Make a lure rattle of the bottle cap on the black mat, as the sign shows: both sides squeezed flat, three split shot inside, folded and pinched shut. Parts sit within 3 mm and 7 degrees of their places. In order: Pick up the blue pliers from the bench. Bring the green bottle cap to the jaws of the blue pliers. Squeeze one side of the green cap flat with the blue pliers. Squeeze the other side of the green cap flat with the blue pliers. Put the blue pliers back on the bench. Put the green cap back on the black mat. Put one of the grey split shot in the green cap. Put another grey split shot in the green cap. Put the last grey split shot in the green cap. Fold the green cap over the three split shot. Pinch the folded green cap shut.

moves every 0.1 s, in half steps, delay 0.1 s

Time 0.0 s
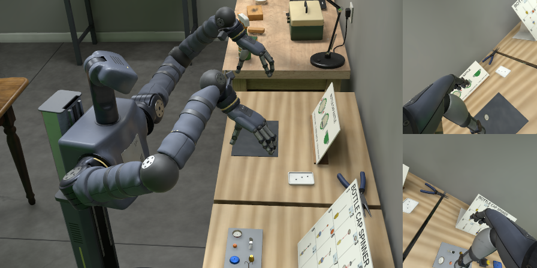C533 R521714568500600500595500468096t515488623i521606624m504606625r487607622l472604602e460691509 L532714684500600500405500532096t515512623i521394624m504394625r487393622l472396602e463718731

hold
R500496500 L500496500
R500486500e500486500 L500486500e500486500
R499474498e500472500 L499474498e500474500
R499462498e500464500 L497462500e500464500
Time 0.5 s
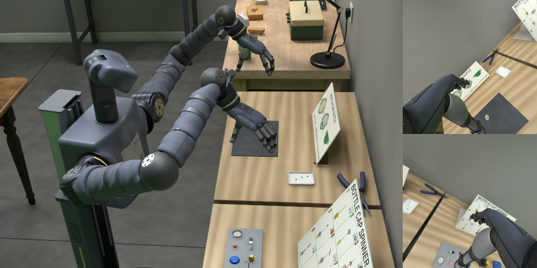C533 R521711568500600500595500468096t515488623i521606624m504606625r487607622l472604602e460690509 L532712684500600500405500532096t515512623i521394624m504394625r487393622l472396602e463716731

R499454498e500458503 L497452500e499454498
R500450500e500456503 L500450500e499450498
R498456501e500458500 L500456500e500456500
R500458500e500458500 L500458500e500458500
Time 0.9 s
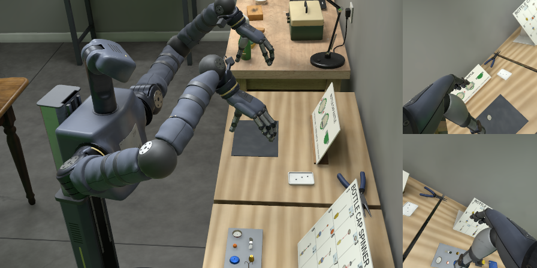C533 R521700568500600500595500468096t515488623i521606624m504606625r487607622l472604602e460678509 L531700684500600500405500532096t515512623i521394624m504394625r487393622l472396602e462704731

R500460500e500458500 L500460500e500458500
R500460500e500458500 L500460500e500460500
R499460498e500460500 L500460500e500460500
R499460498e500460500 L500460500e500460500
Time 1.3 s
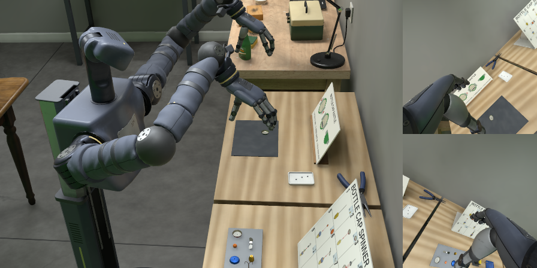C533 R521692568500600500595500468096t515488623i521606624m504606625r487607622l472604602e460671509 L531692684500600500405500532096t515512623i521394624m504394625r487393622l472396602e462697731

R500458500e500460500 L499458498e500458500
R500460500e500460500 L499460498e500462500
R500462500e500462500 L500464500e500464500
R500464500e500462500 L500464500e500464500
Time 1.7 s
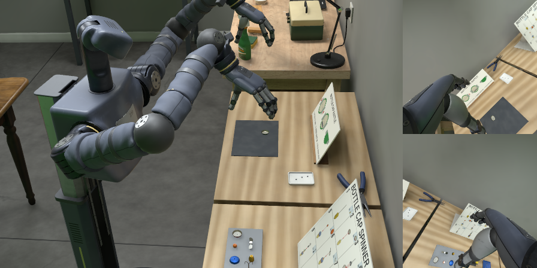C533 R521683568500600500595500468096t515488623i521606624m504606625r487607622l472604602e460662509 L531683684500600500405500532096t515512623i521394624m504394625r487393622l472396602e462688731

R500462500e500462500 L500462500e500462500
R499468498e500464497 L500468500e503468500
R499478498e502472496 L500478500e504480502
hold
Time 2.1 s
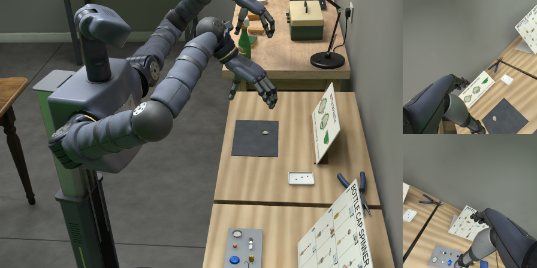C533 R521675568500600500595500468096t515488623i521606624m504606625r487607622l472604602e460653509 L531676684500600500405500532096t515512623i521394624m504394625r487393622l472396602e463679731

hold
hold
hold
L499496498
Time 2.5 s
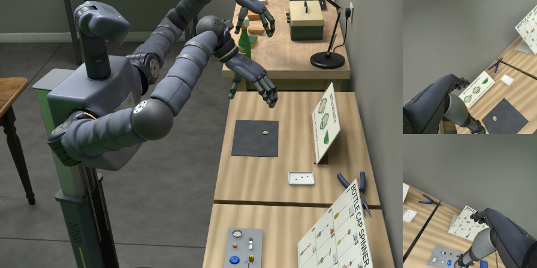C533 R521675568500600500595500468096t515488623i521606624m504606625r487607622l472604602e460652509 L532676684500600500405500532096t515512623i521394624m504394625r487393622l472396602e463679731

B500500499
B500500491
L500500500 B501500477
L500500497 B501500461
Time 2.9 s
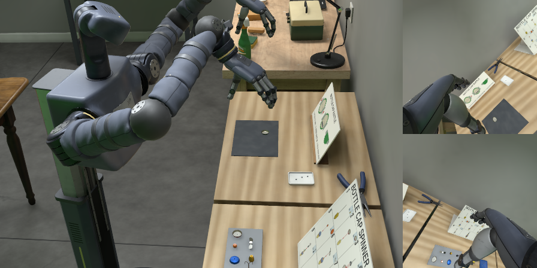C533 R520675565500600500594500465096t515488623i521606624m504606625r487607622l472604602e457652507 L534675680500600500406500535096t515512623i521394624m504394625r487393622l472396602e467679729

L502500493 B501500448
R499500493 L501498492 B501500438
B502500433
L497498497 B502500433
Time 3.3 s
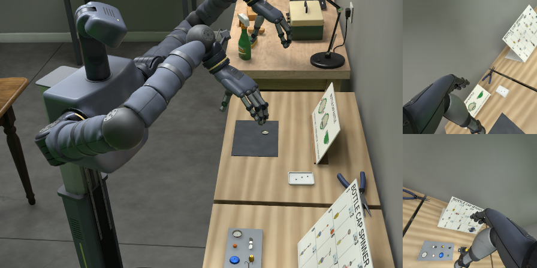C533 R512675546500600500587500451096t515488623i521606624m504606625r487607622l472604602e444652500 L544676658500600500413500549096t515512623i521394624m504394625r487393622l472396602e482679719

R497500500 B502500437
B501500445
R500498503 B501500457
L498498504 B501500471
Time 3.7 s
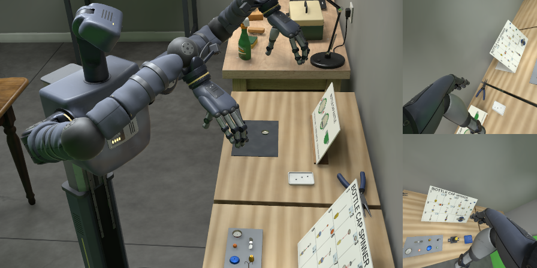C533 R498675524500600500576500434096t515488623i521606624m504606625r487607622l472604602e419652493 L552675627500600500425500566096t515512623i521394624m504394625r487393622l472396602e506678698

B501500487
R504500505 L501500507
hold
hold
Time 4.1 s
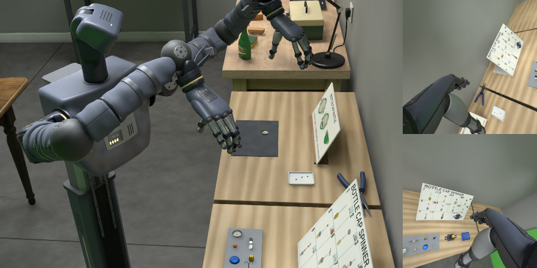C533 R497675522500600500574500433096t515488623i521606624m504606625r487607622l472604602e417652492 L553675624500600500426500567096t515512623i521394624m504394625r487393622l472396602e508679695

hold
hold
hold
hold
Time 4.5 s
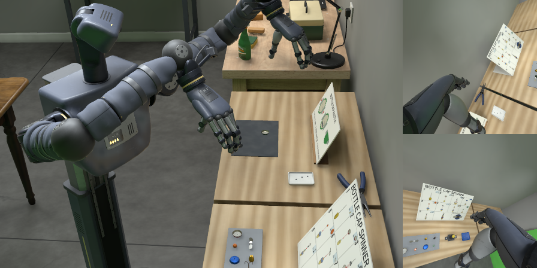C533 R497675522500600500574500433096t515488623i521606624m504606625r487607622l472604602e417652492 L552675624500600500426500567096t515512623i521394624m504394625r487393622l472396602e508679695

R498498501
hold
R500500500
hold
Le492494506
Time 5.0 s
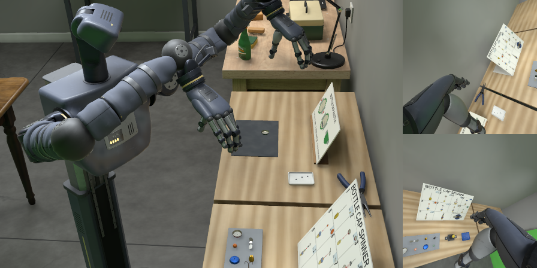C533 R497675523500600500574500433096t515488623i521606624m504606625r487607622l472604602e417652492 L553675625500600500426500567096t515512623i521394624m504394625r487393622l472396602e508679695

Le488484507
Le485484510
Le485480507
Le482478510
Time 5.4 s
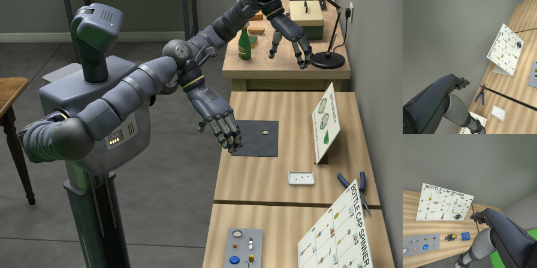C533 R497675523500600500574500433096t515488623i521606624m504606625r487607622l472604602e417652492 L553675624500600500426500567096t515512623i521394624m504394625r487393622l472396602e506676697

L502504499t500495501i500505501m500506500r500506500l500504502e482480510
L510514500500496500500t500489501i500512501m500512500r500512500l500509505
L523528499500492500500t500489501i500513501m500512500r500512500l500508504
L539550497500490500500t500487500i500512500m500512500r500512500l500506503e524544491
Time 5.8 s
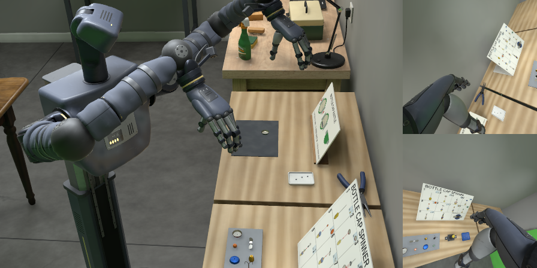C533 R497675523500600500574500433096t515488623i521606624m504606625r487607622l472604602e417652492 L553677624500600500425500566092t515507624i521400626m504399625r488399622l472400604e503673698

L552568494500486500500t500488500i500511500m500512500r500512500l501508503e531562487
L560578494500482500500t500488500i500511500m500512500r500512500l501508503e530564483
L562580493500482500500t500487500i500511500m500512500r500512500l501510502e524560482
L560582494500482500500t500493500i500502500m500501500r500505500l500508500e517544486
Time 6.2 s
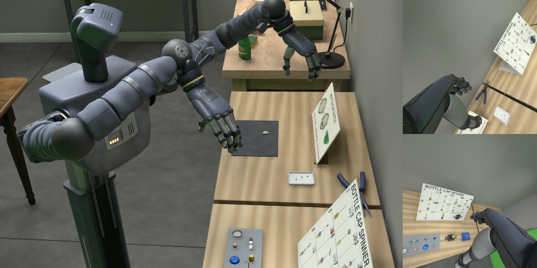C533 R497675523500600500574500433096t515488623i521606624m504606625r487607622l472604602e417652492 L564691623500600500419500558061t515492624i521416626m504415625r488415622l472410609e509685695

L561580496502480499500t500501500i500501500m500501500r500501500l500506500e514538489
L560580494500480497500t500498500i500503500m500504500r500503500e517546483
L560580492500482497500t501488498i500509499m500506499l500504500e523556471
L562582493500482500500t499500500i500501500m500501500r500501500l500501500e521556469
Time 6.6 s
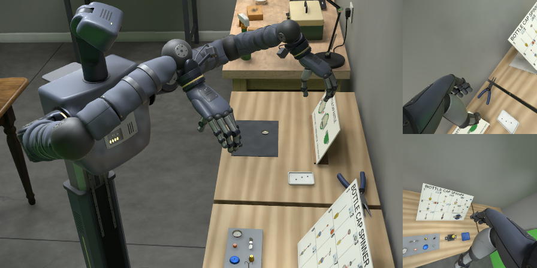C533 R497675523500600500574500433096t515488623i521606624m504606625r487607622l472604602e417652492 L579711622500600500410500544049t515486624i521422626m504421625r488421622l473418610e514698690

L565582493500482500500t500495500i500504500m500502500r500501500l500502500
L563580495502482499500t499503500i500498500m500501500
L560578494500480497500t500501500
L560580494500480497500t500502500
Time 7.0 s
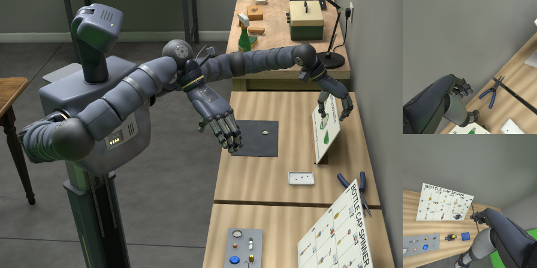C533 R497675523500600500574500433096t515488623i521606624m504606625r487607622l472604602e417652492 L592727620499600500406499533041t515481624i521425625m504424625r488423622l473420609e518707683

L559580496500482500500
L553580495500486500500
L546578496500488497500
L537574498
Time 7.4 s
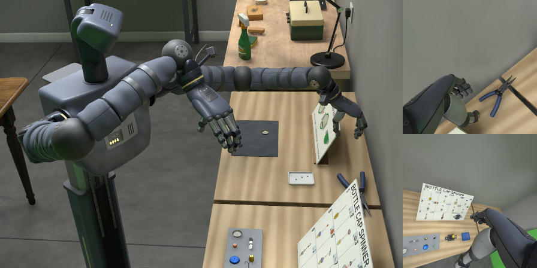C533 R497675523500600500574500433096t515488623i521606624m504606625r487607622l472604602e417652492 L605745619499600500402499520043t515482624i521424625m504424625r488423622l473421609e521717673

L529572497500496500500
L523574497500498500500
L522572498
L520568499
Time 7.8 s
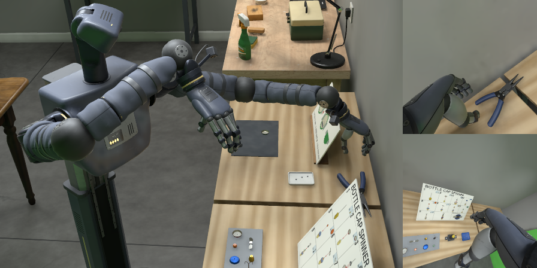C533 R497675523500600500574500433096t515488623i521606624m504606625r487607622l472604602e417652492 L612764618499600500401499517043t515482624i521424625m504424625r488423622l473421609e521725665

L519560498
L513542497
L506526498
hold
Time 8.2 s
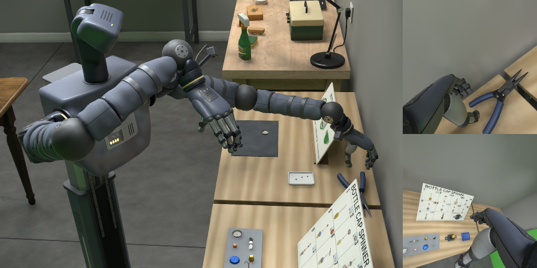C533 R497675522500600500574500433096t515488623i521606624m504606625r487607622l472604602e417652492 L616776617500600500401500517043t515482624i521424625m504424625r488423622l473421609e522728660

hold
hold
hold
L506510501500500503500
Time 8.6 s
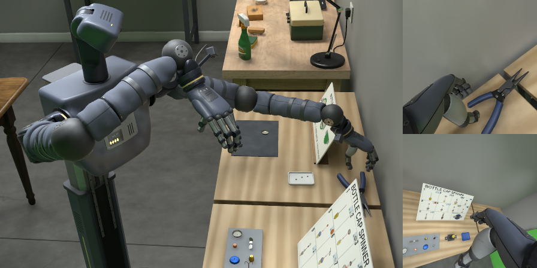C533 R497675523500600500574500433096t515488623i521606624m504606625r487607622l472604602e417652492 L616777617500600500401500517043t515482624i521424625m504424625r488423622l473421609e521728660

L513522500501500507500
L516530497502500509500
L516536497503500510500
L510534497502500509500
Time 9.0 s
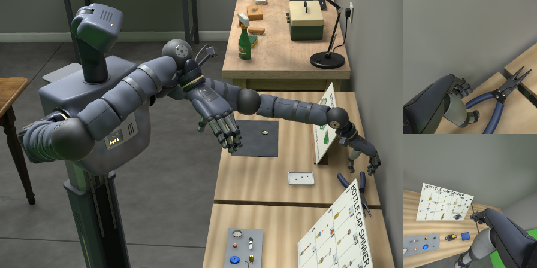C533 R497675523500600500574500433096t515488623i521606624m504606625r487607622l472604602e417652492 L619783617493600501402493516043t515482624i521424625m504424625r488423622l473421609e524728651

L506528498
L503524500
L500522500
L500518500
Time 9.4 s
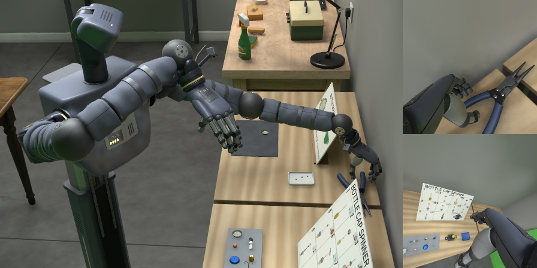C533 R497675523500600500574500433096t515488623i521606624m504606625r487607622l472604602e417652492 L620789617491600501402491517043t515482624i521424625m504424625r488423622l473421609e525728646

L500514500
L500510500
L500508500
hold
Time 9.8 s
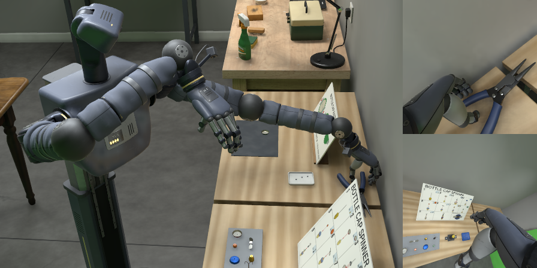C533 R497675522500600500574500433096t515488623i521606624m504606625r487607622l472604602e417652492 L620791617492600501402492516043t515482624i521424625m504424625r488423622l473421609e525728645

hold
hold
L500504500t500496500i500503500m500504500r500504500l500503500
Lt500495500i500504500r500505500
L503502500m500504500r500505500l500504500
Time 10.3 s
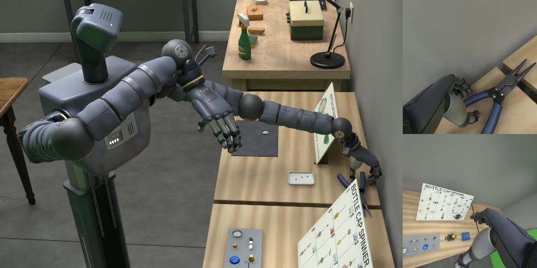C533 R497675523500600500574500433096t515488623i521606624m504606625r487607622l472604602e417652492 L620791617492600501402492516040t515481624i521425625m504426625r488425622l473422609e525728645

Lt500496500i500504500m500504500r500505500l500504500
L502502499t500497500i500504500m500504500r500505500l500504500
L500500500t500497500m500504500r500505500l500504500
L500500500t500497500i500504500m500504500r500505500l500504500
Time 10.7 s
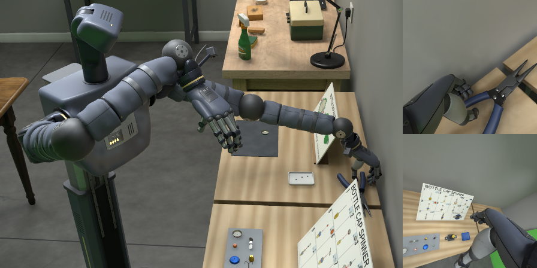C533 R497675522500600500574500433096t515488623i521606624m504606625r487607622l472604602e417652492 L621791616492600501402492516031t515476624i521429625m504431625r488431622l473427609e526728644

Lt500496500i500504500m500504500r500505500l500504500
Lt500496500m500504500r500505500l500505500
Lt500496500i500504500m500504500r500505500l500505500
Lt500496500i500504500m500504500r500505500l500506500
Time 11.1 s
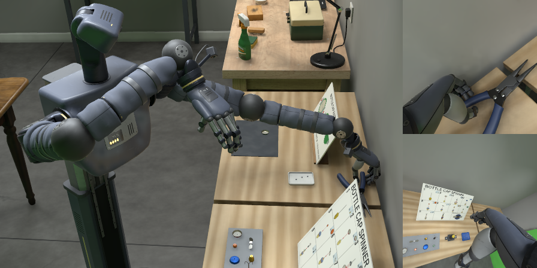C533 R497675523500600500574500433096t515488623i521606624m504606625r487607622l472604602e417652492 L621791617492600502402491516023t515472624i521433625m504436625r488437622l472432610e526727643

Lt500496500m500504500r500505500l500506500
Lt500496500i500504500m500504500r500506500l500506500
Lt500498500i500504500m500504500r500500499l500506500
Lt500501500i500504500m500505500r500499499l500506500
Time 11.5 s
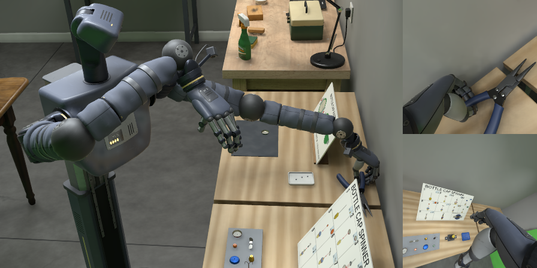C533 R497675523500600500574500433096t515488623i521606624m504606625r487607622l472604602e417652492 L621791617492600502402491516015t515469625i521438625m504440625r487442622l472440610e526727643

Li500504500m500499500l500506500
L500500500i500504501m500499500
Li500504500
Lt500490498i500503499m500503499l500499500
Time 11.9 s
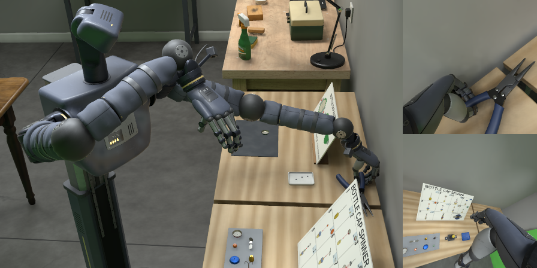C533 R497675523500600500574500433096t515488623i521606624m504606625r487607622l472604602e417652492 L621791617492600501402491516015t515471625i521442626m504440625r487441621l472446610e526727643

L497496500502502493500t502476492i499509495m500507497r500502499
L494490499504502483500t504465485i499516493m500510496r501504499
L493480501506502469500t504465483i499519491m501511495
L489474499508502460500t504466484
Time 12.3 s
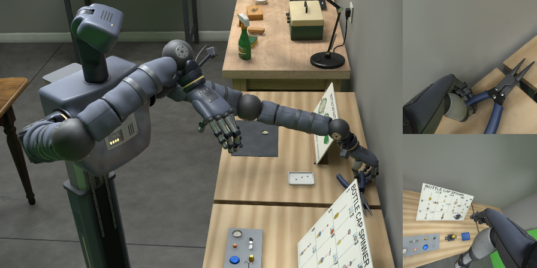C533 R497675522500600500574500433096t515488623i521606624m504606625r487607622l472604602e417652492 L620789617505600504402504518010t515467624i521442625m504441625r488442621l472445610e522732653

L483472496510504455500i499520491m501512495r500503499
L481470492509506454500
L476470493507506455500
L475472495507504455500e462524539
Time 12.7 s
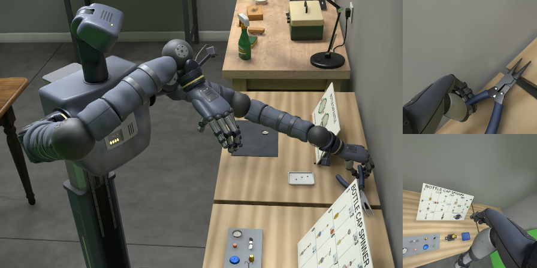C533 R497675523500600500574500433096t515488623i521606624m504606625r487607622l472604602e417652492 L618784616535593510408532522010t516467624i520442625m504442625r488443621l472445610e516736664

L471474496508504457500
L468474495508506460500
L465474498507506461500
L459474500506506464500
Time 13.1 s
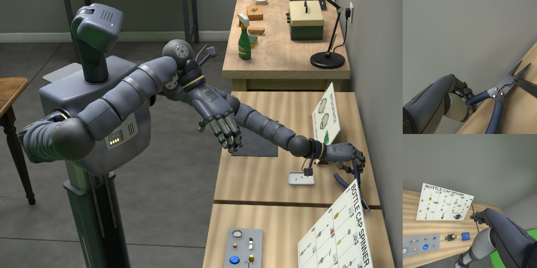C533 R497675523500600500574500433096t515488623i521606624m504606625r487607622l472604602e417652492 L612778615563577512424558528010t516467624i520442625m504442625r488443621l472445610e507742671

L445474499506506469500
L433470498504506473500
L423472501504508476500
L416474502502510480500e453494547
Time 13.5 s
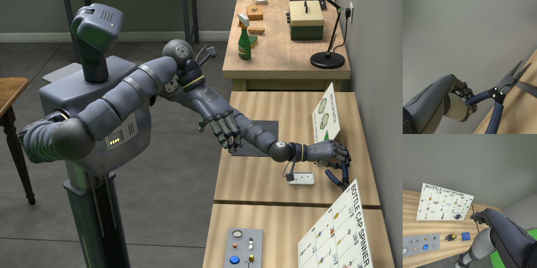C533 R497675522500600500574500433096t515488623i521606624m504606625r487607622l472604602e417652492 L600771615580560511441573534010t516467624i520442625m504442625r488443621l472445610e496747678

L412480500501512486500e455484550
L412484500501516489500e457480551
L412490500501520492500e458474553
L412492497501524494500e461464553
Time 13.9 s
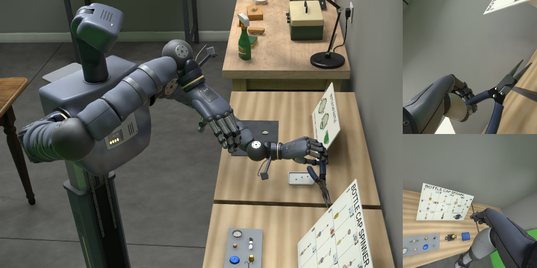C533 R497675522500600500574500433096t515488623i521606624m504606625r487607622l472604602e417652492 L578767615587550500454579541010t516467624i520442625m504442625r488443621l472445610e483743692

L413492499500528497500e465454552
L418494498499528498500e470452548
L436496498499522498500e480460535
L457498499499516498500
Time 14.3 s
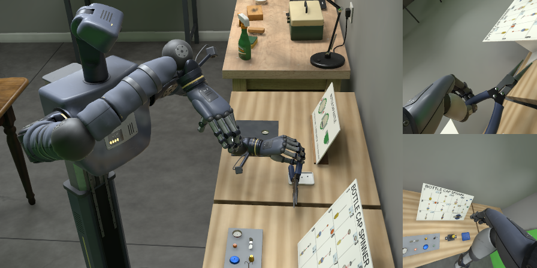C533 R497675523500600500574500433096t515488623i521606624m504606625r487607622l472604602e417652492 L562765615586548485464580549010t516467624i520442625m504442625r488443621l472445610e478735701

L482500500500508500500
L494500499
hold
hold
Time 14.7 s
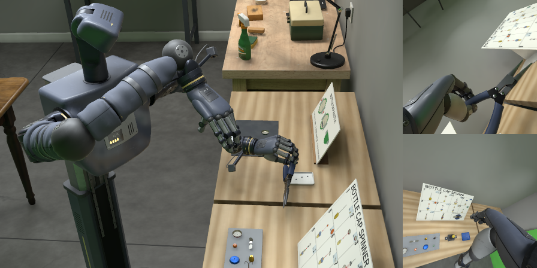C533 R497675523500600500574500433096t515488623i521606624m504606625r487607622l472604602e417652492 L558765614585548480467580551010t516467624i520442625m504442625r488443621l472445610e476731704

hold
L500498500 B493500499
B481500497
B469500495
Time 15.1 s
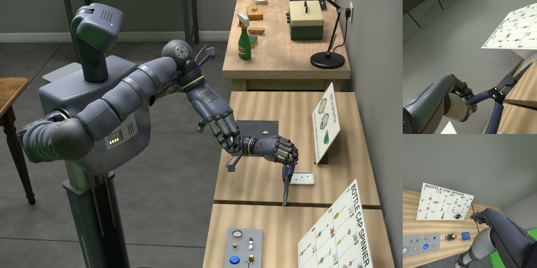C533 R496676523499600500574501432096t515488623i521606624m504606625r487607622l472604602e414652495 L557766615585549480466579551010t516467624i520442625m504442625r488443621l472445610e474731706

B458500494
B449500492
B442501491
B439501490
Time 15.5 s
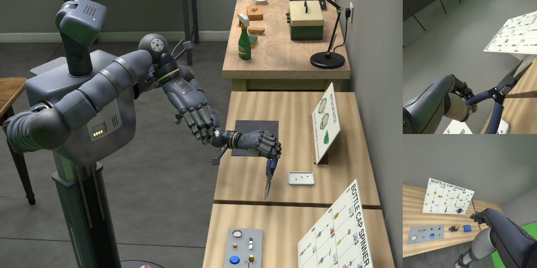C533 R476675537500600500572500431096t515488623i521606624m504606625r487607622l472604602e396652509 L540765627585548478468580551010t516467624i520442625m504442625r488443621l472445610e460731719

B438500492
B441500492
B446501491
B454501491
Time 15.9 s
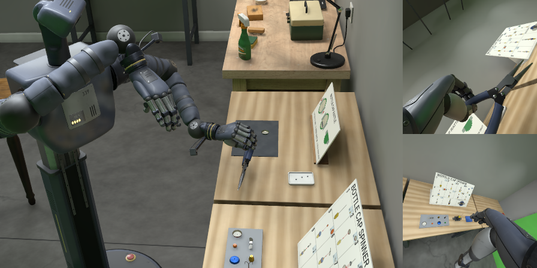C533 R454675554500600500570500429096t515488623i521606624m504606625r487607622l472604602e374652527 L521765642584548475470580552010t516467624i520442625m504442625r488443621l472445610e444731735

B464500496
B476500498
B488500498
B497500502
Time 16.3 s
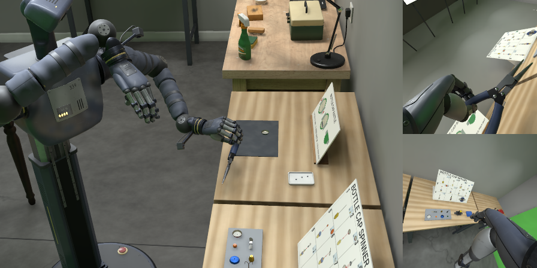C533 R445674561500600500569500428096t515488623i521606624m504606625r487607622l472604602e364652536 L512765649584548475470580552010t516467624i520442625m504442625r488443621l472445610e437731743

B500500512
B500500524
L498498504 B499500535
Lt502466484 B499500545
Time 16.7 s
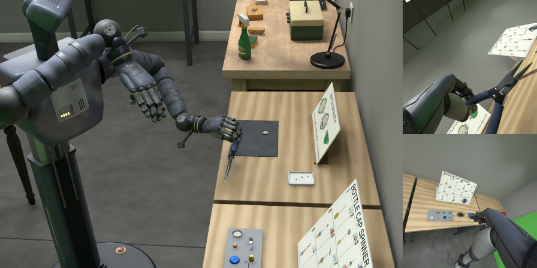C533 R450675564500600500573500431096t515488623i521606624m504606625r487607622l472604602e368652536 L513766655585548479468579551010t516467624i520442625m504442625r488443621l472445610e434731745

R498498507 B498500553
R501500502 L498500501 B498500560
B498500567
L498498501 B498500572
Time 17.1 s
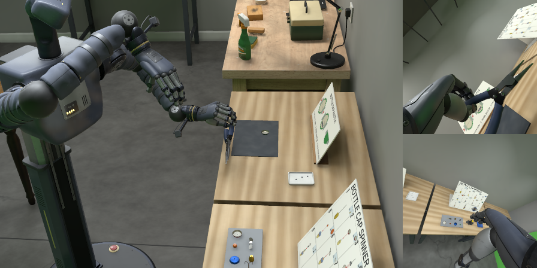C533 R463675583500600500583500445096t515488623i521606624m504606625r487607622l472604602e386652540 L509766683587548494459580545010t515467624i520442625m504442625r488443621l472445610e417731757

B498500575
R498498504 B498500577
B497500577
B497500576
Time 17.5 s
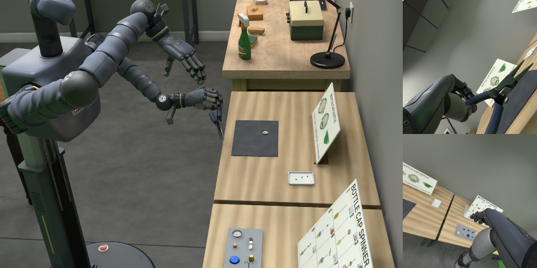C533 R475675611500600500594500466096t515488623i521606624m504606625r487607622l472604602e410652551 L496765719586548514450580534010t515467624i520442625m504442625r488443621l472445610e390731769

B498500573
B498500568
B498500562
B498500555
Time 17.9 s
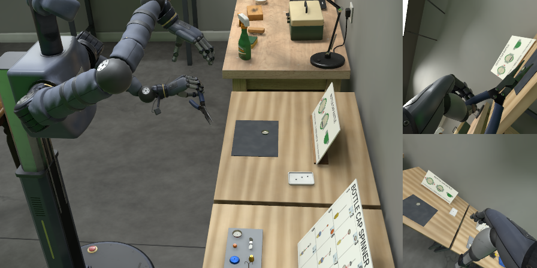C533 R480675641500600500599500490096t515488623i521606624m504606625r487607622l472604602e434652570 L474766752581548535443580521010t515467624i520442625m504442625r488443621l472445610e355731775

R497500497 B499500546
L500498497 B499500536
R501500494 B499500526
B499500515
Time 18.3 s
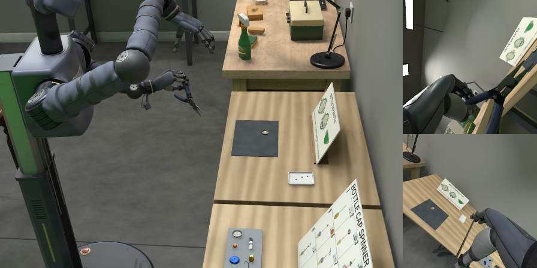C533 R480675656500600500600500501096t515488623i521606624m504606625r487607622l472604602e441652578 L462766764576548543441580515010t515467624i520442625m504442625r488443621l472445610e343731774

R501500494 L502498496 B501500505
B509500500
B521500501
B534500502
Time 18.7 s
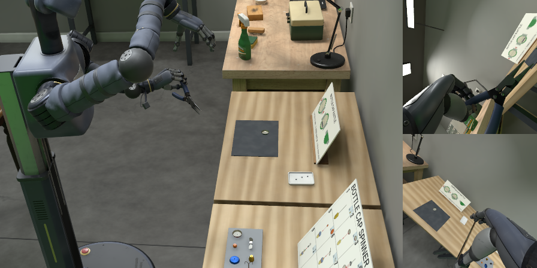C533 R481674657501600500600499503096t515488623i521606624m504606625r487607622l472604602e444652580 L462765766576548545441580514010t515467624i520442625m504442625r488443621l472445610e341731774

B544500503
B553500504
B559500505
B561500505
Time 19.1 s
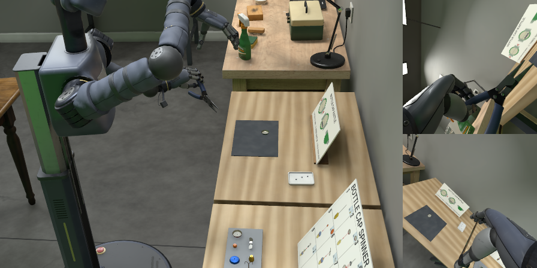C533 R503675659500600500600500504096t515488623i521606624m504606625r487607622l472604602e464652582 L482766768575548546441580513010t515467624i520442625m504442625r488443621l472445610e358731774

B561500505
B558500505
B553500505
B544500504
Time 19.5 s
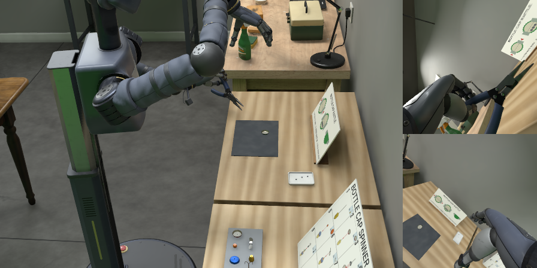C533 R530675662500600500600500505096t515488623i521606624m504606625r487607622l472604602e492652584 L508766771574548547441580512010t515467624i520442625m504442625r488443621l472445610e383731775

B534500503
B522500502
B510500501
hold
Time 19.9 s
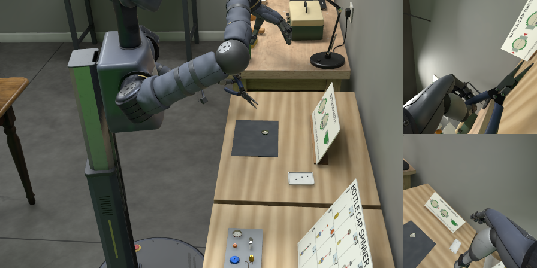C533 R544675664499600500600501506096t515488623i521606624m504606625r487607622l472604602e508652586 L521766772574548547440579511010t515467624i520442625m504442625r488443621l472445610e398731776

Lt504467485
hold
hold
hold
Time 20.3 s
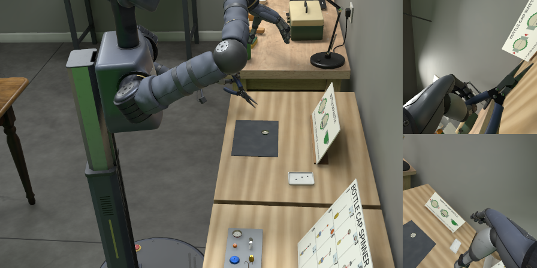C533 R542675664500600500600500506096t515488623i521606624m504606625r487607622l472604602e508652586 L519765772574548547441580511010t515467624i520442625m504442625r488443621l472445610e398731776

Rm500499500
Ri498500500m500488501r500494501l500499500
Ri496500500m500457488r500467498l502482507
Ri495500500m502442464r502438474l505451500
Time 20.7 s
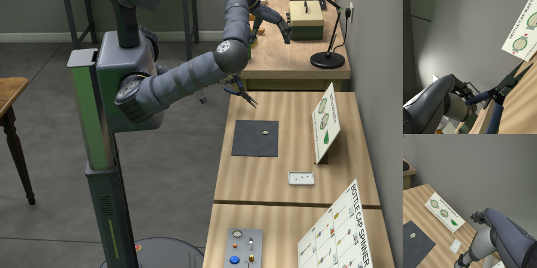C533 R542675664500600500600500506095t515488623i519606624m504590625r487597623l472600604e508652586 L520765772574548547441580511010t515467624i520442625m504442625r488443621l472445610e398731776

Rm502455454r502444453l507437475
Ri498500500m502479465r503468451l505455455
Rm501495484r502492471l503483458
Rm500498493r500499490l500499479
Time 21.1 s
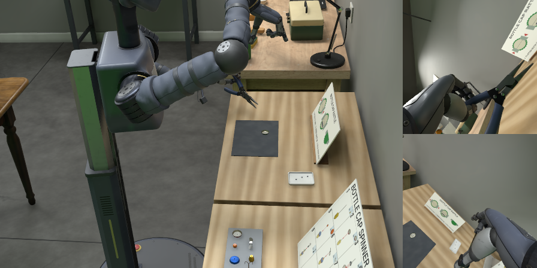C533 R543675664500600500600500506072t515488623i516604624m506545580r490540575l478538573e508652586 L520766772574548547441580511010t515467624i520442625m504442625r488443621l472445610e398731776

Rm500500495l501500496
R498500501r500501496l501500497
R497506505501500502500r500500498l501500498
R493516514505500506500r500500498e503502503
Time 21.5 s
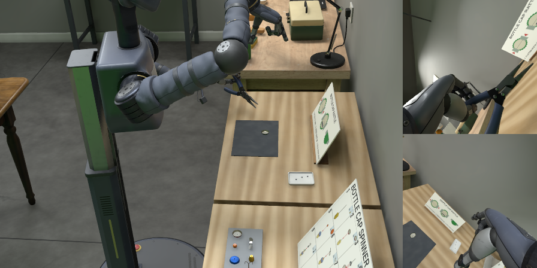C533 R542675664500600500600500506072t515488623i516605624m506544574r490540568l479538561e508652586 L520765772574548547441580512010t515467624i520442625m504442625r488443621l472445610e398731776

R488526523509500511500r500500499l500500499e504504505
R482538535513500515500e504506507
R474550544516500523500e505508512
R468558552519502529500e507512515
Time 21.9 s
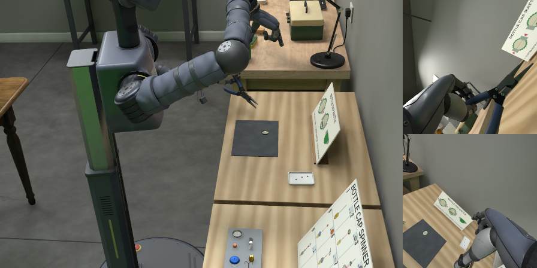C533 R539682671490599508599510506072t515488623i516605624m506544574r490540567l479539559e509653587 L520766772574548547441580511010t515467624i520442625m504442625r488443621l472445610e398731776

R460564559522506533500e508514516
R450570565526512541500e510516518
R441574567527516548500e511518520
R434576568527522555500e511522522
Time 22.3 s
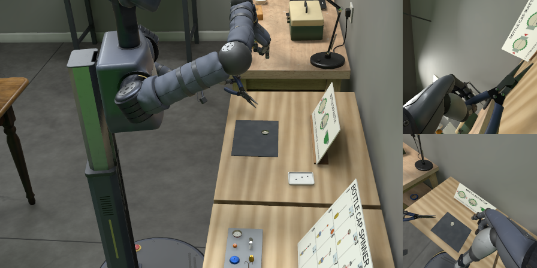C533 R528697686464589527593536504072t515488623i516605624m506544574r490540567l479539559e511656591 L520765772574548547441580512010t515467624i520442625m504442625r488443621l472445610e398731776

R429574571528532562500e511524522
R429568571525540568500e510524525
R432564569520548574500e510526528
R441564567516558580500e510530528
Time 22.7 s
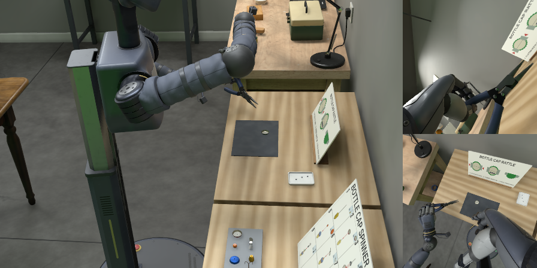C533 R512712703439557556565576494072t515488623i516605624m506544574r490540567l479539559e513661597 L520765772574548547441580512010t515467624i520442625m504442625r488443621l472445610e398731776

R455562565512568584500e509528529
R471558563506576586500e509532529
R491546562504582587500e509536526
R512524565507588587500e508538522
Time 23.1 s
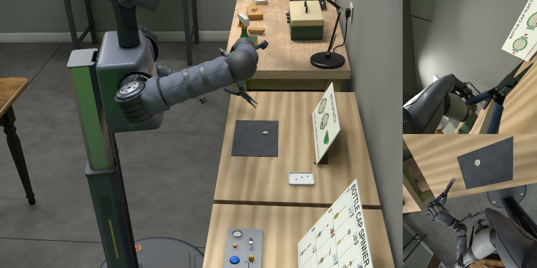C533 R505724722463510592490598485072t515488623i516605624m506544574r490540567l479539559e516670605 L520766772574548547441580511010t515467624i520442625m504442625r488443621l472445610e398731776

R535502564511592589500e507540518
R551488559514592592500e506538516
R569480549518592594500
R582476536522592596500
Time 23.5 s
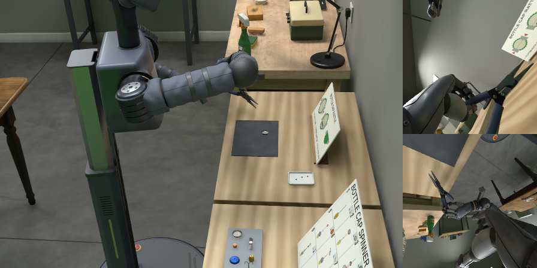C533 R519722735532497595430567526072t515488623i516606624m506544574r490540567l479539559e517678609 L520765772574548547441580511010t515467624i520442625m504442625r488443621l472445610e398731776

R589480520525590596500
R591490503525588596500e502538506
R584506488525584596500e501536507
R572520477528582594500e501538507
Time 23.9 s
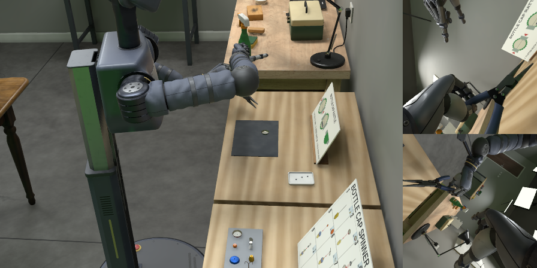C533 R538721735576521562435511575072t515488623i516606624m506544574r490540567l479539559e518685611 L520766772574548547441580511010t515467624i520442625m504442625r488443621l472445610e398732776

R561532468527582589500e499538506
R548542461523578585500e499538508
R534550456521574579500e498538507
R521552454519572573500e497534503
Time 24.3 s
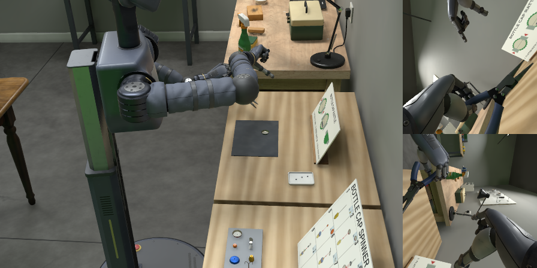C533 R550732726572566523498469595072t515488623i516606624m506544574r490540567l479539559e518692612 L520766772574548547441580511010t515467624i520442625m504442625r488443621l472445610e398731776

R510552453516570567500e497530505
R502550455513566559500e497524505
R496544457511560551500e497522505
R491536461508554545500e497518505
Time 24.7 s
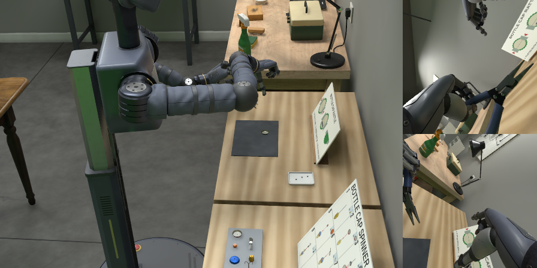C533 R550746714535594503565474571072t515488623i516606624m506544574r490540567l479539559e517701614 L520765772574548547441580511010t515467624i520442625m504442625r488443621l472445610e398732776

R489532462506550539500e497516503
R488526466504544533500e497516503
R487520472502538527500e497512503
R489516478502530522500e498508504
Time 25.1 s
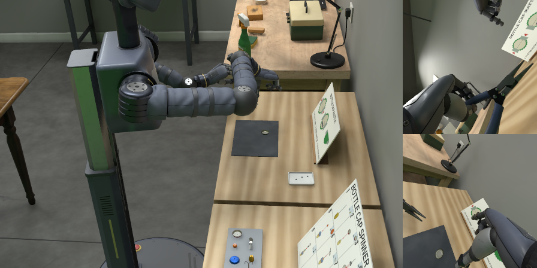C533 R547752707511599500588490546072t515488623i516606624m506544574r490540567l479539559e517704614 L520766772574548547441580512010t515467624i520442625m504442625r488443621l472445610e398732776

R490512482500522516500
R494508487500516510500
R495502494499508506500
R497500497
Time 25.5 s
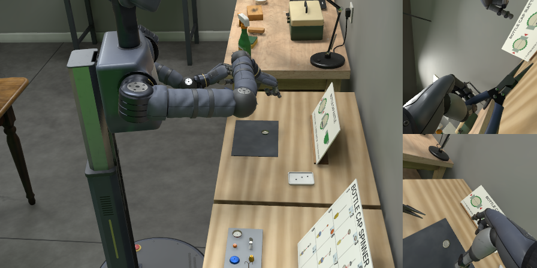C533 R545754704500600500595500532072t515488623i516606624m506544574r490540567l479539559e516705614 L520766772574548547441580511010t515467624i520442625m504442625r488443621l472445610e398732776

R500500500500500500500
hold
hold
R499512498t500505501i500496501
R499530498t500512501i500489501
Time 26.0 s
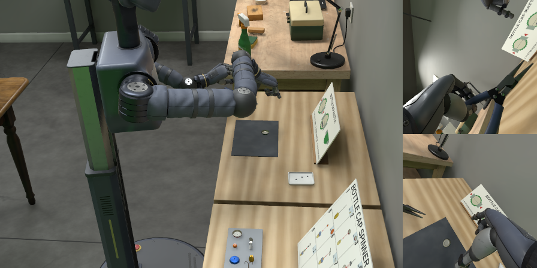C533 R544754704500600500595500531072t515488623i516605624m506544574r490540567l479539559e516706614 L520766772574548547441580511010t515467624i520442625m504442625r488443621l472445610e398731776

R500554500i500488501
R500572500t500511499i499486495
R499582498t500510494i499487488
R499582498t500513486i500487483e481556502
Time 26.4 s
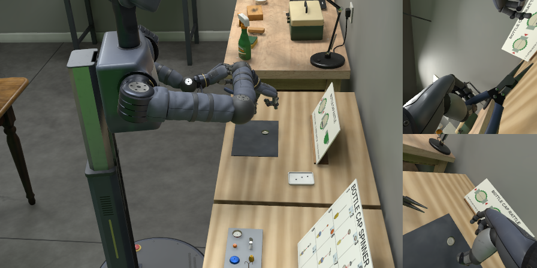C533 R544770704500600500595500531046t515504623i515585620m506544574r490540567l479539559e514715615 L520766772574548547441580511010t515467624i520442625m504442625r488443621l472445610e398731776

R499576498t500512484i501490487e478556502
R500566500t501510488i501497494
R500548500i501497498
R499530498i500497500e488524502
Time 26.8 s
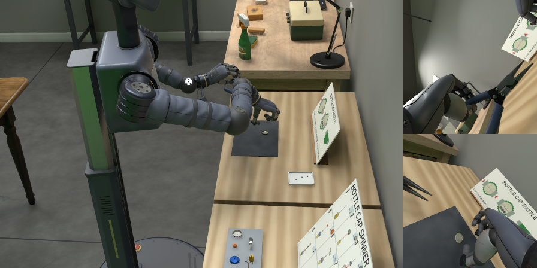C533 R544785704500600500595500531028t516517607i516577608m506544574r490540567l479539559e510724616 L520766772574548547441580512010t515467624i520442625m504442625r488443621l472445610e398731776

R499514498t500502499i500498499e492518499
Rt500507498i501494498m500500498r500501498l500501499
Rt500502499i500497499m500499500r500500499l500501500
Rt500506499i501493499m500499498r500500497l500501498
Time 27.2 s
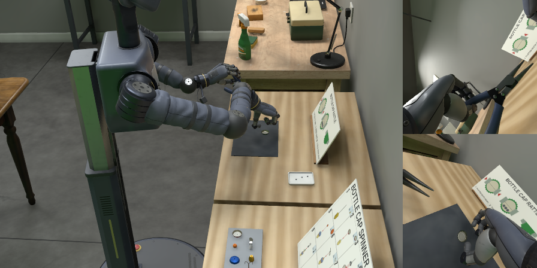C533 R544787704500600500595500532022t516522606i517572606m506544573r490540566l479539559e509726616 L520766772574548547441580512010t515467624i520442625m504442625r488443621l472445610e398731776

Rt500497501i499503502m500500501r500500501l500500501
Rr500500501
R500504500
R501514502
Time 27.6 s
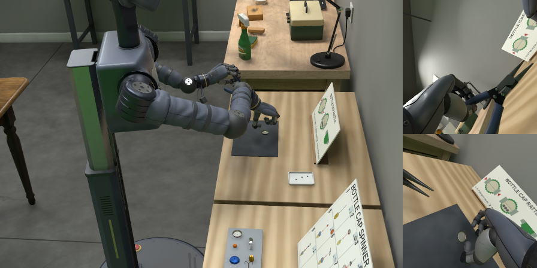C533 R544787704500600500595500531024t516520606i516574608m506544574r490540566l478539560e509726616 L520766772574548547441580511010t515467624i520442625m504442625r488443621l472445610e398731776

R500522503
R500526503
R500526500
R500522500
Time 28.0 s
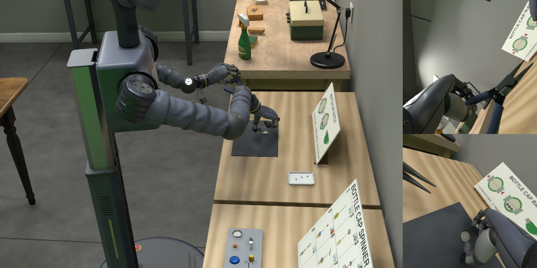C533 R545792705500600500595500532025t516520607i516574608m506544574r490540566l478539560e508728617 L520766772574548547441580511010t515467624i520442625m504442625r488443621l472445610e398731776

R500516500e490518500 Lr500503499
R499510498e489520499
R499506498e492514499 Lm500512494
hold
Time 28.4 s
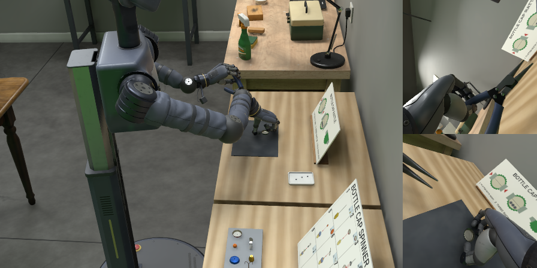C533 R545795704500600500595500532025t516520607i516574608m506544574r490540566l478539560e506732618 L520765772574548547441580512010t515467624i520442625m504442625r487443621l472445610e398731776

hold
Lt503468486m501511495
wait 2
R500502500
R500506500
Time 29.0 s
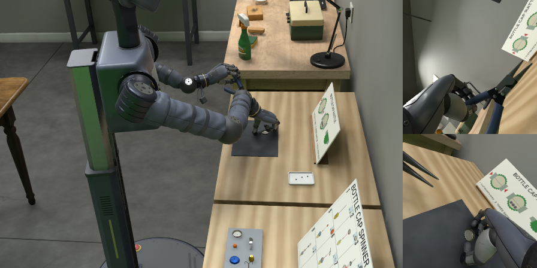C533 R545795705500600500595500531025t516520607i516574608m506544574r490540566l478539560e505733618 L520766772574548547441580511010t515467624i520442625m503443625r487443621l472445610e398731776

hold
R499504498
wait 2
R499502498500496500500
R497500497
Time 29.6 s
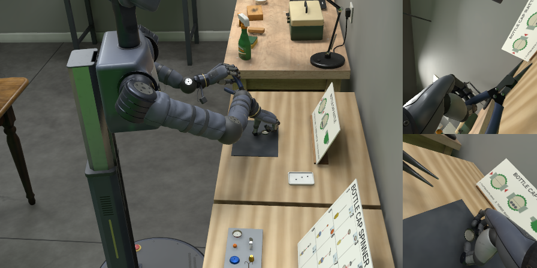C533 R545796705500600500595500532024t516520607i516574607m506544574r490540566l478539560e505733618 L520766772574548547441580512010t515467624i520442625m503443625r487443621l472445610e398731776

hold
R499500498498498501500i500499500
hold
hold
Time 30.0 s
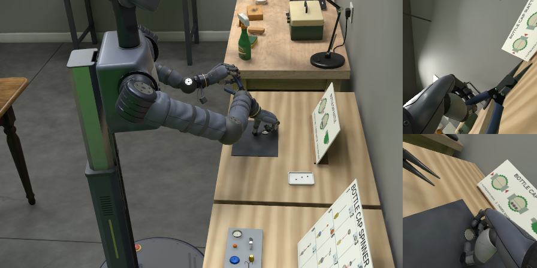C533 R545796704500600500594500534025t516520607i516575608m506544574r490540566l478539560e505733617 L520766772574548547441580511010t515467624i520442625m503443625r487443621l472445610e398731776

Rt501503500i501495500
Rt501504500
Ri501495500
Rt500503500i500495500
Rt500503500i500495500
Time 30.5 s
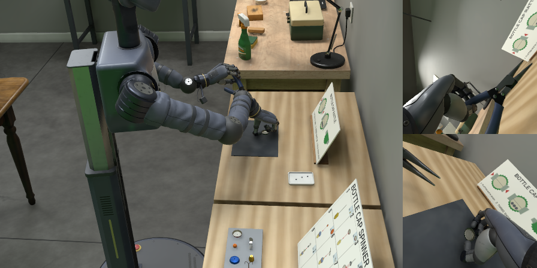C533 R545796704500600500594500534019t517523607i517570608m506544574r490540566l478539560e505733617 L520766772574548547441580511010t515467624i520442625m503443625r487443621l472445610e398731776

Ri500495500
Rt500499499i500499499
Rt500501499i501497498m500500498r500500498l501500498
Rt500504498i501495497m500500497r500500497
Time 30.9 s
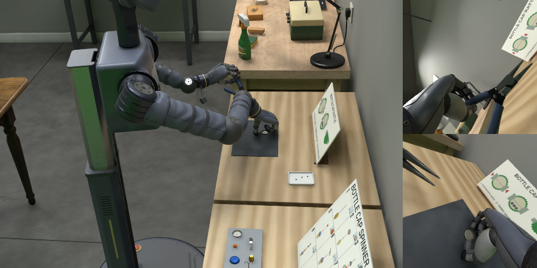C533 R544796704500600500594500534017t517523606i517567607m506544574r490540566l479539559e505733617 L520766772574548547441580512010t515467624i520442625m503443625r487443621l472445610e398731776

Rm500500497l501500497 Lt502467486
Rt501506499i501494499m500500497r500500497
Rt500503500i500496500m500500497r500500497l500500498
Ri500495499m500500497r500500497l500500498
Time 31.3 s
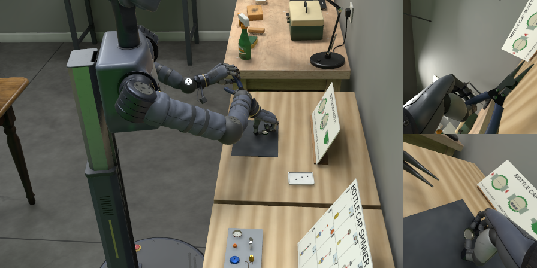C533 R544795704500600500594500534014t517526606i518566607m506544570r490540563l479539557e505733617 L520765772574548547441580512010t515468624i520443625m503443625r487443621l472445610e398731776

Rt500504499m500500497r500500497l500500498
Ri501495498m500500497r500500497l500501498
hold
Rm500501497r500501498l500501498
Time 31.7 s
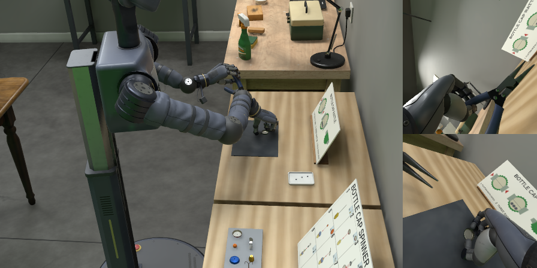C533 R544795704500600500594500534014t517526606i517566607m506544566r490540559l479540554e505733617 L520765772574548547441580512010t514468624i520443625m503443625r487443621l472445610e398731776

hold
R502502499
R500496497r499502499l500501499
R499486493
R499474486
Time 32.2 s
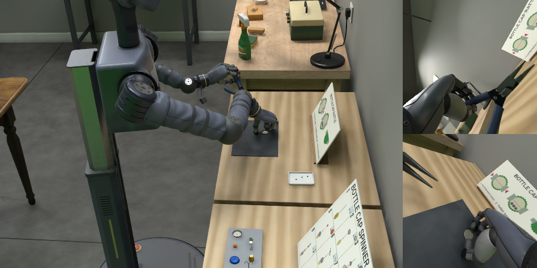C533 R544795704500600500594500534014t517526607i518566607m506545564r490541558l478541552e505732617 L520766772574548547441580511010t514468624i520443625m503443625r487443621l472445610e398731776

R496462470
R493456454 L499498496
R490460438502504499500 L502498480500504500500
R486468426502506499500t501504498i501494498m500500499r500501499l500500499e513490425 L504500461500510500500
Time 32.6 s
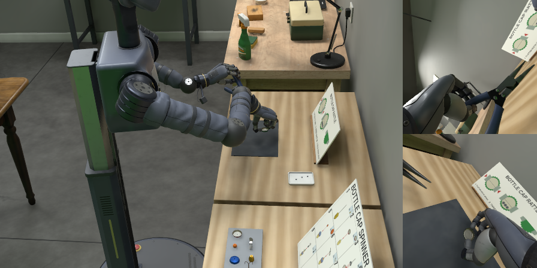C533 R543787698500600500594500534014t517526607i518566607m506545564r490542557l478542552e508731609 L520766772574548547441580512010t514468624i520443625m503443625r487443621l472445610e398732776

R478482414503508500500e505496415 L506500435499516498500
R475492404503512500500e496502410 L510502414499520498500
R471496399503512500500 L511502403502522499500
R471496399503512500500 L509504401502524499500
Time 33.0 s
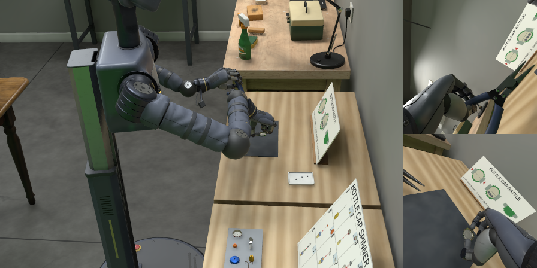C533 R539783680501600502596498527014t518526607i518566608m506545563r490543556l478542551e509730590 L521766758579548539443580518010t514468625i520443625m503443625r487443621l472445610e400734775

R473496398503512500500 L509502401500522497500
R473496401503512500500e472494409 L508502403500522497500t504466485
R473496401503514500500e467488410 L508502403500522497500
R473496401502512499500e460486411 L505502402499520496500
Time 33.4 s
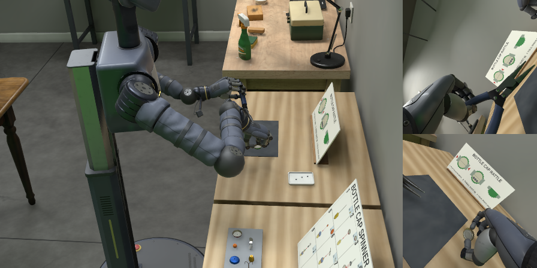C533 R532781657502600505598497518014t518526607i518566608m506545563r490543556l478542551e503730569 L523767736585546526448580528010t514468625i520443625m503443625r487443621l472445610e403742770

R471498399502512499500e453484409 L504502401499518496500
R471498399503512500500e446480412 L502502402499516496500
R472498404503512500500e441474416 L502502402499518496500
R475500409503510500500e439470423 L502504402501518494500
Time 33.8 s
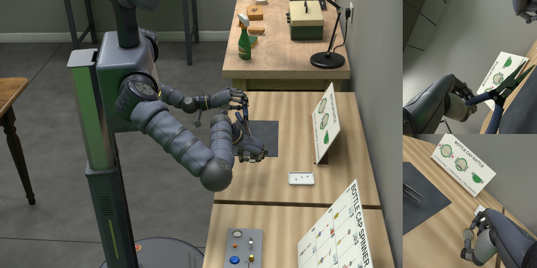C533 R526781635503600507600496508014t518526607i518566608m506545563r490543556l478542551e492727549 L524768714589543514455582535010t514468625i520443625m503443625r487443621l472445610e407751763

R474508418t499504498e439468429 L502506405501516494500
R476514424 L499506405501516492500
R476514427 L496508404501516489500
R476516427 L495510406500516487500
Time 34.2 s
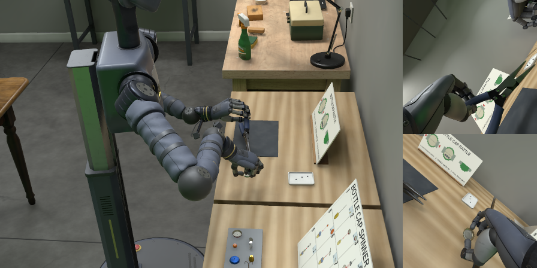C533 R520782617504600508600496504014t518526607i518566608m506545563r490543556l478542551e477720533 L524769691592538503464584541010t514468625i520443625m503443625r487443621l472445610e412759754

R476514429 L495510409498516488500
R477514434 L493510410500516487500
R484512449 L491512417499514486500
R489508465 L490514425497514484500
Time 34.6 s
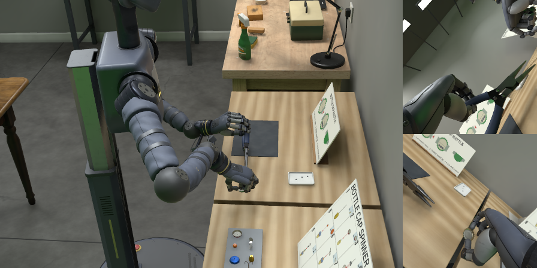C533 R514785601504600508600496504014t518526607i518566608m506545563r490543556l478542551e463711523 L523771670596529492478586545010t514468625i520443625m503443625r487443621l472445610e421765747

R494504484 L489518434498512481500
L489518442498510481500
L490514456499508486500
L494510471498506491500
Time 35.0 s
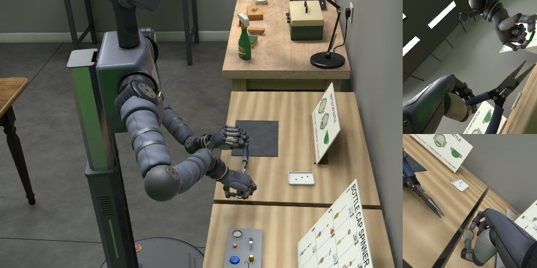C533 R513786596504600508600496504014t518526607i518566608m506545563r490543556l478542551e459708521 L520774653598513483496589545010t514468625i520443625m503443625r487443621l472445610e432769739

L497504487499504496500
hold
L498500501
R500500500
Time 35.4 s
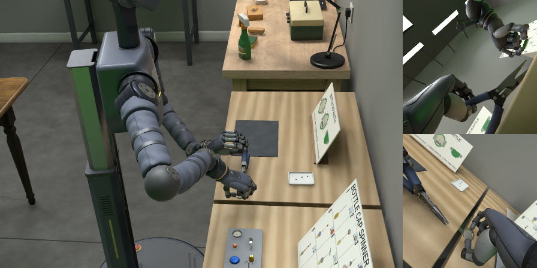C533 R513786596504600508600496504014t518526607i518566608m506545563r490543556l478542551e459708521 L519775650598510480500589545010t514468625i520443625m503443625r487443621l472445610e433769738

hold
hold
L500500500498498504500
L502502499497496505500
L500504497495496504500
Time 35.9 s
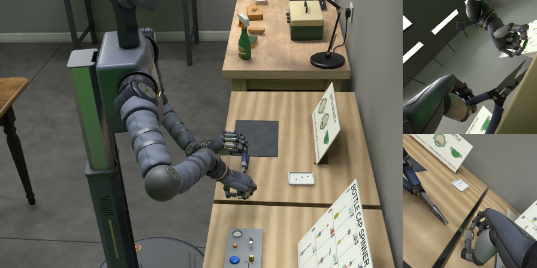C533 R513787596504600508600496504014t518526607i518566608m506545563r490543556l478542551e459708521 L519775650597512481498590544010t514468625i520443625m503443625r487443621l472445610e433769738

L500506500497496503500
L500506500
L500504500498500501500
hold
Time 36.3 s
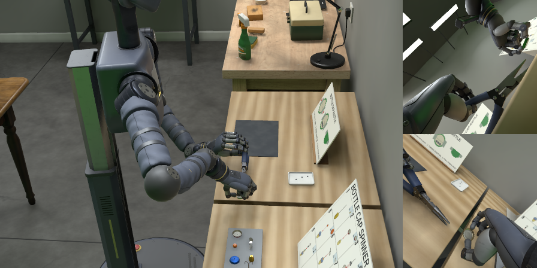C533 R513786596504600508600496504014t518526607i518566608m506545563r490543556l478542551e459708521 L520776650598513483495590542010t514468624i520443625m503443625r487443621l472445610e432770736

hold
hold
R504500505500486500500
R508500509500470500500
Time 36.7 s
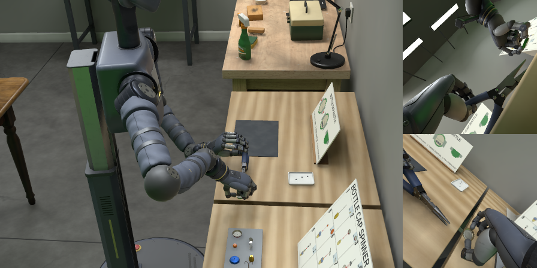C533 R513787597503600508600496508014t518526607i518566608m506545563r490543556l478542551e459708521 L520777650598513483495591542010t514468624i520443625m503443625r487443621l472445610e432770736

R511500514500456503500 Lt505466485m501510496r500503499
R514500517498446504500
R515500519500442503500
R515500519501442504500e525482505
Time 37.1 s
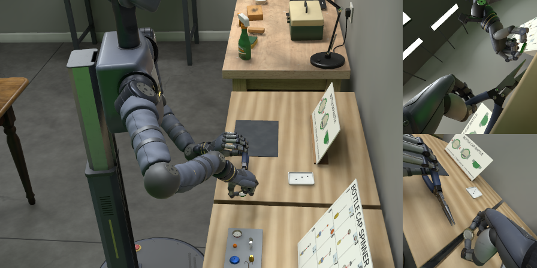C533 R515787600499600507592498540014t518526607i518566608m506545563r490543556l478542551e459706521 L520777650598513483495591542010t514468624i520443625m503442625r487443621l472445610e432770736

R515500519501442504500
R517498517500442503500
R514500517500444503500e548482517
R514500517500446503500e552484522
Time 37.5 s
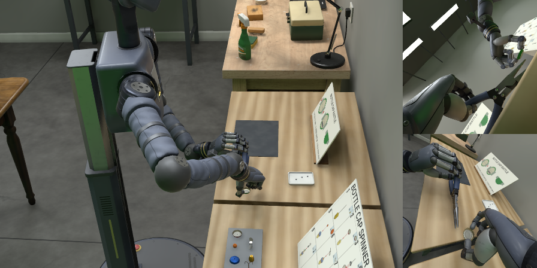C533 R519787603493600506566500575014t518526607i518566608m506545563r490543556l478542551e466702523 L520777650598513483495591542010t514468624i520443625m503442625r487443621l472445610e432770736

R514500517500446503500
R514500520501444504500
R512500524503446503500
R510500528501454502500
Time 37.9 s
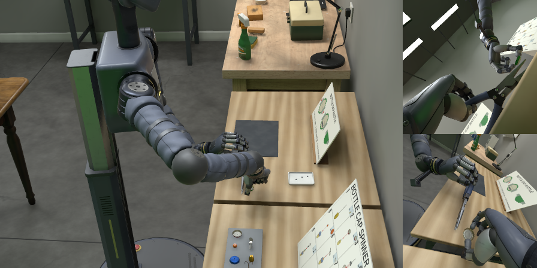C533 R522787607489599502530501595014t518526607i518566608m506545563r490543556l478542551e477701528 L520777650598513483495591542010t514468624i520443625m503442625r487443621l472445610e432770736

R508502532501470502500
R506504539
R503506542500498500500
R503506542e533498527
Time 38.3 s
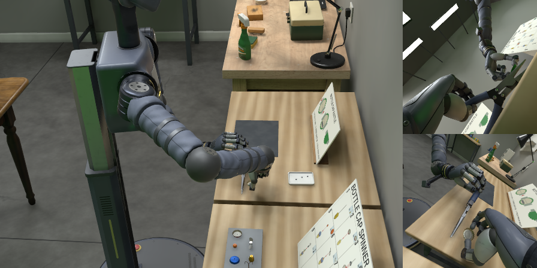C533 R524788615488599501512501599014t518526607i518566608m506545563r490543556l478542551e486705534 L520777650598513483495591542010t514468624i520443625m503442625r487443621l472445610e432770736

R502506540e529500526
R501506536
R495506522
R489506509
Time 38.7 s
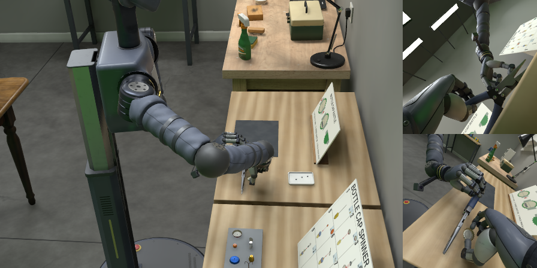C533 R524789623488599500512501599014t518526607i518566608m506545563r490543556l478542551e492705539 L520777650598513483495591542010t515468624i520443625m503442625r487443621l472445610e432770736

R490504503
R493502501
hold
hold
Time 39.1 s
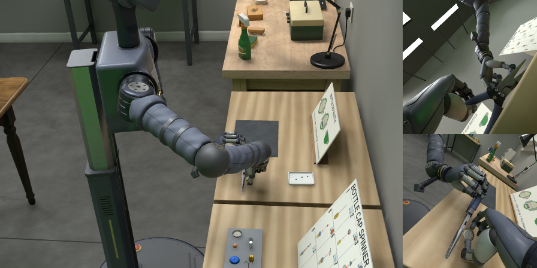C533 R522790624488599500512501599014t518526607i518566608m506545563r490543556l478542551e492706539 L520777650598513483495591542010t515468624i520443625m503442625r487443621l472445610e432770736

Rt499504497 L500502500t504471488i500516493m501509495
Lt502487496i500507497m501504498r500501500
L499502498501500502500t500501500i499500500m500499500r500499500
Lt500502500i499498500m500498500r500498500l500498500e492502496
Lt500503500i499497500m500497500r500497500l500496500
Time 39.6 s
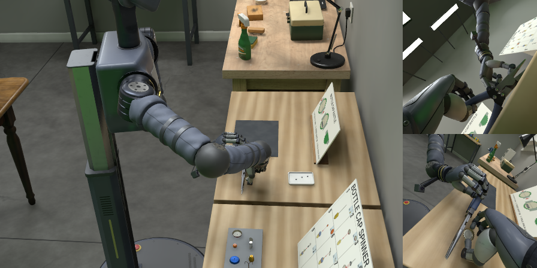C533 R522790624488599500512501599014t518527606i517566608m506545563r490543556l478542551e492706539 L520777650598514483495590542012t515468625i521442625m504442625r487442621l472445610e432770736

L500500500t500504500i500497500m500496500r500496500l500495500
Lt500508500i500490500m500490500r500491500l500484500
Li501489500m500489500r501489500
Li501493500m501493500r501492500
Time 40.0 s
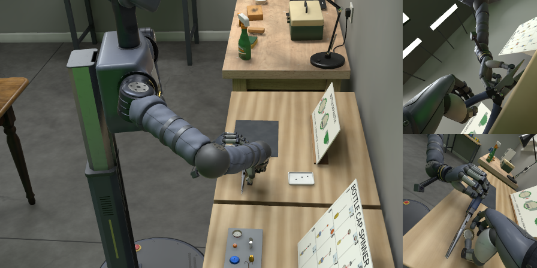C533 R522790624488599501512501599014t517527606i517566608m506545563r490543556l478542551e492706539 L520777650597514483494590543026t514475625i520434625m503434625r487435621l472434610e431770735

Lt501501500l501496499
hold
Lm500501500
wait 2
L493498501
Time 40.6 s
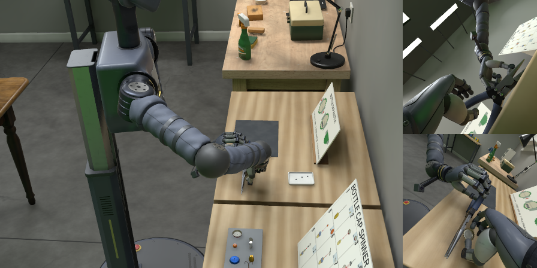C533 R522790624488599501512501599014t517527606i517566608m506545563r490543556l478542551e492706539 L520777650598514483494590543033t515477625i521429625m504429625r488429621l473427609e431770735

L484496503
L473494504
L464490506
L460480507
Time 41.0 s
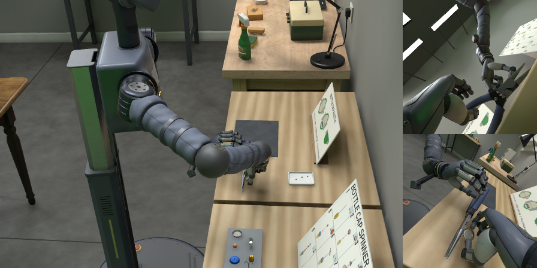C533 R522790624488599501512501599014t517527606i517566608m506545563r490543556l478542551e492706539 L514776651597514483494590543033t515477625i521429625m504430625r488429621l473427609e427769738

L461466506
L470450504500500503500
L483442504498496510500e454494501
L495458507493492526500e434498477
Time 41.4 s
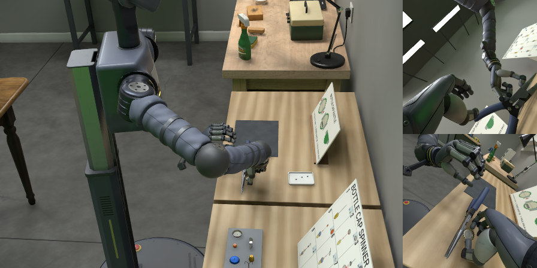C533 R522790624488599501512501599014t517527606i517566608m506545563r490543556l478542551e492706539 L508767652597516483492590542033t515477625i521429625m504430625r488429621l473427609e422768741

L502482509489488540500e414498449
L503496510488486546500
L505502509489488550500
L506502511490488545500e405478376
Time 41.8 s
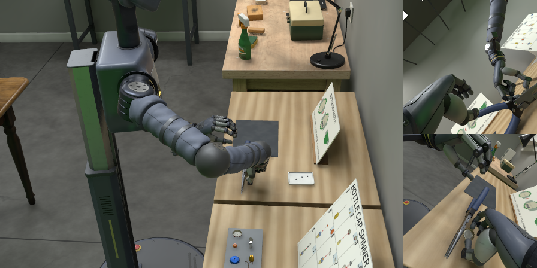C533 R522790624488599501512501599014t517527606i517566608m506545563r490543556l478542551e492706539 L508765655589545490460585534033t515477625i521429625m504430625r488429621l473427609e404767730

L506500511491488533500e463490430
L506502508493490532500e516508492
L509506511492492538500e544520513
L510508512490490547500e570530515
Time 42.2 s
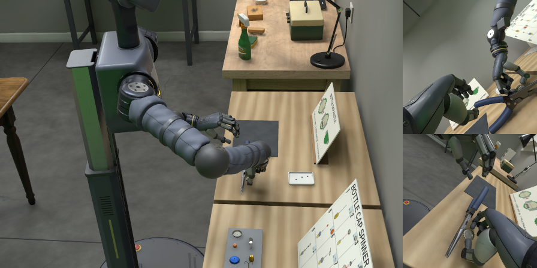C533 R522790624488599501512501599014t517527606i517566608m506545563r490543556l478542551e492706539 L509766657573568493435572525033t515477625i521429625m504430625r488429621l473427609e394765714

L508508509491488549500e584530514
R499500498 L505506506492490540500e576522507
L504504505493494526500e551514502
L500502503
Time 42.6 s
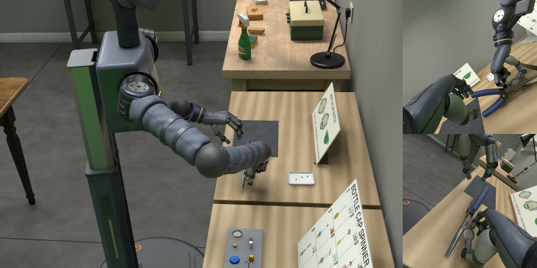C533 R522790624488599501512501599014t517527606i517566608m506545563r490543556l478542551e492706539 L510769659547588492413548515033t515477625i521429625m504430625r488429621l473427609e412771717

L498500501500498503500
hold
hold
hold
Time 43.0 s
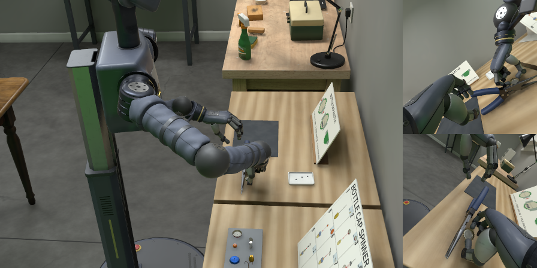C533 R522790624488599501512501599014t517527606i517566608m506545563r490543556l478542551e492706539 L510768659546588492413547514033t515477625i521429625m504430625r488429621l473427609e412771716

Lt503498500i500497500
Lt525488499i501481500m500489503r499496501
Lt546467487i503457494m500461502r499483502l497491500
Lt548449471i505439479m500442494r497450494l493476495
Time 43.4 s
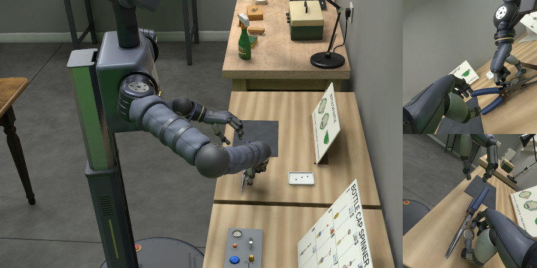C533 R522790624488599501512501599014t517527606i517566608m506545563r490543556l478542551e492706539 L510769659546588492413547514036t529472625i522419626m504424627r487427622l473427609e412771716

Lt525438457i505446471m500434477r496436480l489459484
Rt499503498i501493496 Lt497447460i503471479m500454475l491462479
Lt487468475i501490490r498474481l495478485
Lt492488490i500497496m501491491r499491491l498492492
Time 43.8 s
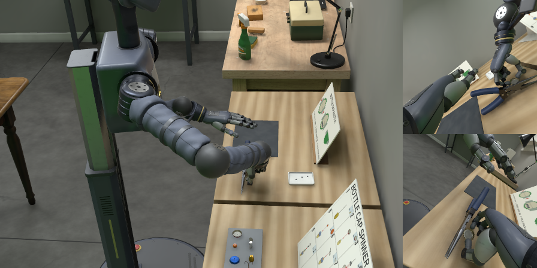C533 R522790624488599501512501599014t517527606i517566608m506545563r490543556l478542551e492706539 L510769659546588492413547514034t566404580i527359600m504352607r483362605l462384593e412771716

Lt493496499r499495494l499495495
L507504499i500498498e515502509
L522512495e539506519
L544522490500502500500t498499499e567508528
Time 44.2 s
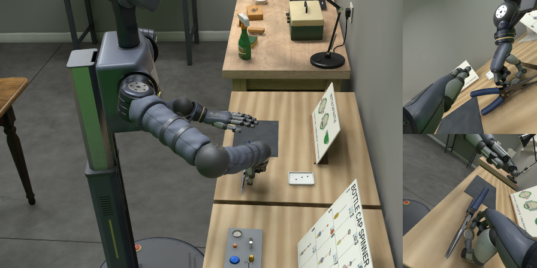C533 R522790624488599501512501599014t517527606i517567608m506545563r490543556l478542551e492706539 L511769659546588493413547514030t556397576i527357597m505346602r482356597l460377586e413772717

L563532485t501500499e595506536
L570538484t500499499e597500529
L568540485e569498508
L552542488e537498495
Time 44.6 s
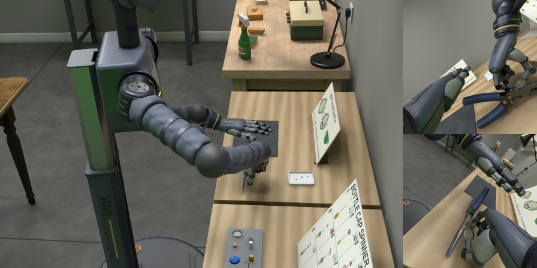C533 R522790624488599500512501599014t517527606i517567608m506545563r490543556l478542551e492706539 L525777655546588493413547515030t556396575i527356597m505346602r482356597l460377585e432773723

L526542494t498499500
L506538498t497499500
L500530500t497499500
L500520500t499500500
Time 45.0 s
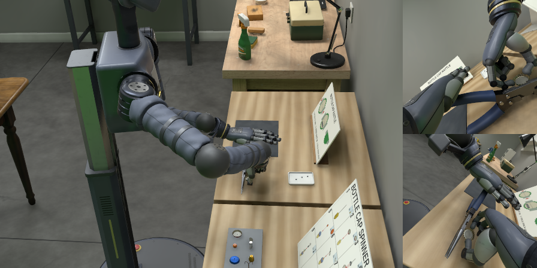C533 R522790624488599501512501599014t517527606i517567608m506545563r490543556l478542551e492706539 L530786654546588492413547515029t554395574i527356597m505346602r482356597l460377585e436772722

Lt502501500
hold
hold
hold
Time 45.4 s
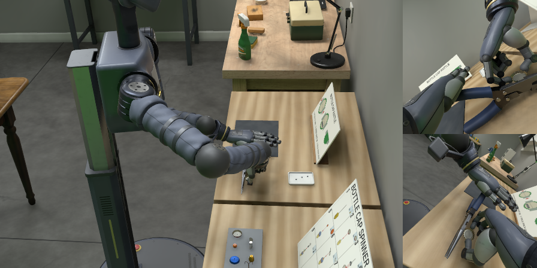C533 R522790624488599501512501599014t517527606i517567608m506545563r490543556l478542551e492706539 L530787654546588492413547515030t555396574i527356597m505346602r482356597l460377585e435773722

L501504502
L503510500
L503512500
L501510502
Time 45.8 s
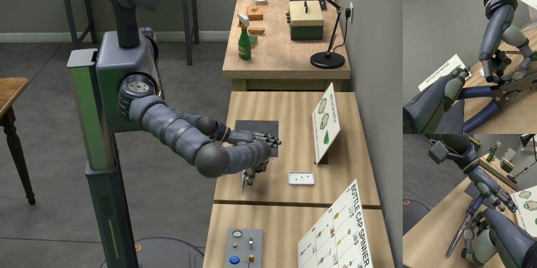C533 R522790624488599501512501599014t517527606i517567608m506545563r490543556l478542551e492706539 L531789654546588492413547515030t555396574i527356597m505346602r482356597l460377585e435773722

L500508503
Lt499500500
L498504501
Lt499499500
L496504501t499499500
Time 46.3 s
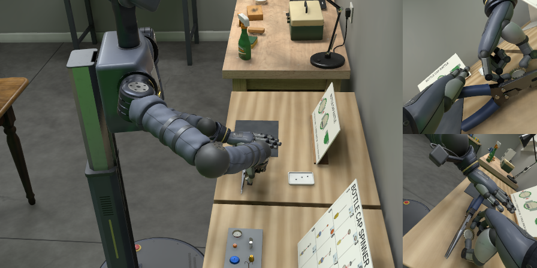C533 R522790624488599501512501599014t517527606i517567608m506545563r490543556l478542551e492706539 L530790654546588492413547514030t554396574i527356597m505346602r482356597l460377585e434773722

hold
L497502503t501500500
L497502503
Lt499500500
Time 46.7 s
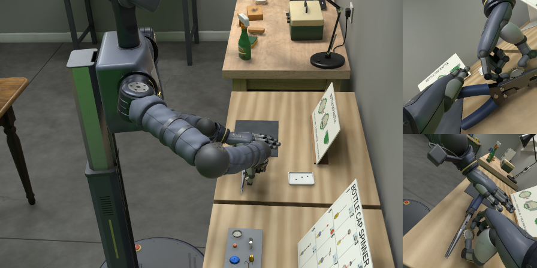C533 R522790624488599501512501599014t517527606i517567608m506545563r490543556l478542551e492706539 L530790654546588492413547514029t555396574i527356597m505346602r482356597l460377585e434773722

Lt499499500
Lt501500500
Lt501500500
hold
R503498495500502500500
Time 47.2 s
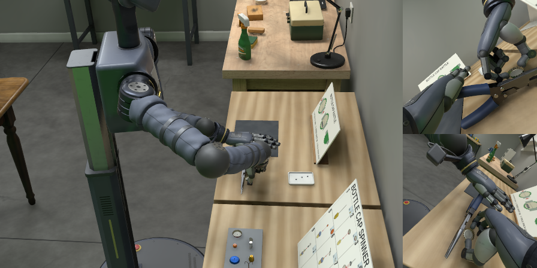C533 R522790624488599501512501599014t517527606i517567608m506545563r490543556l478542551e492706539 L529790654546588492413547515030t557396574i527356597m505346602r482356597l460377585e434773722

R505496488500504500500 L500500503
R506494472502504499500 Lt501501500
R503494459502504499500 L500500500t500501500
R498496447
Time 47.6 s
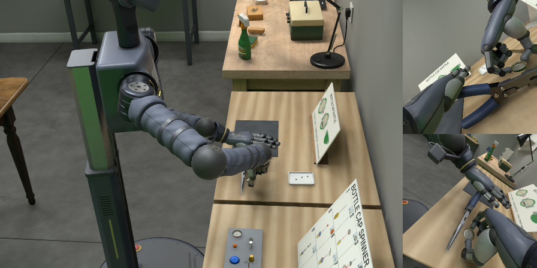C533 R523789619489599502514500599014t517527606i517567608m506545563r490543556l478542551e489705537 L529790654546588492413547515030t556396574i527356597m505346602r482356597l460377585e433773722

R494494443500504500500 L500498500t499500500
R492498452500516500500
R488504466501530502500e466484474 L500500500
R486506480501542502500
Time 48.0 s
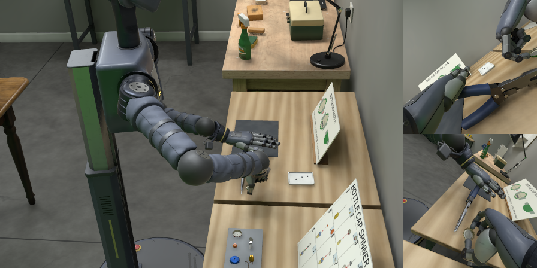C533 R521789608488599504527500596014t517527606i517567608m506545563r490543556l478542551e479703529 L529789654546588492413547515030t555397574i527356597m505346602r482356597l460377585e434773722

R485506489503552500500 Lt499499501
R484508493503552500500
R483508496504550502500e460518483 Lt497499500
R485508497504550502500e448536481 Lt499500500
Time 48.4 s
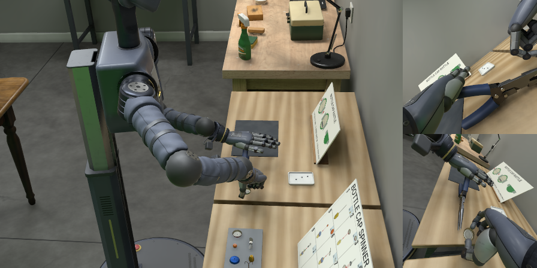C533 R518790606490599509557498582014t517527606i517567608m506545563r490543556l478542551e473701526 L529789654546588492413547515030t555396575i527356597m505346602r482356597l460377585e434773722

R484508493501552502500e445540483
R485508491501554502500 Lt500499500
R485508491503556500500
R488506495503550500500
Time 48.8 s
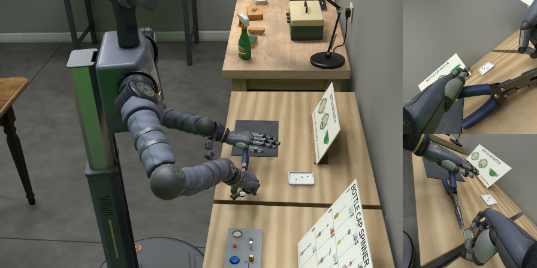C533 R514792605494599515588498548014t517527606i517567608m506545563r490543556l478542551e461710522 L529789654546588492413547515029t554396574i527356597m505346602r482356597l460377585e434773722

R492506496503540500500 Lt501500500
R496504498502524499500 Lt502501500
Lt502501500
R498500501500502500500
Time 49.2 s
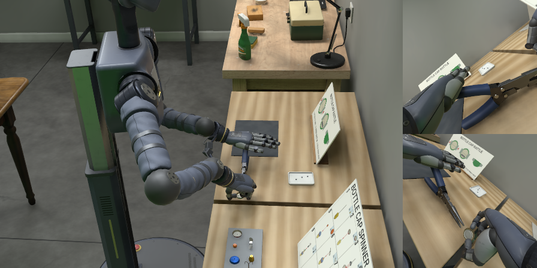C533 R513793604498598517595497530014t517527606i517567608m506545563r490543556l478542551e458712522 L529789654546588492413547515029t555396574i527356597m505346602r482356597l460377585e434773722

hold
hold
R501500504
R500502510502498499500 L500500500
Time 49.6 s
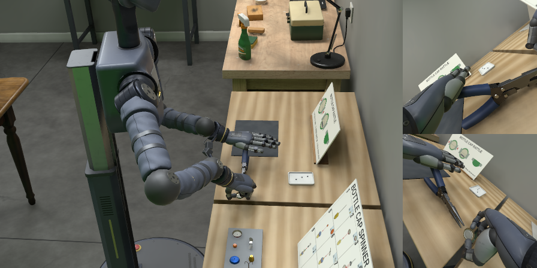C533 R513793605498598517595497530014t517527606i517567608m506545563r490543556l478542551e459713522 L529789654546588492413547515030t556396574i527356597m505346602r482356597l460377585e434773722

R502502519503498497500 Lt499500500
R503502526
R504498527
R504496530
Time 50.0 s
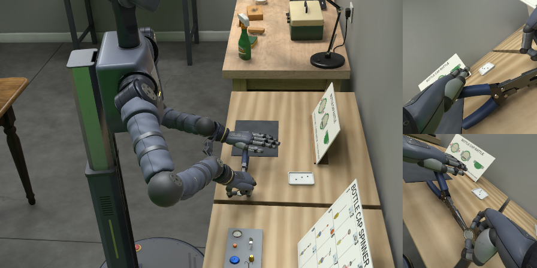C533 R513793609499598519595496530014t517527606i517567608m506545563r490543556l478542551e460715524 L529789654546588492413547515030t555396574i527356597m505346602r482356597l460377585e434773722

R504494530
R504494527 L500500500t501500500
R503496523
R502496519
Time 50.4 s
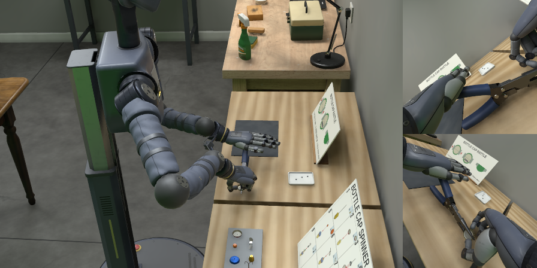C533 R514792615499598518595496530014t517527606i517567608m506545563r490543556l478542551e464720526 L529789654546588492413547515030t555396574i527356597m505346602r482356597l460377585e434773722

R501496514 Lt499500500
R503496510 Lt498500500
R502496506 Lt498500500
Lt498499500
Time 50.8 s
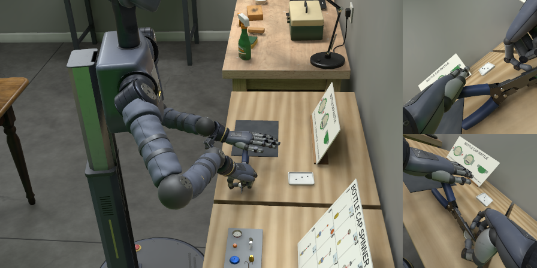C533 R515792618499598519595496530014t517527607i517566608m506545563r490543556l478542551e466722528 L529789654546588492413547515030t554396574i527356597m505346602r482356597l460377585e434773722

Lt498499500
Lt497499500
Lt496499500
hold
R501498502
L501504502
L501510504
L499516506t499499501
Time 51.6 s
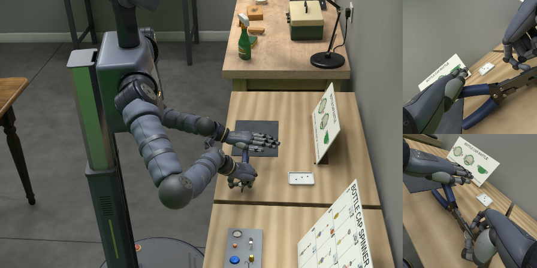C533 R515791618499598519595496530014t517527607i517567608m506545563r490543556l478542551e466722528 L529789654546588492413547515028t550395574i527356597m505346602r482356597l460377585e434773722

L501522507
R501498502 L502530509
L502536512t500501500
R504498502 L503538513t498500500
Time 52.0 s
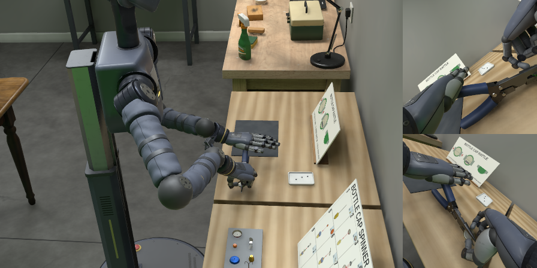C533 R515791618499598519595496530014t517527606i517567608m506545563r490543556l478542551e466722528 L529791654546588492413547515028t552395575i527356597m505346602r482356597l460377585e433772723

L503534510t500501500
L501532507t501500500
L501532507t501500500
hold
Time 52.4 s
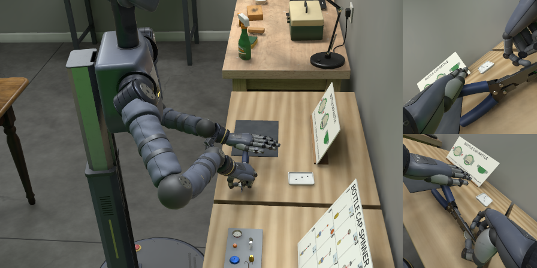C533 R515791618499598518595496530014t517527606i517567608m506545563r490543556l478542551e466722528 L529792655546589491413547514028t550395574i527356597m505346602r482356597l460377585e433772723

hold
Lt500501501
hold
Lt502501501
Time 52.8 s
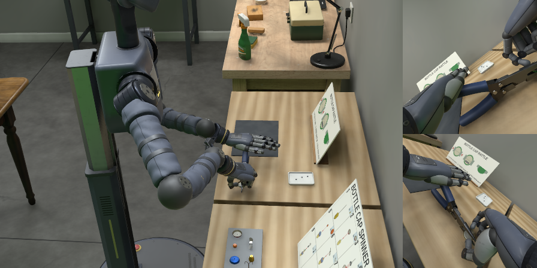C533 R515791618499598519595496530014t517527606i517567608m506545563r490543556l478542551e466722528 L529792655546589491413546514028t551394574i527356597m505346602r482356597l460377585e433772723

Lt502501500
hold
hold
R501500502 L500522503t501500500
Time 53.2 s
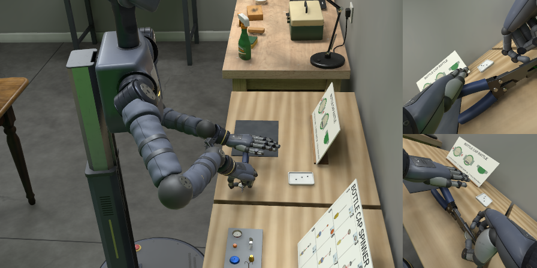C533 R515791618499598519595495530015t516526607i517567608m506545563r490543556l478542551e466722528 L529793656546588491413547514028t551395574i527356597m505346602r482356597l460377585e433772724

R500498500 L501526502t500500501
L501528502e500500503
L501526502t501501500
hold
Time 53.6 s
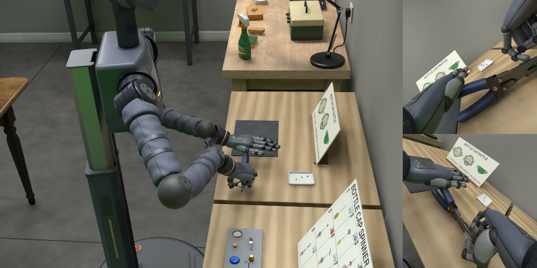C533 R515791618499598519595495530015t516526607i517567608m506545563r490543556l478542551e466721528 L530795656546588491413547514028t550394575i527356597m505346602r482356597l460377585e433772724

Lt501500500
L497518500t501500500
Lt500499500
Lt501500500
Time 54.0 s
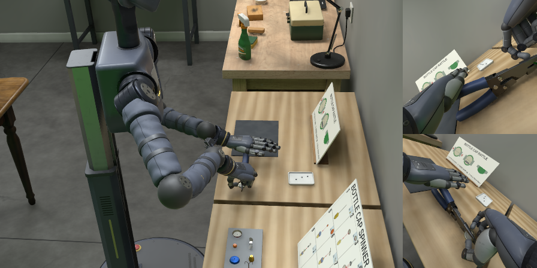C533 R515791618499598519595495530015t516526607i517567608m506545563r490543556l478542551e466721528 L530795656546588490413547514028t550394574i527356597m505346602r482356597l460377585e433772725

Lt502501500
Lt502502500
Lt501501500
L500516500t504502501
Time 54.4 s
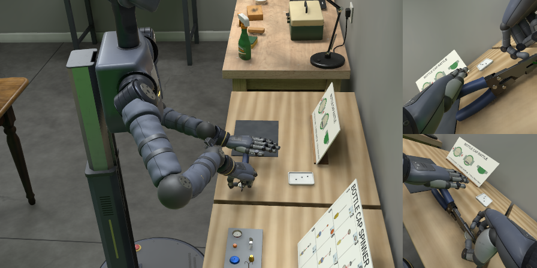C533 R515791618499598518595496530015t516526607i517567608m506545563r490543556l478542551e466721528 L530795656546588491413547514028t549394574i527356597m505346602r482356597l460377585e433772724

L499508498
L499500498
Rt501504498 L499494496t502501500
L499492496t501500500
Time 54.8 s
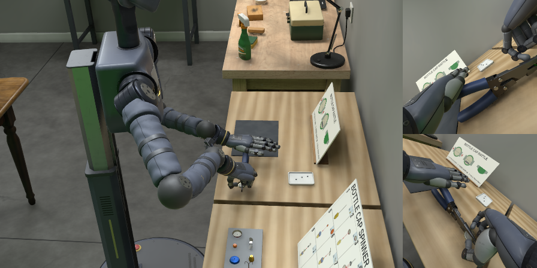C533 R515791618499598519595495530015t516526607i517567608m506545563r490543556l478542551e466721528 L529794656546589491413546514029t552395575i527356597m505346602r482356597l460377585e433772724

R500502500 L501490494t500500499
L501488494t499499499
L502488496
L500490497
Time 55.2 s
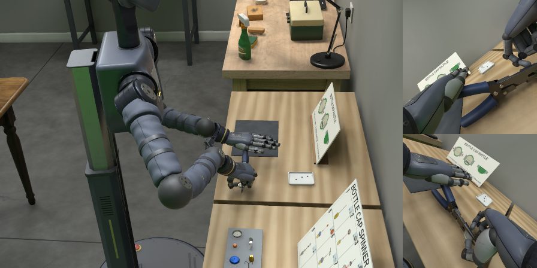C533 R515791618499598519595496531015t517526607i517566608m506545563r490543556l478542551e466722528 L529791655546589492413546514029t552395574i527356597m505346602r482356597l460377585e434773723

R500498500500508500500
R500498500498514501500
R498500501498518501500
R498500501497522500500 Lt500500501
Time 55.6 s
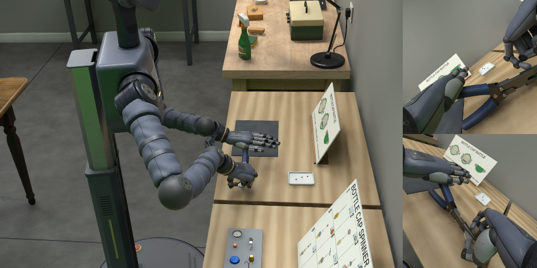C533 R515791618499598518597496525015t517526607i517566607m506545563r490543556l478542551e466723529 L529789654546588492413547515028t551395574i527356597m505346602r482356597l460377585e434773723

R498498501497522500500
R498498501497522500500e510516512 Lt500501501
R498500501497520500500
R500500503498516501500 Lt500501500
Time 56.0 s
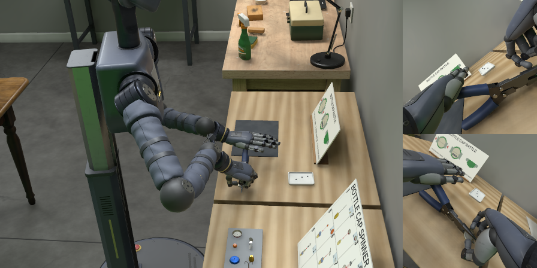C533 R515791618503599516600496507015t517526607i517566607m506545563r490543556l478542551e468728532 L529789654546588492413547515029t552395575i527356597m505346602r482356597l460377585e434773723

hold
R500498500500502500500
Lt501500500
Lt501500500
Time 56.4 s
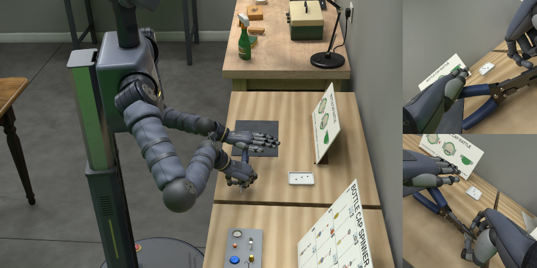C533 R515791618503599516600497501015t517526607i517566607m506545563r490543556l478542551e468729532 L529789654546588492413547515029t552396575i527356597m505346602r482356597l460377585e434773723

R500500500
R500500503503494503500
R499500506505490506500
R501498504504494505500
Lt500499499
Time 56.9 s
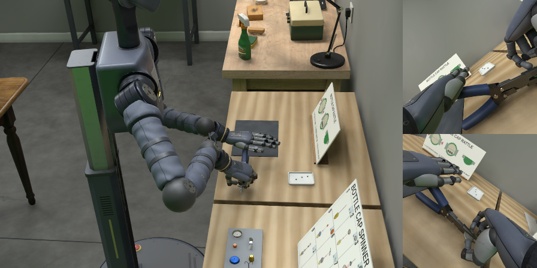C533 R515791619499598518600499506015t517526607i517566607m506545563r490543556l478542551e468727532 L529789654546588492413547515029t553396575i527356597m505346602r482356597l460377585e434773723

hold
R498500501 Lt499499499
hold
Lt497499500
Lt497499500
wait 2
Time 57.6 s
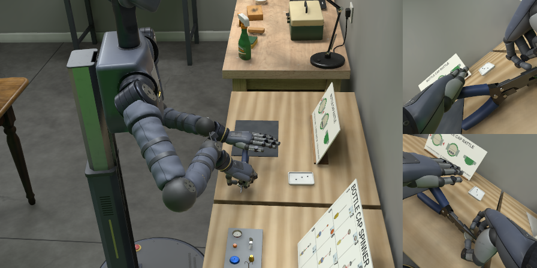C533 R515791619499598518600500506015t517526607i517566607m506545563r490543556l478542551e468727532 L529789654546588492413547515028t551394574i527356597m505346602r482356597l460377585e434773723

Lt499500501
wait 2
L500508503t500501500
L501516504t501501500
L501522507t501501500
L499528506t500500501
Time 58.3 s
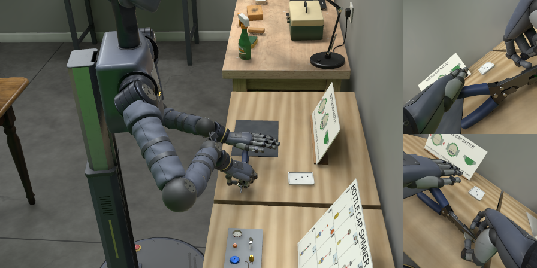C533 R514791619499598518600500506015t517526607i517566607m506545563r490543556l478542551e468727532 L530791655546588492413547514028t550395574i527356597m505346602r482356597l460377585e433773723

L499532506t499499500
R501496502 L501534504
L501534504
L500532503t501501500
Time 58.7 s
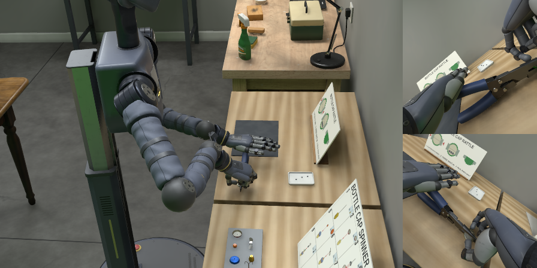C533 R514791618499598518600500506015t517526607i517566608m506545563r490543556l478542551e468727532 L529794656546588491413547514028t549394574i527356597m505346602r482356597l460377585e432773724

L500530503t503502500
L500532503
Lt505502501
R504498502 L500532500
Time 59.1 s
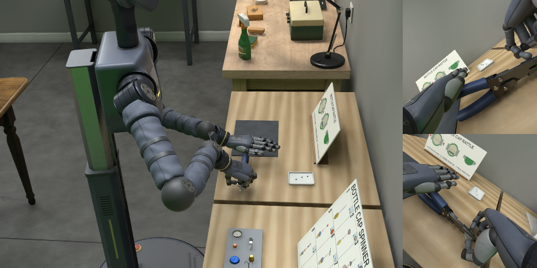C533 R514791618499598518600500506015t517526607i517566607m506545563r490543556l478542551e468727532 L530795656546588490413547514028t548394574i527356597m505346602r482356597l460377585e432772724

Lt502501501
Lt501500500
hold
R501498502 L501536502
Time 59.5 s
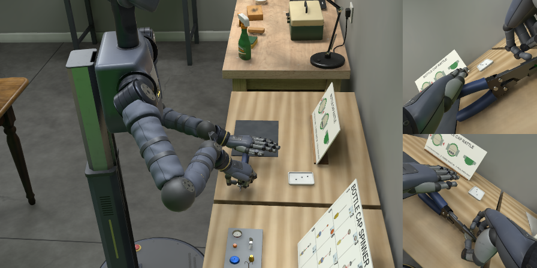C533 R514791618499598518600500506015t517526607i517566608m506545563r490543556l478542551e468727532 L529795656545589489412546514028t550394574i527356597m505346602r482356597l460377585e432772724

L500542503
L500546503t502501500
Rt500505497i501494498 L500548503
hold
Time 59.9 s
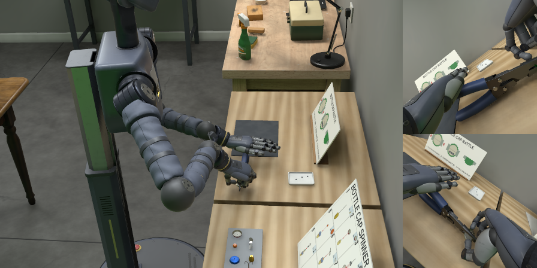C533 R514790619499598518600500506015t517526607i517566608m506545563r490543556l478542551e468727532 L530795655545588488413547514027t549394574i527356597m505346602r482356597l460377585e432772724

L500548503
hold
hold
hold
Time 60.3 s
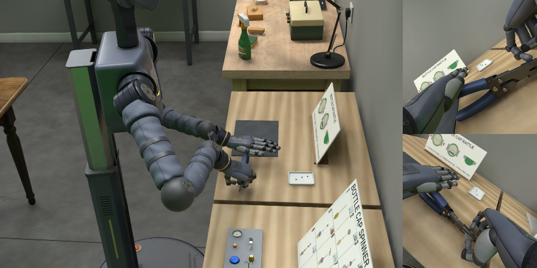C533 R514791619499598518600499506015t517526607i517566608m506545563r490543556l478542551e468727532 L530795655545589488412546514027t549394574i527356597m505346602r482356597l460377585e433772724

hold
hold
hold
hold
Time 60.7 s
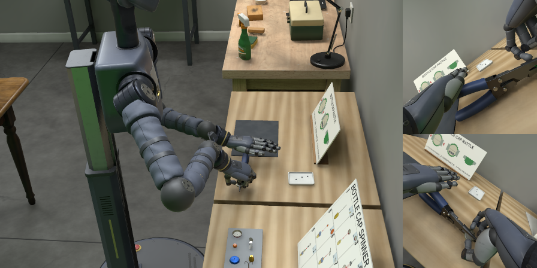C533 R514791618500598518600499505015t517526607i517566608m506545563r490543556l478542551e468727531 L530795655545589488412546514027t549394574i527356597m505346602r482356597l460377585e433772724

hold
hold
hold
hold
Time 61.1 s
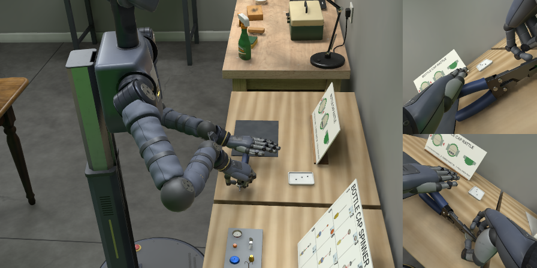C533 R514791618500598518600499505015t517526607i517566608m506545563r490543556l478542551e468727531 L530795655544589488412546514027t549394574i527356597m505346602r482356597l460377585e433772724

hold
hold
hold
Lt502501501
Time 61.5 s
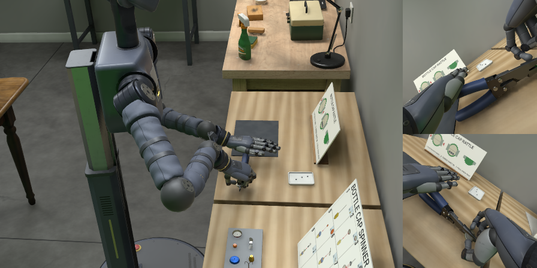C533 R514791618500598518600499505015t517526607i517566608m506545563r490543556l478542551e468727531 L530795655545589488412546514027t549394574i527356597m505346602r482356597l460377585e433772724

hold
hold
hold
Lt503501500
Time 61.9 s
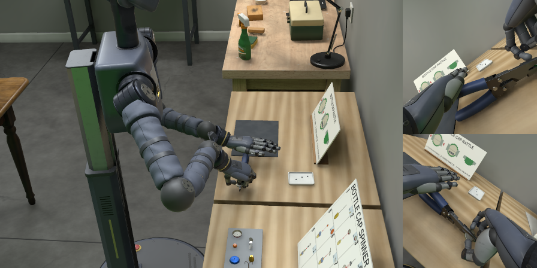C533 R514791618500598518600499505015t517526607i517566608m506545563r490543556l478542551e468727531 L530795655545589488412546514027t549394574i527356597m505346602r482356597l460377585e433772724

hold
hold
Lt503502501
hold
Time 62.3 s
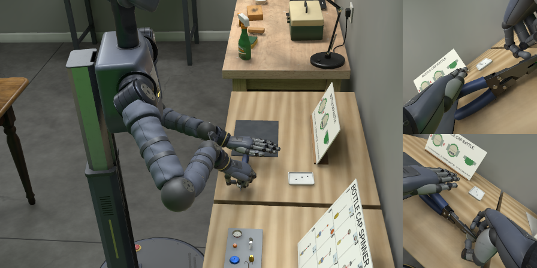C533 R514790619499598518600500506015t517526607i517566608m506545563r490543556l478542551e468727532 L530796655545589489412546514027t549394574i527356597m505346602r482356597l460377585e433773724

hold
Lt503501500
Rt501504498i501495498 L500540503
R503500500t500501499i500498499 L500536503e494500499
R501500502t500499500i500501500 L500532503t502501500e494500499
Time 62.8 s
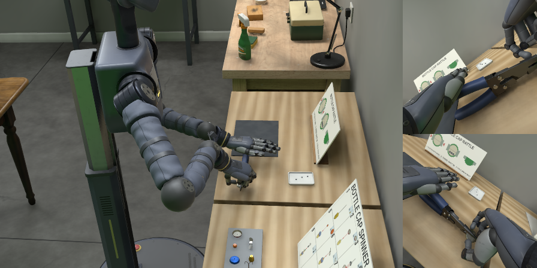C533 R514790619499598518600499506015t517526607i517566608m506545563r490543556l478542551e468727532 L530796656545589488412546513028t549394574i527356597m505346602r482356597l460377585e432773724

Rt500497500i500502500 L500528503
Rt499496501i499504500 L500526503
Rt499494500i499507499m500499503r500499502l500499501 Lt502501501
Rm500499506r500500504l501497503 L500520503
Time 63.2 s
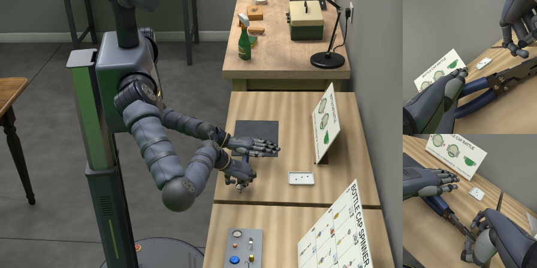C533 R514790619499598519600500506019t516523607i517569608m506545563r490543556l478542551e468727532 L530797655545589490412546514028t550395573i527356597m505346602r482356597l460377585e433772724

R502504496t500498499r500499505l500499504 Lt503501501
R502504493m500500506r500499503l501499503 Lt501500500
R502504493m500500506r500497504l500501504 L500520503
R502504493r500498504l501499504 Lt499500500
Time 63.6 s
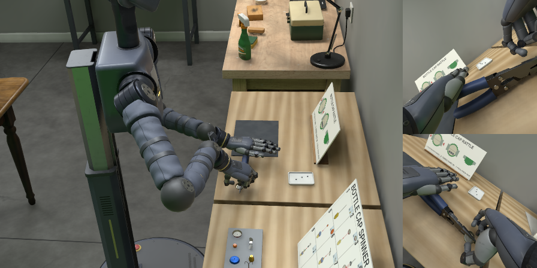C533 R514791618499598518600500506024t516520606i516574607m506544571r490541561l478540555e467727531 L530796655546589491413546514028t552395574i527356597m505346602r482356597l460377585e433772724

Rl501499504
Rr500500502
Rr500500502
hold
hold
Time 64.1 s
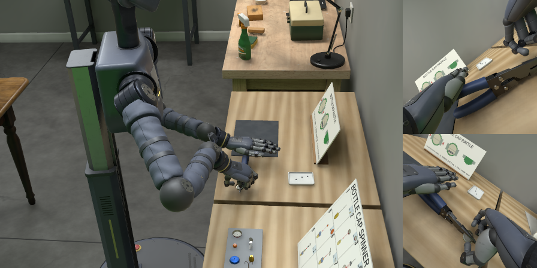C533 R514791617499598518600500506024t516520606i516574607m506544574r490540566l479539559e467726531 L530796655546589491413547514028t551395573i527356597m505346602r482356597l460377585e433772724

Lt501500501
R503502500
R506502501 Lt500500501
Lt499501501
Lt500501501
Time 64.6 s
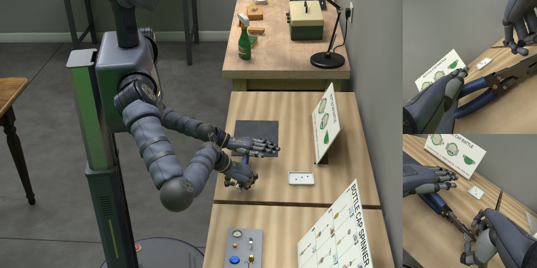C533 R514791617499598518600500506024t516520606i516574607m506544574r490540566l479539559e467726531 L530797655546589491413547514028t552395574i527356597m505346602r482356597l460377585e433772724

hold
Lt499500500
Lt499499500
hold
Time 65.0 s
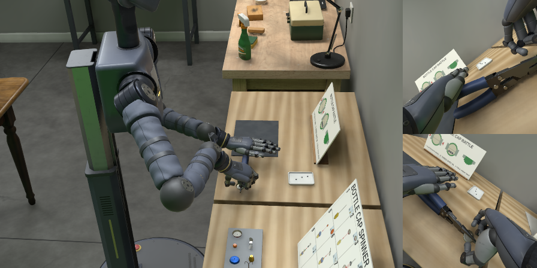C533 R514791617499598518600500506024t516520606i516574607m506544574r490540566l479539559e467726531 L530797655546589491413546514028t550395574i527356597m505346602r482356597l460377585e433772724

R500502500 Lt499499500
R500504500 Lt499500500
R500506500
R500506500 Lt500501500
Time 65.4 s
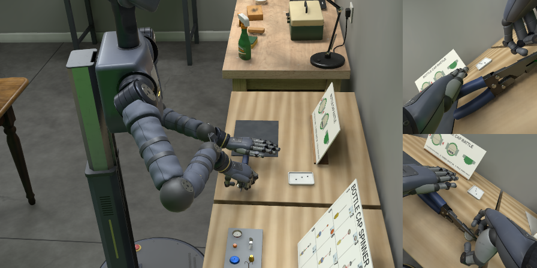C533 R514791617499598518600500506024t516520606i516574607m506544574r490540566l479539559e467726531 L530797655546588491413547514028t551394574i527356597m505346602r482356597l460377585e433772724

R500506500 Lt504502500
R499506498 Lt503502500
Lt502501500
R502502499 Lt501500501
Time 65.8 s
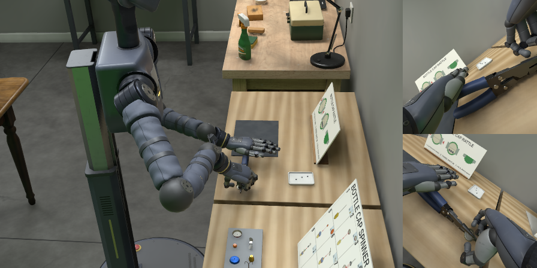C533 R513792617499598518600500506024t516520606i516574607m506544574r490540566l479539559e466727531 L530797655546589491413547514029t552395574i527356597m505346602r482356597l460377585e433772724

Lt502501501
Lt499500500
Lt500501500
hold
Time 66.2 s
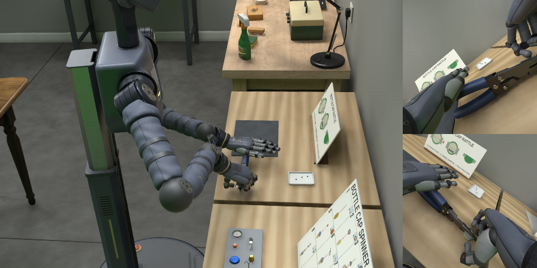C533 R513792617499598518600500506024t516520606i516574607m506544574r490540566l479539559e466727531 L530797655546589491413547514029t552395574i527356597m505346602r482356597l460377585e433772724

Lt501500500
Lt502501500
Rt501504500i501495500 Lt501500500
Lt500500501
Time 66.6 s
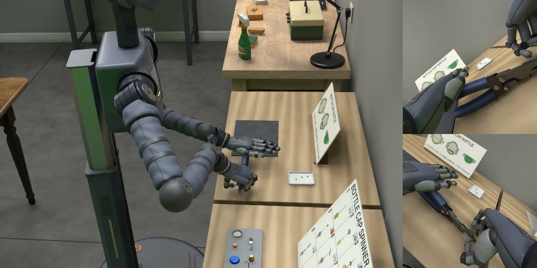C533 R513792617499598518600500506024t516520606i516574607m506544574r490540566l479539559e466727531 L530797655546589491413546514029t552395574i527356597m505346602r482356597l460377585e433772724

Rt501504500 Lt501500501
Rt500503500i500495500 Lt499500500
Ri500495500 Lt499500500
Rt500502500i500495500 Lt498500500
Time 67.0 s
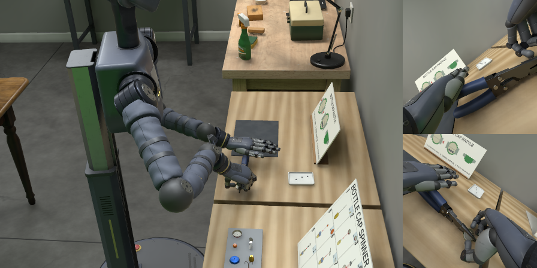C533 R513792617499598518600500506016t517525606i517568607m506544574r490540566l479539559e466727531 L530797655546588491413547514028t552395574i527356597m505346602r482356597l460377585e433772724

Rt501502500i501495500
Rt501503500i501495500
Rt500503500i500495500
Rt500504500i500495500
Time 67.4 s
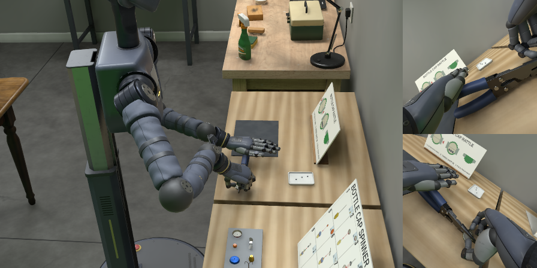C533 R513792617499598518600500506011t518527606i518563608m506544574r490540566l479539559e466727531 L530796655546588491413547514028t550395574i527356597m505346602r482356597l460377585e433772724

Rt500504500i500501500
Rt500504500
Rt500504500i500502500
Rt500503500
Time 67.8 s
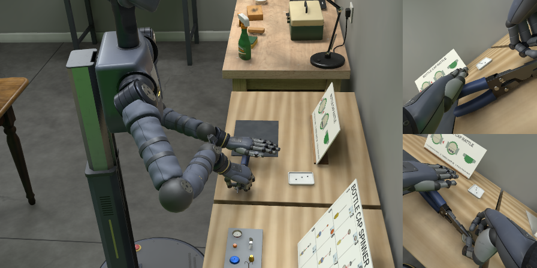C533 R513792617499598518600500506006t517532607i518562608m506544574r490540566l479539559e466727531 L530797655545589491413546514028t550395574i527356597m505346602r482356597l460377585e433772724

Rt500503500
Rt500503500
hold
Rt500498499i500498499
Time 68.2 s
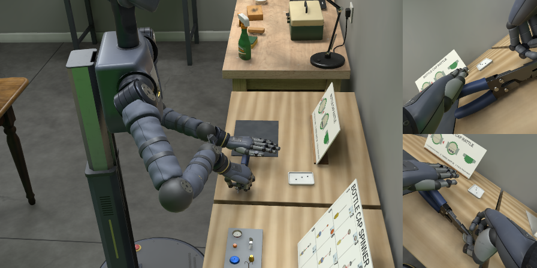C533 R513792617499598518600500506003t518535607i518562608m506544574r490540566l479539559e466727531 L529796655546588490413547514028t550395574i527356597m505346602r482356597l460377585e433772724

Rt500500498i500496498m500500499r500501499l500501499
Rt501503497i501493497m500500497r500500497l501500497
Rt500505497l501500497
Rt500506497m500500497r500500497l501500497 Lt501500501
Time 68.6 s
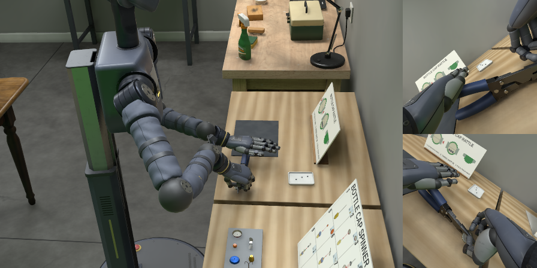C533 R513792617499598518600500506004t518534606i518561608m506544573r490540565l479539558e466727531 L529795655546588490413547514028t551395574i527356597m505346602r482356597l460377585e433772724

Ri501494498m500500497r500500497l501500497
Rm500500497r500500497 Lt500500501
Ri501494497m500500497r500500497l500500498
Rm500500497r500501497l500500498 Lt498500501
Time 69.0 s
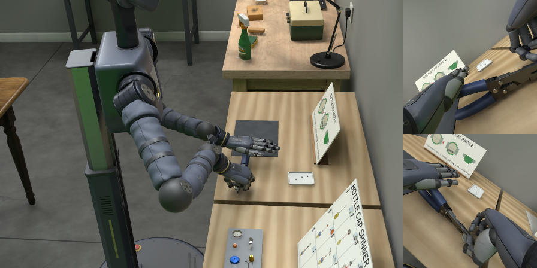C533 R513792617500598518600499506003t518534606i518560608m506544569r490540561l479539555e466727531 L529795655546589490413546514028t553395574i527356597m505346602r482356597l460377585e433772724

Rm500500497l500501498 Lt499501501
Rm500500497r500501498
Rm500500497r500501498l500501499 Lt499500500
Rm500501498l500501499
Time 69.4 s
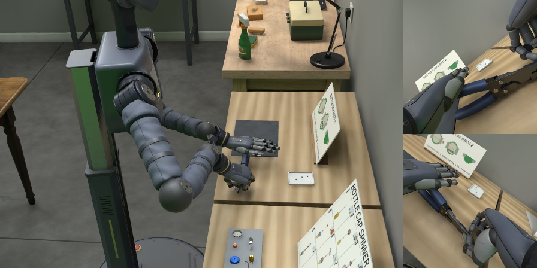C533 R513792617499598518600500505003t518534606i518560608m506544565r490541558l479540552e466727531 L529795655546589491413546514029t551395574i527356597m505346602r482356597l460377585e433772724

Rr500501499
Rm500501499r499501499l500501499
Rr499501499l500501499
Rr499501499
Rr500501499
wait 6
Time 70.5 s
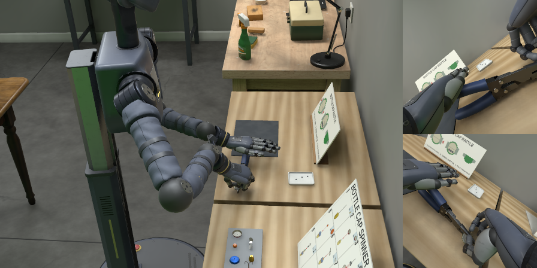C533 R513792617499598518600500506003t518535606i518560608m506545563r490543556l478542551e466727531 L529795655546589490413546514028t551395574i527356597m505346602r482356597l460377585e433772724

hold
hold
hold
hold
Rt500505498
hold
hold
Rt500506497i501494497
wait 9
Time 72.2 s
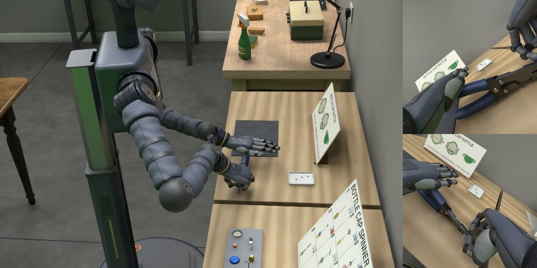C533 R513792617499598518600500506003t518535606i518560608m506545563r490543556l478542551e466727531 L529795655546589490413546514028t551395574i527356597m505346602r482356597l460377585e433772724

hold
hold
hold
hold
hold
hold
hold
Rt500506498
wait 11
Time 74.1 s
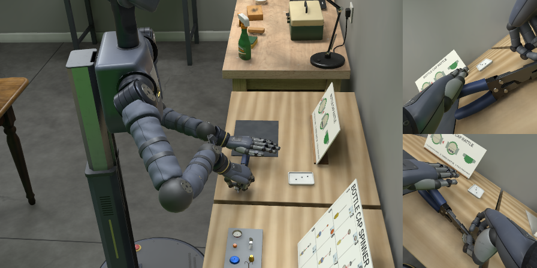C533 R513792617499598518600500506002t518535606i518560608m506545563r490543556l478542551e466727531 L529795655546589490413547514028t551395574i527356597m505346602r482356597l460377585e433772724

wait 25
Rt499505497
hold
hold
hold
hold
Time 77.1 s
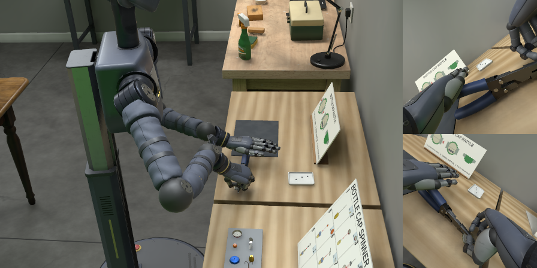C533 R513792617499598518600500506002t518535606i518560608m506545563r490543556l478542551e466727531 L529796655546589490413546514028t551395574i527356597m505346602r482356597l460377585e433772724

hold
hold
Ri501493497
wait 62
Ri501494496
hold
hold
hold
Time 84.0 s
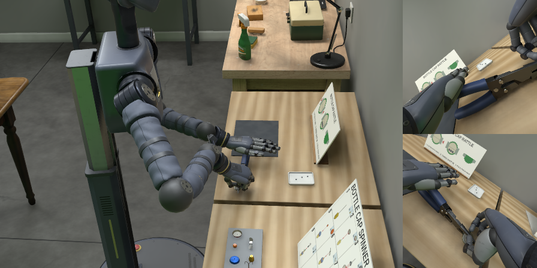C533 R513792617499598518600500506002t518535606i518559608m506545563r490543556l478542551e466727531 L529796655546588490413547514028t551395574i527356597m505346602r482356597l460377585e433772724

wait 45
Rt500506497
hold
hold
hold
hold
hold
hold
hold
hold
hold
hold
hold
hold
hold
hold
hold
hold
hold
hold
hold
hold
hold
hold
hold
hold
hold
hold
hold
hold
hold
hold
hold
hold
hold
hold
hold
hold
hold
hold
hold
hold
hold
hold
hold
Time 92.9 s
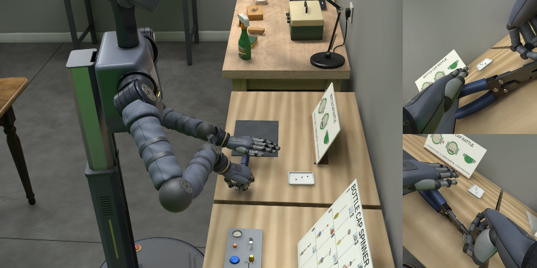C533 R513792617499598518600500506002t518535606i518559608m506545563r490543556l478542551e466727531 L529796655546588490413547514028t551395574i527356597m505346602r482356597l460377585e433772724

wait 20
Rt500503499i501497498
Rt500500501i500499500
Rt500498500i500502500
Rt500497500i500503500
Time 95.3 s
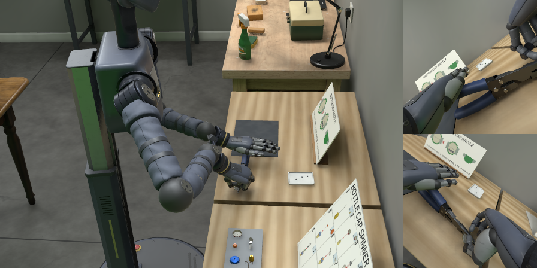C533 R513792617499598518600500506002t518535606i518559608m506545563r490543556l478542551e466727531 L529796655546588490413547514028t551395574i527356597m505346602r482356597l460377585e433772724

Rt500495501i499505500
Rt499489500i498511500m500499505r500498504l500499504
Rt499488501i498512500m500498507r500499504l500499503
Rt499490501m500499508r500498507l501498506
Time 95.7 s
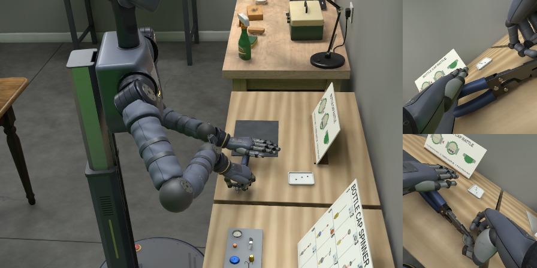C533 R513792617499598518600500506011t518529607i517565608m506545563r490542556l478541551e466727531 L530797655546589491413546514028t551395574i527356597m505346602r482356597l460377585e433772724

Rt499495500m500500506l500499503
Rm500500505r500500504
Rr500500502l500500502
Rt500500499r500500502
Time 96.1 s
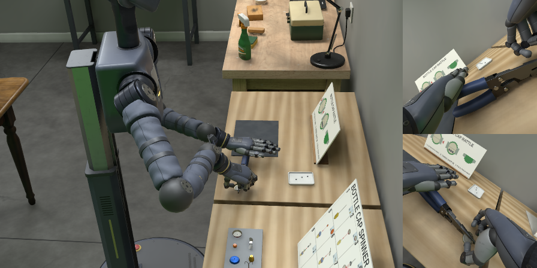C533 R513792617499598518600500506024t516520607i516574608m506544572r490540563l478540556e466727531 L530797655546589491413547514028t551395574i527356597m505346602r482356597l460377585e433772724

Rr500500502
Rr500500502l501500502
hold
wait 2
R497502500
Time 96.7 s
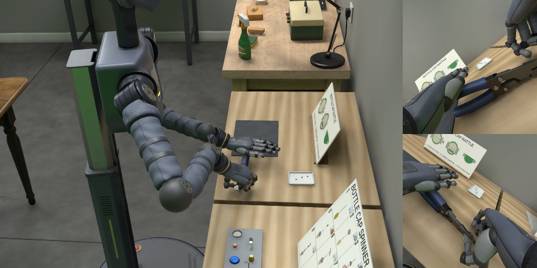C533 R513792617499598518600500506024t517520606i516574608m506543574r490541566l479539559e466727531 L530797655546588491413547514028t551395574i527356597m505346602r482356597l460377585e433772724

R493502498
R492504499
R494504499
R498506501
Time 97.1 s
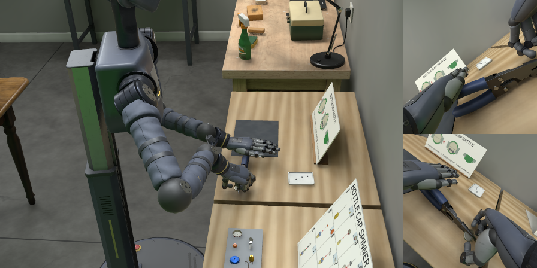C533 R511793617499598518600500506024t517520606i516574608m506543574r490541566l479539559e465727530 L530797655546588491413547514028t551395574i527356597m505346602r482356597l460377585e433772724

R501508502
hold
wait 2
Rt500504500i501495500
hold
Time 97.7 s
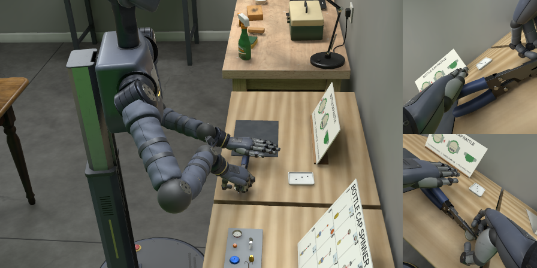C533 R511794617499598518600500506024t517520606i516574608m506543574r490541566l479539559e465727530 L530797655546588491413547514028t551395574i527356597m505346602r482356597l460377585e433772724

Ri500495500
Rt500503500i500495500
Ri500495500
Rt501502500i501497500
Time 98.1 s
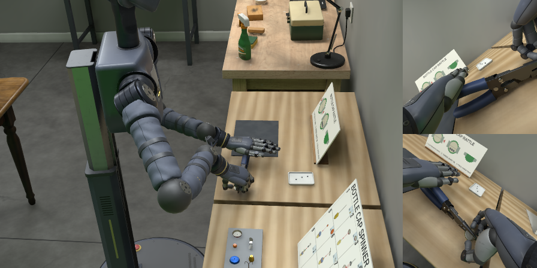C533 R511794617499598518600500506017t517524606i517569608m506543574r490541566l479539559e465727530 L530796655546588491413547514028t551395574i527356597m505346602r482356597l460377585e433772724

Rt500499500i500498499r500500499
Rt500502499i501497498m500500498r500500498l500500498
R503502500m500500497r500500497
Rt500504499i501496499m500500497r500500497l500500497
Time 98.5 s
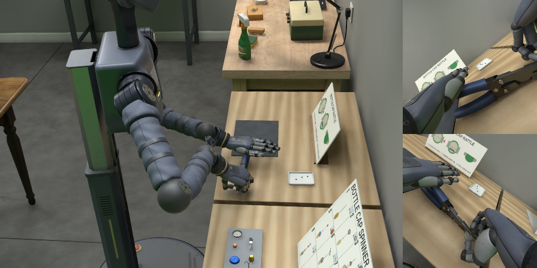C533 R511794617499598518600500506016t517524606i517566608m506543574r490541566l479539559e465727530 L529796655546588491413547514028t551395574i527356597m505346602r482356597l460377585e433772724

Rt500504499i500495499m500500497r500500497
Rt500505498m500500497r500500497l501500498
Ri501494498m500500497r500500497l501501498
Rt500506497i501493498m500500497r500500497l501501498
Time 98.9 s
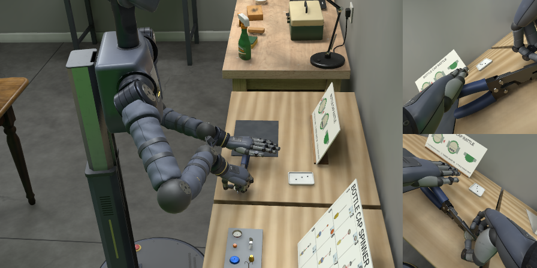C533 R511794617499598518600499506014t517525607i517566608m506543570r490540562l479540556e465727530 L529796655546589491413546514028t551395574i527356597m505346602r482356597l460377585e433772724

hold
Rm500500497r500501497l500500498 L501522507
R503500500 L501516507
L501508504
R503498500498500501500t501506497m500501498r500501498l500501498 L501502504t500500501
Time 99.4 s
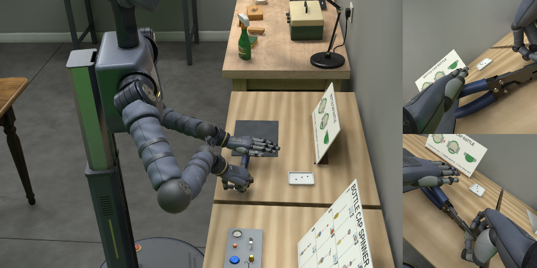C533 R511794617499598519600500506014t517526607i517566608m506543565r490541558l479540553e465727530 L529796655545589491412546514028t551395574i527356597m505346602r482356597l460377585e433772724

R501496502497500503500 L501494502
R501496502496500501500 L500486500t499500501
R501498502496500501500m500501499r499501499 L500482497
R501498502496500501500 L500484497t499500500
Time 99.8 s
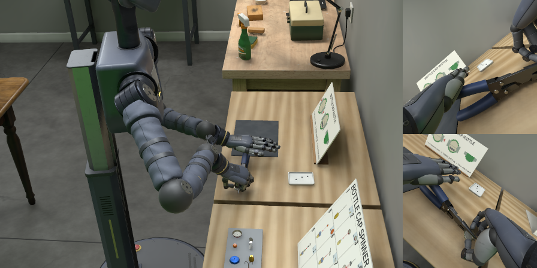C533 R511793616498599517600501506014t518526607i517566608m506544563r490542556l478541551e466727531 L529794655546589492413546514029t552395575i527356597m505346602r482356597l460377585e433773723

R501498502496500501500 L500486497
R498498501 L500486497
R500498500497500500500 L500490497
hold
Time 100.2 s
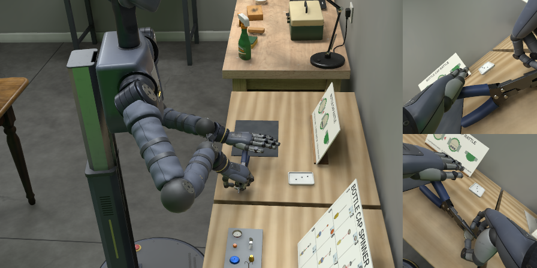C533 R511792617498599514600501506015t518526607i517566609m506545563r490542556l478541551e467728531 L529789654546588493413547515029t552395575i527356597m505346602r482356597l460377585e434773722

R501500502500500500500
hold
hold
Lt500500499
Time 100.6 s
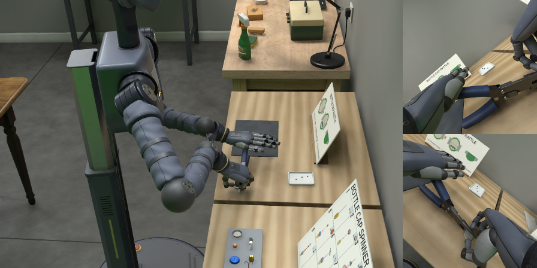C533 R511792617498599513600501506015t518526607i517566609m506545563r490542556l478541551e467728532 L529789654546588492413547515029t551395575i527356597m505346602r482356597l460377585e434773722

hold
R497498500 Lt502500500
hold
hold
Lt502501500
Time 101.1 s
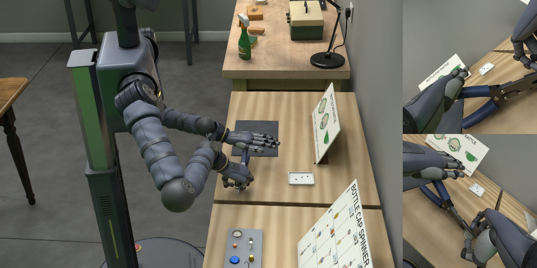C533 R511792617498599513600501506015t518526607i517566609m506545563r490542556l478541551e467728531 L529789654546588492413547515029t554395574i527356597m505346602r482356597l460377585e434773722

Rt499505497r500501500
Lt502501500
R499500493
R496502485
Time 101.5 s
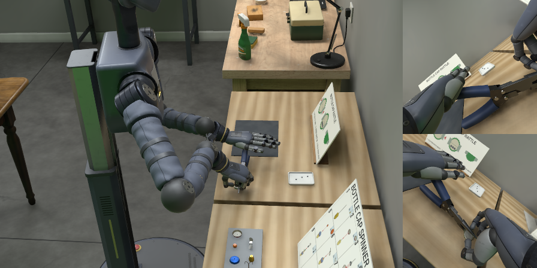C533 R511792616498599513600501506014t518527606i517566609m506545563r490543556l478541551e467727531 L529789654546588492413547515030t556396574i527356597m505346602r482356597l460377585e434773722

R492502475
R492502468
R492500462502492499500
R493498460503482497500
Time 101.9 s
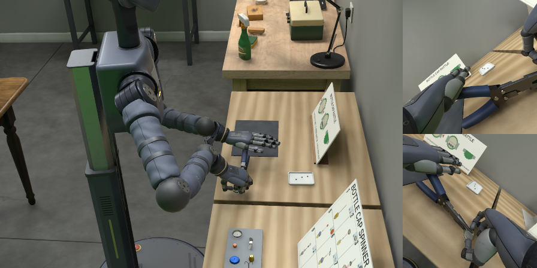C533 R510793610498599514600501507014t517527606i517567609m506545563r490543556l478541551e462721526 L529789654546588492413547515030t556396574i527356597m505346602r482356597l460377585e434773722

R496496467505462496500
R499494480508442494500
R503492487509440492500
R502492493508446494500
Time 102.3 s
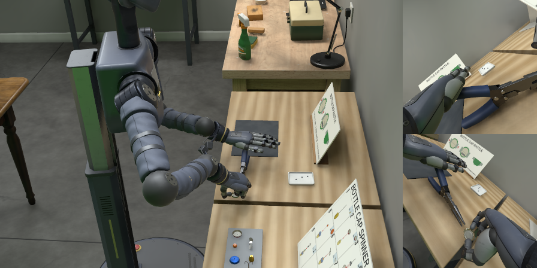C533 R509792605497599516594497534014t517527606i517567609m506545563r490543556l478541551e456712521 L529789654546588492413547515030t556396574i527356597m505346602r482356597l460377585e434773722

R503492495506450495500t499504498i502491496
R503494497505458496500
R502496499502464496500e525472502
R500500500500466497500 Lt499500500
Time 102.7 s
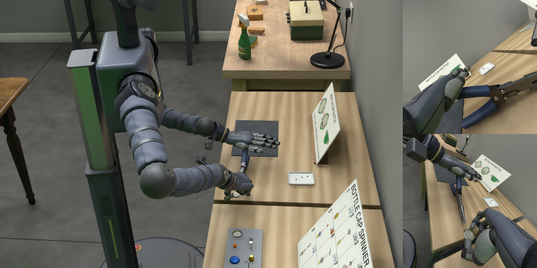C533 R509790603494598519573491568014t517527606i518566609m506545563r490543556l478541551e458703520 L529789654546588492413547515030t556396574i527356597m505346602r482356597l460377585e434773722

R503498500499468498500
R501498502499466498500
R498498501499462498500e512506505
R498498501499460498500 Lt501500500
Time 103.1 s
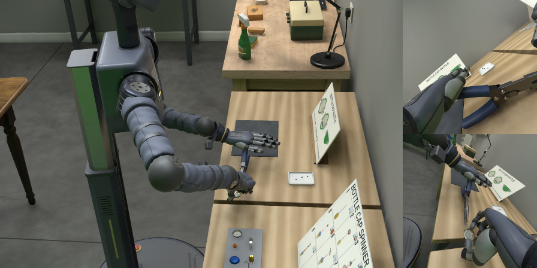C533 R509790603492598516553491584014t517527606i518566609m506545563r490543556l478541551e463701521 L529789654546588492413547515030t555396574i527356597m505346602r482356597l460377585e434773722

R497498503502458499500
R501496504500446497500
R501496504499432496500
R500498503499426496500
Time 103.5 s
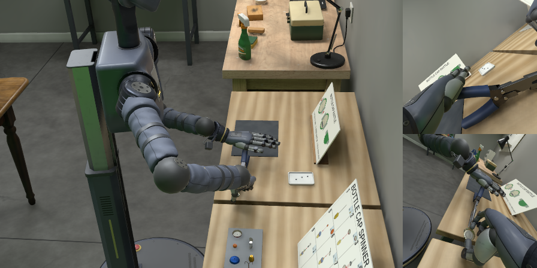C533 R509789603488598513524490596014t517527606i518566609m506545563r490543556l478541551e467704523 L529789654546588492413547515030t556396574i527356597m505346602r482356597l460377585e434772722

R500500503499424496500
R500500503499424496500
R498502501499424496500
R498502501499424496500e560508544 Lt499500500
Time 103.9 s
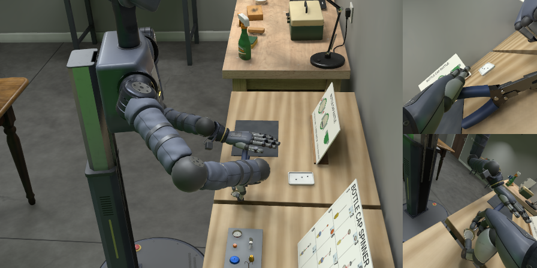C533 R509789603487599505467491594014t517527606i518566609m506545563r490543556l478541551e478708530 L529789654546588492413547515030t556396574i527356597m505346602r482356597l460377585e434772722

R500502503497426497500
R500502503496426495500
R498504504498424494500
R499506506499424496500e549502553
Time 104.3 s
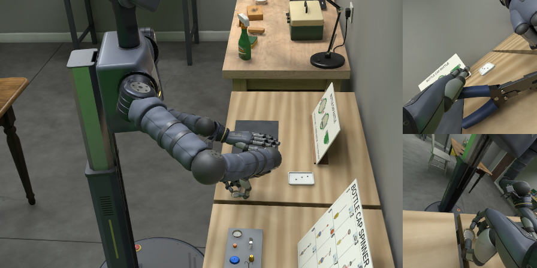C533 R509790604490599497421494561014t517527606i518566609m506545563r490543556l478541551e490710539 L529789654546588492413547515030t555396574i527356597m505346602r482356597l460377585e434773722

R501508507497426497500 Lt501500500
R499510508499426496500
R499510508499426496500
R501506507499436496500e534488544 Lt499500500
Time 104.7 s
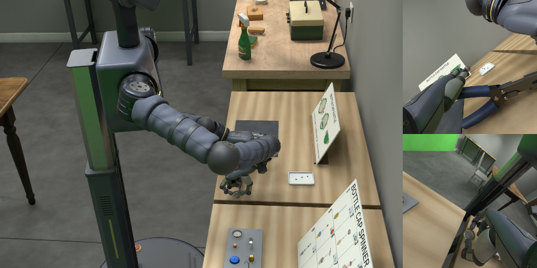C533 R509792605497600492400497499014t517527606i518566609m506545563r490543556l478541551e502712553 L529789654546588492413547515030t556396574i527356597m505346602r482356597l460377585e434772722

R499506506497450497500 Lt499500500
R500502503499470498500
hold
hold
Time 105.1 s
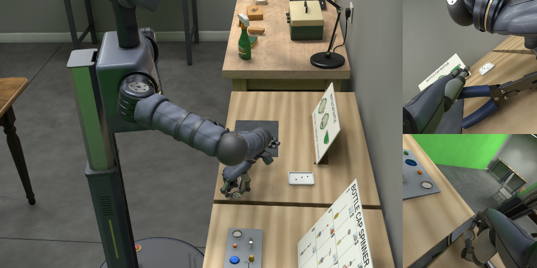C533 R509793606502600491405499468014t517527606i518566609m506545563r490543556l478541551e506710558 L529789654546588492413547515030t555396574i527356597m505346602r482356597l460377585e434773722

hold
R501502507496504498500
R503504516493506498500
R506502523492506496500
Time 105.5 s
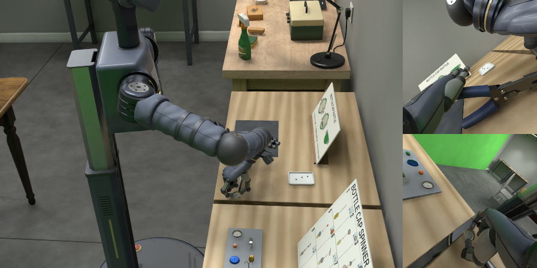C533 R509793606503599490405499469014t517527606i518566609m506545563r490543556l478541551e506710558 L529789654546588492413547515030t555396574i527356597m505346602r482356597l460377585e434773722

R507500528495506497500
R507498531
R507496531499500498500
R507496528e513496528
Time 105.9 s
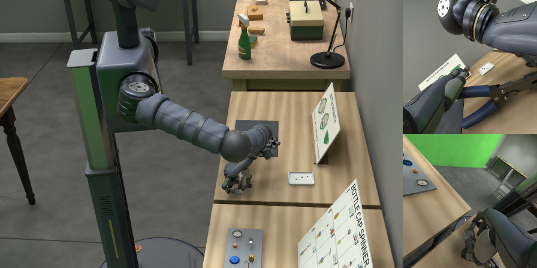C533 R511793613504599486404500473014t517527606i518566609m506545563r490543556l478541551e509712566 L529789654546588492413547515030t555396574i527356597m505346602r482356597l460377585e434773722

R505498525
R504498520
R501498514
R503498510
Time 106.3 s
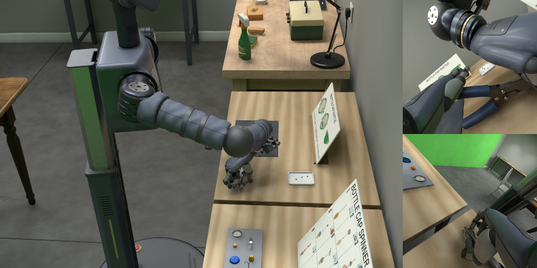C533 R512792617504599485404500472014t517527606i518566609m506545563r490543556l478541551e511711569 L529789654546588492413547515030t555396574i527356597m505346602r482356597l460377585e434773722

R502498509
hold
hold
hold
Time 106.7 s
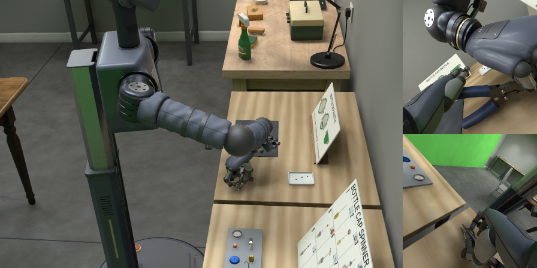C533 R513792619504599486404500472014t517527606i518566609m506545563r490543556l478541551e511712571 L529789654546588492413547515030t555396574i527356597m505346602r482356597l460377585e434773722

L500508503
L501516504
L502522506
L501526507
L501526507
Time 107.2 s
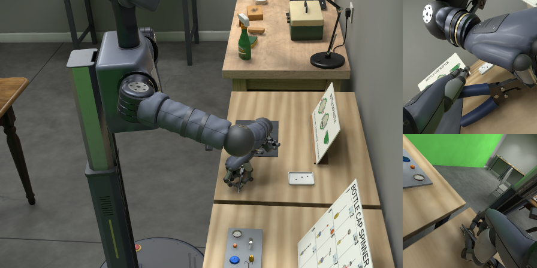C533 R513792619504599486404500472014t517526607i518566609m506545563r490543556l478541551e511712570 L530792655546588492413547515030t555396574i527356597m505346602r482356597l460377585e433772723

L501528507
L499528506
L501528504t501500501
R504500502503500500500 L501528504
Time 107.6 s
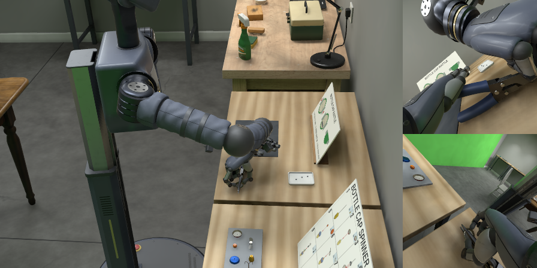C533 R512792619504599485404500472014t517526607i518566609m506545563r490543556l478541551e511712571 L529793655546588491413547514030t555396574i527356597m505346602r482356597l460377585e432772723

L502530506t500500501
R504502502503500500500 Lt500500501
Lt499500501
R504502502502500499500 Lt500500501
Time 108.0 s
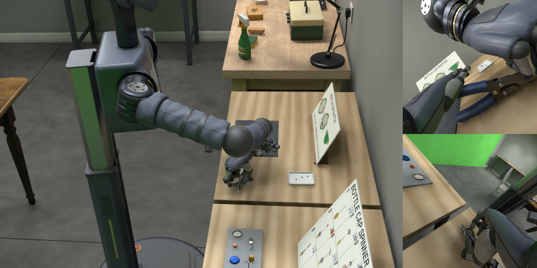C533 R512792619504599488404501472015t517526607i518566609m506545563r490543556l478541551e511712570 L529794655546588491413547514030t557396574i527356597m505346602r482356597l460377585e432772723

R504500502503500500500
R503500503503502500500
Lt498500501
R504500502 L502528506
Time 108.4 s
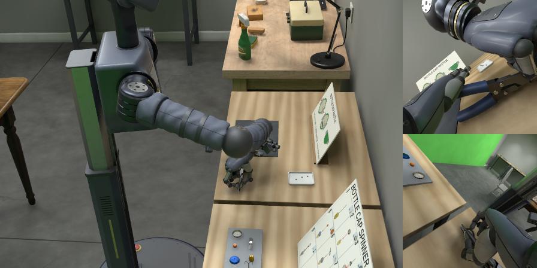C533 R512792619505599489404501473015t517526607i518566608m506545563r490543556l478541551e510712569 L529794655546588491413547514030t557397574i527356597m505346602r482356597l460377585e432772723

hold
Lt499500501
Lt499499500
R501500502 L502532506
L502534509e498500507
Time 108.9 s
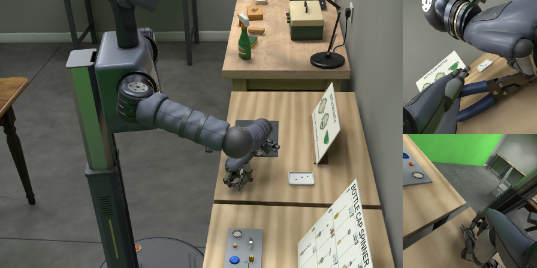C533 R512792619505599489404502473015t517526607i518566608m506545563r490543556l478541551e510712569 L529794655546588490413547514030t556396574i527356597m505346602r482356597l460377585e432772723

L503536510t500500501e496500508
R503500500 L503538510
L503538510
R503502500 L503536510t495498501
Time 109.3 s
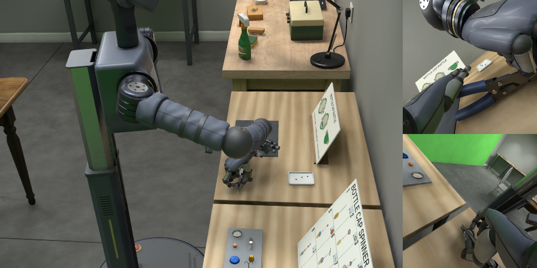C533 R512792619505599489404502473015t517526607i518566608m506545563r490543556l478541551e510712568 L529795655546588491413547514031t558397574i527356597m505346602r482356597l460377585e433772724

Lt493498501
L502534509
Lt501501500
hold
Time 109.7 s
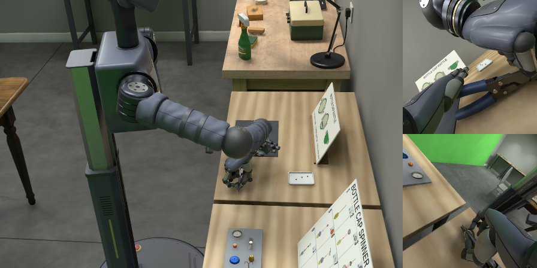C533 R512792619505599489404502473015t517526607i518566608m506545563r490543556l478541551e510712568 L529795655546588490413547514028t551395575i527356597m505346602r482356597l460377585e433772724

Lt505502500
hold
Lt504502501
hold
L501534504t503501501
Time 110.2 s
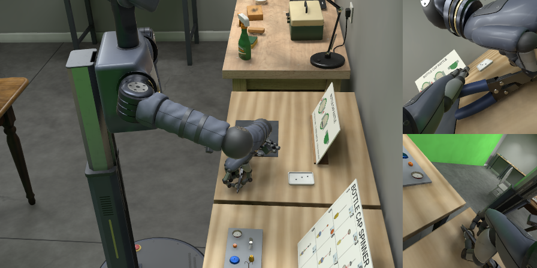C533 R512792619505599489404502473015t517526607i518566608m506545563r490543556l478541551e510712568 L529795655545589490412546514029t554396574i527356597m505346602r482356597l460377585e433772724

R503500500 L501536504t503501500
R501500502 L501540504
L501542507
L499544506
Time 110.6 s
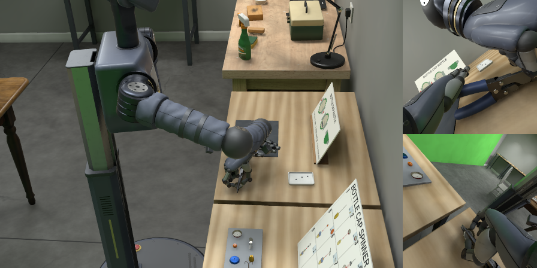C533 R512792619505599489404502473015t517526607i518566608m506545563r490543556l478541551e510712568 L530795655545588489413547514029t555396574i527356597m505346602r482356597l460377585e433772724

hold
hold
Lt503502501
hold
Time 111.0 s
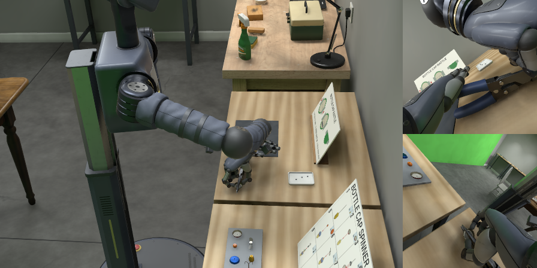C533 R511792619505599489404502473015t517526607i518566608m506545563r490543556l478541551e510712568 L529796655545589489412546513029t555396574i527356597m505346602r482356597l460377585e433772724

hold
Lt502501501
hold
Lt502501500
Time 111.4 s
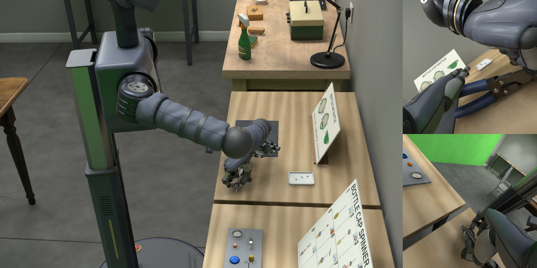C533 R511792619505599489404502473015t517526607i518566608m506545563r490543556l478541551e510712568 L529796655545589489412546514030t556396574i527356597m505346602r482356597l460377585e433772724

hold
R503500500 L502540506
L501542504
R501500502 L498544504t502501500
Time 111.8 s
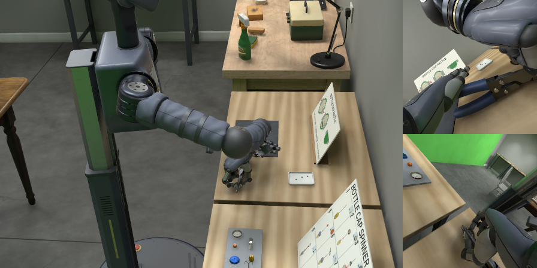C533 R511792619505599489404502473015t517526607i518566608m506545563r490543556l478541551e510712568 L530796655545589489412546514029t555396574i527356597m505346602r482356597l460377585e433772724

L498546504t501501500
L500546503t503501500
L500546503
hold
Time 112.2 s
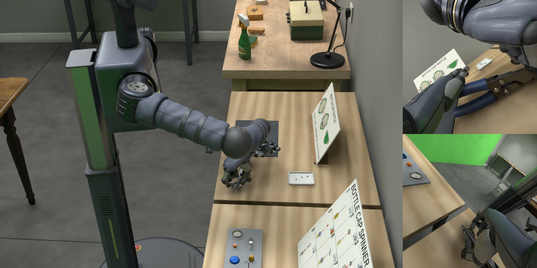C533 R511792619505599489404502473015t518526607i518566608m506545563r490543556l478541551e510712568 L530797655545589488412546513029t554395573i527356597m505346602r482356597l460377585e433772724

Lt501501501
L499546506t501501501
hold
hold
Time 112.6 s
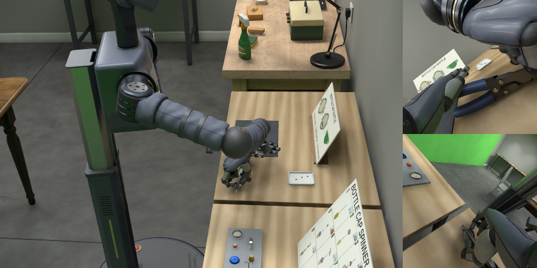C533 R511792619505599489404502473015t518526607i518566609m506545563r490543556l478541551e510712568 L530796655545589488412546514029t555395573i527356597m505346602r482356597l460377585e433772724

hold
Lt501501501
hold
Lt500501500
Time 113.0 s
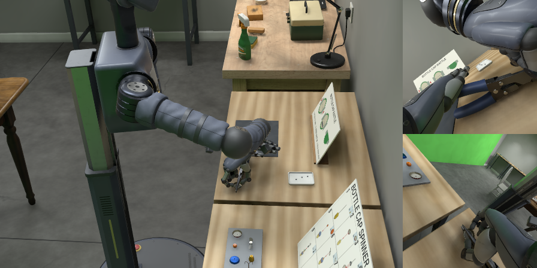C533 R511792619505599489404502473015t518526607i518566609m506545563r490543556l478541551e510712568 L529796655544589488412546514029t555395574i527356597m505346602r482356597l460377585e433772724

hold
Lt499500500
hold
hold
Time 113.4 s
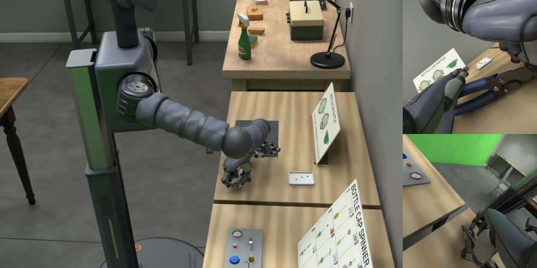C533 R511792619505599489404502473015t518526607i518566609m506545563r490543556l478541551e510712568 L530797656544589488412546513028t551395573i527356597m505346602r482356597l460377585e433772725

Lt500500501
L500540503t499500501
Lt498500501
hold
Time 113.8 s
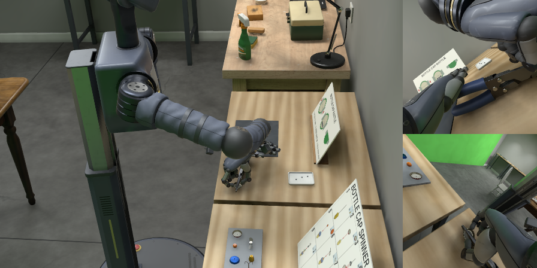C533 R511792619505599489404502473015t518526607i518566608m506545563r490543556l478541551e510712568 L530797655545589489412546514027t549394573i527356597m505346602r482356597l460377585e433772724

hold
hold
hold
Lt502501501
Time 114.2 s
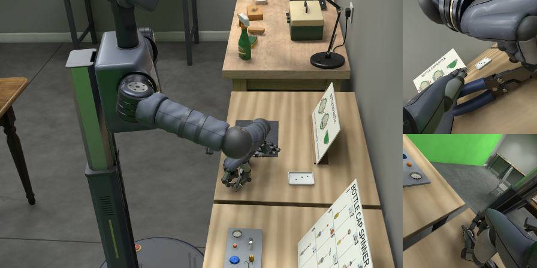C533 R511792619505599489404502473015t518526607i518566609m506545563r490543556l478541551e510712568 L530797655545589489412546514027t547393573i527356597m505346602r482356597l460377585e433772724

hold
hold
hold
Lt502501500
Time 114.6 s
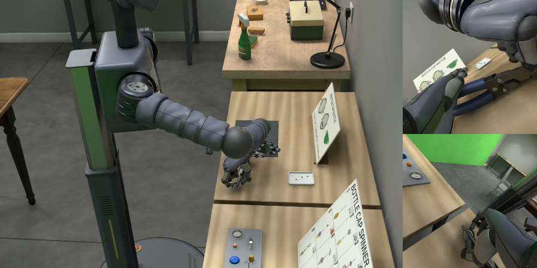C533 R511792619505599489404502473015t518526607i518566609m506545563r490543556l478541551e510712568 L530797655545589489412546514027t548394574i527356597m505346602r482356597l460377585e433772724

hold
hold
R503502500 L501542504
L501546504
R503502500
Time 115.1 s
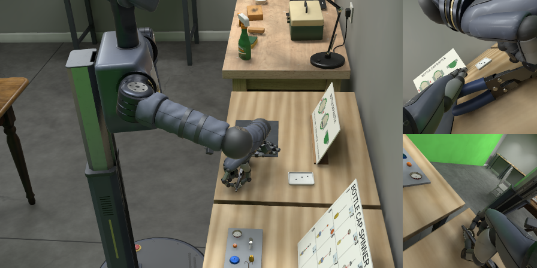C533 R511792619505599489404502473015t518526607i518566608m506545563r490543556l478541551e510712568 L530797655545589489412546514027t548394573i527356597m505346602r482356597l460377585e433772724

R503502500 L498548504
L499550506
Rt499506497i501493497 Lt501500501
L501550504
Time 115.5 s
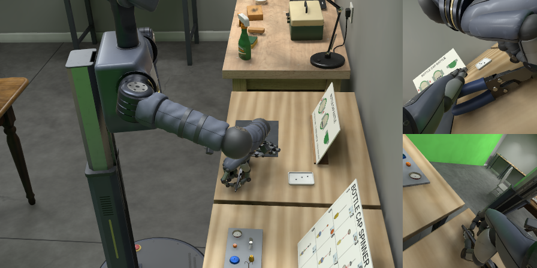C533 R510792619505599489404502473015t518526607i518566609m506545563r490543556l478541551e510712568 L530797655545589488412546514027t548394573i527356597m505346602r482356597l460377585e433772724

hold
Lt502502501
hold
Lt503502501
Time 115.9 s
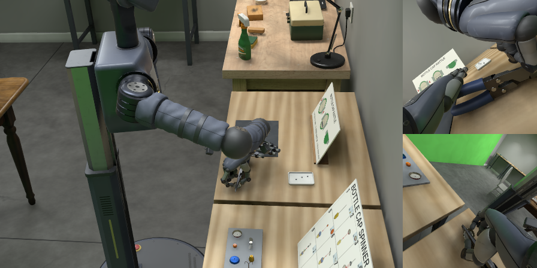C533 R510792619505599489404502473015t518526607i518566608m506545563r490543556l478541551e510712568 L530797655545589488412546514027t548394574i527356597m505346602r482356597l460377585e433772724

L499550506t505502501
hold
Lt504501500
hold
Lt502501500
Rt499508496i501491496 Lt501501500
R503500500t499513493i502486493m500500501r500500501l500500501 L501546507
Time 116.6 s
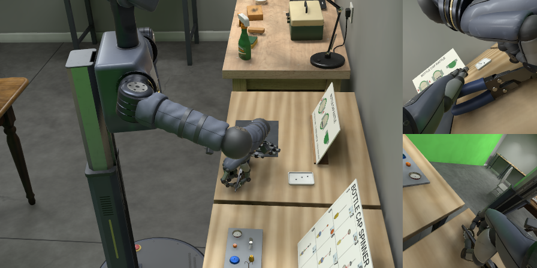C533 R510792619505599489404502473015t518526607i518566609m506545563r490543556l478541551e510712568 L530797655545589488412546514028t550394574i527356597m505346602r482356597l460377585e433772724

Rt500517491i503483491 L499544506t501500500
L501542504t501500500
Rt501518491i504481491m500500499r500500499l500500499
hold
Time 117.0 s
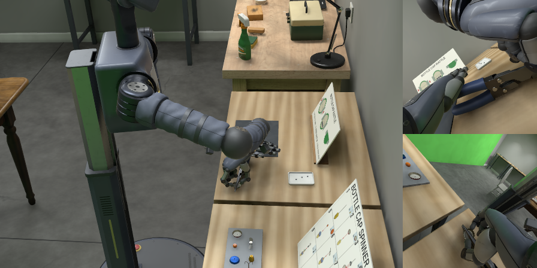C533 R510792619505599489404502473015t518526607i518566608m506545564r490543557l478541552e510712568 L530797655545589488412546514027t550394573i527356597m505346602r482356597l460377585e433772724

hold
hold
L501544504t501501501
hold
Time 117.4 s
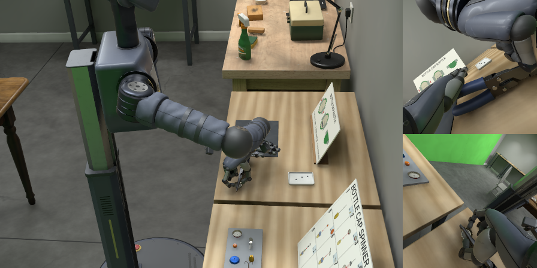C533 R511792620505599490404502474015t522525608i525565610m506545563r490543556l478541551e510712568 L530797655545589489412546514027t549394573i527356597m505346602r482356597l460377585e433772724

hold
Rt496517491i496485491 L501538504t501501501
Rt495515492i495487492 L501530504
Rt496513493i496488493 L501522504t501501501
Rt499511494i500489494 L501512504
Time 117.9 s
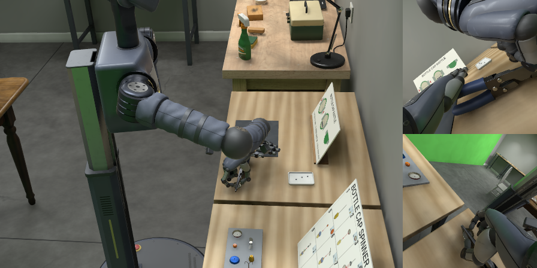C533 R510792619505599489404502474014t517526608i518565609m506545563r490543556l478541551e510712567 L529797655545589489412546514028t549394574i527356597m505346602r482356597l460377585e433772724

Rt501510495i502490495 L501502504
Rt501509495 L503492503t500500501
R501500502500498500500 L502482499t499500500
Rt500508496i501490495 L500478497
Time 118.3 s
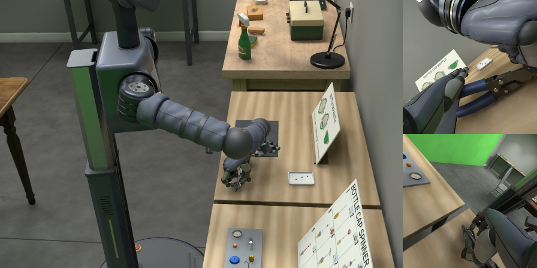C533 R511792619505599489404502473014t517526607i517566610m506545563r490543556l478541551e510712567 L529795656545589492412546514028t551395575i527356597m505346602r482356597l460377585e432773724

L500478497t499500500e510498502
L500482497t501500500
Ri502491496 L500488497
R498500501t501507497 L500492497
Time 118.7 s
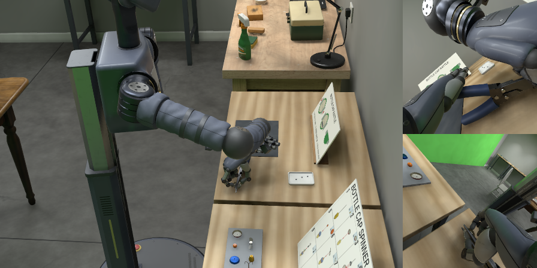C533 R511792619505599489404502472014t517526607i517566610m506545563r490543556l478541551e510712568 L529790655546588492413547515029t551395574i527356597m505346602r482356597l460377585e434772723

L502496499
R500500500t500507497 L502498499t502500500
Lt504501500
hold
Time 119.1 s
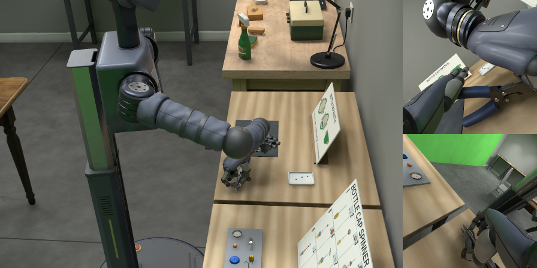C533 R511792619505599489404502472014t517526607i518566610m506545563r490543556l478541551e510712568 L529789654546588492413547515029t554395574i527356597m505346602r482356597l460377585e434773723

R500502500500502500500
R499502496498508501500 Lt501501500
R498502494498516504500
R498502491499522506500 Lt500500499
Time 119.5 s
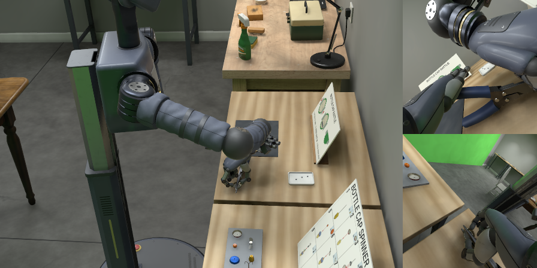C533 R510792618503599488403500476014t517526607i518566610m506545563r490543556l478541551e510712567 L529789654546588492413547515030t555396574i527356597m505346602r482356597l460377585e434773723

R497502490499526506500 Lt500499500
R494504489498526504500
R495504491498526504500
R499502493500528503500e492496481
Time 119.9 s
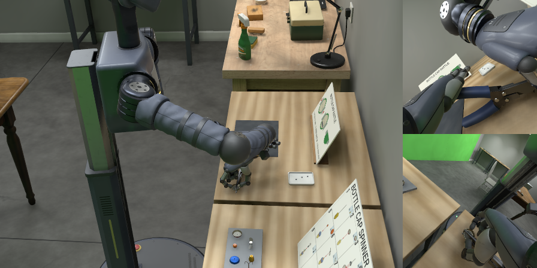C533 R509792616497599487400497496014t517526607i518566610m506545563r490543556l478541551e508713563 L529789654546588492413547515029t556396574i527356597m505346602r482356597l460377585e434772723

R498502494500526503500 Lt500501500
R498504494500522503500
R498504494500518503500 Lt500500501
R497500497500512500500
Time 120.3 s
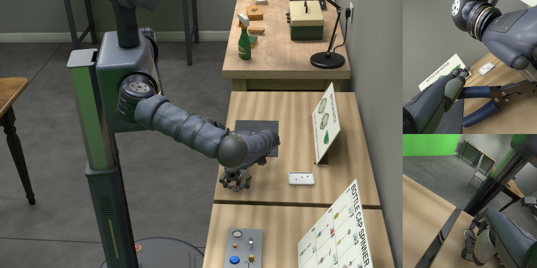C533 R509793615493599488401494514014t517526607i518566610m506545563r490543556l478541551e505713559 L529789654546588492413547515030t555396574i527356597m505346602r482356597l460377585e434773723

hold
hold
hold
L500510503
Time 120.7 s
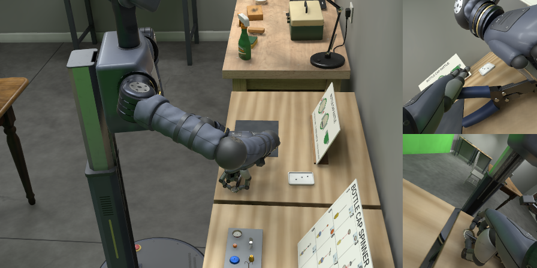C533 R508793615492599488402495518014t517526607i518566610m506545563r490543556l478541551e505713558 L529789654546588492413547515030t555396575i527356597m505346602r482356597l460377585e434773723

L501518504
R500502500 L499522506
L499526506t500500499
L501528507
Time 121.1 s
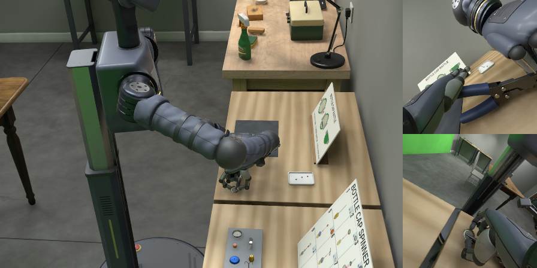C533 R508793614492599488402495518014t517526607i518566610m506545563r490543556l478541551e505713558 L529792655546588492413547515030t555396575i527356597m505346602r482356597l460377585e433772723

L501530504
L500528500t500499500
L499526498
L499524498
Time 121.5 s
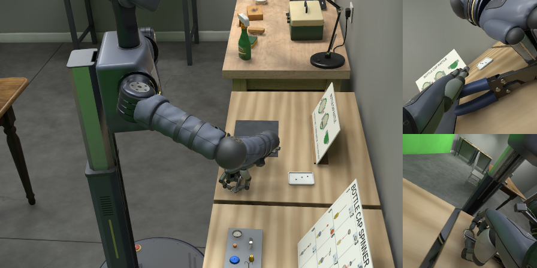C533 R508793615492599488402495518014t517526607i518566610m506545563r490543556l478541551e505713558 L530797656546588491413547514028t553395574i527356597m505346602r482356597l460377585e432772724

L499524498t503501500
R502502499 L499526498t504502501
L499528498
L499528498t504502501
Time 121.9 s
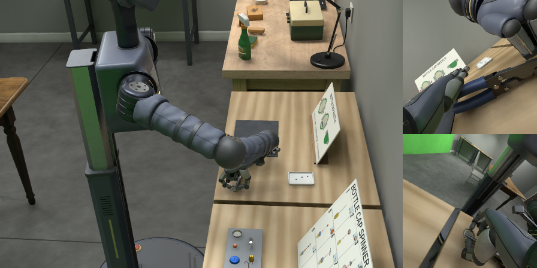C533 R508792615493599488402495518014t517526606i518566610m506545563r490543556l478541551e505713558 L530798656546588490413547514029t555396574i527356597m505346602r482356597l460377585e432772724

Rt501506498i501490495 L500530500t504502501
hold
Lt502501501
L498532501t502501500
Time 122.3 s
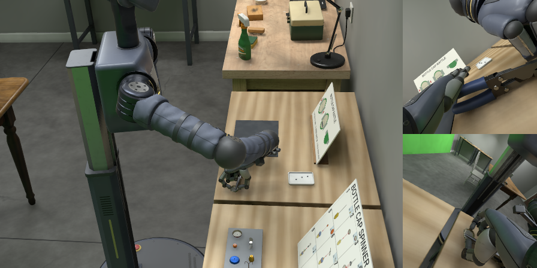C533 R508793615493599488402495518014t517527606i517566610m506545563r490543556l478541551e505713558 L530798656545588489413546514030t557396574i527356597m505346602r482356597l460377585e432772724

Lt504502500
Lt503502500
R503502500 L500536500
R503500500 L497538500t503501501
L496542498t502501501
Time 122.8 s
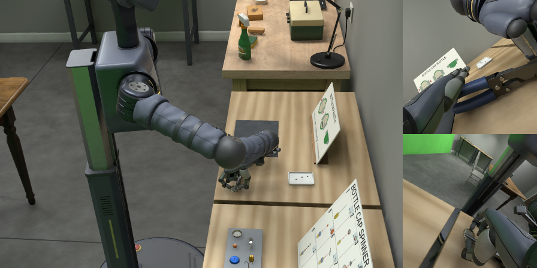C533 R508792615493599488402495517014t517526606i517566610m506545563r490543556l478541551e505713558 L530798656545589489412546513030t555396574i527356597m505346602r482356597l460377585e433772724

L496542498
L497544500t503502501
Lt504502501
Lt505502500
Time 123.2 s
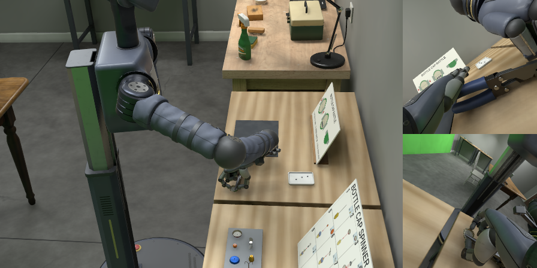C533 R508792615493599488402495517014t517526607i517566610m506545563r490543556l478541551e505713558 L530798656545589488412546513029t553395575i527356597m505346602r482356597l460377585e433772724

hold
Lt504502500
hold
R504502499
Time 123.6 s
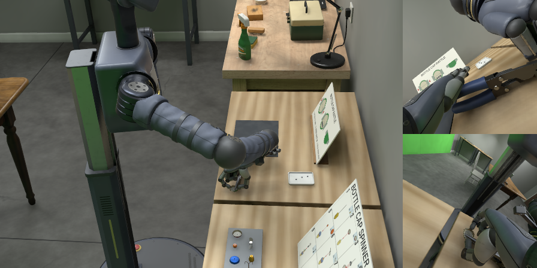C533 R508792615493599488402495517014t517526607i517566610m506545563r490543556l478541551e505713558 L530798656545589488412546513029t555396574i527356597m505346602r482356597l460377585e433772724

L497544500t505503501
hold
Lt505502501
L497542500t506502501
R503502500 L497534500
L497526503t504502501
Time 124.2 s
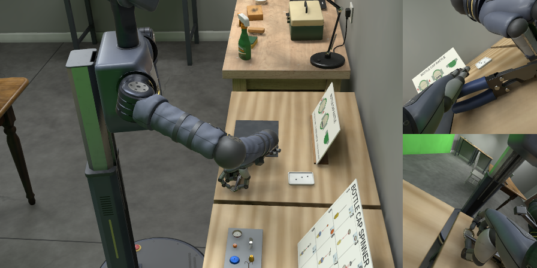C533 R508792615493599488402495518014t517526607i517566610m506545563r490543556l478541551e505713558 L530798655544589488412546514030t557397574i527356597m505346602r482356597l460377585e433772724

R503500500t500506499i502490494 L500516503t500501501
R503500500 L500508503t499500500
L501496502e500498503
L500486500t497498500
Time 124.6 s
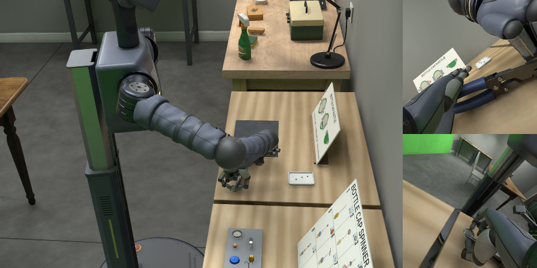C533 R508792615493599488402495518015t517525608i518565609m506545563r490543556l478541551e504713558 L529797656545589491412545514032t559398575i527356597m505346602r482356597l460377585e433772724

L500480500t500499500
L499480498
L500480497t501501500
L501484494t499500500
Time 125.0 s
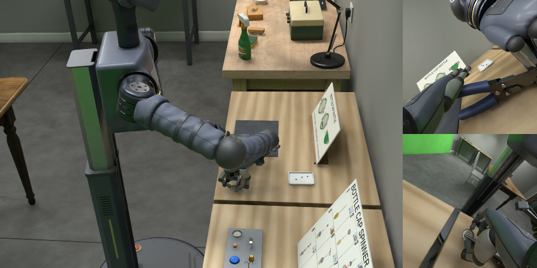C533 R508792615492599488402495518015t517525609i518565608m506545563r490543556l478541551e504713558 L529792655546588492413547514031t559397574i527356597m505346602r482356597l460377585e433772724

L501486494t497499500
L500490497t494498500
Lt498499500
Rt500508496i501493497 Lt500500499
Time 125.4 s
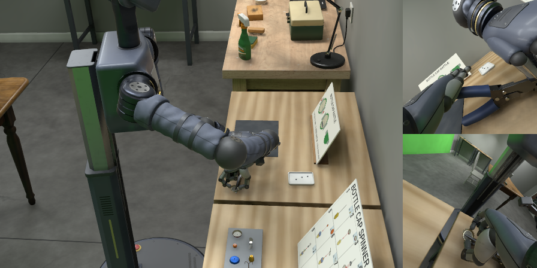C533 R508792615492599488402495518015t517525609i518565608m506545563r490543556l478541551e505713558 L529789654546588492413547515030t555396575i527356597m505346602r482356597l460377585e434772723

L500500500
Lt501500500
Lt500500501
R500502500500494497500
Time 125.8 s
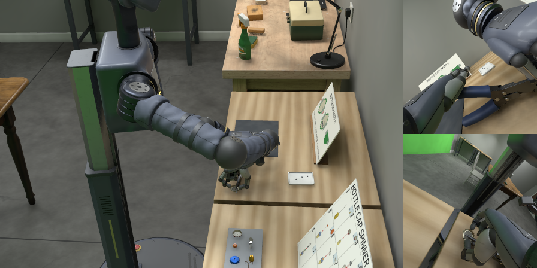C533 R508792615492599488402495518015t517525608i518565608m506545563r490543556l478541551e505713558 L529789654546588492413547515030t556396574i527356597m505346602r482356597l460377585e434772723

R501502502501488492500
R501500502501484486500
R500500503503482485500
R503500503503482485500
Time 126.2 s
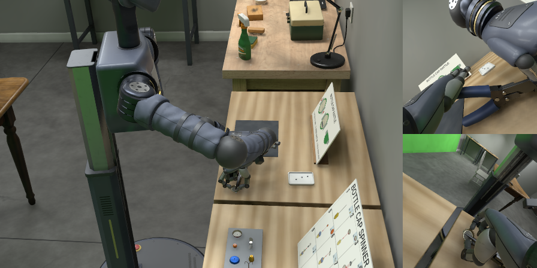C533 R508792615499599488400500510015t517525608i518565608m506545563r490543556l478541551e505712558 L529789654546588492413547515030t556396575i527356597m505346602r482356597l460377585e434772723

R505500506501480486500 Lt499499499
R506498511501478492500
R506498513500480497500
R506498513499488498500
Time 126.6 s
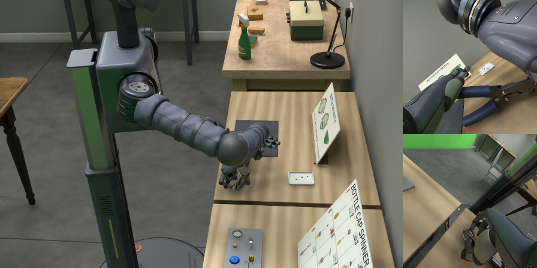C533 R510792616511599491401510494015t517525608i518565608m506545563r490543556l478541551e506711559 L529789654546588492413547515029t556396574i527356597m505346602r482356597l460377585e434772723

R505498512 Lt500500501
R503498510500498500500
R502498509 Lt501501501
R502498506 Lt499500500
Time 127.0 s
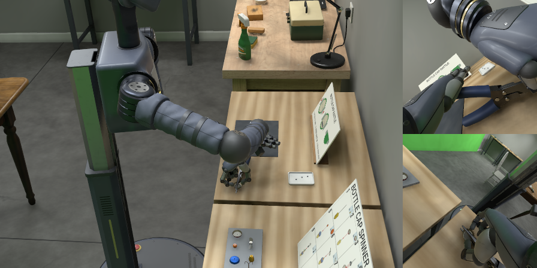C533 R511792619512599491401511488015t517525608i518565608m506545563r490543556l478541551e508711562 L529789654546588492413547515030t556396574i527356597m505346602r482356597l460377585e434772723

Lt499500500
hold
Rt500508495i501493498
L500502500
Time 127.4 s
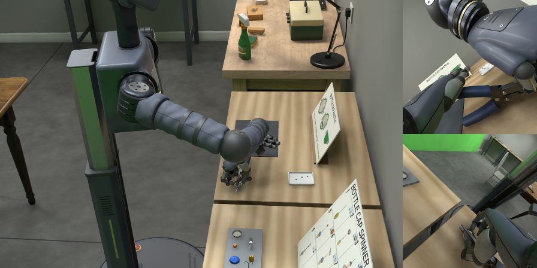C533 R511791620512599491401511488015t517525608i518565608m506545563r490543556l478541551e508711563 L529789654546588492413547515030t555396574i527356597m505346602r482356597l460377585e434772723

L501508502
L501516504
L499522506t499499500
L499526506
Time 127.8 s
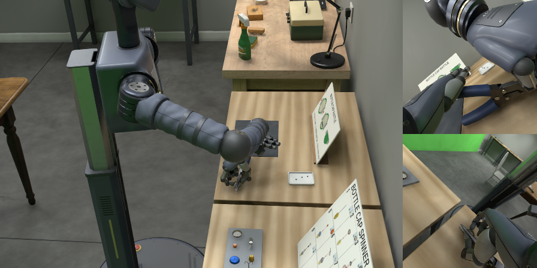C533 R511791620512599491401511488014t517526607i517566609m506545563r490543556l478541551e508711563 L530791655546588492413547515030t556396574i527356597m505346602r482356597l460377585e434772723

L501528504
L501528504t501500500
R498500501 L501526504
L500524503
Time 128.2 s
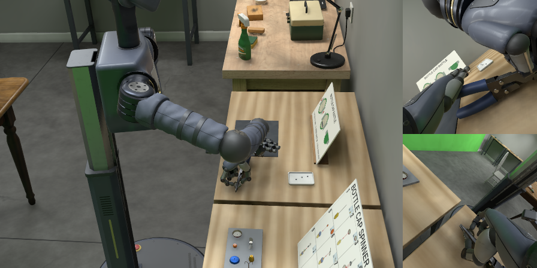C533 R511792620512599491401511488014t517526607i517566610m506545563r490543556l478541551e508711563 L530795656546588492413547514029t555396574i527356597m505346602r482356597l460377585e432772723

L498528501
R500502500 L500534503t499500500
L501538502
L503542503t500500501
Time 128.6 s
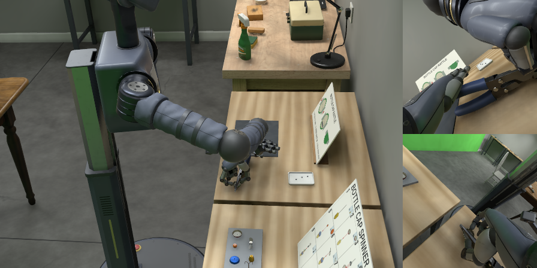C533 R510792620512599491401511488015t518526607i517566609m506545563r490543556l478541551e508711563 L529796655546588490413547514030t556396574i527356597m505346602r482356597l460377585e432772724

L501546504t499500501
L501548504
L501550504t501501501
Lt503502501
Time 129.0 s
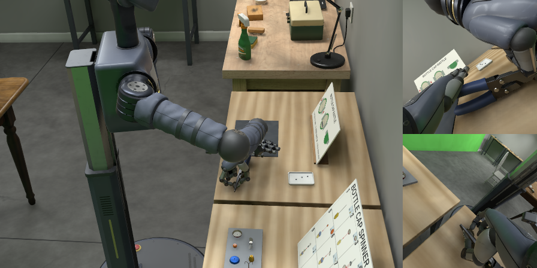C533 R510792620512599491401511488015t518526607i517566609m506545563r490543556l478541551e508711563 L529796655545588488413547513028t553395574i527356597m505346602r482356597l460377585e432772724

Rt499507497i502491496 L501550504
Lt504503501
Lt505503501
hold
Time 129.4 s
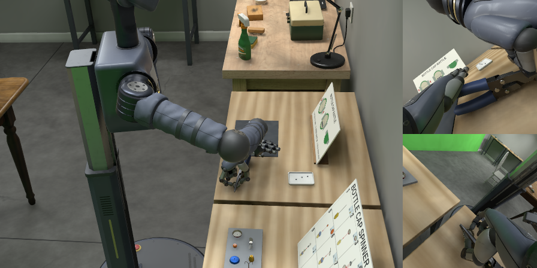C533 R510792620512599491401511488015t518526607i517566610m506545563r490543556l478541551e508711563 L530797655545589487412546513028t552395574i527356597m505346602r482356597l460377585e432772724

Lt504502501
Lt504502501
L500548500
L500542500t505502501e492502494
L500534500
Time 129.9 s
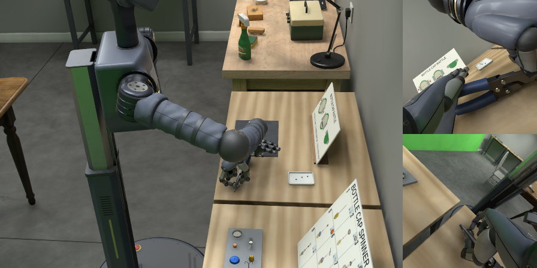C533 R510792620512599491401511489014t518526607i518566610m506545563r490543556l478541551e508711563 L529797656544589487412546513029t552395574i527356597m505346602r482356597l460377585e433772725

L501524502t505502501
R506500498 L501514502t506503501
R504500499 L500504500t505503501
R503500500 L500494500
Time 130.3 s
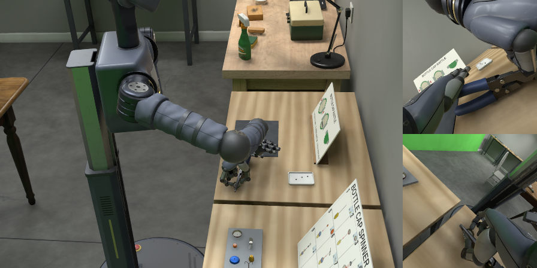C533 R511792620512599491401511489014t518526607i518566610m506545563r490543556l478541551e508711563 L529796656544589489412545514030t557397575i527356597m505346602r482356597l460377585e433772725

L500484497
L498478494t503501499
L498480494t503501499
L501484494t502500499
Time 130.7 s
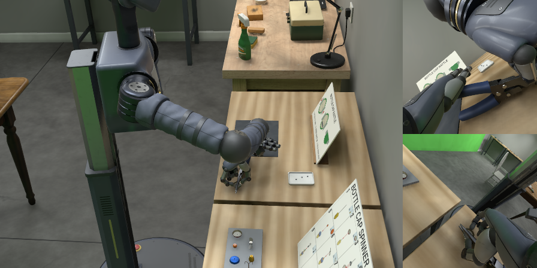C533 R511792620512599491401511488014t517526607i518566610m506545563r490543556l478541551e508711563 L529792655546589491413546514032t560399575i527356597m505346602r482356597l460377585e433773724

R500502497500502500500 L502490496t500499499
R496502493500504500500 L500494497
R493502488500510503500 L500496497t497498500
R494502487498516504500e493498485 Lt495498500
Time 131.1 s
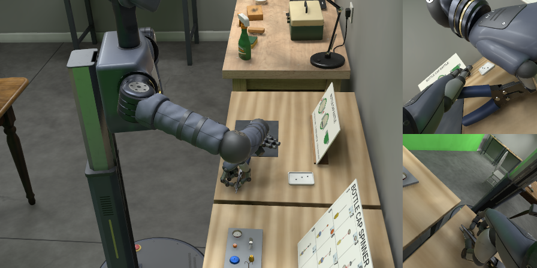C533 R510792619511599491401510491014t517526607i518566610m506545563r490543556l478541551e507711561 L529789654546588492413547515032t561398574i527356597m505346602r482356597l460377585e434773722

R494504487498520504500e492498484 Lt494497500
R494504489498524501500e489500480
R494504489497526503500e488502479 Lt497499500
R494504489498526504500i501490495e489500480
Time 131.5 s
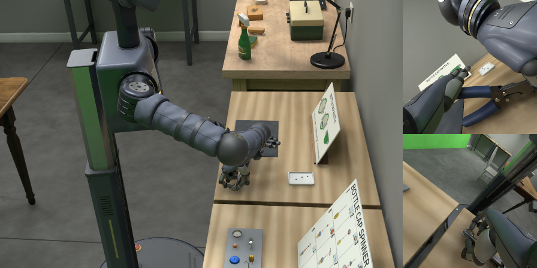C533 R509792616507599488401508507014t517526607i518566610m506545563r490543556l478541551e505711557 L530789654546588492413547515029t555396574i527356597m505346602r482356597l460377585e434773722

R495504491500522503500e489502483 Lt499500500
R496502495498516501500
R497502497 Lt500500501
R500500500500502500500 Lt501500500
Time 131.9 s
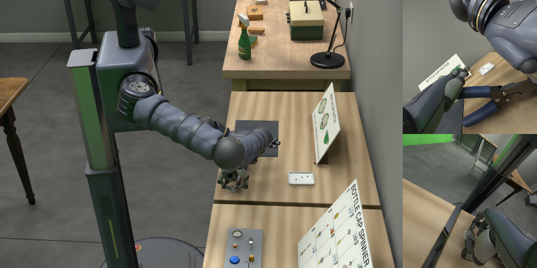C533 R508793614503599486402506521014t517526607i517566609m506545563r490543556l478541551e503711555 L530789654546588492413547515029t554396574i527356597m505346602r482356597l460377585e434772722

R500500500
hold
Lt501501500
hold
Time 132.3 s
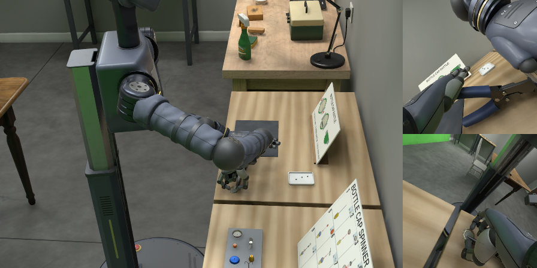C533 R508793614503599486403506522014t517526607i517566609m506545563r490543556l478541551e503712554 L529789654546588492413547515029t556396574i527356597m505346602r482356597l460377585e434772722

R501500502498500504500 Lt500501501
R503498500493500511500
R506498501491498515500 Lt499500500
R506500501493498516500 Lt500499500
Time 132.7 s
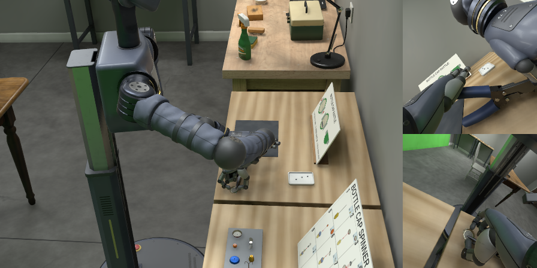C533 R508793614496598482402500521014t517526607i517566609m506545563r490543556l478541551e505712558 L529789654546588492413547515030t556397575i527356597m505346602r482356597l460377585e434772722

R503500500493498514500
hold
hold
hold
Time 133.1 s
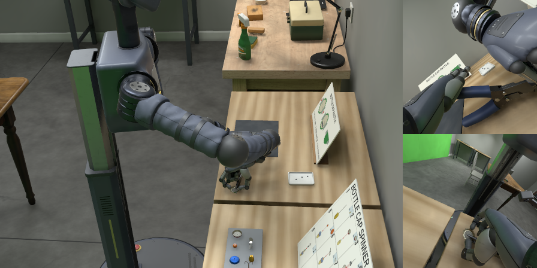C533 R508793614491597479402495521014t517526607i517566609m506545563r490543556l478541551e506713560 L529789654546588492413547515030t556396574i527356597m505346602r482356597l460377585e434772722

hold
L500508503
L499516506
L499522506
L501526507
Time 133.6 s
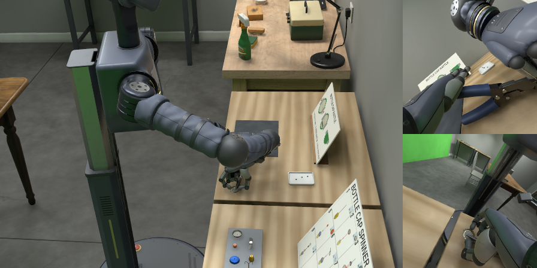C533 R508793614491597479402495521014t517526607i517566609m506545563r490543556l478541551e506713560 L529791655546588492413547515030t556396574i527356597m505346602r482356597l460377585e433772723

L502530506t499500500
L501530504
L500528503e499500506
L499526498t501500500
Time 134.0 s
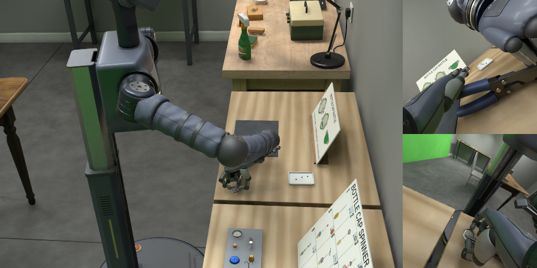C533 R508793614491597479402495521014t517526607i517566609m506545563r490543556l478541551e506714560 L530796656546588492413547514029t553395574i527356597m505346602r482356597l460377585e432772723

R498498501 L497524497t503501500
L497526497t502500500
L499528498t503501500
R500504500t499506498i502490495 L499534498
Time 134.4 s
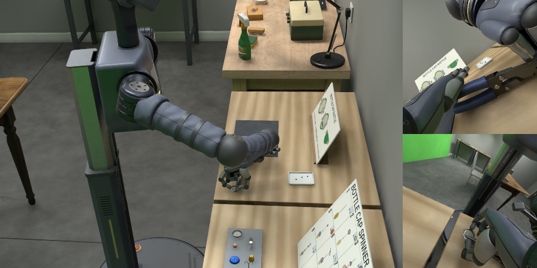C533 R508792614491597479402495521015t517526607i517566609m506545563r490543556l478541551e506713560 L530798656546588490413547514029t554395574i527356597m505346602r482356597l460377585e432772724

L500538500
R502502499 L500540500t502501500
L500544500t503501501
R502504499 L500544500
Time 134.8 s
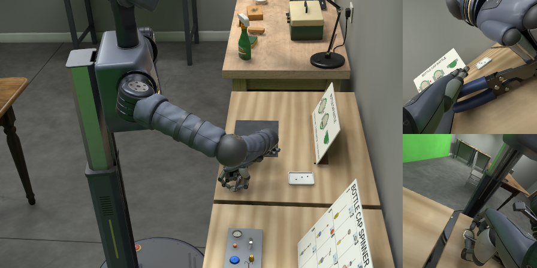C533 R507792614491597479402496521015t517526607i517566609m506545563r490543556l478541551e506713560 L530798656545588488413547513028t554395574i527356597m505346602r482356597l460377585e432772724

L498546501t503502501
Lt497500501
L500544503t502501502
Lt503502501
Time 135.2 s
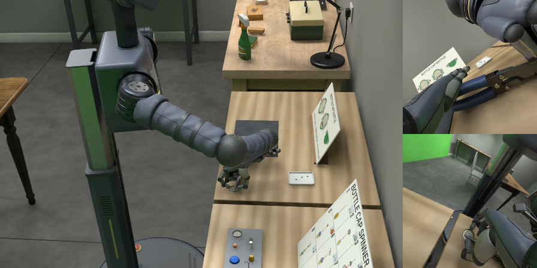C533 R507792614491597479402495521015t517526607i517566609m506545563r490543556l478541551e506714560 L530799656545589488412546513029t555396574i527356597m505346602r482356597l460377585e433772724

Lt503502501
hold
hold
L496542498t506503501
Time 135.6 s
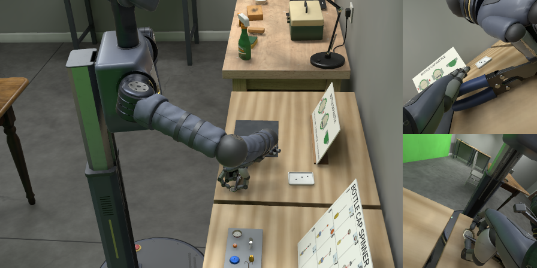C533 R507792614491597479402495521015t517526607i517566609m506545563r490543556l478541551e506714560 L530799656545589488412546513030t554396575i527356597m505346602r482356597l460377585e433772725

L496544498t500501500
L495546497t504503500
R502504499 Lt505503499
L494548492
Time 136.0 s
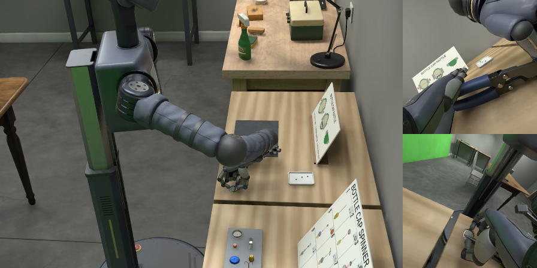C533 R507792614491597479402496521015t518526607i517566609m506545563r490543556l478541551e506714560 L530799657544589487412546512028t546394575i527356597m505346602r482356597l460377585e433772725

Lt512505500
Lt513505500
Lt515506501
Lt516506501
Lt516506501
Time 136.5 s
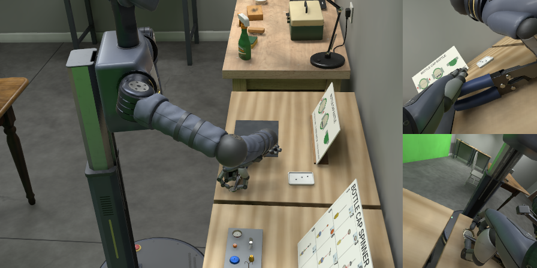C533 R507792614491597479402496521015t518526607i517566609m506545563r490543556l478541551e506714560 L531799657544589486412546512028t548395574i527356597m505346602r482356597l460377585e433772725

hold
Lt512505501
Lt509504500
R506504498 L488542489t507503500
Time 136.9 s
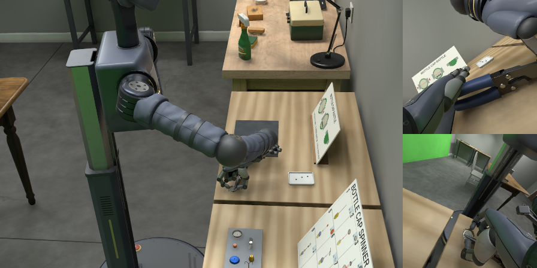C533 R506792614491597479402495521015t518526607i517566609m506545563r490543556l478541551e506714560 L531799657544589486412546512030t556397574i527356597m505346602r482356597l460377585e433772725

R509504498 L488536489t509504500
L491528489t509504500
R509502498 L492520491
L494512489t508504500
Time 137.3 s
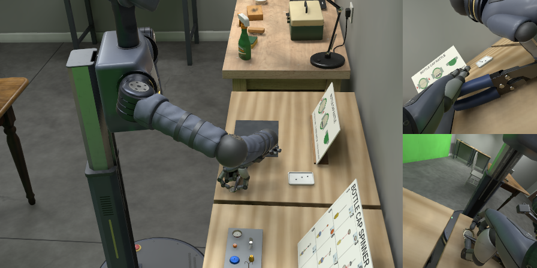C533 R507792614491597479402495521015t518526607i518566609m506545563r490543556l478541551e506714560 L530799657543589487411545512030t557396574i527356597m505346602r482356597l460377585e433772725

L494506489
L493502488
R504500499 L493498488t508504500
L495498491t504502500
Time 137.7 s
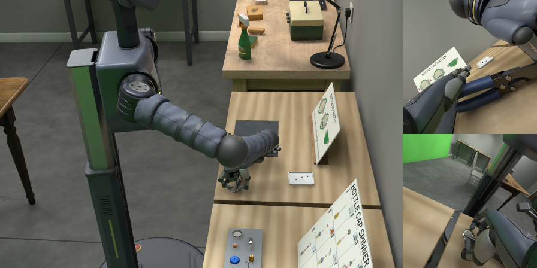C533 R507793614491597479402495521015t517526608i518566609m506545563r490543556l478541551e506714560 L530797657544589489412546513031t559398574i527356597m505346602r482356597l460377585e432772725

L496500493t502501500
R503498503 L498504494t500499500
Lt499499500
R503500503
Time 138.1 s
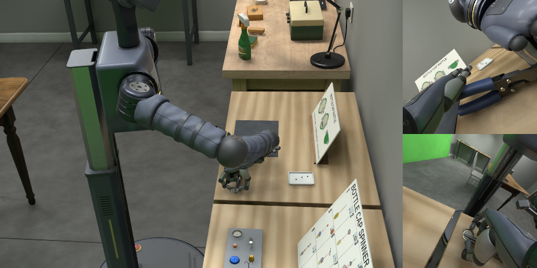C533 R508793614491597479402495521015t516525608i518565609m506545563r490543556l478541551e506714560 L530796656545589490413546514032t561399574i527356597m505346602r482356597l460377585e432772724

Lt501500500
Lt501501500
R500500503500500497500 Lt501500500
R497500500498500494500 Lt499500500
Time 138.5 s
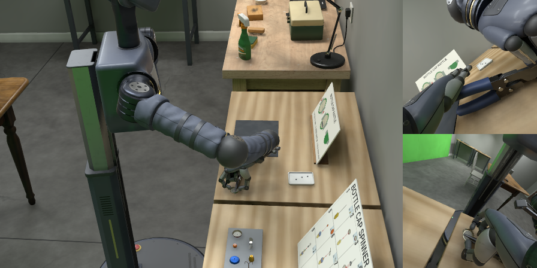C533 R508793614491597479402495521015t517525608i518565609m506545563r490543556l478541551e506714560 L530796656546588491413547514032t562398574i527356597m505346602r482356597l460377585e432772724

R497500500498500494500 Lt498499500
R496500498498500494500 Lt498499500
Lt498499500
Lt498499500
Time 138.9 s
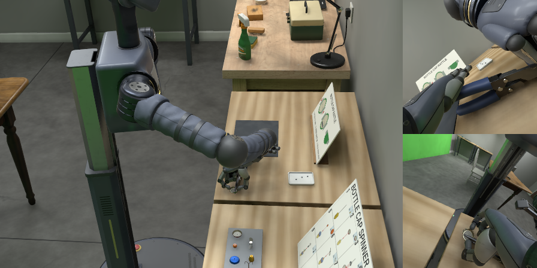C533 R507793613495597478402500521015t516525608i518565609m506545563r490543556l478541551e505713559 L530796656546588492413547514031t560398574i527356597m505346602r482356597l460377585e432772724

Lt496498500
hold
Lt496499500
L500512500
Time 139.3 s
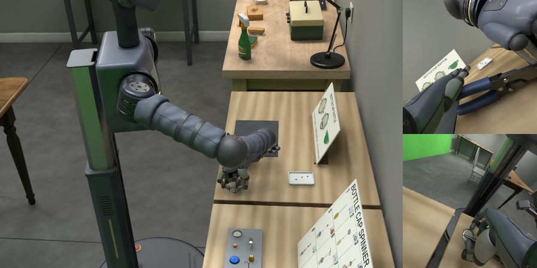C533 R507793613495597478402500521015t516525608i518565609m506545563r490543556l478541551e505713559 L530796656546588492413547514029t556396573i527356597m505346602r482356597l460377585e432772724

L501518502
L500522500
R498502501t500508496i501492496 L499526498t500500501
L497530497
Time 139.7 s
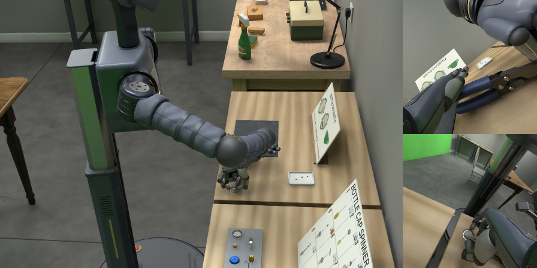C533 R507792613496597478402500521015t516525608i518565609m506545563r490543556l478541551e505713559 L530797656546588491413547514028t552394573i527356597m505346602r482356597l460377585e432772724

L496534498t502501501e497502500
R497504503 L497536503t503502501
L497540503t502501500
L497542503t505502501
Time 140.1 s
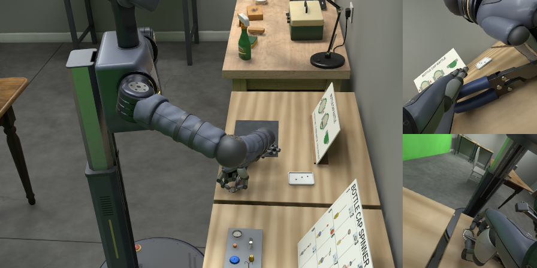C533 R507792614496597478402501521015t517526607i517566609m506545563r490543556l478541551e505713559 L530798655546588489413547513028t551394574i527356597m505346602r482356597l460377585e433772724

L496544501t507503501
L497546503t508504501
L497548503t507503501
Lt507503501
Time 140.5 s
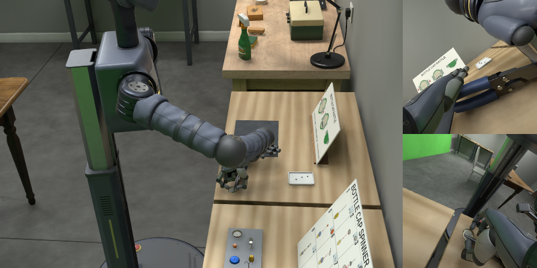C533 R506792614496597478402501521015t517526607i517566609m506545563r490543556l478541551e505713559 L530798656545589488412546513028t553395574i527356597m505346602r482356597l460377585e433772724

Lt507503501
Lt505503501
hold
hold
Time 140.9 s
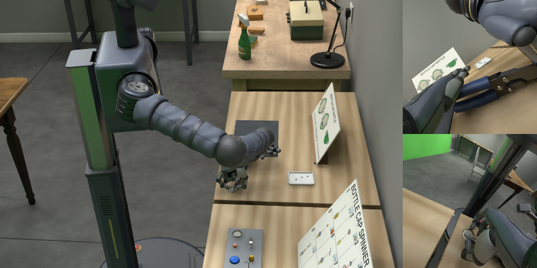C533 R506792614496597478402501521015t517526607i517566609m506545563r490543556l478541551e505713559 L530798655544589487412546513029t556396573i527356597m505346602r482356597l460377585e433772724

hold
hold
L496540501
R504504499 L496534501
L497524500
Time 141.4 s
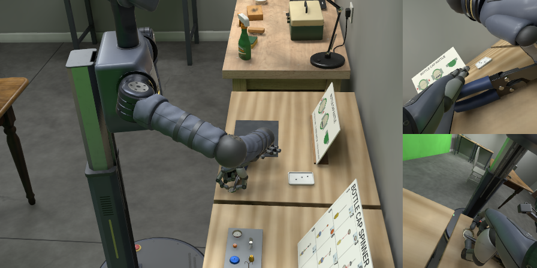C533 R506792614496597478402501521015t517526607i517566609m506545563r490543556l478541551e505713559 L530798656544589487412545513029t555396574i527356597m505346602r482356597l460377585e433772725

R507502499 L496516498t505502500
L496508498
L497498497t504502500
R503502500 L497488497
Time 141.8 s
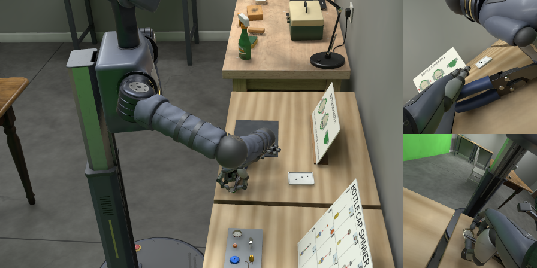C533 R507793613495597478402500521015t517526607i517566609m506545563r490543556l478541551e505713559 L530798656544589490412545513030t558397574i527356597m505346602r482356597l460377585e433772724

L498482494
L498480494t503502501
L498480494t501500501
L501482494
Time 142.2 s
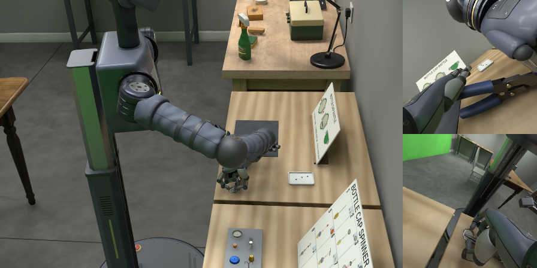C533 R507793613495597478402500521015t516526607i517566609m506545563r490543556l478541551e505713559 L529793655546589491413546514032t560398574i527356597m505346602r482356597l460377585e433773723

L501484494
R500502497 L500490497t496498500
R498502491 L502494499t495497499
R497502487 Lt494497499
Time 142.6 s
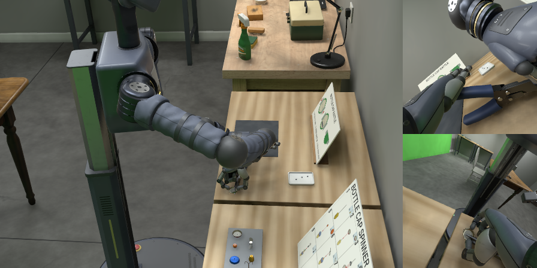C533 R507793613495597478402500521015t516526607i517566609m506545563r490543556l478541551e505713558 L529789654546588492413547515031t560398574i527356597m505346602r482356597l460377585e433773722

R494500484502496499500 Lt497498499
R493498479500484500500e499488493 Lt497499500
R494496477500474500500
R493496479500474500500 L500502503
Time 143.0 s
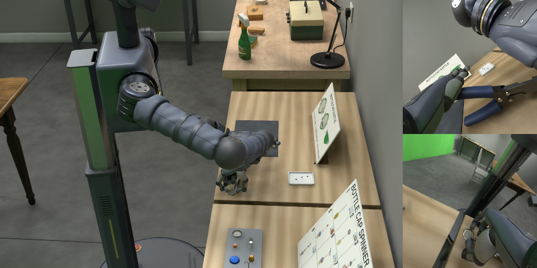C533 R506793609497597478401500515015t516526607i517566609m506545563r490543556l478541551e504712557 L529789654546588492413547515029t556395573i527356597m505346602r482356597l460377585e434773722

R493498482498480501500
R498500491500488500500
R499500498500496500500
hold
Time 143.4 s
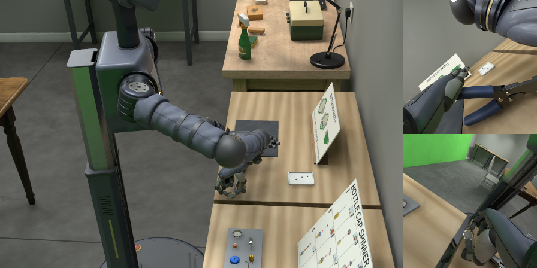C533 R505792606500598478400500500015t516526607i517566609m506545563r490543556l478541551e504711556 L529789654546588492413547515029t555395574i527356597m505346602r482356597l460377585e433773722

Lt500500501
R501500502500502500500
R504502505510514502500
R506504508518524503500 Lt500500501
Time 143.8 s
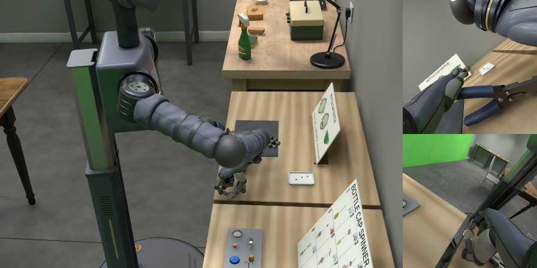C533 R505792606499598481400499504015t516526607i517566609m506545563r490543556l478541551e503711555 L529789654546588492413547515030t556396574i527356597m505346602r482356597l460377585e433773722

R507504515514518501500
R509502524 Lt499500500
R509500529
R507498531
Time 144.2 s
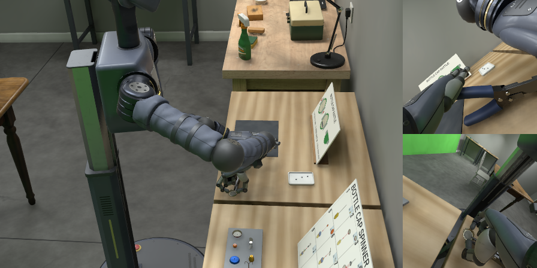C533 R507793611497599487401498512015t516526607i517566609m506545563r490543556l478541551e503712555 L529789654546588492413547514029t555396574i527356597m505346602r482356597l460377585e433773722

R507496528
R508496525e515498524
R507496521 Lt499499500
R506498516
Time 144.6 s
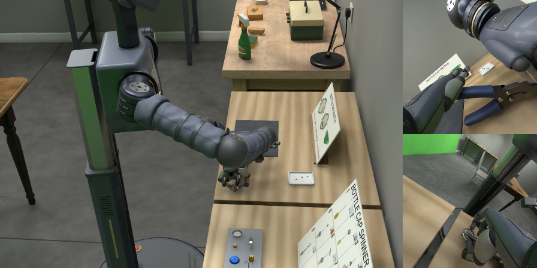C533 R508792616497599487401498512015t516526607i517566609m506545563r490543556l478541551e505713559 L529789654546588492413547514030t555396574i527356597m505346602r482356597l460377585e433773722

R503498510 Lt500499500
R501498507
Lt501501500
Rt501506497i502490495 Lt499500500
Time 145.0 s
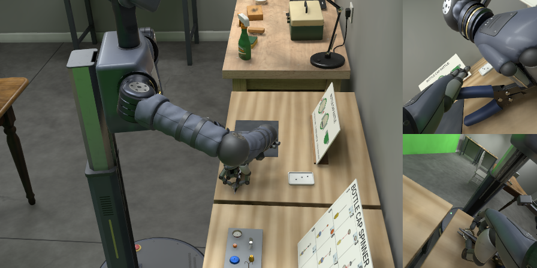C533 R509791618497599487401498512015t516526607i517566609m506545563r490543556l478541551e507713561 L529789654546588492413547515030t557396574i527356597m505346602r482356597l460377585e433773722

Lt499500501
Lt497499501
R501500502 Lt499500500
R501498504
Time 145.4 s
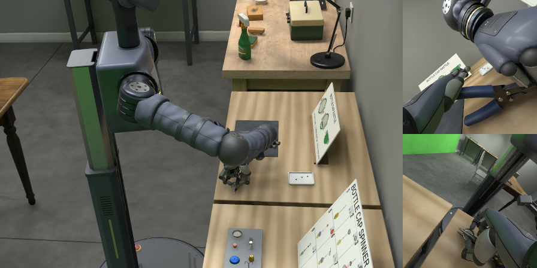C533 R509791618497599487401498512015t517526607i517566609m506545563r490543556l478541551e507713561 L529789654546588492413547514030t555396575i527356597m505346602r482356597l460377585e433773722

R501498507 Lt500500499
L500506500t499499500
L500512503
L499518506
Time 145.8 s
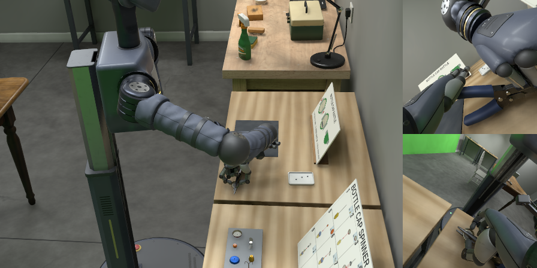C533 R509791619497599487401498512015t517526607i517566609m506545563r490543556l478541551e507713562 L529790654546588492413547515030t556396574i527356597m505346602r482356597l460377585e433773722

L501522507t499500500e500498510
L502524506t501500500
L502524506t501500500
L500526503
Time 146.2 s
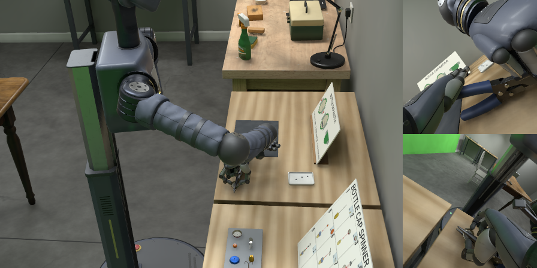C533 R509791619497599487401498512015t517526607i517566609m506545563r490543556l478541551e507713562 L530794656546588492413547514029t555396574i527356597m505346602r482356597l460377585e433772724

R500500500 L498526501
L498530504
L500534503t502501501
L500538503t501501501
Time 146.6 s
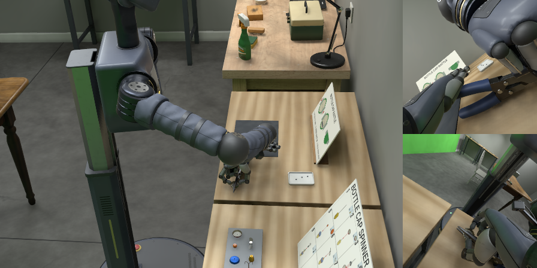C533 R509791619497599487401499512014t517527606i517567609m506545563r490543556l478541551e507713562 L530795655546588490413547514029t555395574i527356597m505346602r482356597l460377585e433772724

L500538503t502501501
Lt502501501
R501500502
hold
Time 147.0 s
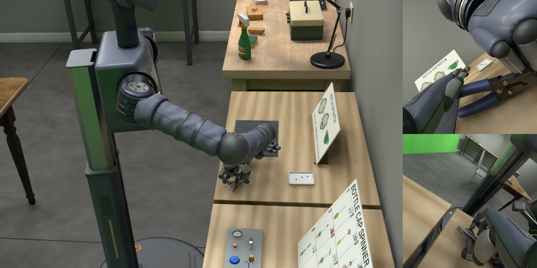C533 R509791619497599487401499512014t517527606i517567610m506545563r490543556l478541551e507713562 L530795655545589490412546514029t556396574i527356597m505346602r482356597l460377585e433772724

R503500500 L498536504
Lt502501500
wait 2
Rt500505499 L497538503
R503500500 L497540503t504502500
L497542503
hold
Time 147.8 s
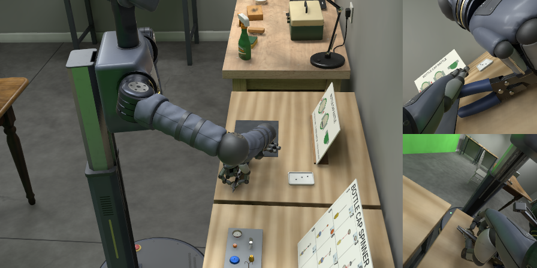C533 R508791619497599487401499512014t517527606i517567610m506545563r490543556l478541551e507713562 L530795655545589489412546513029t554395574i527356597m505346602r482356597l460377585e433772724

hold
L497540503t505502501
L497532503
L497524503
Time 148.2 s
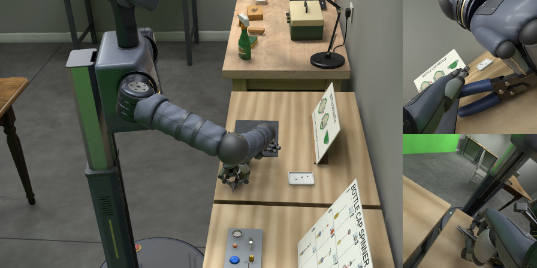C533 R508791619498599487401499512014t517527606i517567610m506545563r490543556l478541551e507713562 L530795655544589489412545513029t555396574i527356597m505346602r482356597l460377585e433772724

R504500499 L500514503t503502501
R504500499 L498504501506500495500t503502500
L499496498t502501500
R503498500 L499490496t501501500
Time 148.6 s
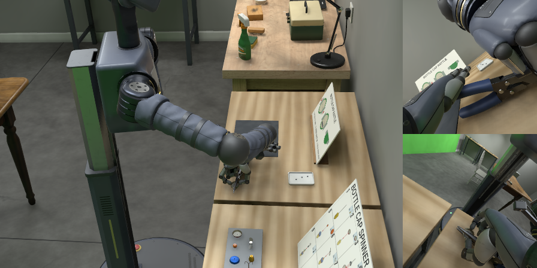C533 R509791619497599487401499512014t517526607i517566609m506545563r490543556l478541551e507713562 L530794656545589491412545514031t558397574i527356597m505346602r482356597l460377585e433772724

L498486494t502501500
L498484494
L499486493t502501500
L501490494t501500500
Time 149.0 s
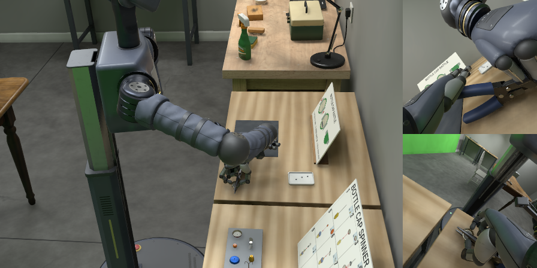C533 R509791619497599487401498512015t517526608i517566608m506545563r490543556l478541551e507713562 L529790655546589492413546515032t559398574i527356597m505346602r482356597l460377585e433773723

L500494497
Lt498499500
L500498500
Lt496498499
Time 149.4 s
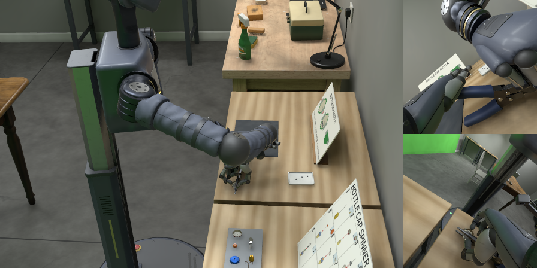C533 R509791619497599487401498512015t517526608i517565608m506545563r490543556l478541551e507713562 L529789654546588492413547515031t560398574i527356597m505346602r482356597l460377585e434773722

R499502496
R495504488
R493504479 Lt498499500
R493506472
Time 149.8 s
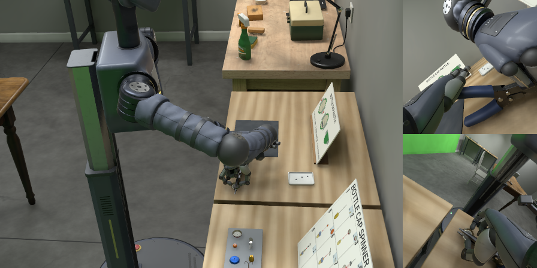C533 R509792617497599487401498512015t517525608i517565608m506545563r490543556l478541551e506713561 L529789654546588492413547515030t557396573i527356597m505346602r482356597l460377585e434773722

R490506466 Lt497499501
R489504465
R489504465
R490504469e488490476
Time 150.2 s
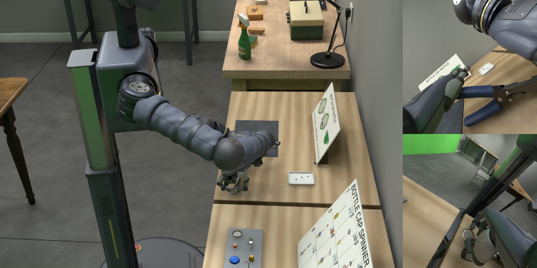C533 R506792610497599487401499512015t517525608i517565608m506545563r490543556l478541551e503712555 L529789654546588492413547515029t555396574i527356597m505346602r482356597l460377585e434773722

R495502481
hold
hold
Lt500500501
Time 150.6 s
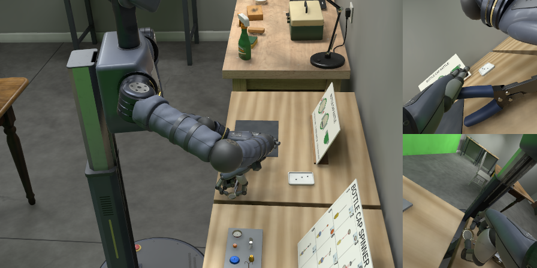C533 R505793606497599487401498512015t517525608i517565608m506545563r490543556l478541551e501711552 L529789654546588492413547515029t555395574i527356597m505346602r482356597l460377585e434773722

R500500500500502500500
R499498498500510500500 Lt500501501
R499494496497522500500
R501488492497540500500
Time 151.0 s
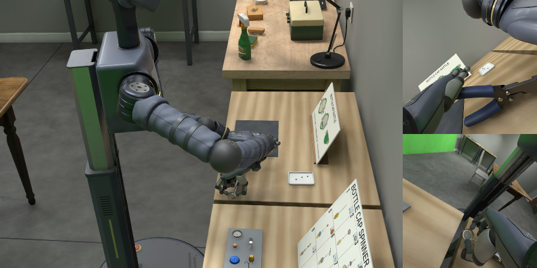C533 R505793606496599487402498518015t517525608i517565608m506545563r490543556l478541551e501711551 L529789654546588492413547515030t554396575i527356597m505346602r482356597l460377585e434773722

R503484487497554500500
R503486487497564503500 Lt500499499
R502492490498568504500e459488453 Lt499499499
R502496493500570503500e453490453 Lt500499499
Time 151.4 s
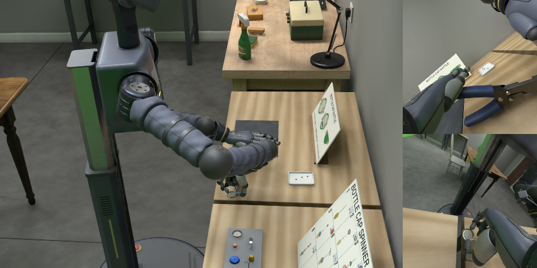C533 R505790604489599487418498557015t517525608i517565608m506545563r490543556l478541551e494710543 L529789654546588492413547515030t555396575i527356597m505346602r482356597l460377585e434773722

R502498496500570503500
R503498497503570503500 Lt501500500
R503498497503572503500e447488458 Lt501501500
R502498496501570504500 Lt501501500
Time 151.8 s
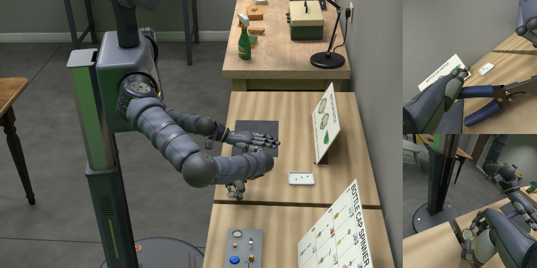C533 R506789603481598497467496594015t517525608i517565608m506545563r490543556l478541551e480707531 L529789654546588492413547515030t557396574i527356597m505346602r482356597l460377585e434773722

R500498497501570504500
R500500497503570503500 Lt498499500
R500502497503570503500 Lt497499500
R499502496501570504500
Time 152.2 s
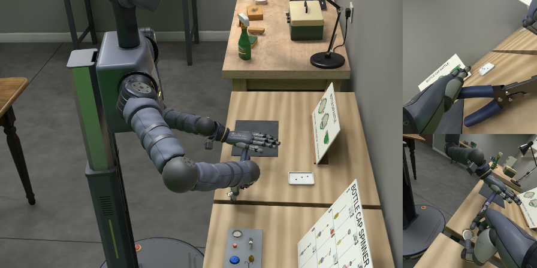C533 R506789603480597509520495598015t517525608i517565608m506545563r490543556l478541551e468704524 L529789654546588492413547515030t556396574i527356597m505346602r482356597l460377585e434773722

R499502496500568503500 Lt500501500
R497502497501558502500e471480487 Lt498499500
R499502498503546503500 Lt500500501
R500500500501540504500 Lt499499500
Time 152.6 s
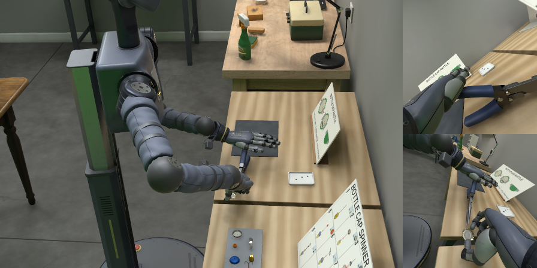C533 R506789602483597517557495582015t517525608i517565608m506545563r490543556l478541551e462701521 L529789654546588492413547515029t555396574i527356597m505346602r482356597l460377585e434773722

R500502500500540503500t499507496e472508492
R498502501501540502500 Lt501500500
R497504500501538502500 Lt501500500
R500502500501538502500
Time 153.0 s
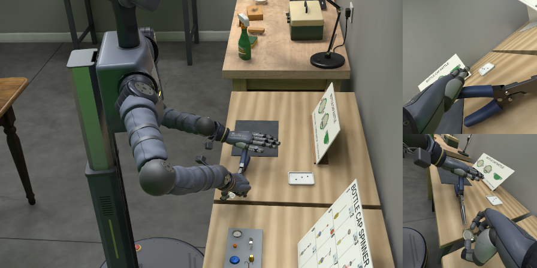C533 R505790603488596523581496558015t517526607i517566608m506545563r490543556l478541551e455703519 L529789654546588492413547515030t556396574i527356597m505346602r482356597l460377585e434773722

R500504503503546503500e476526499 Lt500501501
R499508506503554503500 Lt501501501
R498510507503560503500 Lt500500501
R501506507505562503500
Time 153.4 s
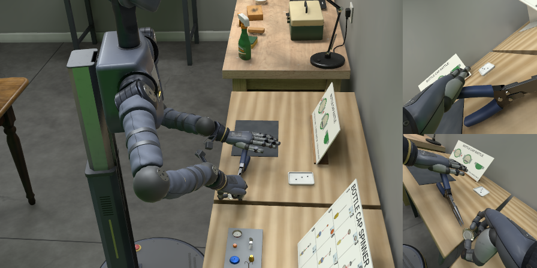C533 R505791604496596528597498523015t517526607i517566608m506545563r490543556l478541551e452709520 L529789654546588492413547515030t557397575i527356597m505346602r482356597l460377585e434773722

R499506508507556502500
R501506507504540502500 Lt498499500
R499506506501524502500
R498504501500512500500 Lt499499499
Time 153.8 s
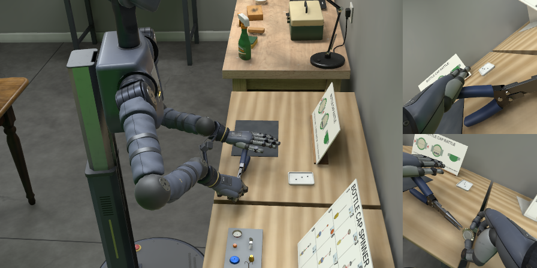C533 R506792605504595532600499493015t517526607i517566608m506545563r490543556l478541551e452716522 L529789654546588492413547515030t556396575i527356597m505346602r482356597l460377585e434773722

Lt500500499
R500500500
hold
R503500503 Lt499500500
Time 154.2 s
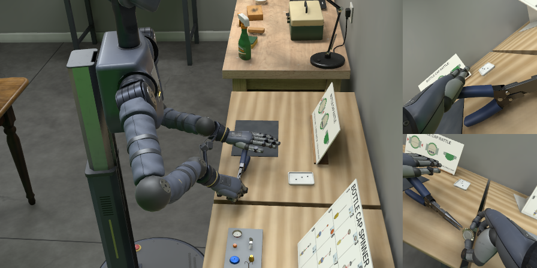C533 R506792605505595532599499489015t517526607i517566608m506545563r490543556l478541551e452717522 L529789654546588492413547515030t555396574i527356597m505346602r482356597l460377585e434773722

R504502507502504499500
R505502512503506497500 Lt499500500
R505502519
R508500522i501491497 Lt501500500
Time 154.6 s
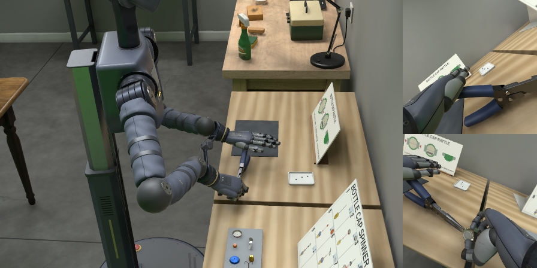C533 R506793607507594533599498487015t517526607i517566608m506545563r490543556l478541551e452719523 L529789654546588492413547515029t554396574i527356597m505346602r482356597l460377585e434773722

R508498525
R509498526 Lt500500501
R507498528 Lt500500501
R505498522
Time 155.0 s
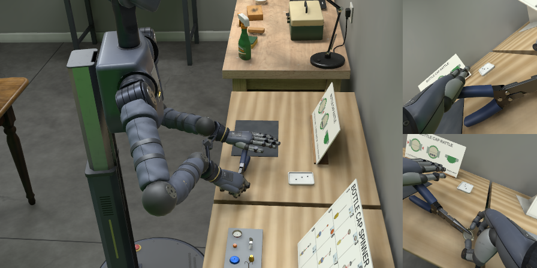C533 R508793613507594533599498487015t517526607i517566609m506545563r490543556l478541551e455725526 L529789654546588492413547515030t555396574i527356597m505346602r482356597l460377585e434773722

R506496516
R506498513 Lt500501500
R502498509 Lt501500500
R501500504 Lt500500499
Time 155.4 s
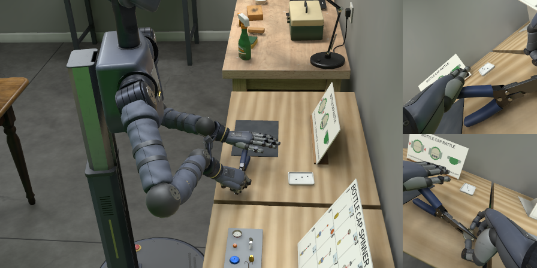C533 R510792616507594533599498487015t517526607i517566609m506545563r490543556l478541551e457729528 L529789654546588492413547515030t555396575i527356597m505346602r482356597l460377585e434773722

R500500503 Lt500499500
hold
hold
R498498504498502494500 Lt499499500
R498496510497504487500 L500502500
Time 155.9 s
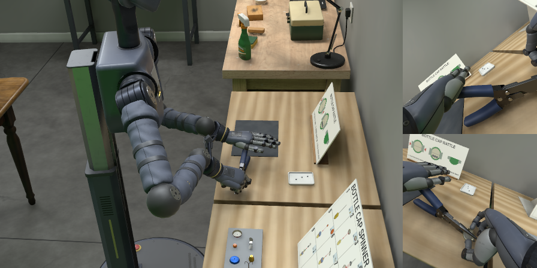C533 R510792617507594533599498487015t517526607i517566609m506545563r490543556l478541551e457729529 L529789654546588492413547515030t556396574i527356597m505346602r482356597l460377585e434773722

L500506503
L501510504t500501500
L501516504t501501500e500498510
L501520504t500501500
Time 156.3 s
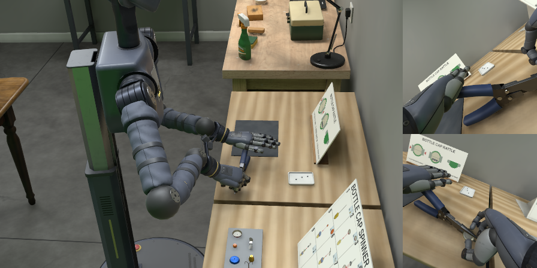C533 R509792618513594531599492485015t517526607i517566609m506545563r490543556l478541551e457732530 L529790654546588492413547515029t555396574i527356597m505346602r482356597l460377585e434772723

L501522504t501500500
L499524506t502501501
L500524503
R500500500 L500526503t499500500
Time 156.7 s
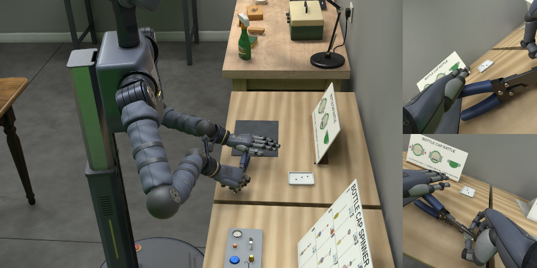C533 R509792618513594531599492485014t516526607i517566610m506545563r490543556l478541551e457732530 L530793655546588491413547515030t556396574i527356597m505346602r482356597l460377585e433772724

R500502500 L500532503
Rt500506498i502490495 L500538503
R501500502 L500542503
L498542504t502501501
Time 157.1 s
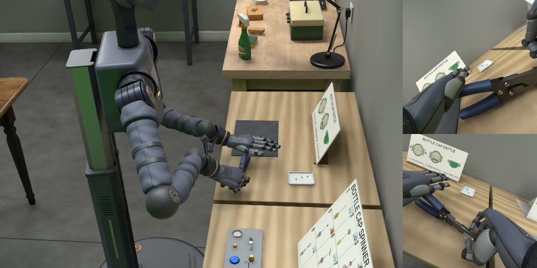C533 R509792618513594531599492485014t517526607i517566610m506545563r490543556l478541551e456732530 L530795655546588490413547514029t553395574i527356597m505346602r482356597l460377585e433772724

L497538503
hold
Lt501501500
hold
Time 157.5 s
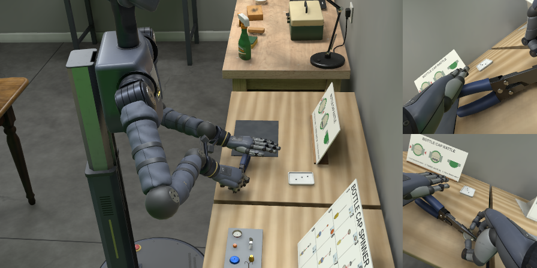C533 R509792618513594531599492485015t517526607i517566609m506545563r490543556l478541551e456732530 L530795655545589489412546514029t553395574i527356597m505346602r482356597l460377585e433772724

hold
L497536503t501500500
R501498502 L497540503t503501501
L497540503t502501501
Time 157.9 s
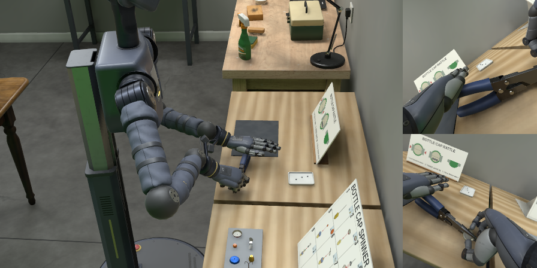C533 R509792618513594531599492485015t516526607i517566609m506545563r490543556l478541551e456732530 L530796655545589488412546513028t552394573i527356597m505346602r482356597l460377585e433772724

L498540504t501501501
Lt501501501
Lt501501501
L498530504t501501501
R506498501 L497520505
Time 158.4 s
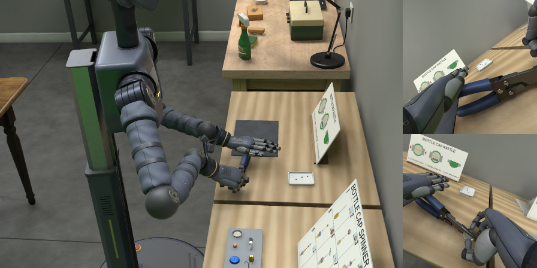C533 R508792618513594531599492485015t517526607i517566609m506545563r490543556l478541551e456732530 L530796655545589488412546514028t552394573i527356597m505346602r482356597l460377585e433772724

L498510504t500501501
R506500501 L498502501t500500501
R506500501 L499494498
L499486496t499500500
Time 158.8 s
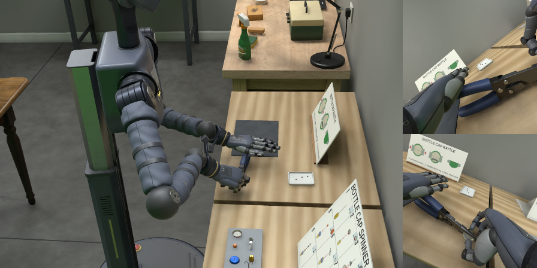C533 R509792618513594532599492485015t516526608i517566609m506545563r490543556l478541551e456732530 L529795655545589491412546514028t552395574i527356597m505346602r482356597l460377585e433772724

L502482496t501501500
L502484496e508500501
L500486497t500500501
L500488497t499499500
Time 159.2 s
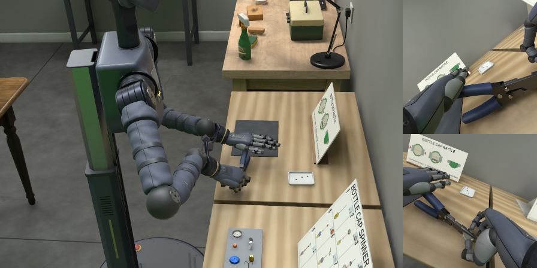C533 R510792618513594531599492485015t516526608i517566609m506545563r490543556l478541551e457732530 L529791655546589492413547515029t553396574i527356597m505346602r482356597l460377585e434773723

L500492497t497499500
L500496500t499500500
R500500500 Lt501501500
Lt501501500
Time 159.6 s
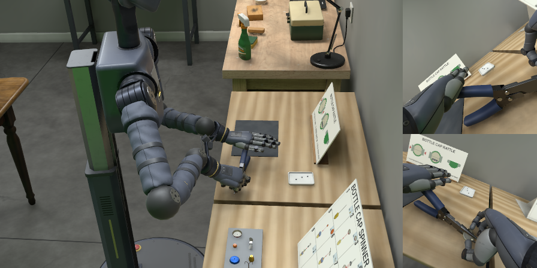C533 R510792618513594531599492485015t516526608i517566609m506545563r490543556l478541551e457732530 L529789654546588492413547515029t552395574i527356597m505346602r482356597l460377585e434773723

R498502494
R495502488 Lt498499500
R493504479 Lt499499500
R493506472 Lt498499500
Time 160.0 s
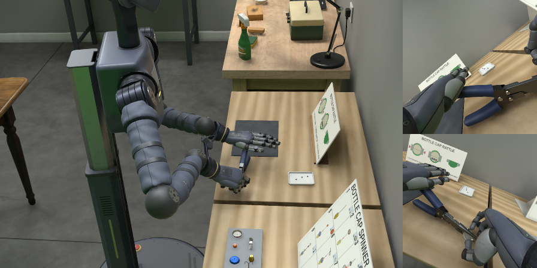C533 R509792616513594531599492485015t516526608i517566609m506545563r490543556l478541551e456731529 L529789654546588492413547515029t552395574i527356597m505346602r482356597l460377585e434773723

R490506466
R489504465 Lt499500500
R489504465 Lt501501500
R490504466
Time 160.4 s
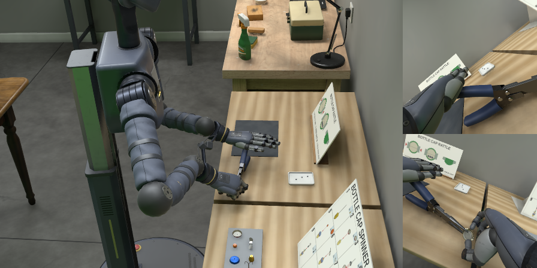C533 R507793608513594531599492485015t516526608i517566609m506545563r490543556l478541551e452724525 L529789654546588492413547515028t550395574i527356597m505346602r482356597l460377585e434773723

R495502478 Lt501500500
hold
hold
hold
R500498510501510504500 Lt498499500
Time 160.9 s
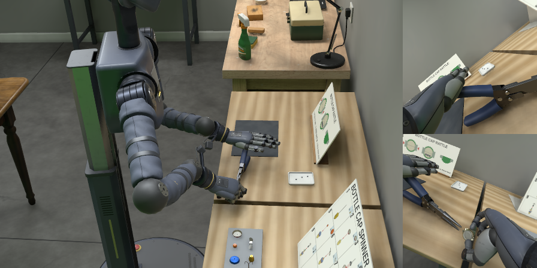C533 R505793605513594531599492485015t516526608i517566609m506545563r490543556l478541551e450720523 L529789654546588492413547515028t552395574i527356597m505346602r482356597l460377585e434773723

R501498517502520506500 Lt498500500
R503498523501516504500 Lt499500500
R506498526 Lt501501500
R509498526e518524516
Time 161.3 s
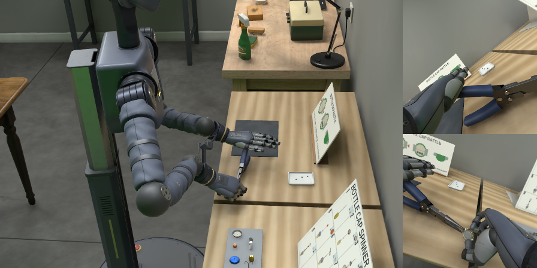C533 R506793608513594531597495476015t516526608i517566609m506545563r490543556l478541551e451725525 L529789654546588492413547515028t550395574i527356597m505346602r482356597l460377585e434773723

R509498529 Lt501500500
R509496529
R508496525
R507496521
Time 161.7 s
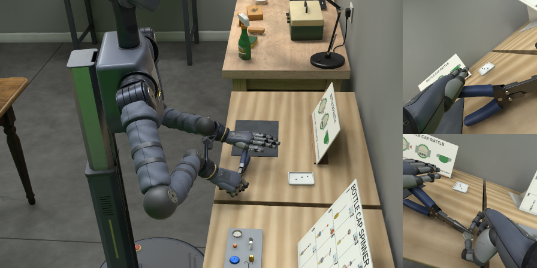C533 R508792614513594531597495475015t516526608i517566609m506545563r490543556l478541551e455731529 L529789654546588492413547515029t552395574i527356597m505346602r482356597l460377585e434773723

R506498516t501507497 Lt498499500
R503498510
R502498506 Lt499500500
Lt500501500
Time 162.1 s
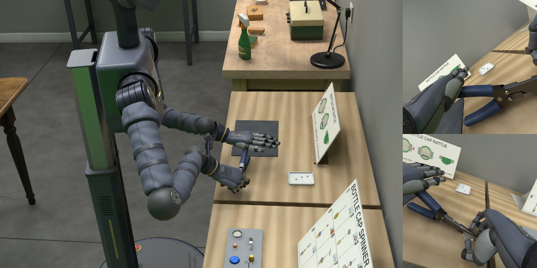C533 R509792617513594531597495475015t517526608i517565609m506545563r490543556l478541551e457734532 L529789654546588492413547515028t552395574i527356597m505346602r482356597l460377585e434773723

Lt501501500
Lt502501500
Lt501500500
hold
R500500503503500500500
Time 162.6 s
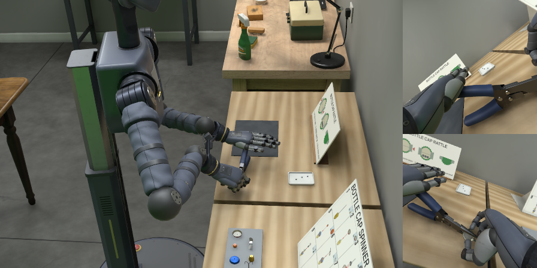C533 R509792618513594531597495475015t517526608i517565609m506545563r490543556l478541551e457735532 L529789654546588492413547515029t552395574i527356597m505346602r482356597l460377585e434773723

R501500504504500502500 Lt499500500
L501506502
L501510502
L501516504
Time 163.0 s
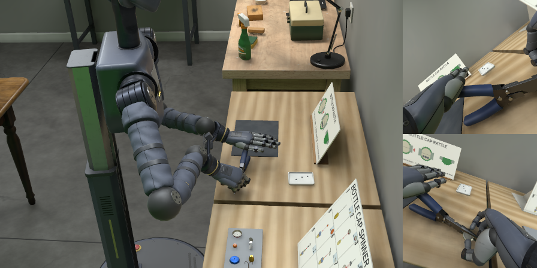C533 R509792618512594533597496475015t517526608i517565609m506545563r490543556l478541551e457735532 L529790654546588492413547515029t551395574i527356597m505346602r482356597l460377585e434773723

L499520506
L499524506
L501524504
R498500501 L500524503
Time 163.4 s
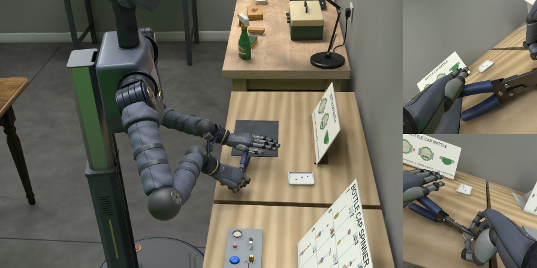C533 R509792618512594533597496475015t517526608i517565609m506545563r490543556l478541551e457735532 L530793655546588492413547515029t551395574i527356597m505346602r482356597l460377585e433773724

L498526501
L498528501
L498534501
R501500502 L498538501t501500500
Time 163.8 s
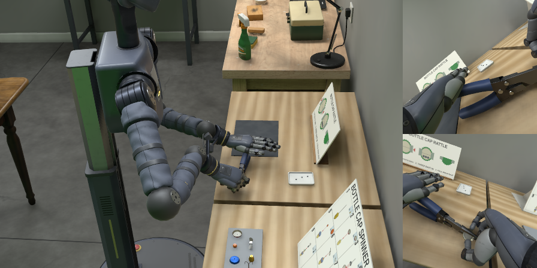C533 R509792618512594533597496475015t517526608i517565609m506545563r490543556l478541551e457735532 L530794655546588490413547514028t550394574i527356597m505346602r482356597l460377585e433772724

R501500502 L497538503
L498538504
hold
hold
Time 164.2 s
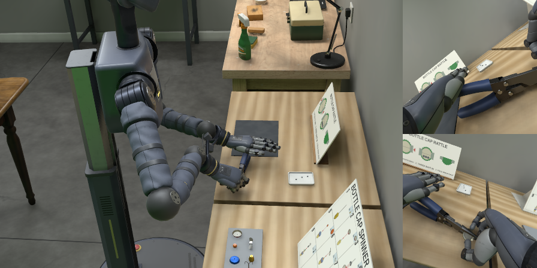C533 R508792618512594533597496475015t517526608i517565609m506545563r490543556l478541551e457735532 L530795655545588489413547514027t550394573i527356597m505346602r482356597l460377585e433772724

L499540506
Lt501501501
L499542506
L499540506
L499534506
L499528506
L498518504
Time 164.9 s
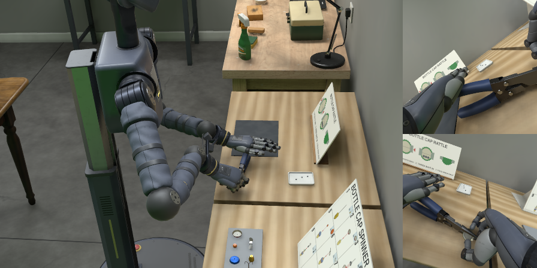C533 R508792618512594533597496475015t517526608i517565609m506545563r490543556l478541551e457735532 L530795655545589489412546514028t550394573i527356597m505346602r482356597l460377585e433773724

R506500501 L500508503
R506498501 L500500500t501501501e500498500
L500492497
L499488496
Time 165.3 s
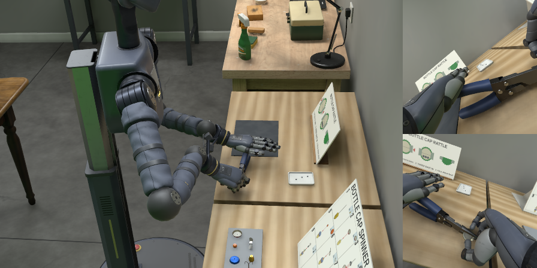C533 R509792618512594533597496475015t517526608i517565609m506545563r490543556l478541551e457735532 L530793655545589491412546514028t550395574i527356597m505346602r482356597l460377585e433772724

L499486496
L499486496
L500488497
L502494499
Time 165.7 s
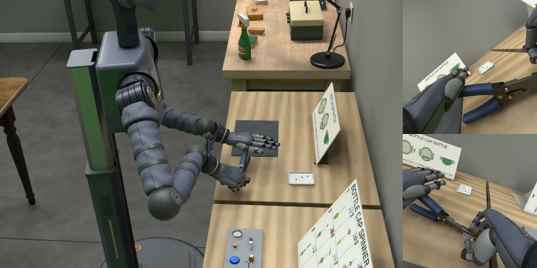C533 R509792618512594533597496475015t517526608i517565609m506545563r490543556l478541551e457735532 L529790654546588492413547515029t551395575i527356597m505346602r482356597l460377585e434772723

L502498499
L500498500
R500502497
R498502494 Lt500499499
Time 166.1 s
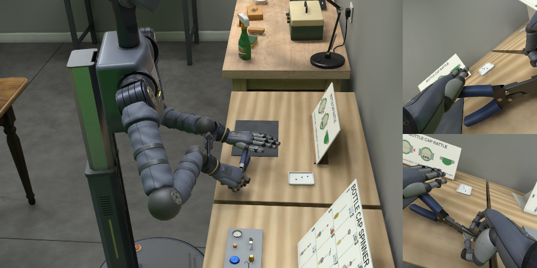C533 R509792618512594533597496475015t517526608i517565609m506545563r490543556l478541551e457734532 L529789654546588492413547515029t551395575i527356597m505346602r482356597l460377585e434773722

R497502490
R495504481t499508496i501492497
R491506474
R488506466 Lt498500500
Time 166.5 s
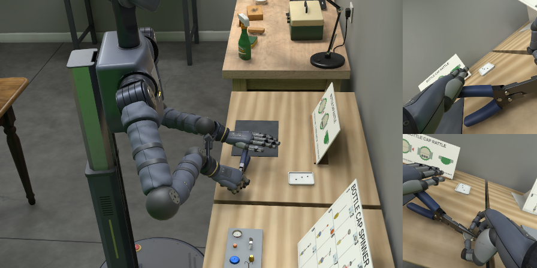C533 R509792616512594533597496475015t517526608i517565609m506545563r490543556l478541551e456732530 L529789654546588492413547515028t552395574i527356597m505346602r482356597l460377585e434773722

R487504462
R488504461
R489504465 Lt499500501
R493502479
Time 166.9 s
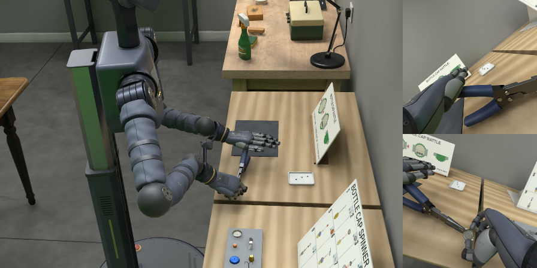C533 R506793608512594533597496475015t516526607i517566610m506545563r490543556l478541551e451725525 L529789654546588492413547515028t550394574i527356597m505346602r482356597l460377585e434773722

hold
L501502502
hold
hold
R498500507499516498500
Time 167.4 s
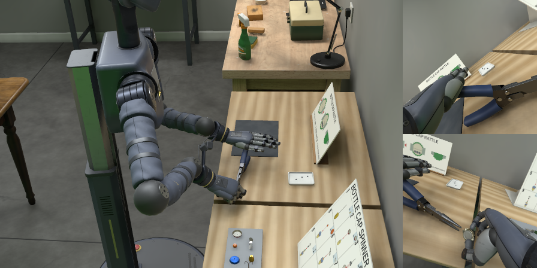C533 R505793605512594533597496475015t516526607i517566610m506545563r490543556l478541551e450722523 L529789654546588492413547515028t550395574i527356597m505346602r482356597l460377585e434773722

R496498514498528494500e508550525
R499498521497520497500
R506498526499508498500
R510498528t501507497i502491495
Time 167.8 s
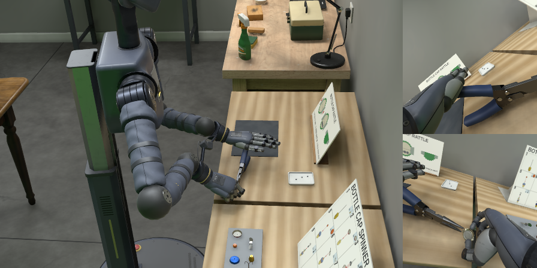C533 R505793608518594530592494462015t516526607i517566610m506545563r490543556l478541551e452731528 L529789654546588492413547515028t550394574i527356597m505346602r482356597l460377585e434773722

R510498528
R509496526
R508496525 Lt500500499
R506498523
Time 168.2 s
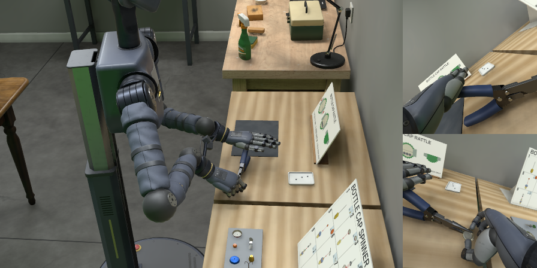C533 R507792614519594529592493462015t517526607i518566609m506545563r490543556l478541551e454736532 L529789654546588492413547515028t550394574i527356597m505346602r482356597l460377585e434773722

R506498516
R503498510
R502498506 Lt499499500
hold
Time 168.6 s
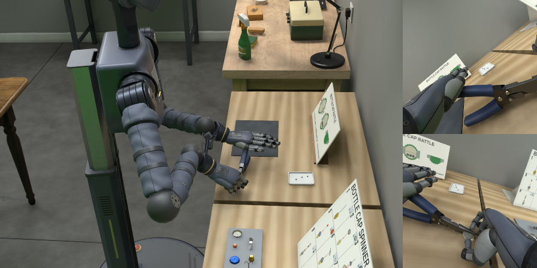C533 R508792617519594529592493462015t517526607i518566609m506545563r490543556l478541551e456740535 L529789654546588492413547515028t549394574i527356597m505346602r482356597l460377585e434773723

R501500502 Lt499500501
Lt500500501
Lt500501501
Lt501501500
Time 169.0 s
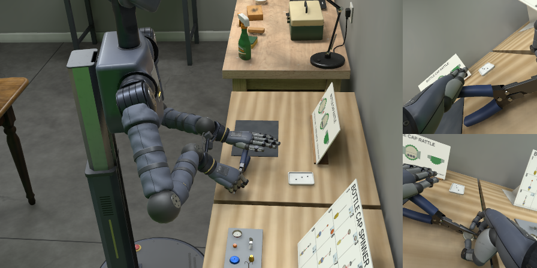C533 R509792618519594529592493462015t517526607i518566609m506545563r490543556l478541551e456740535 L529789654546588492413547515028t550394574i527356597m505346602r482356597l460377585e434773722

R501498504501500504500 Lt502501500
R501496507501500507500 Lt503501500
R499498506499500506500 L500506500
R500500503 L500510503
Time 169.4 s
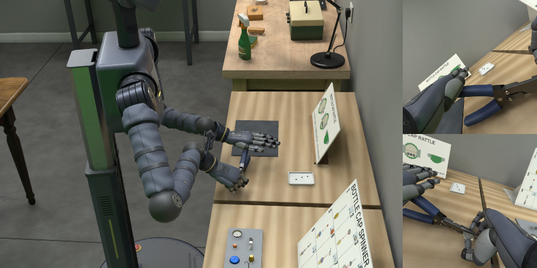C533 R508792619516594530592497462015t517526607i518566609m506545563r490543556l478541551e457740536 L529789654546588492413547515029t552395575i527356597m505346602r482356597l460377585e434773723

L501516504t499500500
L501520504
L501524504
L499526506
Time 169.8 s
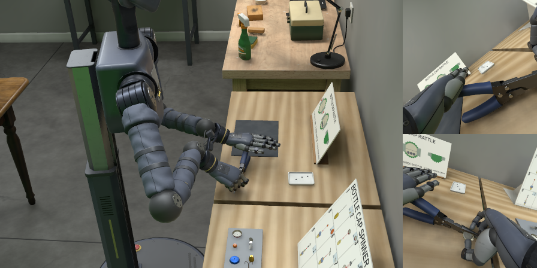C533 R508792619515594530592497462015t517526607i518566609m506545563r490543556l478541551e457740536 L530792655546588492413547515028t550395574i527356597m505346602r482356597l460377585e433773723

L500524503t501500500
L498524501
R498500501 L498528501
L498532501
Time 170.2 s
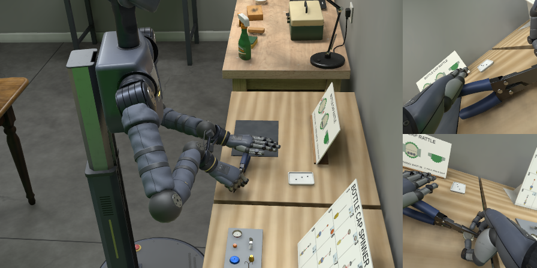C533 R508791619516594530592497462015t517526607i518566609m506545563r490543556l478541551e457740536 L530794655546588491413547514028t550394574i527356597m505346602r482356597l460377585e433773724

L500536503
L500538503
L498538504
Lt502501500
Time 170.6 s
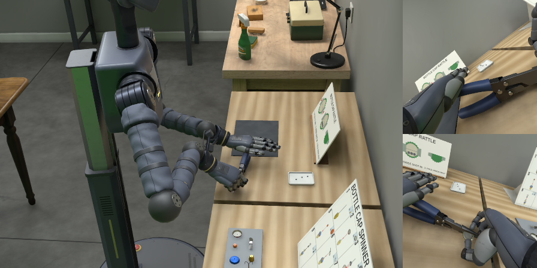C533 R508792619516594530592497462015t517526607i517566609m506545563r490543556l478541551e457741536 L530794655546588489413547514028t550394574i527356597m505346602r482356597l460377585e433773724

hold
hold
R503498500 L500540503t502501500
hold
R503500500 L498542504
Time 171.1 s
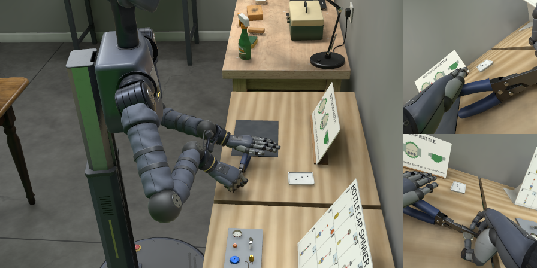C533 R508792619516594530592497462015t517526607i517566609m506545563r490543556l478541551e457741536 L530794655545588489413546514027t549394573i527356597m505346602r482356597l460377585e433773724

L498540504t502501501
L498536504t503501501
L500528503t502501501e494500499
R507498499 L500520503e497498500
L500510503
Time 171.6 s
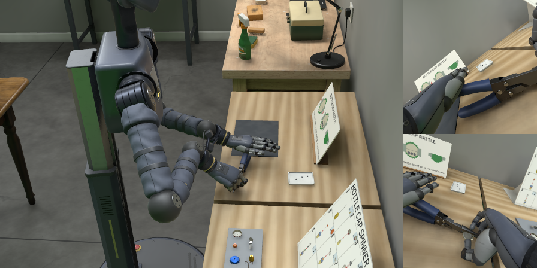C533 R508792619516594530592497462015t517526607i517566609m506545563r490543556l478541551e457741536 L530794655545589489412546514028t550394573i527356597m505346602r482356597l460377585e433772724

R504500499 L500502500
L500494497
L499488496
L498484494
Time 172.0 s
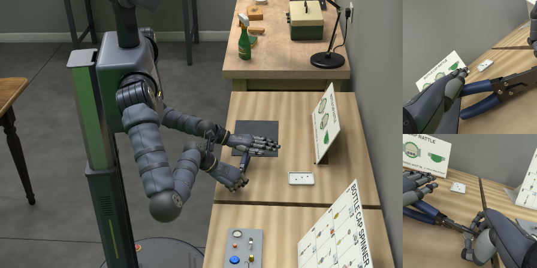C533 R509792619516594530592497462015t517526607i518566609m506545563r490543556l478541551e457740536 L530793655545589491412546515028t550395574i527356597m505346602r482356597l460377585e433772724

L499486496
L500490497
L500494497
L502496499t500500501
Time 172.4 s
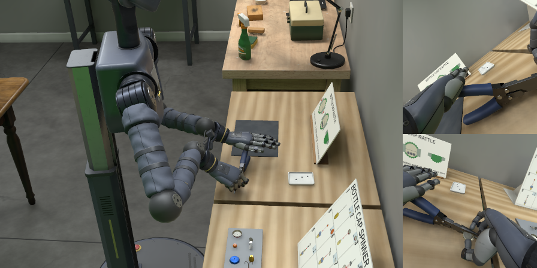C533 R509791619516594530592497462015t517526607i518566609m506545563r490543556l478541551e457740536 L529790654546588492413547515028t551395574i527356597m505346602r482356597l460377585e434772723

hold
R500500500
R499500496
R497502490 Lt499500500
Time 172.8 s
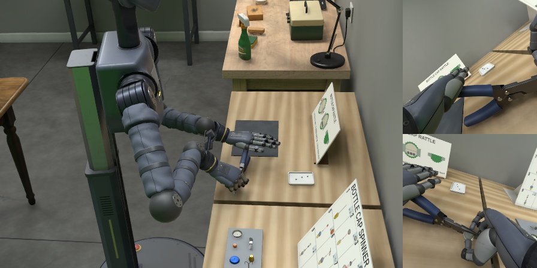C533 R509791619516594530592497462015t517526607i518566609m506545563r490543556l478541551e457740536 L529789654546588492413547515029t552395575i527356597m505346602r482356597l460377585e434772722

R493504479
R491506471
R490506466 Lt499499500
R488506463
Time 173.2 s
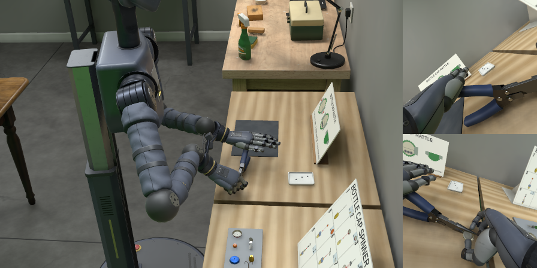C533 R507792614515594530592497462015t517526607i518566609m506545563r490543556l478541551e455737533 L529789654546588492413547515028t551395575i527356597m505346602r482356597l460377585e434772722

R487504462
R489502465 Lt499500499
R493502479
hold
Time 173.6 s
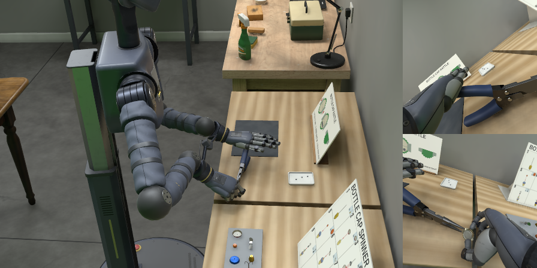C533 R504793606516594530592497462015t517526607i518566609m506545563r490543556l478541551e451729527 L529789654546588492413547515028t551394574i527356597m505346602r482356597l460377585e434772722

R500500500 Lt504502500
Lt504502501
R502500499500498500500 Lt502501501
R509492495497484500500 Lt502501501
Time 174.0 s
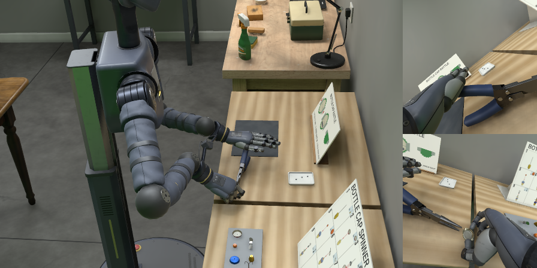C533 R504793605516594530592497462015t517526607i518566609m506545563r490543556l478541551e450728526 L529789654546588492413547515029t552396574i527356597m505346602r482356597l460377585e434772722

R519484492496468498500 Lt501500500
R531478493495452497500 Lt499500500
R536478496493440498500
R536484506493436498500
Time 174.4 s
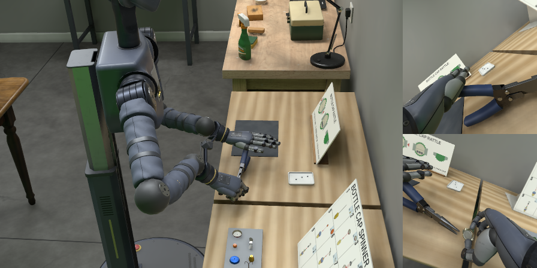C533 R508790604510595530599495484015t517526607i518566609m506545563r490543556l478541551e451719523 L529789654546588492413547515030t554396575i527356597m505346602r482356597l460377585e434772722

R534490519495436497500
R531494529495436497500e538486505 Lt501500499
R528498537495436497500e551492512
R523500543493436495500
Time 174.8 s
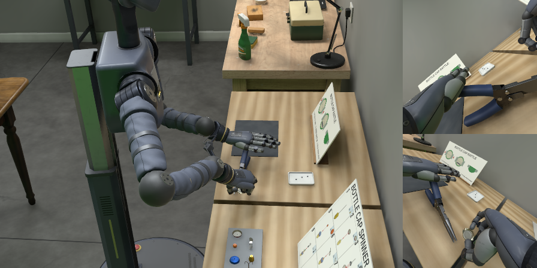C533 R515788607497596526594494533015t517526607i518566609m506545563r490543556l478541551e456712522 L529789654546588492413547515029t552396574i527356597m505346602r482356597l460377585e434773722

R515502550493438495500 Lt503501500
R510504546495446497500 Lt502500500
R506506539496456498500 Lt498499500
R499506527497474500500 Lt501500500
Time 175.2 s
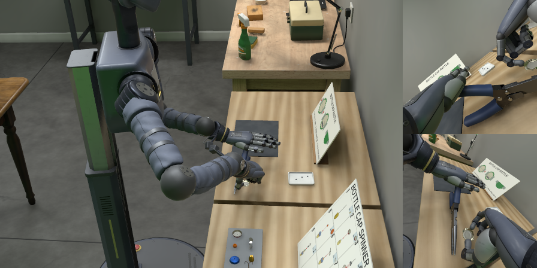C533 R519788617490598519570493571015t517526607i518566609m506545563r490543556l478541551e470712527 L529789654546588492413547515030t555396574i527356597m505346602r482356597l460377585e434773722

R491504515 Lt499500500
R488502507 Lt499500500
R493500504 Lt499500500
Lt500500501
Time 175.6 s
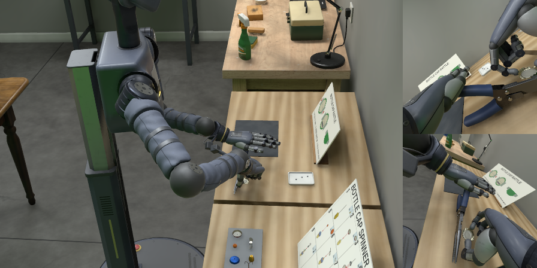C533 R517789621488598516561494579015t517526607i518566609m506545563r490543556l478541551e474713529 L529789654546588492413547515029t553396574i527356597m505346602r482356597l460377585e434773722

hold
R500500500
Lt498499500
Lt497499500
L501498502t496499499
L501496502
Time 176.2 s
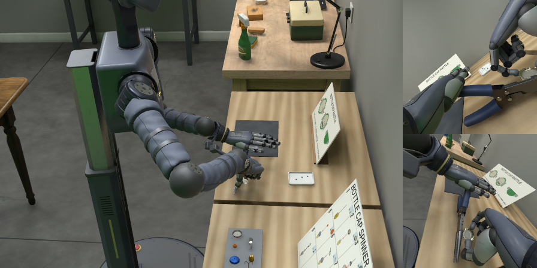C533 R517789621488598516561494579015t517526607i518566609m506545563r490543556l478541551e474713529 L529789654546588492413547515029t553395574i527356597m505346602r482356597l460377585e434773722

L500490500t499500500
L500484500t501500500
L500472500t504501501
L496460501t504501500
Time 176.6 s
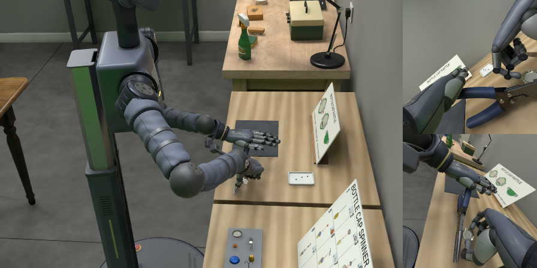C533 R517789621488598516561494579015t517526607i518566609m506545563r490543556l478541551e474713529 L529785654546588492413547515029t552395574i527356597m505346602r482356597l460377585e435773722

L481452505500504500500
L464450509500510500500e497494531
Rt499506497i502490495 L445452515500516500500t501500500e488492549
R498500501 L436456519500518500500e479490553
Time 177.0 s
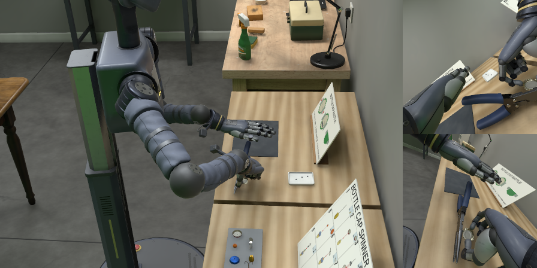C533 R518789621488598516561494579015t517526607i518566609m506545563r490543556l478541551e474713529 L524776656546588490414547519030t555396574i527356597m505346602r482356597l460377585e435772725

L446468516500514500500e479490543
L461478509500510500500
L480490504
hold
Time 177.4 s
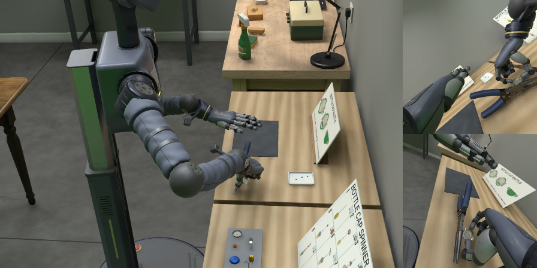C533 R517789621488598516561494579015t517526607i518566609m506545563r490543556l478541551e474713529 L513769659545588485416547528029t556396574i527356597m505346602r482356597l460377585e430770735

hold
Ll500499498
Lt510508505i499505506m500503503r500500501
L500498500t523533521i497512513m499511511r501505506l500500499
Lt514563538i496528522m499526518r503515514l503504505
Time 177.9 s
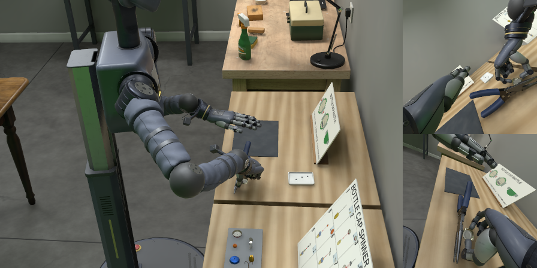C533 R517789621488598516561494579015t517526607i518566609m506545563r490543556l478541551e474713529 L513769659545588485416547528030t557397575i527357598m505347602r482355597l461378586e430770735

L500500500t481586545i496528519m499538519r504524517l507509510
Lt442587531i497521513m500536513r504531518l509511511
Lt449557513i498511505l508513510
Lt465531500r502514506
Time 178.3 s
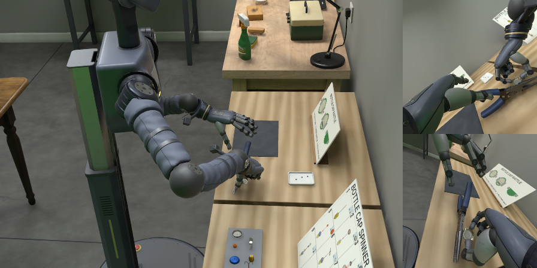C533 R517789621488598516561494579015t517526607i518566609m506545563r490543556l478541551e474713529 L513769659545588485416547528088t539493626i521391623m504389625r486384618l468388597e430770735

Lt487512497i500503501r501505502l502505504
Lt493497500i500505502m500505500r500506501l501503502
L499500498499502493500t496485501i500512502m500512500r500513500l501508504
L496500498500504484500i500515501m500512500l501508504
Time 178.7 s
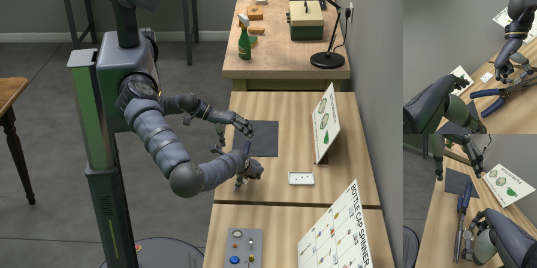C533 R517789621488598516561494579015t517526607i518566609m506545563r490543556l478541551e474713529 L513769659545588485417548528096t516508624i521396625m504396625r487395622l472398603e429770736

L493500495501508476500t499489500i500512500m500512500r500511500l501507503
L492498494502510467500t500491499i500509499m500512500r500512500l500507503
L492500494501510463500t500490500i500511500m500512500r500512500l500508502
L492500494501510463500t500488500i500512500m500512500r500511500l500515502e455490511
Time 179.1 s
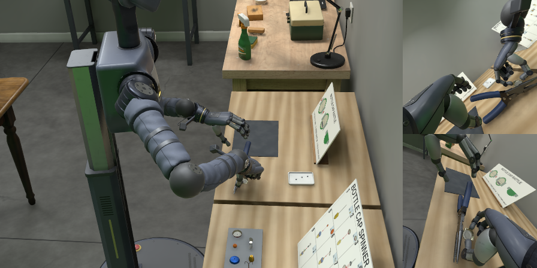C533 R517789621488598516561494579015t517526607i518566609m506545563r490543556l478541551e474713529 L512769658559579483427561532068t515493625i521411625m504410625r488409622l472406607e424768739

L492500494501510463500t500489500i500512500m500512500r500512500l500513501e453492503
L492500494501510463500t500491500i500511500m500512500r500512500l500511500e450494489
L494502492501510463500t501500500i500502500m500501500r500507500e462496492
L494502492502510465500t500501500i500502500m500502500r500502500l500501500e508494519
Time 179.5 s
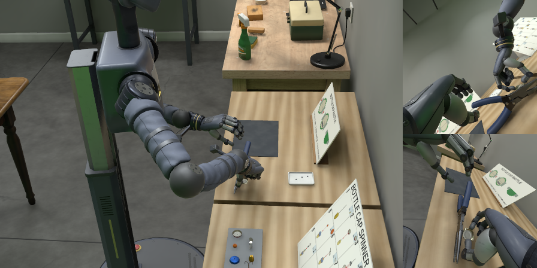C533 R517789621488598516561494579015t517526607i518566609m506545563r490543556l478541551e474713529 L511768656579557477453580537037t515479625i521427626m504427625r488426622l472423609e412766739

L495502494502510465500t500500499i500502500m500501500r500502500l500503500e547490544
Rt501506498 L496500495501510463500t500494499i500505499m500504499e565490547
L496502495501510463500t500499500i500501500m500501500
L496504493500510466500t500496500i500502500m500501500
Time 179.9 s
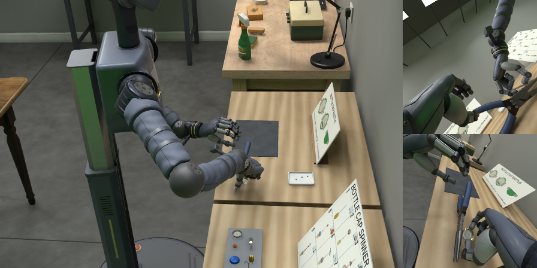C533 R517789621488598516561494579015t517526607i518566609m506545563r490543556l478541551e474713529 L510768654590534471480589541034t515478624i521430625m504428625r488429622l472427609e424764748

L501512492501508476500t500499500i500500501m500501500
L508522494501504486500t500497500i500502500
L513528494499502493500t500500501i500499500m500501500
L518528493
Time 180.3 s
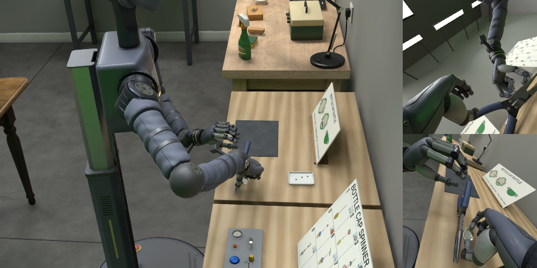C533 R517789621488598516561494579015t518525608i518565609m506545563r490543556l478541551e474713529 L511770653592519467496591542032t515476624i521430626m504429625r488429622l472427609e431764749

L524522491t500501500i500499500
L529516491
L529512491
L526510491
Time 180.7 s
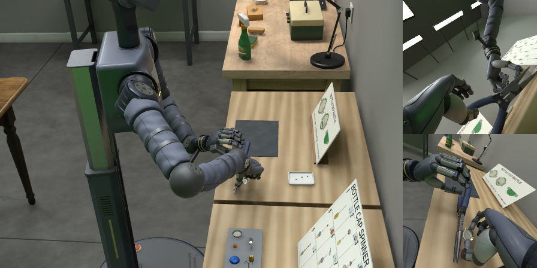C533 R517789621488598516561494579015t518525608i518565609m506545563r490543556l478541551e474713529 L517775650592518466497591541032t515477624i521429626m504429625r488429622l472427609e437766745

L522508492
L516504494
L512502495
L509502498
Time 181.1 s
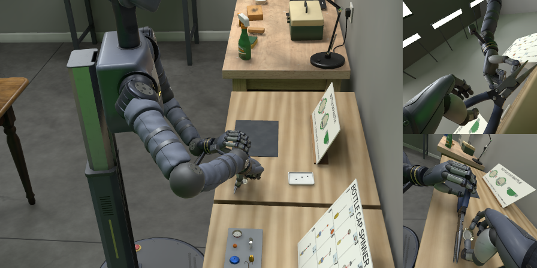C533 R517789621488598516561494579015t518525608i518565609m506545563r490543556l478541551e474713529 L521777649592518467497591541032t515477624i521429625m504429625r488429622l472427609e440766743

hold
hold
hold
Lt500495500i500505500m500505500r500505500l500505500
hold
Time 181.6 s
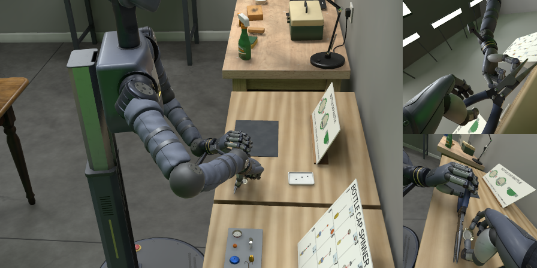C533 R517789621488598516561494579015t518525608i518565609m506545563r490543556l478541551e474713529 L522777648592518467497591541032t515477624i521430625m504429625r488429622l472427609e441766743

Lt500495500i500506500m500505500r500505500l500505500
Rt500507496i501492496 Lt500496500i500506500m500505500r500505500l500506500
Lt500496500i500506500m500505500r500505500l500506500
Lt500496500i500506500m500505500r500505500l500506500
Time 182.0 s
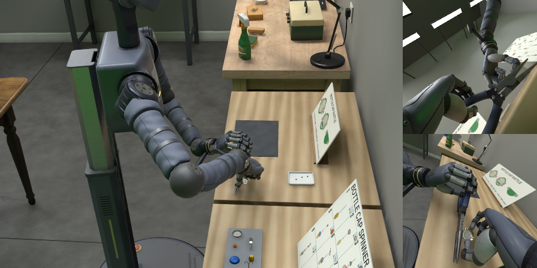C533 R517789621488598516561494579015t518526608i518565609m506545563r490543556l478541551e474713529 L522777648592518467497591541017t515470624i521438626m504437625r488437622l472436609e441766743

Lt500496500i500506500m500505500r500506500l501506500
Lt500496500i500506500m500505500r500505500l501506500
Lt499500500i500506500m500505500r500506500l500506500
Lt500501500i500502500m500505500r500501500l500506500
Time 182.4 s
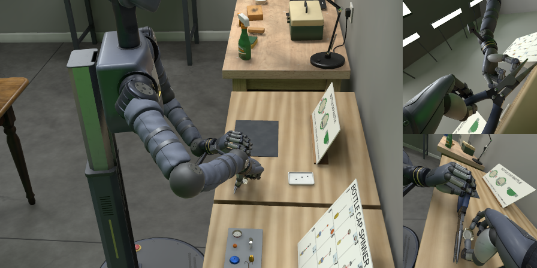C533 R517789621488598516561494579015t518526607i518566609m506545563r490543556l478541551e474713529 L522777648592518467497591541010t515468625i521443626m504442625r488442622l473442610e441766743

Li500501499m500506500l500500499
Lt500497500i500502499m500503500r500502499l501500499
Lt501485496i500510497m500502498l501502499
Lt503472490i499517494m500505496r500504498l501501500
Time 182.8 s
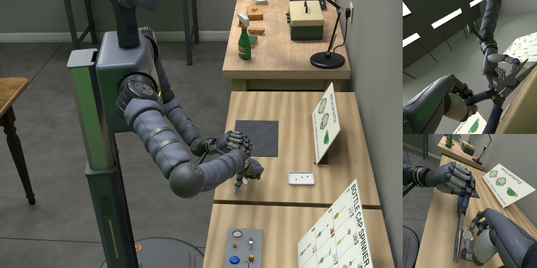C533 R517789621488598516561494579015t518526607i518566609m506545563r490543556l478541551e474713529 L522777648592518467497591541006t515467625i521445626m504446626r487444622l472444609e441766743

Lt505464482i498522490m501509494r501505498l501502500
Lt505466483r501505498l501503499
Li497522489
L500498500500500500500t503475488i497522490m500503499
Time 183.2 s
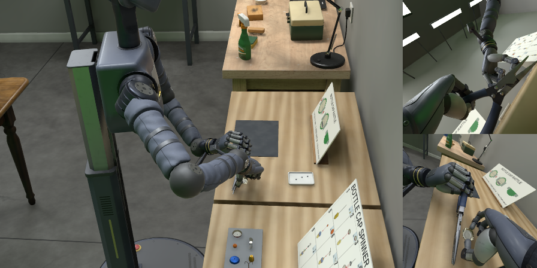C533 R517789621488598516561494579015t518526607i518566609m506545563r490543556l478541551e474713529 L522777649592519467497591541000t516458621i522449625m505452622r488448620l472445609e441766743

Lt502481492i498518492m499501500l501501500
L500498500t502484494i498516493m499500500r500499501
Li498517492
hold
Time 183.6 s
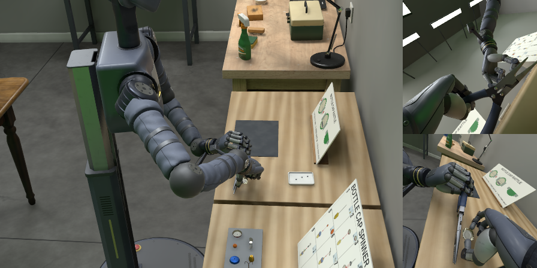C533 R517789621488598516561494579015t518526607i518566609m506545563r490543556l478541551e474713529 L522777648592519467497591542000t513460622i518449625m504452622r488449620l472446609e441766743

Lt505479490i502517492m500502499r500501500
L500498500t504482493i499515494m500501500
Lt504479491i499516493m500502500
Lt503483493i498515493m501500500
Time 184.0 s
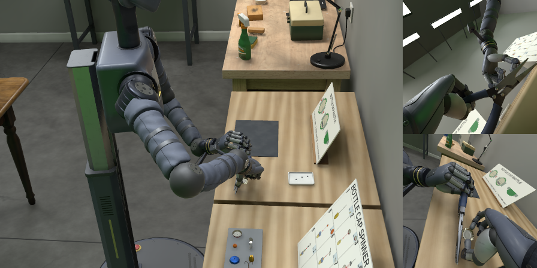C533 R517789621488598516561494579015t518526607i518566609m506545563r490543556l478541551e474713529 L522777648592519467497591541000t516460622i523449625m504452622r488449620l473446609e441766743

Lt502479491i496518491m501501499r500501500
Lt503476489i497519491m500502499
Lt503473486i494519490m500503498r500502499
L502500499501500502500t504473487i497520490
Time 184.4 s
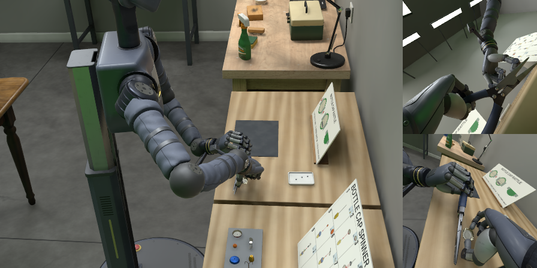C533 R517789621488598516561494579015t518526607i518566609m506545563r490543556l478541551e474713529 L522777648592519467497591541000t515459622i521449625m504453622r488450620l473446609e441766743

L506500498503500503500i497522489m500503498
L507500496501500504500m500503499
L509500498501500504500
L509500498503500503500
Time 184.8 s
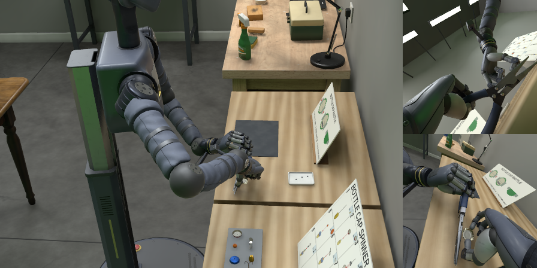C533 R517789621488598516561494579015t518526607i518566609m506545563r490543556l478541551e474713529 L523777648592521467494591542000t515459622i522449625m504454622r488451620l473446609e441767742

L506500498503500503500
L504502499
L504502499501500502500
Li497523488l501502499
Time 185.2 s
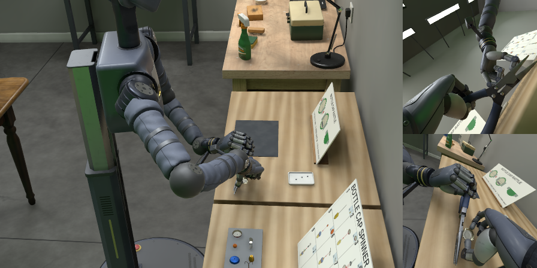C533 R517789621488598516561494579015t518526607i518566609m506545563r490543556l478541551e474713529 L525778647591523467493590543000t515459622i522449625m504454622r488451620l473446609e441767742

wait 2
Lt504480492i498520491m500501500l501501500
Lt503484494i498518492r500499501
R503500500 Lt504482493i498519491
R504500499 Lt504478490i498522489m501502499
R509498495 Lt504474488i497523488m501503498r500501499l501502499
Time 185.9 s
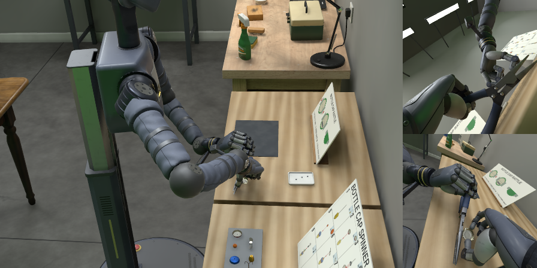C533 R518789621488598516561494579015t518526607i518566609m506545563r490543556l478541551e475713529 L525777647591524467492590543000t515460623i522449625m504454622r488450620l473447609e442767742

R514494491 Lt504473487i497523488r500502499
R514488483 L501500502
R514480473500502500500 L500498500
R512478461500514500500 L498494501
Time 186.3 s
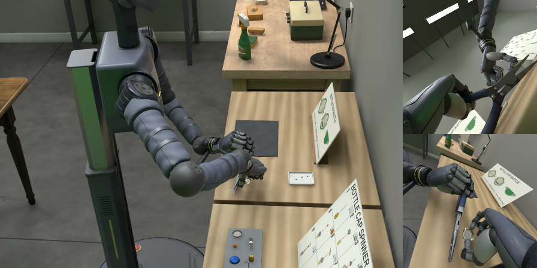C533 R520788619488598516561494579015t518526607i518566609m506545563r490543556l478541551e474711528 L525777647591524467492590543000t515459622i521450625m505454622r488452620l473447609e441767742

R509480451500530500500 L498490501t504479491i498520490m500501499r500499501l502501500
R505482444500542500500 L500486500t503483494i498518492m499500500
R504484439500550500500 L500484500
R505484437500552500500 L500480500t504479491i498520490m500501499r500501500
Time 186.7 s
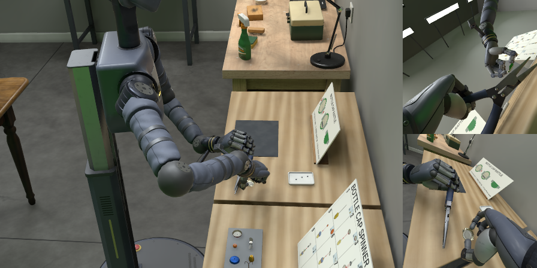C533 R522784609492598519576494565015t518526607i518566609m506545563r490543556l478541551e466707523 L525776647591524467492590543000t515460623i521450625m505453622r488451620l474447609e441767742

R505484437500554500500 L500478500t505474489i498522489m501502499l500501499e487502497
R505484437500554500500 L498480501498500501500t506471486i498523488m501503498r500502499e487502497
R506484438500554500500 L498484501i497521489
R504484439500554500500 L500490500t507472487
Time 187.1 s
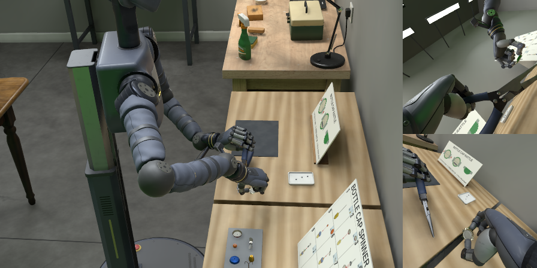C533 R523780592501598520597494524015t518526607i518566609m506545563r490543556l478541551e453701518 L525772648591524467492590543000t514460623i521451625m505453622r488452620l473448608e439767742

R506486441500552500500 Lt507473487i497522488
R505488452500542500500
R503492466500530500500
R500496482500516500500
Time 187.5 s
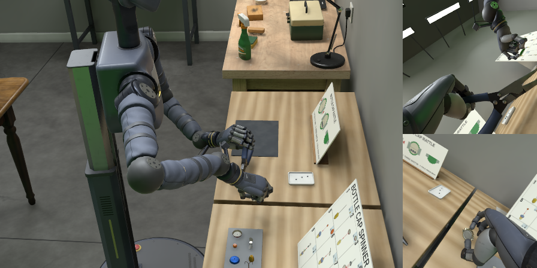C533 R525777581508598519599494489015t518526607i518566609m506545563r490543556l478541551e449697517 L525771647591524467492590543000t514460623i522451625m505453622r488453620l473448608e439767742

R499498496498506501500
R500500500
hold
hold
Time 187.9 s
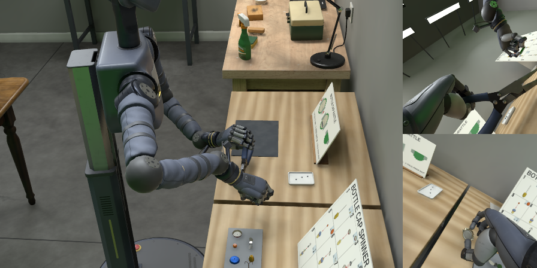C533 R525776579508598518599495484015t518526607i518566609m506545563r490543556l478541551e449697517 L525771647591524467492590543000t514460623i522451625m505453622r488453620l473448608e439767742

L501504502
L504508505500496503500
L506514508501494504500
L509520511502494506500
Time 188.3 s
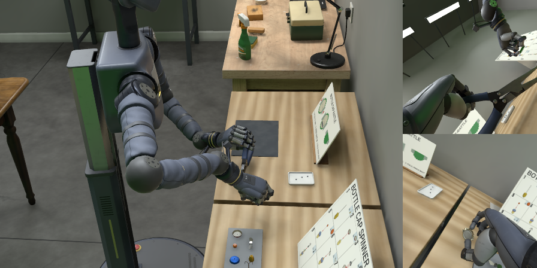C533 R525776579508598518599495484015t518526607i518566609m506545563r490543556l478541551e449698517 L526772648591525468491590543000t514459623i522451625m505453622r488453620l473448608e439767742

L512522511502492509500t507474488i497523488
L512522508503492513500
L517520502508492525500
L522514498511490535500
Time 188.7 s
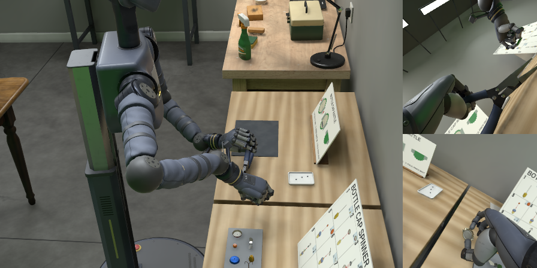C533 R525776579508598518599495484015t518526607i518566609m506545563r490543556l478541551e449698517 L528777650591532473482588544000t515460623i521450625m505454622r488453620l473448608e437768740

L515510496510492534500
L507508499506496523500e449512435
L506506501504498517500
L509506498504498517500e522500508
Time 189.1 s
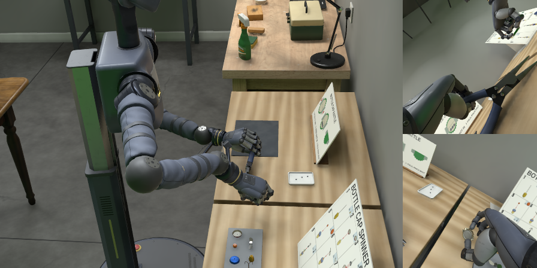C533 R524776579508598518599495484015t518526607i518566609m506545563r490543556l478541551e449697517 L532779650582554481460578548000t515459623i521450625m505454622r488453620l473448608e424772725

L510508497507496521500e554496534
L513512497510494531500e583490548
L516516497510492541500e597484539
L516520497510492546500i498525487l502501500e591482519
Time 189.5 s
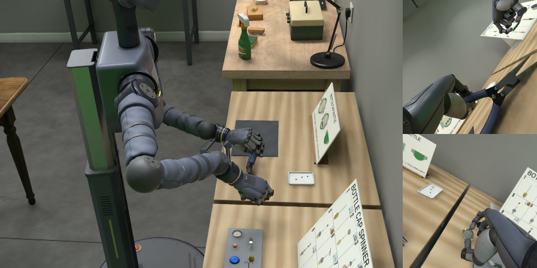C533 R525776579508598518599495484015t518526607i518566609m506545563r490543556l478541551e449698517 L534781649573567486447569549000t515459623i521450625m505454622r488453620l473448608e435771731

L517516496510494546500e582484499
L516516497510494546500
L513516497510494546500
L512514498507496546500
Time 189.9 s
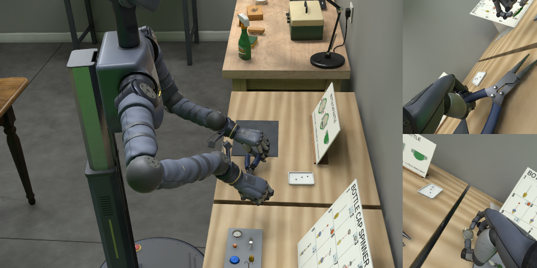C533 R525776579508598518599495484015t518526607i518566609m506545563r490543556l478541551e449698517 L537786649546589496425542550000t515459623i521450625m505454622r488453620l473447609e453768731

L510510497507496546500e570476481
L510510497505496547500e569472480
L510508497504496546500t506475489m500503499e558476473
L507506499504498536500
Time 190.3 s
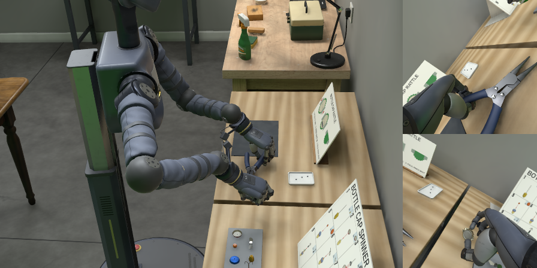C533 R525776579508598518599495484015t518526607i518566609m506545563r490543556l478541551e449698517 L538790649508600503413506549000t515459623i521450625m505454622r488453620l474448608e471761724

L504502499502500524500l499499500
L502500499500500513500
hold
hold
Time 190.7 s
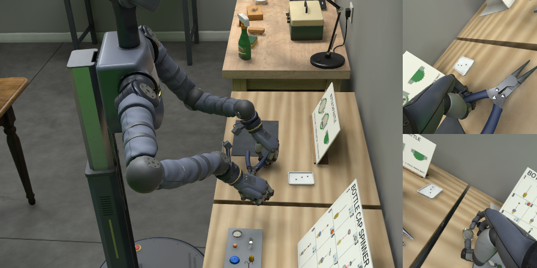C533 R525776579508598518599495484015t518526607i518566609m506545563r490543556l478541551e449698517 L538791649492600504413491549000t515460623i521450625m505454622r488453620l474447608e474760721

hold
hold
L498500501
L498502501
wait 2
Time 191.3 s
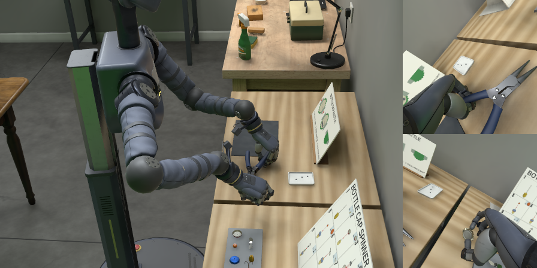C533 R525776579508598518599495484015t518526607i518566609m506545563r490543556l478541551e449698517 L538792649492600504413491549000t515460623i521450625m505454622r488453620l473447608e474760722

hold
L501500502t503487495i499513494m500502499
Lt501500500i500501500m500501500
Lt500501500i500498500m500498500r500498500l500498500
Lt500502500i500497500m500496500r500497500l500497500
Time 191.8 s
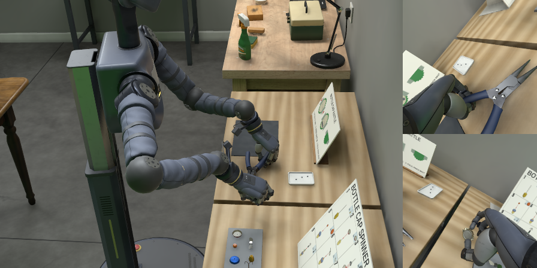C533 R525776579508598518599495484015t518526607i518566609m506545563r490543556l478541551e449698517 L538792649492600504413491549000t515461623i521450625m505455622r488453620l473447608e474760722

L500500500t500501499i500494501m500495500r500495500l500495500
Lt500505500i500488500m500488502r500491500l500491500
Lt501512500i500479498m500483503r500487501l499491501
Lt500514500i500477496m500485502l500490501
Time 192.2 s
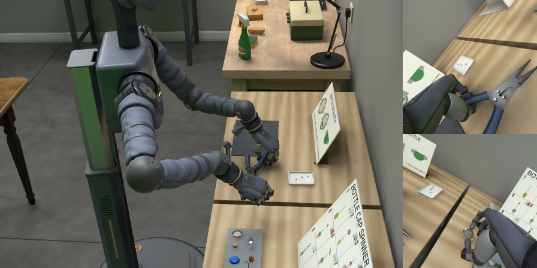C533 R525776579508598518599495484015t518526607i518566609m506545563r490543556l478541551e449698517 L538791649492600504413491549007t515468624i520445626m505446623r488446619l473440608e474760722

Lt500507500i500480496m499490501r500492501l500491500
Lt500499500i500491499m499495501r499490501l500494500
Li501503502r499491501
Li501508503m500497501r500496501
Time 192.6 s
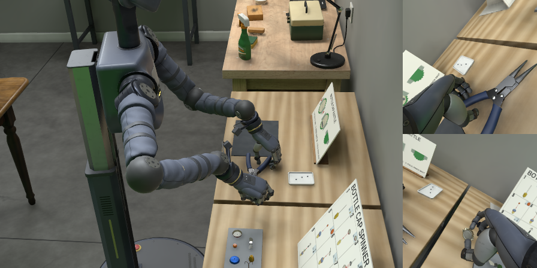C533 R525776579508598518599495484015t518526607i518566609m506545563r490543556l478541551e449698517 L538792649492600504413491549034t515477624i520423622m504434624r488435621l473430609e474760722

Li500508502
Li500506501r500502500
hold
L500504500t500497500i500505500m500505500r500506500l500505500
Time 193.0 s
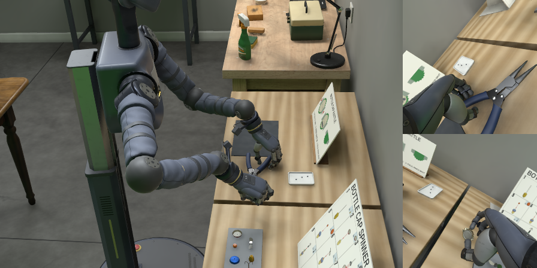C533 R525776579508598518599495484015t518526607i518566609m506545563r490543556l478541551e449698517 L539791649492600504413492549029t515474624i521430625m504431625r488430622l472429609e474760722

L503504500500504500500i500506500
L504504502t500497501m500505500r500505500l500505500
L503504503501502502500t500497501i500506500m500505500r500506500l500505500
Lt500496500i500506500m500505500r500506500l500505500
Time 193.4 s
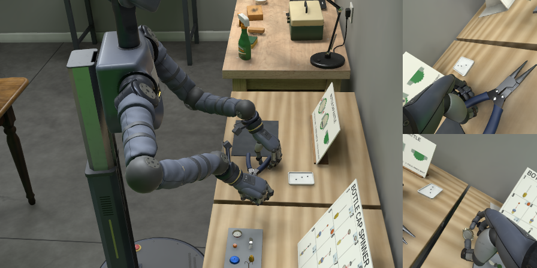C533 R525776579508598518599495484015t518526607i518566609m506545563r490543556l478541551e449698517 L539791648493600504414492550021t515472624i521436626m504436625r488436622l472434609e475760722

Lt500495500i500506500m500505500r500506500l500505500
Lt500499500i500506500m500505500r500506500l500505500
Li500507500m500506500r500501499l500505500
Lt500490497i499505498m500502499r500502499l501505500
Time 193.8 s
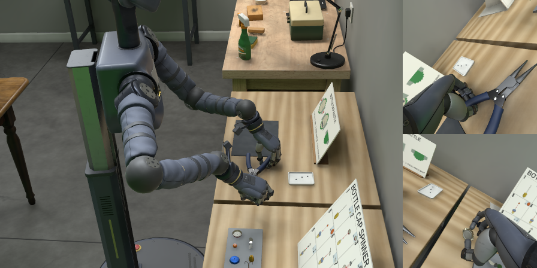C533 R525776579508598518599495484015t518526607i518566609m506545563r490543556l478541551e449698517 L539791649492600504414491551014t515471625i521442626m504442626r487443622l472441609e475759722

Lt502475491i499510495m500503497r500503499
L498504501t504463484i499516492m500506496r500504499
Lt504463482i499518491m500508495r501505498
L500502500t504464483i498520491m501509496r501506498l500501500
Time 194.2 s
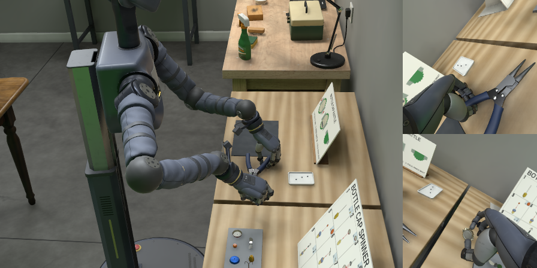C533 R525776579508598518599495484015t518526607i518566609m506545563r490543556l478541551e449698517 L539792649492600504414491551010t516468624i521443626m504442625r487443622l473445609e475759722

L499500498499500496500
L497494500498502488500m501509496r501505498
L496486501497502477500i504522491
L493478501495502465500
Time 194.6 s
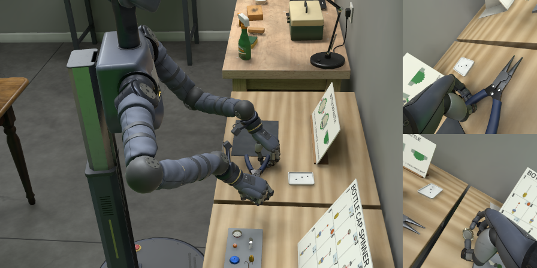C533 R525776579508598518599495484015t518526607i518566609m506545563r490543556l478541551e449698517 L539791649496600504414495551009t515467624i516442625m504442625r488446621l473446609e474760723

L490474500493502457500
L489472499493504454500
L490470498493504454500t503466484i503523490r500502499
L491470495493504454500
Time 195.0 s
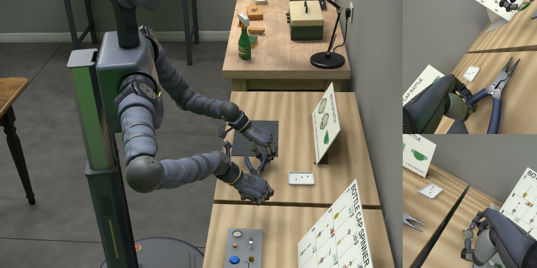C533 R525776579508598518599495484015t518526607i518566609m506545563r490543556l478541551e449698517 L538786649527596498418524553009t516466624i517441626m504443625r488446620l473446609e464764729

L497468490493502454500
L504466486493500454500
L515464477492500455500
L529464469494498458500e477514457
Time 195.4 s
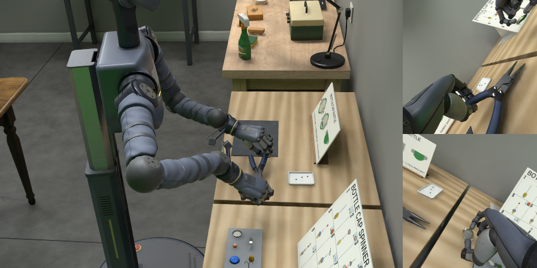C533 R525776579508598518599495484015t518526607i518566609m506545563r490543556l478541551e449698517 L539777646562578492436557551009t516467624i520442626m504443625r488445621l473446609e451769729

L541466458495494465500e496510439
L551470452497492474500t502465483i500521490r500502499
L549478459498492481500
L538484471498494488500
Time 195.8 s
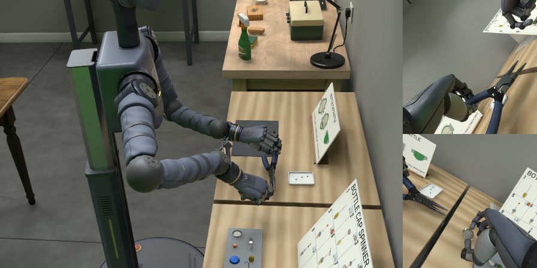C533 R525776579508598518599495484015t518526607i518566609m506545563r490543556l478541551e449697517 L548770637578562492448571547009t516467624i519442626m504443625r488445621l473446609e451770718

L522490482499496493500i504524490m500508497
hold
hold
L498498501i501522490
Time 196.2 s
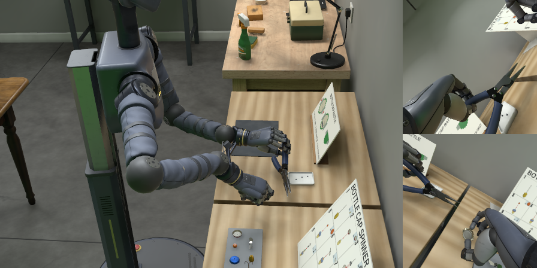C533 R525776579508598518599495484015t518526607i518566609m506545563r490543556l478541551e449697517 L554768633582557494451575545009t514467624i518442626m503442625r488444621l473446609e453770710

L500498500498500501500
Li500521490l500502499
Li498519491
hold
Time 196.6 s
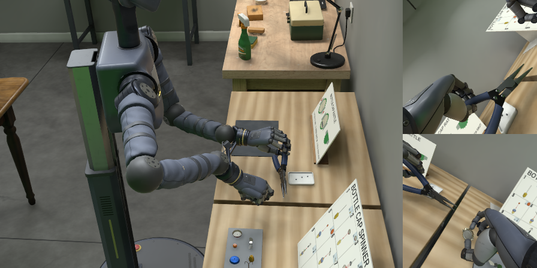C533 R525776579508598518599495484015t518526607i518566609m506545563r490543556l478541551e449697517 L554768633582557494451575545010t515467624i521443626m503442625r488443621l473445609e453770710

Li501522490
L498496501i498519491
hold
Li500521490
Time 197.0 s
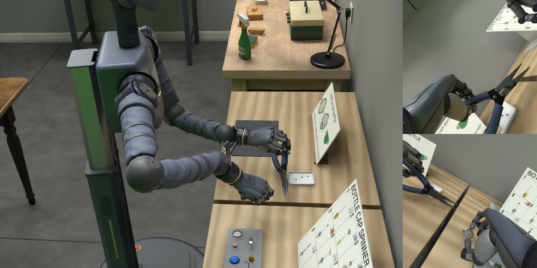C533 R525776579508598518599495484015t518526607i518566609m506545563r490543556l478541551e449697517 L554768633582557494451575545010t515467624i520442626m503442625r488444621l472447609e453770710

Li499520491
hold
hold
R500500503 L500500503i496517492
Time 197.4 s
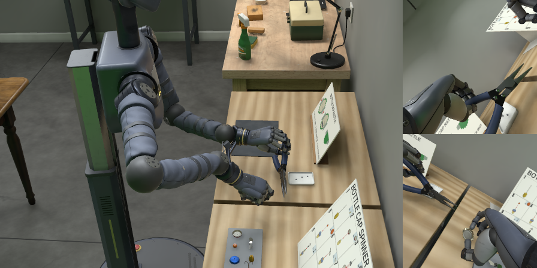C533 R525776579508598518599495484015t518526607i518566609m506545563r490543556l478541551e449697517 L554768633582557494451575545009t515467624i524443625m503442625r488443621l472447609e453770710

R501500504 L499498506 B500500499
B500500497
R501498502500498500500 L500498503500498500500i499520491l502501500 B500500495
R501498502 L500500503 B500500493
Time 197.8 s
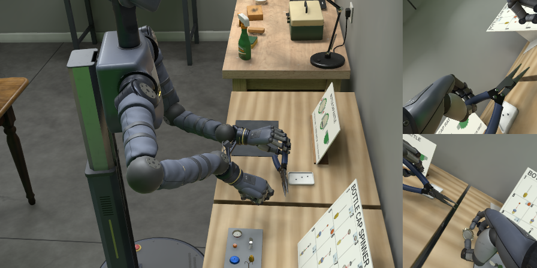C533 R525777579508598518599495484015t518526607i518566609m506545563r490543556l478541551e449698517 L554768633582557494451575545010t515467624i520442625m503442625r487443621l472447609e453770710

R504500505 L499500506 B500500492
R505500509500498500500 L500498510498498501500i493515494m501508496 B500500491
R507500512 L501498514498496501500t504463483i492512495 B500500491
R507500515500496500500 L501498517500496500500i492514494l502502499 B500500490
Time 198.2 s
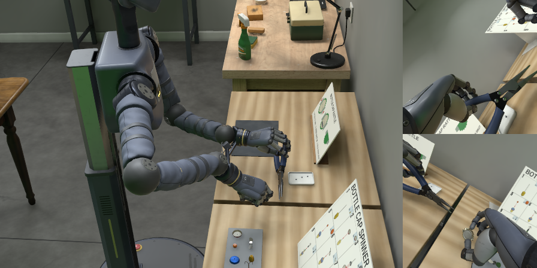C533 R524776578508598518598495483015t518526607i518566609m506545563r490543556l478541551e447699517 L554768631582558493451574546009t515469624i528445625m503443625r488443621l472446609e454770710

R508500516 L501498520499496498500i496518492 B500500488
R510498515500496500500 L501498520499496498500i497520491m501509496 B500500486
R511498517500494500500 L501498520500496500500 B500500486
R511498520502494499500 L502498524500494500500 B500500485
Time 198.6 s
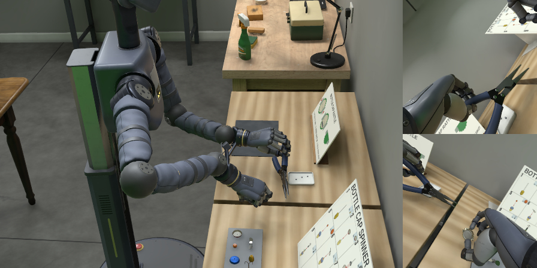C533 R523776577508598518598495482015t518526607i518566609m506545563r490543556l478541551e444701516 L554768630582557492452575546010t515467624i523442626m504442625r487444621l473446609e455770710

R515500521500494497500 L504500527498494501500i499522490l501500500 B500500484
R516500523499494498500 L504500527498494501500 B500500483
R515498524500494500500 L504498530500494500500 B500500482
R516500526500494500500 L503498532500494500500t506465483i496519491l500501499 B500500481
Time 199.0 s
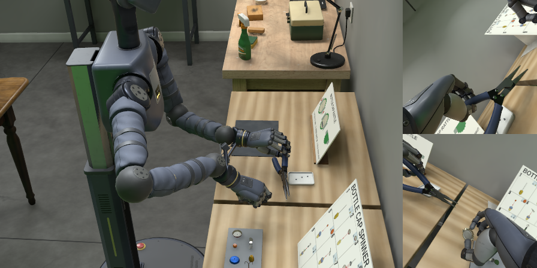C533 R523776576509598518598494482015t518526607i518566609m506545563r490543556l478541551e441705516 L553768629581557492452575546009t514467624i524443626m504442625r488443621l474446609e456771710

R517500527500494500500e529512507 L503498532500492500500e497500518 B500500480
R519500529500492500500 L504498536500492500500 B500500480
R520498530500492500500 L505498537500492500500 B500500479
R520500530500492500500 L505500537500492500500i497520490l499500500 B500500479
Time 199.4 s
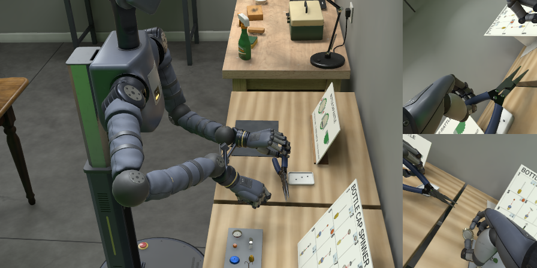C533 R522777576509598518598494481015t518526607i518566609m506545563r490543556l478541551e438709516 L553768628581557492452574547010t514467624i523443626m504442625r488444621l474446608e459771712

R520498530500492500500 L505498537499492498500 B500500478
R521500532500492500500 L505498540497492500500 B500500477
R522500533500492500500 L506500542498490501500 B500500476
R522498533500492500500 L506498542500490500500 B500500477
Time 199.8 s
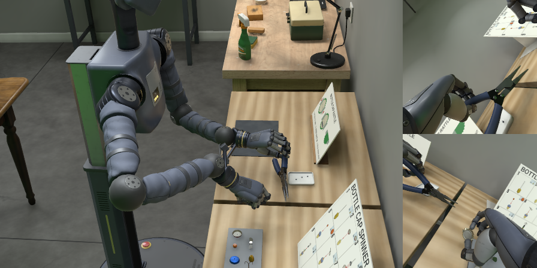C533 R522777575509598518598495481015t518526607i518566609m506545563r490543556l478541551e435713517 L553768628581557491453575547009t514467624i522442625m504442625r487444621l473445609e461771712

R524498535500492500500 L506498542500492500500 B500500477
R524500535500490500500 L506498545500490500500 B500500476
R524500535500490500500 L506500545500490500500t507465483i498521491e493500524 B500500475
R524500535500490500500 L507498543500490500500e496498524 B500500475
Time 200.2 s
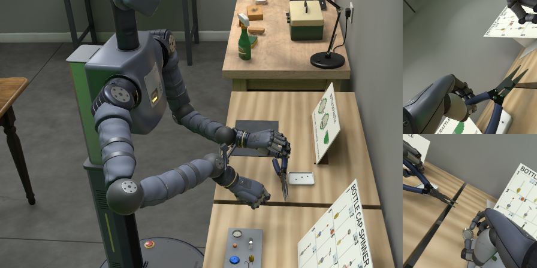C533 R522776575509598518598495480015t518526607i518566609m506545563r490543556l478541551e433715518 L553768627581557491453575547009t514467624i522442625m504442625r487444621l473445609e462771713

R525498536500490500500 L507498543500490500500 B500500476
R525500536499492498500 L506500545500490500500 B500500476
R523500538499492498500e537510514 L505498547500490500500 B500500476
R524498535500490500500e536504512 L506498545500490500500 B500500476
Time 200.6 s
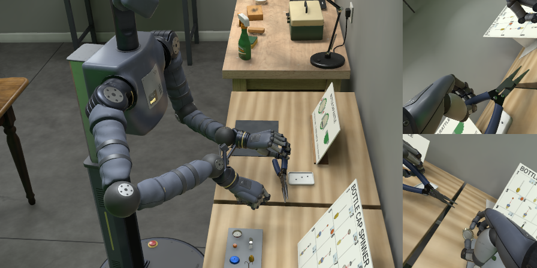C533 R521776574509598517598495480015t518526607i518566609m506545563r490543556l478541551e431719519 L553768627581557491453574547009t515467624i523443626m504442625r488443621l473445609e466771714

R525498536502490499500e536504512 L506500545498490501500 B500500477
R525500536502490499500e534508513 L506498545499490498500 B500500477
R524500535500490500500 L507498543500492500500 B500500477
R522500533500492500500 L506498542500492500500t508465483 B500500477
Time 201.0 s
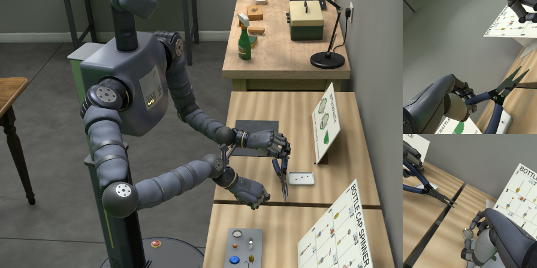C533 R521776575509598518598494480015t518526607i518566609m506545563r490543556l478541551e429720521 L553768627582557491453575547009t515467624i523443626m504442625r488443621l473445609e468770716

R522500533500492500500 L506500542500490500500 B500500478
R522498533500492500500 L506498542500490500500 B500500479
R522498533500492500500 L506496542500492500500 B500500479
R522500533500490500500 L505500540498492501500e495494525 B500500480
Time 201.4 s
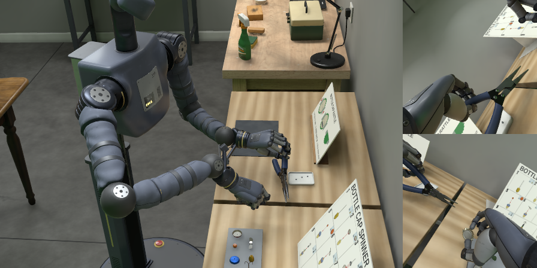C533 R521776575509598518598495480015t518526607i518566609m506545563r490543556l478541551e428722523 L553768627581557491453574547009t516467624i524442626m504443625r488444621l473445609e470770717

R521500532500492500500 L505498537497490500500e495494522 B500500481
R520498530500492500500 L505498537499492498500e492496519 B500500482
R520500528500492500500 L505500537500492500500e491496520 B500500482
R519500526500494500500 L504498533500492500500 B500500483
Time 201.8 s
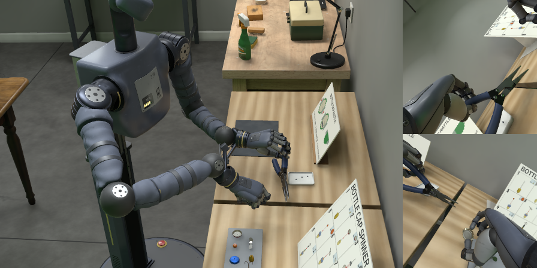C533 R522776575509598518598495481015t518526607i518566609m506545563r490543556l478541551e427723525 L553768628582557491453575547009t516467624i524442626m504443625r488444621l473445609e472768719

R516498526499494498500 L504498530500494500500i496522489 B500500484
R516498526499492498500 L505498532500494500500 B500500486
R516500526500494500500 L504498530500492500500 B500500487
R515500524502494499500 L503500529500494500500 B500500488
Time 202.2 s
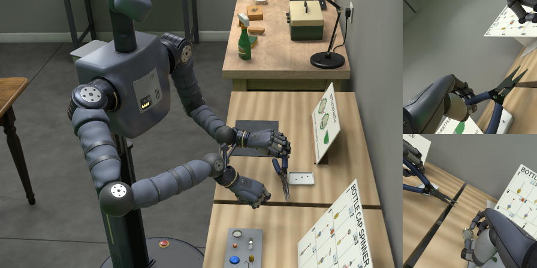C533 R522776575509598517598494481015t518526607i518566609m506545563r490543556l478541551e426724527 L553768628582557491453575547009t515467624i522442626m504443625r488444621l473445609e474767720

R512500518500494500500 L503498526500494500500 B500500488
R511500517500496500500 L502498522 B500500489
R511500517500496500500e518496506 L501498520500496500500 B500500491
R511500517500496500500e517494504 L502498519497494500500 B500500493
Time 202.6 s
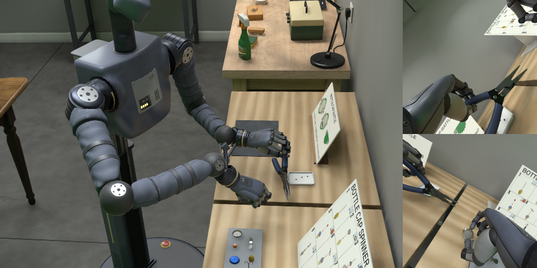C533 R523777576509598518598494482015t518526607i518566609m506545563r490543556l478541551e426724528 L553768629582557492452574547009t515467624i522442626m504443625r488444621l473446608e475766721

R510498515500496500500 L502498519 B500500494
R507498512 L501500514500498500500 B500500495
R505498509500498500500 L499500511500498500500 B500500496
R504500507 L500498510 B500500497
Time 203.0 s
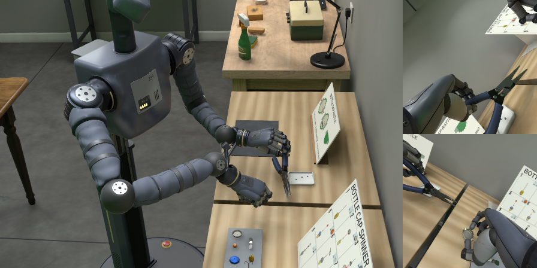C533 R523776577509598518598495482015t518526607i518566609m506545563r490543556l478541551e427724529 L554768630582557492452575546009t515467624i522442626m504443625r488444621l473446608e475766722

R502500506500498500500 L501498507500498500500
R502500506 L501498507
R504500505t499507497i501492497 L499500506500498500500
R503500503 L499500506
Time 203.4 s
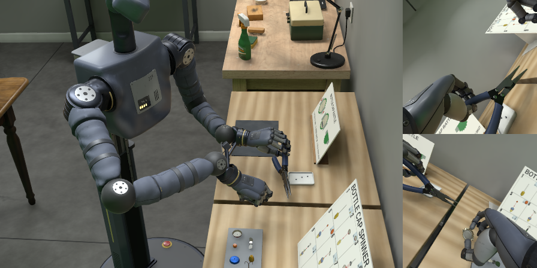C533 R524776578508598518598495483015t518526607i518566609m506545563r490543556l478541551e427724530 L554768631582557493452575546009t515467624i522442626m504443625r488444621l473446608e475765722

R500500503502498499500 L498498501
hold
R499498498500500500500 L499498498
hold
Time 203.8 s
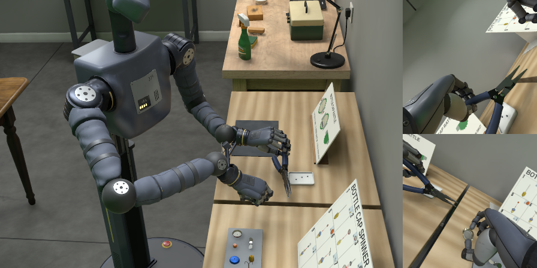C533 R524777579509598518599494484015t517526607i518566609m506545563r490543556l478541551e427724530 L554768632582557494452575546009t515467624i522442626m504443625r488444621l473446608e475765722

hold
L502498499
L516498494498500501500
L534500488497500503500
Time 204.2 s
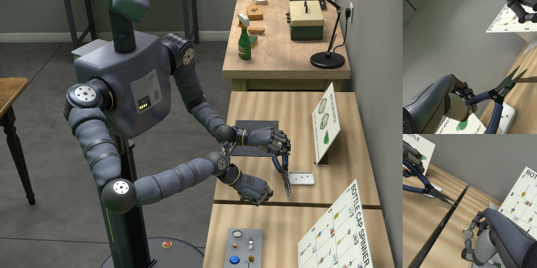C533 R524776578509598518599494484015t517526607i518566609m506545563r490543556l478541551e427724530 L554768632582557494452575546009t515467624i522442626m504443625r488444621l473446608e475765722

L556500480493500504500
L574500473492500506500
L582500471494500505500e559500462
L582502474494500505500
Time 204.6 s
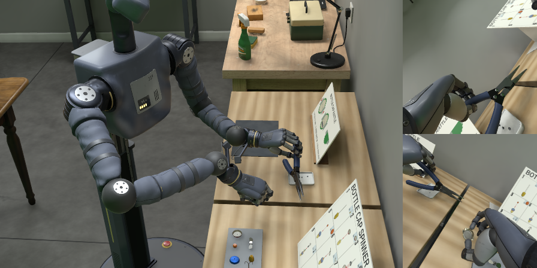C533 R524776578509598518599494484015t517526607i518566609m506545563r490543556l478541551e427724530 L566768627580559492449575543009t515467624i522442626m504443625r488444621l473446608e482766716

L582506477496500508500t509465483r500503499
L582508479498500507500
L578510482499498508500
L574512486497498513500
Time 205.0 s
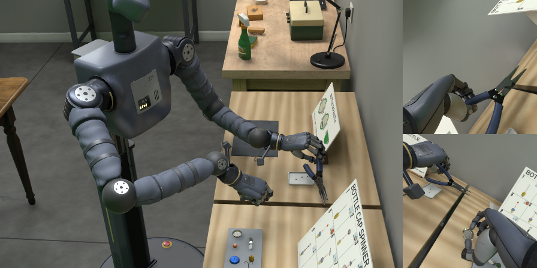C533 R524776578509598518599494484015t517526607i518566609m506545563r490543556l478541551e427724530 L587771621577563491445573541009t516467624i522442626m504443625r487445621l473446608e497765704

L568512488496498514500e551480474
L563512492497498515500
L557514494498498520500
L551518496496496524500
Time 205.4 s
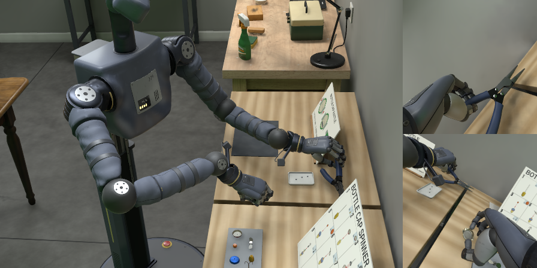C533 R524776578509598518599494484015t517526607i518566609m506545563r490543556l478541551e427724530 L600774618570571491437568539009t516467624i522442626m504443625r487445621l473446608e505761699

L546520499494496531500
L541522500494496536500
L537522504495494541500
L531522503494494544500
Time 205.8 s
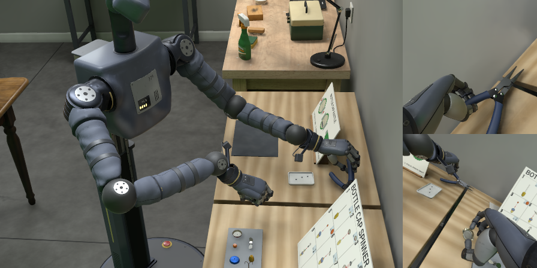C533 R524776578509598518599494484015t517526607i518566609m506545563r490543556l478541551e427724530 L611780617549587491420549534009t517467624i522442626m504443625r487446620l473446608e518753692

L523518502493494539500t506465483i497524489m501507497
L515516503494496534500
L510512500493498529500
L508510501495496525500
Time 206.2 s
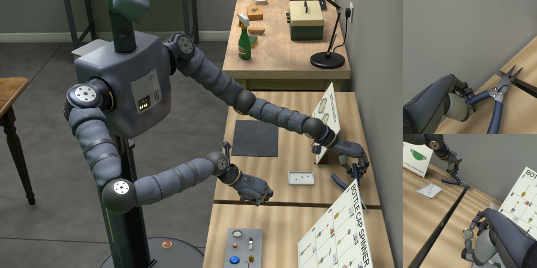C533 R524776578509598518599494484015t517526607i518566609m506545563r490543556l478541551e427724530 L615785618526596489409528530009t517467624i523442626m505443625r487446620l473446608e524748688

L507510502496496524500
L507510502498496523500
L507510502501496523500
L506508501503494523500
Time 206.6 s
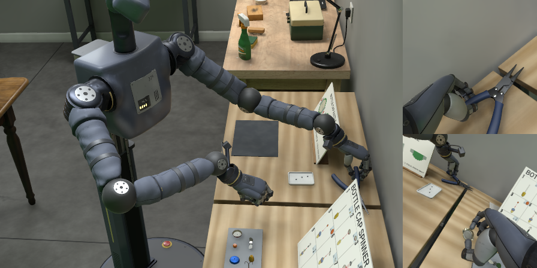C533 R524776578509598518599494484015t517526607i518566609m506545563r490543556l478541551e427724530 L616788618508599487404511527009t517467624i523442626m505443625r487445621l473446608e527743683

L504508499503494523500
L503508500504494520500
L501508502506494513500
L500506500508494506500i497525488r501503499
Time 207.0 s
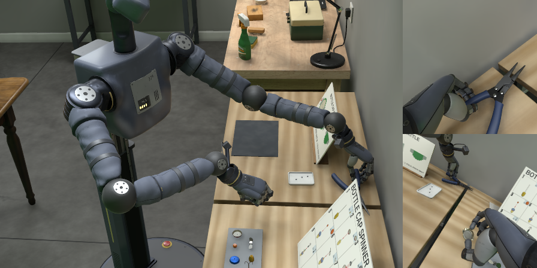C533 R524776578509598518599494484015t517526607i518566609m506545563r490543556l478541551e427724530 L617790618491599489403494523009t517467624i523442626m505443625r487445621l473446608e531736675

L500504500508496501500
L499502498507498499500
Li500523489
L500500500
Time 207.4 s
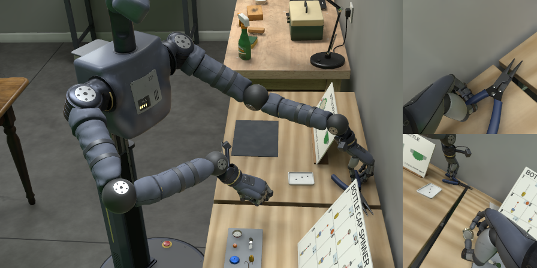C533 R524776578509598518599494484015t517526607i518566609m506545563r490543556l478541551e427724530 L616791618489599494402490520009t516467624i519442626m505443625r488446621l473446608e532734672

hold
hold
Rt501507497i501491496 L500500500t503481494i500512496m500504499r500501500
Lt499500500i499500500m500501500r500501500
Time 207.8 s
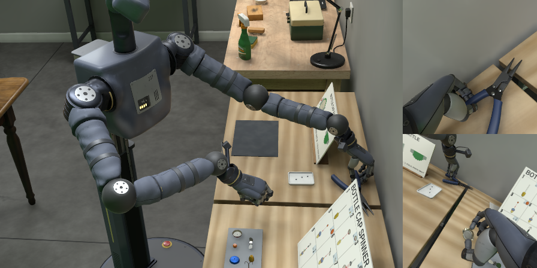C533 R524776578509598518599494484015t517526607i518566609m506545563r490543556l478541551e427724530 L616791618489599494402490520009t516467624i520442626m505443625r488446621l473446608e532734672

Lt500501500i500499500m500498500r500498500l500498500
Lt500502500i500497500m500497500r500497500l500497500
Lt500503500i500497500m500495500r500495500l500495500
Lt500506499i500492499m500491500r500490500l500492500
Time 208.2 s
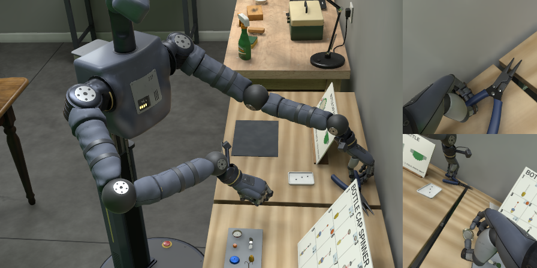C533 R524776578509598518599494484015t517526607i517566609m506545563r490543556l478541551e427724530 L616791618489599495402490520014t516470625i519439626m505441625r488443621l473443608e532734671

Lt500509499i501488499m500487499r500490500l500488501
Lt499506500i501491500m499487500r500489501l500490501
Li501496500m499489500l500491500
Lt499500501
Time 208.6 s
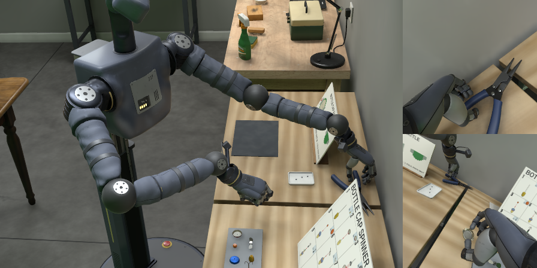C533 R524776578509598518599494484015t517526607i517566609m506545563r490543556l478541551e427724530 L616791618489599495402490520034t516478624i520429625m504429624r488431621l473431609e532734671

Lt500499500i501501500m499496501
hold
Lm499499501
Lm500500501
Lm500501501
Lm500502501
Lm500502501
L498498501m500502501
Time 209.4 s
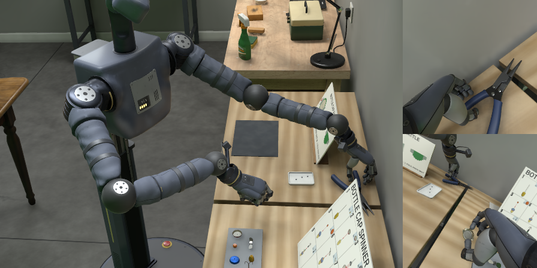C533 R524776578509598518599494484015t517526607i517566609m506545563r490543556l478541551e427724530 L617791618489599495402490520034t515477624i521429625m504427625r488429622l473427609e532734671

L498490501m500502501
L500478500m500502500
L496464501
L488452502500502500500
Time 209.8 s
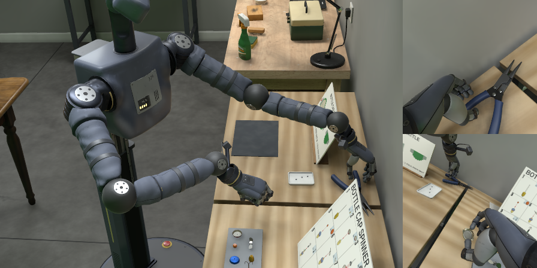C533 R524776578509598518599494484015t517526607i517566609m506545563r490543556l478541551e427724530 L616786618489599495402490520032t515477624i521429625m504429626r488429622l473427609e533734673

L475448505500506500500
L458448509500512497500
L439452514500520497500e488526567
L422456518500528497500e484526578
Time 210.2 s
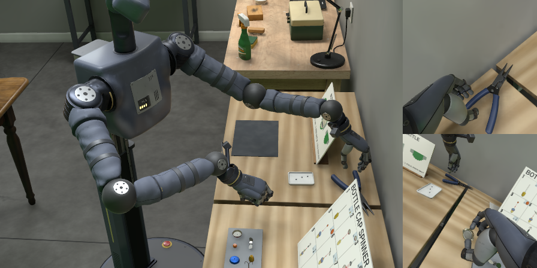C533 R524776578509598518599494484015t517526607i517566609m506545563r490543556l478541551e427724530 L607775620490599496404492528032t515477624i521429625m504429626r488429622l473427609e531738684

L411462521500532497500e477526582
L407470525500534497500e475520580
L408480529500536497500e473514584
L408492537499536496500
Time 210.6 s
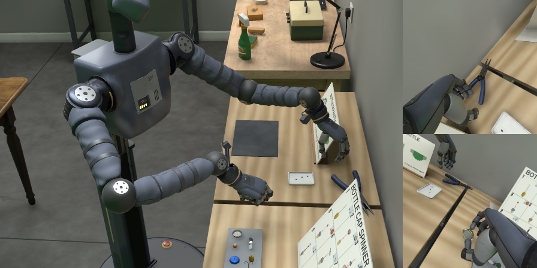C533 R524776578509598518599494484015t517526607i517566609m506545563r490543556l478541551e427724530 L588768626494600498414496551032t515477624i521429625m504429626r488429622l473427609e526743703

L410502545501538494500
L411508550502540496500
L414510550500538497500
L419510546500536497500
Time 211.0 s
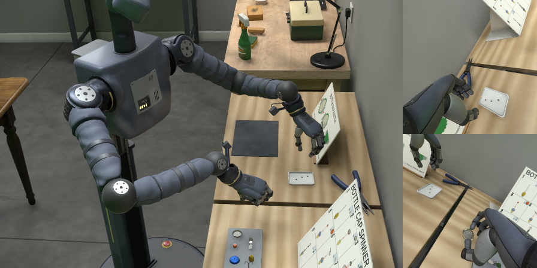C533 R524776578509598518599494484015t517526607i517566609m506545563r490543556l478541551e427724530 L568769637498600500432499574032t515477624i521429625m504429626r488429622l473427609e518742724

L432510538500530497500
L454508525499522498500
L475504513500512500500
L491502505
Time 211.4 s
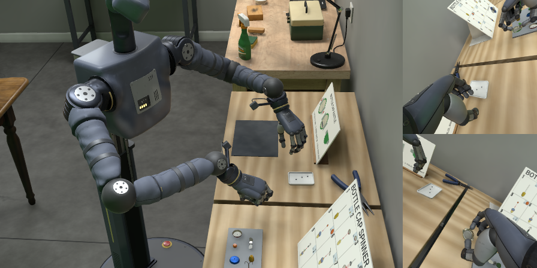C533 R524776578509598518599494484015t517526607i517566609m506545563r490543556l478541551e427724530 L558771643500600500446500584032t515477624i521429625m504429626r488429622l473427609e513738735

L498500501500502500500
hold
L500500500
B500500503
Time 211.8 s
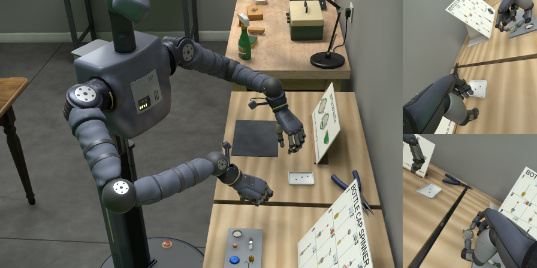C533 R524776578509598518599494484015t517526607i517566609m506545563r490543556l478541551e427724530 L557771644500600500447500585032t515477624i521429625m504429626r488429622l473427609e512737736

B500500511
B500500522
L500500503 B500500534
R501500504t499507497i502491495 L501500504 B500500545
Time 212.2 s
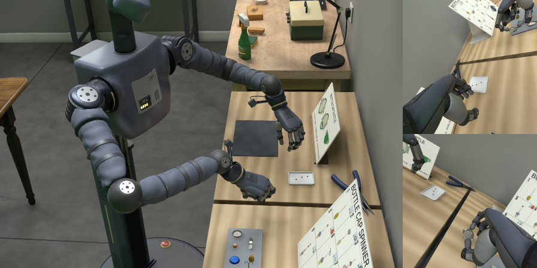C533 R528776585507598519599494490015t517526607i517566609m506545563r490543556l478541551e435724531 L557771652500600500442500581032t515477624i521429625m504429626r488429622l473427609e507737742

L501500504 B500500554
B500500561
L498500501500498500500 B500500567
B500500572
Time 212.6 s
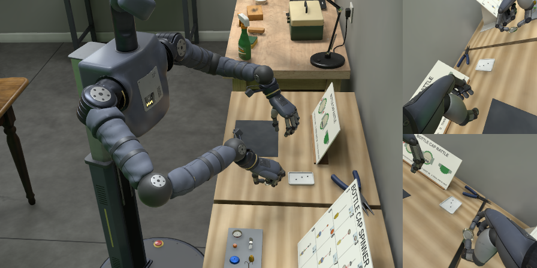C533 R538776604504598520600494506015t517526607i518566609m506545563r490543556l478541551e451724535 L556771675500600500429500571032t515477624i521429625m504429626r488429622l473427609e495737753

R501498502 B500500575
B500500576
B500500575
B500500573
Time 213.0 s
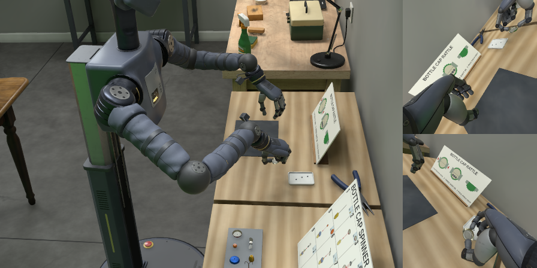C533 R547776634500598520596495529015t517526607i518566609m506545563r490543556l478541551e478724546 L547771707500600500415500552032t515477624i521429625m504429626r488429622l473427609e470737769

B500500569
R499500498 B500500562
B500500555
B500500546
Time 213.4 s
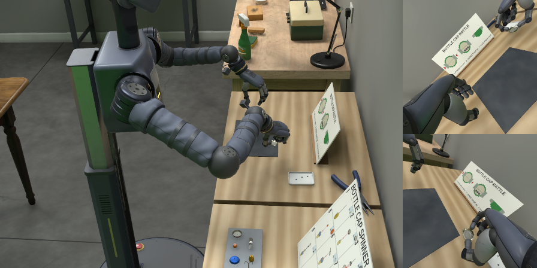C533 R548776661496598520588494547015t517526607i518566609m506545563r490543556l478541551e499724562 L534771733500600500406500533032t515477624i521429625m504429626r488429622l473427609e444737778

B500500536
R500500497 B500500525
L503500497 B500500514
R499500496 L503500497500502500500
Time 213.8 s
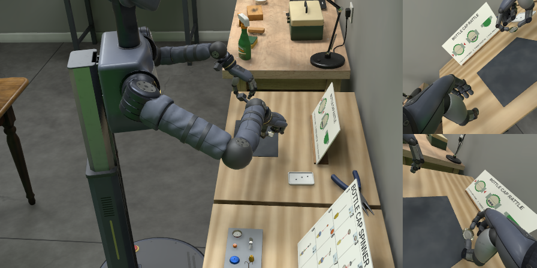C533 R546776675494598519582494556015t517526607i518566609m506545563r490543556l478541551e510724573 L525771745500600500403500523032t515477624i521429625m504429626r488429622l473427609e429737780

hold
L500498497
hold
hold
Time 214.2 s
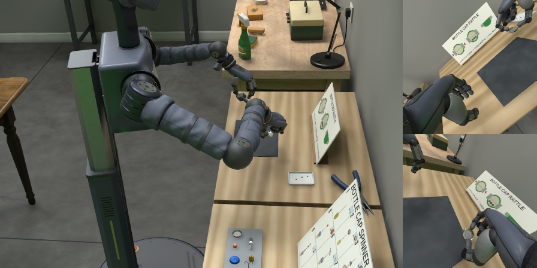C533 R546776674494598519582494556015t517526607i518566609m506545563r490543556l478541551e510724572 L525771744500600500403500524032t515477624i521429625m504429626r488429622l473427609e429737780

hold
R498504517500504500500
R495512535500508500500
R491520559500512500500
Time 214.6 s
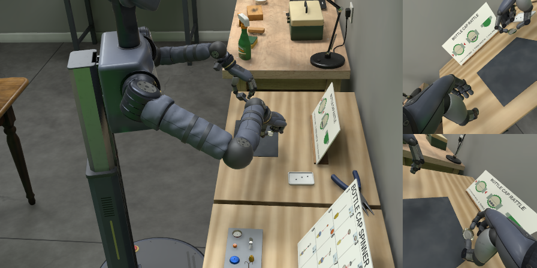C533 R546777677494598519584494555015t517526607i518566609m506545563r490543556l478541551e510725574 L525771744500600500403500524032t515477624i521429625m504429626r488429622l473427609e429737780

R491524577500516500500
R490526586499518498500e500530591
R491526580499518498500e497524591
R492528563500512500500e492520572
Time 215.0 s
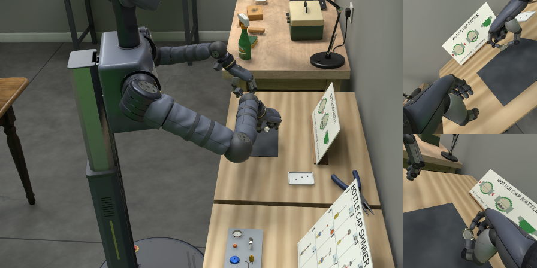C533 R544783694496598519590495544015t517526607i518566609m506545563r490543556l478541551e511732590 L525771744500600500403500524032t515477624i521429625m504429626r488429622l473427609e429737780

R496528545502508499500e489518553
R499530530
R498530517
R500526510
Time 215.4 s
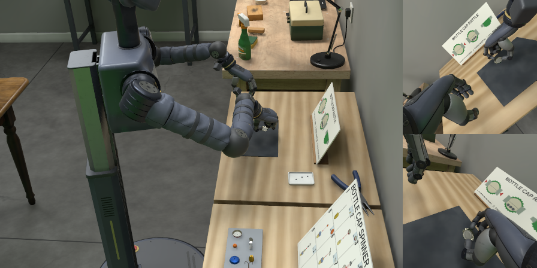C533 R544789703497598520592494539015t517526607i518566609m506545563r490543556l478541551e509736603 L525771744500600500403500524032t515477624i521429625m504429626r488429622l473427609e429737780

R501520507
R501514504
R501510502
R500506500
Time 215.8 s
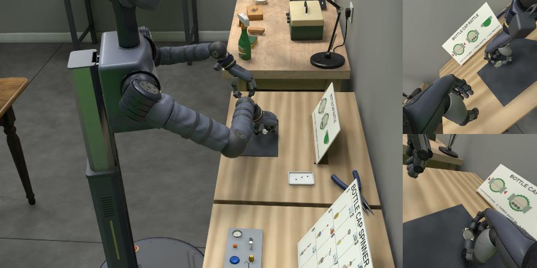C533 R544794704498598520592494539015t517526607i518566609m506545563r490543556l478541551e507738606 L525771744500600500403500524032t515477624i521429625m504429626r488429622l473427609e429737780

R499504498
hold
hold
hold
Rt500503498i500495498
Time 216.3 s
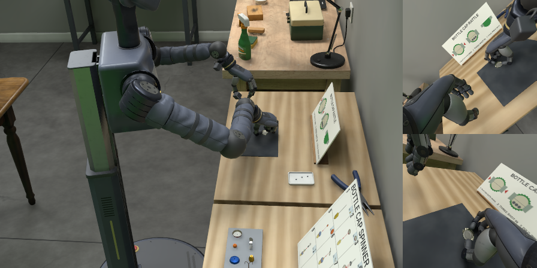C533 R544794704498598520592494540015t517526607i518566609m506545563r490543556l478541551e507738605 L525771744500600500403500524032t515477624i521429625m504429626r488429622l473427609e429737780

Rt499500500i500499500
Rt500498500i500502500
Rt499497500i500503500
Rt500495500i500505500
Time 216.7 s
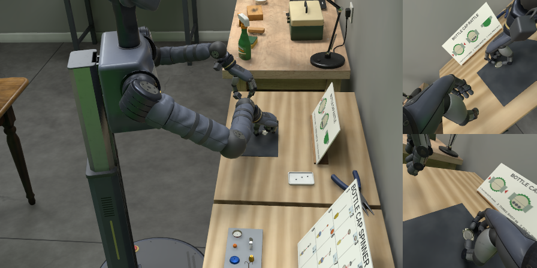C533 R544794704498598520592494540017t517525607i517567609m506545563r490543556l478541551e507738605 L525771744500600500403500524032t515477624i521429625m504429626r488429622l473427609e429737780

Rt500495500i499507499m500499505r500498504l501499504
Rm500498507r500499504l500499503
Rt500498499m500499508r500498507l501498506
Rm500500506l500499503
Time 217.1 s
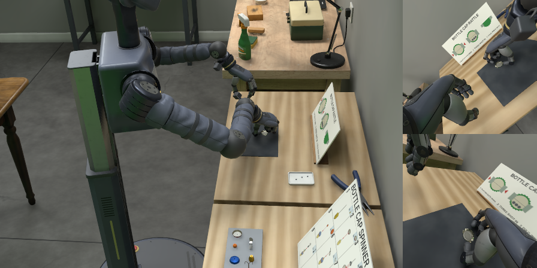C533 R544794704498598520592494539024t516520607i517574608m506543568r490542559l478540554e507738605 L525771744500600500403500524032t515477624i521429625m504429626r488429622l473427609e429737780

Rm500500505r500500504
Rr500500502l500500502
Rr500500502
hold
Rr500500502l501500502
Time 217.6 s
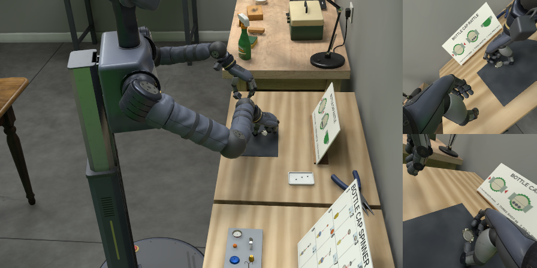C533 R544794704498598520592494539025t516519606i517574608m506543574r490541565l478539558e507738605 L525771744500600500403500524032t515477624i521429625m504429626r488429622l473427609e429737780

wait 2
R500496500
R500494500
R500488500
R500482500
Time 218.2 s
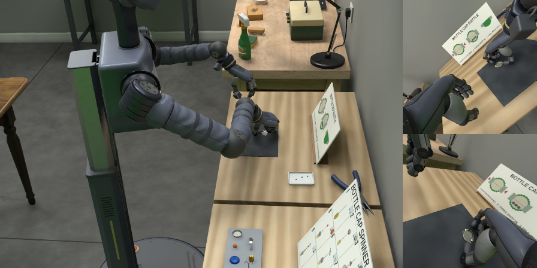C533 R544794704498598520592494540025t516519606i517574608m506543574r490541566l479539560e507738605 L525771744500600500403500524032t515477624i521429625m504429626r488429622l473427609e429737780

R500474500
R502468499
R500468500e512482498
R500474500
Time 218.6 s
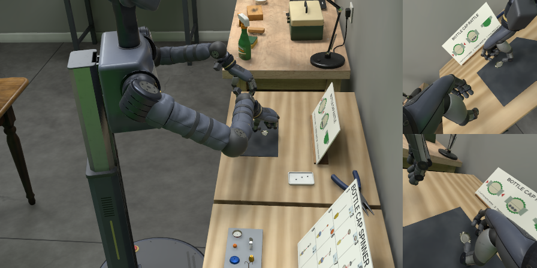C533 R544788704498598520592494539025t516519606i517574608m506543574r490541566l479539560e509736605 L525771744500600500403500524032t515477624i521429625m504429626r488429622l473427609e429737780

R499482498
hold
hold
hold
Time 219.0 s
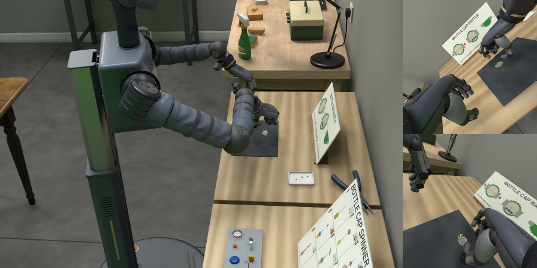C533 R544784704498598520592494539025t516519606i517574608m506543574r490541566l479539560e510734604 L525771744500600500403500524032t515477624i521429625m504429626r488429622l473427609e429737780

R507498486497496500500t501508500i501491500
R514498473496492498500t501511500i501488500
R525496451496486498500i501488500
R531494431493480498500t501507500i501495500
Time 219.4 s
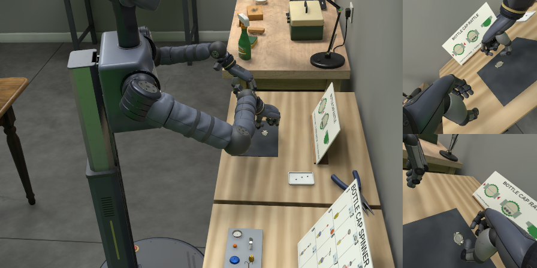C533 R546784700498598518590494544012t517527606i517565608m506543574r490541566l479539560e511733602 L525771744500600500403500524032t515477624i521429625m504429626r488429622l473427609e429737780

R538494417492476496500t500505500i500496500e515464428
R540494413492474496500t500504500
R541494412489474496500t499495500i500496499r500500499
R540494413489474496500t500498500i500499500r500499500
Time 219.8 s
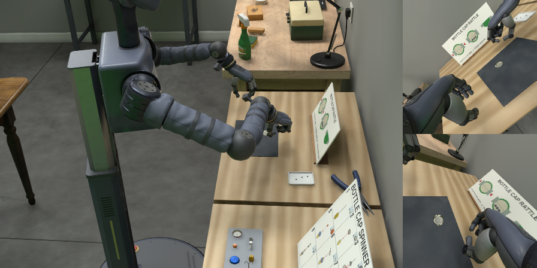C533 R554783681498599511580495560003t518534606i518561608m506543574r490541566l479539560e513726586 L525771744500600500403500524032t515477624i521429625m504429626r488429622l473427609e429737780

R540494413490474498500i500498499
R540494413492476496500t501504498i501497498m500500499r500500498l500500499e498460444
R541494412492478496500t500502500i500500499m500500501r500500499l500499500
R540496410493482498500t500502499i500499499m500500499l500500499
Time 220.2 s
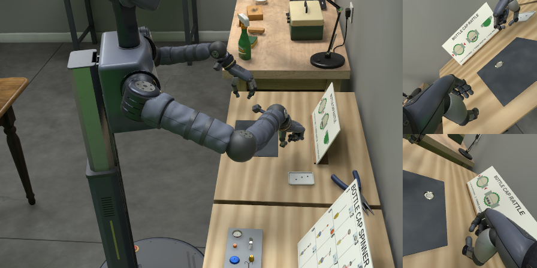C533 R563781661499600503567498574003t518533606i519558607m506543573r490540565l479539559e513718572 L525771744500600500403500524032t515477624i521429625m504429626r488429622l473427609e429737780

R537498413496488498500t500501501i500502501m500500501r500500501l500500501
R537500413497492500500i500501501
R535502414
R533506421
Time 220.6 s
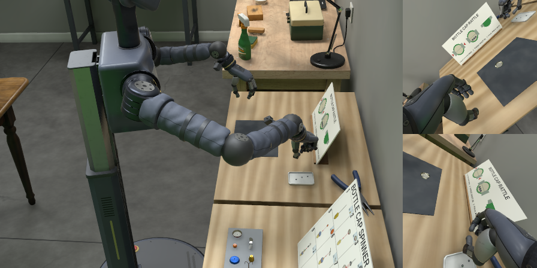C533 R571781641500600500561500579003t518534606i519559607m506543574r490540566l478539560e509714562 L525771744500600500403500524032t515477624i521429625m504429626r488429622l473427609e429737780

R526514437e488498479
R519520453
R511520473
R504518492
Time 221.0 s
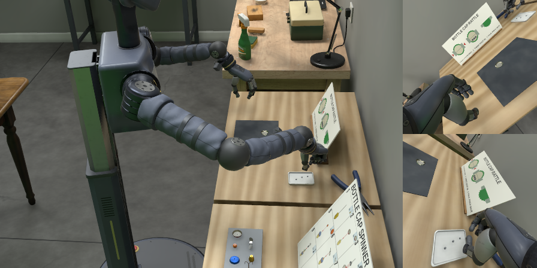C533 R576784628500600500561500579003t518534606i519559608m506543574r490540566l478539560e506714557 L525771744500600500403500524032t515477624i521429625m504429626r488429622l473427609e429737780

R500512500
hold
hold
hold
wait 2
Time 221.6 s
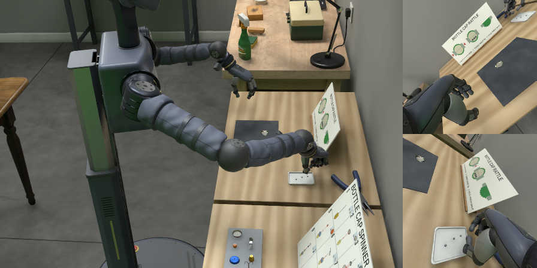C533 R576787628500600500561500579003t518534606i519559608m506543574r490540566l478539560e506715558 L525771744500600500403500524032t515477624i521429625m504429626r488429622l473427609e429737780

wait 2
R498504501
R496512501
R494520502
R493524504
R494522502
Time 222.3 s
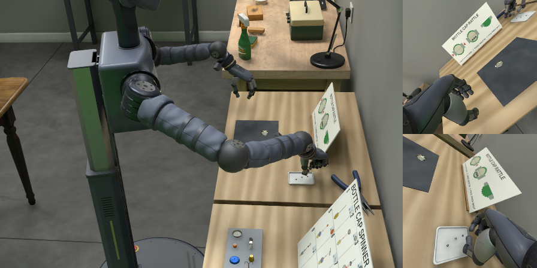C533 R575789628500600500561500579003t518534606i519559608m506543574r490540566l478539560e506716558 L525771744500600500403500524032t515477624i521429625m504429626r488429622l473427609e429737780

R496516501
hold
R498502501
hold
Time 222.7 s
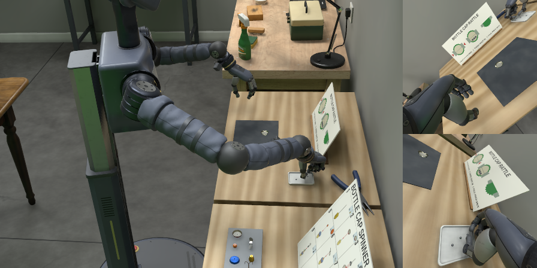C533 R574793629500600500561500579003t518534606i519559608m506543574r490540566l478539560e506718559 L525771744500600500403500524032t515477624i521429625m504429626r488429622l473427609e429737780

hold
R500502500
R500506500 L500500497
R500510500
R501510502 L500500500
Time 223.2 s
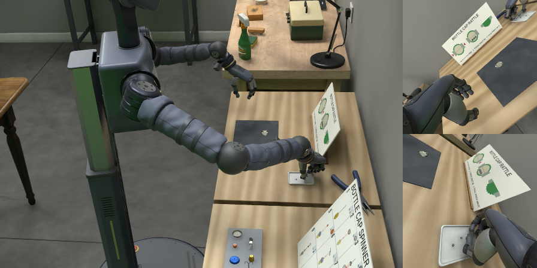C533 R574794629500600500561500579003t518534606i519559608m506543574r490540566l478539560e506719559 L525771744500600500403500524032t515477624i521429625m504429626r488429622l473427609e429738780

R500508503
R498506501
R499504498
hold
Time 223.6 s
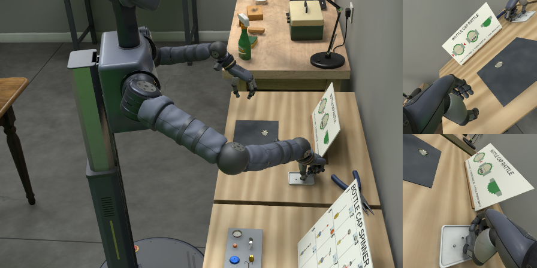C533 R574795629500600500561500579003t518534606i519559607m506543574r490540566l478539560e506719560 L525771744500600500403500524032t515477624i521429625m504429626r488429622l473427609e429738780

hold
Ri499501501
hold
hold
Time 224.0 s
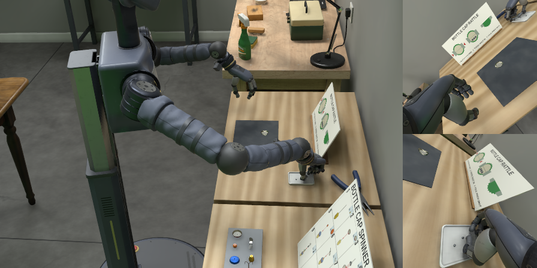C533 R574795629500600500561500579003t518534606i518559608m506543574r490540566l478539560e506720559 L525771744500600500403500524032t515477624i521429625m504429626r488429622l473427609e429738780

hold
Rt500504500i500496500
Rt500505500i501495500
hold
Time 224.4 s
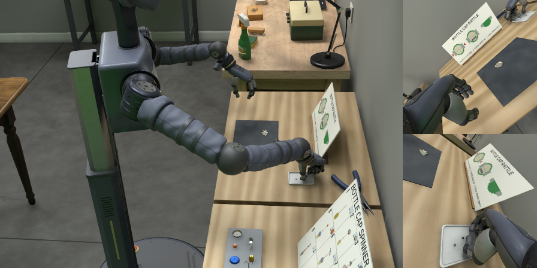C533 R574795629500600500561500579000t518536606i518558608m506543574r490540566l478539560e506720559 L525771744500600500403500524032t515477624i521429625m504429626r488429622l473427609e429738780

Ri501495500
Rt500501500i501495500
Rt500501500i500496500
Rt500500499i500499499
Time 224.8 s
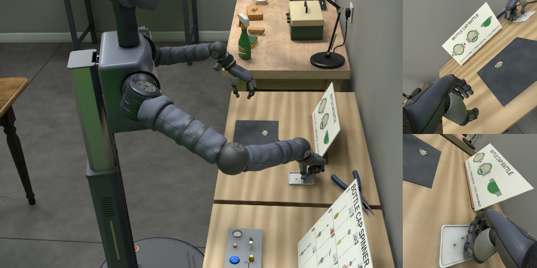C533 R575795629500600501561500579000t518538607i519554609m506543574r490540566l478539560e506719559 L525771744500600500403500524032t515477624i521429625m504429626r488429622l473427609e429738780

Rm500500498r500500498l501500498
Rm500500497
Rt500502499i500498499r500500497l500500498
Ri500498500m500500498l500501498
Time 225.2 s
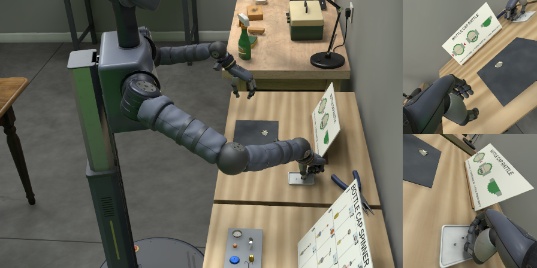C533 R574795629500600500561500579000t518538606i519553608m506543572r490540564l479539558e506720559 L525771744500600500403500524032t515477624i521429625m504429626r488429622l473427609e429738780

hold
hold
Rm500500499
hold
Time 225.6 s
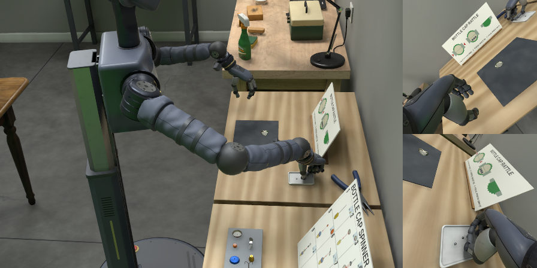C533 R574795629500600501561500579000t517538606i519553608m507543571r490540563l479540557e506719559 L525771744500600500403500524032t515477624i521429625m504429626r488429622l473427609e429738780

hold
hold
hold
hold
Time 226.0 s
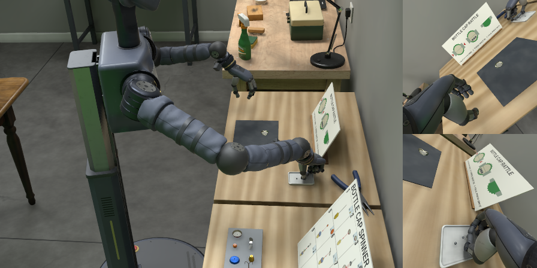C533 R574795629500600501561500579000t517538606i519553608m507543570r490540563l479540557e506719559 L525771744500600500403500524032t515477624i521429625m504429626r488429622l473427609e429738780

hold
R500500497
R500496497
R500488500
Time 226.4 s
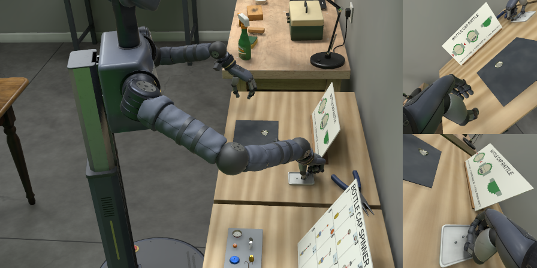C533 R574795629500600500561500579000t517538606i519553608m507543570r490540563l479540557e506719559 L525771744500600500403500524032t515477624i521429625m504429626r488429622l473427609e429738780

R501478502
R500468500
R500464500
R500468500
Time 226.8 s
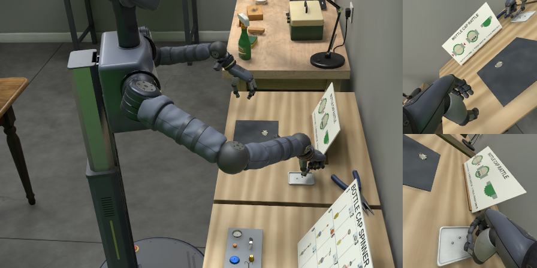C533 R574789629500600500561500579000t517538606i519553608m507543570r490540563l479540557e506717558 L525771744500600500403500524032t515477624i521429625m504429626r488429622l473427609e429738780

R500478500e503482495
R500488500
hold
hold
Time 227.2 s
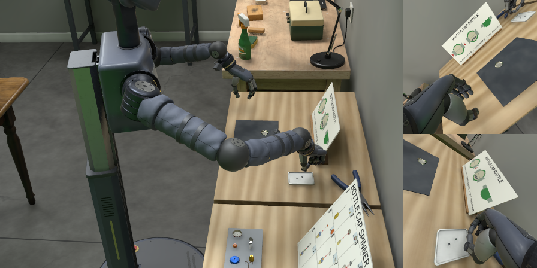C533 R574785629500600500561500579000t517538606i519553608m507543570r490540563l479540557e506714557 L525771744500600500403500524032t515477624i521429625m504429626r488429622l473427609e429738780

hold
R494498515
R488496536
R479496559
R471494578499498498500
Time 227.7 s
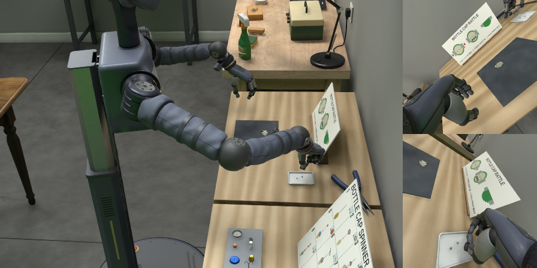C533 R573785633500600500561500579000t517538606i519553608m507543570r490540563l479540557e507714558 L525771744500600500403500524032t515477624i521429625m504429626r488429622l473427609e429738780

R467494589
R464494592
R463498590e519504549
R464502589
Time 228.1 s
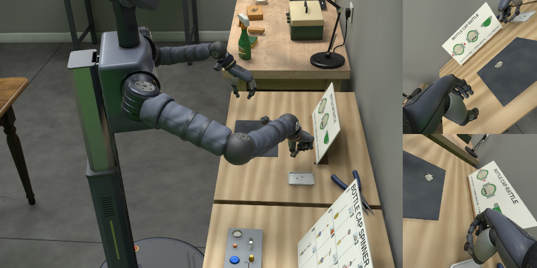C533 R567784652500600500560500580000t517538606i519553608m507543570r490540563l479540557e511716567 L525771744500600500403500524032t515477624i521429625m504429626r488429622l473427609e429738780

R463504587500498500500
R462508586
R462506586
R462506586
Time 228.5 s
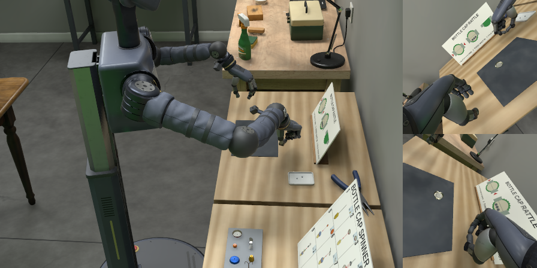C533 R559785671500600500559500580000t517538606i519553608m507543570r490540563l479540557e515719580 L525771744500600500403500524032t515477624i521429625m504429626r488429622l473427609e429738780

R462506586e505512569
R462506586e503508570
R463506585
R464506579
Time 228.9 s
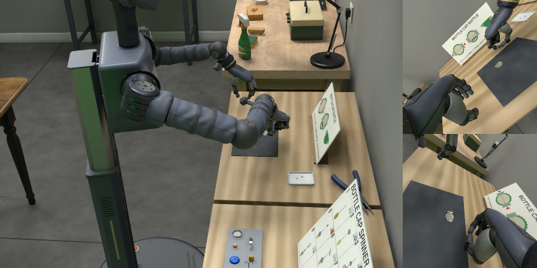C533 R551786691500600500559500580000t517538606i519553608m507543570r490540563l479540557e516722595 L525771744500600500403500524032t515477624i521429625m504429626r488429622l473427609e429738780

R473502559
R482502538
R491502518
hold
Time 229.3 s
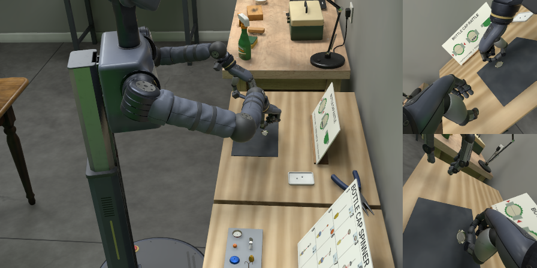C533 R545787705500600499559500580000t517538606i519553608m507543570r490540563l479540557e515724608 L525771744500600500403500524032t515477624i521429625m504429626r488429622l473427609e429738780

hold
hold
R499508498
R495516497
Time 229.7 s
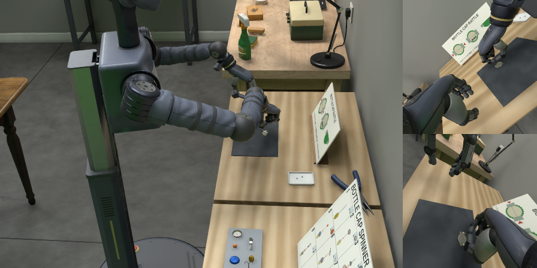C533 R545787705500600500559500580000t517538606i519553608m507543570r490540563l479540557e515725608 L525771744500600500403500524032t515477624i521429625m504429626r488429622l473427609e429738780

R493522495
R495524494500502500500
R496520495
R499514498
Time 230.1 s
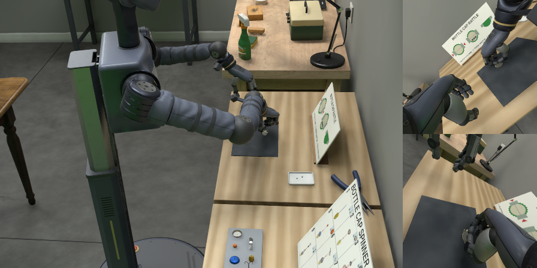C533 R543792704500600500560500580000t517538606i519553608m507543570r490540563l479540557e514727607 L525771744500600500403500524032t515477624i521429625m504429626r488429622l473427609e429738780

R500508500
R500506500
hold
hold
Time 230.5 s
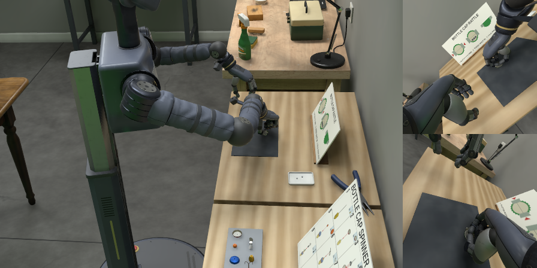C533 R543794704500600500560500580000t517538606i519553608m507543570r490540563l479540557e513728608 L525771744500600500403500524032t515477624i521429625m504429626r488429622l473427609e429738780

hold
Rt500501500i500499499
Rt500501500i500499500
Rt500498500i500502500
Rt500497500i500503500
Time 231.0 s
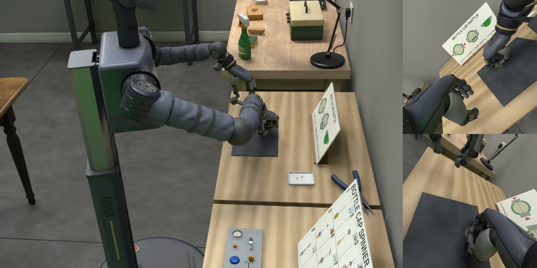C533 R543794704500600500560500580000t517538606i519553608m507543570r490540563l479540557e513728608 L525771744500600500403500524032t515477624i521429625m504429626r488429622l473427609e429738780

Rt500495500i499506500
Rt500498500i499505500m500500502r500500502l500500501
Rl500500502
Rm500500502r500500502l500499502
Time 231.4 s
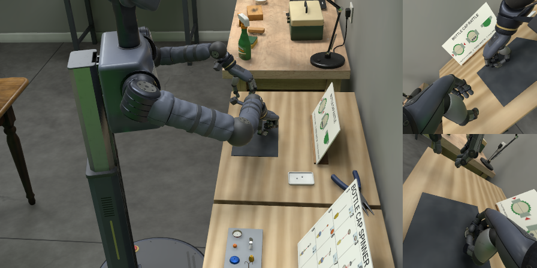C533 R543794704500600500560500580002t517534606i518558608m507543570r490540563l479540557e513728608 L525771744500600500403500524032t515477624i521429625m504429626r488429622l473427609e429738780

Rm500500502r500500502
hold
Ri500500499m500500502l500500501
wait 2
R499498498t500499500
R499492498
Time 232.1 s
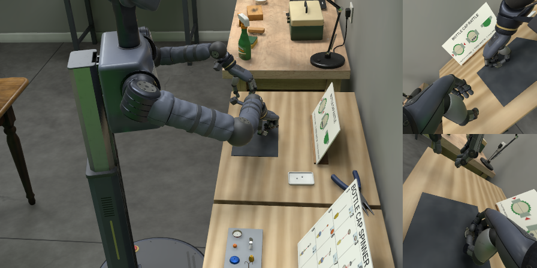C533 R543794704500600500560500580002t517535606i518560608m507543574r490540566l478539560e513728608 L525771744500600500403500524032t515477624i521429625m504429626r488429622l473427609e429738780

R502480499e507484496
R503470495e511478491
R509466480
R518470462
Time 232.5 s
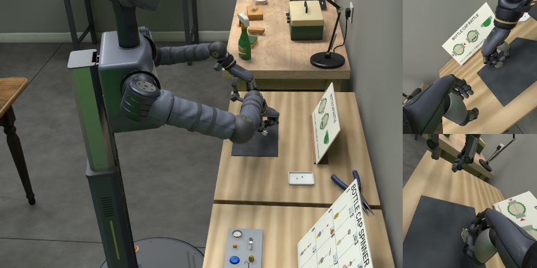C533 R544789703500600500560500580003t517534606i518560608m507543574r490540566l478539560e514725606 L525771744500600500403500524032t515477624i521429625m504429626r488429622l473427609e429738780

R530478439
R538490420
R541494412e503482425
R543494410e500480428
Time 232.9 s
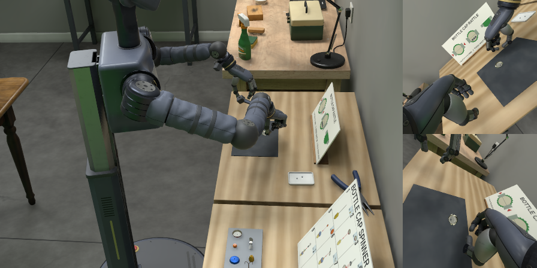C533 R550785688500600500560500580003t517534606i518560608m507543574r490540566l478539560e516722594 L525771744500600500403500524032t515477624i521429625m504429626r488429622l473427609e429738780

R541496412e494480427
R541496412e492482434
R541496412e490482438
R541496412e487482441
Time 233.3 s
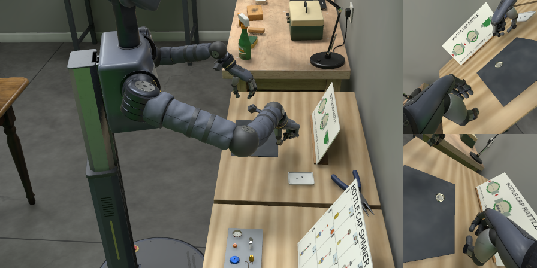C533 R560784666500600500560500580003t517534606i518560608m507543574r490540566l478539560e514717575 L525771744500600500403500524032t515477624i521429625m504429626r488429622l473427609e429738780

R536500411e484486443
R528502412500502500500e481490446
R521508413e477494447
R514514413e475494448
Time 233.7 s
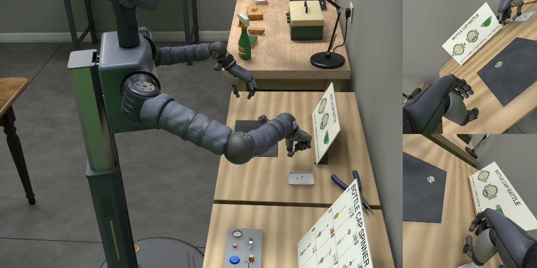C533 R566784649500600500561500579003t517534606i518560608m507543574r490540566l478539560e511715566 L525771744500600500403500524032t515477624i521429625m504429626r488429622l473427609e429738780

R509518417
R509518423
R508522444
R506524466
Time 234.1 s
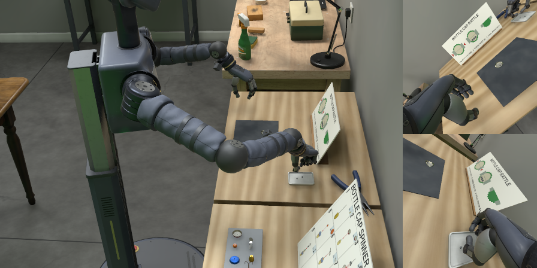C533 R568788631500600500561500579003t517534606i518560608m507543574r490540566l478539560e505714555 L525771744500600500403500524032t515477624i521429625m504429626r488429622l473427609e429738780

R504520486
R503514497
hold
hold
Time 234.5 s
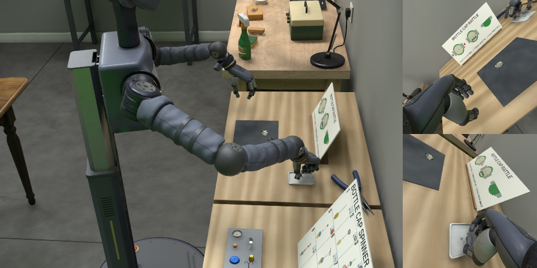C533 R569792628500600500561500579003t517534606i518560608m507543574r490540566l478539560e504716555 L525771744500600500403500524032t515477624i521429625m504429626r488429622l473427609e429738780

hold
R500504503
R502508506
R502510506
R504510505
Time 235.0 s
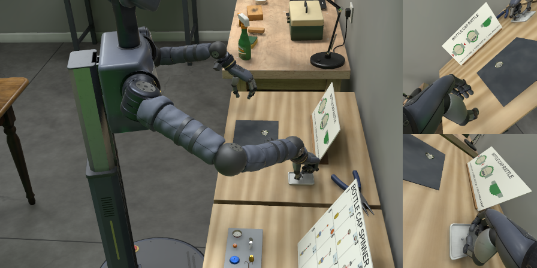C533 R569793629500600500561500579003t517534606i518560608m507543574r490540566l478539560e504717555 L525771744500600500403500524032t515477624i521429625m504429626r488429622l473427609e429738780

R504508502
R501506502
hold
hold
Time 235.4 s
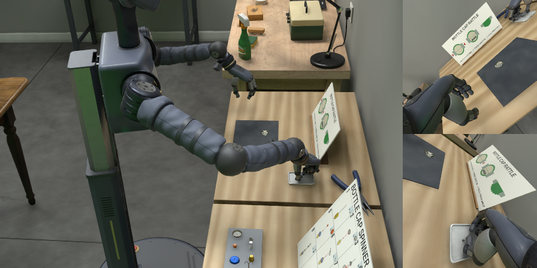C533 R570795629500600500561500579002t517534606i518559607m507543574r490540566l478539560e504718557 L525771744500600500403500524032t515477624i521429625m504429626r488429622l473427609e429738780

Ri500501501
hold
hold
Rt500502500i500498500
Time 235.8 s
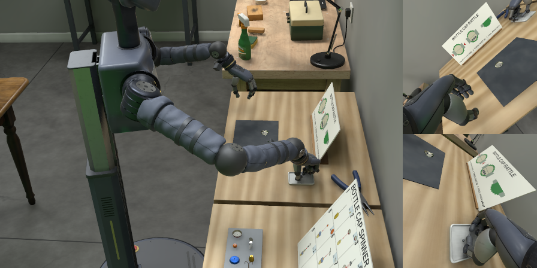C533 R570795629500600500561500579003t517534606i518560608m507543574r490540566l478539560e504718556 L525771744500600500403500524032t515477624i521429625m504429626r488429622l473427609e429738780

Rt500505500i500495500
hold
R499504498i501495500
Ri501495500
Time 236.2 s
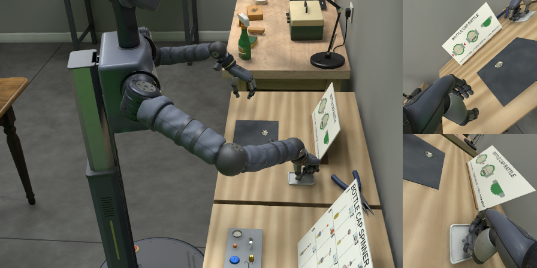C533 R570795629500600500561500579000t517537606i518557608m507543574r490540566l478539560e504718557 L525771744500600500403500524032t515477624i521429625m504429626r488429622l473427609e429738780

Rt500501500i501495500
Rt500498499i500498499
Rt500500499m500500498r500500498l501500499
Rt500502499i500498499l501500498
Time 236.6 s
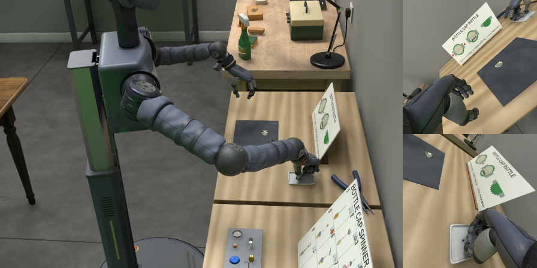C533 R570795629501600500561500579000t517538607i519553609m507543574r490540566l478539560e504718556 L525771744500600500403500524032t515477624i521429625m504429626r488429622l473427609e429738780

Rm500500497r500500497
Rl500500498
hold
Rt501502499m500500499r500501499
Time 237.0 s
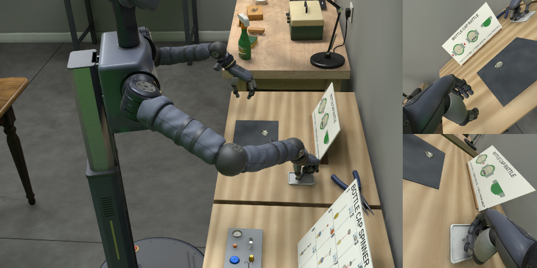C533 R570795629500600500561500579000t517538606i519553608m507543571r490540563l479539557e504718556 L525771744500600500403500524032t515477624i521429625m504429626r488429622l473427609e429738780

hold
hold
hold
hold
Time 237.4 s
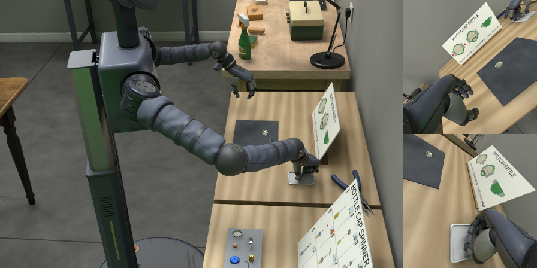C533 R570795629500600500561500579000t518538606i519553608m507543571r490541562l479539557e504718556 L525771744500600500403500524032t515477624i521429625m504429626r488429622l473427609e429738780

hold
hold
hold
R500500500
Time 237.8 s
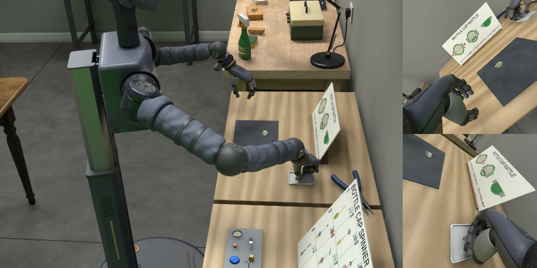C533 R570795629500600500561500579000t518538606i519553608m507543571r490541562l479539557e504718556 L525771744500600500403500524032t515477624i521429625m504429626r488429622l473427609e429738780

R500496500
R500488500
R500478500
R500468500
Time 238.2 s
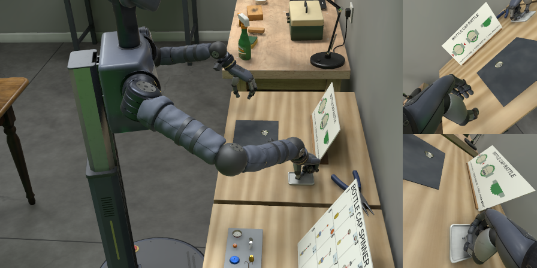C533 R570794629500600500561500579000t518538606i519553608m507543571r490541562l479539557e504718556 L525771744500600500403500524032t515477624i521429625m504429626r488429622l473427609e429738780

R500464497
R500468500
R500476500e501484494
R500488500e504486499
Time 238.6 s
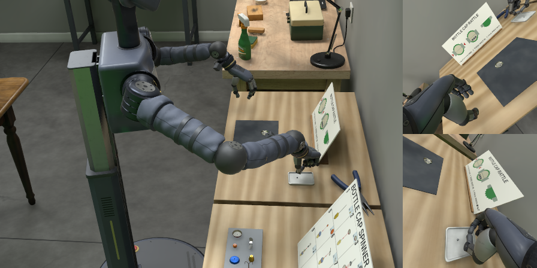C533 R570786629500600500561500579000t518538606i519553608m507543571r490541562l479539557e504714554 L525771744500600500403500524032t515477624i521429625m504429626r488429622l473427609e429738780

Re503494500
hold
hold
R497500515
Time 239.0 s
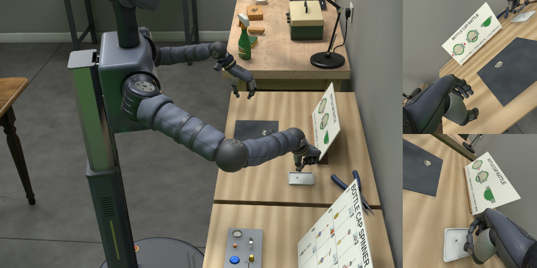C533 R570785629500600500561500579000t518538606i519553608m507543571r490541562l479539557e505713554 L525771744500600500403500524032t515477624i521429625m504429626r488429622l473427609e429738780

R494498536
R488494561
R487492581
R483494592
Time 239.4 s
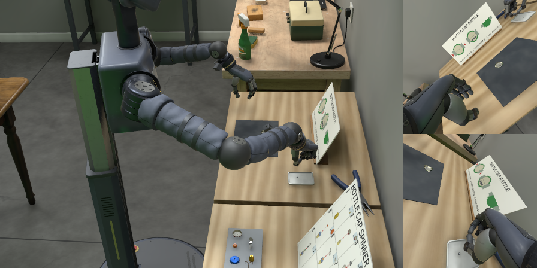C533 R568785639500600500561500579000t518538606i519553608m507543571r490541562l479539557e507713558 L525771744500600500403500524032t515477624i521429625m504429626r488429622l473427609e429738780

R478496593
R471500591e521508557
R467502589e519508557
R465504586500498500500e515510555
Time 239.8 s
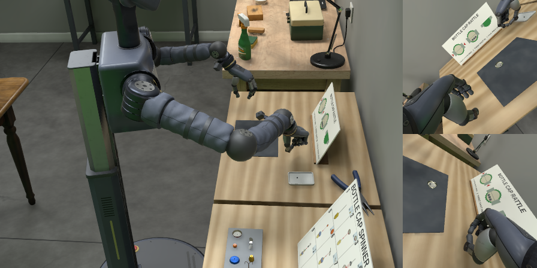C533 R563784660500600500561500579000t518538606i519553608m507543571r490541562l479539557e513716570 L525771744500600500403500524032t515477624i521429625m504429626r488429622l473427609e429738780

R463506585
R462506586
R462506586
R463504585
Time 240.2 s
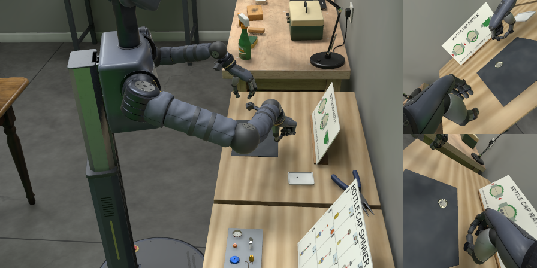C533 R555786682500600499560501580000t518538606i519553608m507543571r490541562l479539557e516720588 L525771744500600500403500524032t515477624i521429625m504429626r488429622l473427609e429738780

R463506585
R464506582e499510571
R466504578e496506568
R473504559e494506552
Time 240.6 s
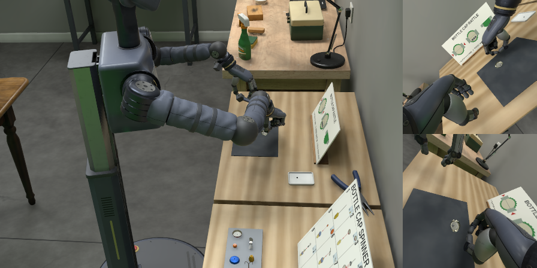C533 R548787698500600499560501580000t518538606i519553608m507543571r490541562l479539557e516722600 L525771744500600500403500524032t515477624i521429625m504429626r488429622l473427609e429738780

R482504538
R493500516
hold
hold
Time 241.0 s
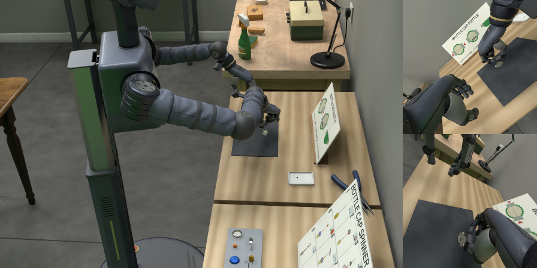C533 R545787705500600499560501580000t518538606i519553608m507543571r490541562l479539557e515723608 L525771744500600500403500524032t515477624i521429625m504429626r488429622l473427609e429737780

R500500500
R498502501
R497508500
R497516500
R496524498
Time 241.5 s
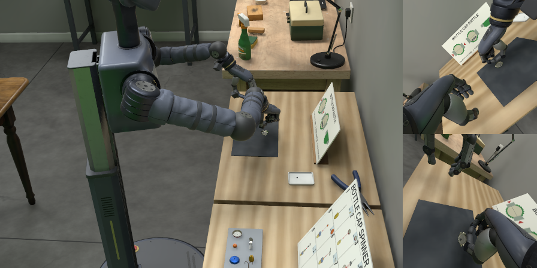C533 R545788705500600500560500580000t518538606i519553608m507543571r490541562l479539557e515724608 L525771744500600500403500524032t515477624i521429625m504429626r488429622l473427609e429737780

R494526499
R497520500
R498512501
R500508500
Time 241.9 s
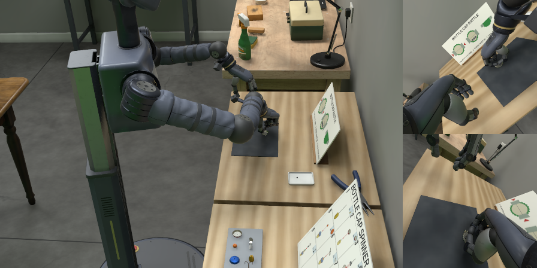C533 R544793705500600500560500580000t518538606i519553608m507543571r490541562l479539557e514727609 L525771744500600500403500524032t515477624i521429625m504429626r488429622l473427609e429737780

R500506500
R499504498
hold
hold
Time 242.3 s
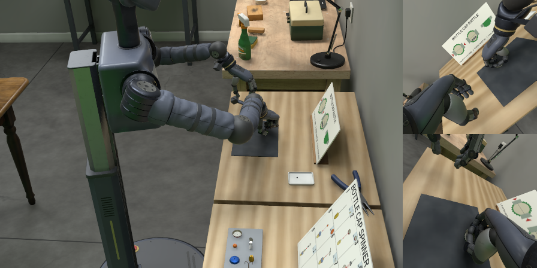C533 R544794706500600500560500580000t518538606i519553608m507543571r490541562l479539557e513727609 L525771744500600500403500524032t515477624i521429625m504429626r488429622l473427609e429737780

hold
hold
hold
hold
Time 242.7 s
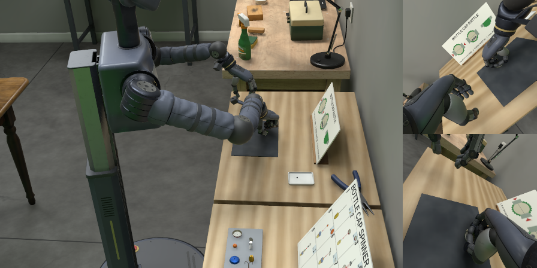C533 R544794705500600500560500580000t518538606i519553608m507543571r490541562l479539557e513727609 L525771744500600500403500524032t515477624i521429625m504429626r488429622l473427609e429737780

Rt499501499
Rt500501500i500499500
Rt500499500i500501500
Rt501497500i500503500
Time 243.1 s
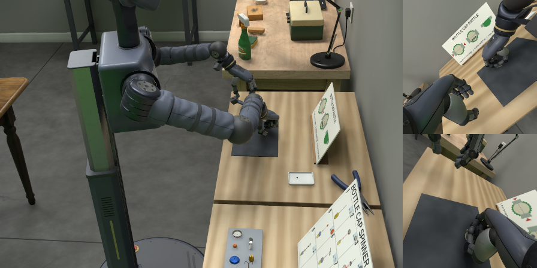C533 R544794705500600500560500580000t517538606i519553609m507543571r490541562l479539557e513727609 L525771744500600500403500524032t515477624i521429625m504429626r488429622l473427609e429737780

Rt500496500i499504500
Rt500496500i499504500
Rt500499500i500505500m500500501r500500501l500500501
Rm500500502r500500502l500500502
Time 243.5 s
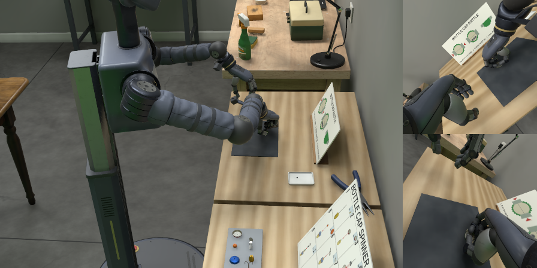C533 R544794705500600500560500580001t518534606i518557608m507543571r490541562l479539557e513727609 L525771744500600500403500524032t515477624i521429625m504429626r488429622l473427609e429737780

Rt500501500i500502500
Rm500500502r500500502
hold
Rl500500501
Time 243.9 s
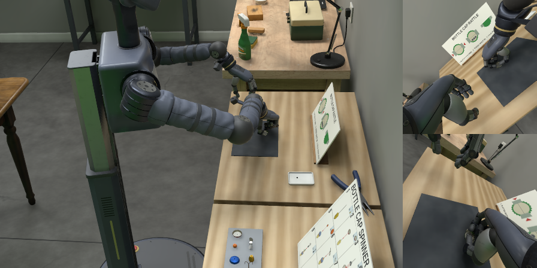C533 R544794705500600500560500580002t518534606i518560608m507543573r490541565l479539559e513727609 L525771744500600500403500524032t515477624i521429625m504429626r488429622l473427609e429737780

Rm499500501
Rr500499501
hold
hold
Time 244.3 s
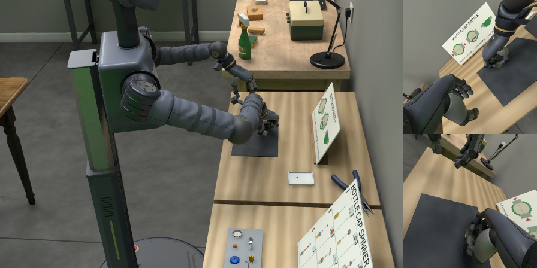C533 R544794705500600500560500580002t518535606i518560608m506543574r490541565l478539559e513727609 L525771744500600500403500524032t515477624i521429625m504429626r488429622l473427609e429737780

hold
R500496500
R500490500
R502480499
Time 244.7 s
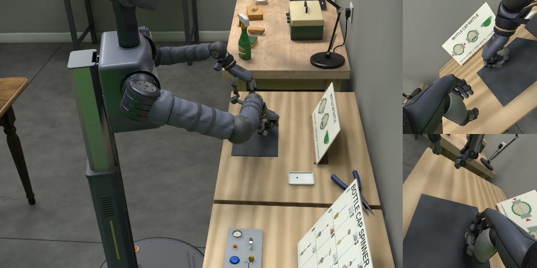C533 R544793705500600500560500580002t518535606i518560608m506543574r490540566l478539559e513727609 L525771744500600500403500524032t515477624i521429625m504429626r488429622l473427609e429737780

R503470495
R509466480
R518470459e514478457
R529480435e513478440
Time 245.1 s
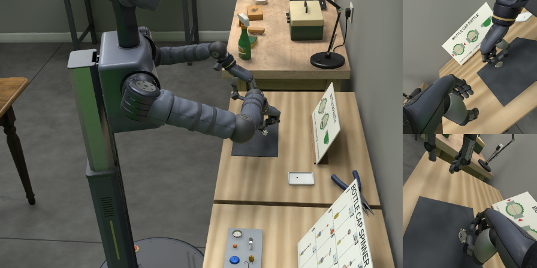C533 R545788702500600500560500580002t518535606i518560608m506543574r490540566l478539559e515725606 L525771744500600500403500524032t515477624i521429625m504429626r488429622l473427609e429737780

R536490418e507482427
R540494410e502484423
R541494409e497486424
R540494410e496484429
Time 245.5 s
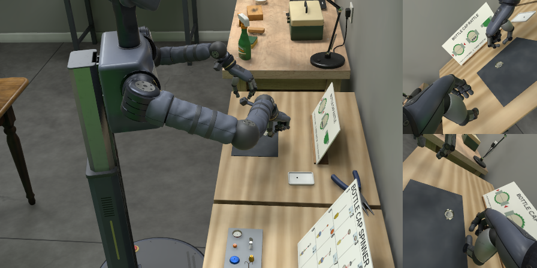C533 R553785684500600500560500580002t518535606i518560608m506543574r490540566l478539559e516720591 L525771744500600500403500524032t515477624i521429625m504429626r488429622l473427609e429737780

R541496412e492480431
R543496410e489482436
R540496410e486484439
R531498409e483484439
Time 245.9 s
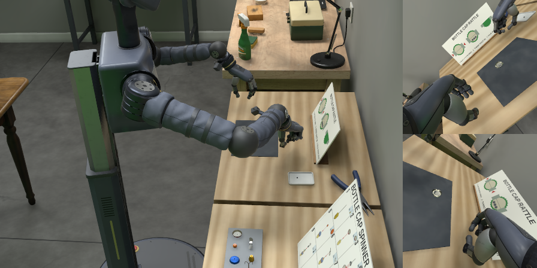C533 R562784664500600500560500580002t518535606i518560608m506543574r490540566l478539560e514717576 L525771744500600500403500524032t515477624i521429625m504429626r488429622l473427609e429738780

R523504411500502500500e480488441
R511508413
R501514411
R497518414
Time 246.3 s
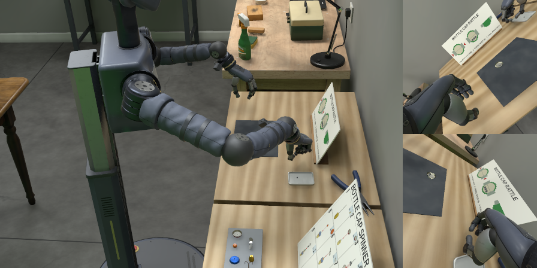C533 R565786641500600500561500579002t518535606i518560608m506543574r490540566l478539560e508714559 L525771744500600500403500524032t515477624i521429625m504429626r488429622l473427609e429738780

R495520421
R499520442
R500524466
R501520486
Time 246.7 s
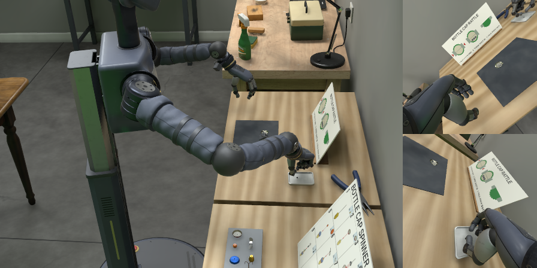C533 R565790629500600500561500579002t518535606i518560608m506543574r490540566l478539560e503714552 L525771744500600500403500524032t515477624i521429625m504429626r488429622l473427609e429738780

R502514499
R501508502
hold
hold
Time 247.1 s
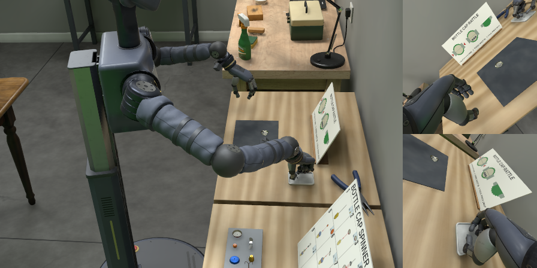C533 R565792628500600500561500579002t518535606i518560608m506543574r490540566l478539560e502716552 L525771744500600500403500524032t515477624i521429625m504429626r488429622l473427609e429738780

hold
R498504501
R500508503
R501510502
R501508502
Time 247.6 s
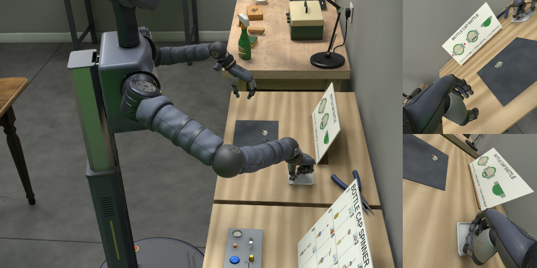C533 R565794628500600500561500579002t518535606i518560608m506543574r490540566l478539560e502716553 L525771744500600500403500524032t515477624i521429625m504429626r488429622l473427609e429738780

R500508500
R500506500
hold
hold
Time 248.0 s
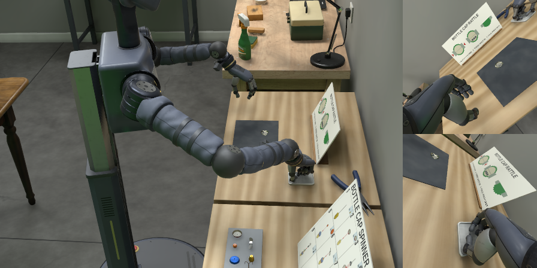C533 R565795628500600500561500579002t518535606i518559608m506543574r490540566l478539560e502717553 L525771744500600500403500524032t515477624i521429625m504429626r488429622l473427609e429738780

Ri500501499
hold
hold
Rt500502500i500498500
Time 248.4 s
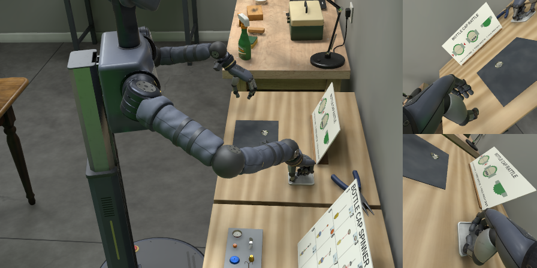C533 R565795628500600500561500579002t518535606i519560607m506543574r490540566l478539560e502717553 L525771744500600500403500524032t515477624i521429625m504429626r488429622l473427609e429738780

Rt500504500i500496501
hold
Ri500495500
Rt500502500i501495500
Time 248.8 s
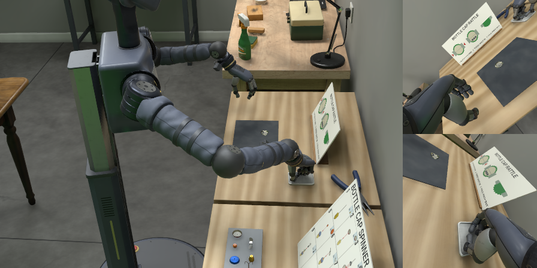C533 R565795628500600500561500579000t518538606i519556608m506543574r490540566l478539560e502717553 L525771744500600500403500524032t515477624i521429625m504429626r488429622l473427609e429738780

Ri501495499
Rt500503500
R500500500t500500499i500498499r500500499
Rm500500498r500501498l501500498
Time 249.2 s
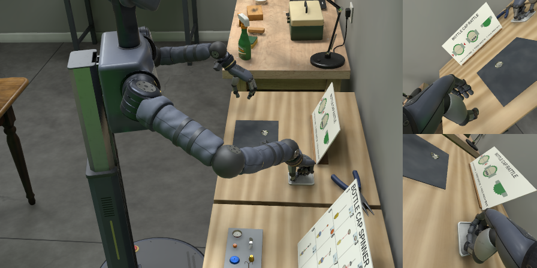C533 R565795628500600500561500579000t518539607i519554609m506543574r490540566l478539560e502717553 L525771744500600500403500524032t515477624i521429625m504429626r488429622l473427609e429738780

hold
Rt500502499m500500498r500501498
hold
Rm500501498r499500498l500500499
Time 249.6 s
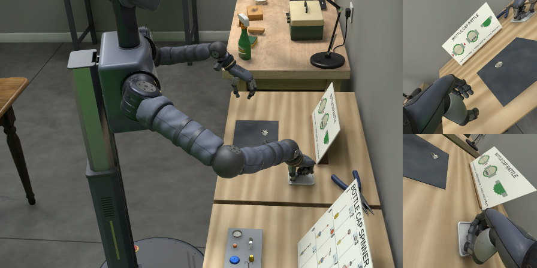C533 R565795628500600500561500579000t518538606i519553608m506543572r491541564l479539558e502717553 L525771744500600500403500524032t515477624i521429625m504429626r488429622l473427609e429738780

hold
R500498500e503492500
R500494500
R500486500
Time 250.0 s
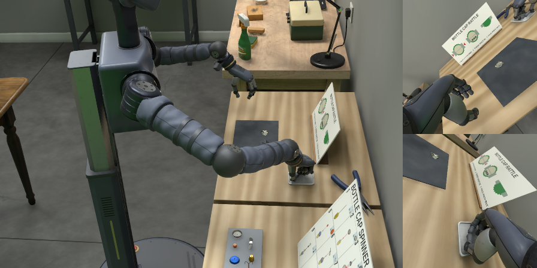C533 R565795628500600500561500579000t518538606i519553608m506544570r490541562l479539557e503717553 L525771744500600500403500524032t515477624i521429625m504429626r488429622l473427609e429738780

R499480498
R499472498
R500466500
R501466502
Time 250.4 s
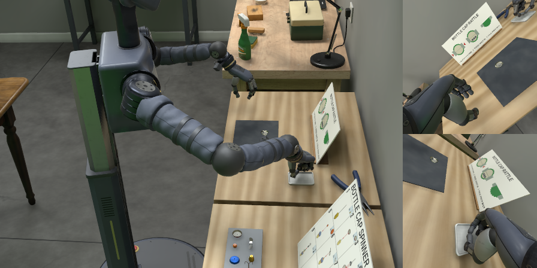C533 R565790628500600500561500579000t518538606i519553608m506544570r490541562l479539557e502714552 L525771744500600500403500524032t515477624i521429625m504429626r488429622l473427609e429738780

R500474500
R500486500
hold
hold
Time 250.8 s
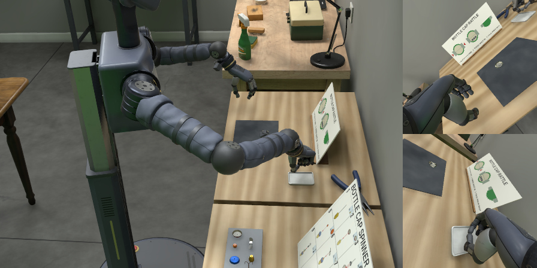C533 R565785628500600500561500579000t518538606i519553608m506544570r490541562l479539557e502712551 L525771744500600500403500524032t515477624i521429625m504429626r488429622l473427609e429738780

R500498516
R499498537
R502496563
R502494584e535502554
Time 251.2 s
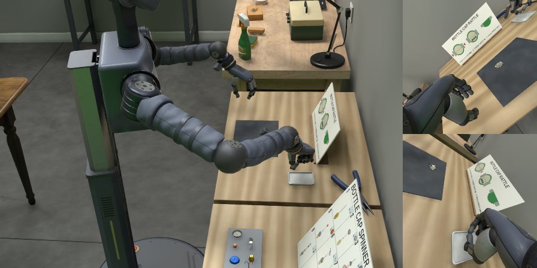C533 R565785634500600500561500579000t518538606i519553608m506544570r490541562l479539557e504713553 L525771744500600500403500524032t515477624i521429625m504429626r488429622l473427609e429738780

R500492594
R494494596
R484498594
R473502587
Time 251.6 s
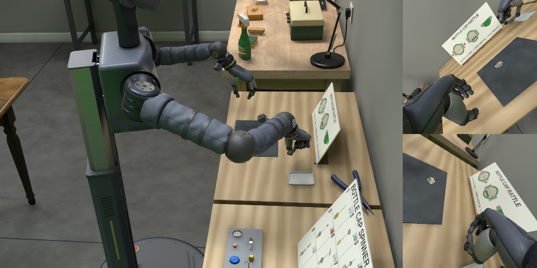C533 R565784655500600500561500579000t518538606i519553608m506544570r490541562l479539557e511714566 L525771744500600500403500524032t515477624i521429625m504429626r488429622l473427609e429738780

R466504588
R462506586500498500500e514510561
R462508586
R462506586
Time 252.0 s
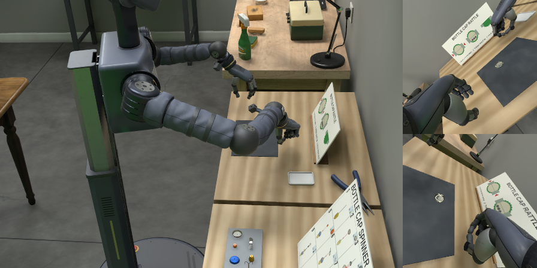C533 R558785674500600500560500580000t518538606i519553608m506544570r490541562l479539557e515717580 L525771744500600500403500524032t515477624i521429625m504429626r488429622l473427609e429738780

R462506586
R463504585
R462506583
R466506578e496508571
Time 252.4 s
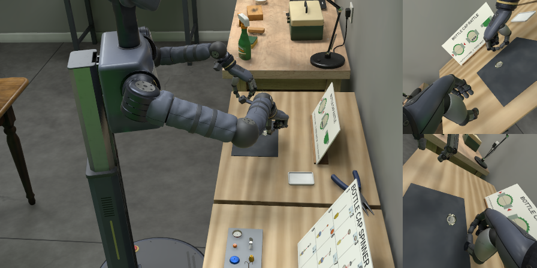C533 R550786693500600500560501580000t518538606i519553608m506544570r490541562l479539557e516721595 L525771744500600500403500524032t515477624i521429625m504429626r488429622l473427609e429738780

R474504560
R483502540
R491502518
hold
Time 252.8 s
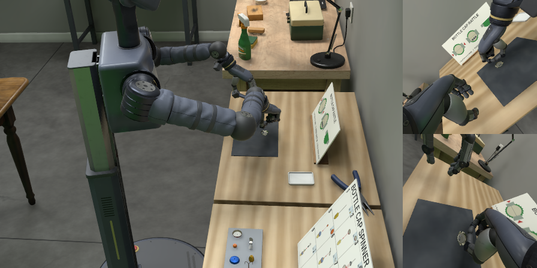C533 R545787705500600499560501580000t518538606i519553608m506544570r490541562l479539557e515723608 L525771744500600500403500524032t515477624i521429625m504429626r488429622l473427609e429738780

hold
hold
R496506495
R492514494
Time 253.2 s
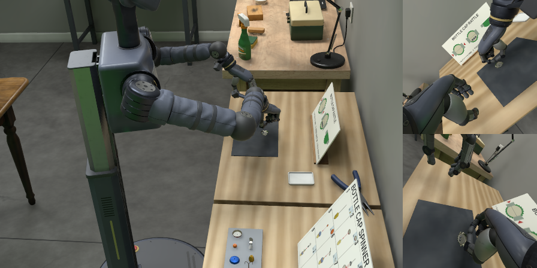C533 R545787705500600500560500580000t518538606i519553608m506544570r490541562l479539557e515723608 L525771744500600500403500524032t515477624i521429625m504429626r488429622l473427609e429738780

R490522490
R488524489
R492520491
R497514497
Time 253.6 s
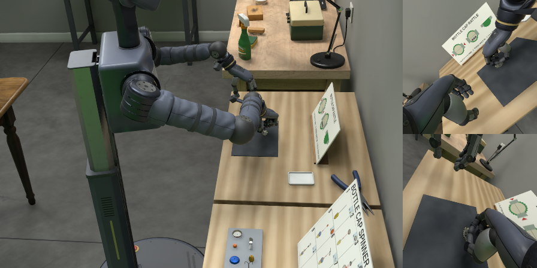C533 R542792703500600500560500580000t518538606i519553608m506544570r490541562l479539557e514726606 L525771744500600500403500524032t515477624i521429625m504429626r488429622l473427609e429738780

R500510500
R498506501
R500504500
hold
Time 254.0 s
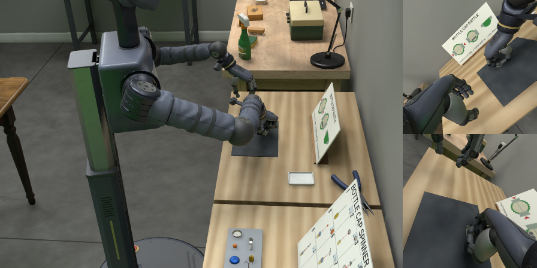C533 R542794703500600500560500580000t518538606i519553608m506544570r490541562l479539557e514727606 L525771744500600500403500524032t515477624i521429625m504429626r488429622l473427609e429738780

hold
hold
hold
hold
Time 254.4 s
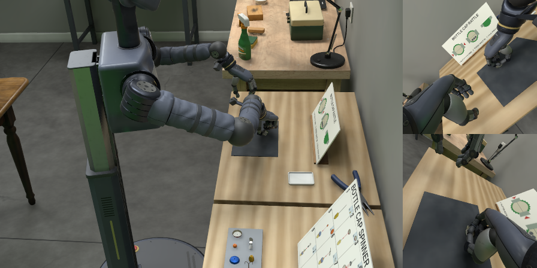C533 R542794703500600500560500580000t518538606i519553608m506544570r490541562l479539557e514727606 L525771744500600500403500524032t515477624i521429625m504429626r488429622l473427609e429738780

hold
hold
hold
hold
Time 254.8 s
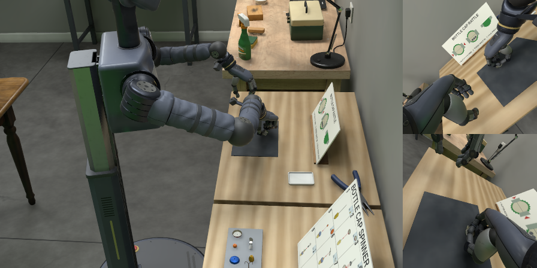C533 R542794703500600500560500580000t518538606i519553608m506544570r490541562l479539557e514727606 L525771744500600500403500524032t515477624i521429625m504429626r488429622l473427609e429738780

hold
hold
hold
hold
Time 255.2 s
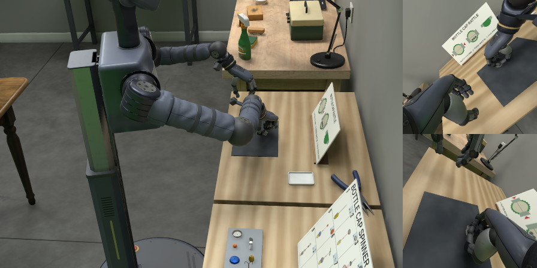C533 R542794703500600500560500580000t518538606i519553608m506544570r490541562l479539557e514727606 L525771744500600500403500524032t515477624i521429625m504429626r488429622l473427609e429738780

hold
hold
hold
hold
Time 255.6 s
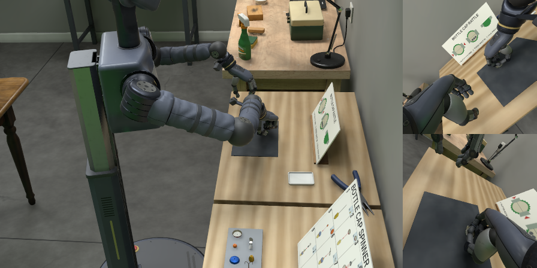C533 R542794703500600500560500580000t518538606i519553608m506544570r490541562l479539557e514727606 L525771744500600500403500524032t515477624i521429625m504429626r488429622l473427609e429738780

hold
hold
hold
hold
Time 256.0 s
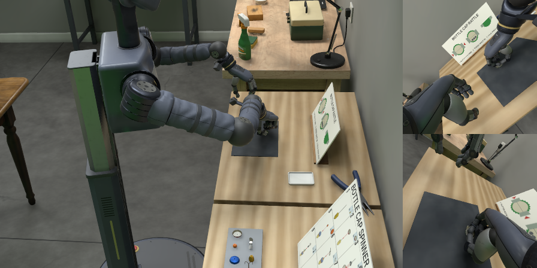C533 R542794703500600500560500580000t518538606i519553608m506544570r490541562l479539557e514727606 L525771744500600500403500524032t515477624i521429625m504429626r488429622l473427609e429738780

hold
hold
hold
hold
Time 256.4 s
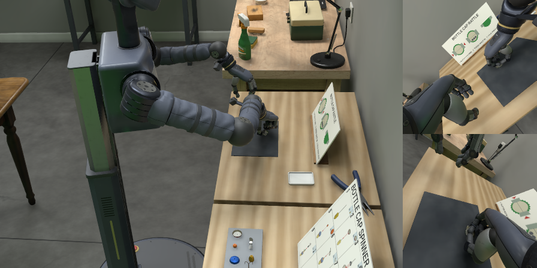C533 R542794703500600500560500580000t518538606i519553608m506544570r490541562l479539557e514727606 L525771744500600500403500524032t515477624i521429625m504429626r488429622l473427609e429738780

hold
hold
hold
hold
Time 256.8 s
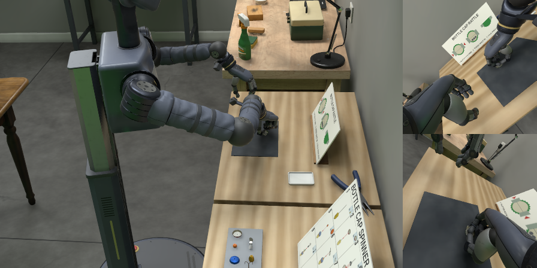C533 R542794703500600500560500580000t518538606i519553608m506544570r490541562l479539557e514727606 L525771744500600500403500524032t515477624i521429625m504429626r488429622l473427609e429738780

hold
hold
hold
hold
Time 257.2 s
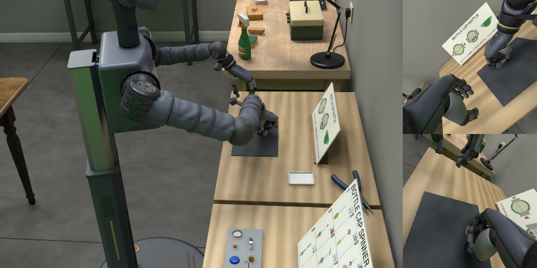C533 R542794703500600500560500580000t518538606i519553608m506544570r490541562l479539557e514727606 L525771744500600500403500524032t515477624i521429625m504429626r488429622l473427609e429738780

hold
hold
hold
hold
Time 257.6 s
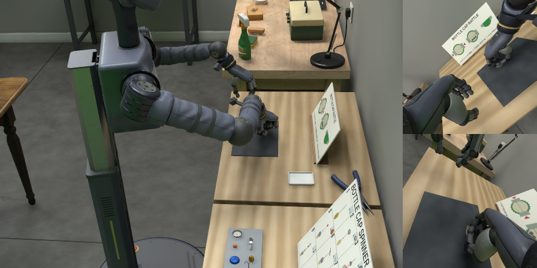C533 R542794703500600500560500580000t518538606i519553608m506544570r490541562l479539557e514727606 L525771744500600500403500524032t515477624i521429625m504429626r488429622l473427609e429738780

hold
hold
hold
hold
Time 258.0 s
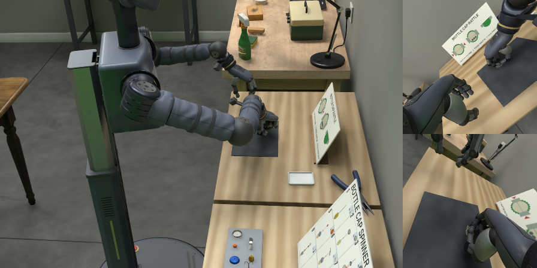C533 R542794703500600500560500580000t518538606i519553608m506544570r490541562l479539557e514727606 L525771744500600500403500524032t515477624i521429625m504429626r488429622l473427609e429738780

hold
hold
hold
hold
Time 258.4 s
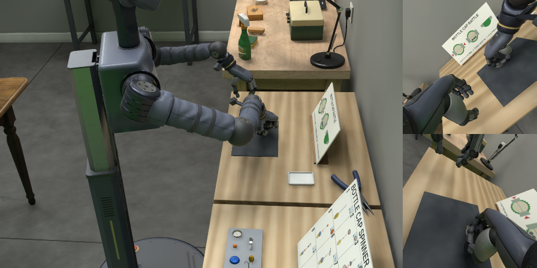C533 R542794703500600500560500580000t518538606i519553608m506544570r490541562l479539557e514727606 L525771744500600500403500524032t515477624i521429625m504429626r488429622l473427609e429738780

hold
hold
hold
hold
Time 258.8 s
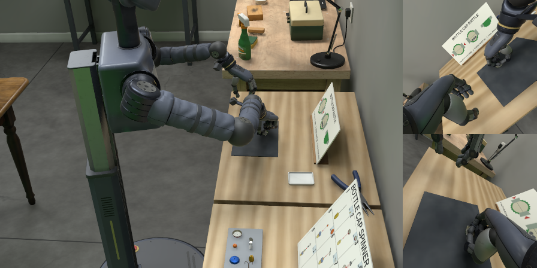C533 R542794703500600500560500580000t518538606i519553608m506544570r490541562l479539557e514727606 L525771744500600500403500524032t515477624i521429625m504429626r488429622l473427609e429738780

hold
hold
hold
hold
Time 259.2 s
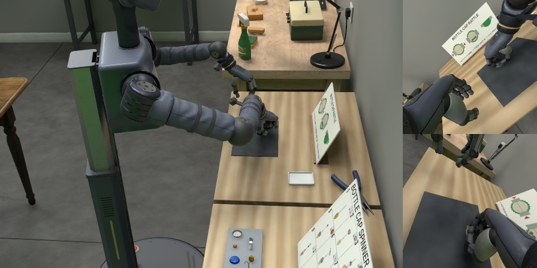C533 R542794703500600500560500580000t518538606i519553608m506544570r490541562l479539557e514727606 L525771744500600500403500524032t515477624i521429625m504429626r488429622l473427609e429738780

hold
hold
hold
hold
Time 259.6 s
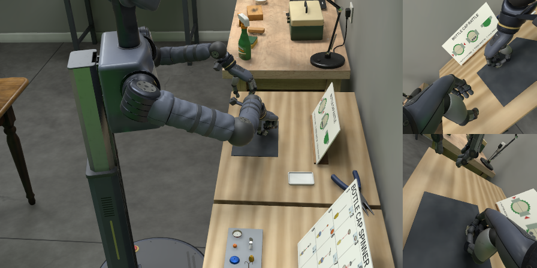C533 R542794703500600500560500580000t518538606i519553608m506544570r490541562l479539557e514727606 L525771744500600500403500524032t515477624i521429625m504429626r488429622l473427609e429738780

hold
hold
hold
hold
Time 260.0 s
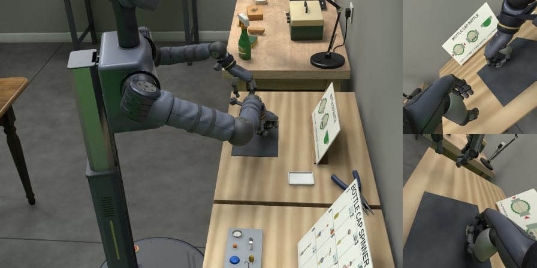C533 R542794703500600500560500580000t518538606i519553608m506544570r490541562l479539557e514727606 L525771744500600500403500524032t515477624i521429625m504429626r488429622l473427609e429738780

hold
hold
hold
hold
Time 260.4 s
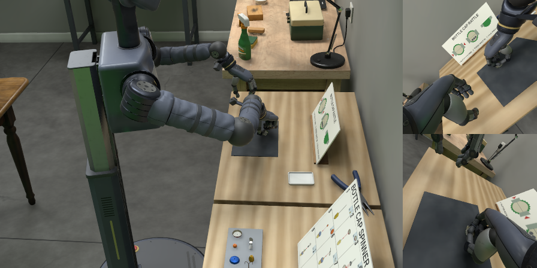C533 R542794703500600500560500580000t518538606i519553608m506544570r490541562l479539557e514727606 L525771744500600500403500524032t515477624i521429625m504429626r488429622l473427609e429738780

hold
hold
hold
hold
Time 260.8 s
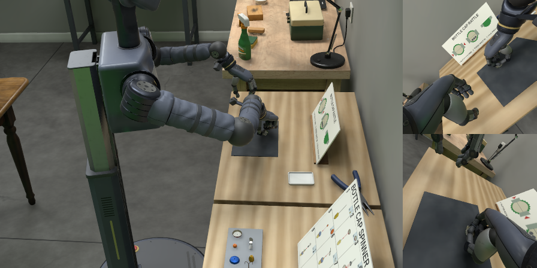C533 R542794703500600500560500580000t518538606i519553608m506544570r490541562l479539557e514727606 L525771744500600500403500524032t515477624i521429625m504429626r488429622l473427609e429738780

hold
hold
hold
hold
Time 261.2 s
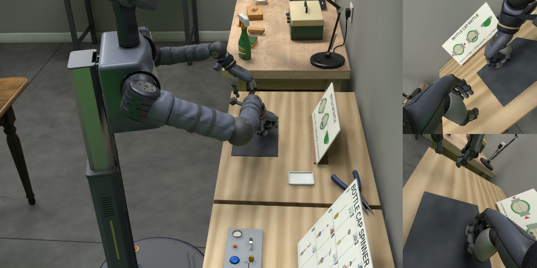C533 R542794703500600500560500580000t518538606i519553608m506544570r490541562l479539557e514727606 L525771744500600500403500524032t515477624i521429625m504429626r488429622l473427609e429738780

hold
hold
hold
hold
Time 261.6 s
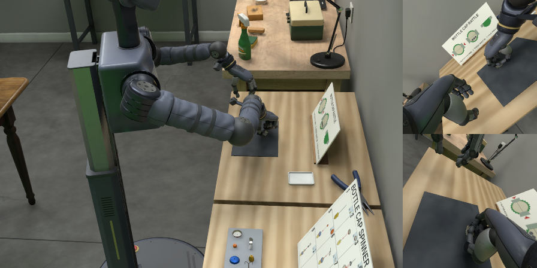C533 R542794703500600500560500580000t518538606i519553608m506544570r490541562l479539557e514727606 L525771744500600500403500524032t515477624i521429625m504429626r488429622l473427609e429738780

hold
hold
hold
hold
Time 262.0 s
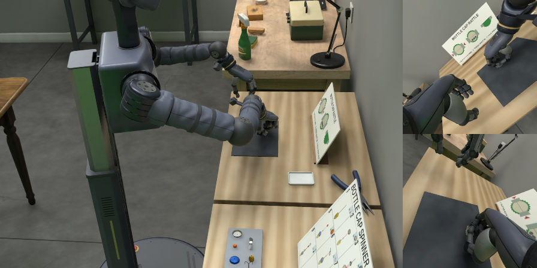C533 R542794703500600500560500580000t518538606i519553608m506544570r490541562l479539557e514727606 L525771744500600500403500524032t515477624i521429625m504429626r488429622l473427609e429738780

hold
hold
hold
Rt500501500
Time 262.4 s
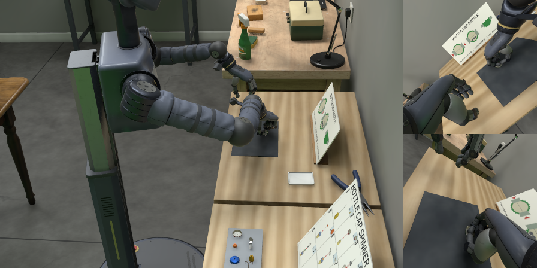C533 R542794703500600500560500580000t518538606i519553608m506544570r490541562l479539557e514727606 L525771744500600500403500524032t515477624i521429625m504429626r488429622l473427609e429738780

Rt500501500i500499500
Rt500499500i500501500
Rt500497500i500503500
Rt500495500i499505500
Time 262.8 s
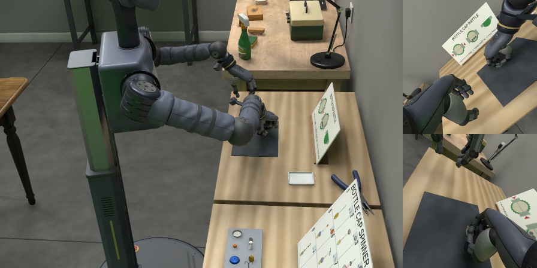C533 R542794703500600500560500580000t518537606i519554608m506544570r490541562l479539557e514727606 L525771744500600500403500524032t515477624i521429625m504429626r488429622l473427609e429738780

Rt500497500
Rt500499500i499503500
Ri500502500
hold
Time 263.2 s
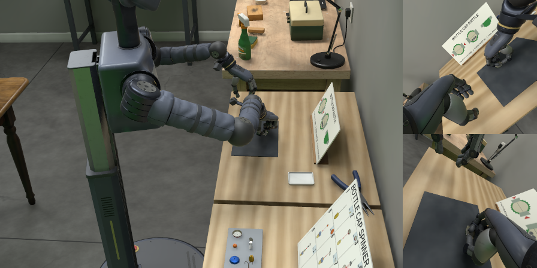C533 R542794703500600500560500580002t518535606i518558608m506544570r490541562l479539557e514727606 L525771744500600500403500524032t515477624i521429625m504429626r488429622l473427609e429738780

hold
hold
hold
hold
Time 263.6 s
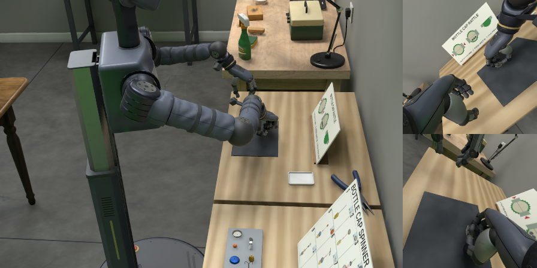C533 R542794703500600500560500580002t518535606i519559608m506544570r490541562l479539557e514727606 L525771744500600500403500524032t515477624i521429625m504429626r488429622l473427609e429738780

hold
Ri500500501
hold
hold
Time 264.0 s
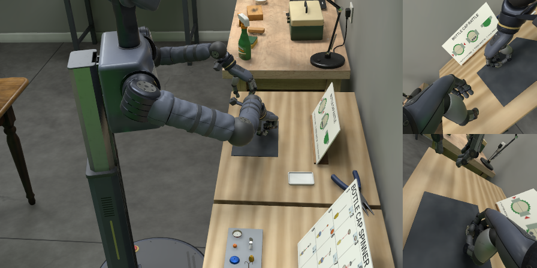C533 R542794703500600500560500580002t518535606i519558608m506544570r490541562l479539557e514727606 L525771744500600500403500524032t515477624i521429625m504429626r488429622l473427609e429738780

hold
hold
hold
hold
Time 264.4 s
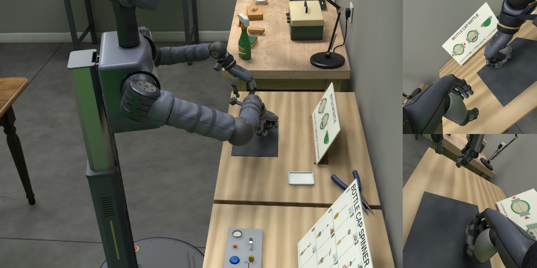C533 R542794703500600500560500580002t518535606i519558609m506544570r490541562l479539557e514727606 L525771744500600500403500524032t515477624i521429625m504429626r488429622l473427609e429738780

hold
hold
Ri499500500
hold
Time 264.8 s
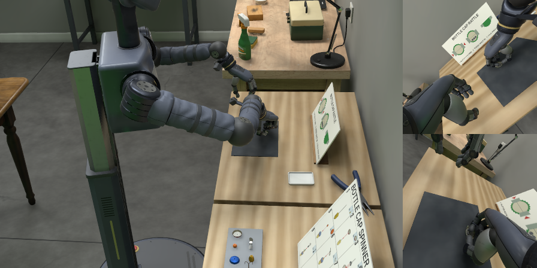C533 R542794703500600500560500580002t518535606i519558609m506544570r490541562l479539557e514727606 L525771744500600500403500524032t515477624i521429625m504429626r488429622l473427609e429738780

hold
hold
hold
hold
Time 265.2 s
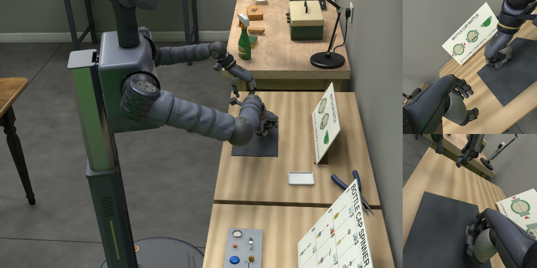C533 R542794703500600500560500580002t518535606i518558608m506544570r490541562l479539557e514727606 L525771744500600500403500524032t515477624i521429625m504429626r488429622l473427609e429738780

hold
hold
Ri500499500
hold
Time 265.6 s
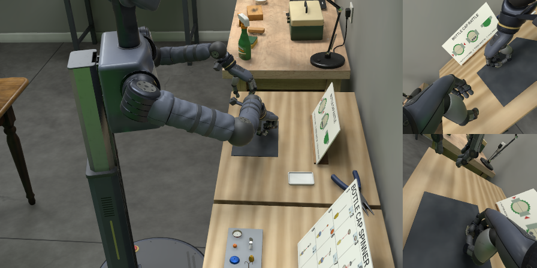C533 R542794703500600500560500580002t518535606i518558608m506544570r490541562l479539557e514727606 L525771744500600500403500524032t515477624i521429625m504429626r488429622l473427609e429738780

Lt503499500i500497500
Lt526486498i501481500m500489502r499496501l499499500
Lt546466487i503457494m500464502r498477502l497491500
Ri500501500 Lt548448470i505439478m500434489r497457497l492476496
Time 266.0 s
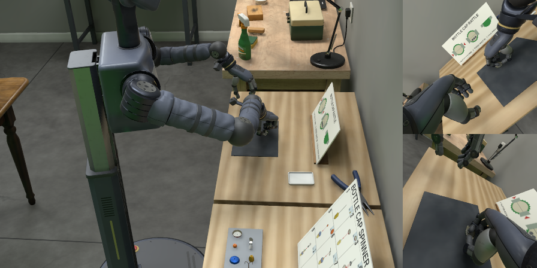C533 R542794703500600500560500580001t518535606i518557608m506544570r490541562l479539557e514727606 L525771744500600500403500524035t530471624i522419626m504424627r487427623l472427609e429738780

Lt524439457i505446471m501434478r496443484l489459484
Lt495448460i503470479m501455475r497454480l491461479
Lt487469476r498473483l495477484
Lt495490491i499502502m500498498l499494494
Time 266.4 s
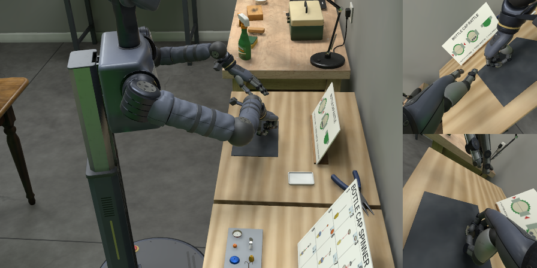C533 R542794703500600500560500580001t518535606i518558608m506544570r490541562l479539557e514727606 L525771744500600500403500524034t564404579i527359599m504352607r483366608l461383592e429738780

Lt501506504i494521518m499516512r500500499l500500499
Lt496521513i490552528m499569519r502540517l502517510
Lt482534513i491579523m501599487r505585502l509557510
Lt469543503i496569509m503584458r507590467l515576484
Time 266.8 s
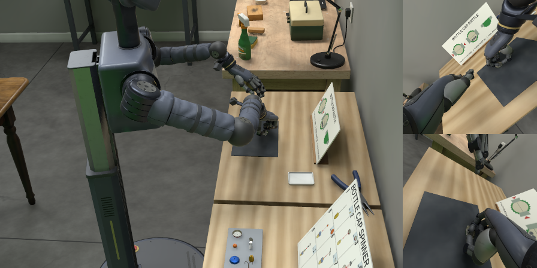C533 R542794703500600500560500580001t518535606i518558608m506544570r490541562l479539557e514727606 L525771744500600500403500524003t557411585i519392623m503393625r484383616l462391596e429738780

Lt468539494r505557449l513560461
Lt479523492i501514498r503518460l510525463
Lt490511497i500504499m500502493
Lt496502497i500502499m500500495r500501494l501500494
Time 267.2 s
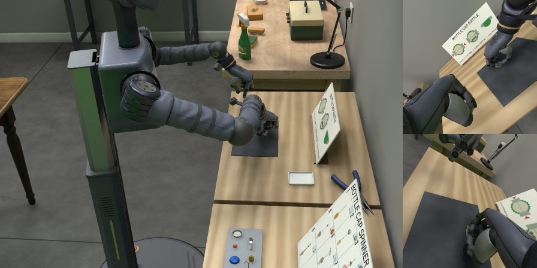C533 R542794703500600500560500580001t518535606i518558608m506544570r490541562l479539557e514727606 L525771744500600500403500524000t525454584i517448626m506456579r490460570l477462565e429738780

Ri500500501 Lt498502499i500504499r500500498l500500496
R499498498t500493501i499509500m500500502r500500501l500500501
R499496498t499486500i498519499r500500502l500500502 Lt498501498
R500490500t499489499m500500503
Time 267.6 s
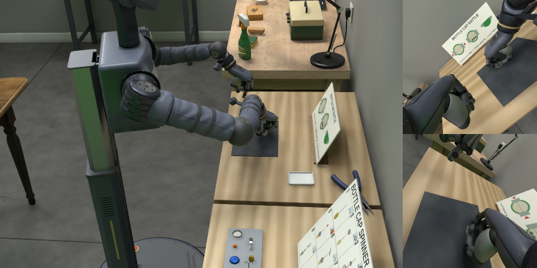C533 R542794703500600500560500580007t518532607i518563608m506544571r490540563l479539557e514727606 L525771744500600500403500524000t522456582i517452625m506456574r490460566l477462560e429738780

R500480500t499491501i499509500r500500502
R500474500502504499500t499496500i499500500m500500502r500500502l501500501
R500472500503512500500i500498500
R503476500505520503500e502496496
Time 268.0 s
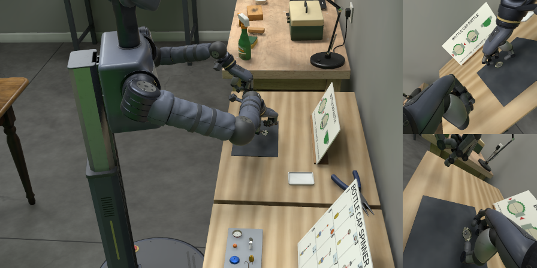C533 R542790703500600501562499578024t516521607i516575608m506544574r490540565l479539559e514726605 L525771744500600500403500524000t521455580i517452625m506456574r490460566l477462560e429738780

R503486500509532505500e496508498
R503498500512542505500e490522503 L502502496497500500500
R503504500512548505500 L508504491490502500500
R503506500512550505500 L518506480480504501500
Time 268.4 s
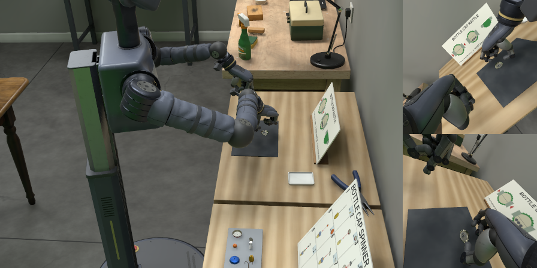C533 R543787704498600509581497559024t516520606i517574607m506544574r490540566l479539559e513728605 L526771743500600498403501525000t521455580i517452625m506456574r490460566l477462560e429738780

R503508500512550505500 L530510467467506501500
R503506503515550506500 L538514458456508500500
R504506502515550506500 L543516454450508499500
R503508500512548505500e482522522 L545518450449508501500
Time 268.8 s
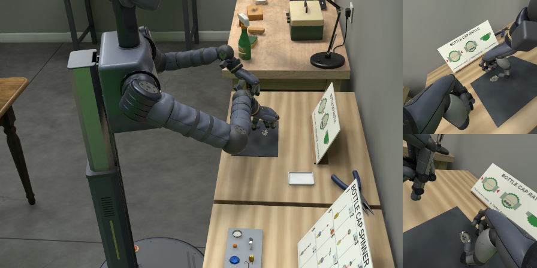C533 R544789704499598522598497519024t516520606i517574607m506544574r490540566l479539559e507737609 L534774733498594466405508529000t521455580i517452625m506456574r490460566l477462560e436745774

R501508502512544505500 L543520449449508501500
R501504502509538505500 L545518450450508499500
R500504500505526503500 L541518453453508500500
R500502500503514500500 L534516459460508499500
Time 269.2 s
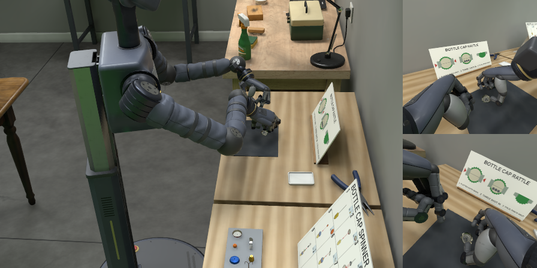C533 R544790705503596528600500490024t516520606i517574607m506544574r490540566l479539559e504741613 L543778721493574434406518530000t521455580i517452625m506456574r490460566l477462560e446754762

R500500500503506500500 L523512471472504500500
L513506484484502500500
L505502493
hold
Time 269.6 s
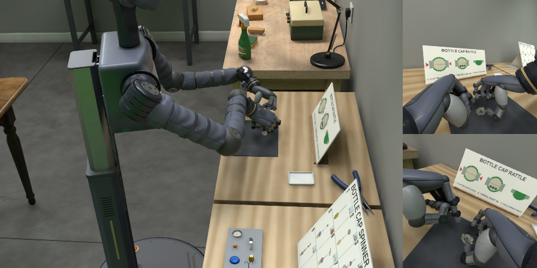C533 R544790705504595530599500487024t516520606i517574607m506544574r490540566l479539559e504741614 L546779716491564424407522530000t521455580i517452625m506456574r490460566l477462560e450756756

L500500500500500500500
hold
hold
R497508500
R497516500
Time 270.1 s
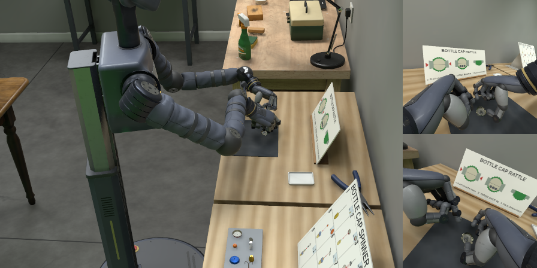C533 R544790705504596529599500488024t516520606i517574607m506544574r490540566l479539559e503742614 L546779716491564424407523530000t521455580i517452625m506456574r490460566l477462560e451756756

R496520501
R497520500500498500500
R497518500
R499512498
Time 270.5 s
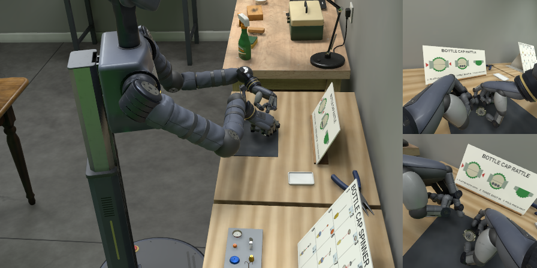C533 R544794705503596529599500488024t516520606i517574607m506544574r490540566l479539559e502743614 L546779716491564424407523530000t521455580i517452625m506456574r490460566l477462560e451756756

R500506500
hold
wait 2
Rt501505500i500495500
hold
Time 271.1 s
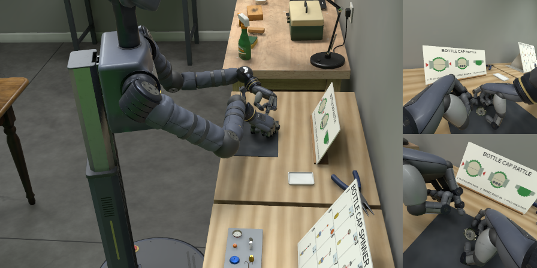C533 R544796705503596529599500489024t516520606i517574607m506544574r490540566l479539559e502744614 L546779716491564424407522530000t521455580i517452625m506456574r490460566l477462560e451756756

Ri501495500
Ri500495500
Rt500501500i500495500
Rt500499500i500499500
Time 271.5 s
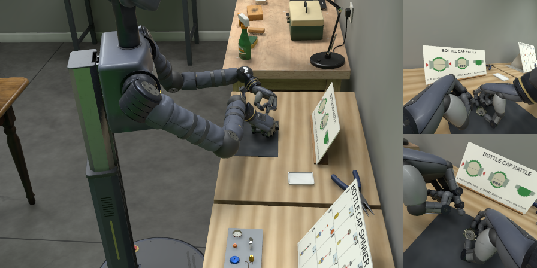C533 R544796705503596529599500488016t517525606i517568608m506544574r490540566l479539559e502744614 L546779716491564424407522530000t521455580i517452625m506456574r490460566l477462560e451756756

Rt500500499i500499499r500500499
Rt500503499i501497498m500500497r500500497l500500497
hold
Rt500504499i501495499m500500497r500500497
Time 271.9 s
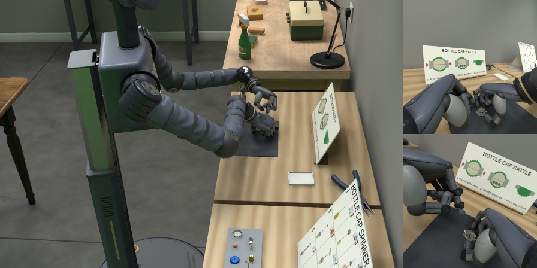C533 R544796705503596529599500489016t517524606i517567607m506544573r490540565l479539559e502744614 L546779716491564424407522530000t521455580i517452625m506456574r490460566l477462560e451756756

Rm500500497r500500497l501501498
Rm500500497l501501498 L500500500
Rm500500497r500500497l501501498
Rt500503499m500500497r500501497l500500498
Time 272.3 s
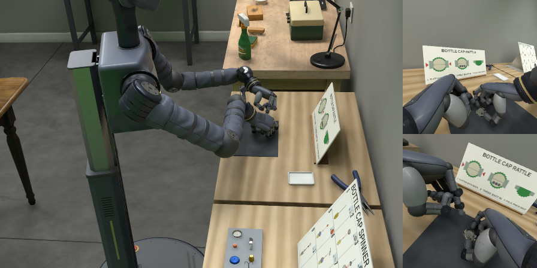C533 R544795705503595529599500489015t517526606i518566607m506544569r490540561l479540555e502744614 L546779716491564424407523530000t521455580i517452625m506456574r490460566l477462560e451756756

hold
R500502500497500497500m500500497r500501497l500500498
R500500500498500491500
R499498498499498486500m500500497r500501498l500501498
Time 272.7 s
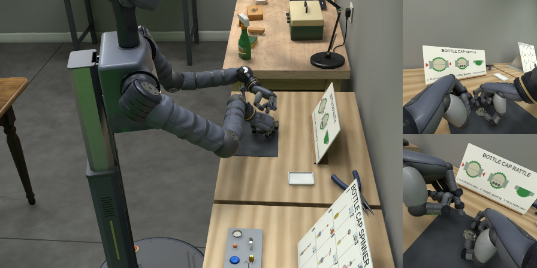C533 R543795705504596529599499489014t517526606i518567608m506544566r490541558l479540553e502743614 L546779716491564424407523530000t521455580i517452625m506456574r490460566l477462560e450756756

R497496500499500480500e500500500
R497496500498500478500
R496496501498500478500
R496496501499500483500
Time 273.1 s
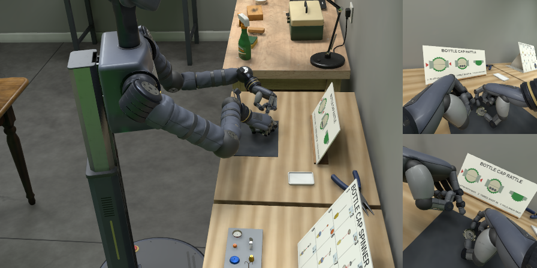C533 R544794705519594527598483489014t517526606i518567608m506544563r490542556l478541551e501744614 L546779716491564424407522530000t521455580i517452625m506456574r490460566l477462560e450756756

hold
R500500500
hold
L499500498
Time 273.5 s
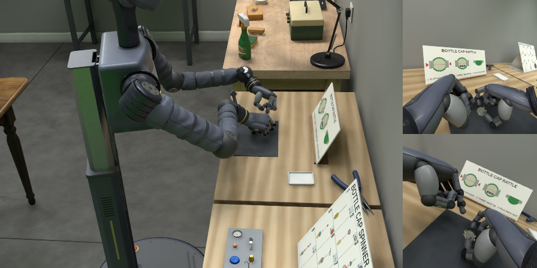C533 R544794705524593527597478489014t517526606i518567608m506544563r490542556l478541551e501745614 L546779716491564424407522530000t521455580i517452625m506456574r490460566l477462560e451756756

L499504496
L498508494500498500500
L497510490
R502500499500500503500 L495510488
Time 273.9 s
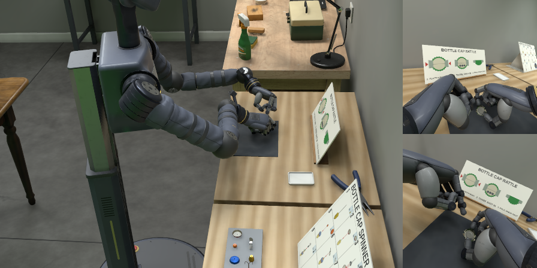C533 R544794705524593527597478489014t517526606i518567608m506544563r490542556l478541551e501745615 L546780715491564424407522529000t521455580i517452625m506456574r490460566l477462560e450757756

R502502499500500510500 L495512488
R502504499501500517500 L498512488
R502504499502500519500 L498512488500498500500
R504502499503500516500 L497510490
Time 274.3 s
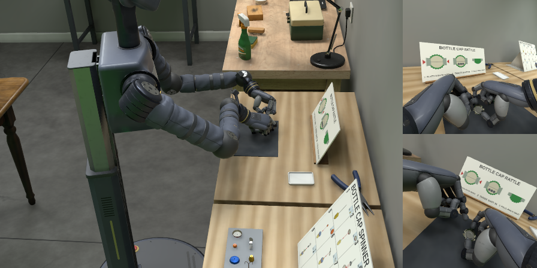C533 R543794705517595527598485489014t517526606i518567608m506544563r490542556l478541551e501744614 L545782713492564424407523529000t521455580i517452625m506456574r490460566l477462560e449758754

R502502499502500512500 L496508493
R500500500501500507500 L499506496
R500500500
hold
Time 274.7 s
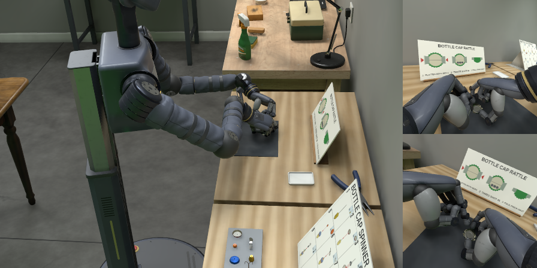C533 R543795705509595529599494489014t517526606i518567608m506544563r490542556l478541551e502744614 L545784711492564424407523528000t521455580i517452625m506456574r490460566l477462560e448759753

hold
L498506494
R500500500500500503500 L498514488500502500500
R500502500501502504500 L497522484
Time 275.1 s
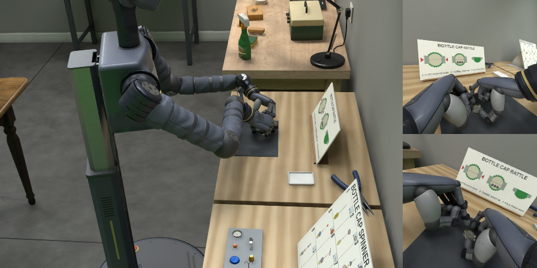C533 R544795705508595529599495489014t517526606i518567608m506544563r490542556l478541551e502744614 L545785711492564424407523528000t521455580i517452625m506456574r490460566l477462560e448759753

R502502499501502504500 L499524483500502500500
R500502500499502506500 L497522487
L499518493
R500502500500502503500 L499514496
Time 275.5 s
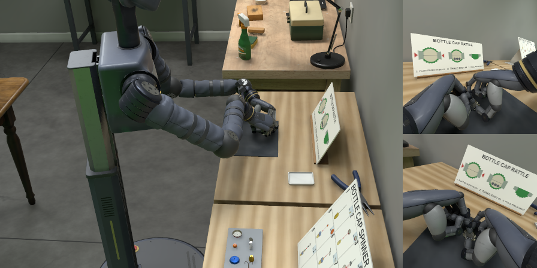C533 R544795705505596529599498488014t517526606i518567608m506544563r490542556l478541551e502744614 L544790707491564424407522530000t521455580i517452625m506456574r490460566l477462560e448761750

L499508498
R500504500
R500504500501500502500 L500502500
hold
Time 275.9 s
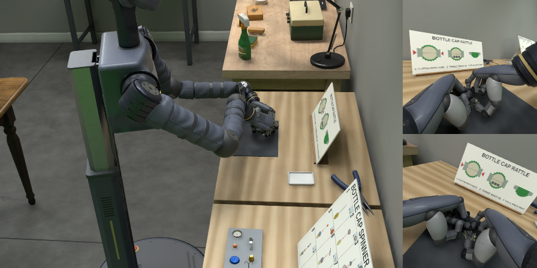C533 R544795705504596529599499487014t517526607i518567608m506544563r490542556l478541551e502744615 L544792707491564424407522530000t521455580i517452625m506456574r490460566l477462560e448761750

hold
hold
hold
hold
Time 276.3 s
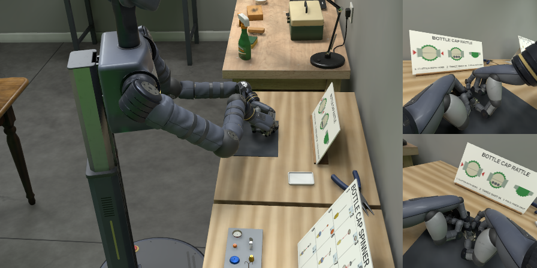C533 R544795705504596529599500487014t517526607i518567608m506544563r490542556l478541551e502744614 L544792707491564424407523530000t521455580i517452624m506456574r490460566l477462560e448761750

hold
hold
Li500499500
Rt500503498i500495498m500501500r500501499
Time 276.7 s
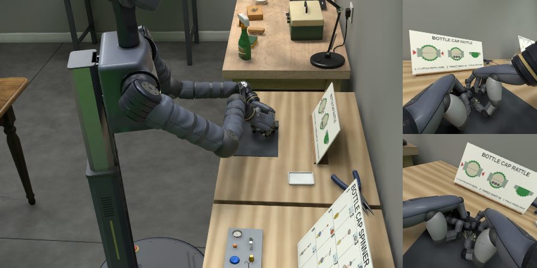C533 R544795705504596529599500487014t517526607i518567608m506544563r490542556l478541551e502744614 L544792707491564424407523530000t521455580i517452624m506456574r490460566l477462560e448761750

Rt501510496i502489495m500501501r500500501l500500501 L500502500i500500501
Rt501518492i503482491m500500502 L498506501
Rt502522490i504479488m500500501 L497508500i500501500
Rt502523489i505477488r499501499l501500499 L499510498i500499500
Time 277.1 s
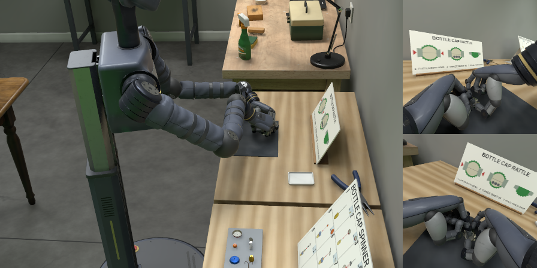C533 R544795705504596529599500487014t518526607i517566607m506545564r490542557l478541552e502744614 L544792707491564424407523530000t521455580i517452625m506456574r490460566l477462560e448761750

Rm500501499
L497510500
Rm500500499 L497510500i499498501l500499500
R500504500 Li499499500
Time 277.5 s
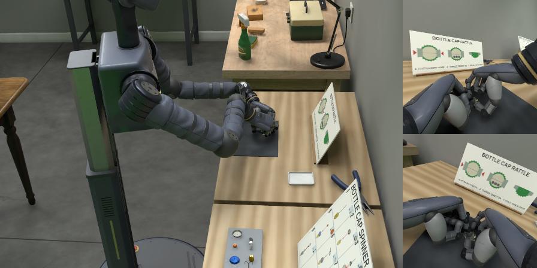C533 R544795705504596529599500487015t518526607i517566608m506545564r490543556l478541551e502744614 L544792707492564424407523530000t521456580i518453624m506456574r490460566l478462560e448761749

Li499498501
hold
Li499498501
Li499499500
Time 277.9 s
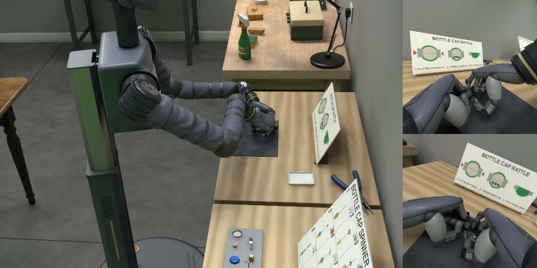C533 R544795705504596529599500487014t518526607i517566608m506545563r490543556l478541551e502744614 L544792707492564423407523530000t521456580i517452625m506456574r490460566l478461560e448761749

Li499500500
hold
Li499498500l500501500
Li499499500
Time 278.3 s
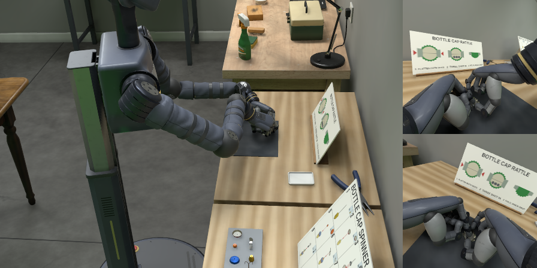C533 R544795705504596529599500487014t518526607i517566608m506545563r490543556l478541551e502744614 L544792707492564423407523529000t521456580i517452625m506456574r490460566l478461560e448761749

hold
Li499497501
hold
hold
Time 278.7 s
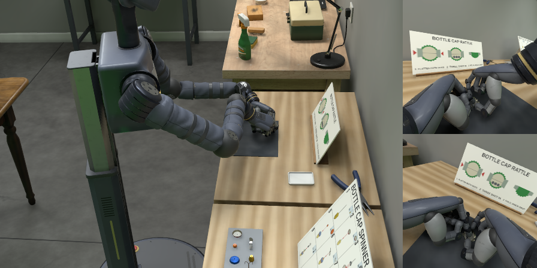C533 R544795705504596529599500487014t518526607i517566608m506545563r490543556l478541551e502744614 L544792707492564424407523530000t521456580i517453624m506456574r490460566l478462560e448761749

Li499498500
hold
Li499499500
Li499500500
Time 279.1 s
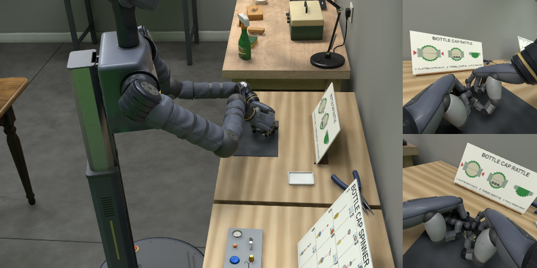C533 R544795705504596529599500487014t518526607i517566608m506545563r490543556l478541551e502744614 L544792707492564423407523530000t521456580i517451625m506456574r490460566l478462560e448761749

hold
Li500501500l500499500
hold
hold
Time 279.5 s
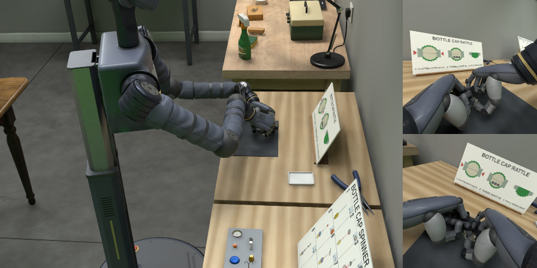C533 R544795705504596529599500487014t518526607i517566608m506545563r490543556l478541551e502744614 L544792707492564423407523529000t521456580i517452625m506456574r490460566l478461560e448761749

hold
Li499500500
hold
Ll500501500
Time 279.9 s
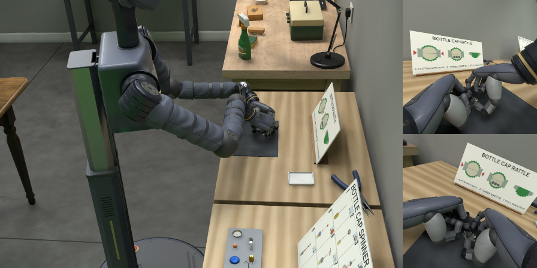C533 R544795705504596529599500487014t518526607i517566608m506545563r490543556l478541551e502744614 L544792707492564423407523529000t521456580i517452625m506456574r490460566l478461560e448761749

hold
hold
hold
hold
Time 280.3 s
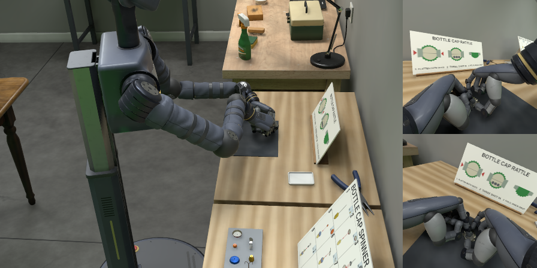C533 R544795705504596529599500487014t518526607i517566608m506545563r490543556l478541551e502744614 L544792707492564423407523530000t521456580i517452625m506456574r490460566l478462560e448761749

hold
Rt501523488i505478487l500501500
hold
Ll499500500
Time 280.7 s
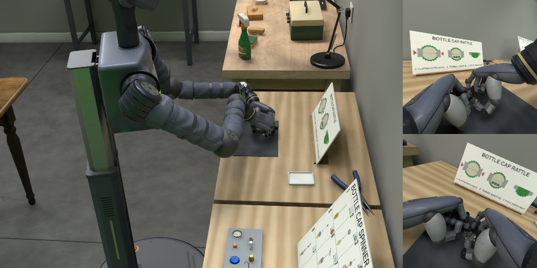C533 R544795705504596529599500487014t518526607i517566608m506545563r490543556l478542551e502744614 L544792707492564423407523530000t521456580i517452625m506456574r490460566l478462560e448761749

Li499499500
hold
Ll500499500
Li499498501
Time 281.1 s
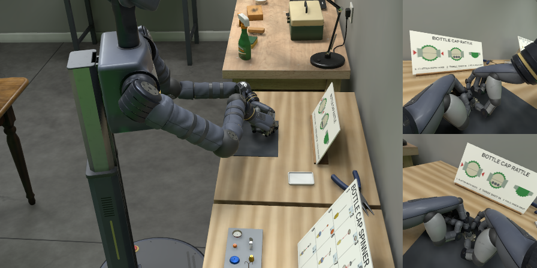C533 R544795705504596529599500487014t518526607i517566608m506545563r489543556l478542551e502744614 L544792707492564423407523530000t521456580i517453624m506456574r490460566l477462560e448761749

Li499497501
Li499498501
hold
hold
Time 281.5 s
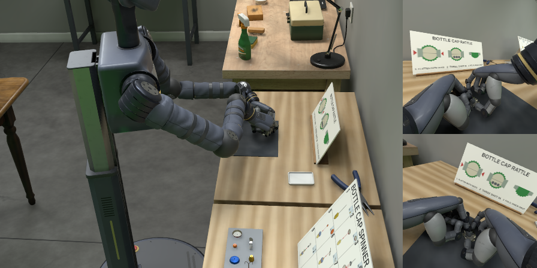C533 R544795705504596529599500487014t518526607i517566608m506545563r489543556l478542551e502744614 L544792707492564423407523529000t521456580i517452625m506456574r490460566l477461560e448761749

Li499500500
hold
Ll500501500
hold
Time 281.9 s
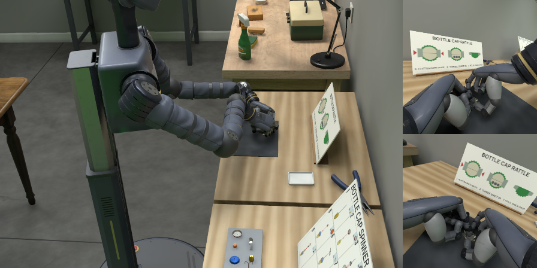C533 R544795705504596529599500487014t518526607i517566608m506545563r489543556l478542551e502744614 L544792707492564423407523530000t521456580i517452625m506456574r490460566l477461560e448761749

Ll501501500
hold
hold
hold
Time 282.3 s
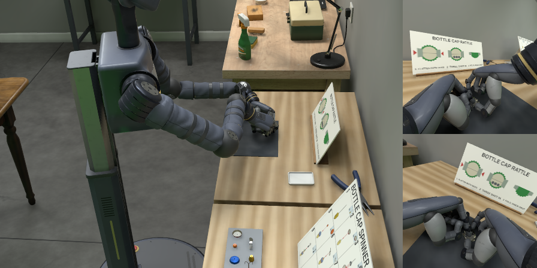C533 R544795705504596529599500487014t518526607i517566608m506545563r489543556l478542551e502744614 L544792707492564423407523530000t521456580i517452625m506456574r490460566l478462560e448761749

hold
Ll499500500
Ll499499500
hold
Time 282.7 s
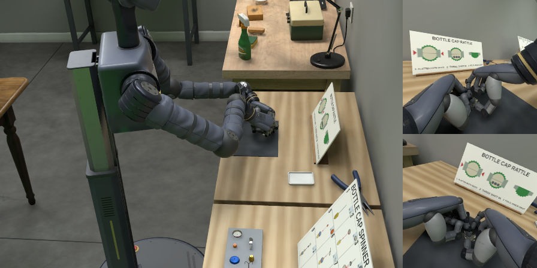C533 R544795705504596529599500487014t518526607i517566608m506545563r489543556l478542551e502744614 L544792707492564423407523530000t521456580i517452625m506456574r490460566l478462560e448761749

hold
Rt500523488
hold
hold
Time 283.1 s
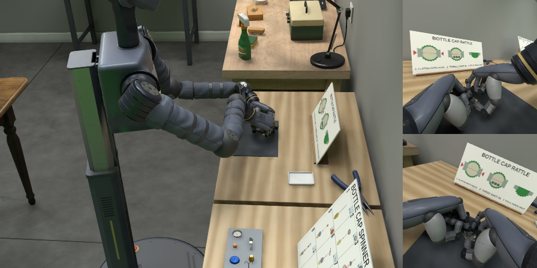C533 R544795705504596529599500487014t518526607i517566608m506545563r489543556l478542551e502744614 L544792707492564423407523529000t521456580i517452625m506456574r490460566l478461560e448761749

hold
hold
Ll500501500
hold
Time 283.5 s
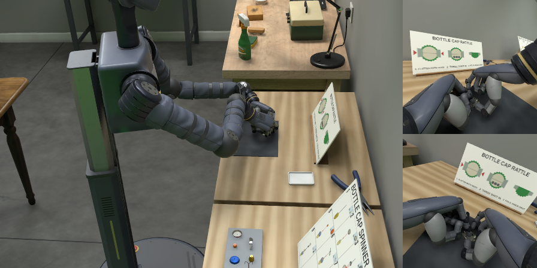C533 R544795705504596529599500487014t518526607i517566608m506545563r489543556l478542551e502744614 L544792707492564423407523529000t521456580i517452625m506456574r490460566l478461560e448761749

hold
hold
hold
hold
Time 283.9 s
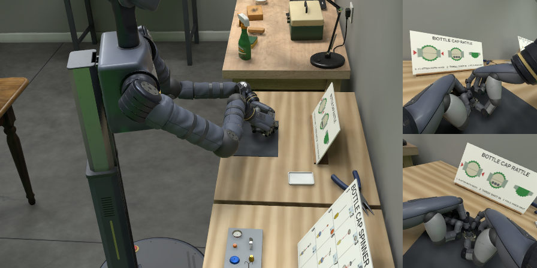C533 R544795705504596529599500487014t518526607i517566608m506545563r489543556l478542551e502744615 L544792707492564423407523529000t521456580i517452625m506456574r490460566l478462560e448761749

hold
Ll500499500
hold
hold
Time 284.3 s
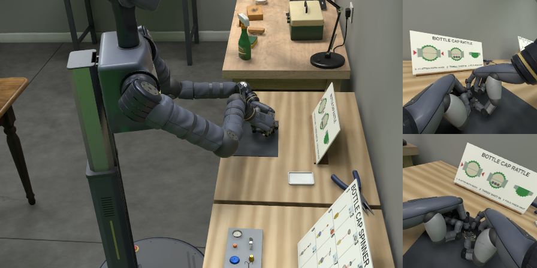C533 R544795705504596529599500487014t518526607i517566608m506545563r489543556l478542551e502744615 L544792707492564423407523530000t521456580i517452625m506456574r490460566l478462560e448761749

Li499499500
hold
R500502500499500496500e503496500
R500500500497500490500 L499514498i500501500
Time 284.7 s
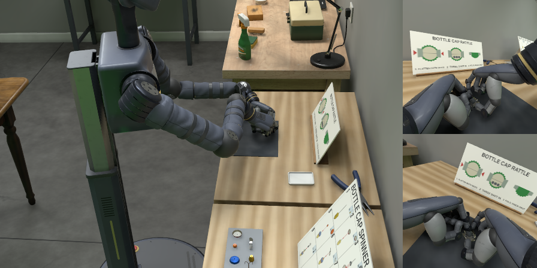C533 R544795705504596529599500487014t518526607i517566608m506545563r489543556l478542551e502743615 L544792707492564423407523529000t521456580i517452625m506456574r490460566l478461560e448761749

R500498500499500486500 Li499500500
R500496500499500483500 L497516500i500501500l500501500
R500496500499500483500i505477485 Li500499500
R500496500499500483500
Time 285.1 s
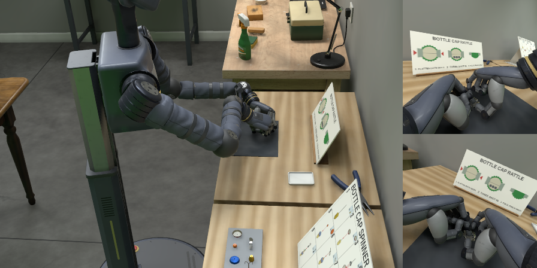C533 R543795705515595527598488487014t518527607i517567610m506545563r489543556l478542551e501744615 L544792707492564423407524529000t521456580i517452624m506456574r490460566l478461560e448761749

R500494500499500483500 Li499499500
R500494500499500483500 Li499497501
R500494500499500483500t499521489i505476482
R500492500498500481500 Li499497501
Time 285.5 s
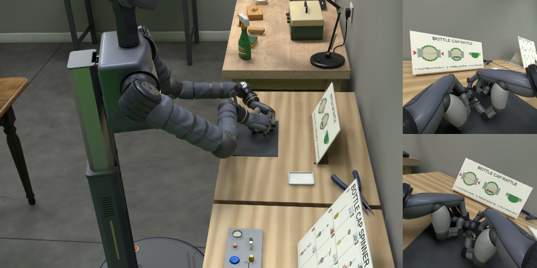C533 R543794705525593526597478487013t518528606i517567611m506545563r489543556l478542551e500745615 L544792707492564423407524530000t521456580i518453624m506456574r490460566l478462560e448761749

R498494501498500481500
R497496500498498481500e501498504
R499498498498498481500 Li498494502
R499500498498500481500i504480486e490510503 Li498493502l500499500
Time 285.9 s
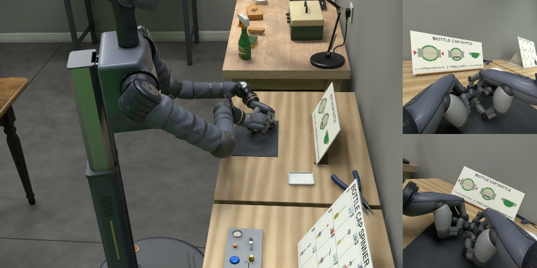C533 R543793705536590525593466488012t517528608i518563608m506545563r489543556l478542551e500745616 L544792707492564423407523530000t521456580i518456623m506456574r490460566l478462560e448761749

R497502503499498486500t503520489i503484492 Li498493502
Rt504513495i501491499
Rt502494505i498508508m500499511r501497510l501497509
Rt502495503i499504504r501497509l501497508
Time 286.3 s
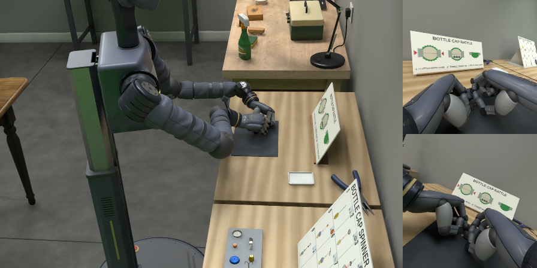C533 R543793705545586524590457489000t516540602i520551602m506545563r489543556l478542551e498747617 L544792707492564424407524529000t521456580i517454624m506456574r490460566l478461559e448761749

Rt501494503i498508504 Li498493502
Ri498507503m500500502
R503502500i498507503m500500501r500500501l500500501 L503502500500500500500i498493502
Ri499506503 Li498492502l499501501
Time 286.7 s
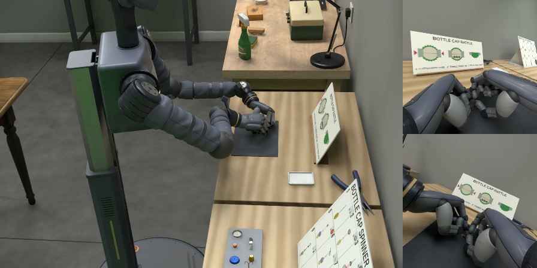C533 R543792705545586524589457489000t518535606i519556606m506544574r490540565l479539559e498747617 L544792707492564424407523529000t521456580i517454624m506456574r490460566l478461559e448761749

Ri499505503
Ri499504503 Li498495501
Ll500500499
hold
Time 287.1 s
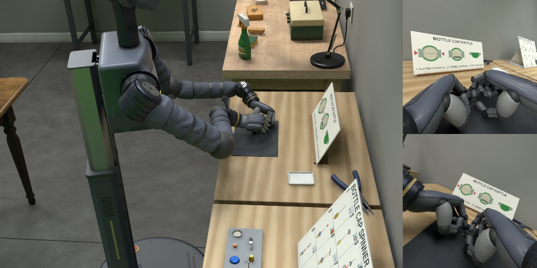C533 R543792705545586524589457489002t517535606i518560608m506544574r490540566l479539560e498747617 L544792708492564424407524529000t521456580i517450625m506456574r490460566l477462560e448761750

Li499496501
hold
Li499497501
hold
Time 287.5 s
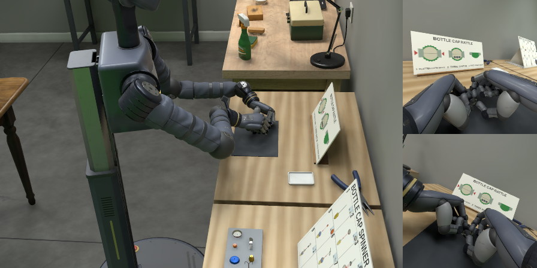C533 R543792705545586524589457489002t517535606i518560608m506544574r490540566l479539560e498747617 L544792708492564424407524529000t521456580i517450625m506456574r490460566l477462559e448761750

Li499498501
hold
Li499499500
Ri499502501 Li499497501
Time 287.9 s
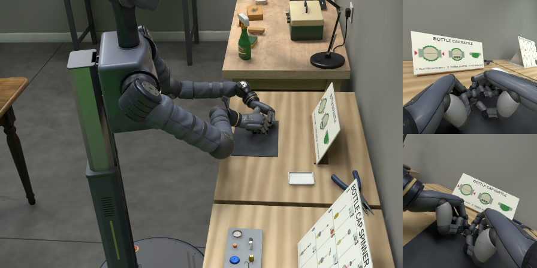C533 R543792705545586524589457489003t517535606i518561608m506544574r490540566l479539560e498747617 L544792708492564423407524529000t521456580i517450625m506456574r490460566l477462559e448761750

Ri499501501
hold
Li499500500
Ri500501501
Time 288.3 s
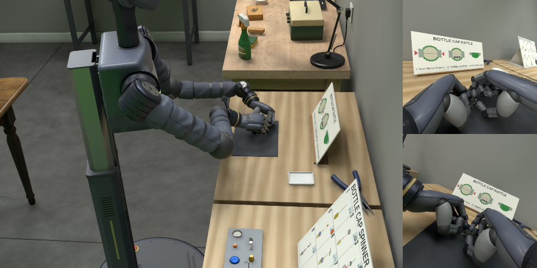C533 R543792705545586524589457489003t518535606i518560608m506544574r490540566l479539560e498747617 L544792708492564423407524529000t521456580i517449625m506456574r490460566l477462559e448761750

Li500501500
Rt500498500i499503501 Li500502499
Rt500490501i498513501
R501500502t499483502i497523499e494506499
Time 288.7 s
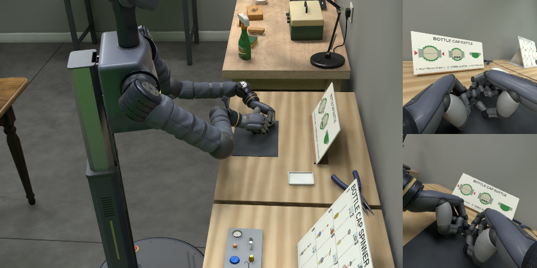C533 R543792705545586524589457489004t517534606i518561608m506544574r490540566l479539560e498747617 L544792708492564423407524529000t521456580i517450625m506456574r490460566l477462559e448761750

Rt497484502i497524499e492508499
Rt497485501i499510498 Li500503499
Rt496487500i500498500 L500500500
Rt496488499i501494500 L500498500500502503500i500503499
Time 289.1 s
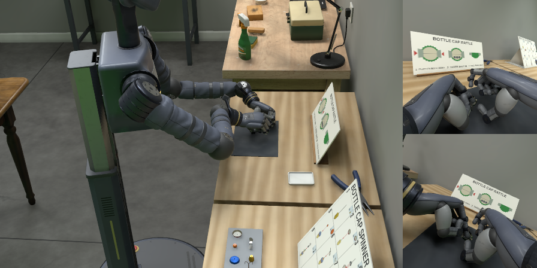C533 R544791705545586524590457489026t517523607i515584607m506544574r490540566l479539560e498747617 L544792707492564424407524529000t521456580i517451625m506456574r490460566l477462559e448761749

Rt498489499 L501492502i500502500
Rt498490498i500498500 L503486503
Rt499490498 L502480506i500499500
L505476509
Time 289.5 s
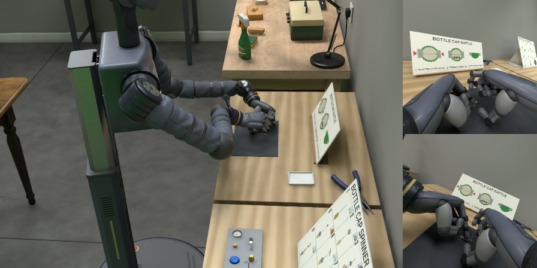C533 R544791705544586524590457488029t515517608i516578607m506544574r490540566l479539560e498747617 L544791707491564424407522530000t521456580i517454624m506456574r490460566l477462559e449761750

L507476512
Rt500494497 L510478512
L508484509
Rt500495497
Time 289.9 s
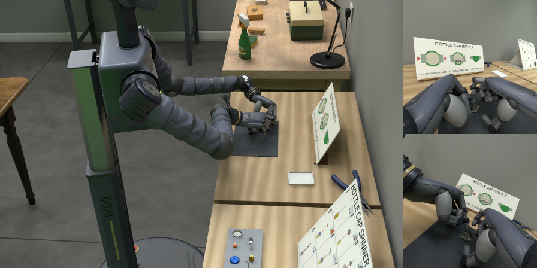C533 R544791705544587524590458489031t515514608i516577607m506544574r490540566l479539560e498747617 L546785710491564424407523530000t521456580i518455624m506456574r490460566l477462559e450759752

R494510499
Rt500496496
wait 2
R498510501503494503500t501496497 L504502499502510499500
R501510502506490508500t501496497 L507502496503520497500
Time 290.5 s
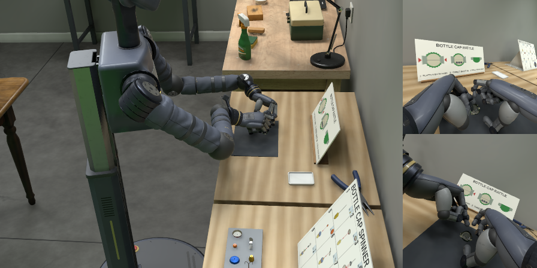C533 R544791705544587524590458489030t515515607i516577607m506544574r490540566l479539560e498747617 L546785710491564424407523530000t521456580i518455624m506456574r490460566l477462559e450759752

R507510502509488511500t501496497 L512504493503528497500
R510510502510484515500t501497496 L514506491504532499500
R511508501511484517500 L511508494504522499500
R514506501510484515500t500498496 L509510495502510499500
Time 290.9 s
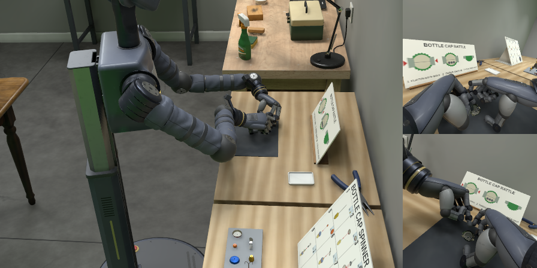C533 R544792706533588533594467495031t516515607i516577607m506544574r490540566l479539560e500746611 L548786709477566428416523548000t521456580i518455624m506456574r490460566l477462559e462755751

R513504503511484514500 L506512495500504500500
R510502502510486512500 L507510496
R507502502506490508500t500499499 L505512496
R508502501504496505500t500500499 L502510496
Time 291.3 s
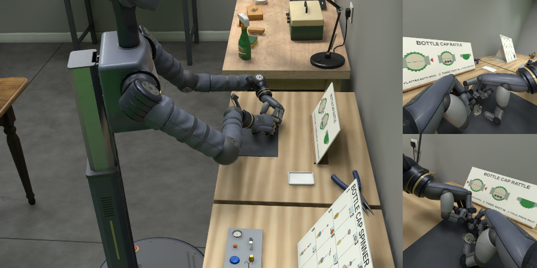C533 R546793707518588543597478504029t516516607i516577607m506544574r490540566l479539560e502745606 L549788708474566430418523553000t521456580i518455624m506456574r490460566l477462559e466753749

R507500499t499500500 L500508497
R506500501t499500500
L498502501
hold
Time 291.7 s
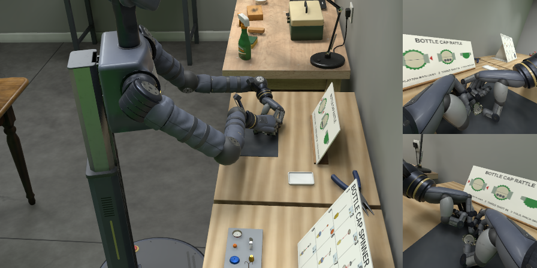C533 R548794707516588545598480506029t516517607i516577607m506544574r490540566l479539560e502744605 L550790708474566430418523552000t521456580i518455624m506456574r490460566l477462559e467753748

hold
Rt501500500
Li499497501
hold
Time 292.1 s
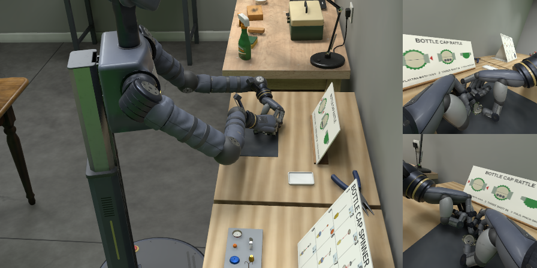C533 R548794707516588545598480506029t516516607i516577607m506544574r490540566l479539560e502744605 L549790708474566430418523552000t521456580i518454624m506456574r490460566l477462559e467754748

Li499497501
L499500498i499497501
Li500499500
Rt499500500
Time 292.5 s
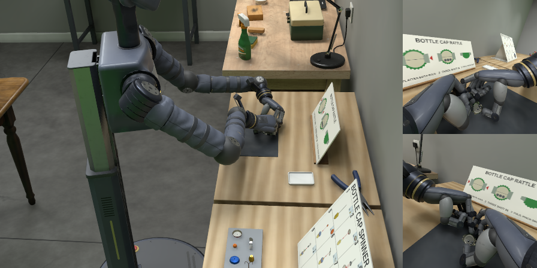C533 R548794707516588545598480506029t517516607i516577607m506544574r490540566l479539560e502744605 L549790708474566430418523552000t521456580i517452625m506456574r490460566l477462559e466754748

hold
Li500501500
Li500502500
Rt500501500 Li500501500
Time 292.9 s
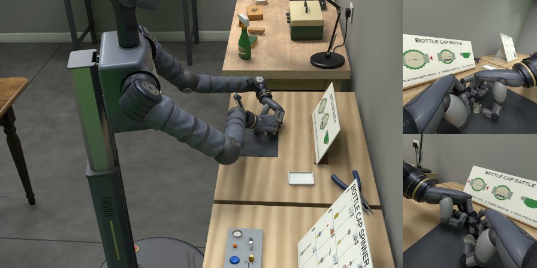C533 R548794707516588545598480506029t516516607i516577607m506544574r490540566l479539560e502744605 L549790708474566430418523552000t521456580i517452625m506456574r490460566l477462559e466754748

hold
hold
hold
Rt499500500
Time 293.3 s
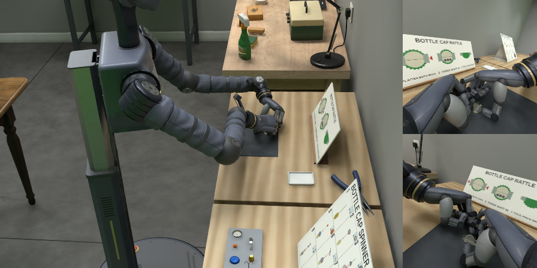C533 R548794707516588545598480506029t516517607i516577607m506544574r490540566l479539560e502744605 L549790708474566430418523552000t521456580i517452625m506456574r490460566l477462559e466754748

hold
hold
hold
R503504500t500499500 L497502500
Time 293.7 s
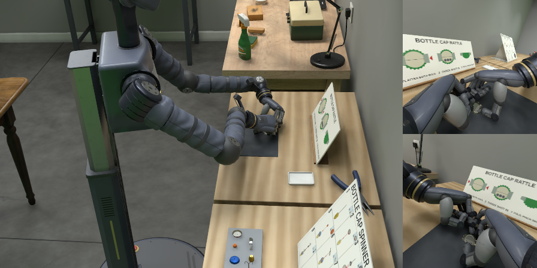C533 R548794707516588545598480506029t516517607i516577607m506544574r490540566l479539560e502744605 L549790708474566430418523552000t521456580i517452625m506456574r490460566l477462559e466754748

R504506502 L494506499
R507506502 L492506499
R507506502t499500500 L490508500
R507506502 L487508500
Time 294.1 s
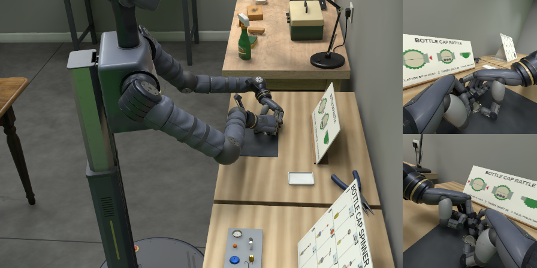C533 R548794707515588545598480506030t516516607i516577607m506544574r490540566l479539560e502744605 L548790708474567430418523552000t521456580i517449625m506456574r490460566l477462559e465754748

L483508498
L483508498
L484510500i502509497
Rt498502499 L484510500i502512496
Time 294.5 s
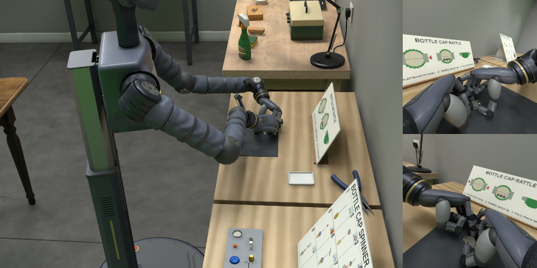C533 R548794708515588545598480506030t517515607i516577607m506543574r490540566l479539560e503744606 L547790708475567430418524552000t521456580i516443627m506456574r490460566l477462559e463755749

L486510499i502515496
L486512499i503517495
Rm500500501 L484512500i503519494
L485512497i503521494
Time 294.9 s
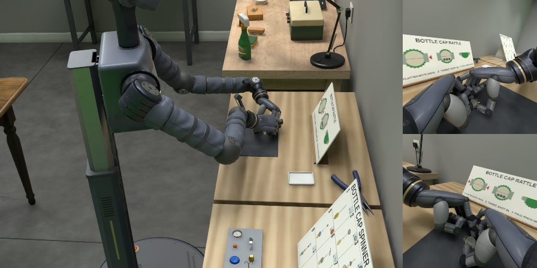C533 R548794708515588545598480506030t517516607i516577607m506544574r490540566l479539560e502744606 L546790708475566429418524551000t521456580i515440627m506456574r490460566l477462559e462756749

Rt497502499 L485514497i504523493
Rt497503499 L483514498i504524492
L484514500
Rt495504498m500500502 Li503523492
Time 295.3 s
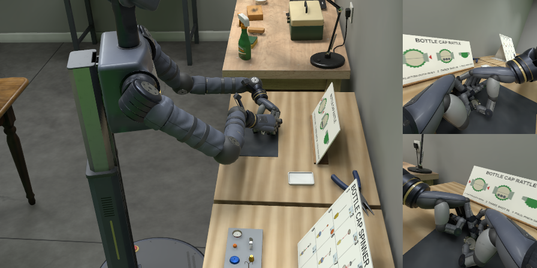C533 R547793708515588546598480506031t518515607i516577607m506543573r490540566l479539560e502744606 L545790708476566429418524551000t521456580i517443627m506456574r490460566l477462559e461756749

Rm500500502 Li504524491
Rt494505498 Li505525490
L486514499
Rt493505498 Li504526489
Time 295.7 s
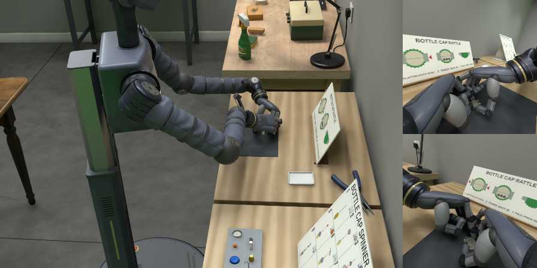C533 R547793708515588546598480506030t518515607i516577607m506543573r490540566l479539560e502744606 L545790708476566429418525551000t521456580i517444627m506456574r490460566l477462559e461756749

Li505527489
Rt492505497m500501502 Li505528488
Rt492506497 Li506528487
Li505527488
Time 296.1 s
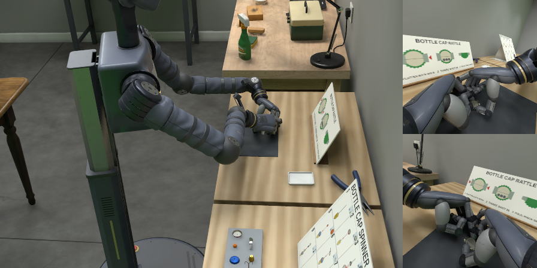C533 R547793708515588546598480506030t517515607i516577607m506543574r490540566l479539560e502744606 L545790708476566429418525551000t521456580i516446626m506456574r490460566l477462559e461756749

Li505527487
Li505526487
Rt493505497
Rm500499499
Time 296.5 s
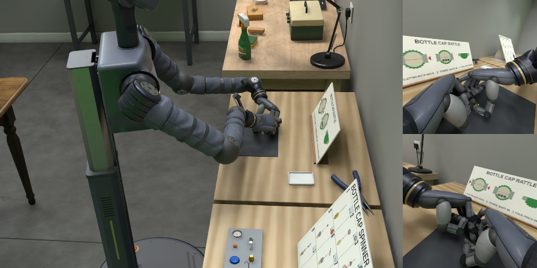C533 R547793709515588546598480506029t516517607i516577607m506544576r490540566l479539560e502744606 L545789707476566429418525551000t521456580i518455624m506456574r490460566l477462559e461756749

Li504520489
hold
hold
Li504518490
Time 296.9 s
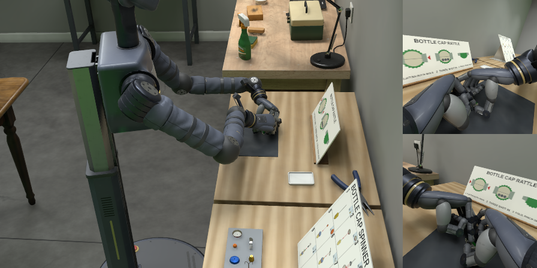C533 R547794709515588546598480506028t516517607i516577607m506543575r490540566l479539560e502744606 L544790707475566429418525552000t521456580i518457623m506456574r490460566l477462559e461756749

hold
Li504517491
Li504516491
Rt494503498
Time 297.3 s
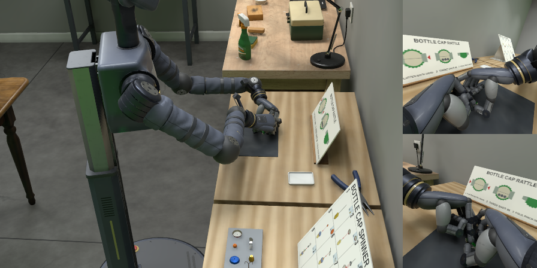C533 R547794709515588546598480506028t516518606i516577608m506543575r490540566l479539560e502744606 L544790707475566429418524552000t521456580i518457623m506456574r490460566l477462559e461756749

hold
Li503514493
Rt495502498 Li503513493
Li503512494
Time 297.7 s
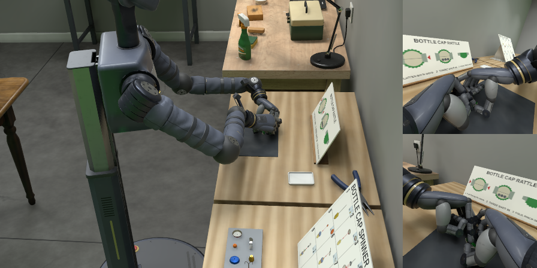C533 R547794709515588546598480506028t515518606i516577608m506543575r490540566l479539560e502744606 L544790707475566429418525552000t521456580i518457623m506456574r490460566l477462559e461756749

Li503513493
Li502512494
Li502511495
hold
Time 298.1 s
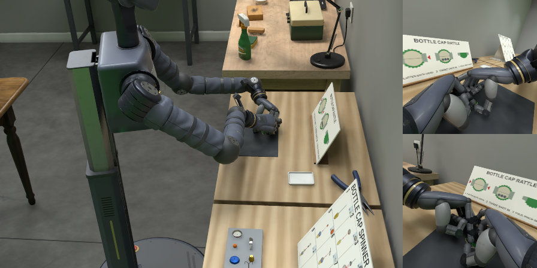C533 R547794709515588546598480506028t516517606i516577608m506543575r490540566l479539560e502744606 L544790707475566429418524552000t521456580i518456623m506456574r490460566l477462559e461756749

Rt495501499 Li501510495
Li502511495
hold
Li500509496
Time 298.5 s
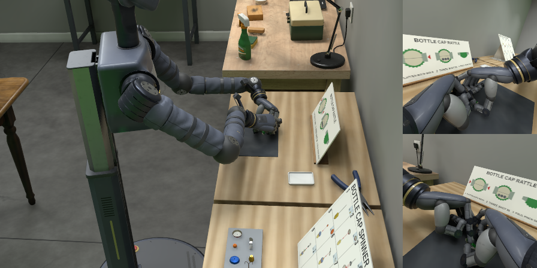C533 R547793709515588546598480506029t515517607i516577608m506543575r490540566l479539560e502744606 L544790708475566429418524552000t521456580i518455623m506456574r490460566l477462559e461756749

Li502510495m500501500
hold
Rt496502499 Li502509496
Li501508496m500499500
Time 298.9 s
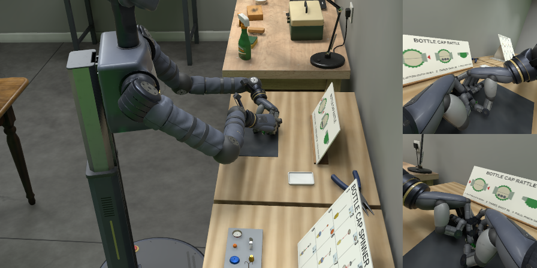C533 R547793709515588546598480506029t515516607i516577608m506543575r490540566l479539560e502744606 L544790707475566429418524552000t521456580i518455623m506457574r490460566l477462559e461756749

Lm500499500
Li501507497
Li501507497
hold
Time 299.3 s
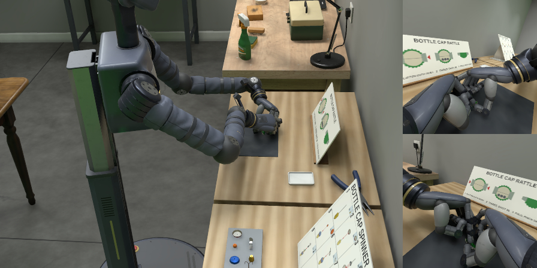C533 R547793709515588546598480506029t515516607i516577608m506543575r490540566l479539560e502744606 L544790708475566429418524552000t521456580i518455624m506456574r490460566l477462559e461756749

Rt497502499
Li501507497
hold
hold
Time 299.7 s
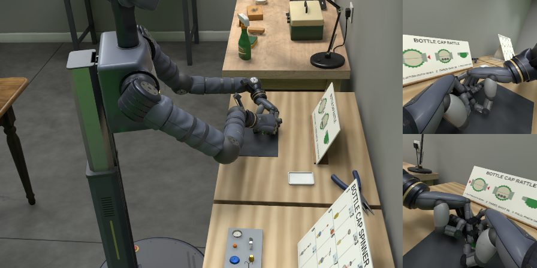C533 R547793709515588545598480506029t516516607i516577608m506543575r490540566l479539560e502744606 L544790708475566429418524552000t521456580i518455624m506456574r490460566l477462559e461756749

Li501506498
hold
Li500505498
hold
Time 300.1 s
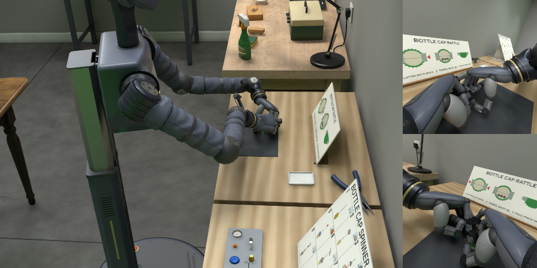C533 R547793709515588545598480506029t516516607i516577608m506543575r490540566l479539560e502744606 L544790708475566429418524552000t521456580i518455624m506456574r490460566l477462559e461756749

hold
Li500504498
hold
L498516501
R509508492 L501514502
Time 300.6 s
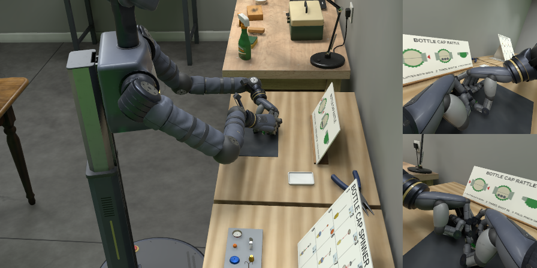C533 R547793708515588545598480506029t516516607i516577608m506543575r490540566l479539560e502744606 L544790708475566429418524552000t521456580i518455623m506456574r490460566l477462559e461756749

R508506491 L506514501i500503499
R506504492t497502499 L508512501
R505504493 L510510500i500502499
R501502494e505496493 L512508498
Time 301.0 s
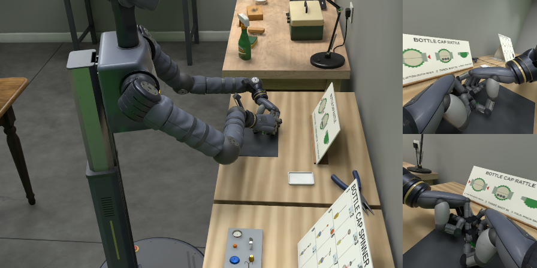C533 R547793708516588545598480506029t515517607i516578608m506543575r490540566l479539560e502744606 L545790708474566430418524552000t521457580i518458623m506456574r490460566l477462559e462756749

R498500491 L512506498i499498501
R500494487 L512504498
R499488483t499500500 L510498497i498495502
R498484478t502499500 L506490498i498495502
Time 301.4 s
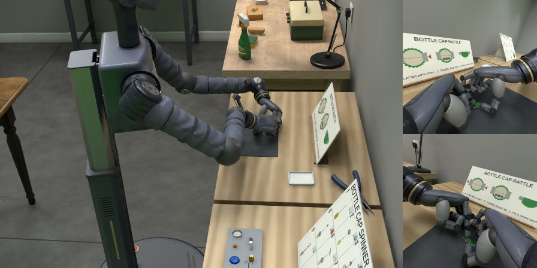C533 R547792706516588545598480505027t513518606i516577608m506543575r490540566l479539560e503744604 L547791707474566430418523552000t521456580i518456623m506456574r490460566l477462559e464755748

R497484477t503498501 L501486502i499496501
R498484476 L498484507
R499478470 L496482511
R497472456e509484454 L493482514
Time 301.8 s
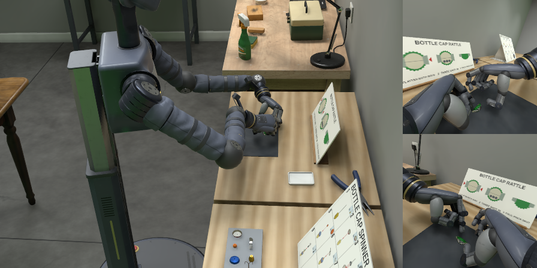C533 R546789700516588545598479506029t516517607i516577608m506543575r490540566l479539560e504743598 L548787708474566430418523553000t521456580i517452624m506456574r490460566l477462559e464754749

R494468448e508482447 L493486511
R492470452e506484451 L495494504
R495478465
R497490484
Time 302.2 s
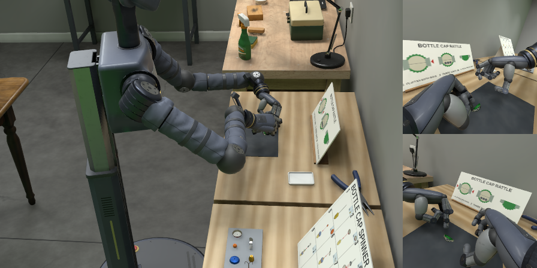C533 R545781689516588545598479506029t516517607i516577608m506543575r490540566l479539560e505739586 L546785710474567430418523552000t521456580i517452624m506456574r490460566l477462559e463754751

hold
hold
hold
L499500496501512486500
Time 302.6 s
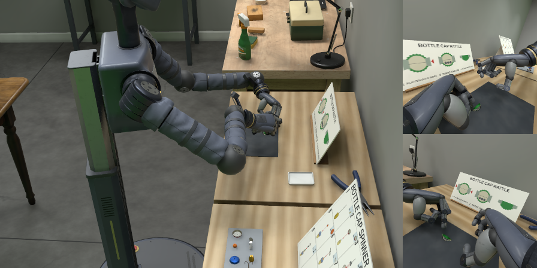C533 R545781689516588545598479506029t516517607i516577608m506543575r490540566l479539560e505739585 L547785710474566430418523552000t521456580i517452624m506456574r490460566l477462559e463754751

L496500493503526472500
L495502491502532465500
L495502491503536459500
L495502491504538458500
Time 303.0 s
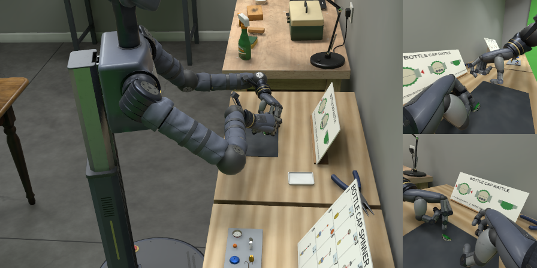C533 R545781689516588545598479506029t516517607i516577608m506543575r490540566l479539560e505739585 L546786709476573436437538567000t521456580i517452624m506456574r490460566l477462559e466753749

L495500488504538458500
L494502489504538458500
L492502491501538457500
L494502489501538457500
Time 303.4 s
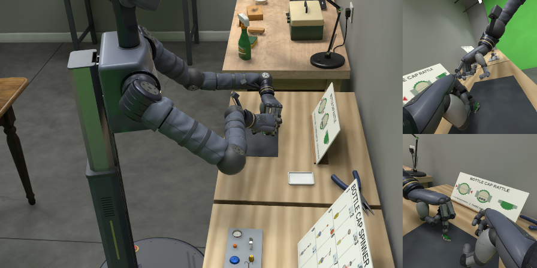C533 R545781689516588545598479506029t516517607i516577608m506543575r490540566l479539560e505739585 L545786707484581443474552581000t521456580i517452624m506456574r490460566l477462559e472750746

L495502491504536461500
L495504494504526471500
L497506497502516483500
L499508498499508493500
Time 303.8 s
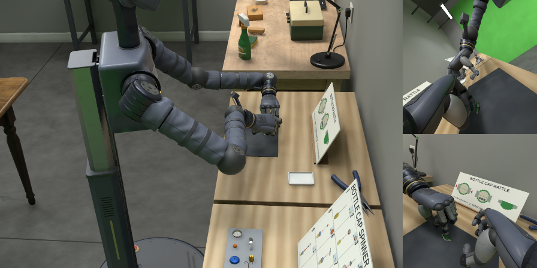C533 R545781689516588545598479506029t516517607i516577608m506543575r490540566l479539560e505739585 L544787705493585447507553584000t521456580i517452624m506456574r490460566l477462559e476748745

L499508498500502497500
hold
L500502500
hold
hold
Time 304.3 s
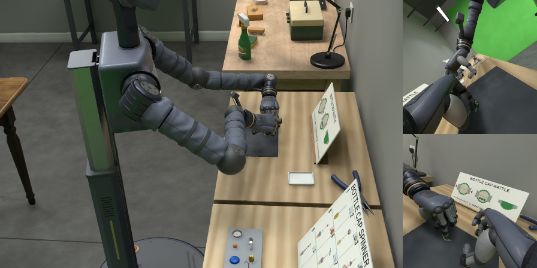C533 R545781689516588545598479506029t516517607i516577608m506543575r490540566l479539560e505739585 L544789705494585447510553584000t521456580i517452624m506456574r490460566l477462559e477748744

L498508501
L497514503
L497514503i499497501
L498518501i499497501
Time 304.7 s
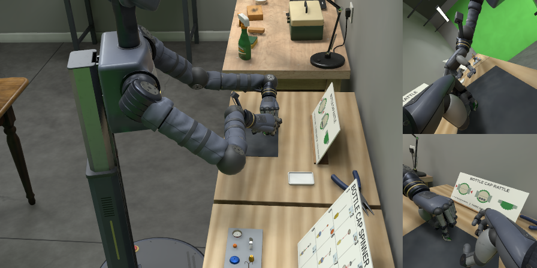C533 R544781689516588545598479506029t516517607i516577608m506543575r490540566l479539560e505739585 L544790705494585447510553584000t521456580i517450625m506456574r490460566l477462559e477748744

L498520501i501503499
L498520501i501505499
L499522498i501506498
L499524498i501507498
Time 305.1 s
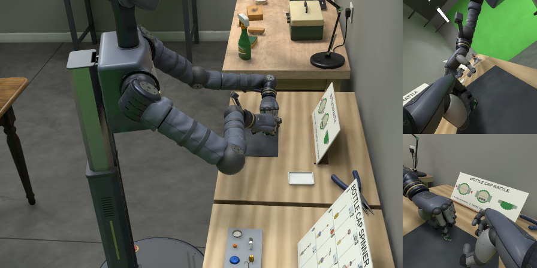C533 R544781689516588545598479506029t516517607i516577608m506543575r490540566l479539560e505739585 L544790706494584447510554584000t521456580i517447626m506456574r490460566l477462559e478747743

Li501509497
Li502510497
Li502509497
Li502509497
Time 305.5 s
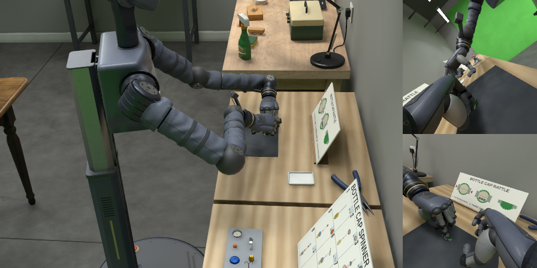C533 R544781689516588545598479506029t516517607i516577608m506543575r490540566l479539560e505739585 L544790706494584446511554584000t521456580i517448626m506456574r490460566l477462559e478747743

Li501509497
hold
hold
Li501509497
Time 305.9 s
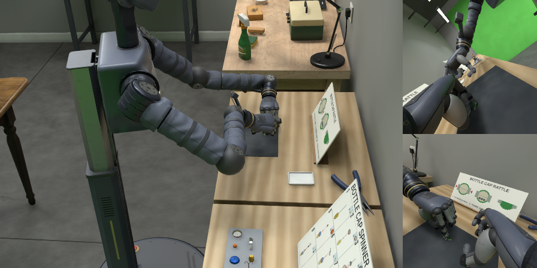C533 R544781689516588545598479506029t516517607i516577608m506543575r490540566l479539560e505739585 L544790706494584446511554584000t521456580i517450625m506456574r490460566l477462559e478747743

Li501510496
hold
Li502511496
Li502510496
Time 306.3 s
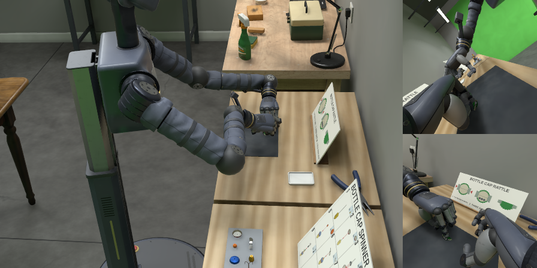C533 R544781689516588545598479506029t516517607i516577608m506543575r490540566l479539560e505739585 L544790706494584446511554584000t521456580i517450625m506456574r490460566l477462559e478747743

hold
Li502511496
Li501510496
L498520501
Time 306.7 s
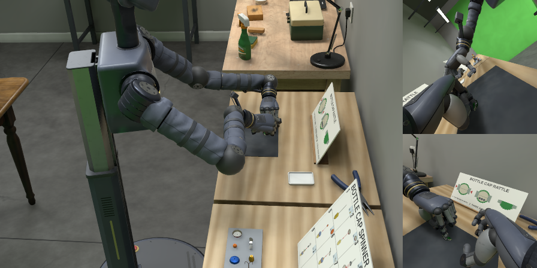C533 R544781689516588545598479506029t516517607i516577608m506543575r490540566l479539560e505739585 L544790705494584446511554584000t521456580i517452625m506456574r490460566l477462559e478747743

L498514501i501509497
L498510501i502509496
L500506500
L500504500i501508497
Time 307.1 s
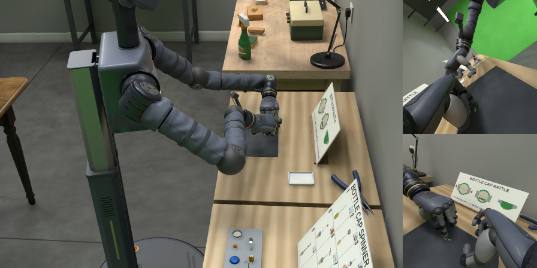C533 R544781689516588545598479506029t516517607i516577608m506543575r490540566l479539560e505739585 L544789705494585447510553584000t521456580i518454624m506456574r490460566l477462559e478748743

L498502501
Li500506498
L497504503
L495504504i501505498
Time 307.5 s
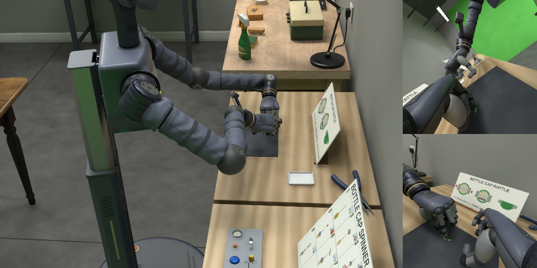C533 R545781689516588545598479506029t516517607i516577608m506543575r490540566l479539560e505739585 L544789705494585447510553584000t521456580i518456623m506456574r490460566l477462559e477748744

Li500503499
L497504503i500502499
L497504503i500504498
hold
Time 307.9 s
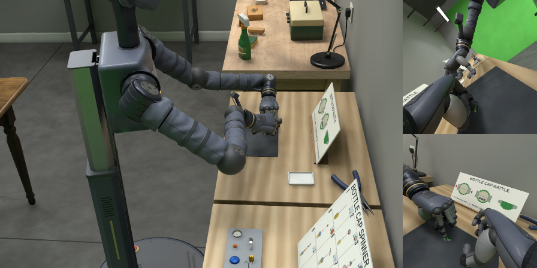C533 R545781689516588545598479506029t516517607i516577608m506543575r490540566l479539560e505739585 L543789705494585447510553584000t521456580i518456623m506456574r490460566l477462559e477748744

Li500503499
hold
Li500502499
Li500501500
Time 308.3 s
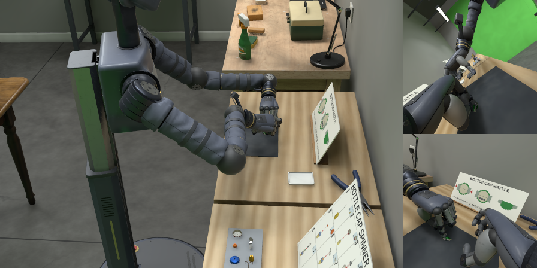C533 R545781689516588545598479506029t516517607i516577608m506543575r490540566l479539560e505739585 L543789705494585447510553584000t521456580i518456623m506456574r490460566l477462559e477748744

hold
hold
L500500500500502500500i499498501
L500498500
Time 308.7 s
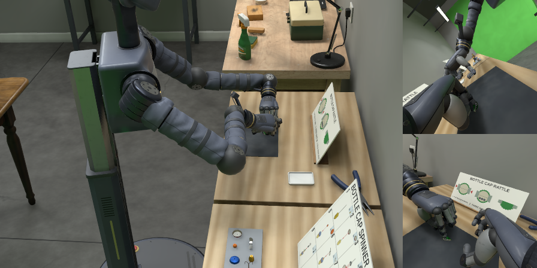C533 R545781689516588545598479506029t516517607i516577608m506543575r490540566l479539560e505739585 L543789705494585447510553584000t521456580i518455623m506456574r490460566l477462559e477748744

L502498499i499498501
hold
L502502499i500498501
L502506499
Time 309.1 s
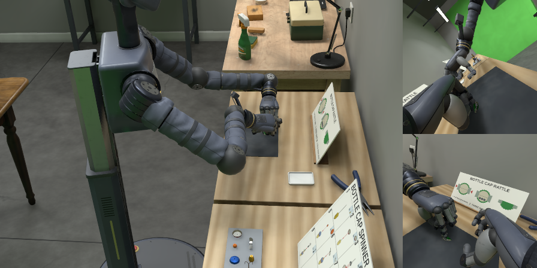C533 R545781689516588545598480506029t516517607i516577608m506543575r490540566l479539560e505739585 L544789705493585447511553584000t521456580i517453624m506456574r490460566l477462559e477748744

L503510500
L501512502
L498514501
L498518501
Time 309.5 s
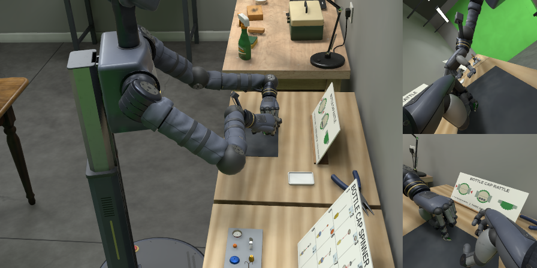C533 R544781689516588545598479506029t516517607i516577608m506543575r490540566l479539560e505739585 L544790705494585447511553584000t521456580i517451625m506456574r490460566l477462559e478747743

L500520503501500502500i500501500
L498522501i500502499
L498524501i500504499
Li500504499
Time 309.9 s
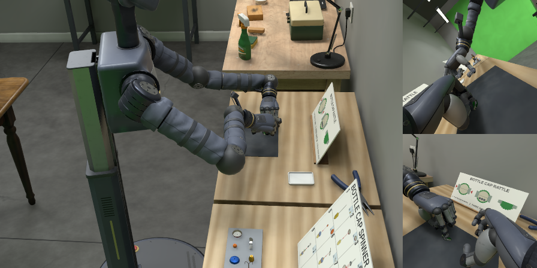C533 R544781689516588545598479506029t516517607i516577608m506543575r490540566l479539560e505739585 L544790706494584447511554584000t521456580i517448626m506456574r490460566l477462559e479747743

L499524498i500504499
Li500505498
Li501507498
hold
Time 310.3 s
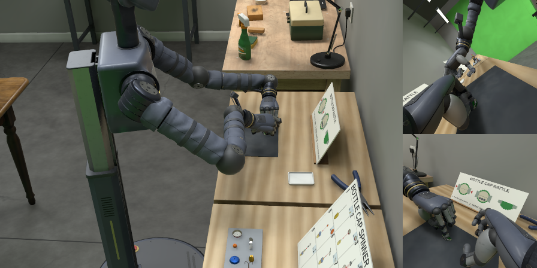C533 R544781689516588545598479506029t516517607i516577608m506543575r490540566l479539560e505739585 L544790706494584446511554583000t521456580i516447626m506456574r490460566l477462559e479747743

hold
L499526498i501509497
L497528500i501510497
L496530501i502511496
L496532501
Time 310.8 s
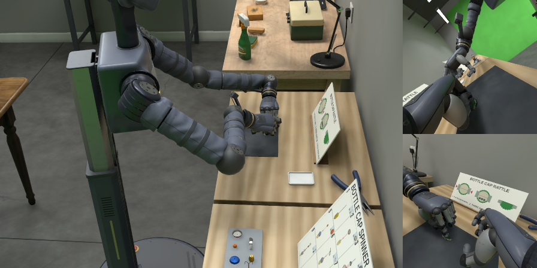C533 R544781689516588545598479506029t516517607i516577608m506543575r490540566l479539560e505739585 L544790706494584446511554583000t521456580i516448626m506456574r490460566l477462559e479747743

L497532503i502511496
L498534504
Li501510496
hold
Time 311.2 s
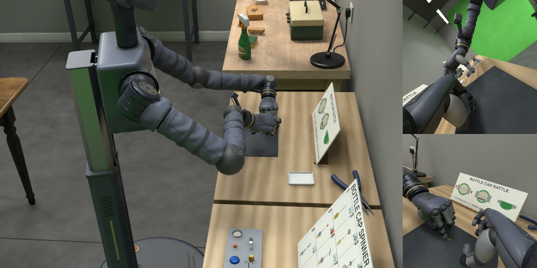C533 R544781689516588545598479506029t516517607i516577608m506543575r490540566l479539560e505739585 L543791706494584446512554583000t521456580i517450625m506456574r490460566l477462559e479747743

hold
Li502511496
hold
hold
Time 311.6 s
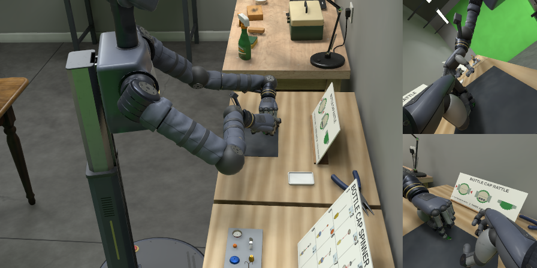C533 R544781689516588545598479506029t516517607i516577608m506543575r490540566l479539560e505739585 L543791706494584446512554583000t521456580i517450625m506456574r490460566l477462559e479747743

Li502512496
hold
Li502513495
Li502515494
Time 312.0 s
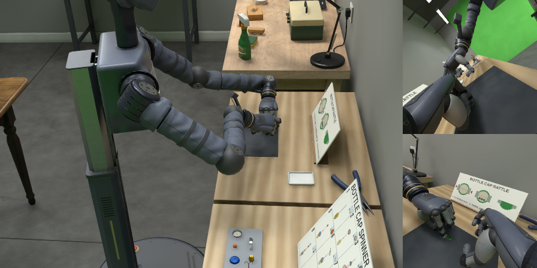C533 R544781689516588545598479506029t516517607i516577608m506543575r490540566l479539560e505739585 L543791706494584446512554583000t521456580i517449626m506456574r490460566l477462559e479747743

hold
L501528502i503517493
L503522500
L502518499i503517492
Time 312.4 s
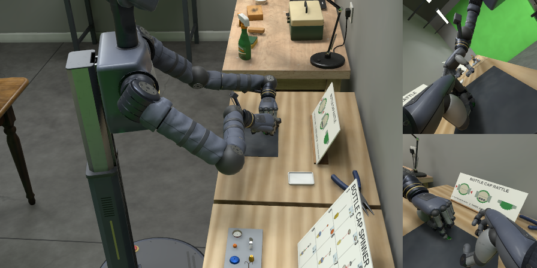C533 R544781689516588545598479506029t516517607i516577608m506543575r490540566l479539560e505739585 L543791706494584446512554583000t521456580i517449625m506456574r490460566l477462559e479747743

L502514499i504517492
L500510500
L498508501i503516492
L500504503i503515493e496496508
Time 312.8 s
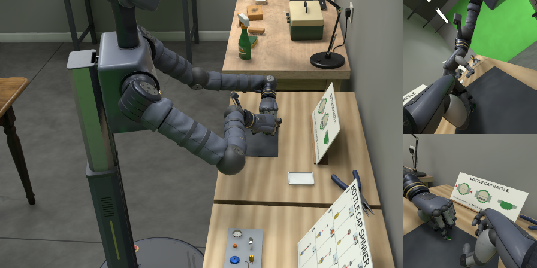C533 R544781689516588545598479506029t516517607i516577608m506543575r490540566l479539560e505739585 L543790705493584447511554584000t521456580i517453624m506456574r490460566l477462559e478748743

L498502504e498496510
L498500504i503512494e498500504
L500500503i502507496
R499498498 L500494503i502506497
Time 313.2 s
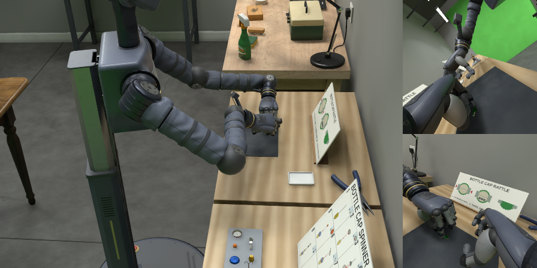C533 R545781689516588545598479506029t516517607i516577608m506543575r490540566l479539560e505739585 L543789705493585447511553584000t521456580i519463620m506456574r490460566l477462559e477748744

R496490493 L499484506i501504498
R496482485 L499474514i499496502
R492472478 L497464528i499494503
R490468475 L497456541i499493503
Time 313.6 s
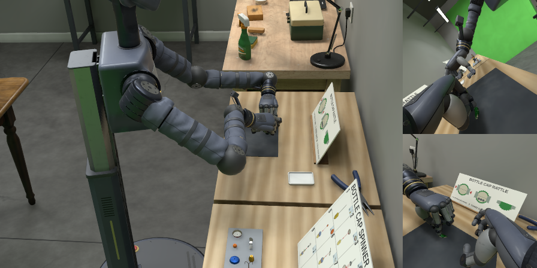C533 R544778687516588545598480506029t516517607i516577608m506543575r490540566l479539560e505738582 L543785708493585447511553584000t521456580i519462620m506456574r490460566l477462559e476747747

R490466475 L498450545i499494503
R492470478 L497450547
R493478485 L497450547i499495502
R494486489 L499456543
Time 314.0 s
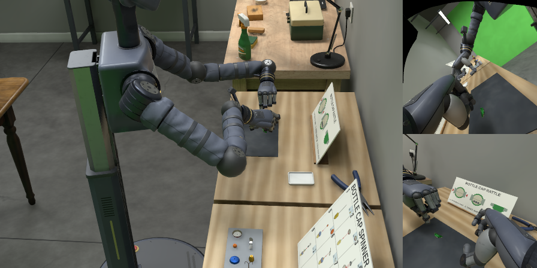C533 R542771682516588545598479506029t516517607i516577608m506543575r490540566l479539560e505735577 L542774718493585448511553584000t521456580i518454624m506456574r490460566l477462559e476743753

L498468533
L500480518
R502500499 L501492507
hold
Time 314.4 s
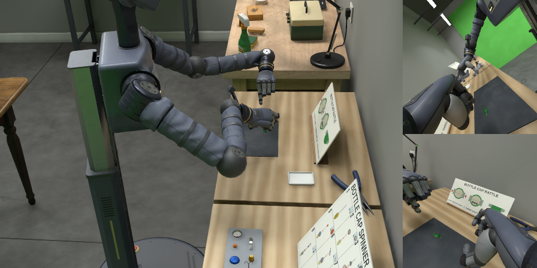C533 R541770681516588545598479506029t516517607i516577608m506543575r490540566l479539560e505735576 L542768724493585447511553584000t521456580i517452625m506456574r490460566l477462559e476741755

hold
hold
hold
hold
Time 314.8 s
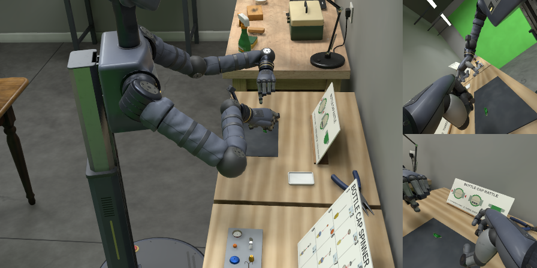C533 R541770681516588545598479506029t516517607i516577608m506543575r490540566l479539560e505735576 L542768724493585447511553584000t521456580i517452625m506456574r490460566l477462559e476741755

hold
hold
hold
hold
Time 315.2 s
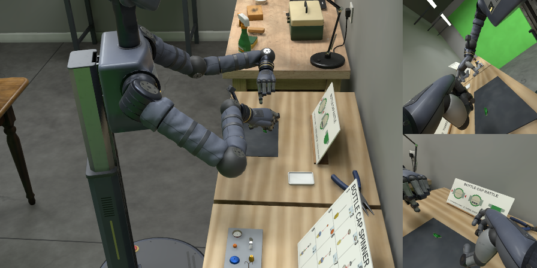C533 R541770681516588545598479506029t516517607i516577608m506543575r490540566l479539560e505735576 L542768724493585447511553584000t521456580i517452625m506456574r490460566l477462559e476741755

done
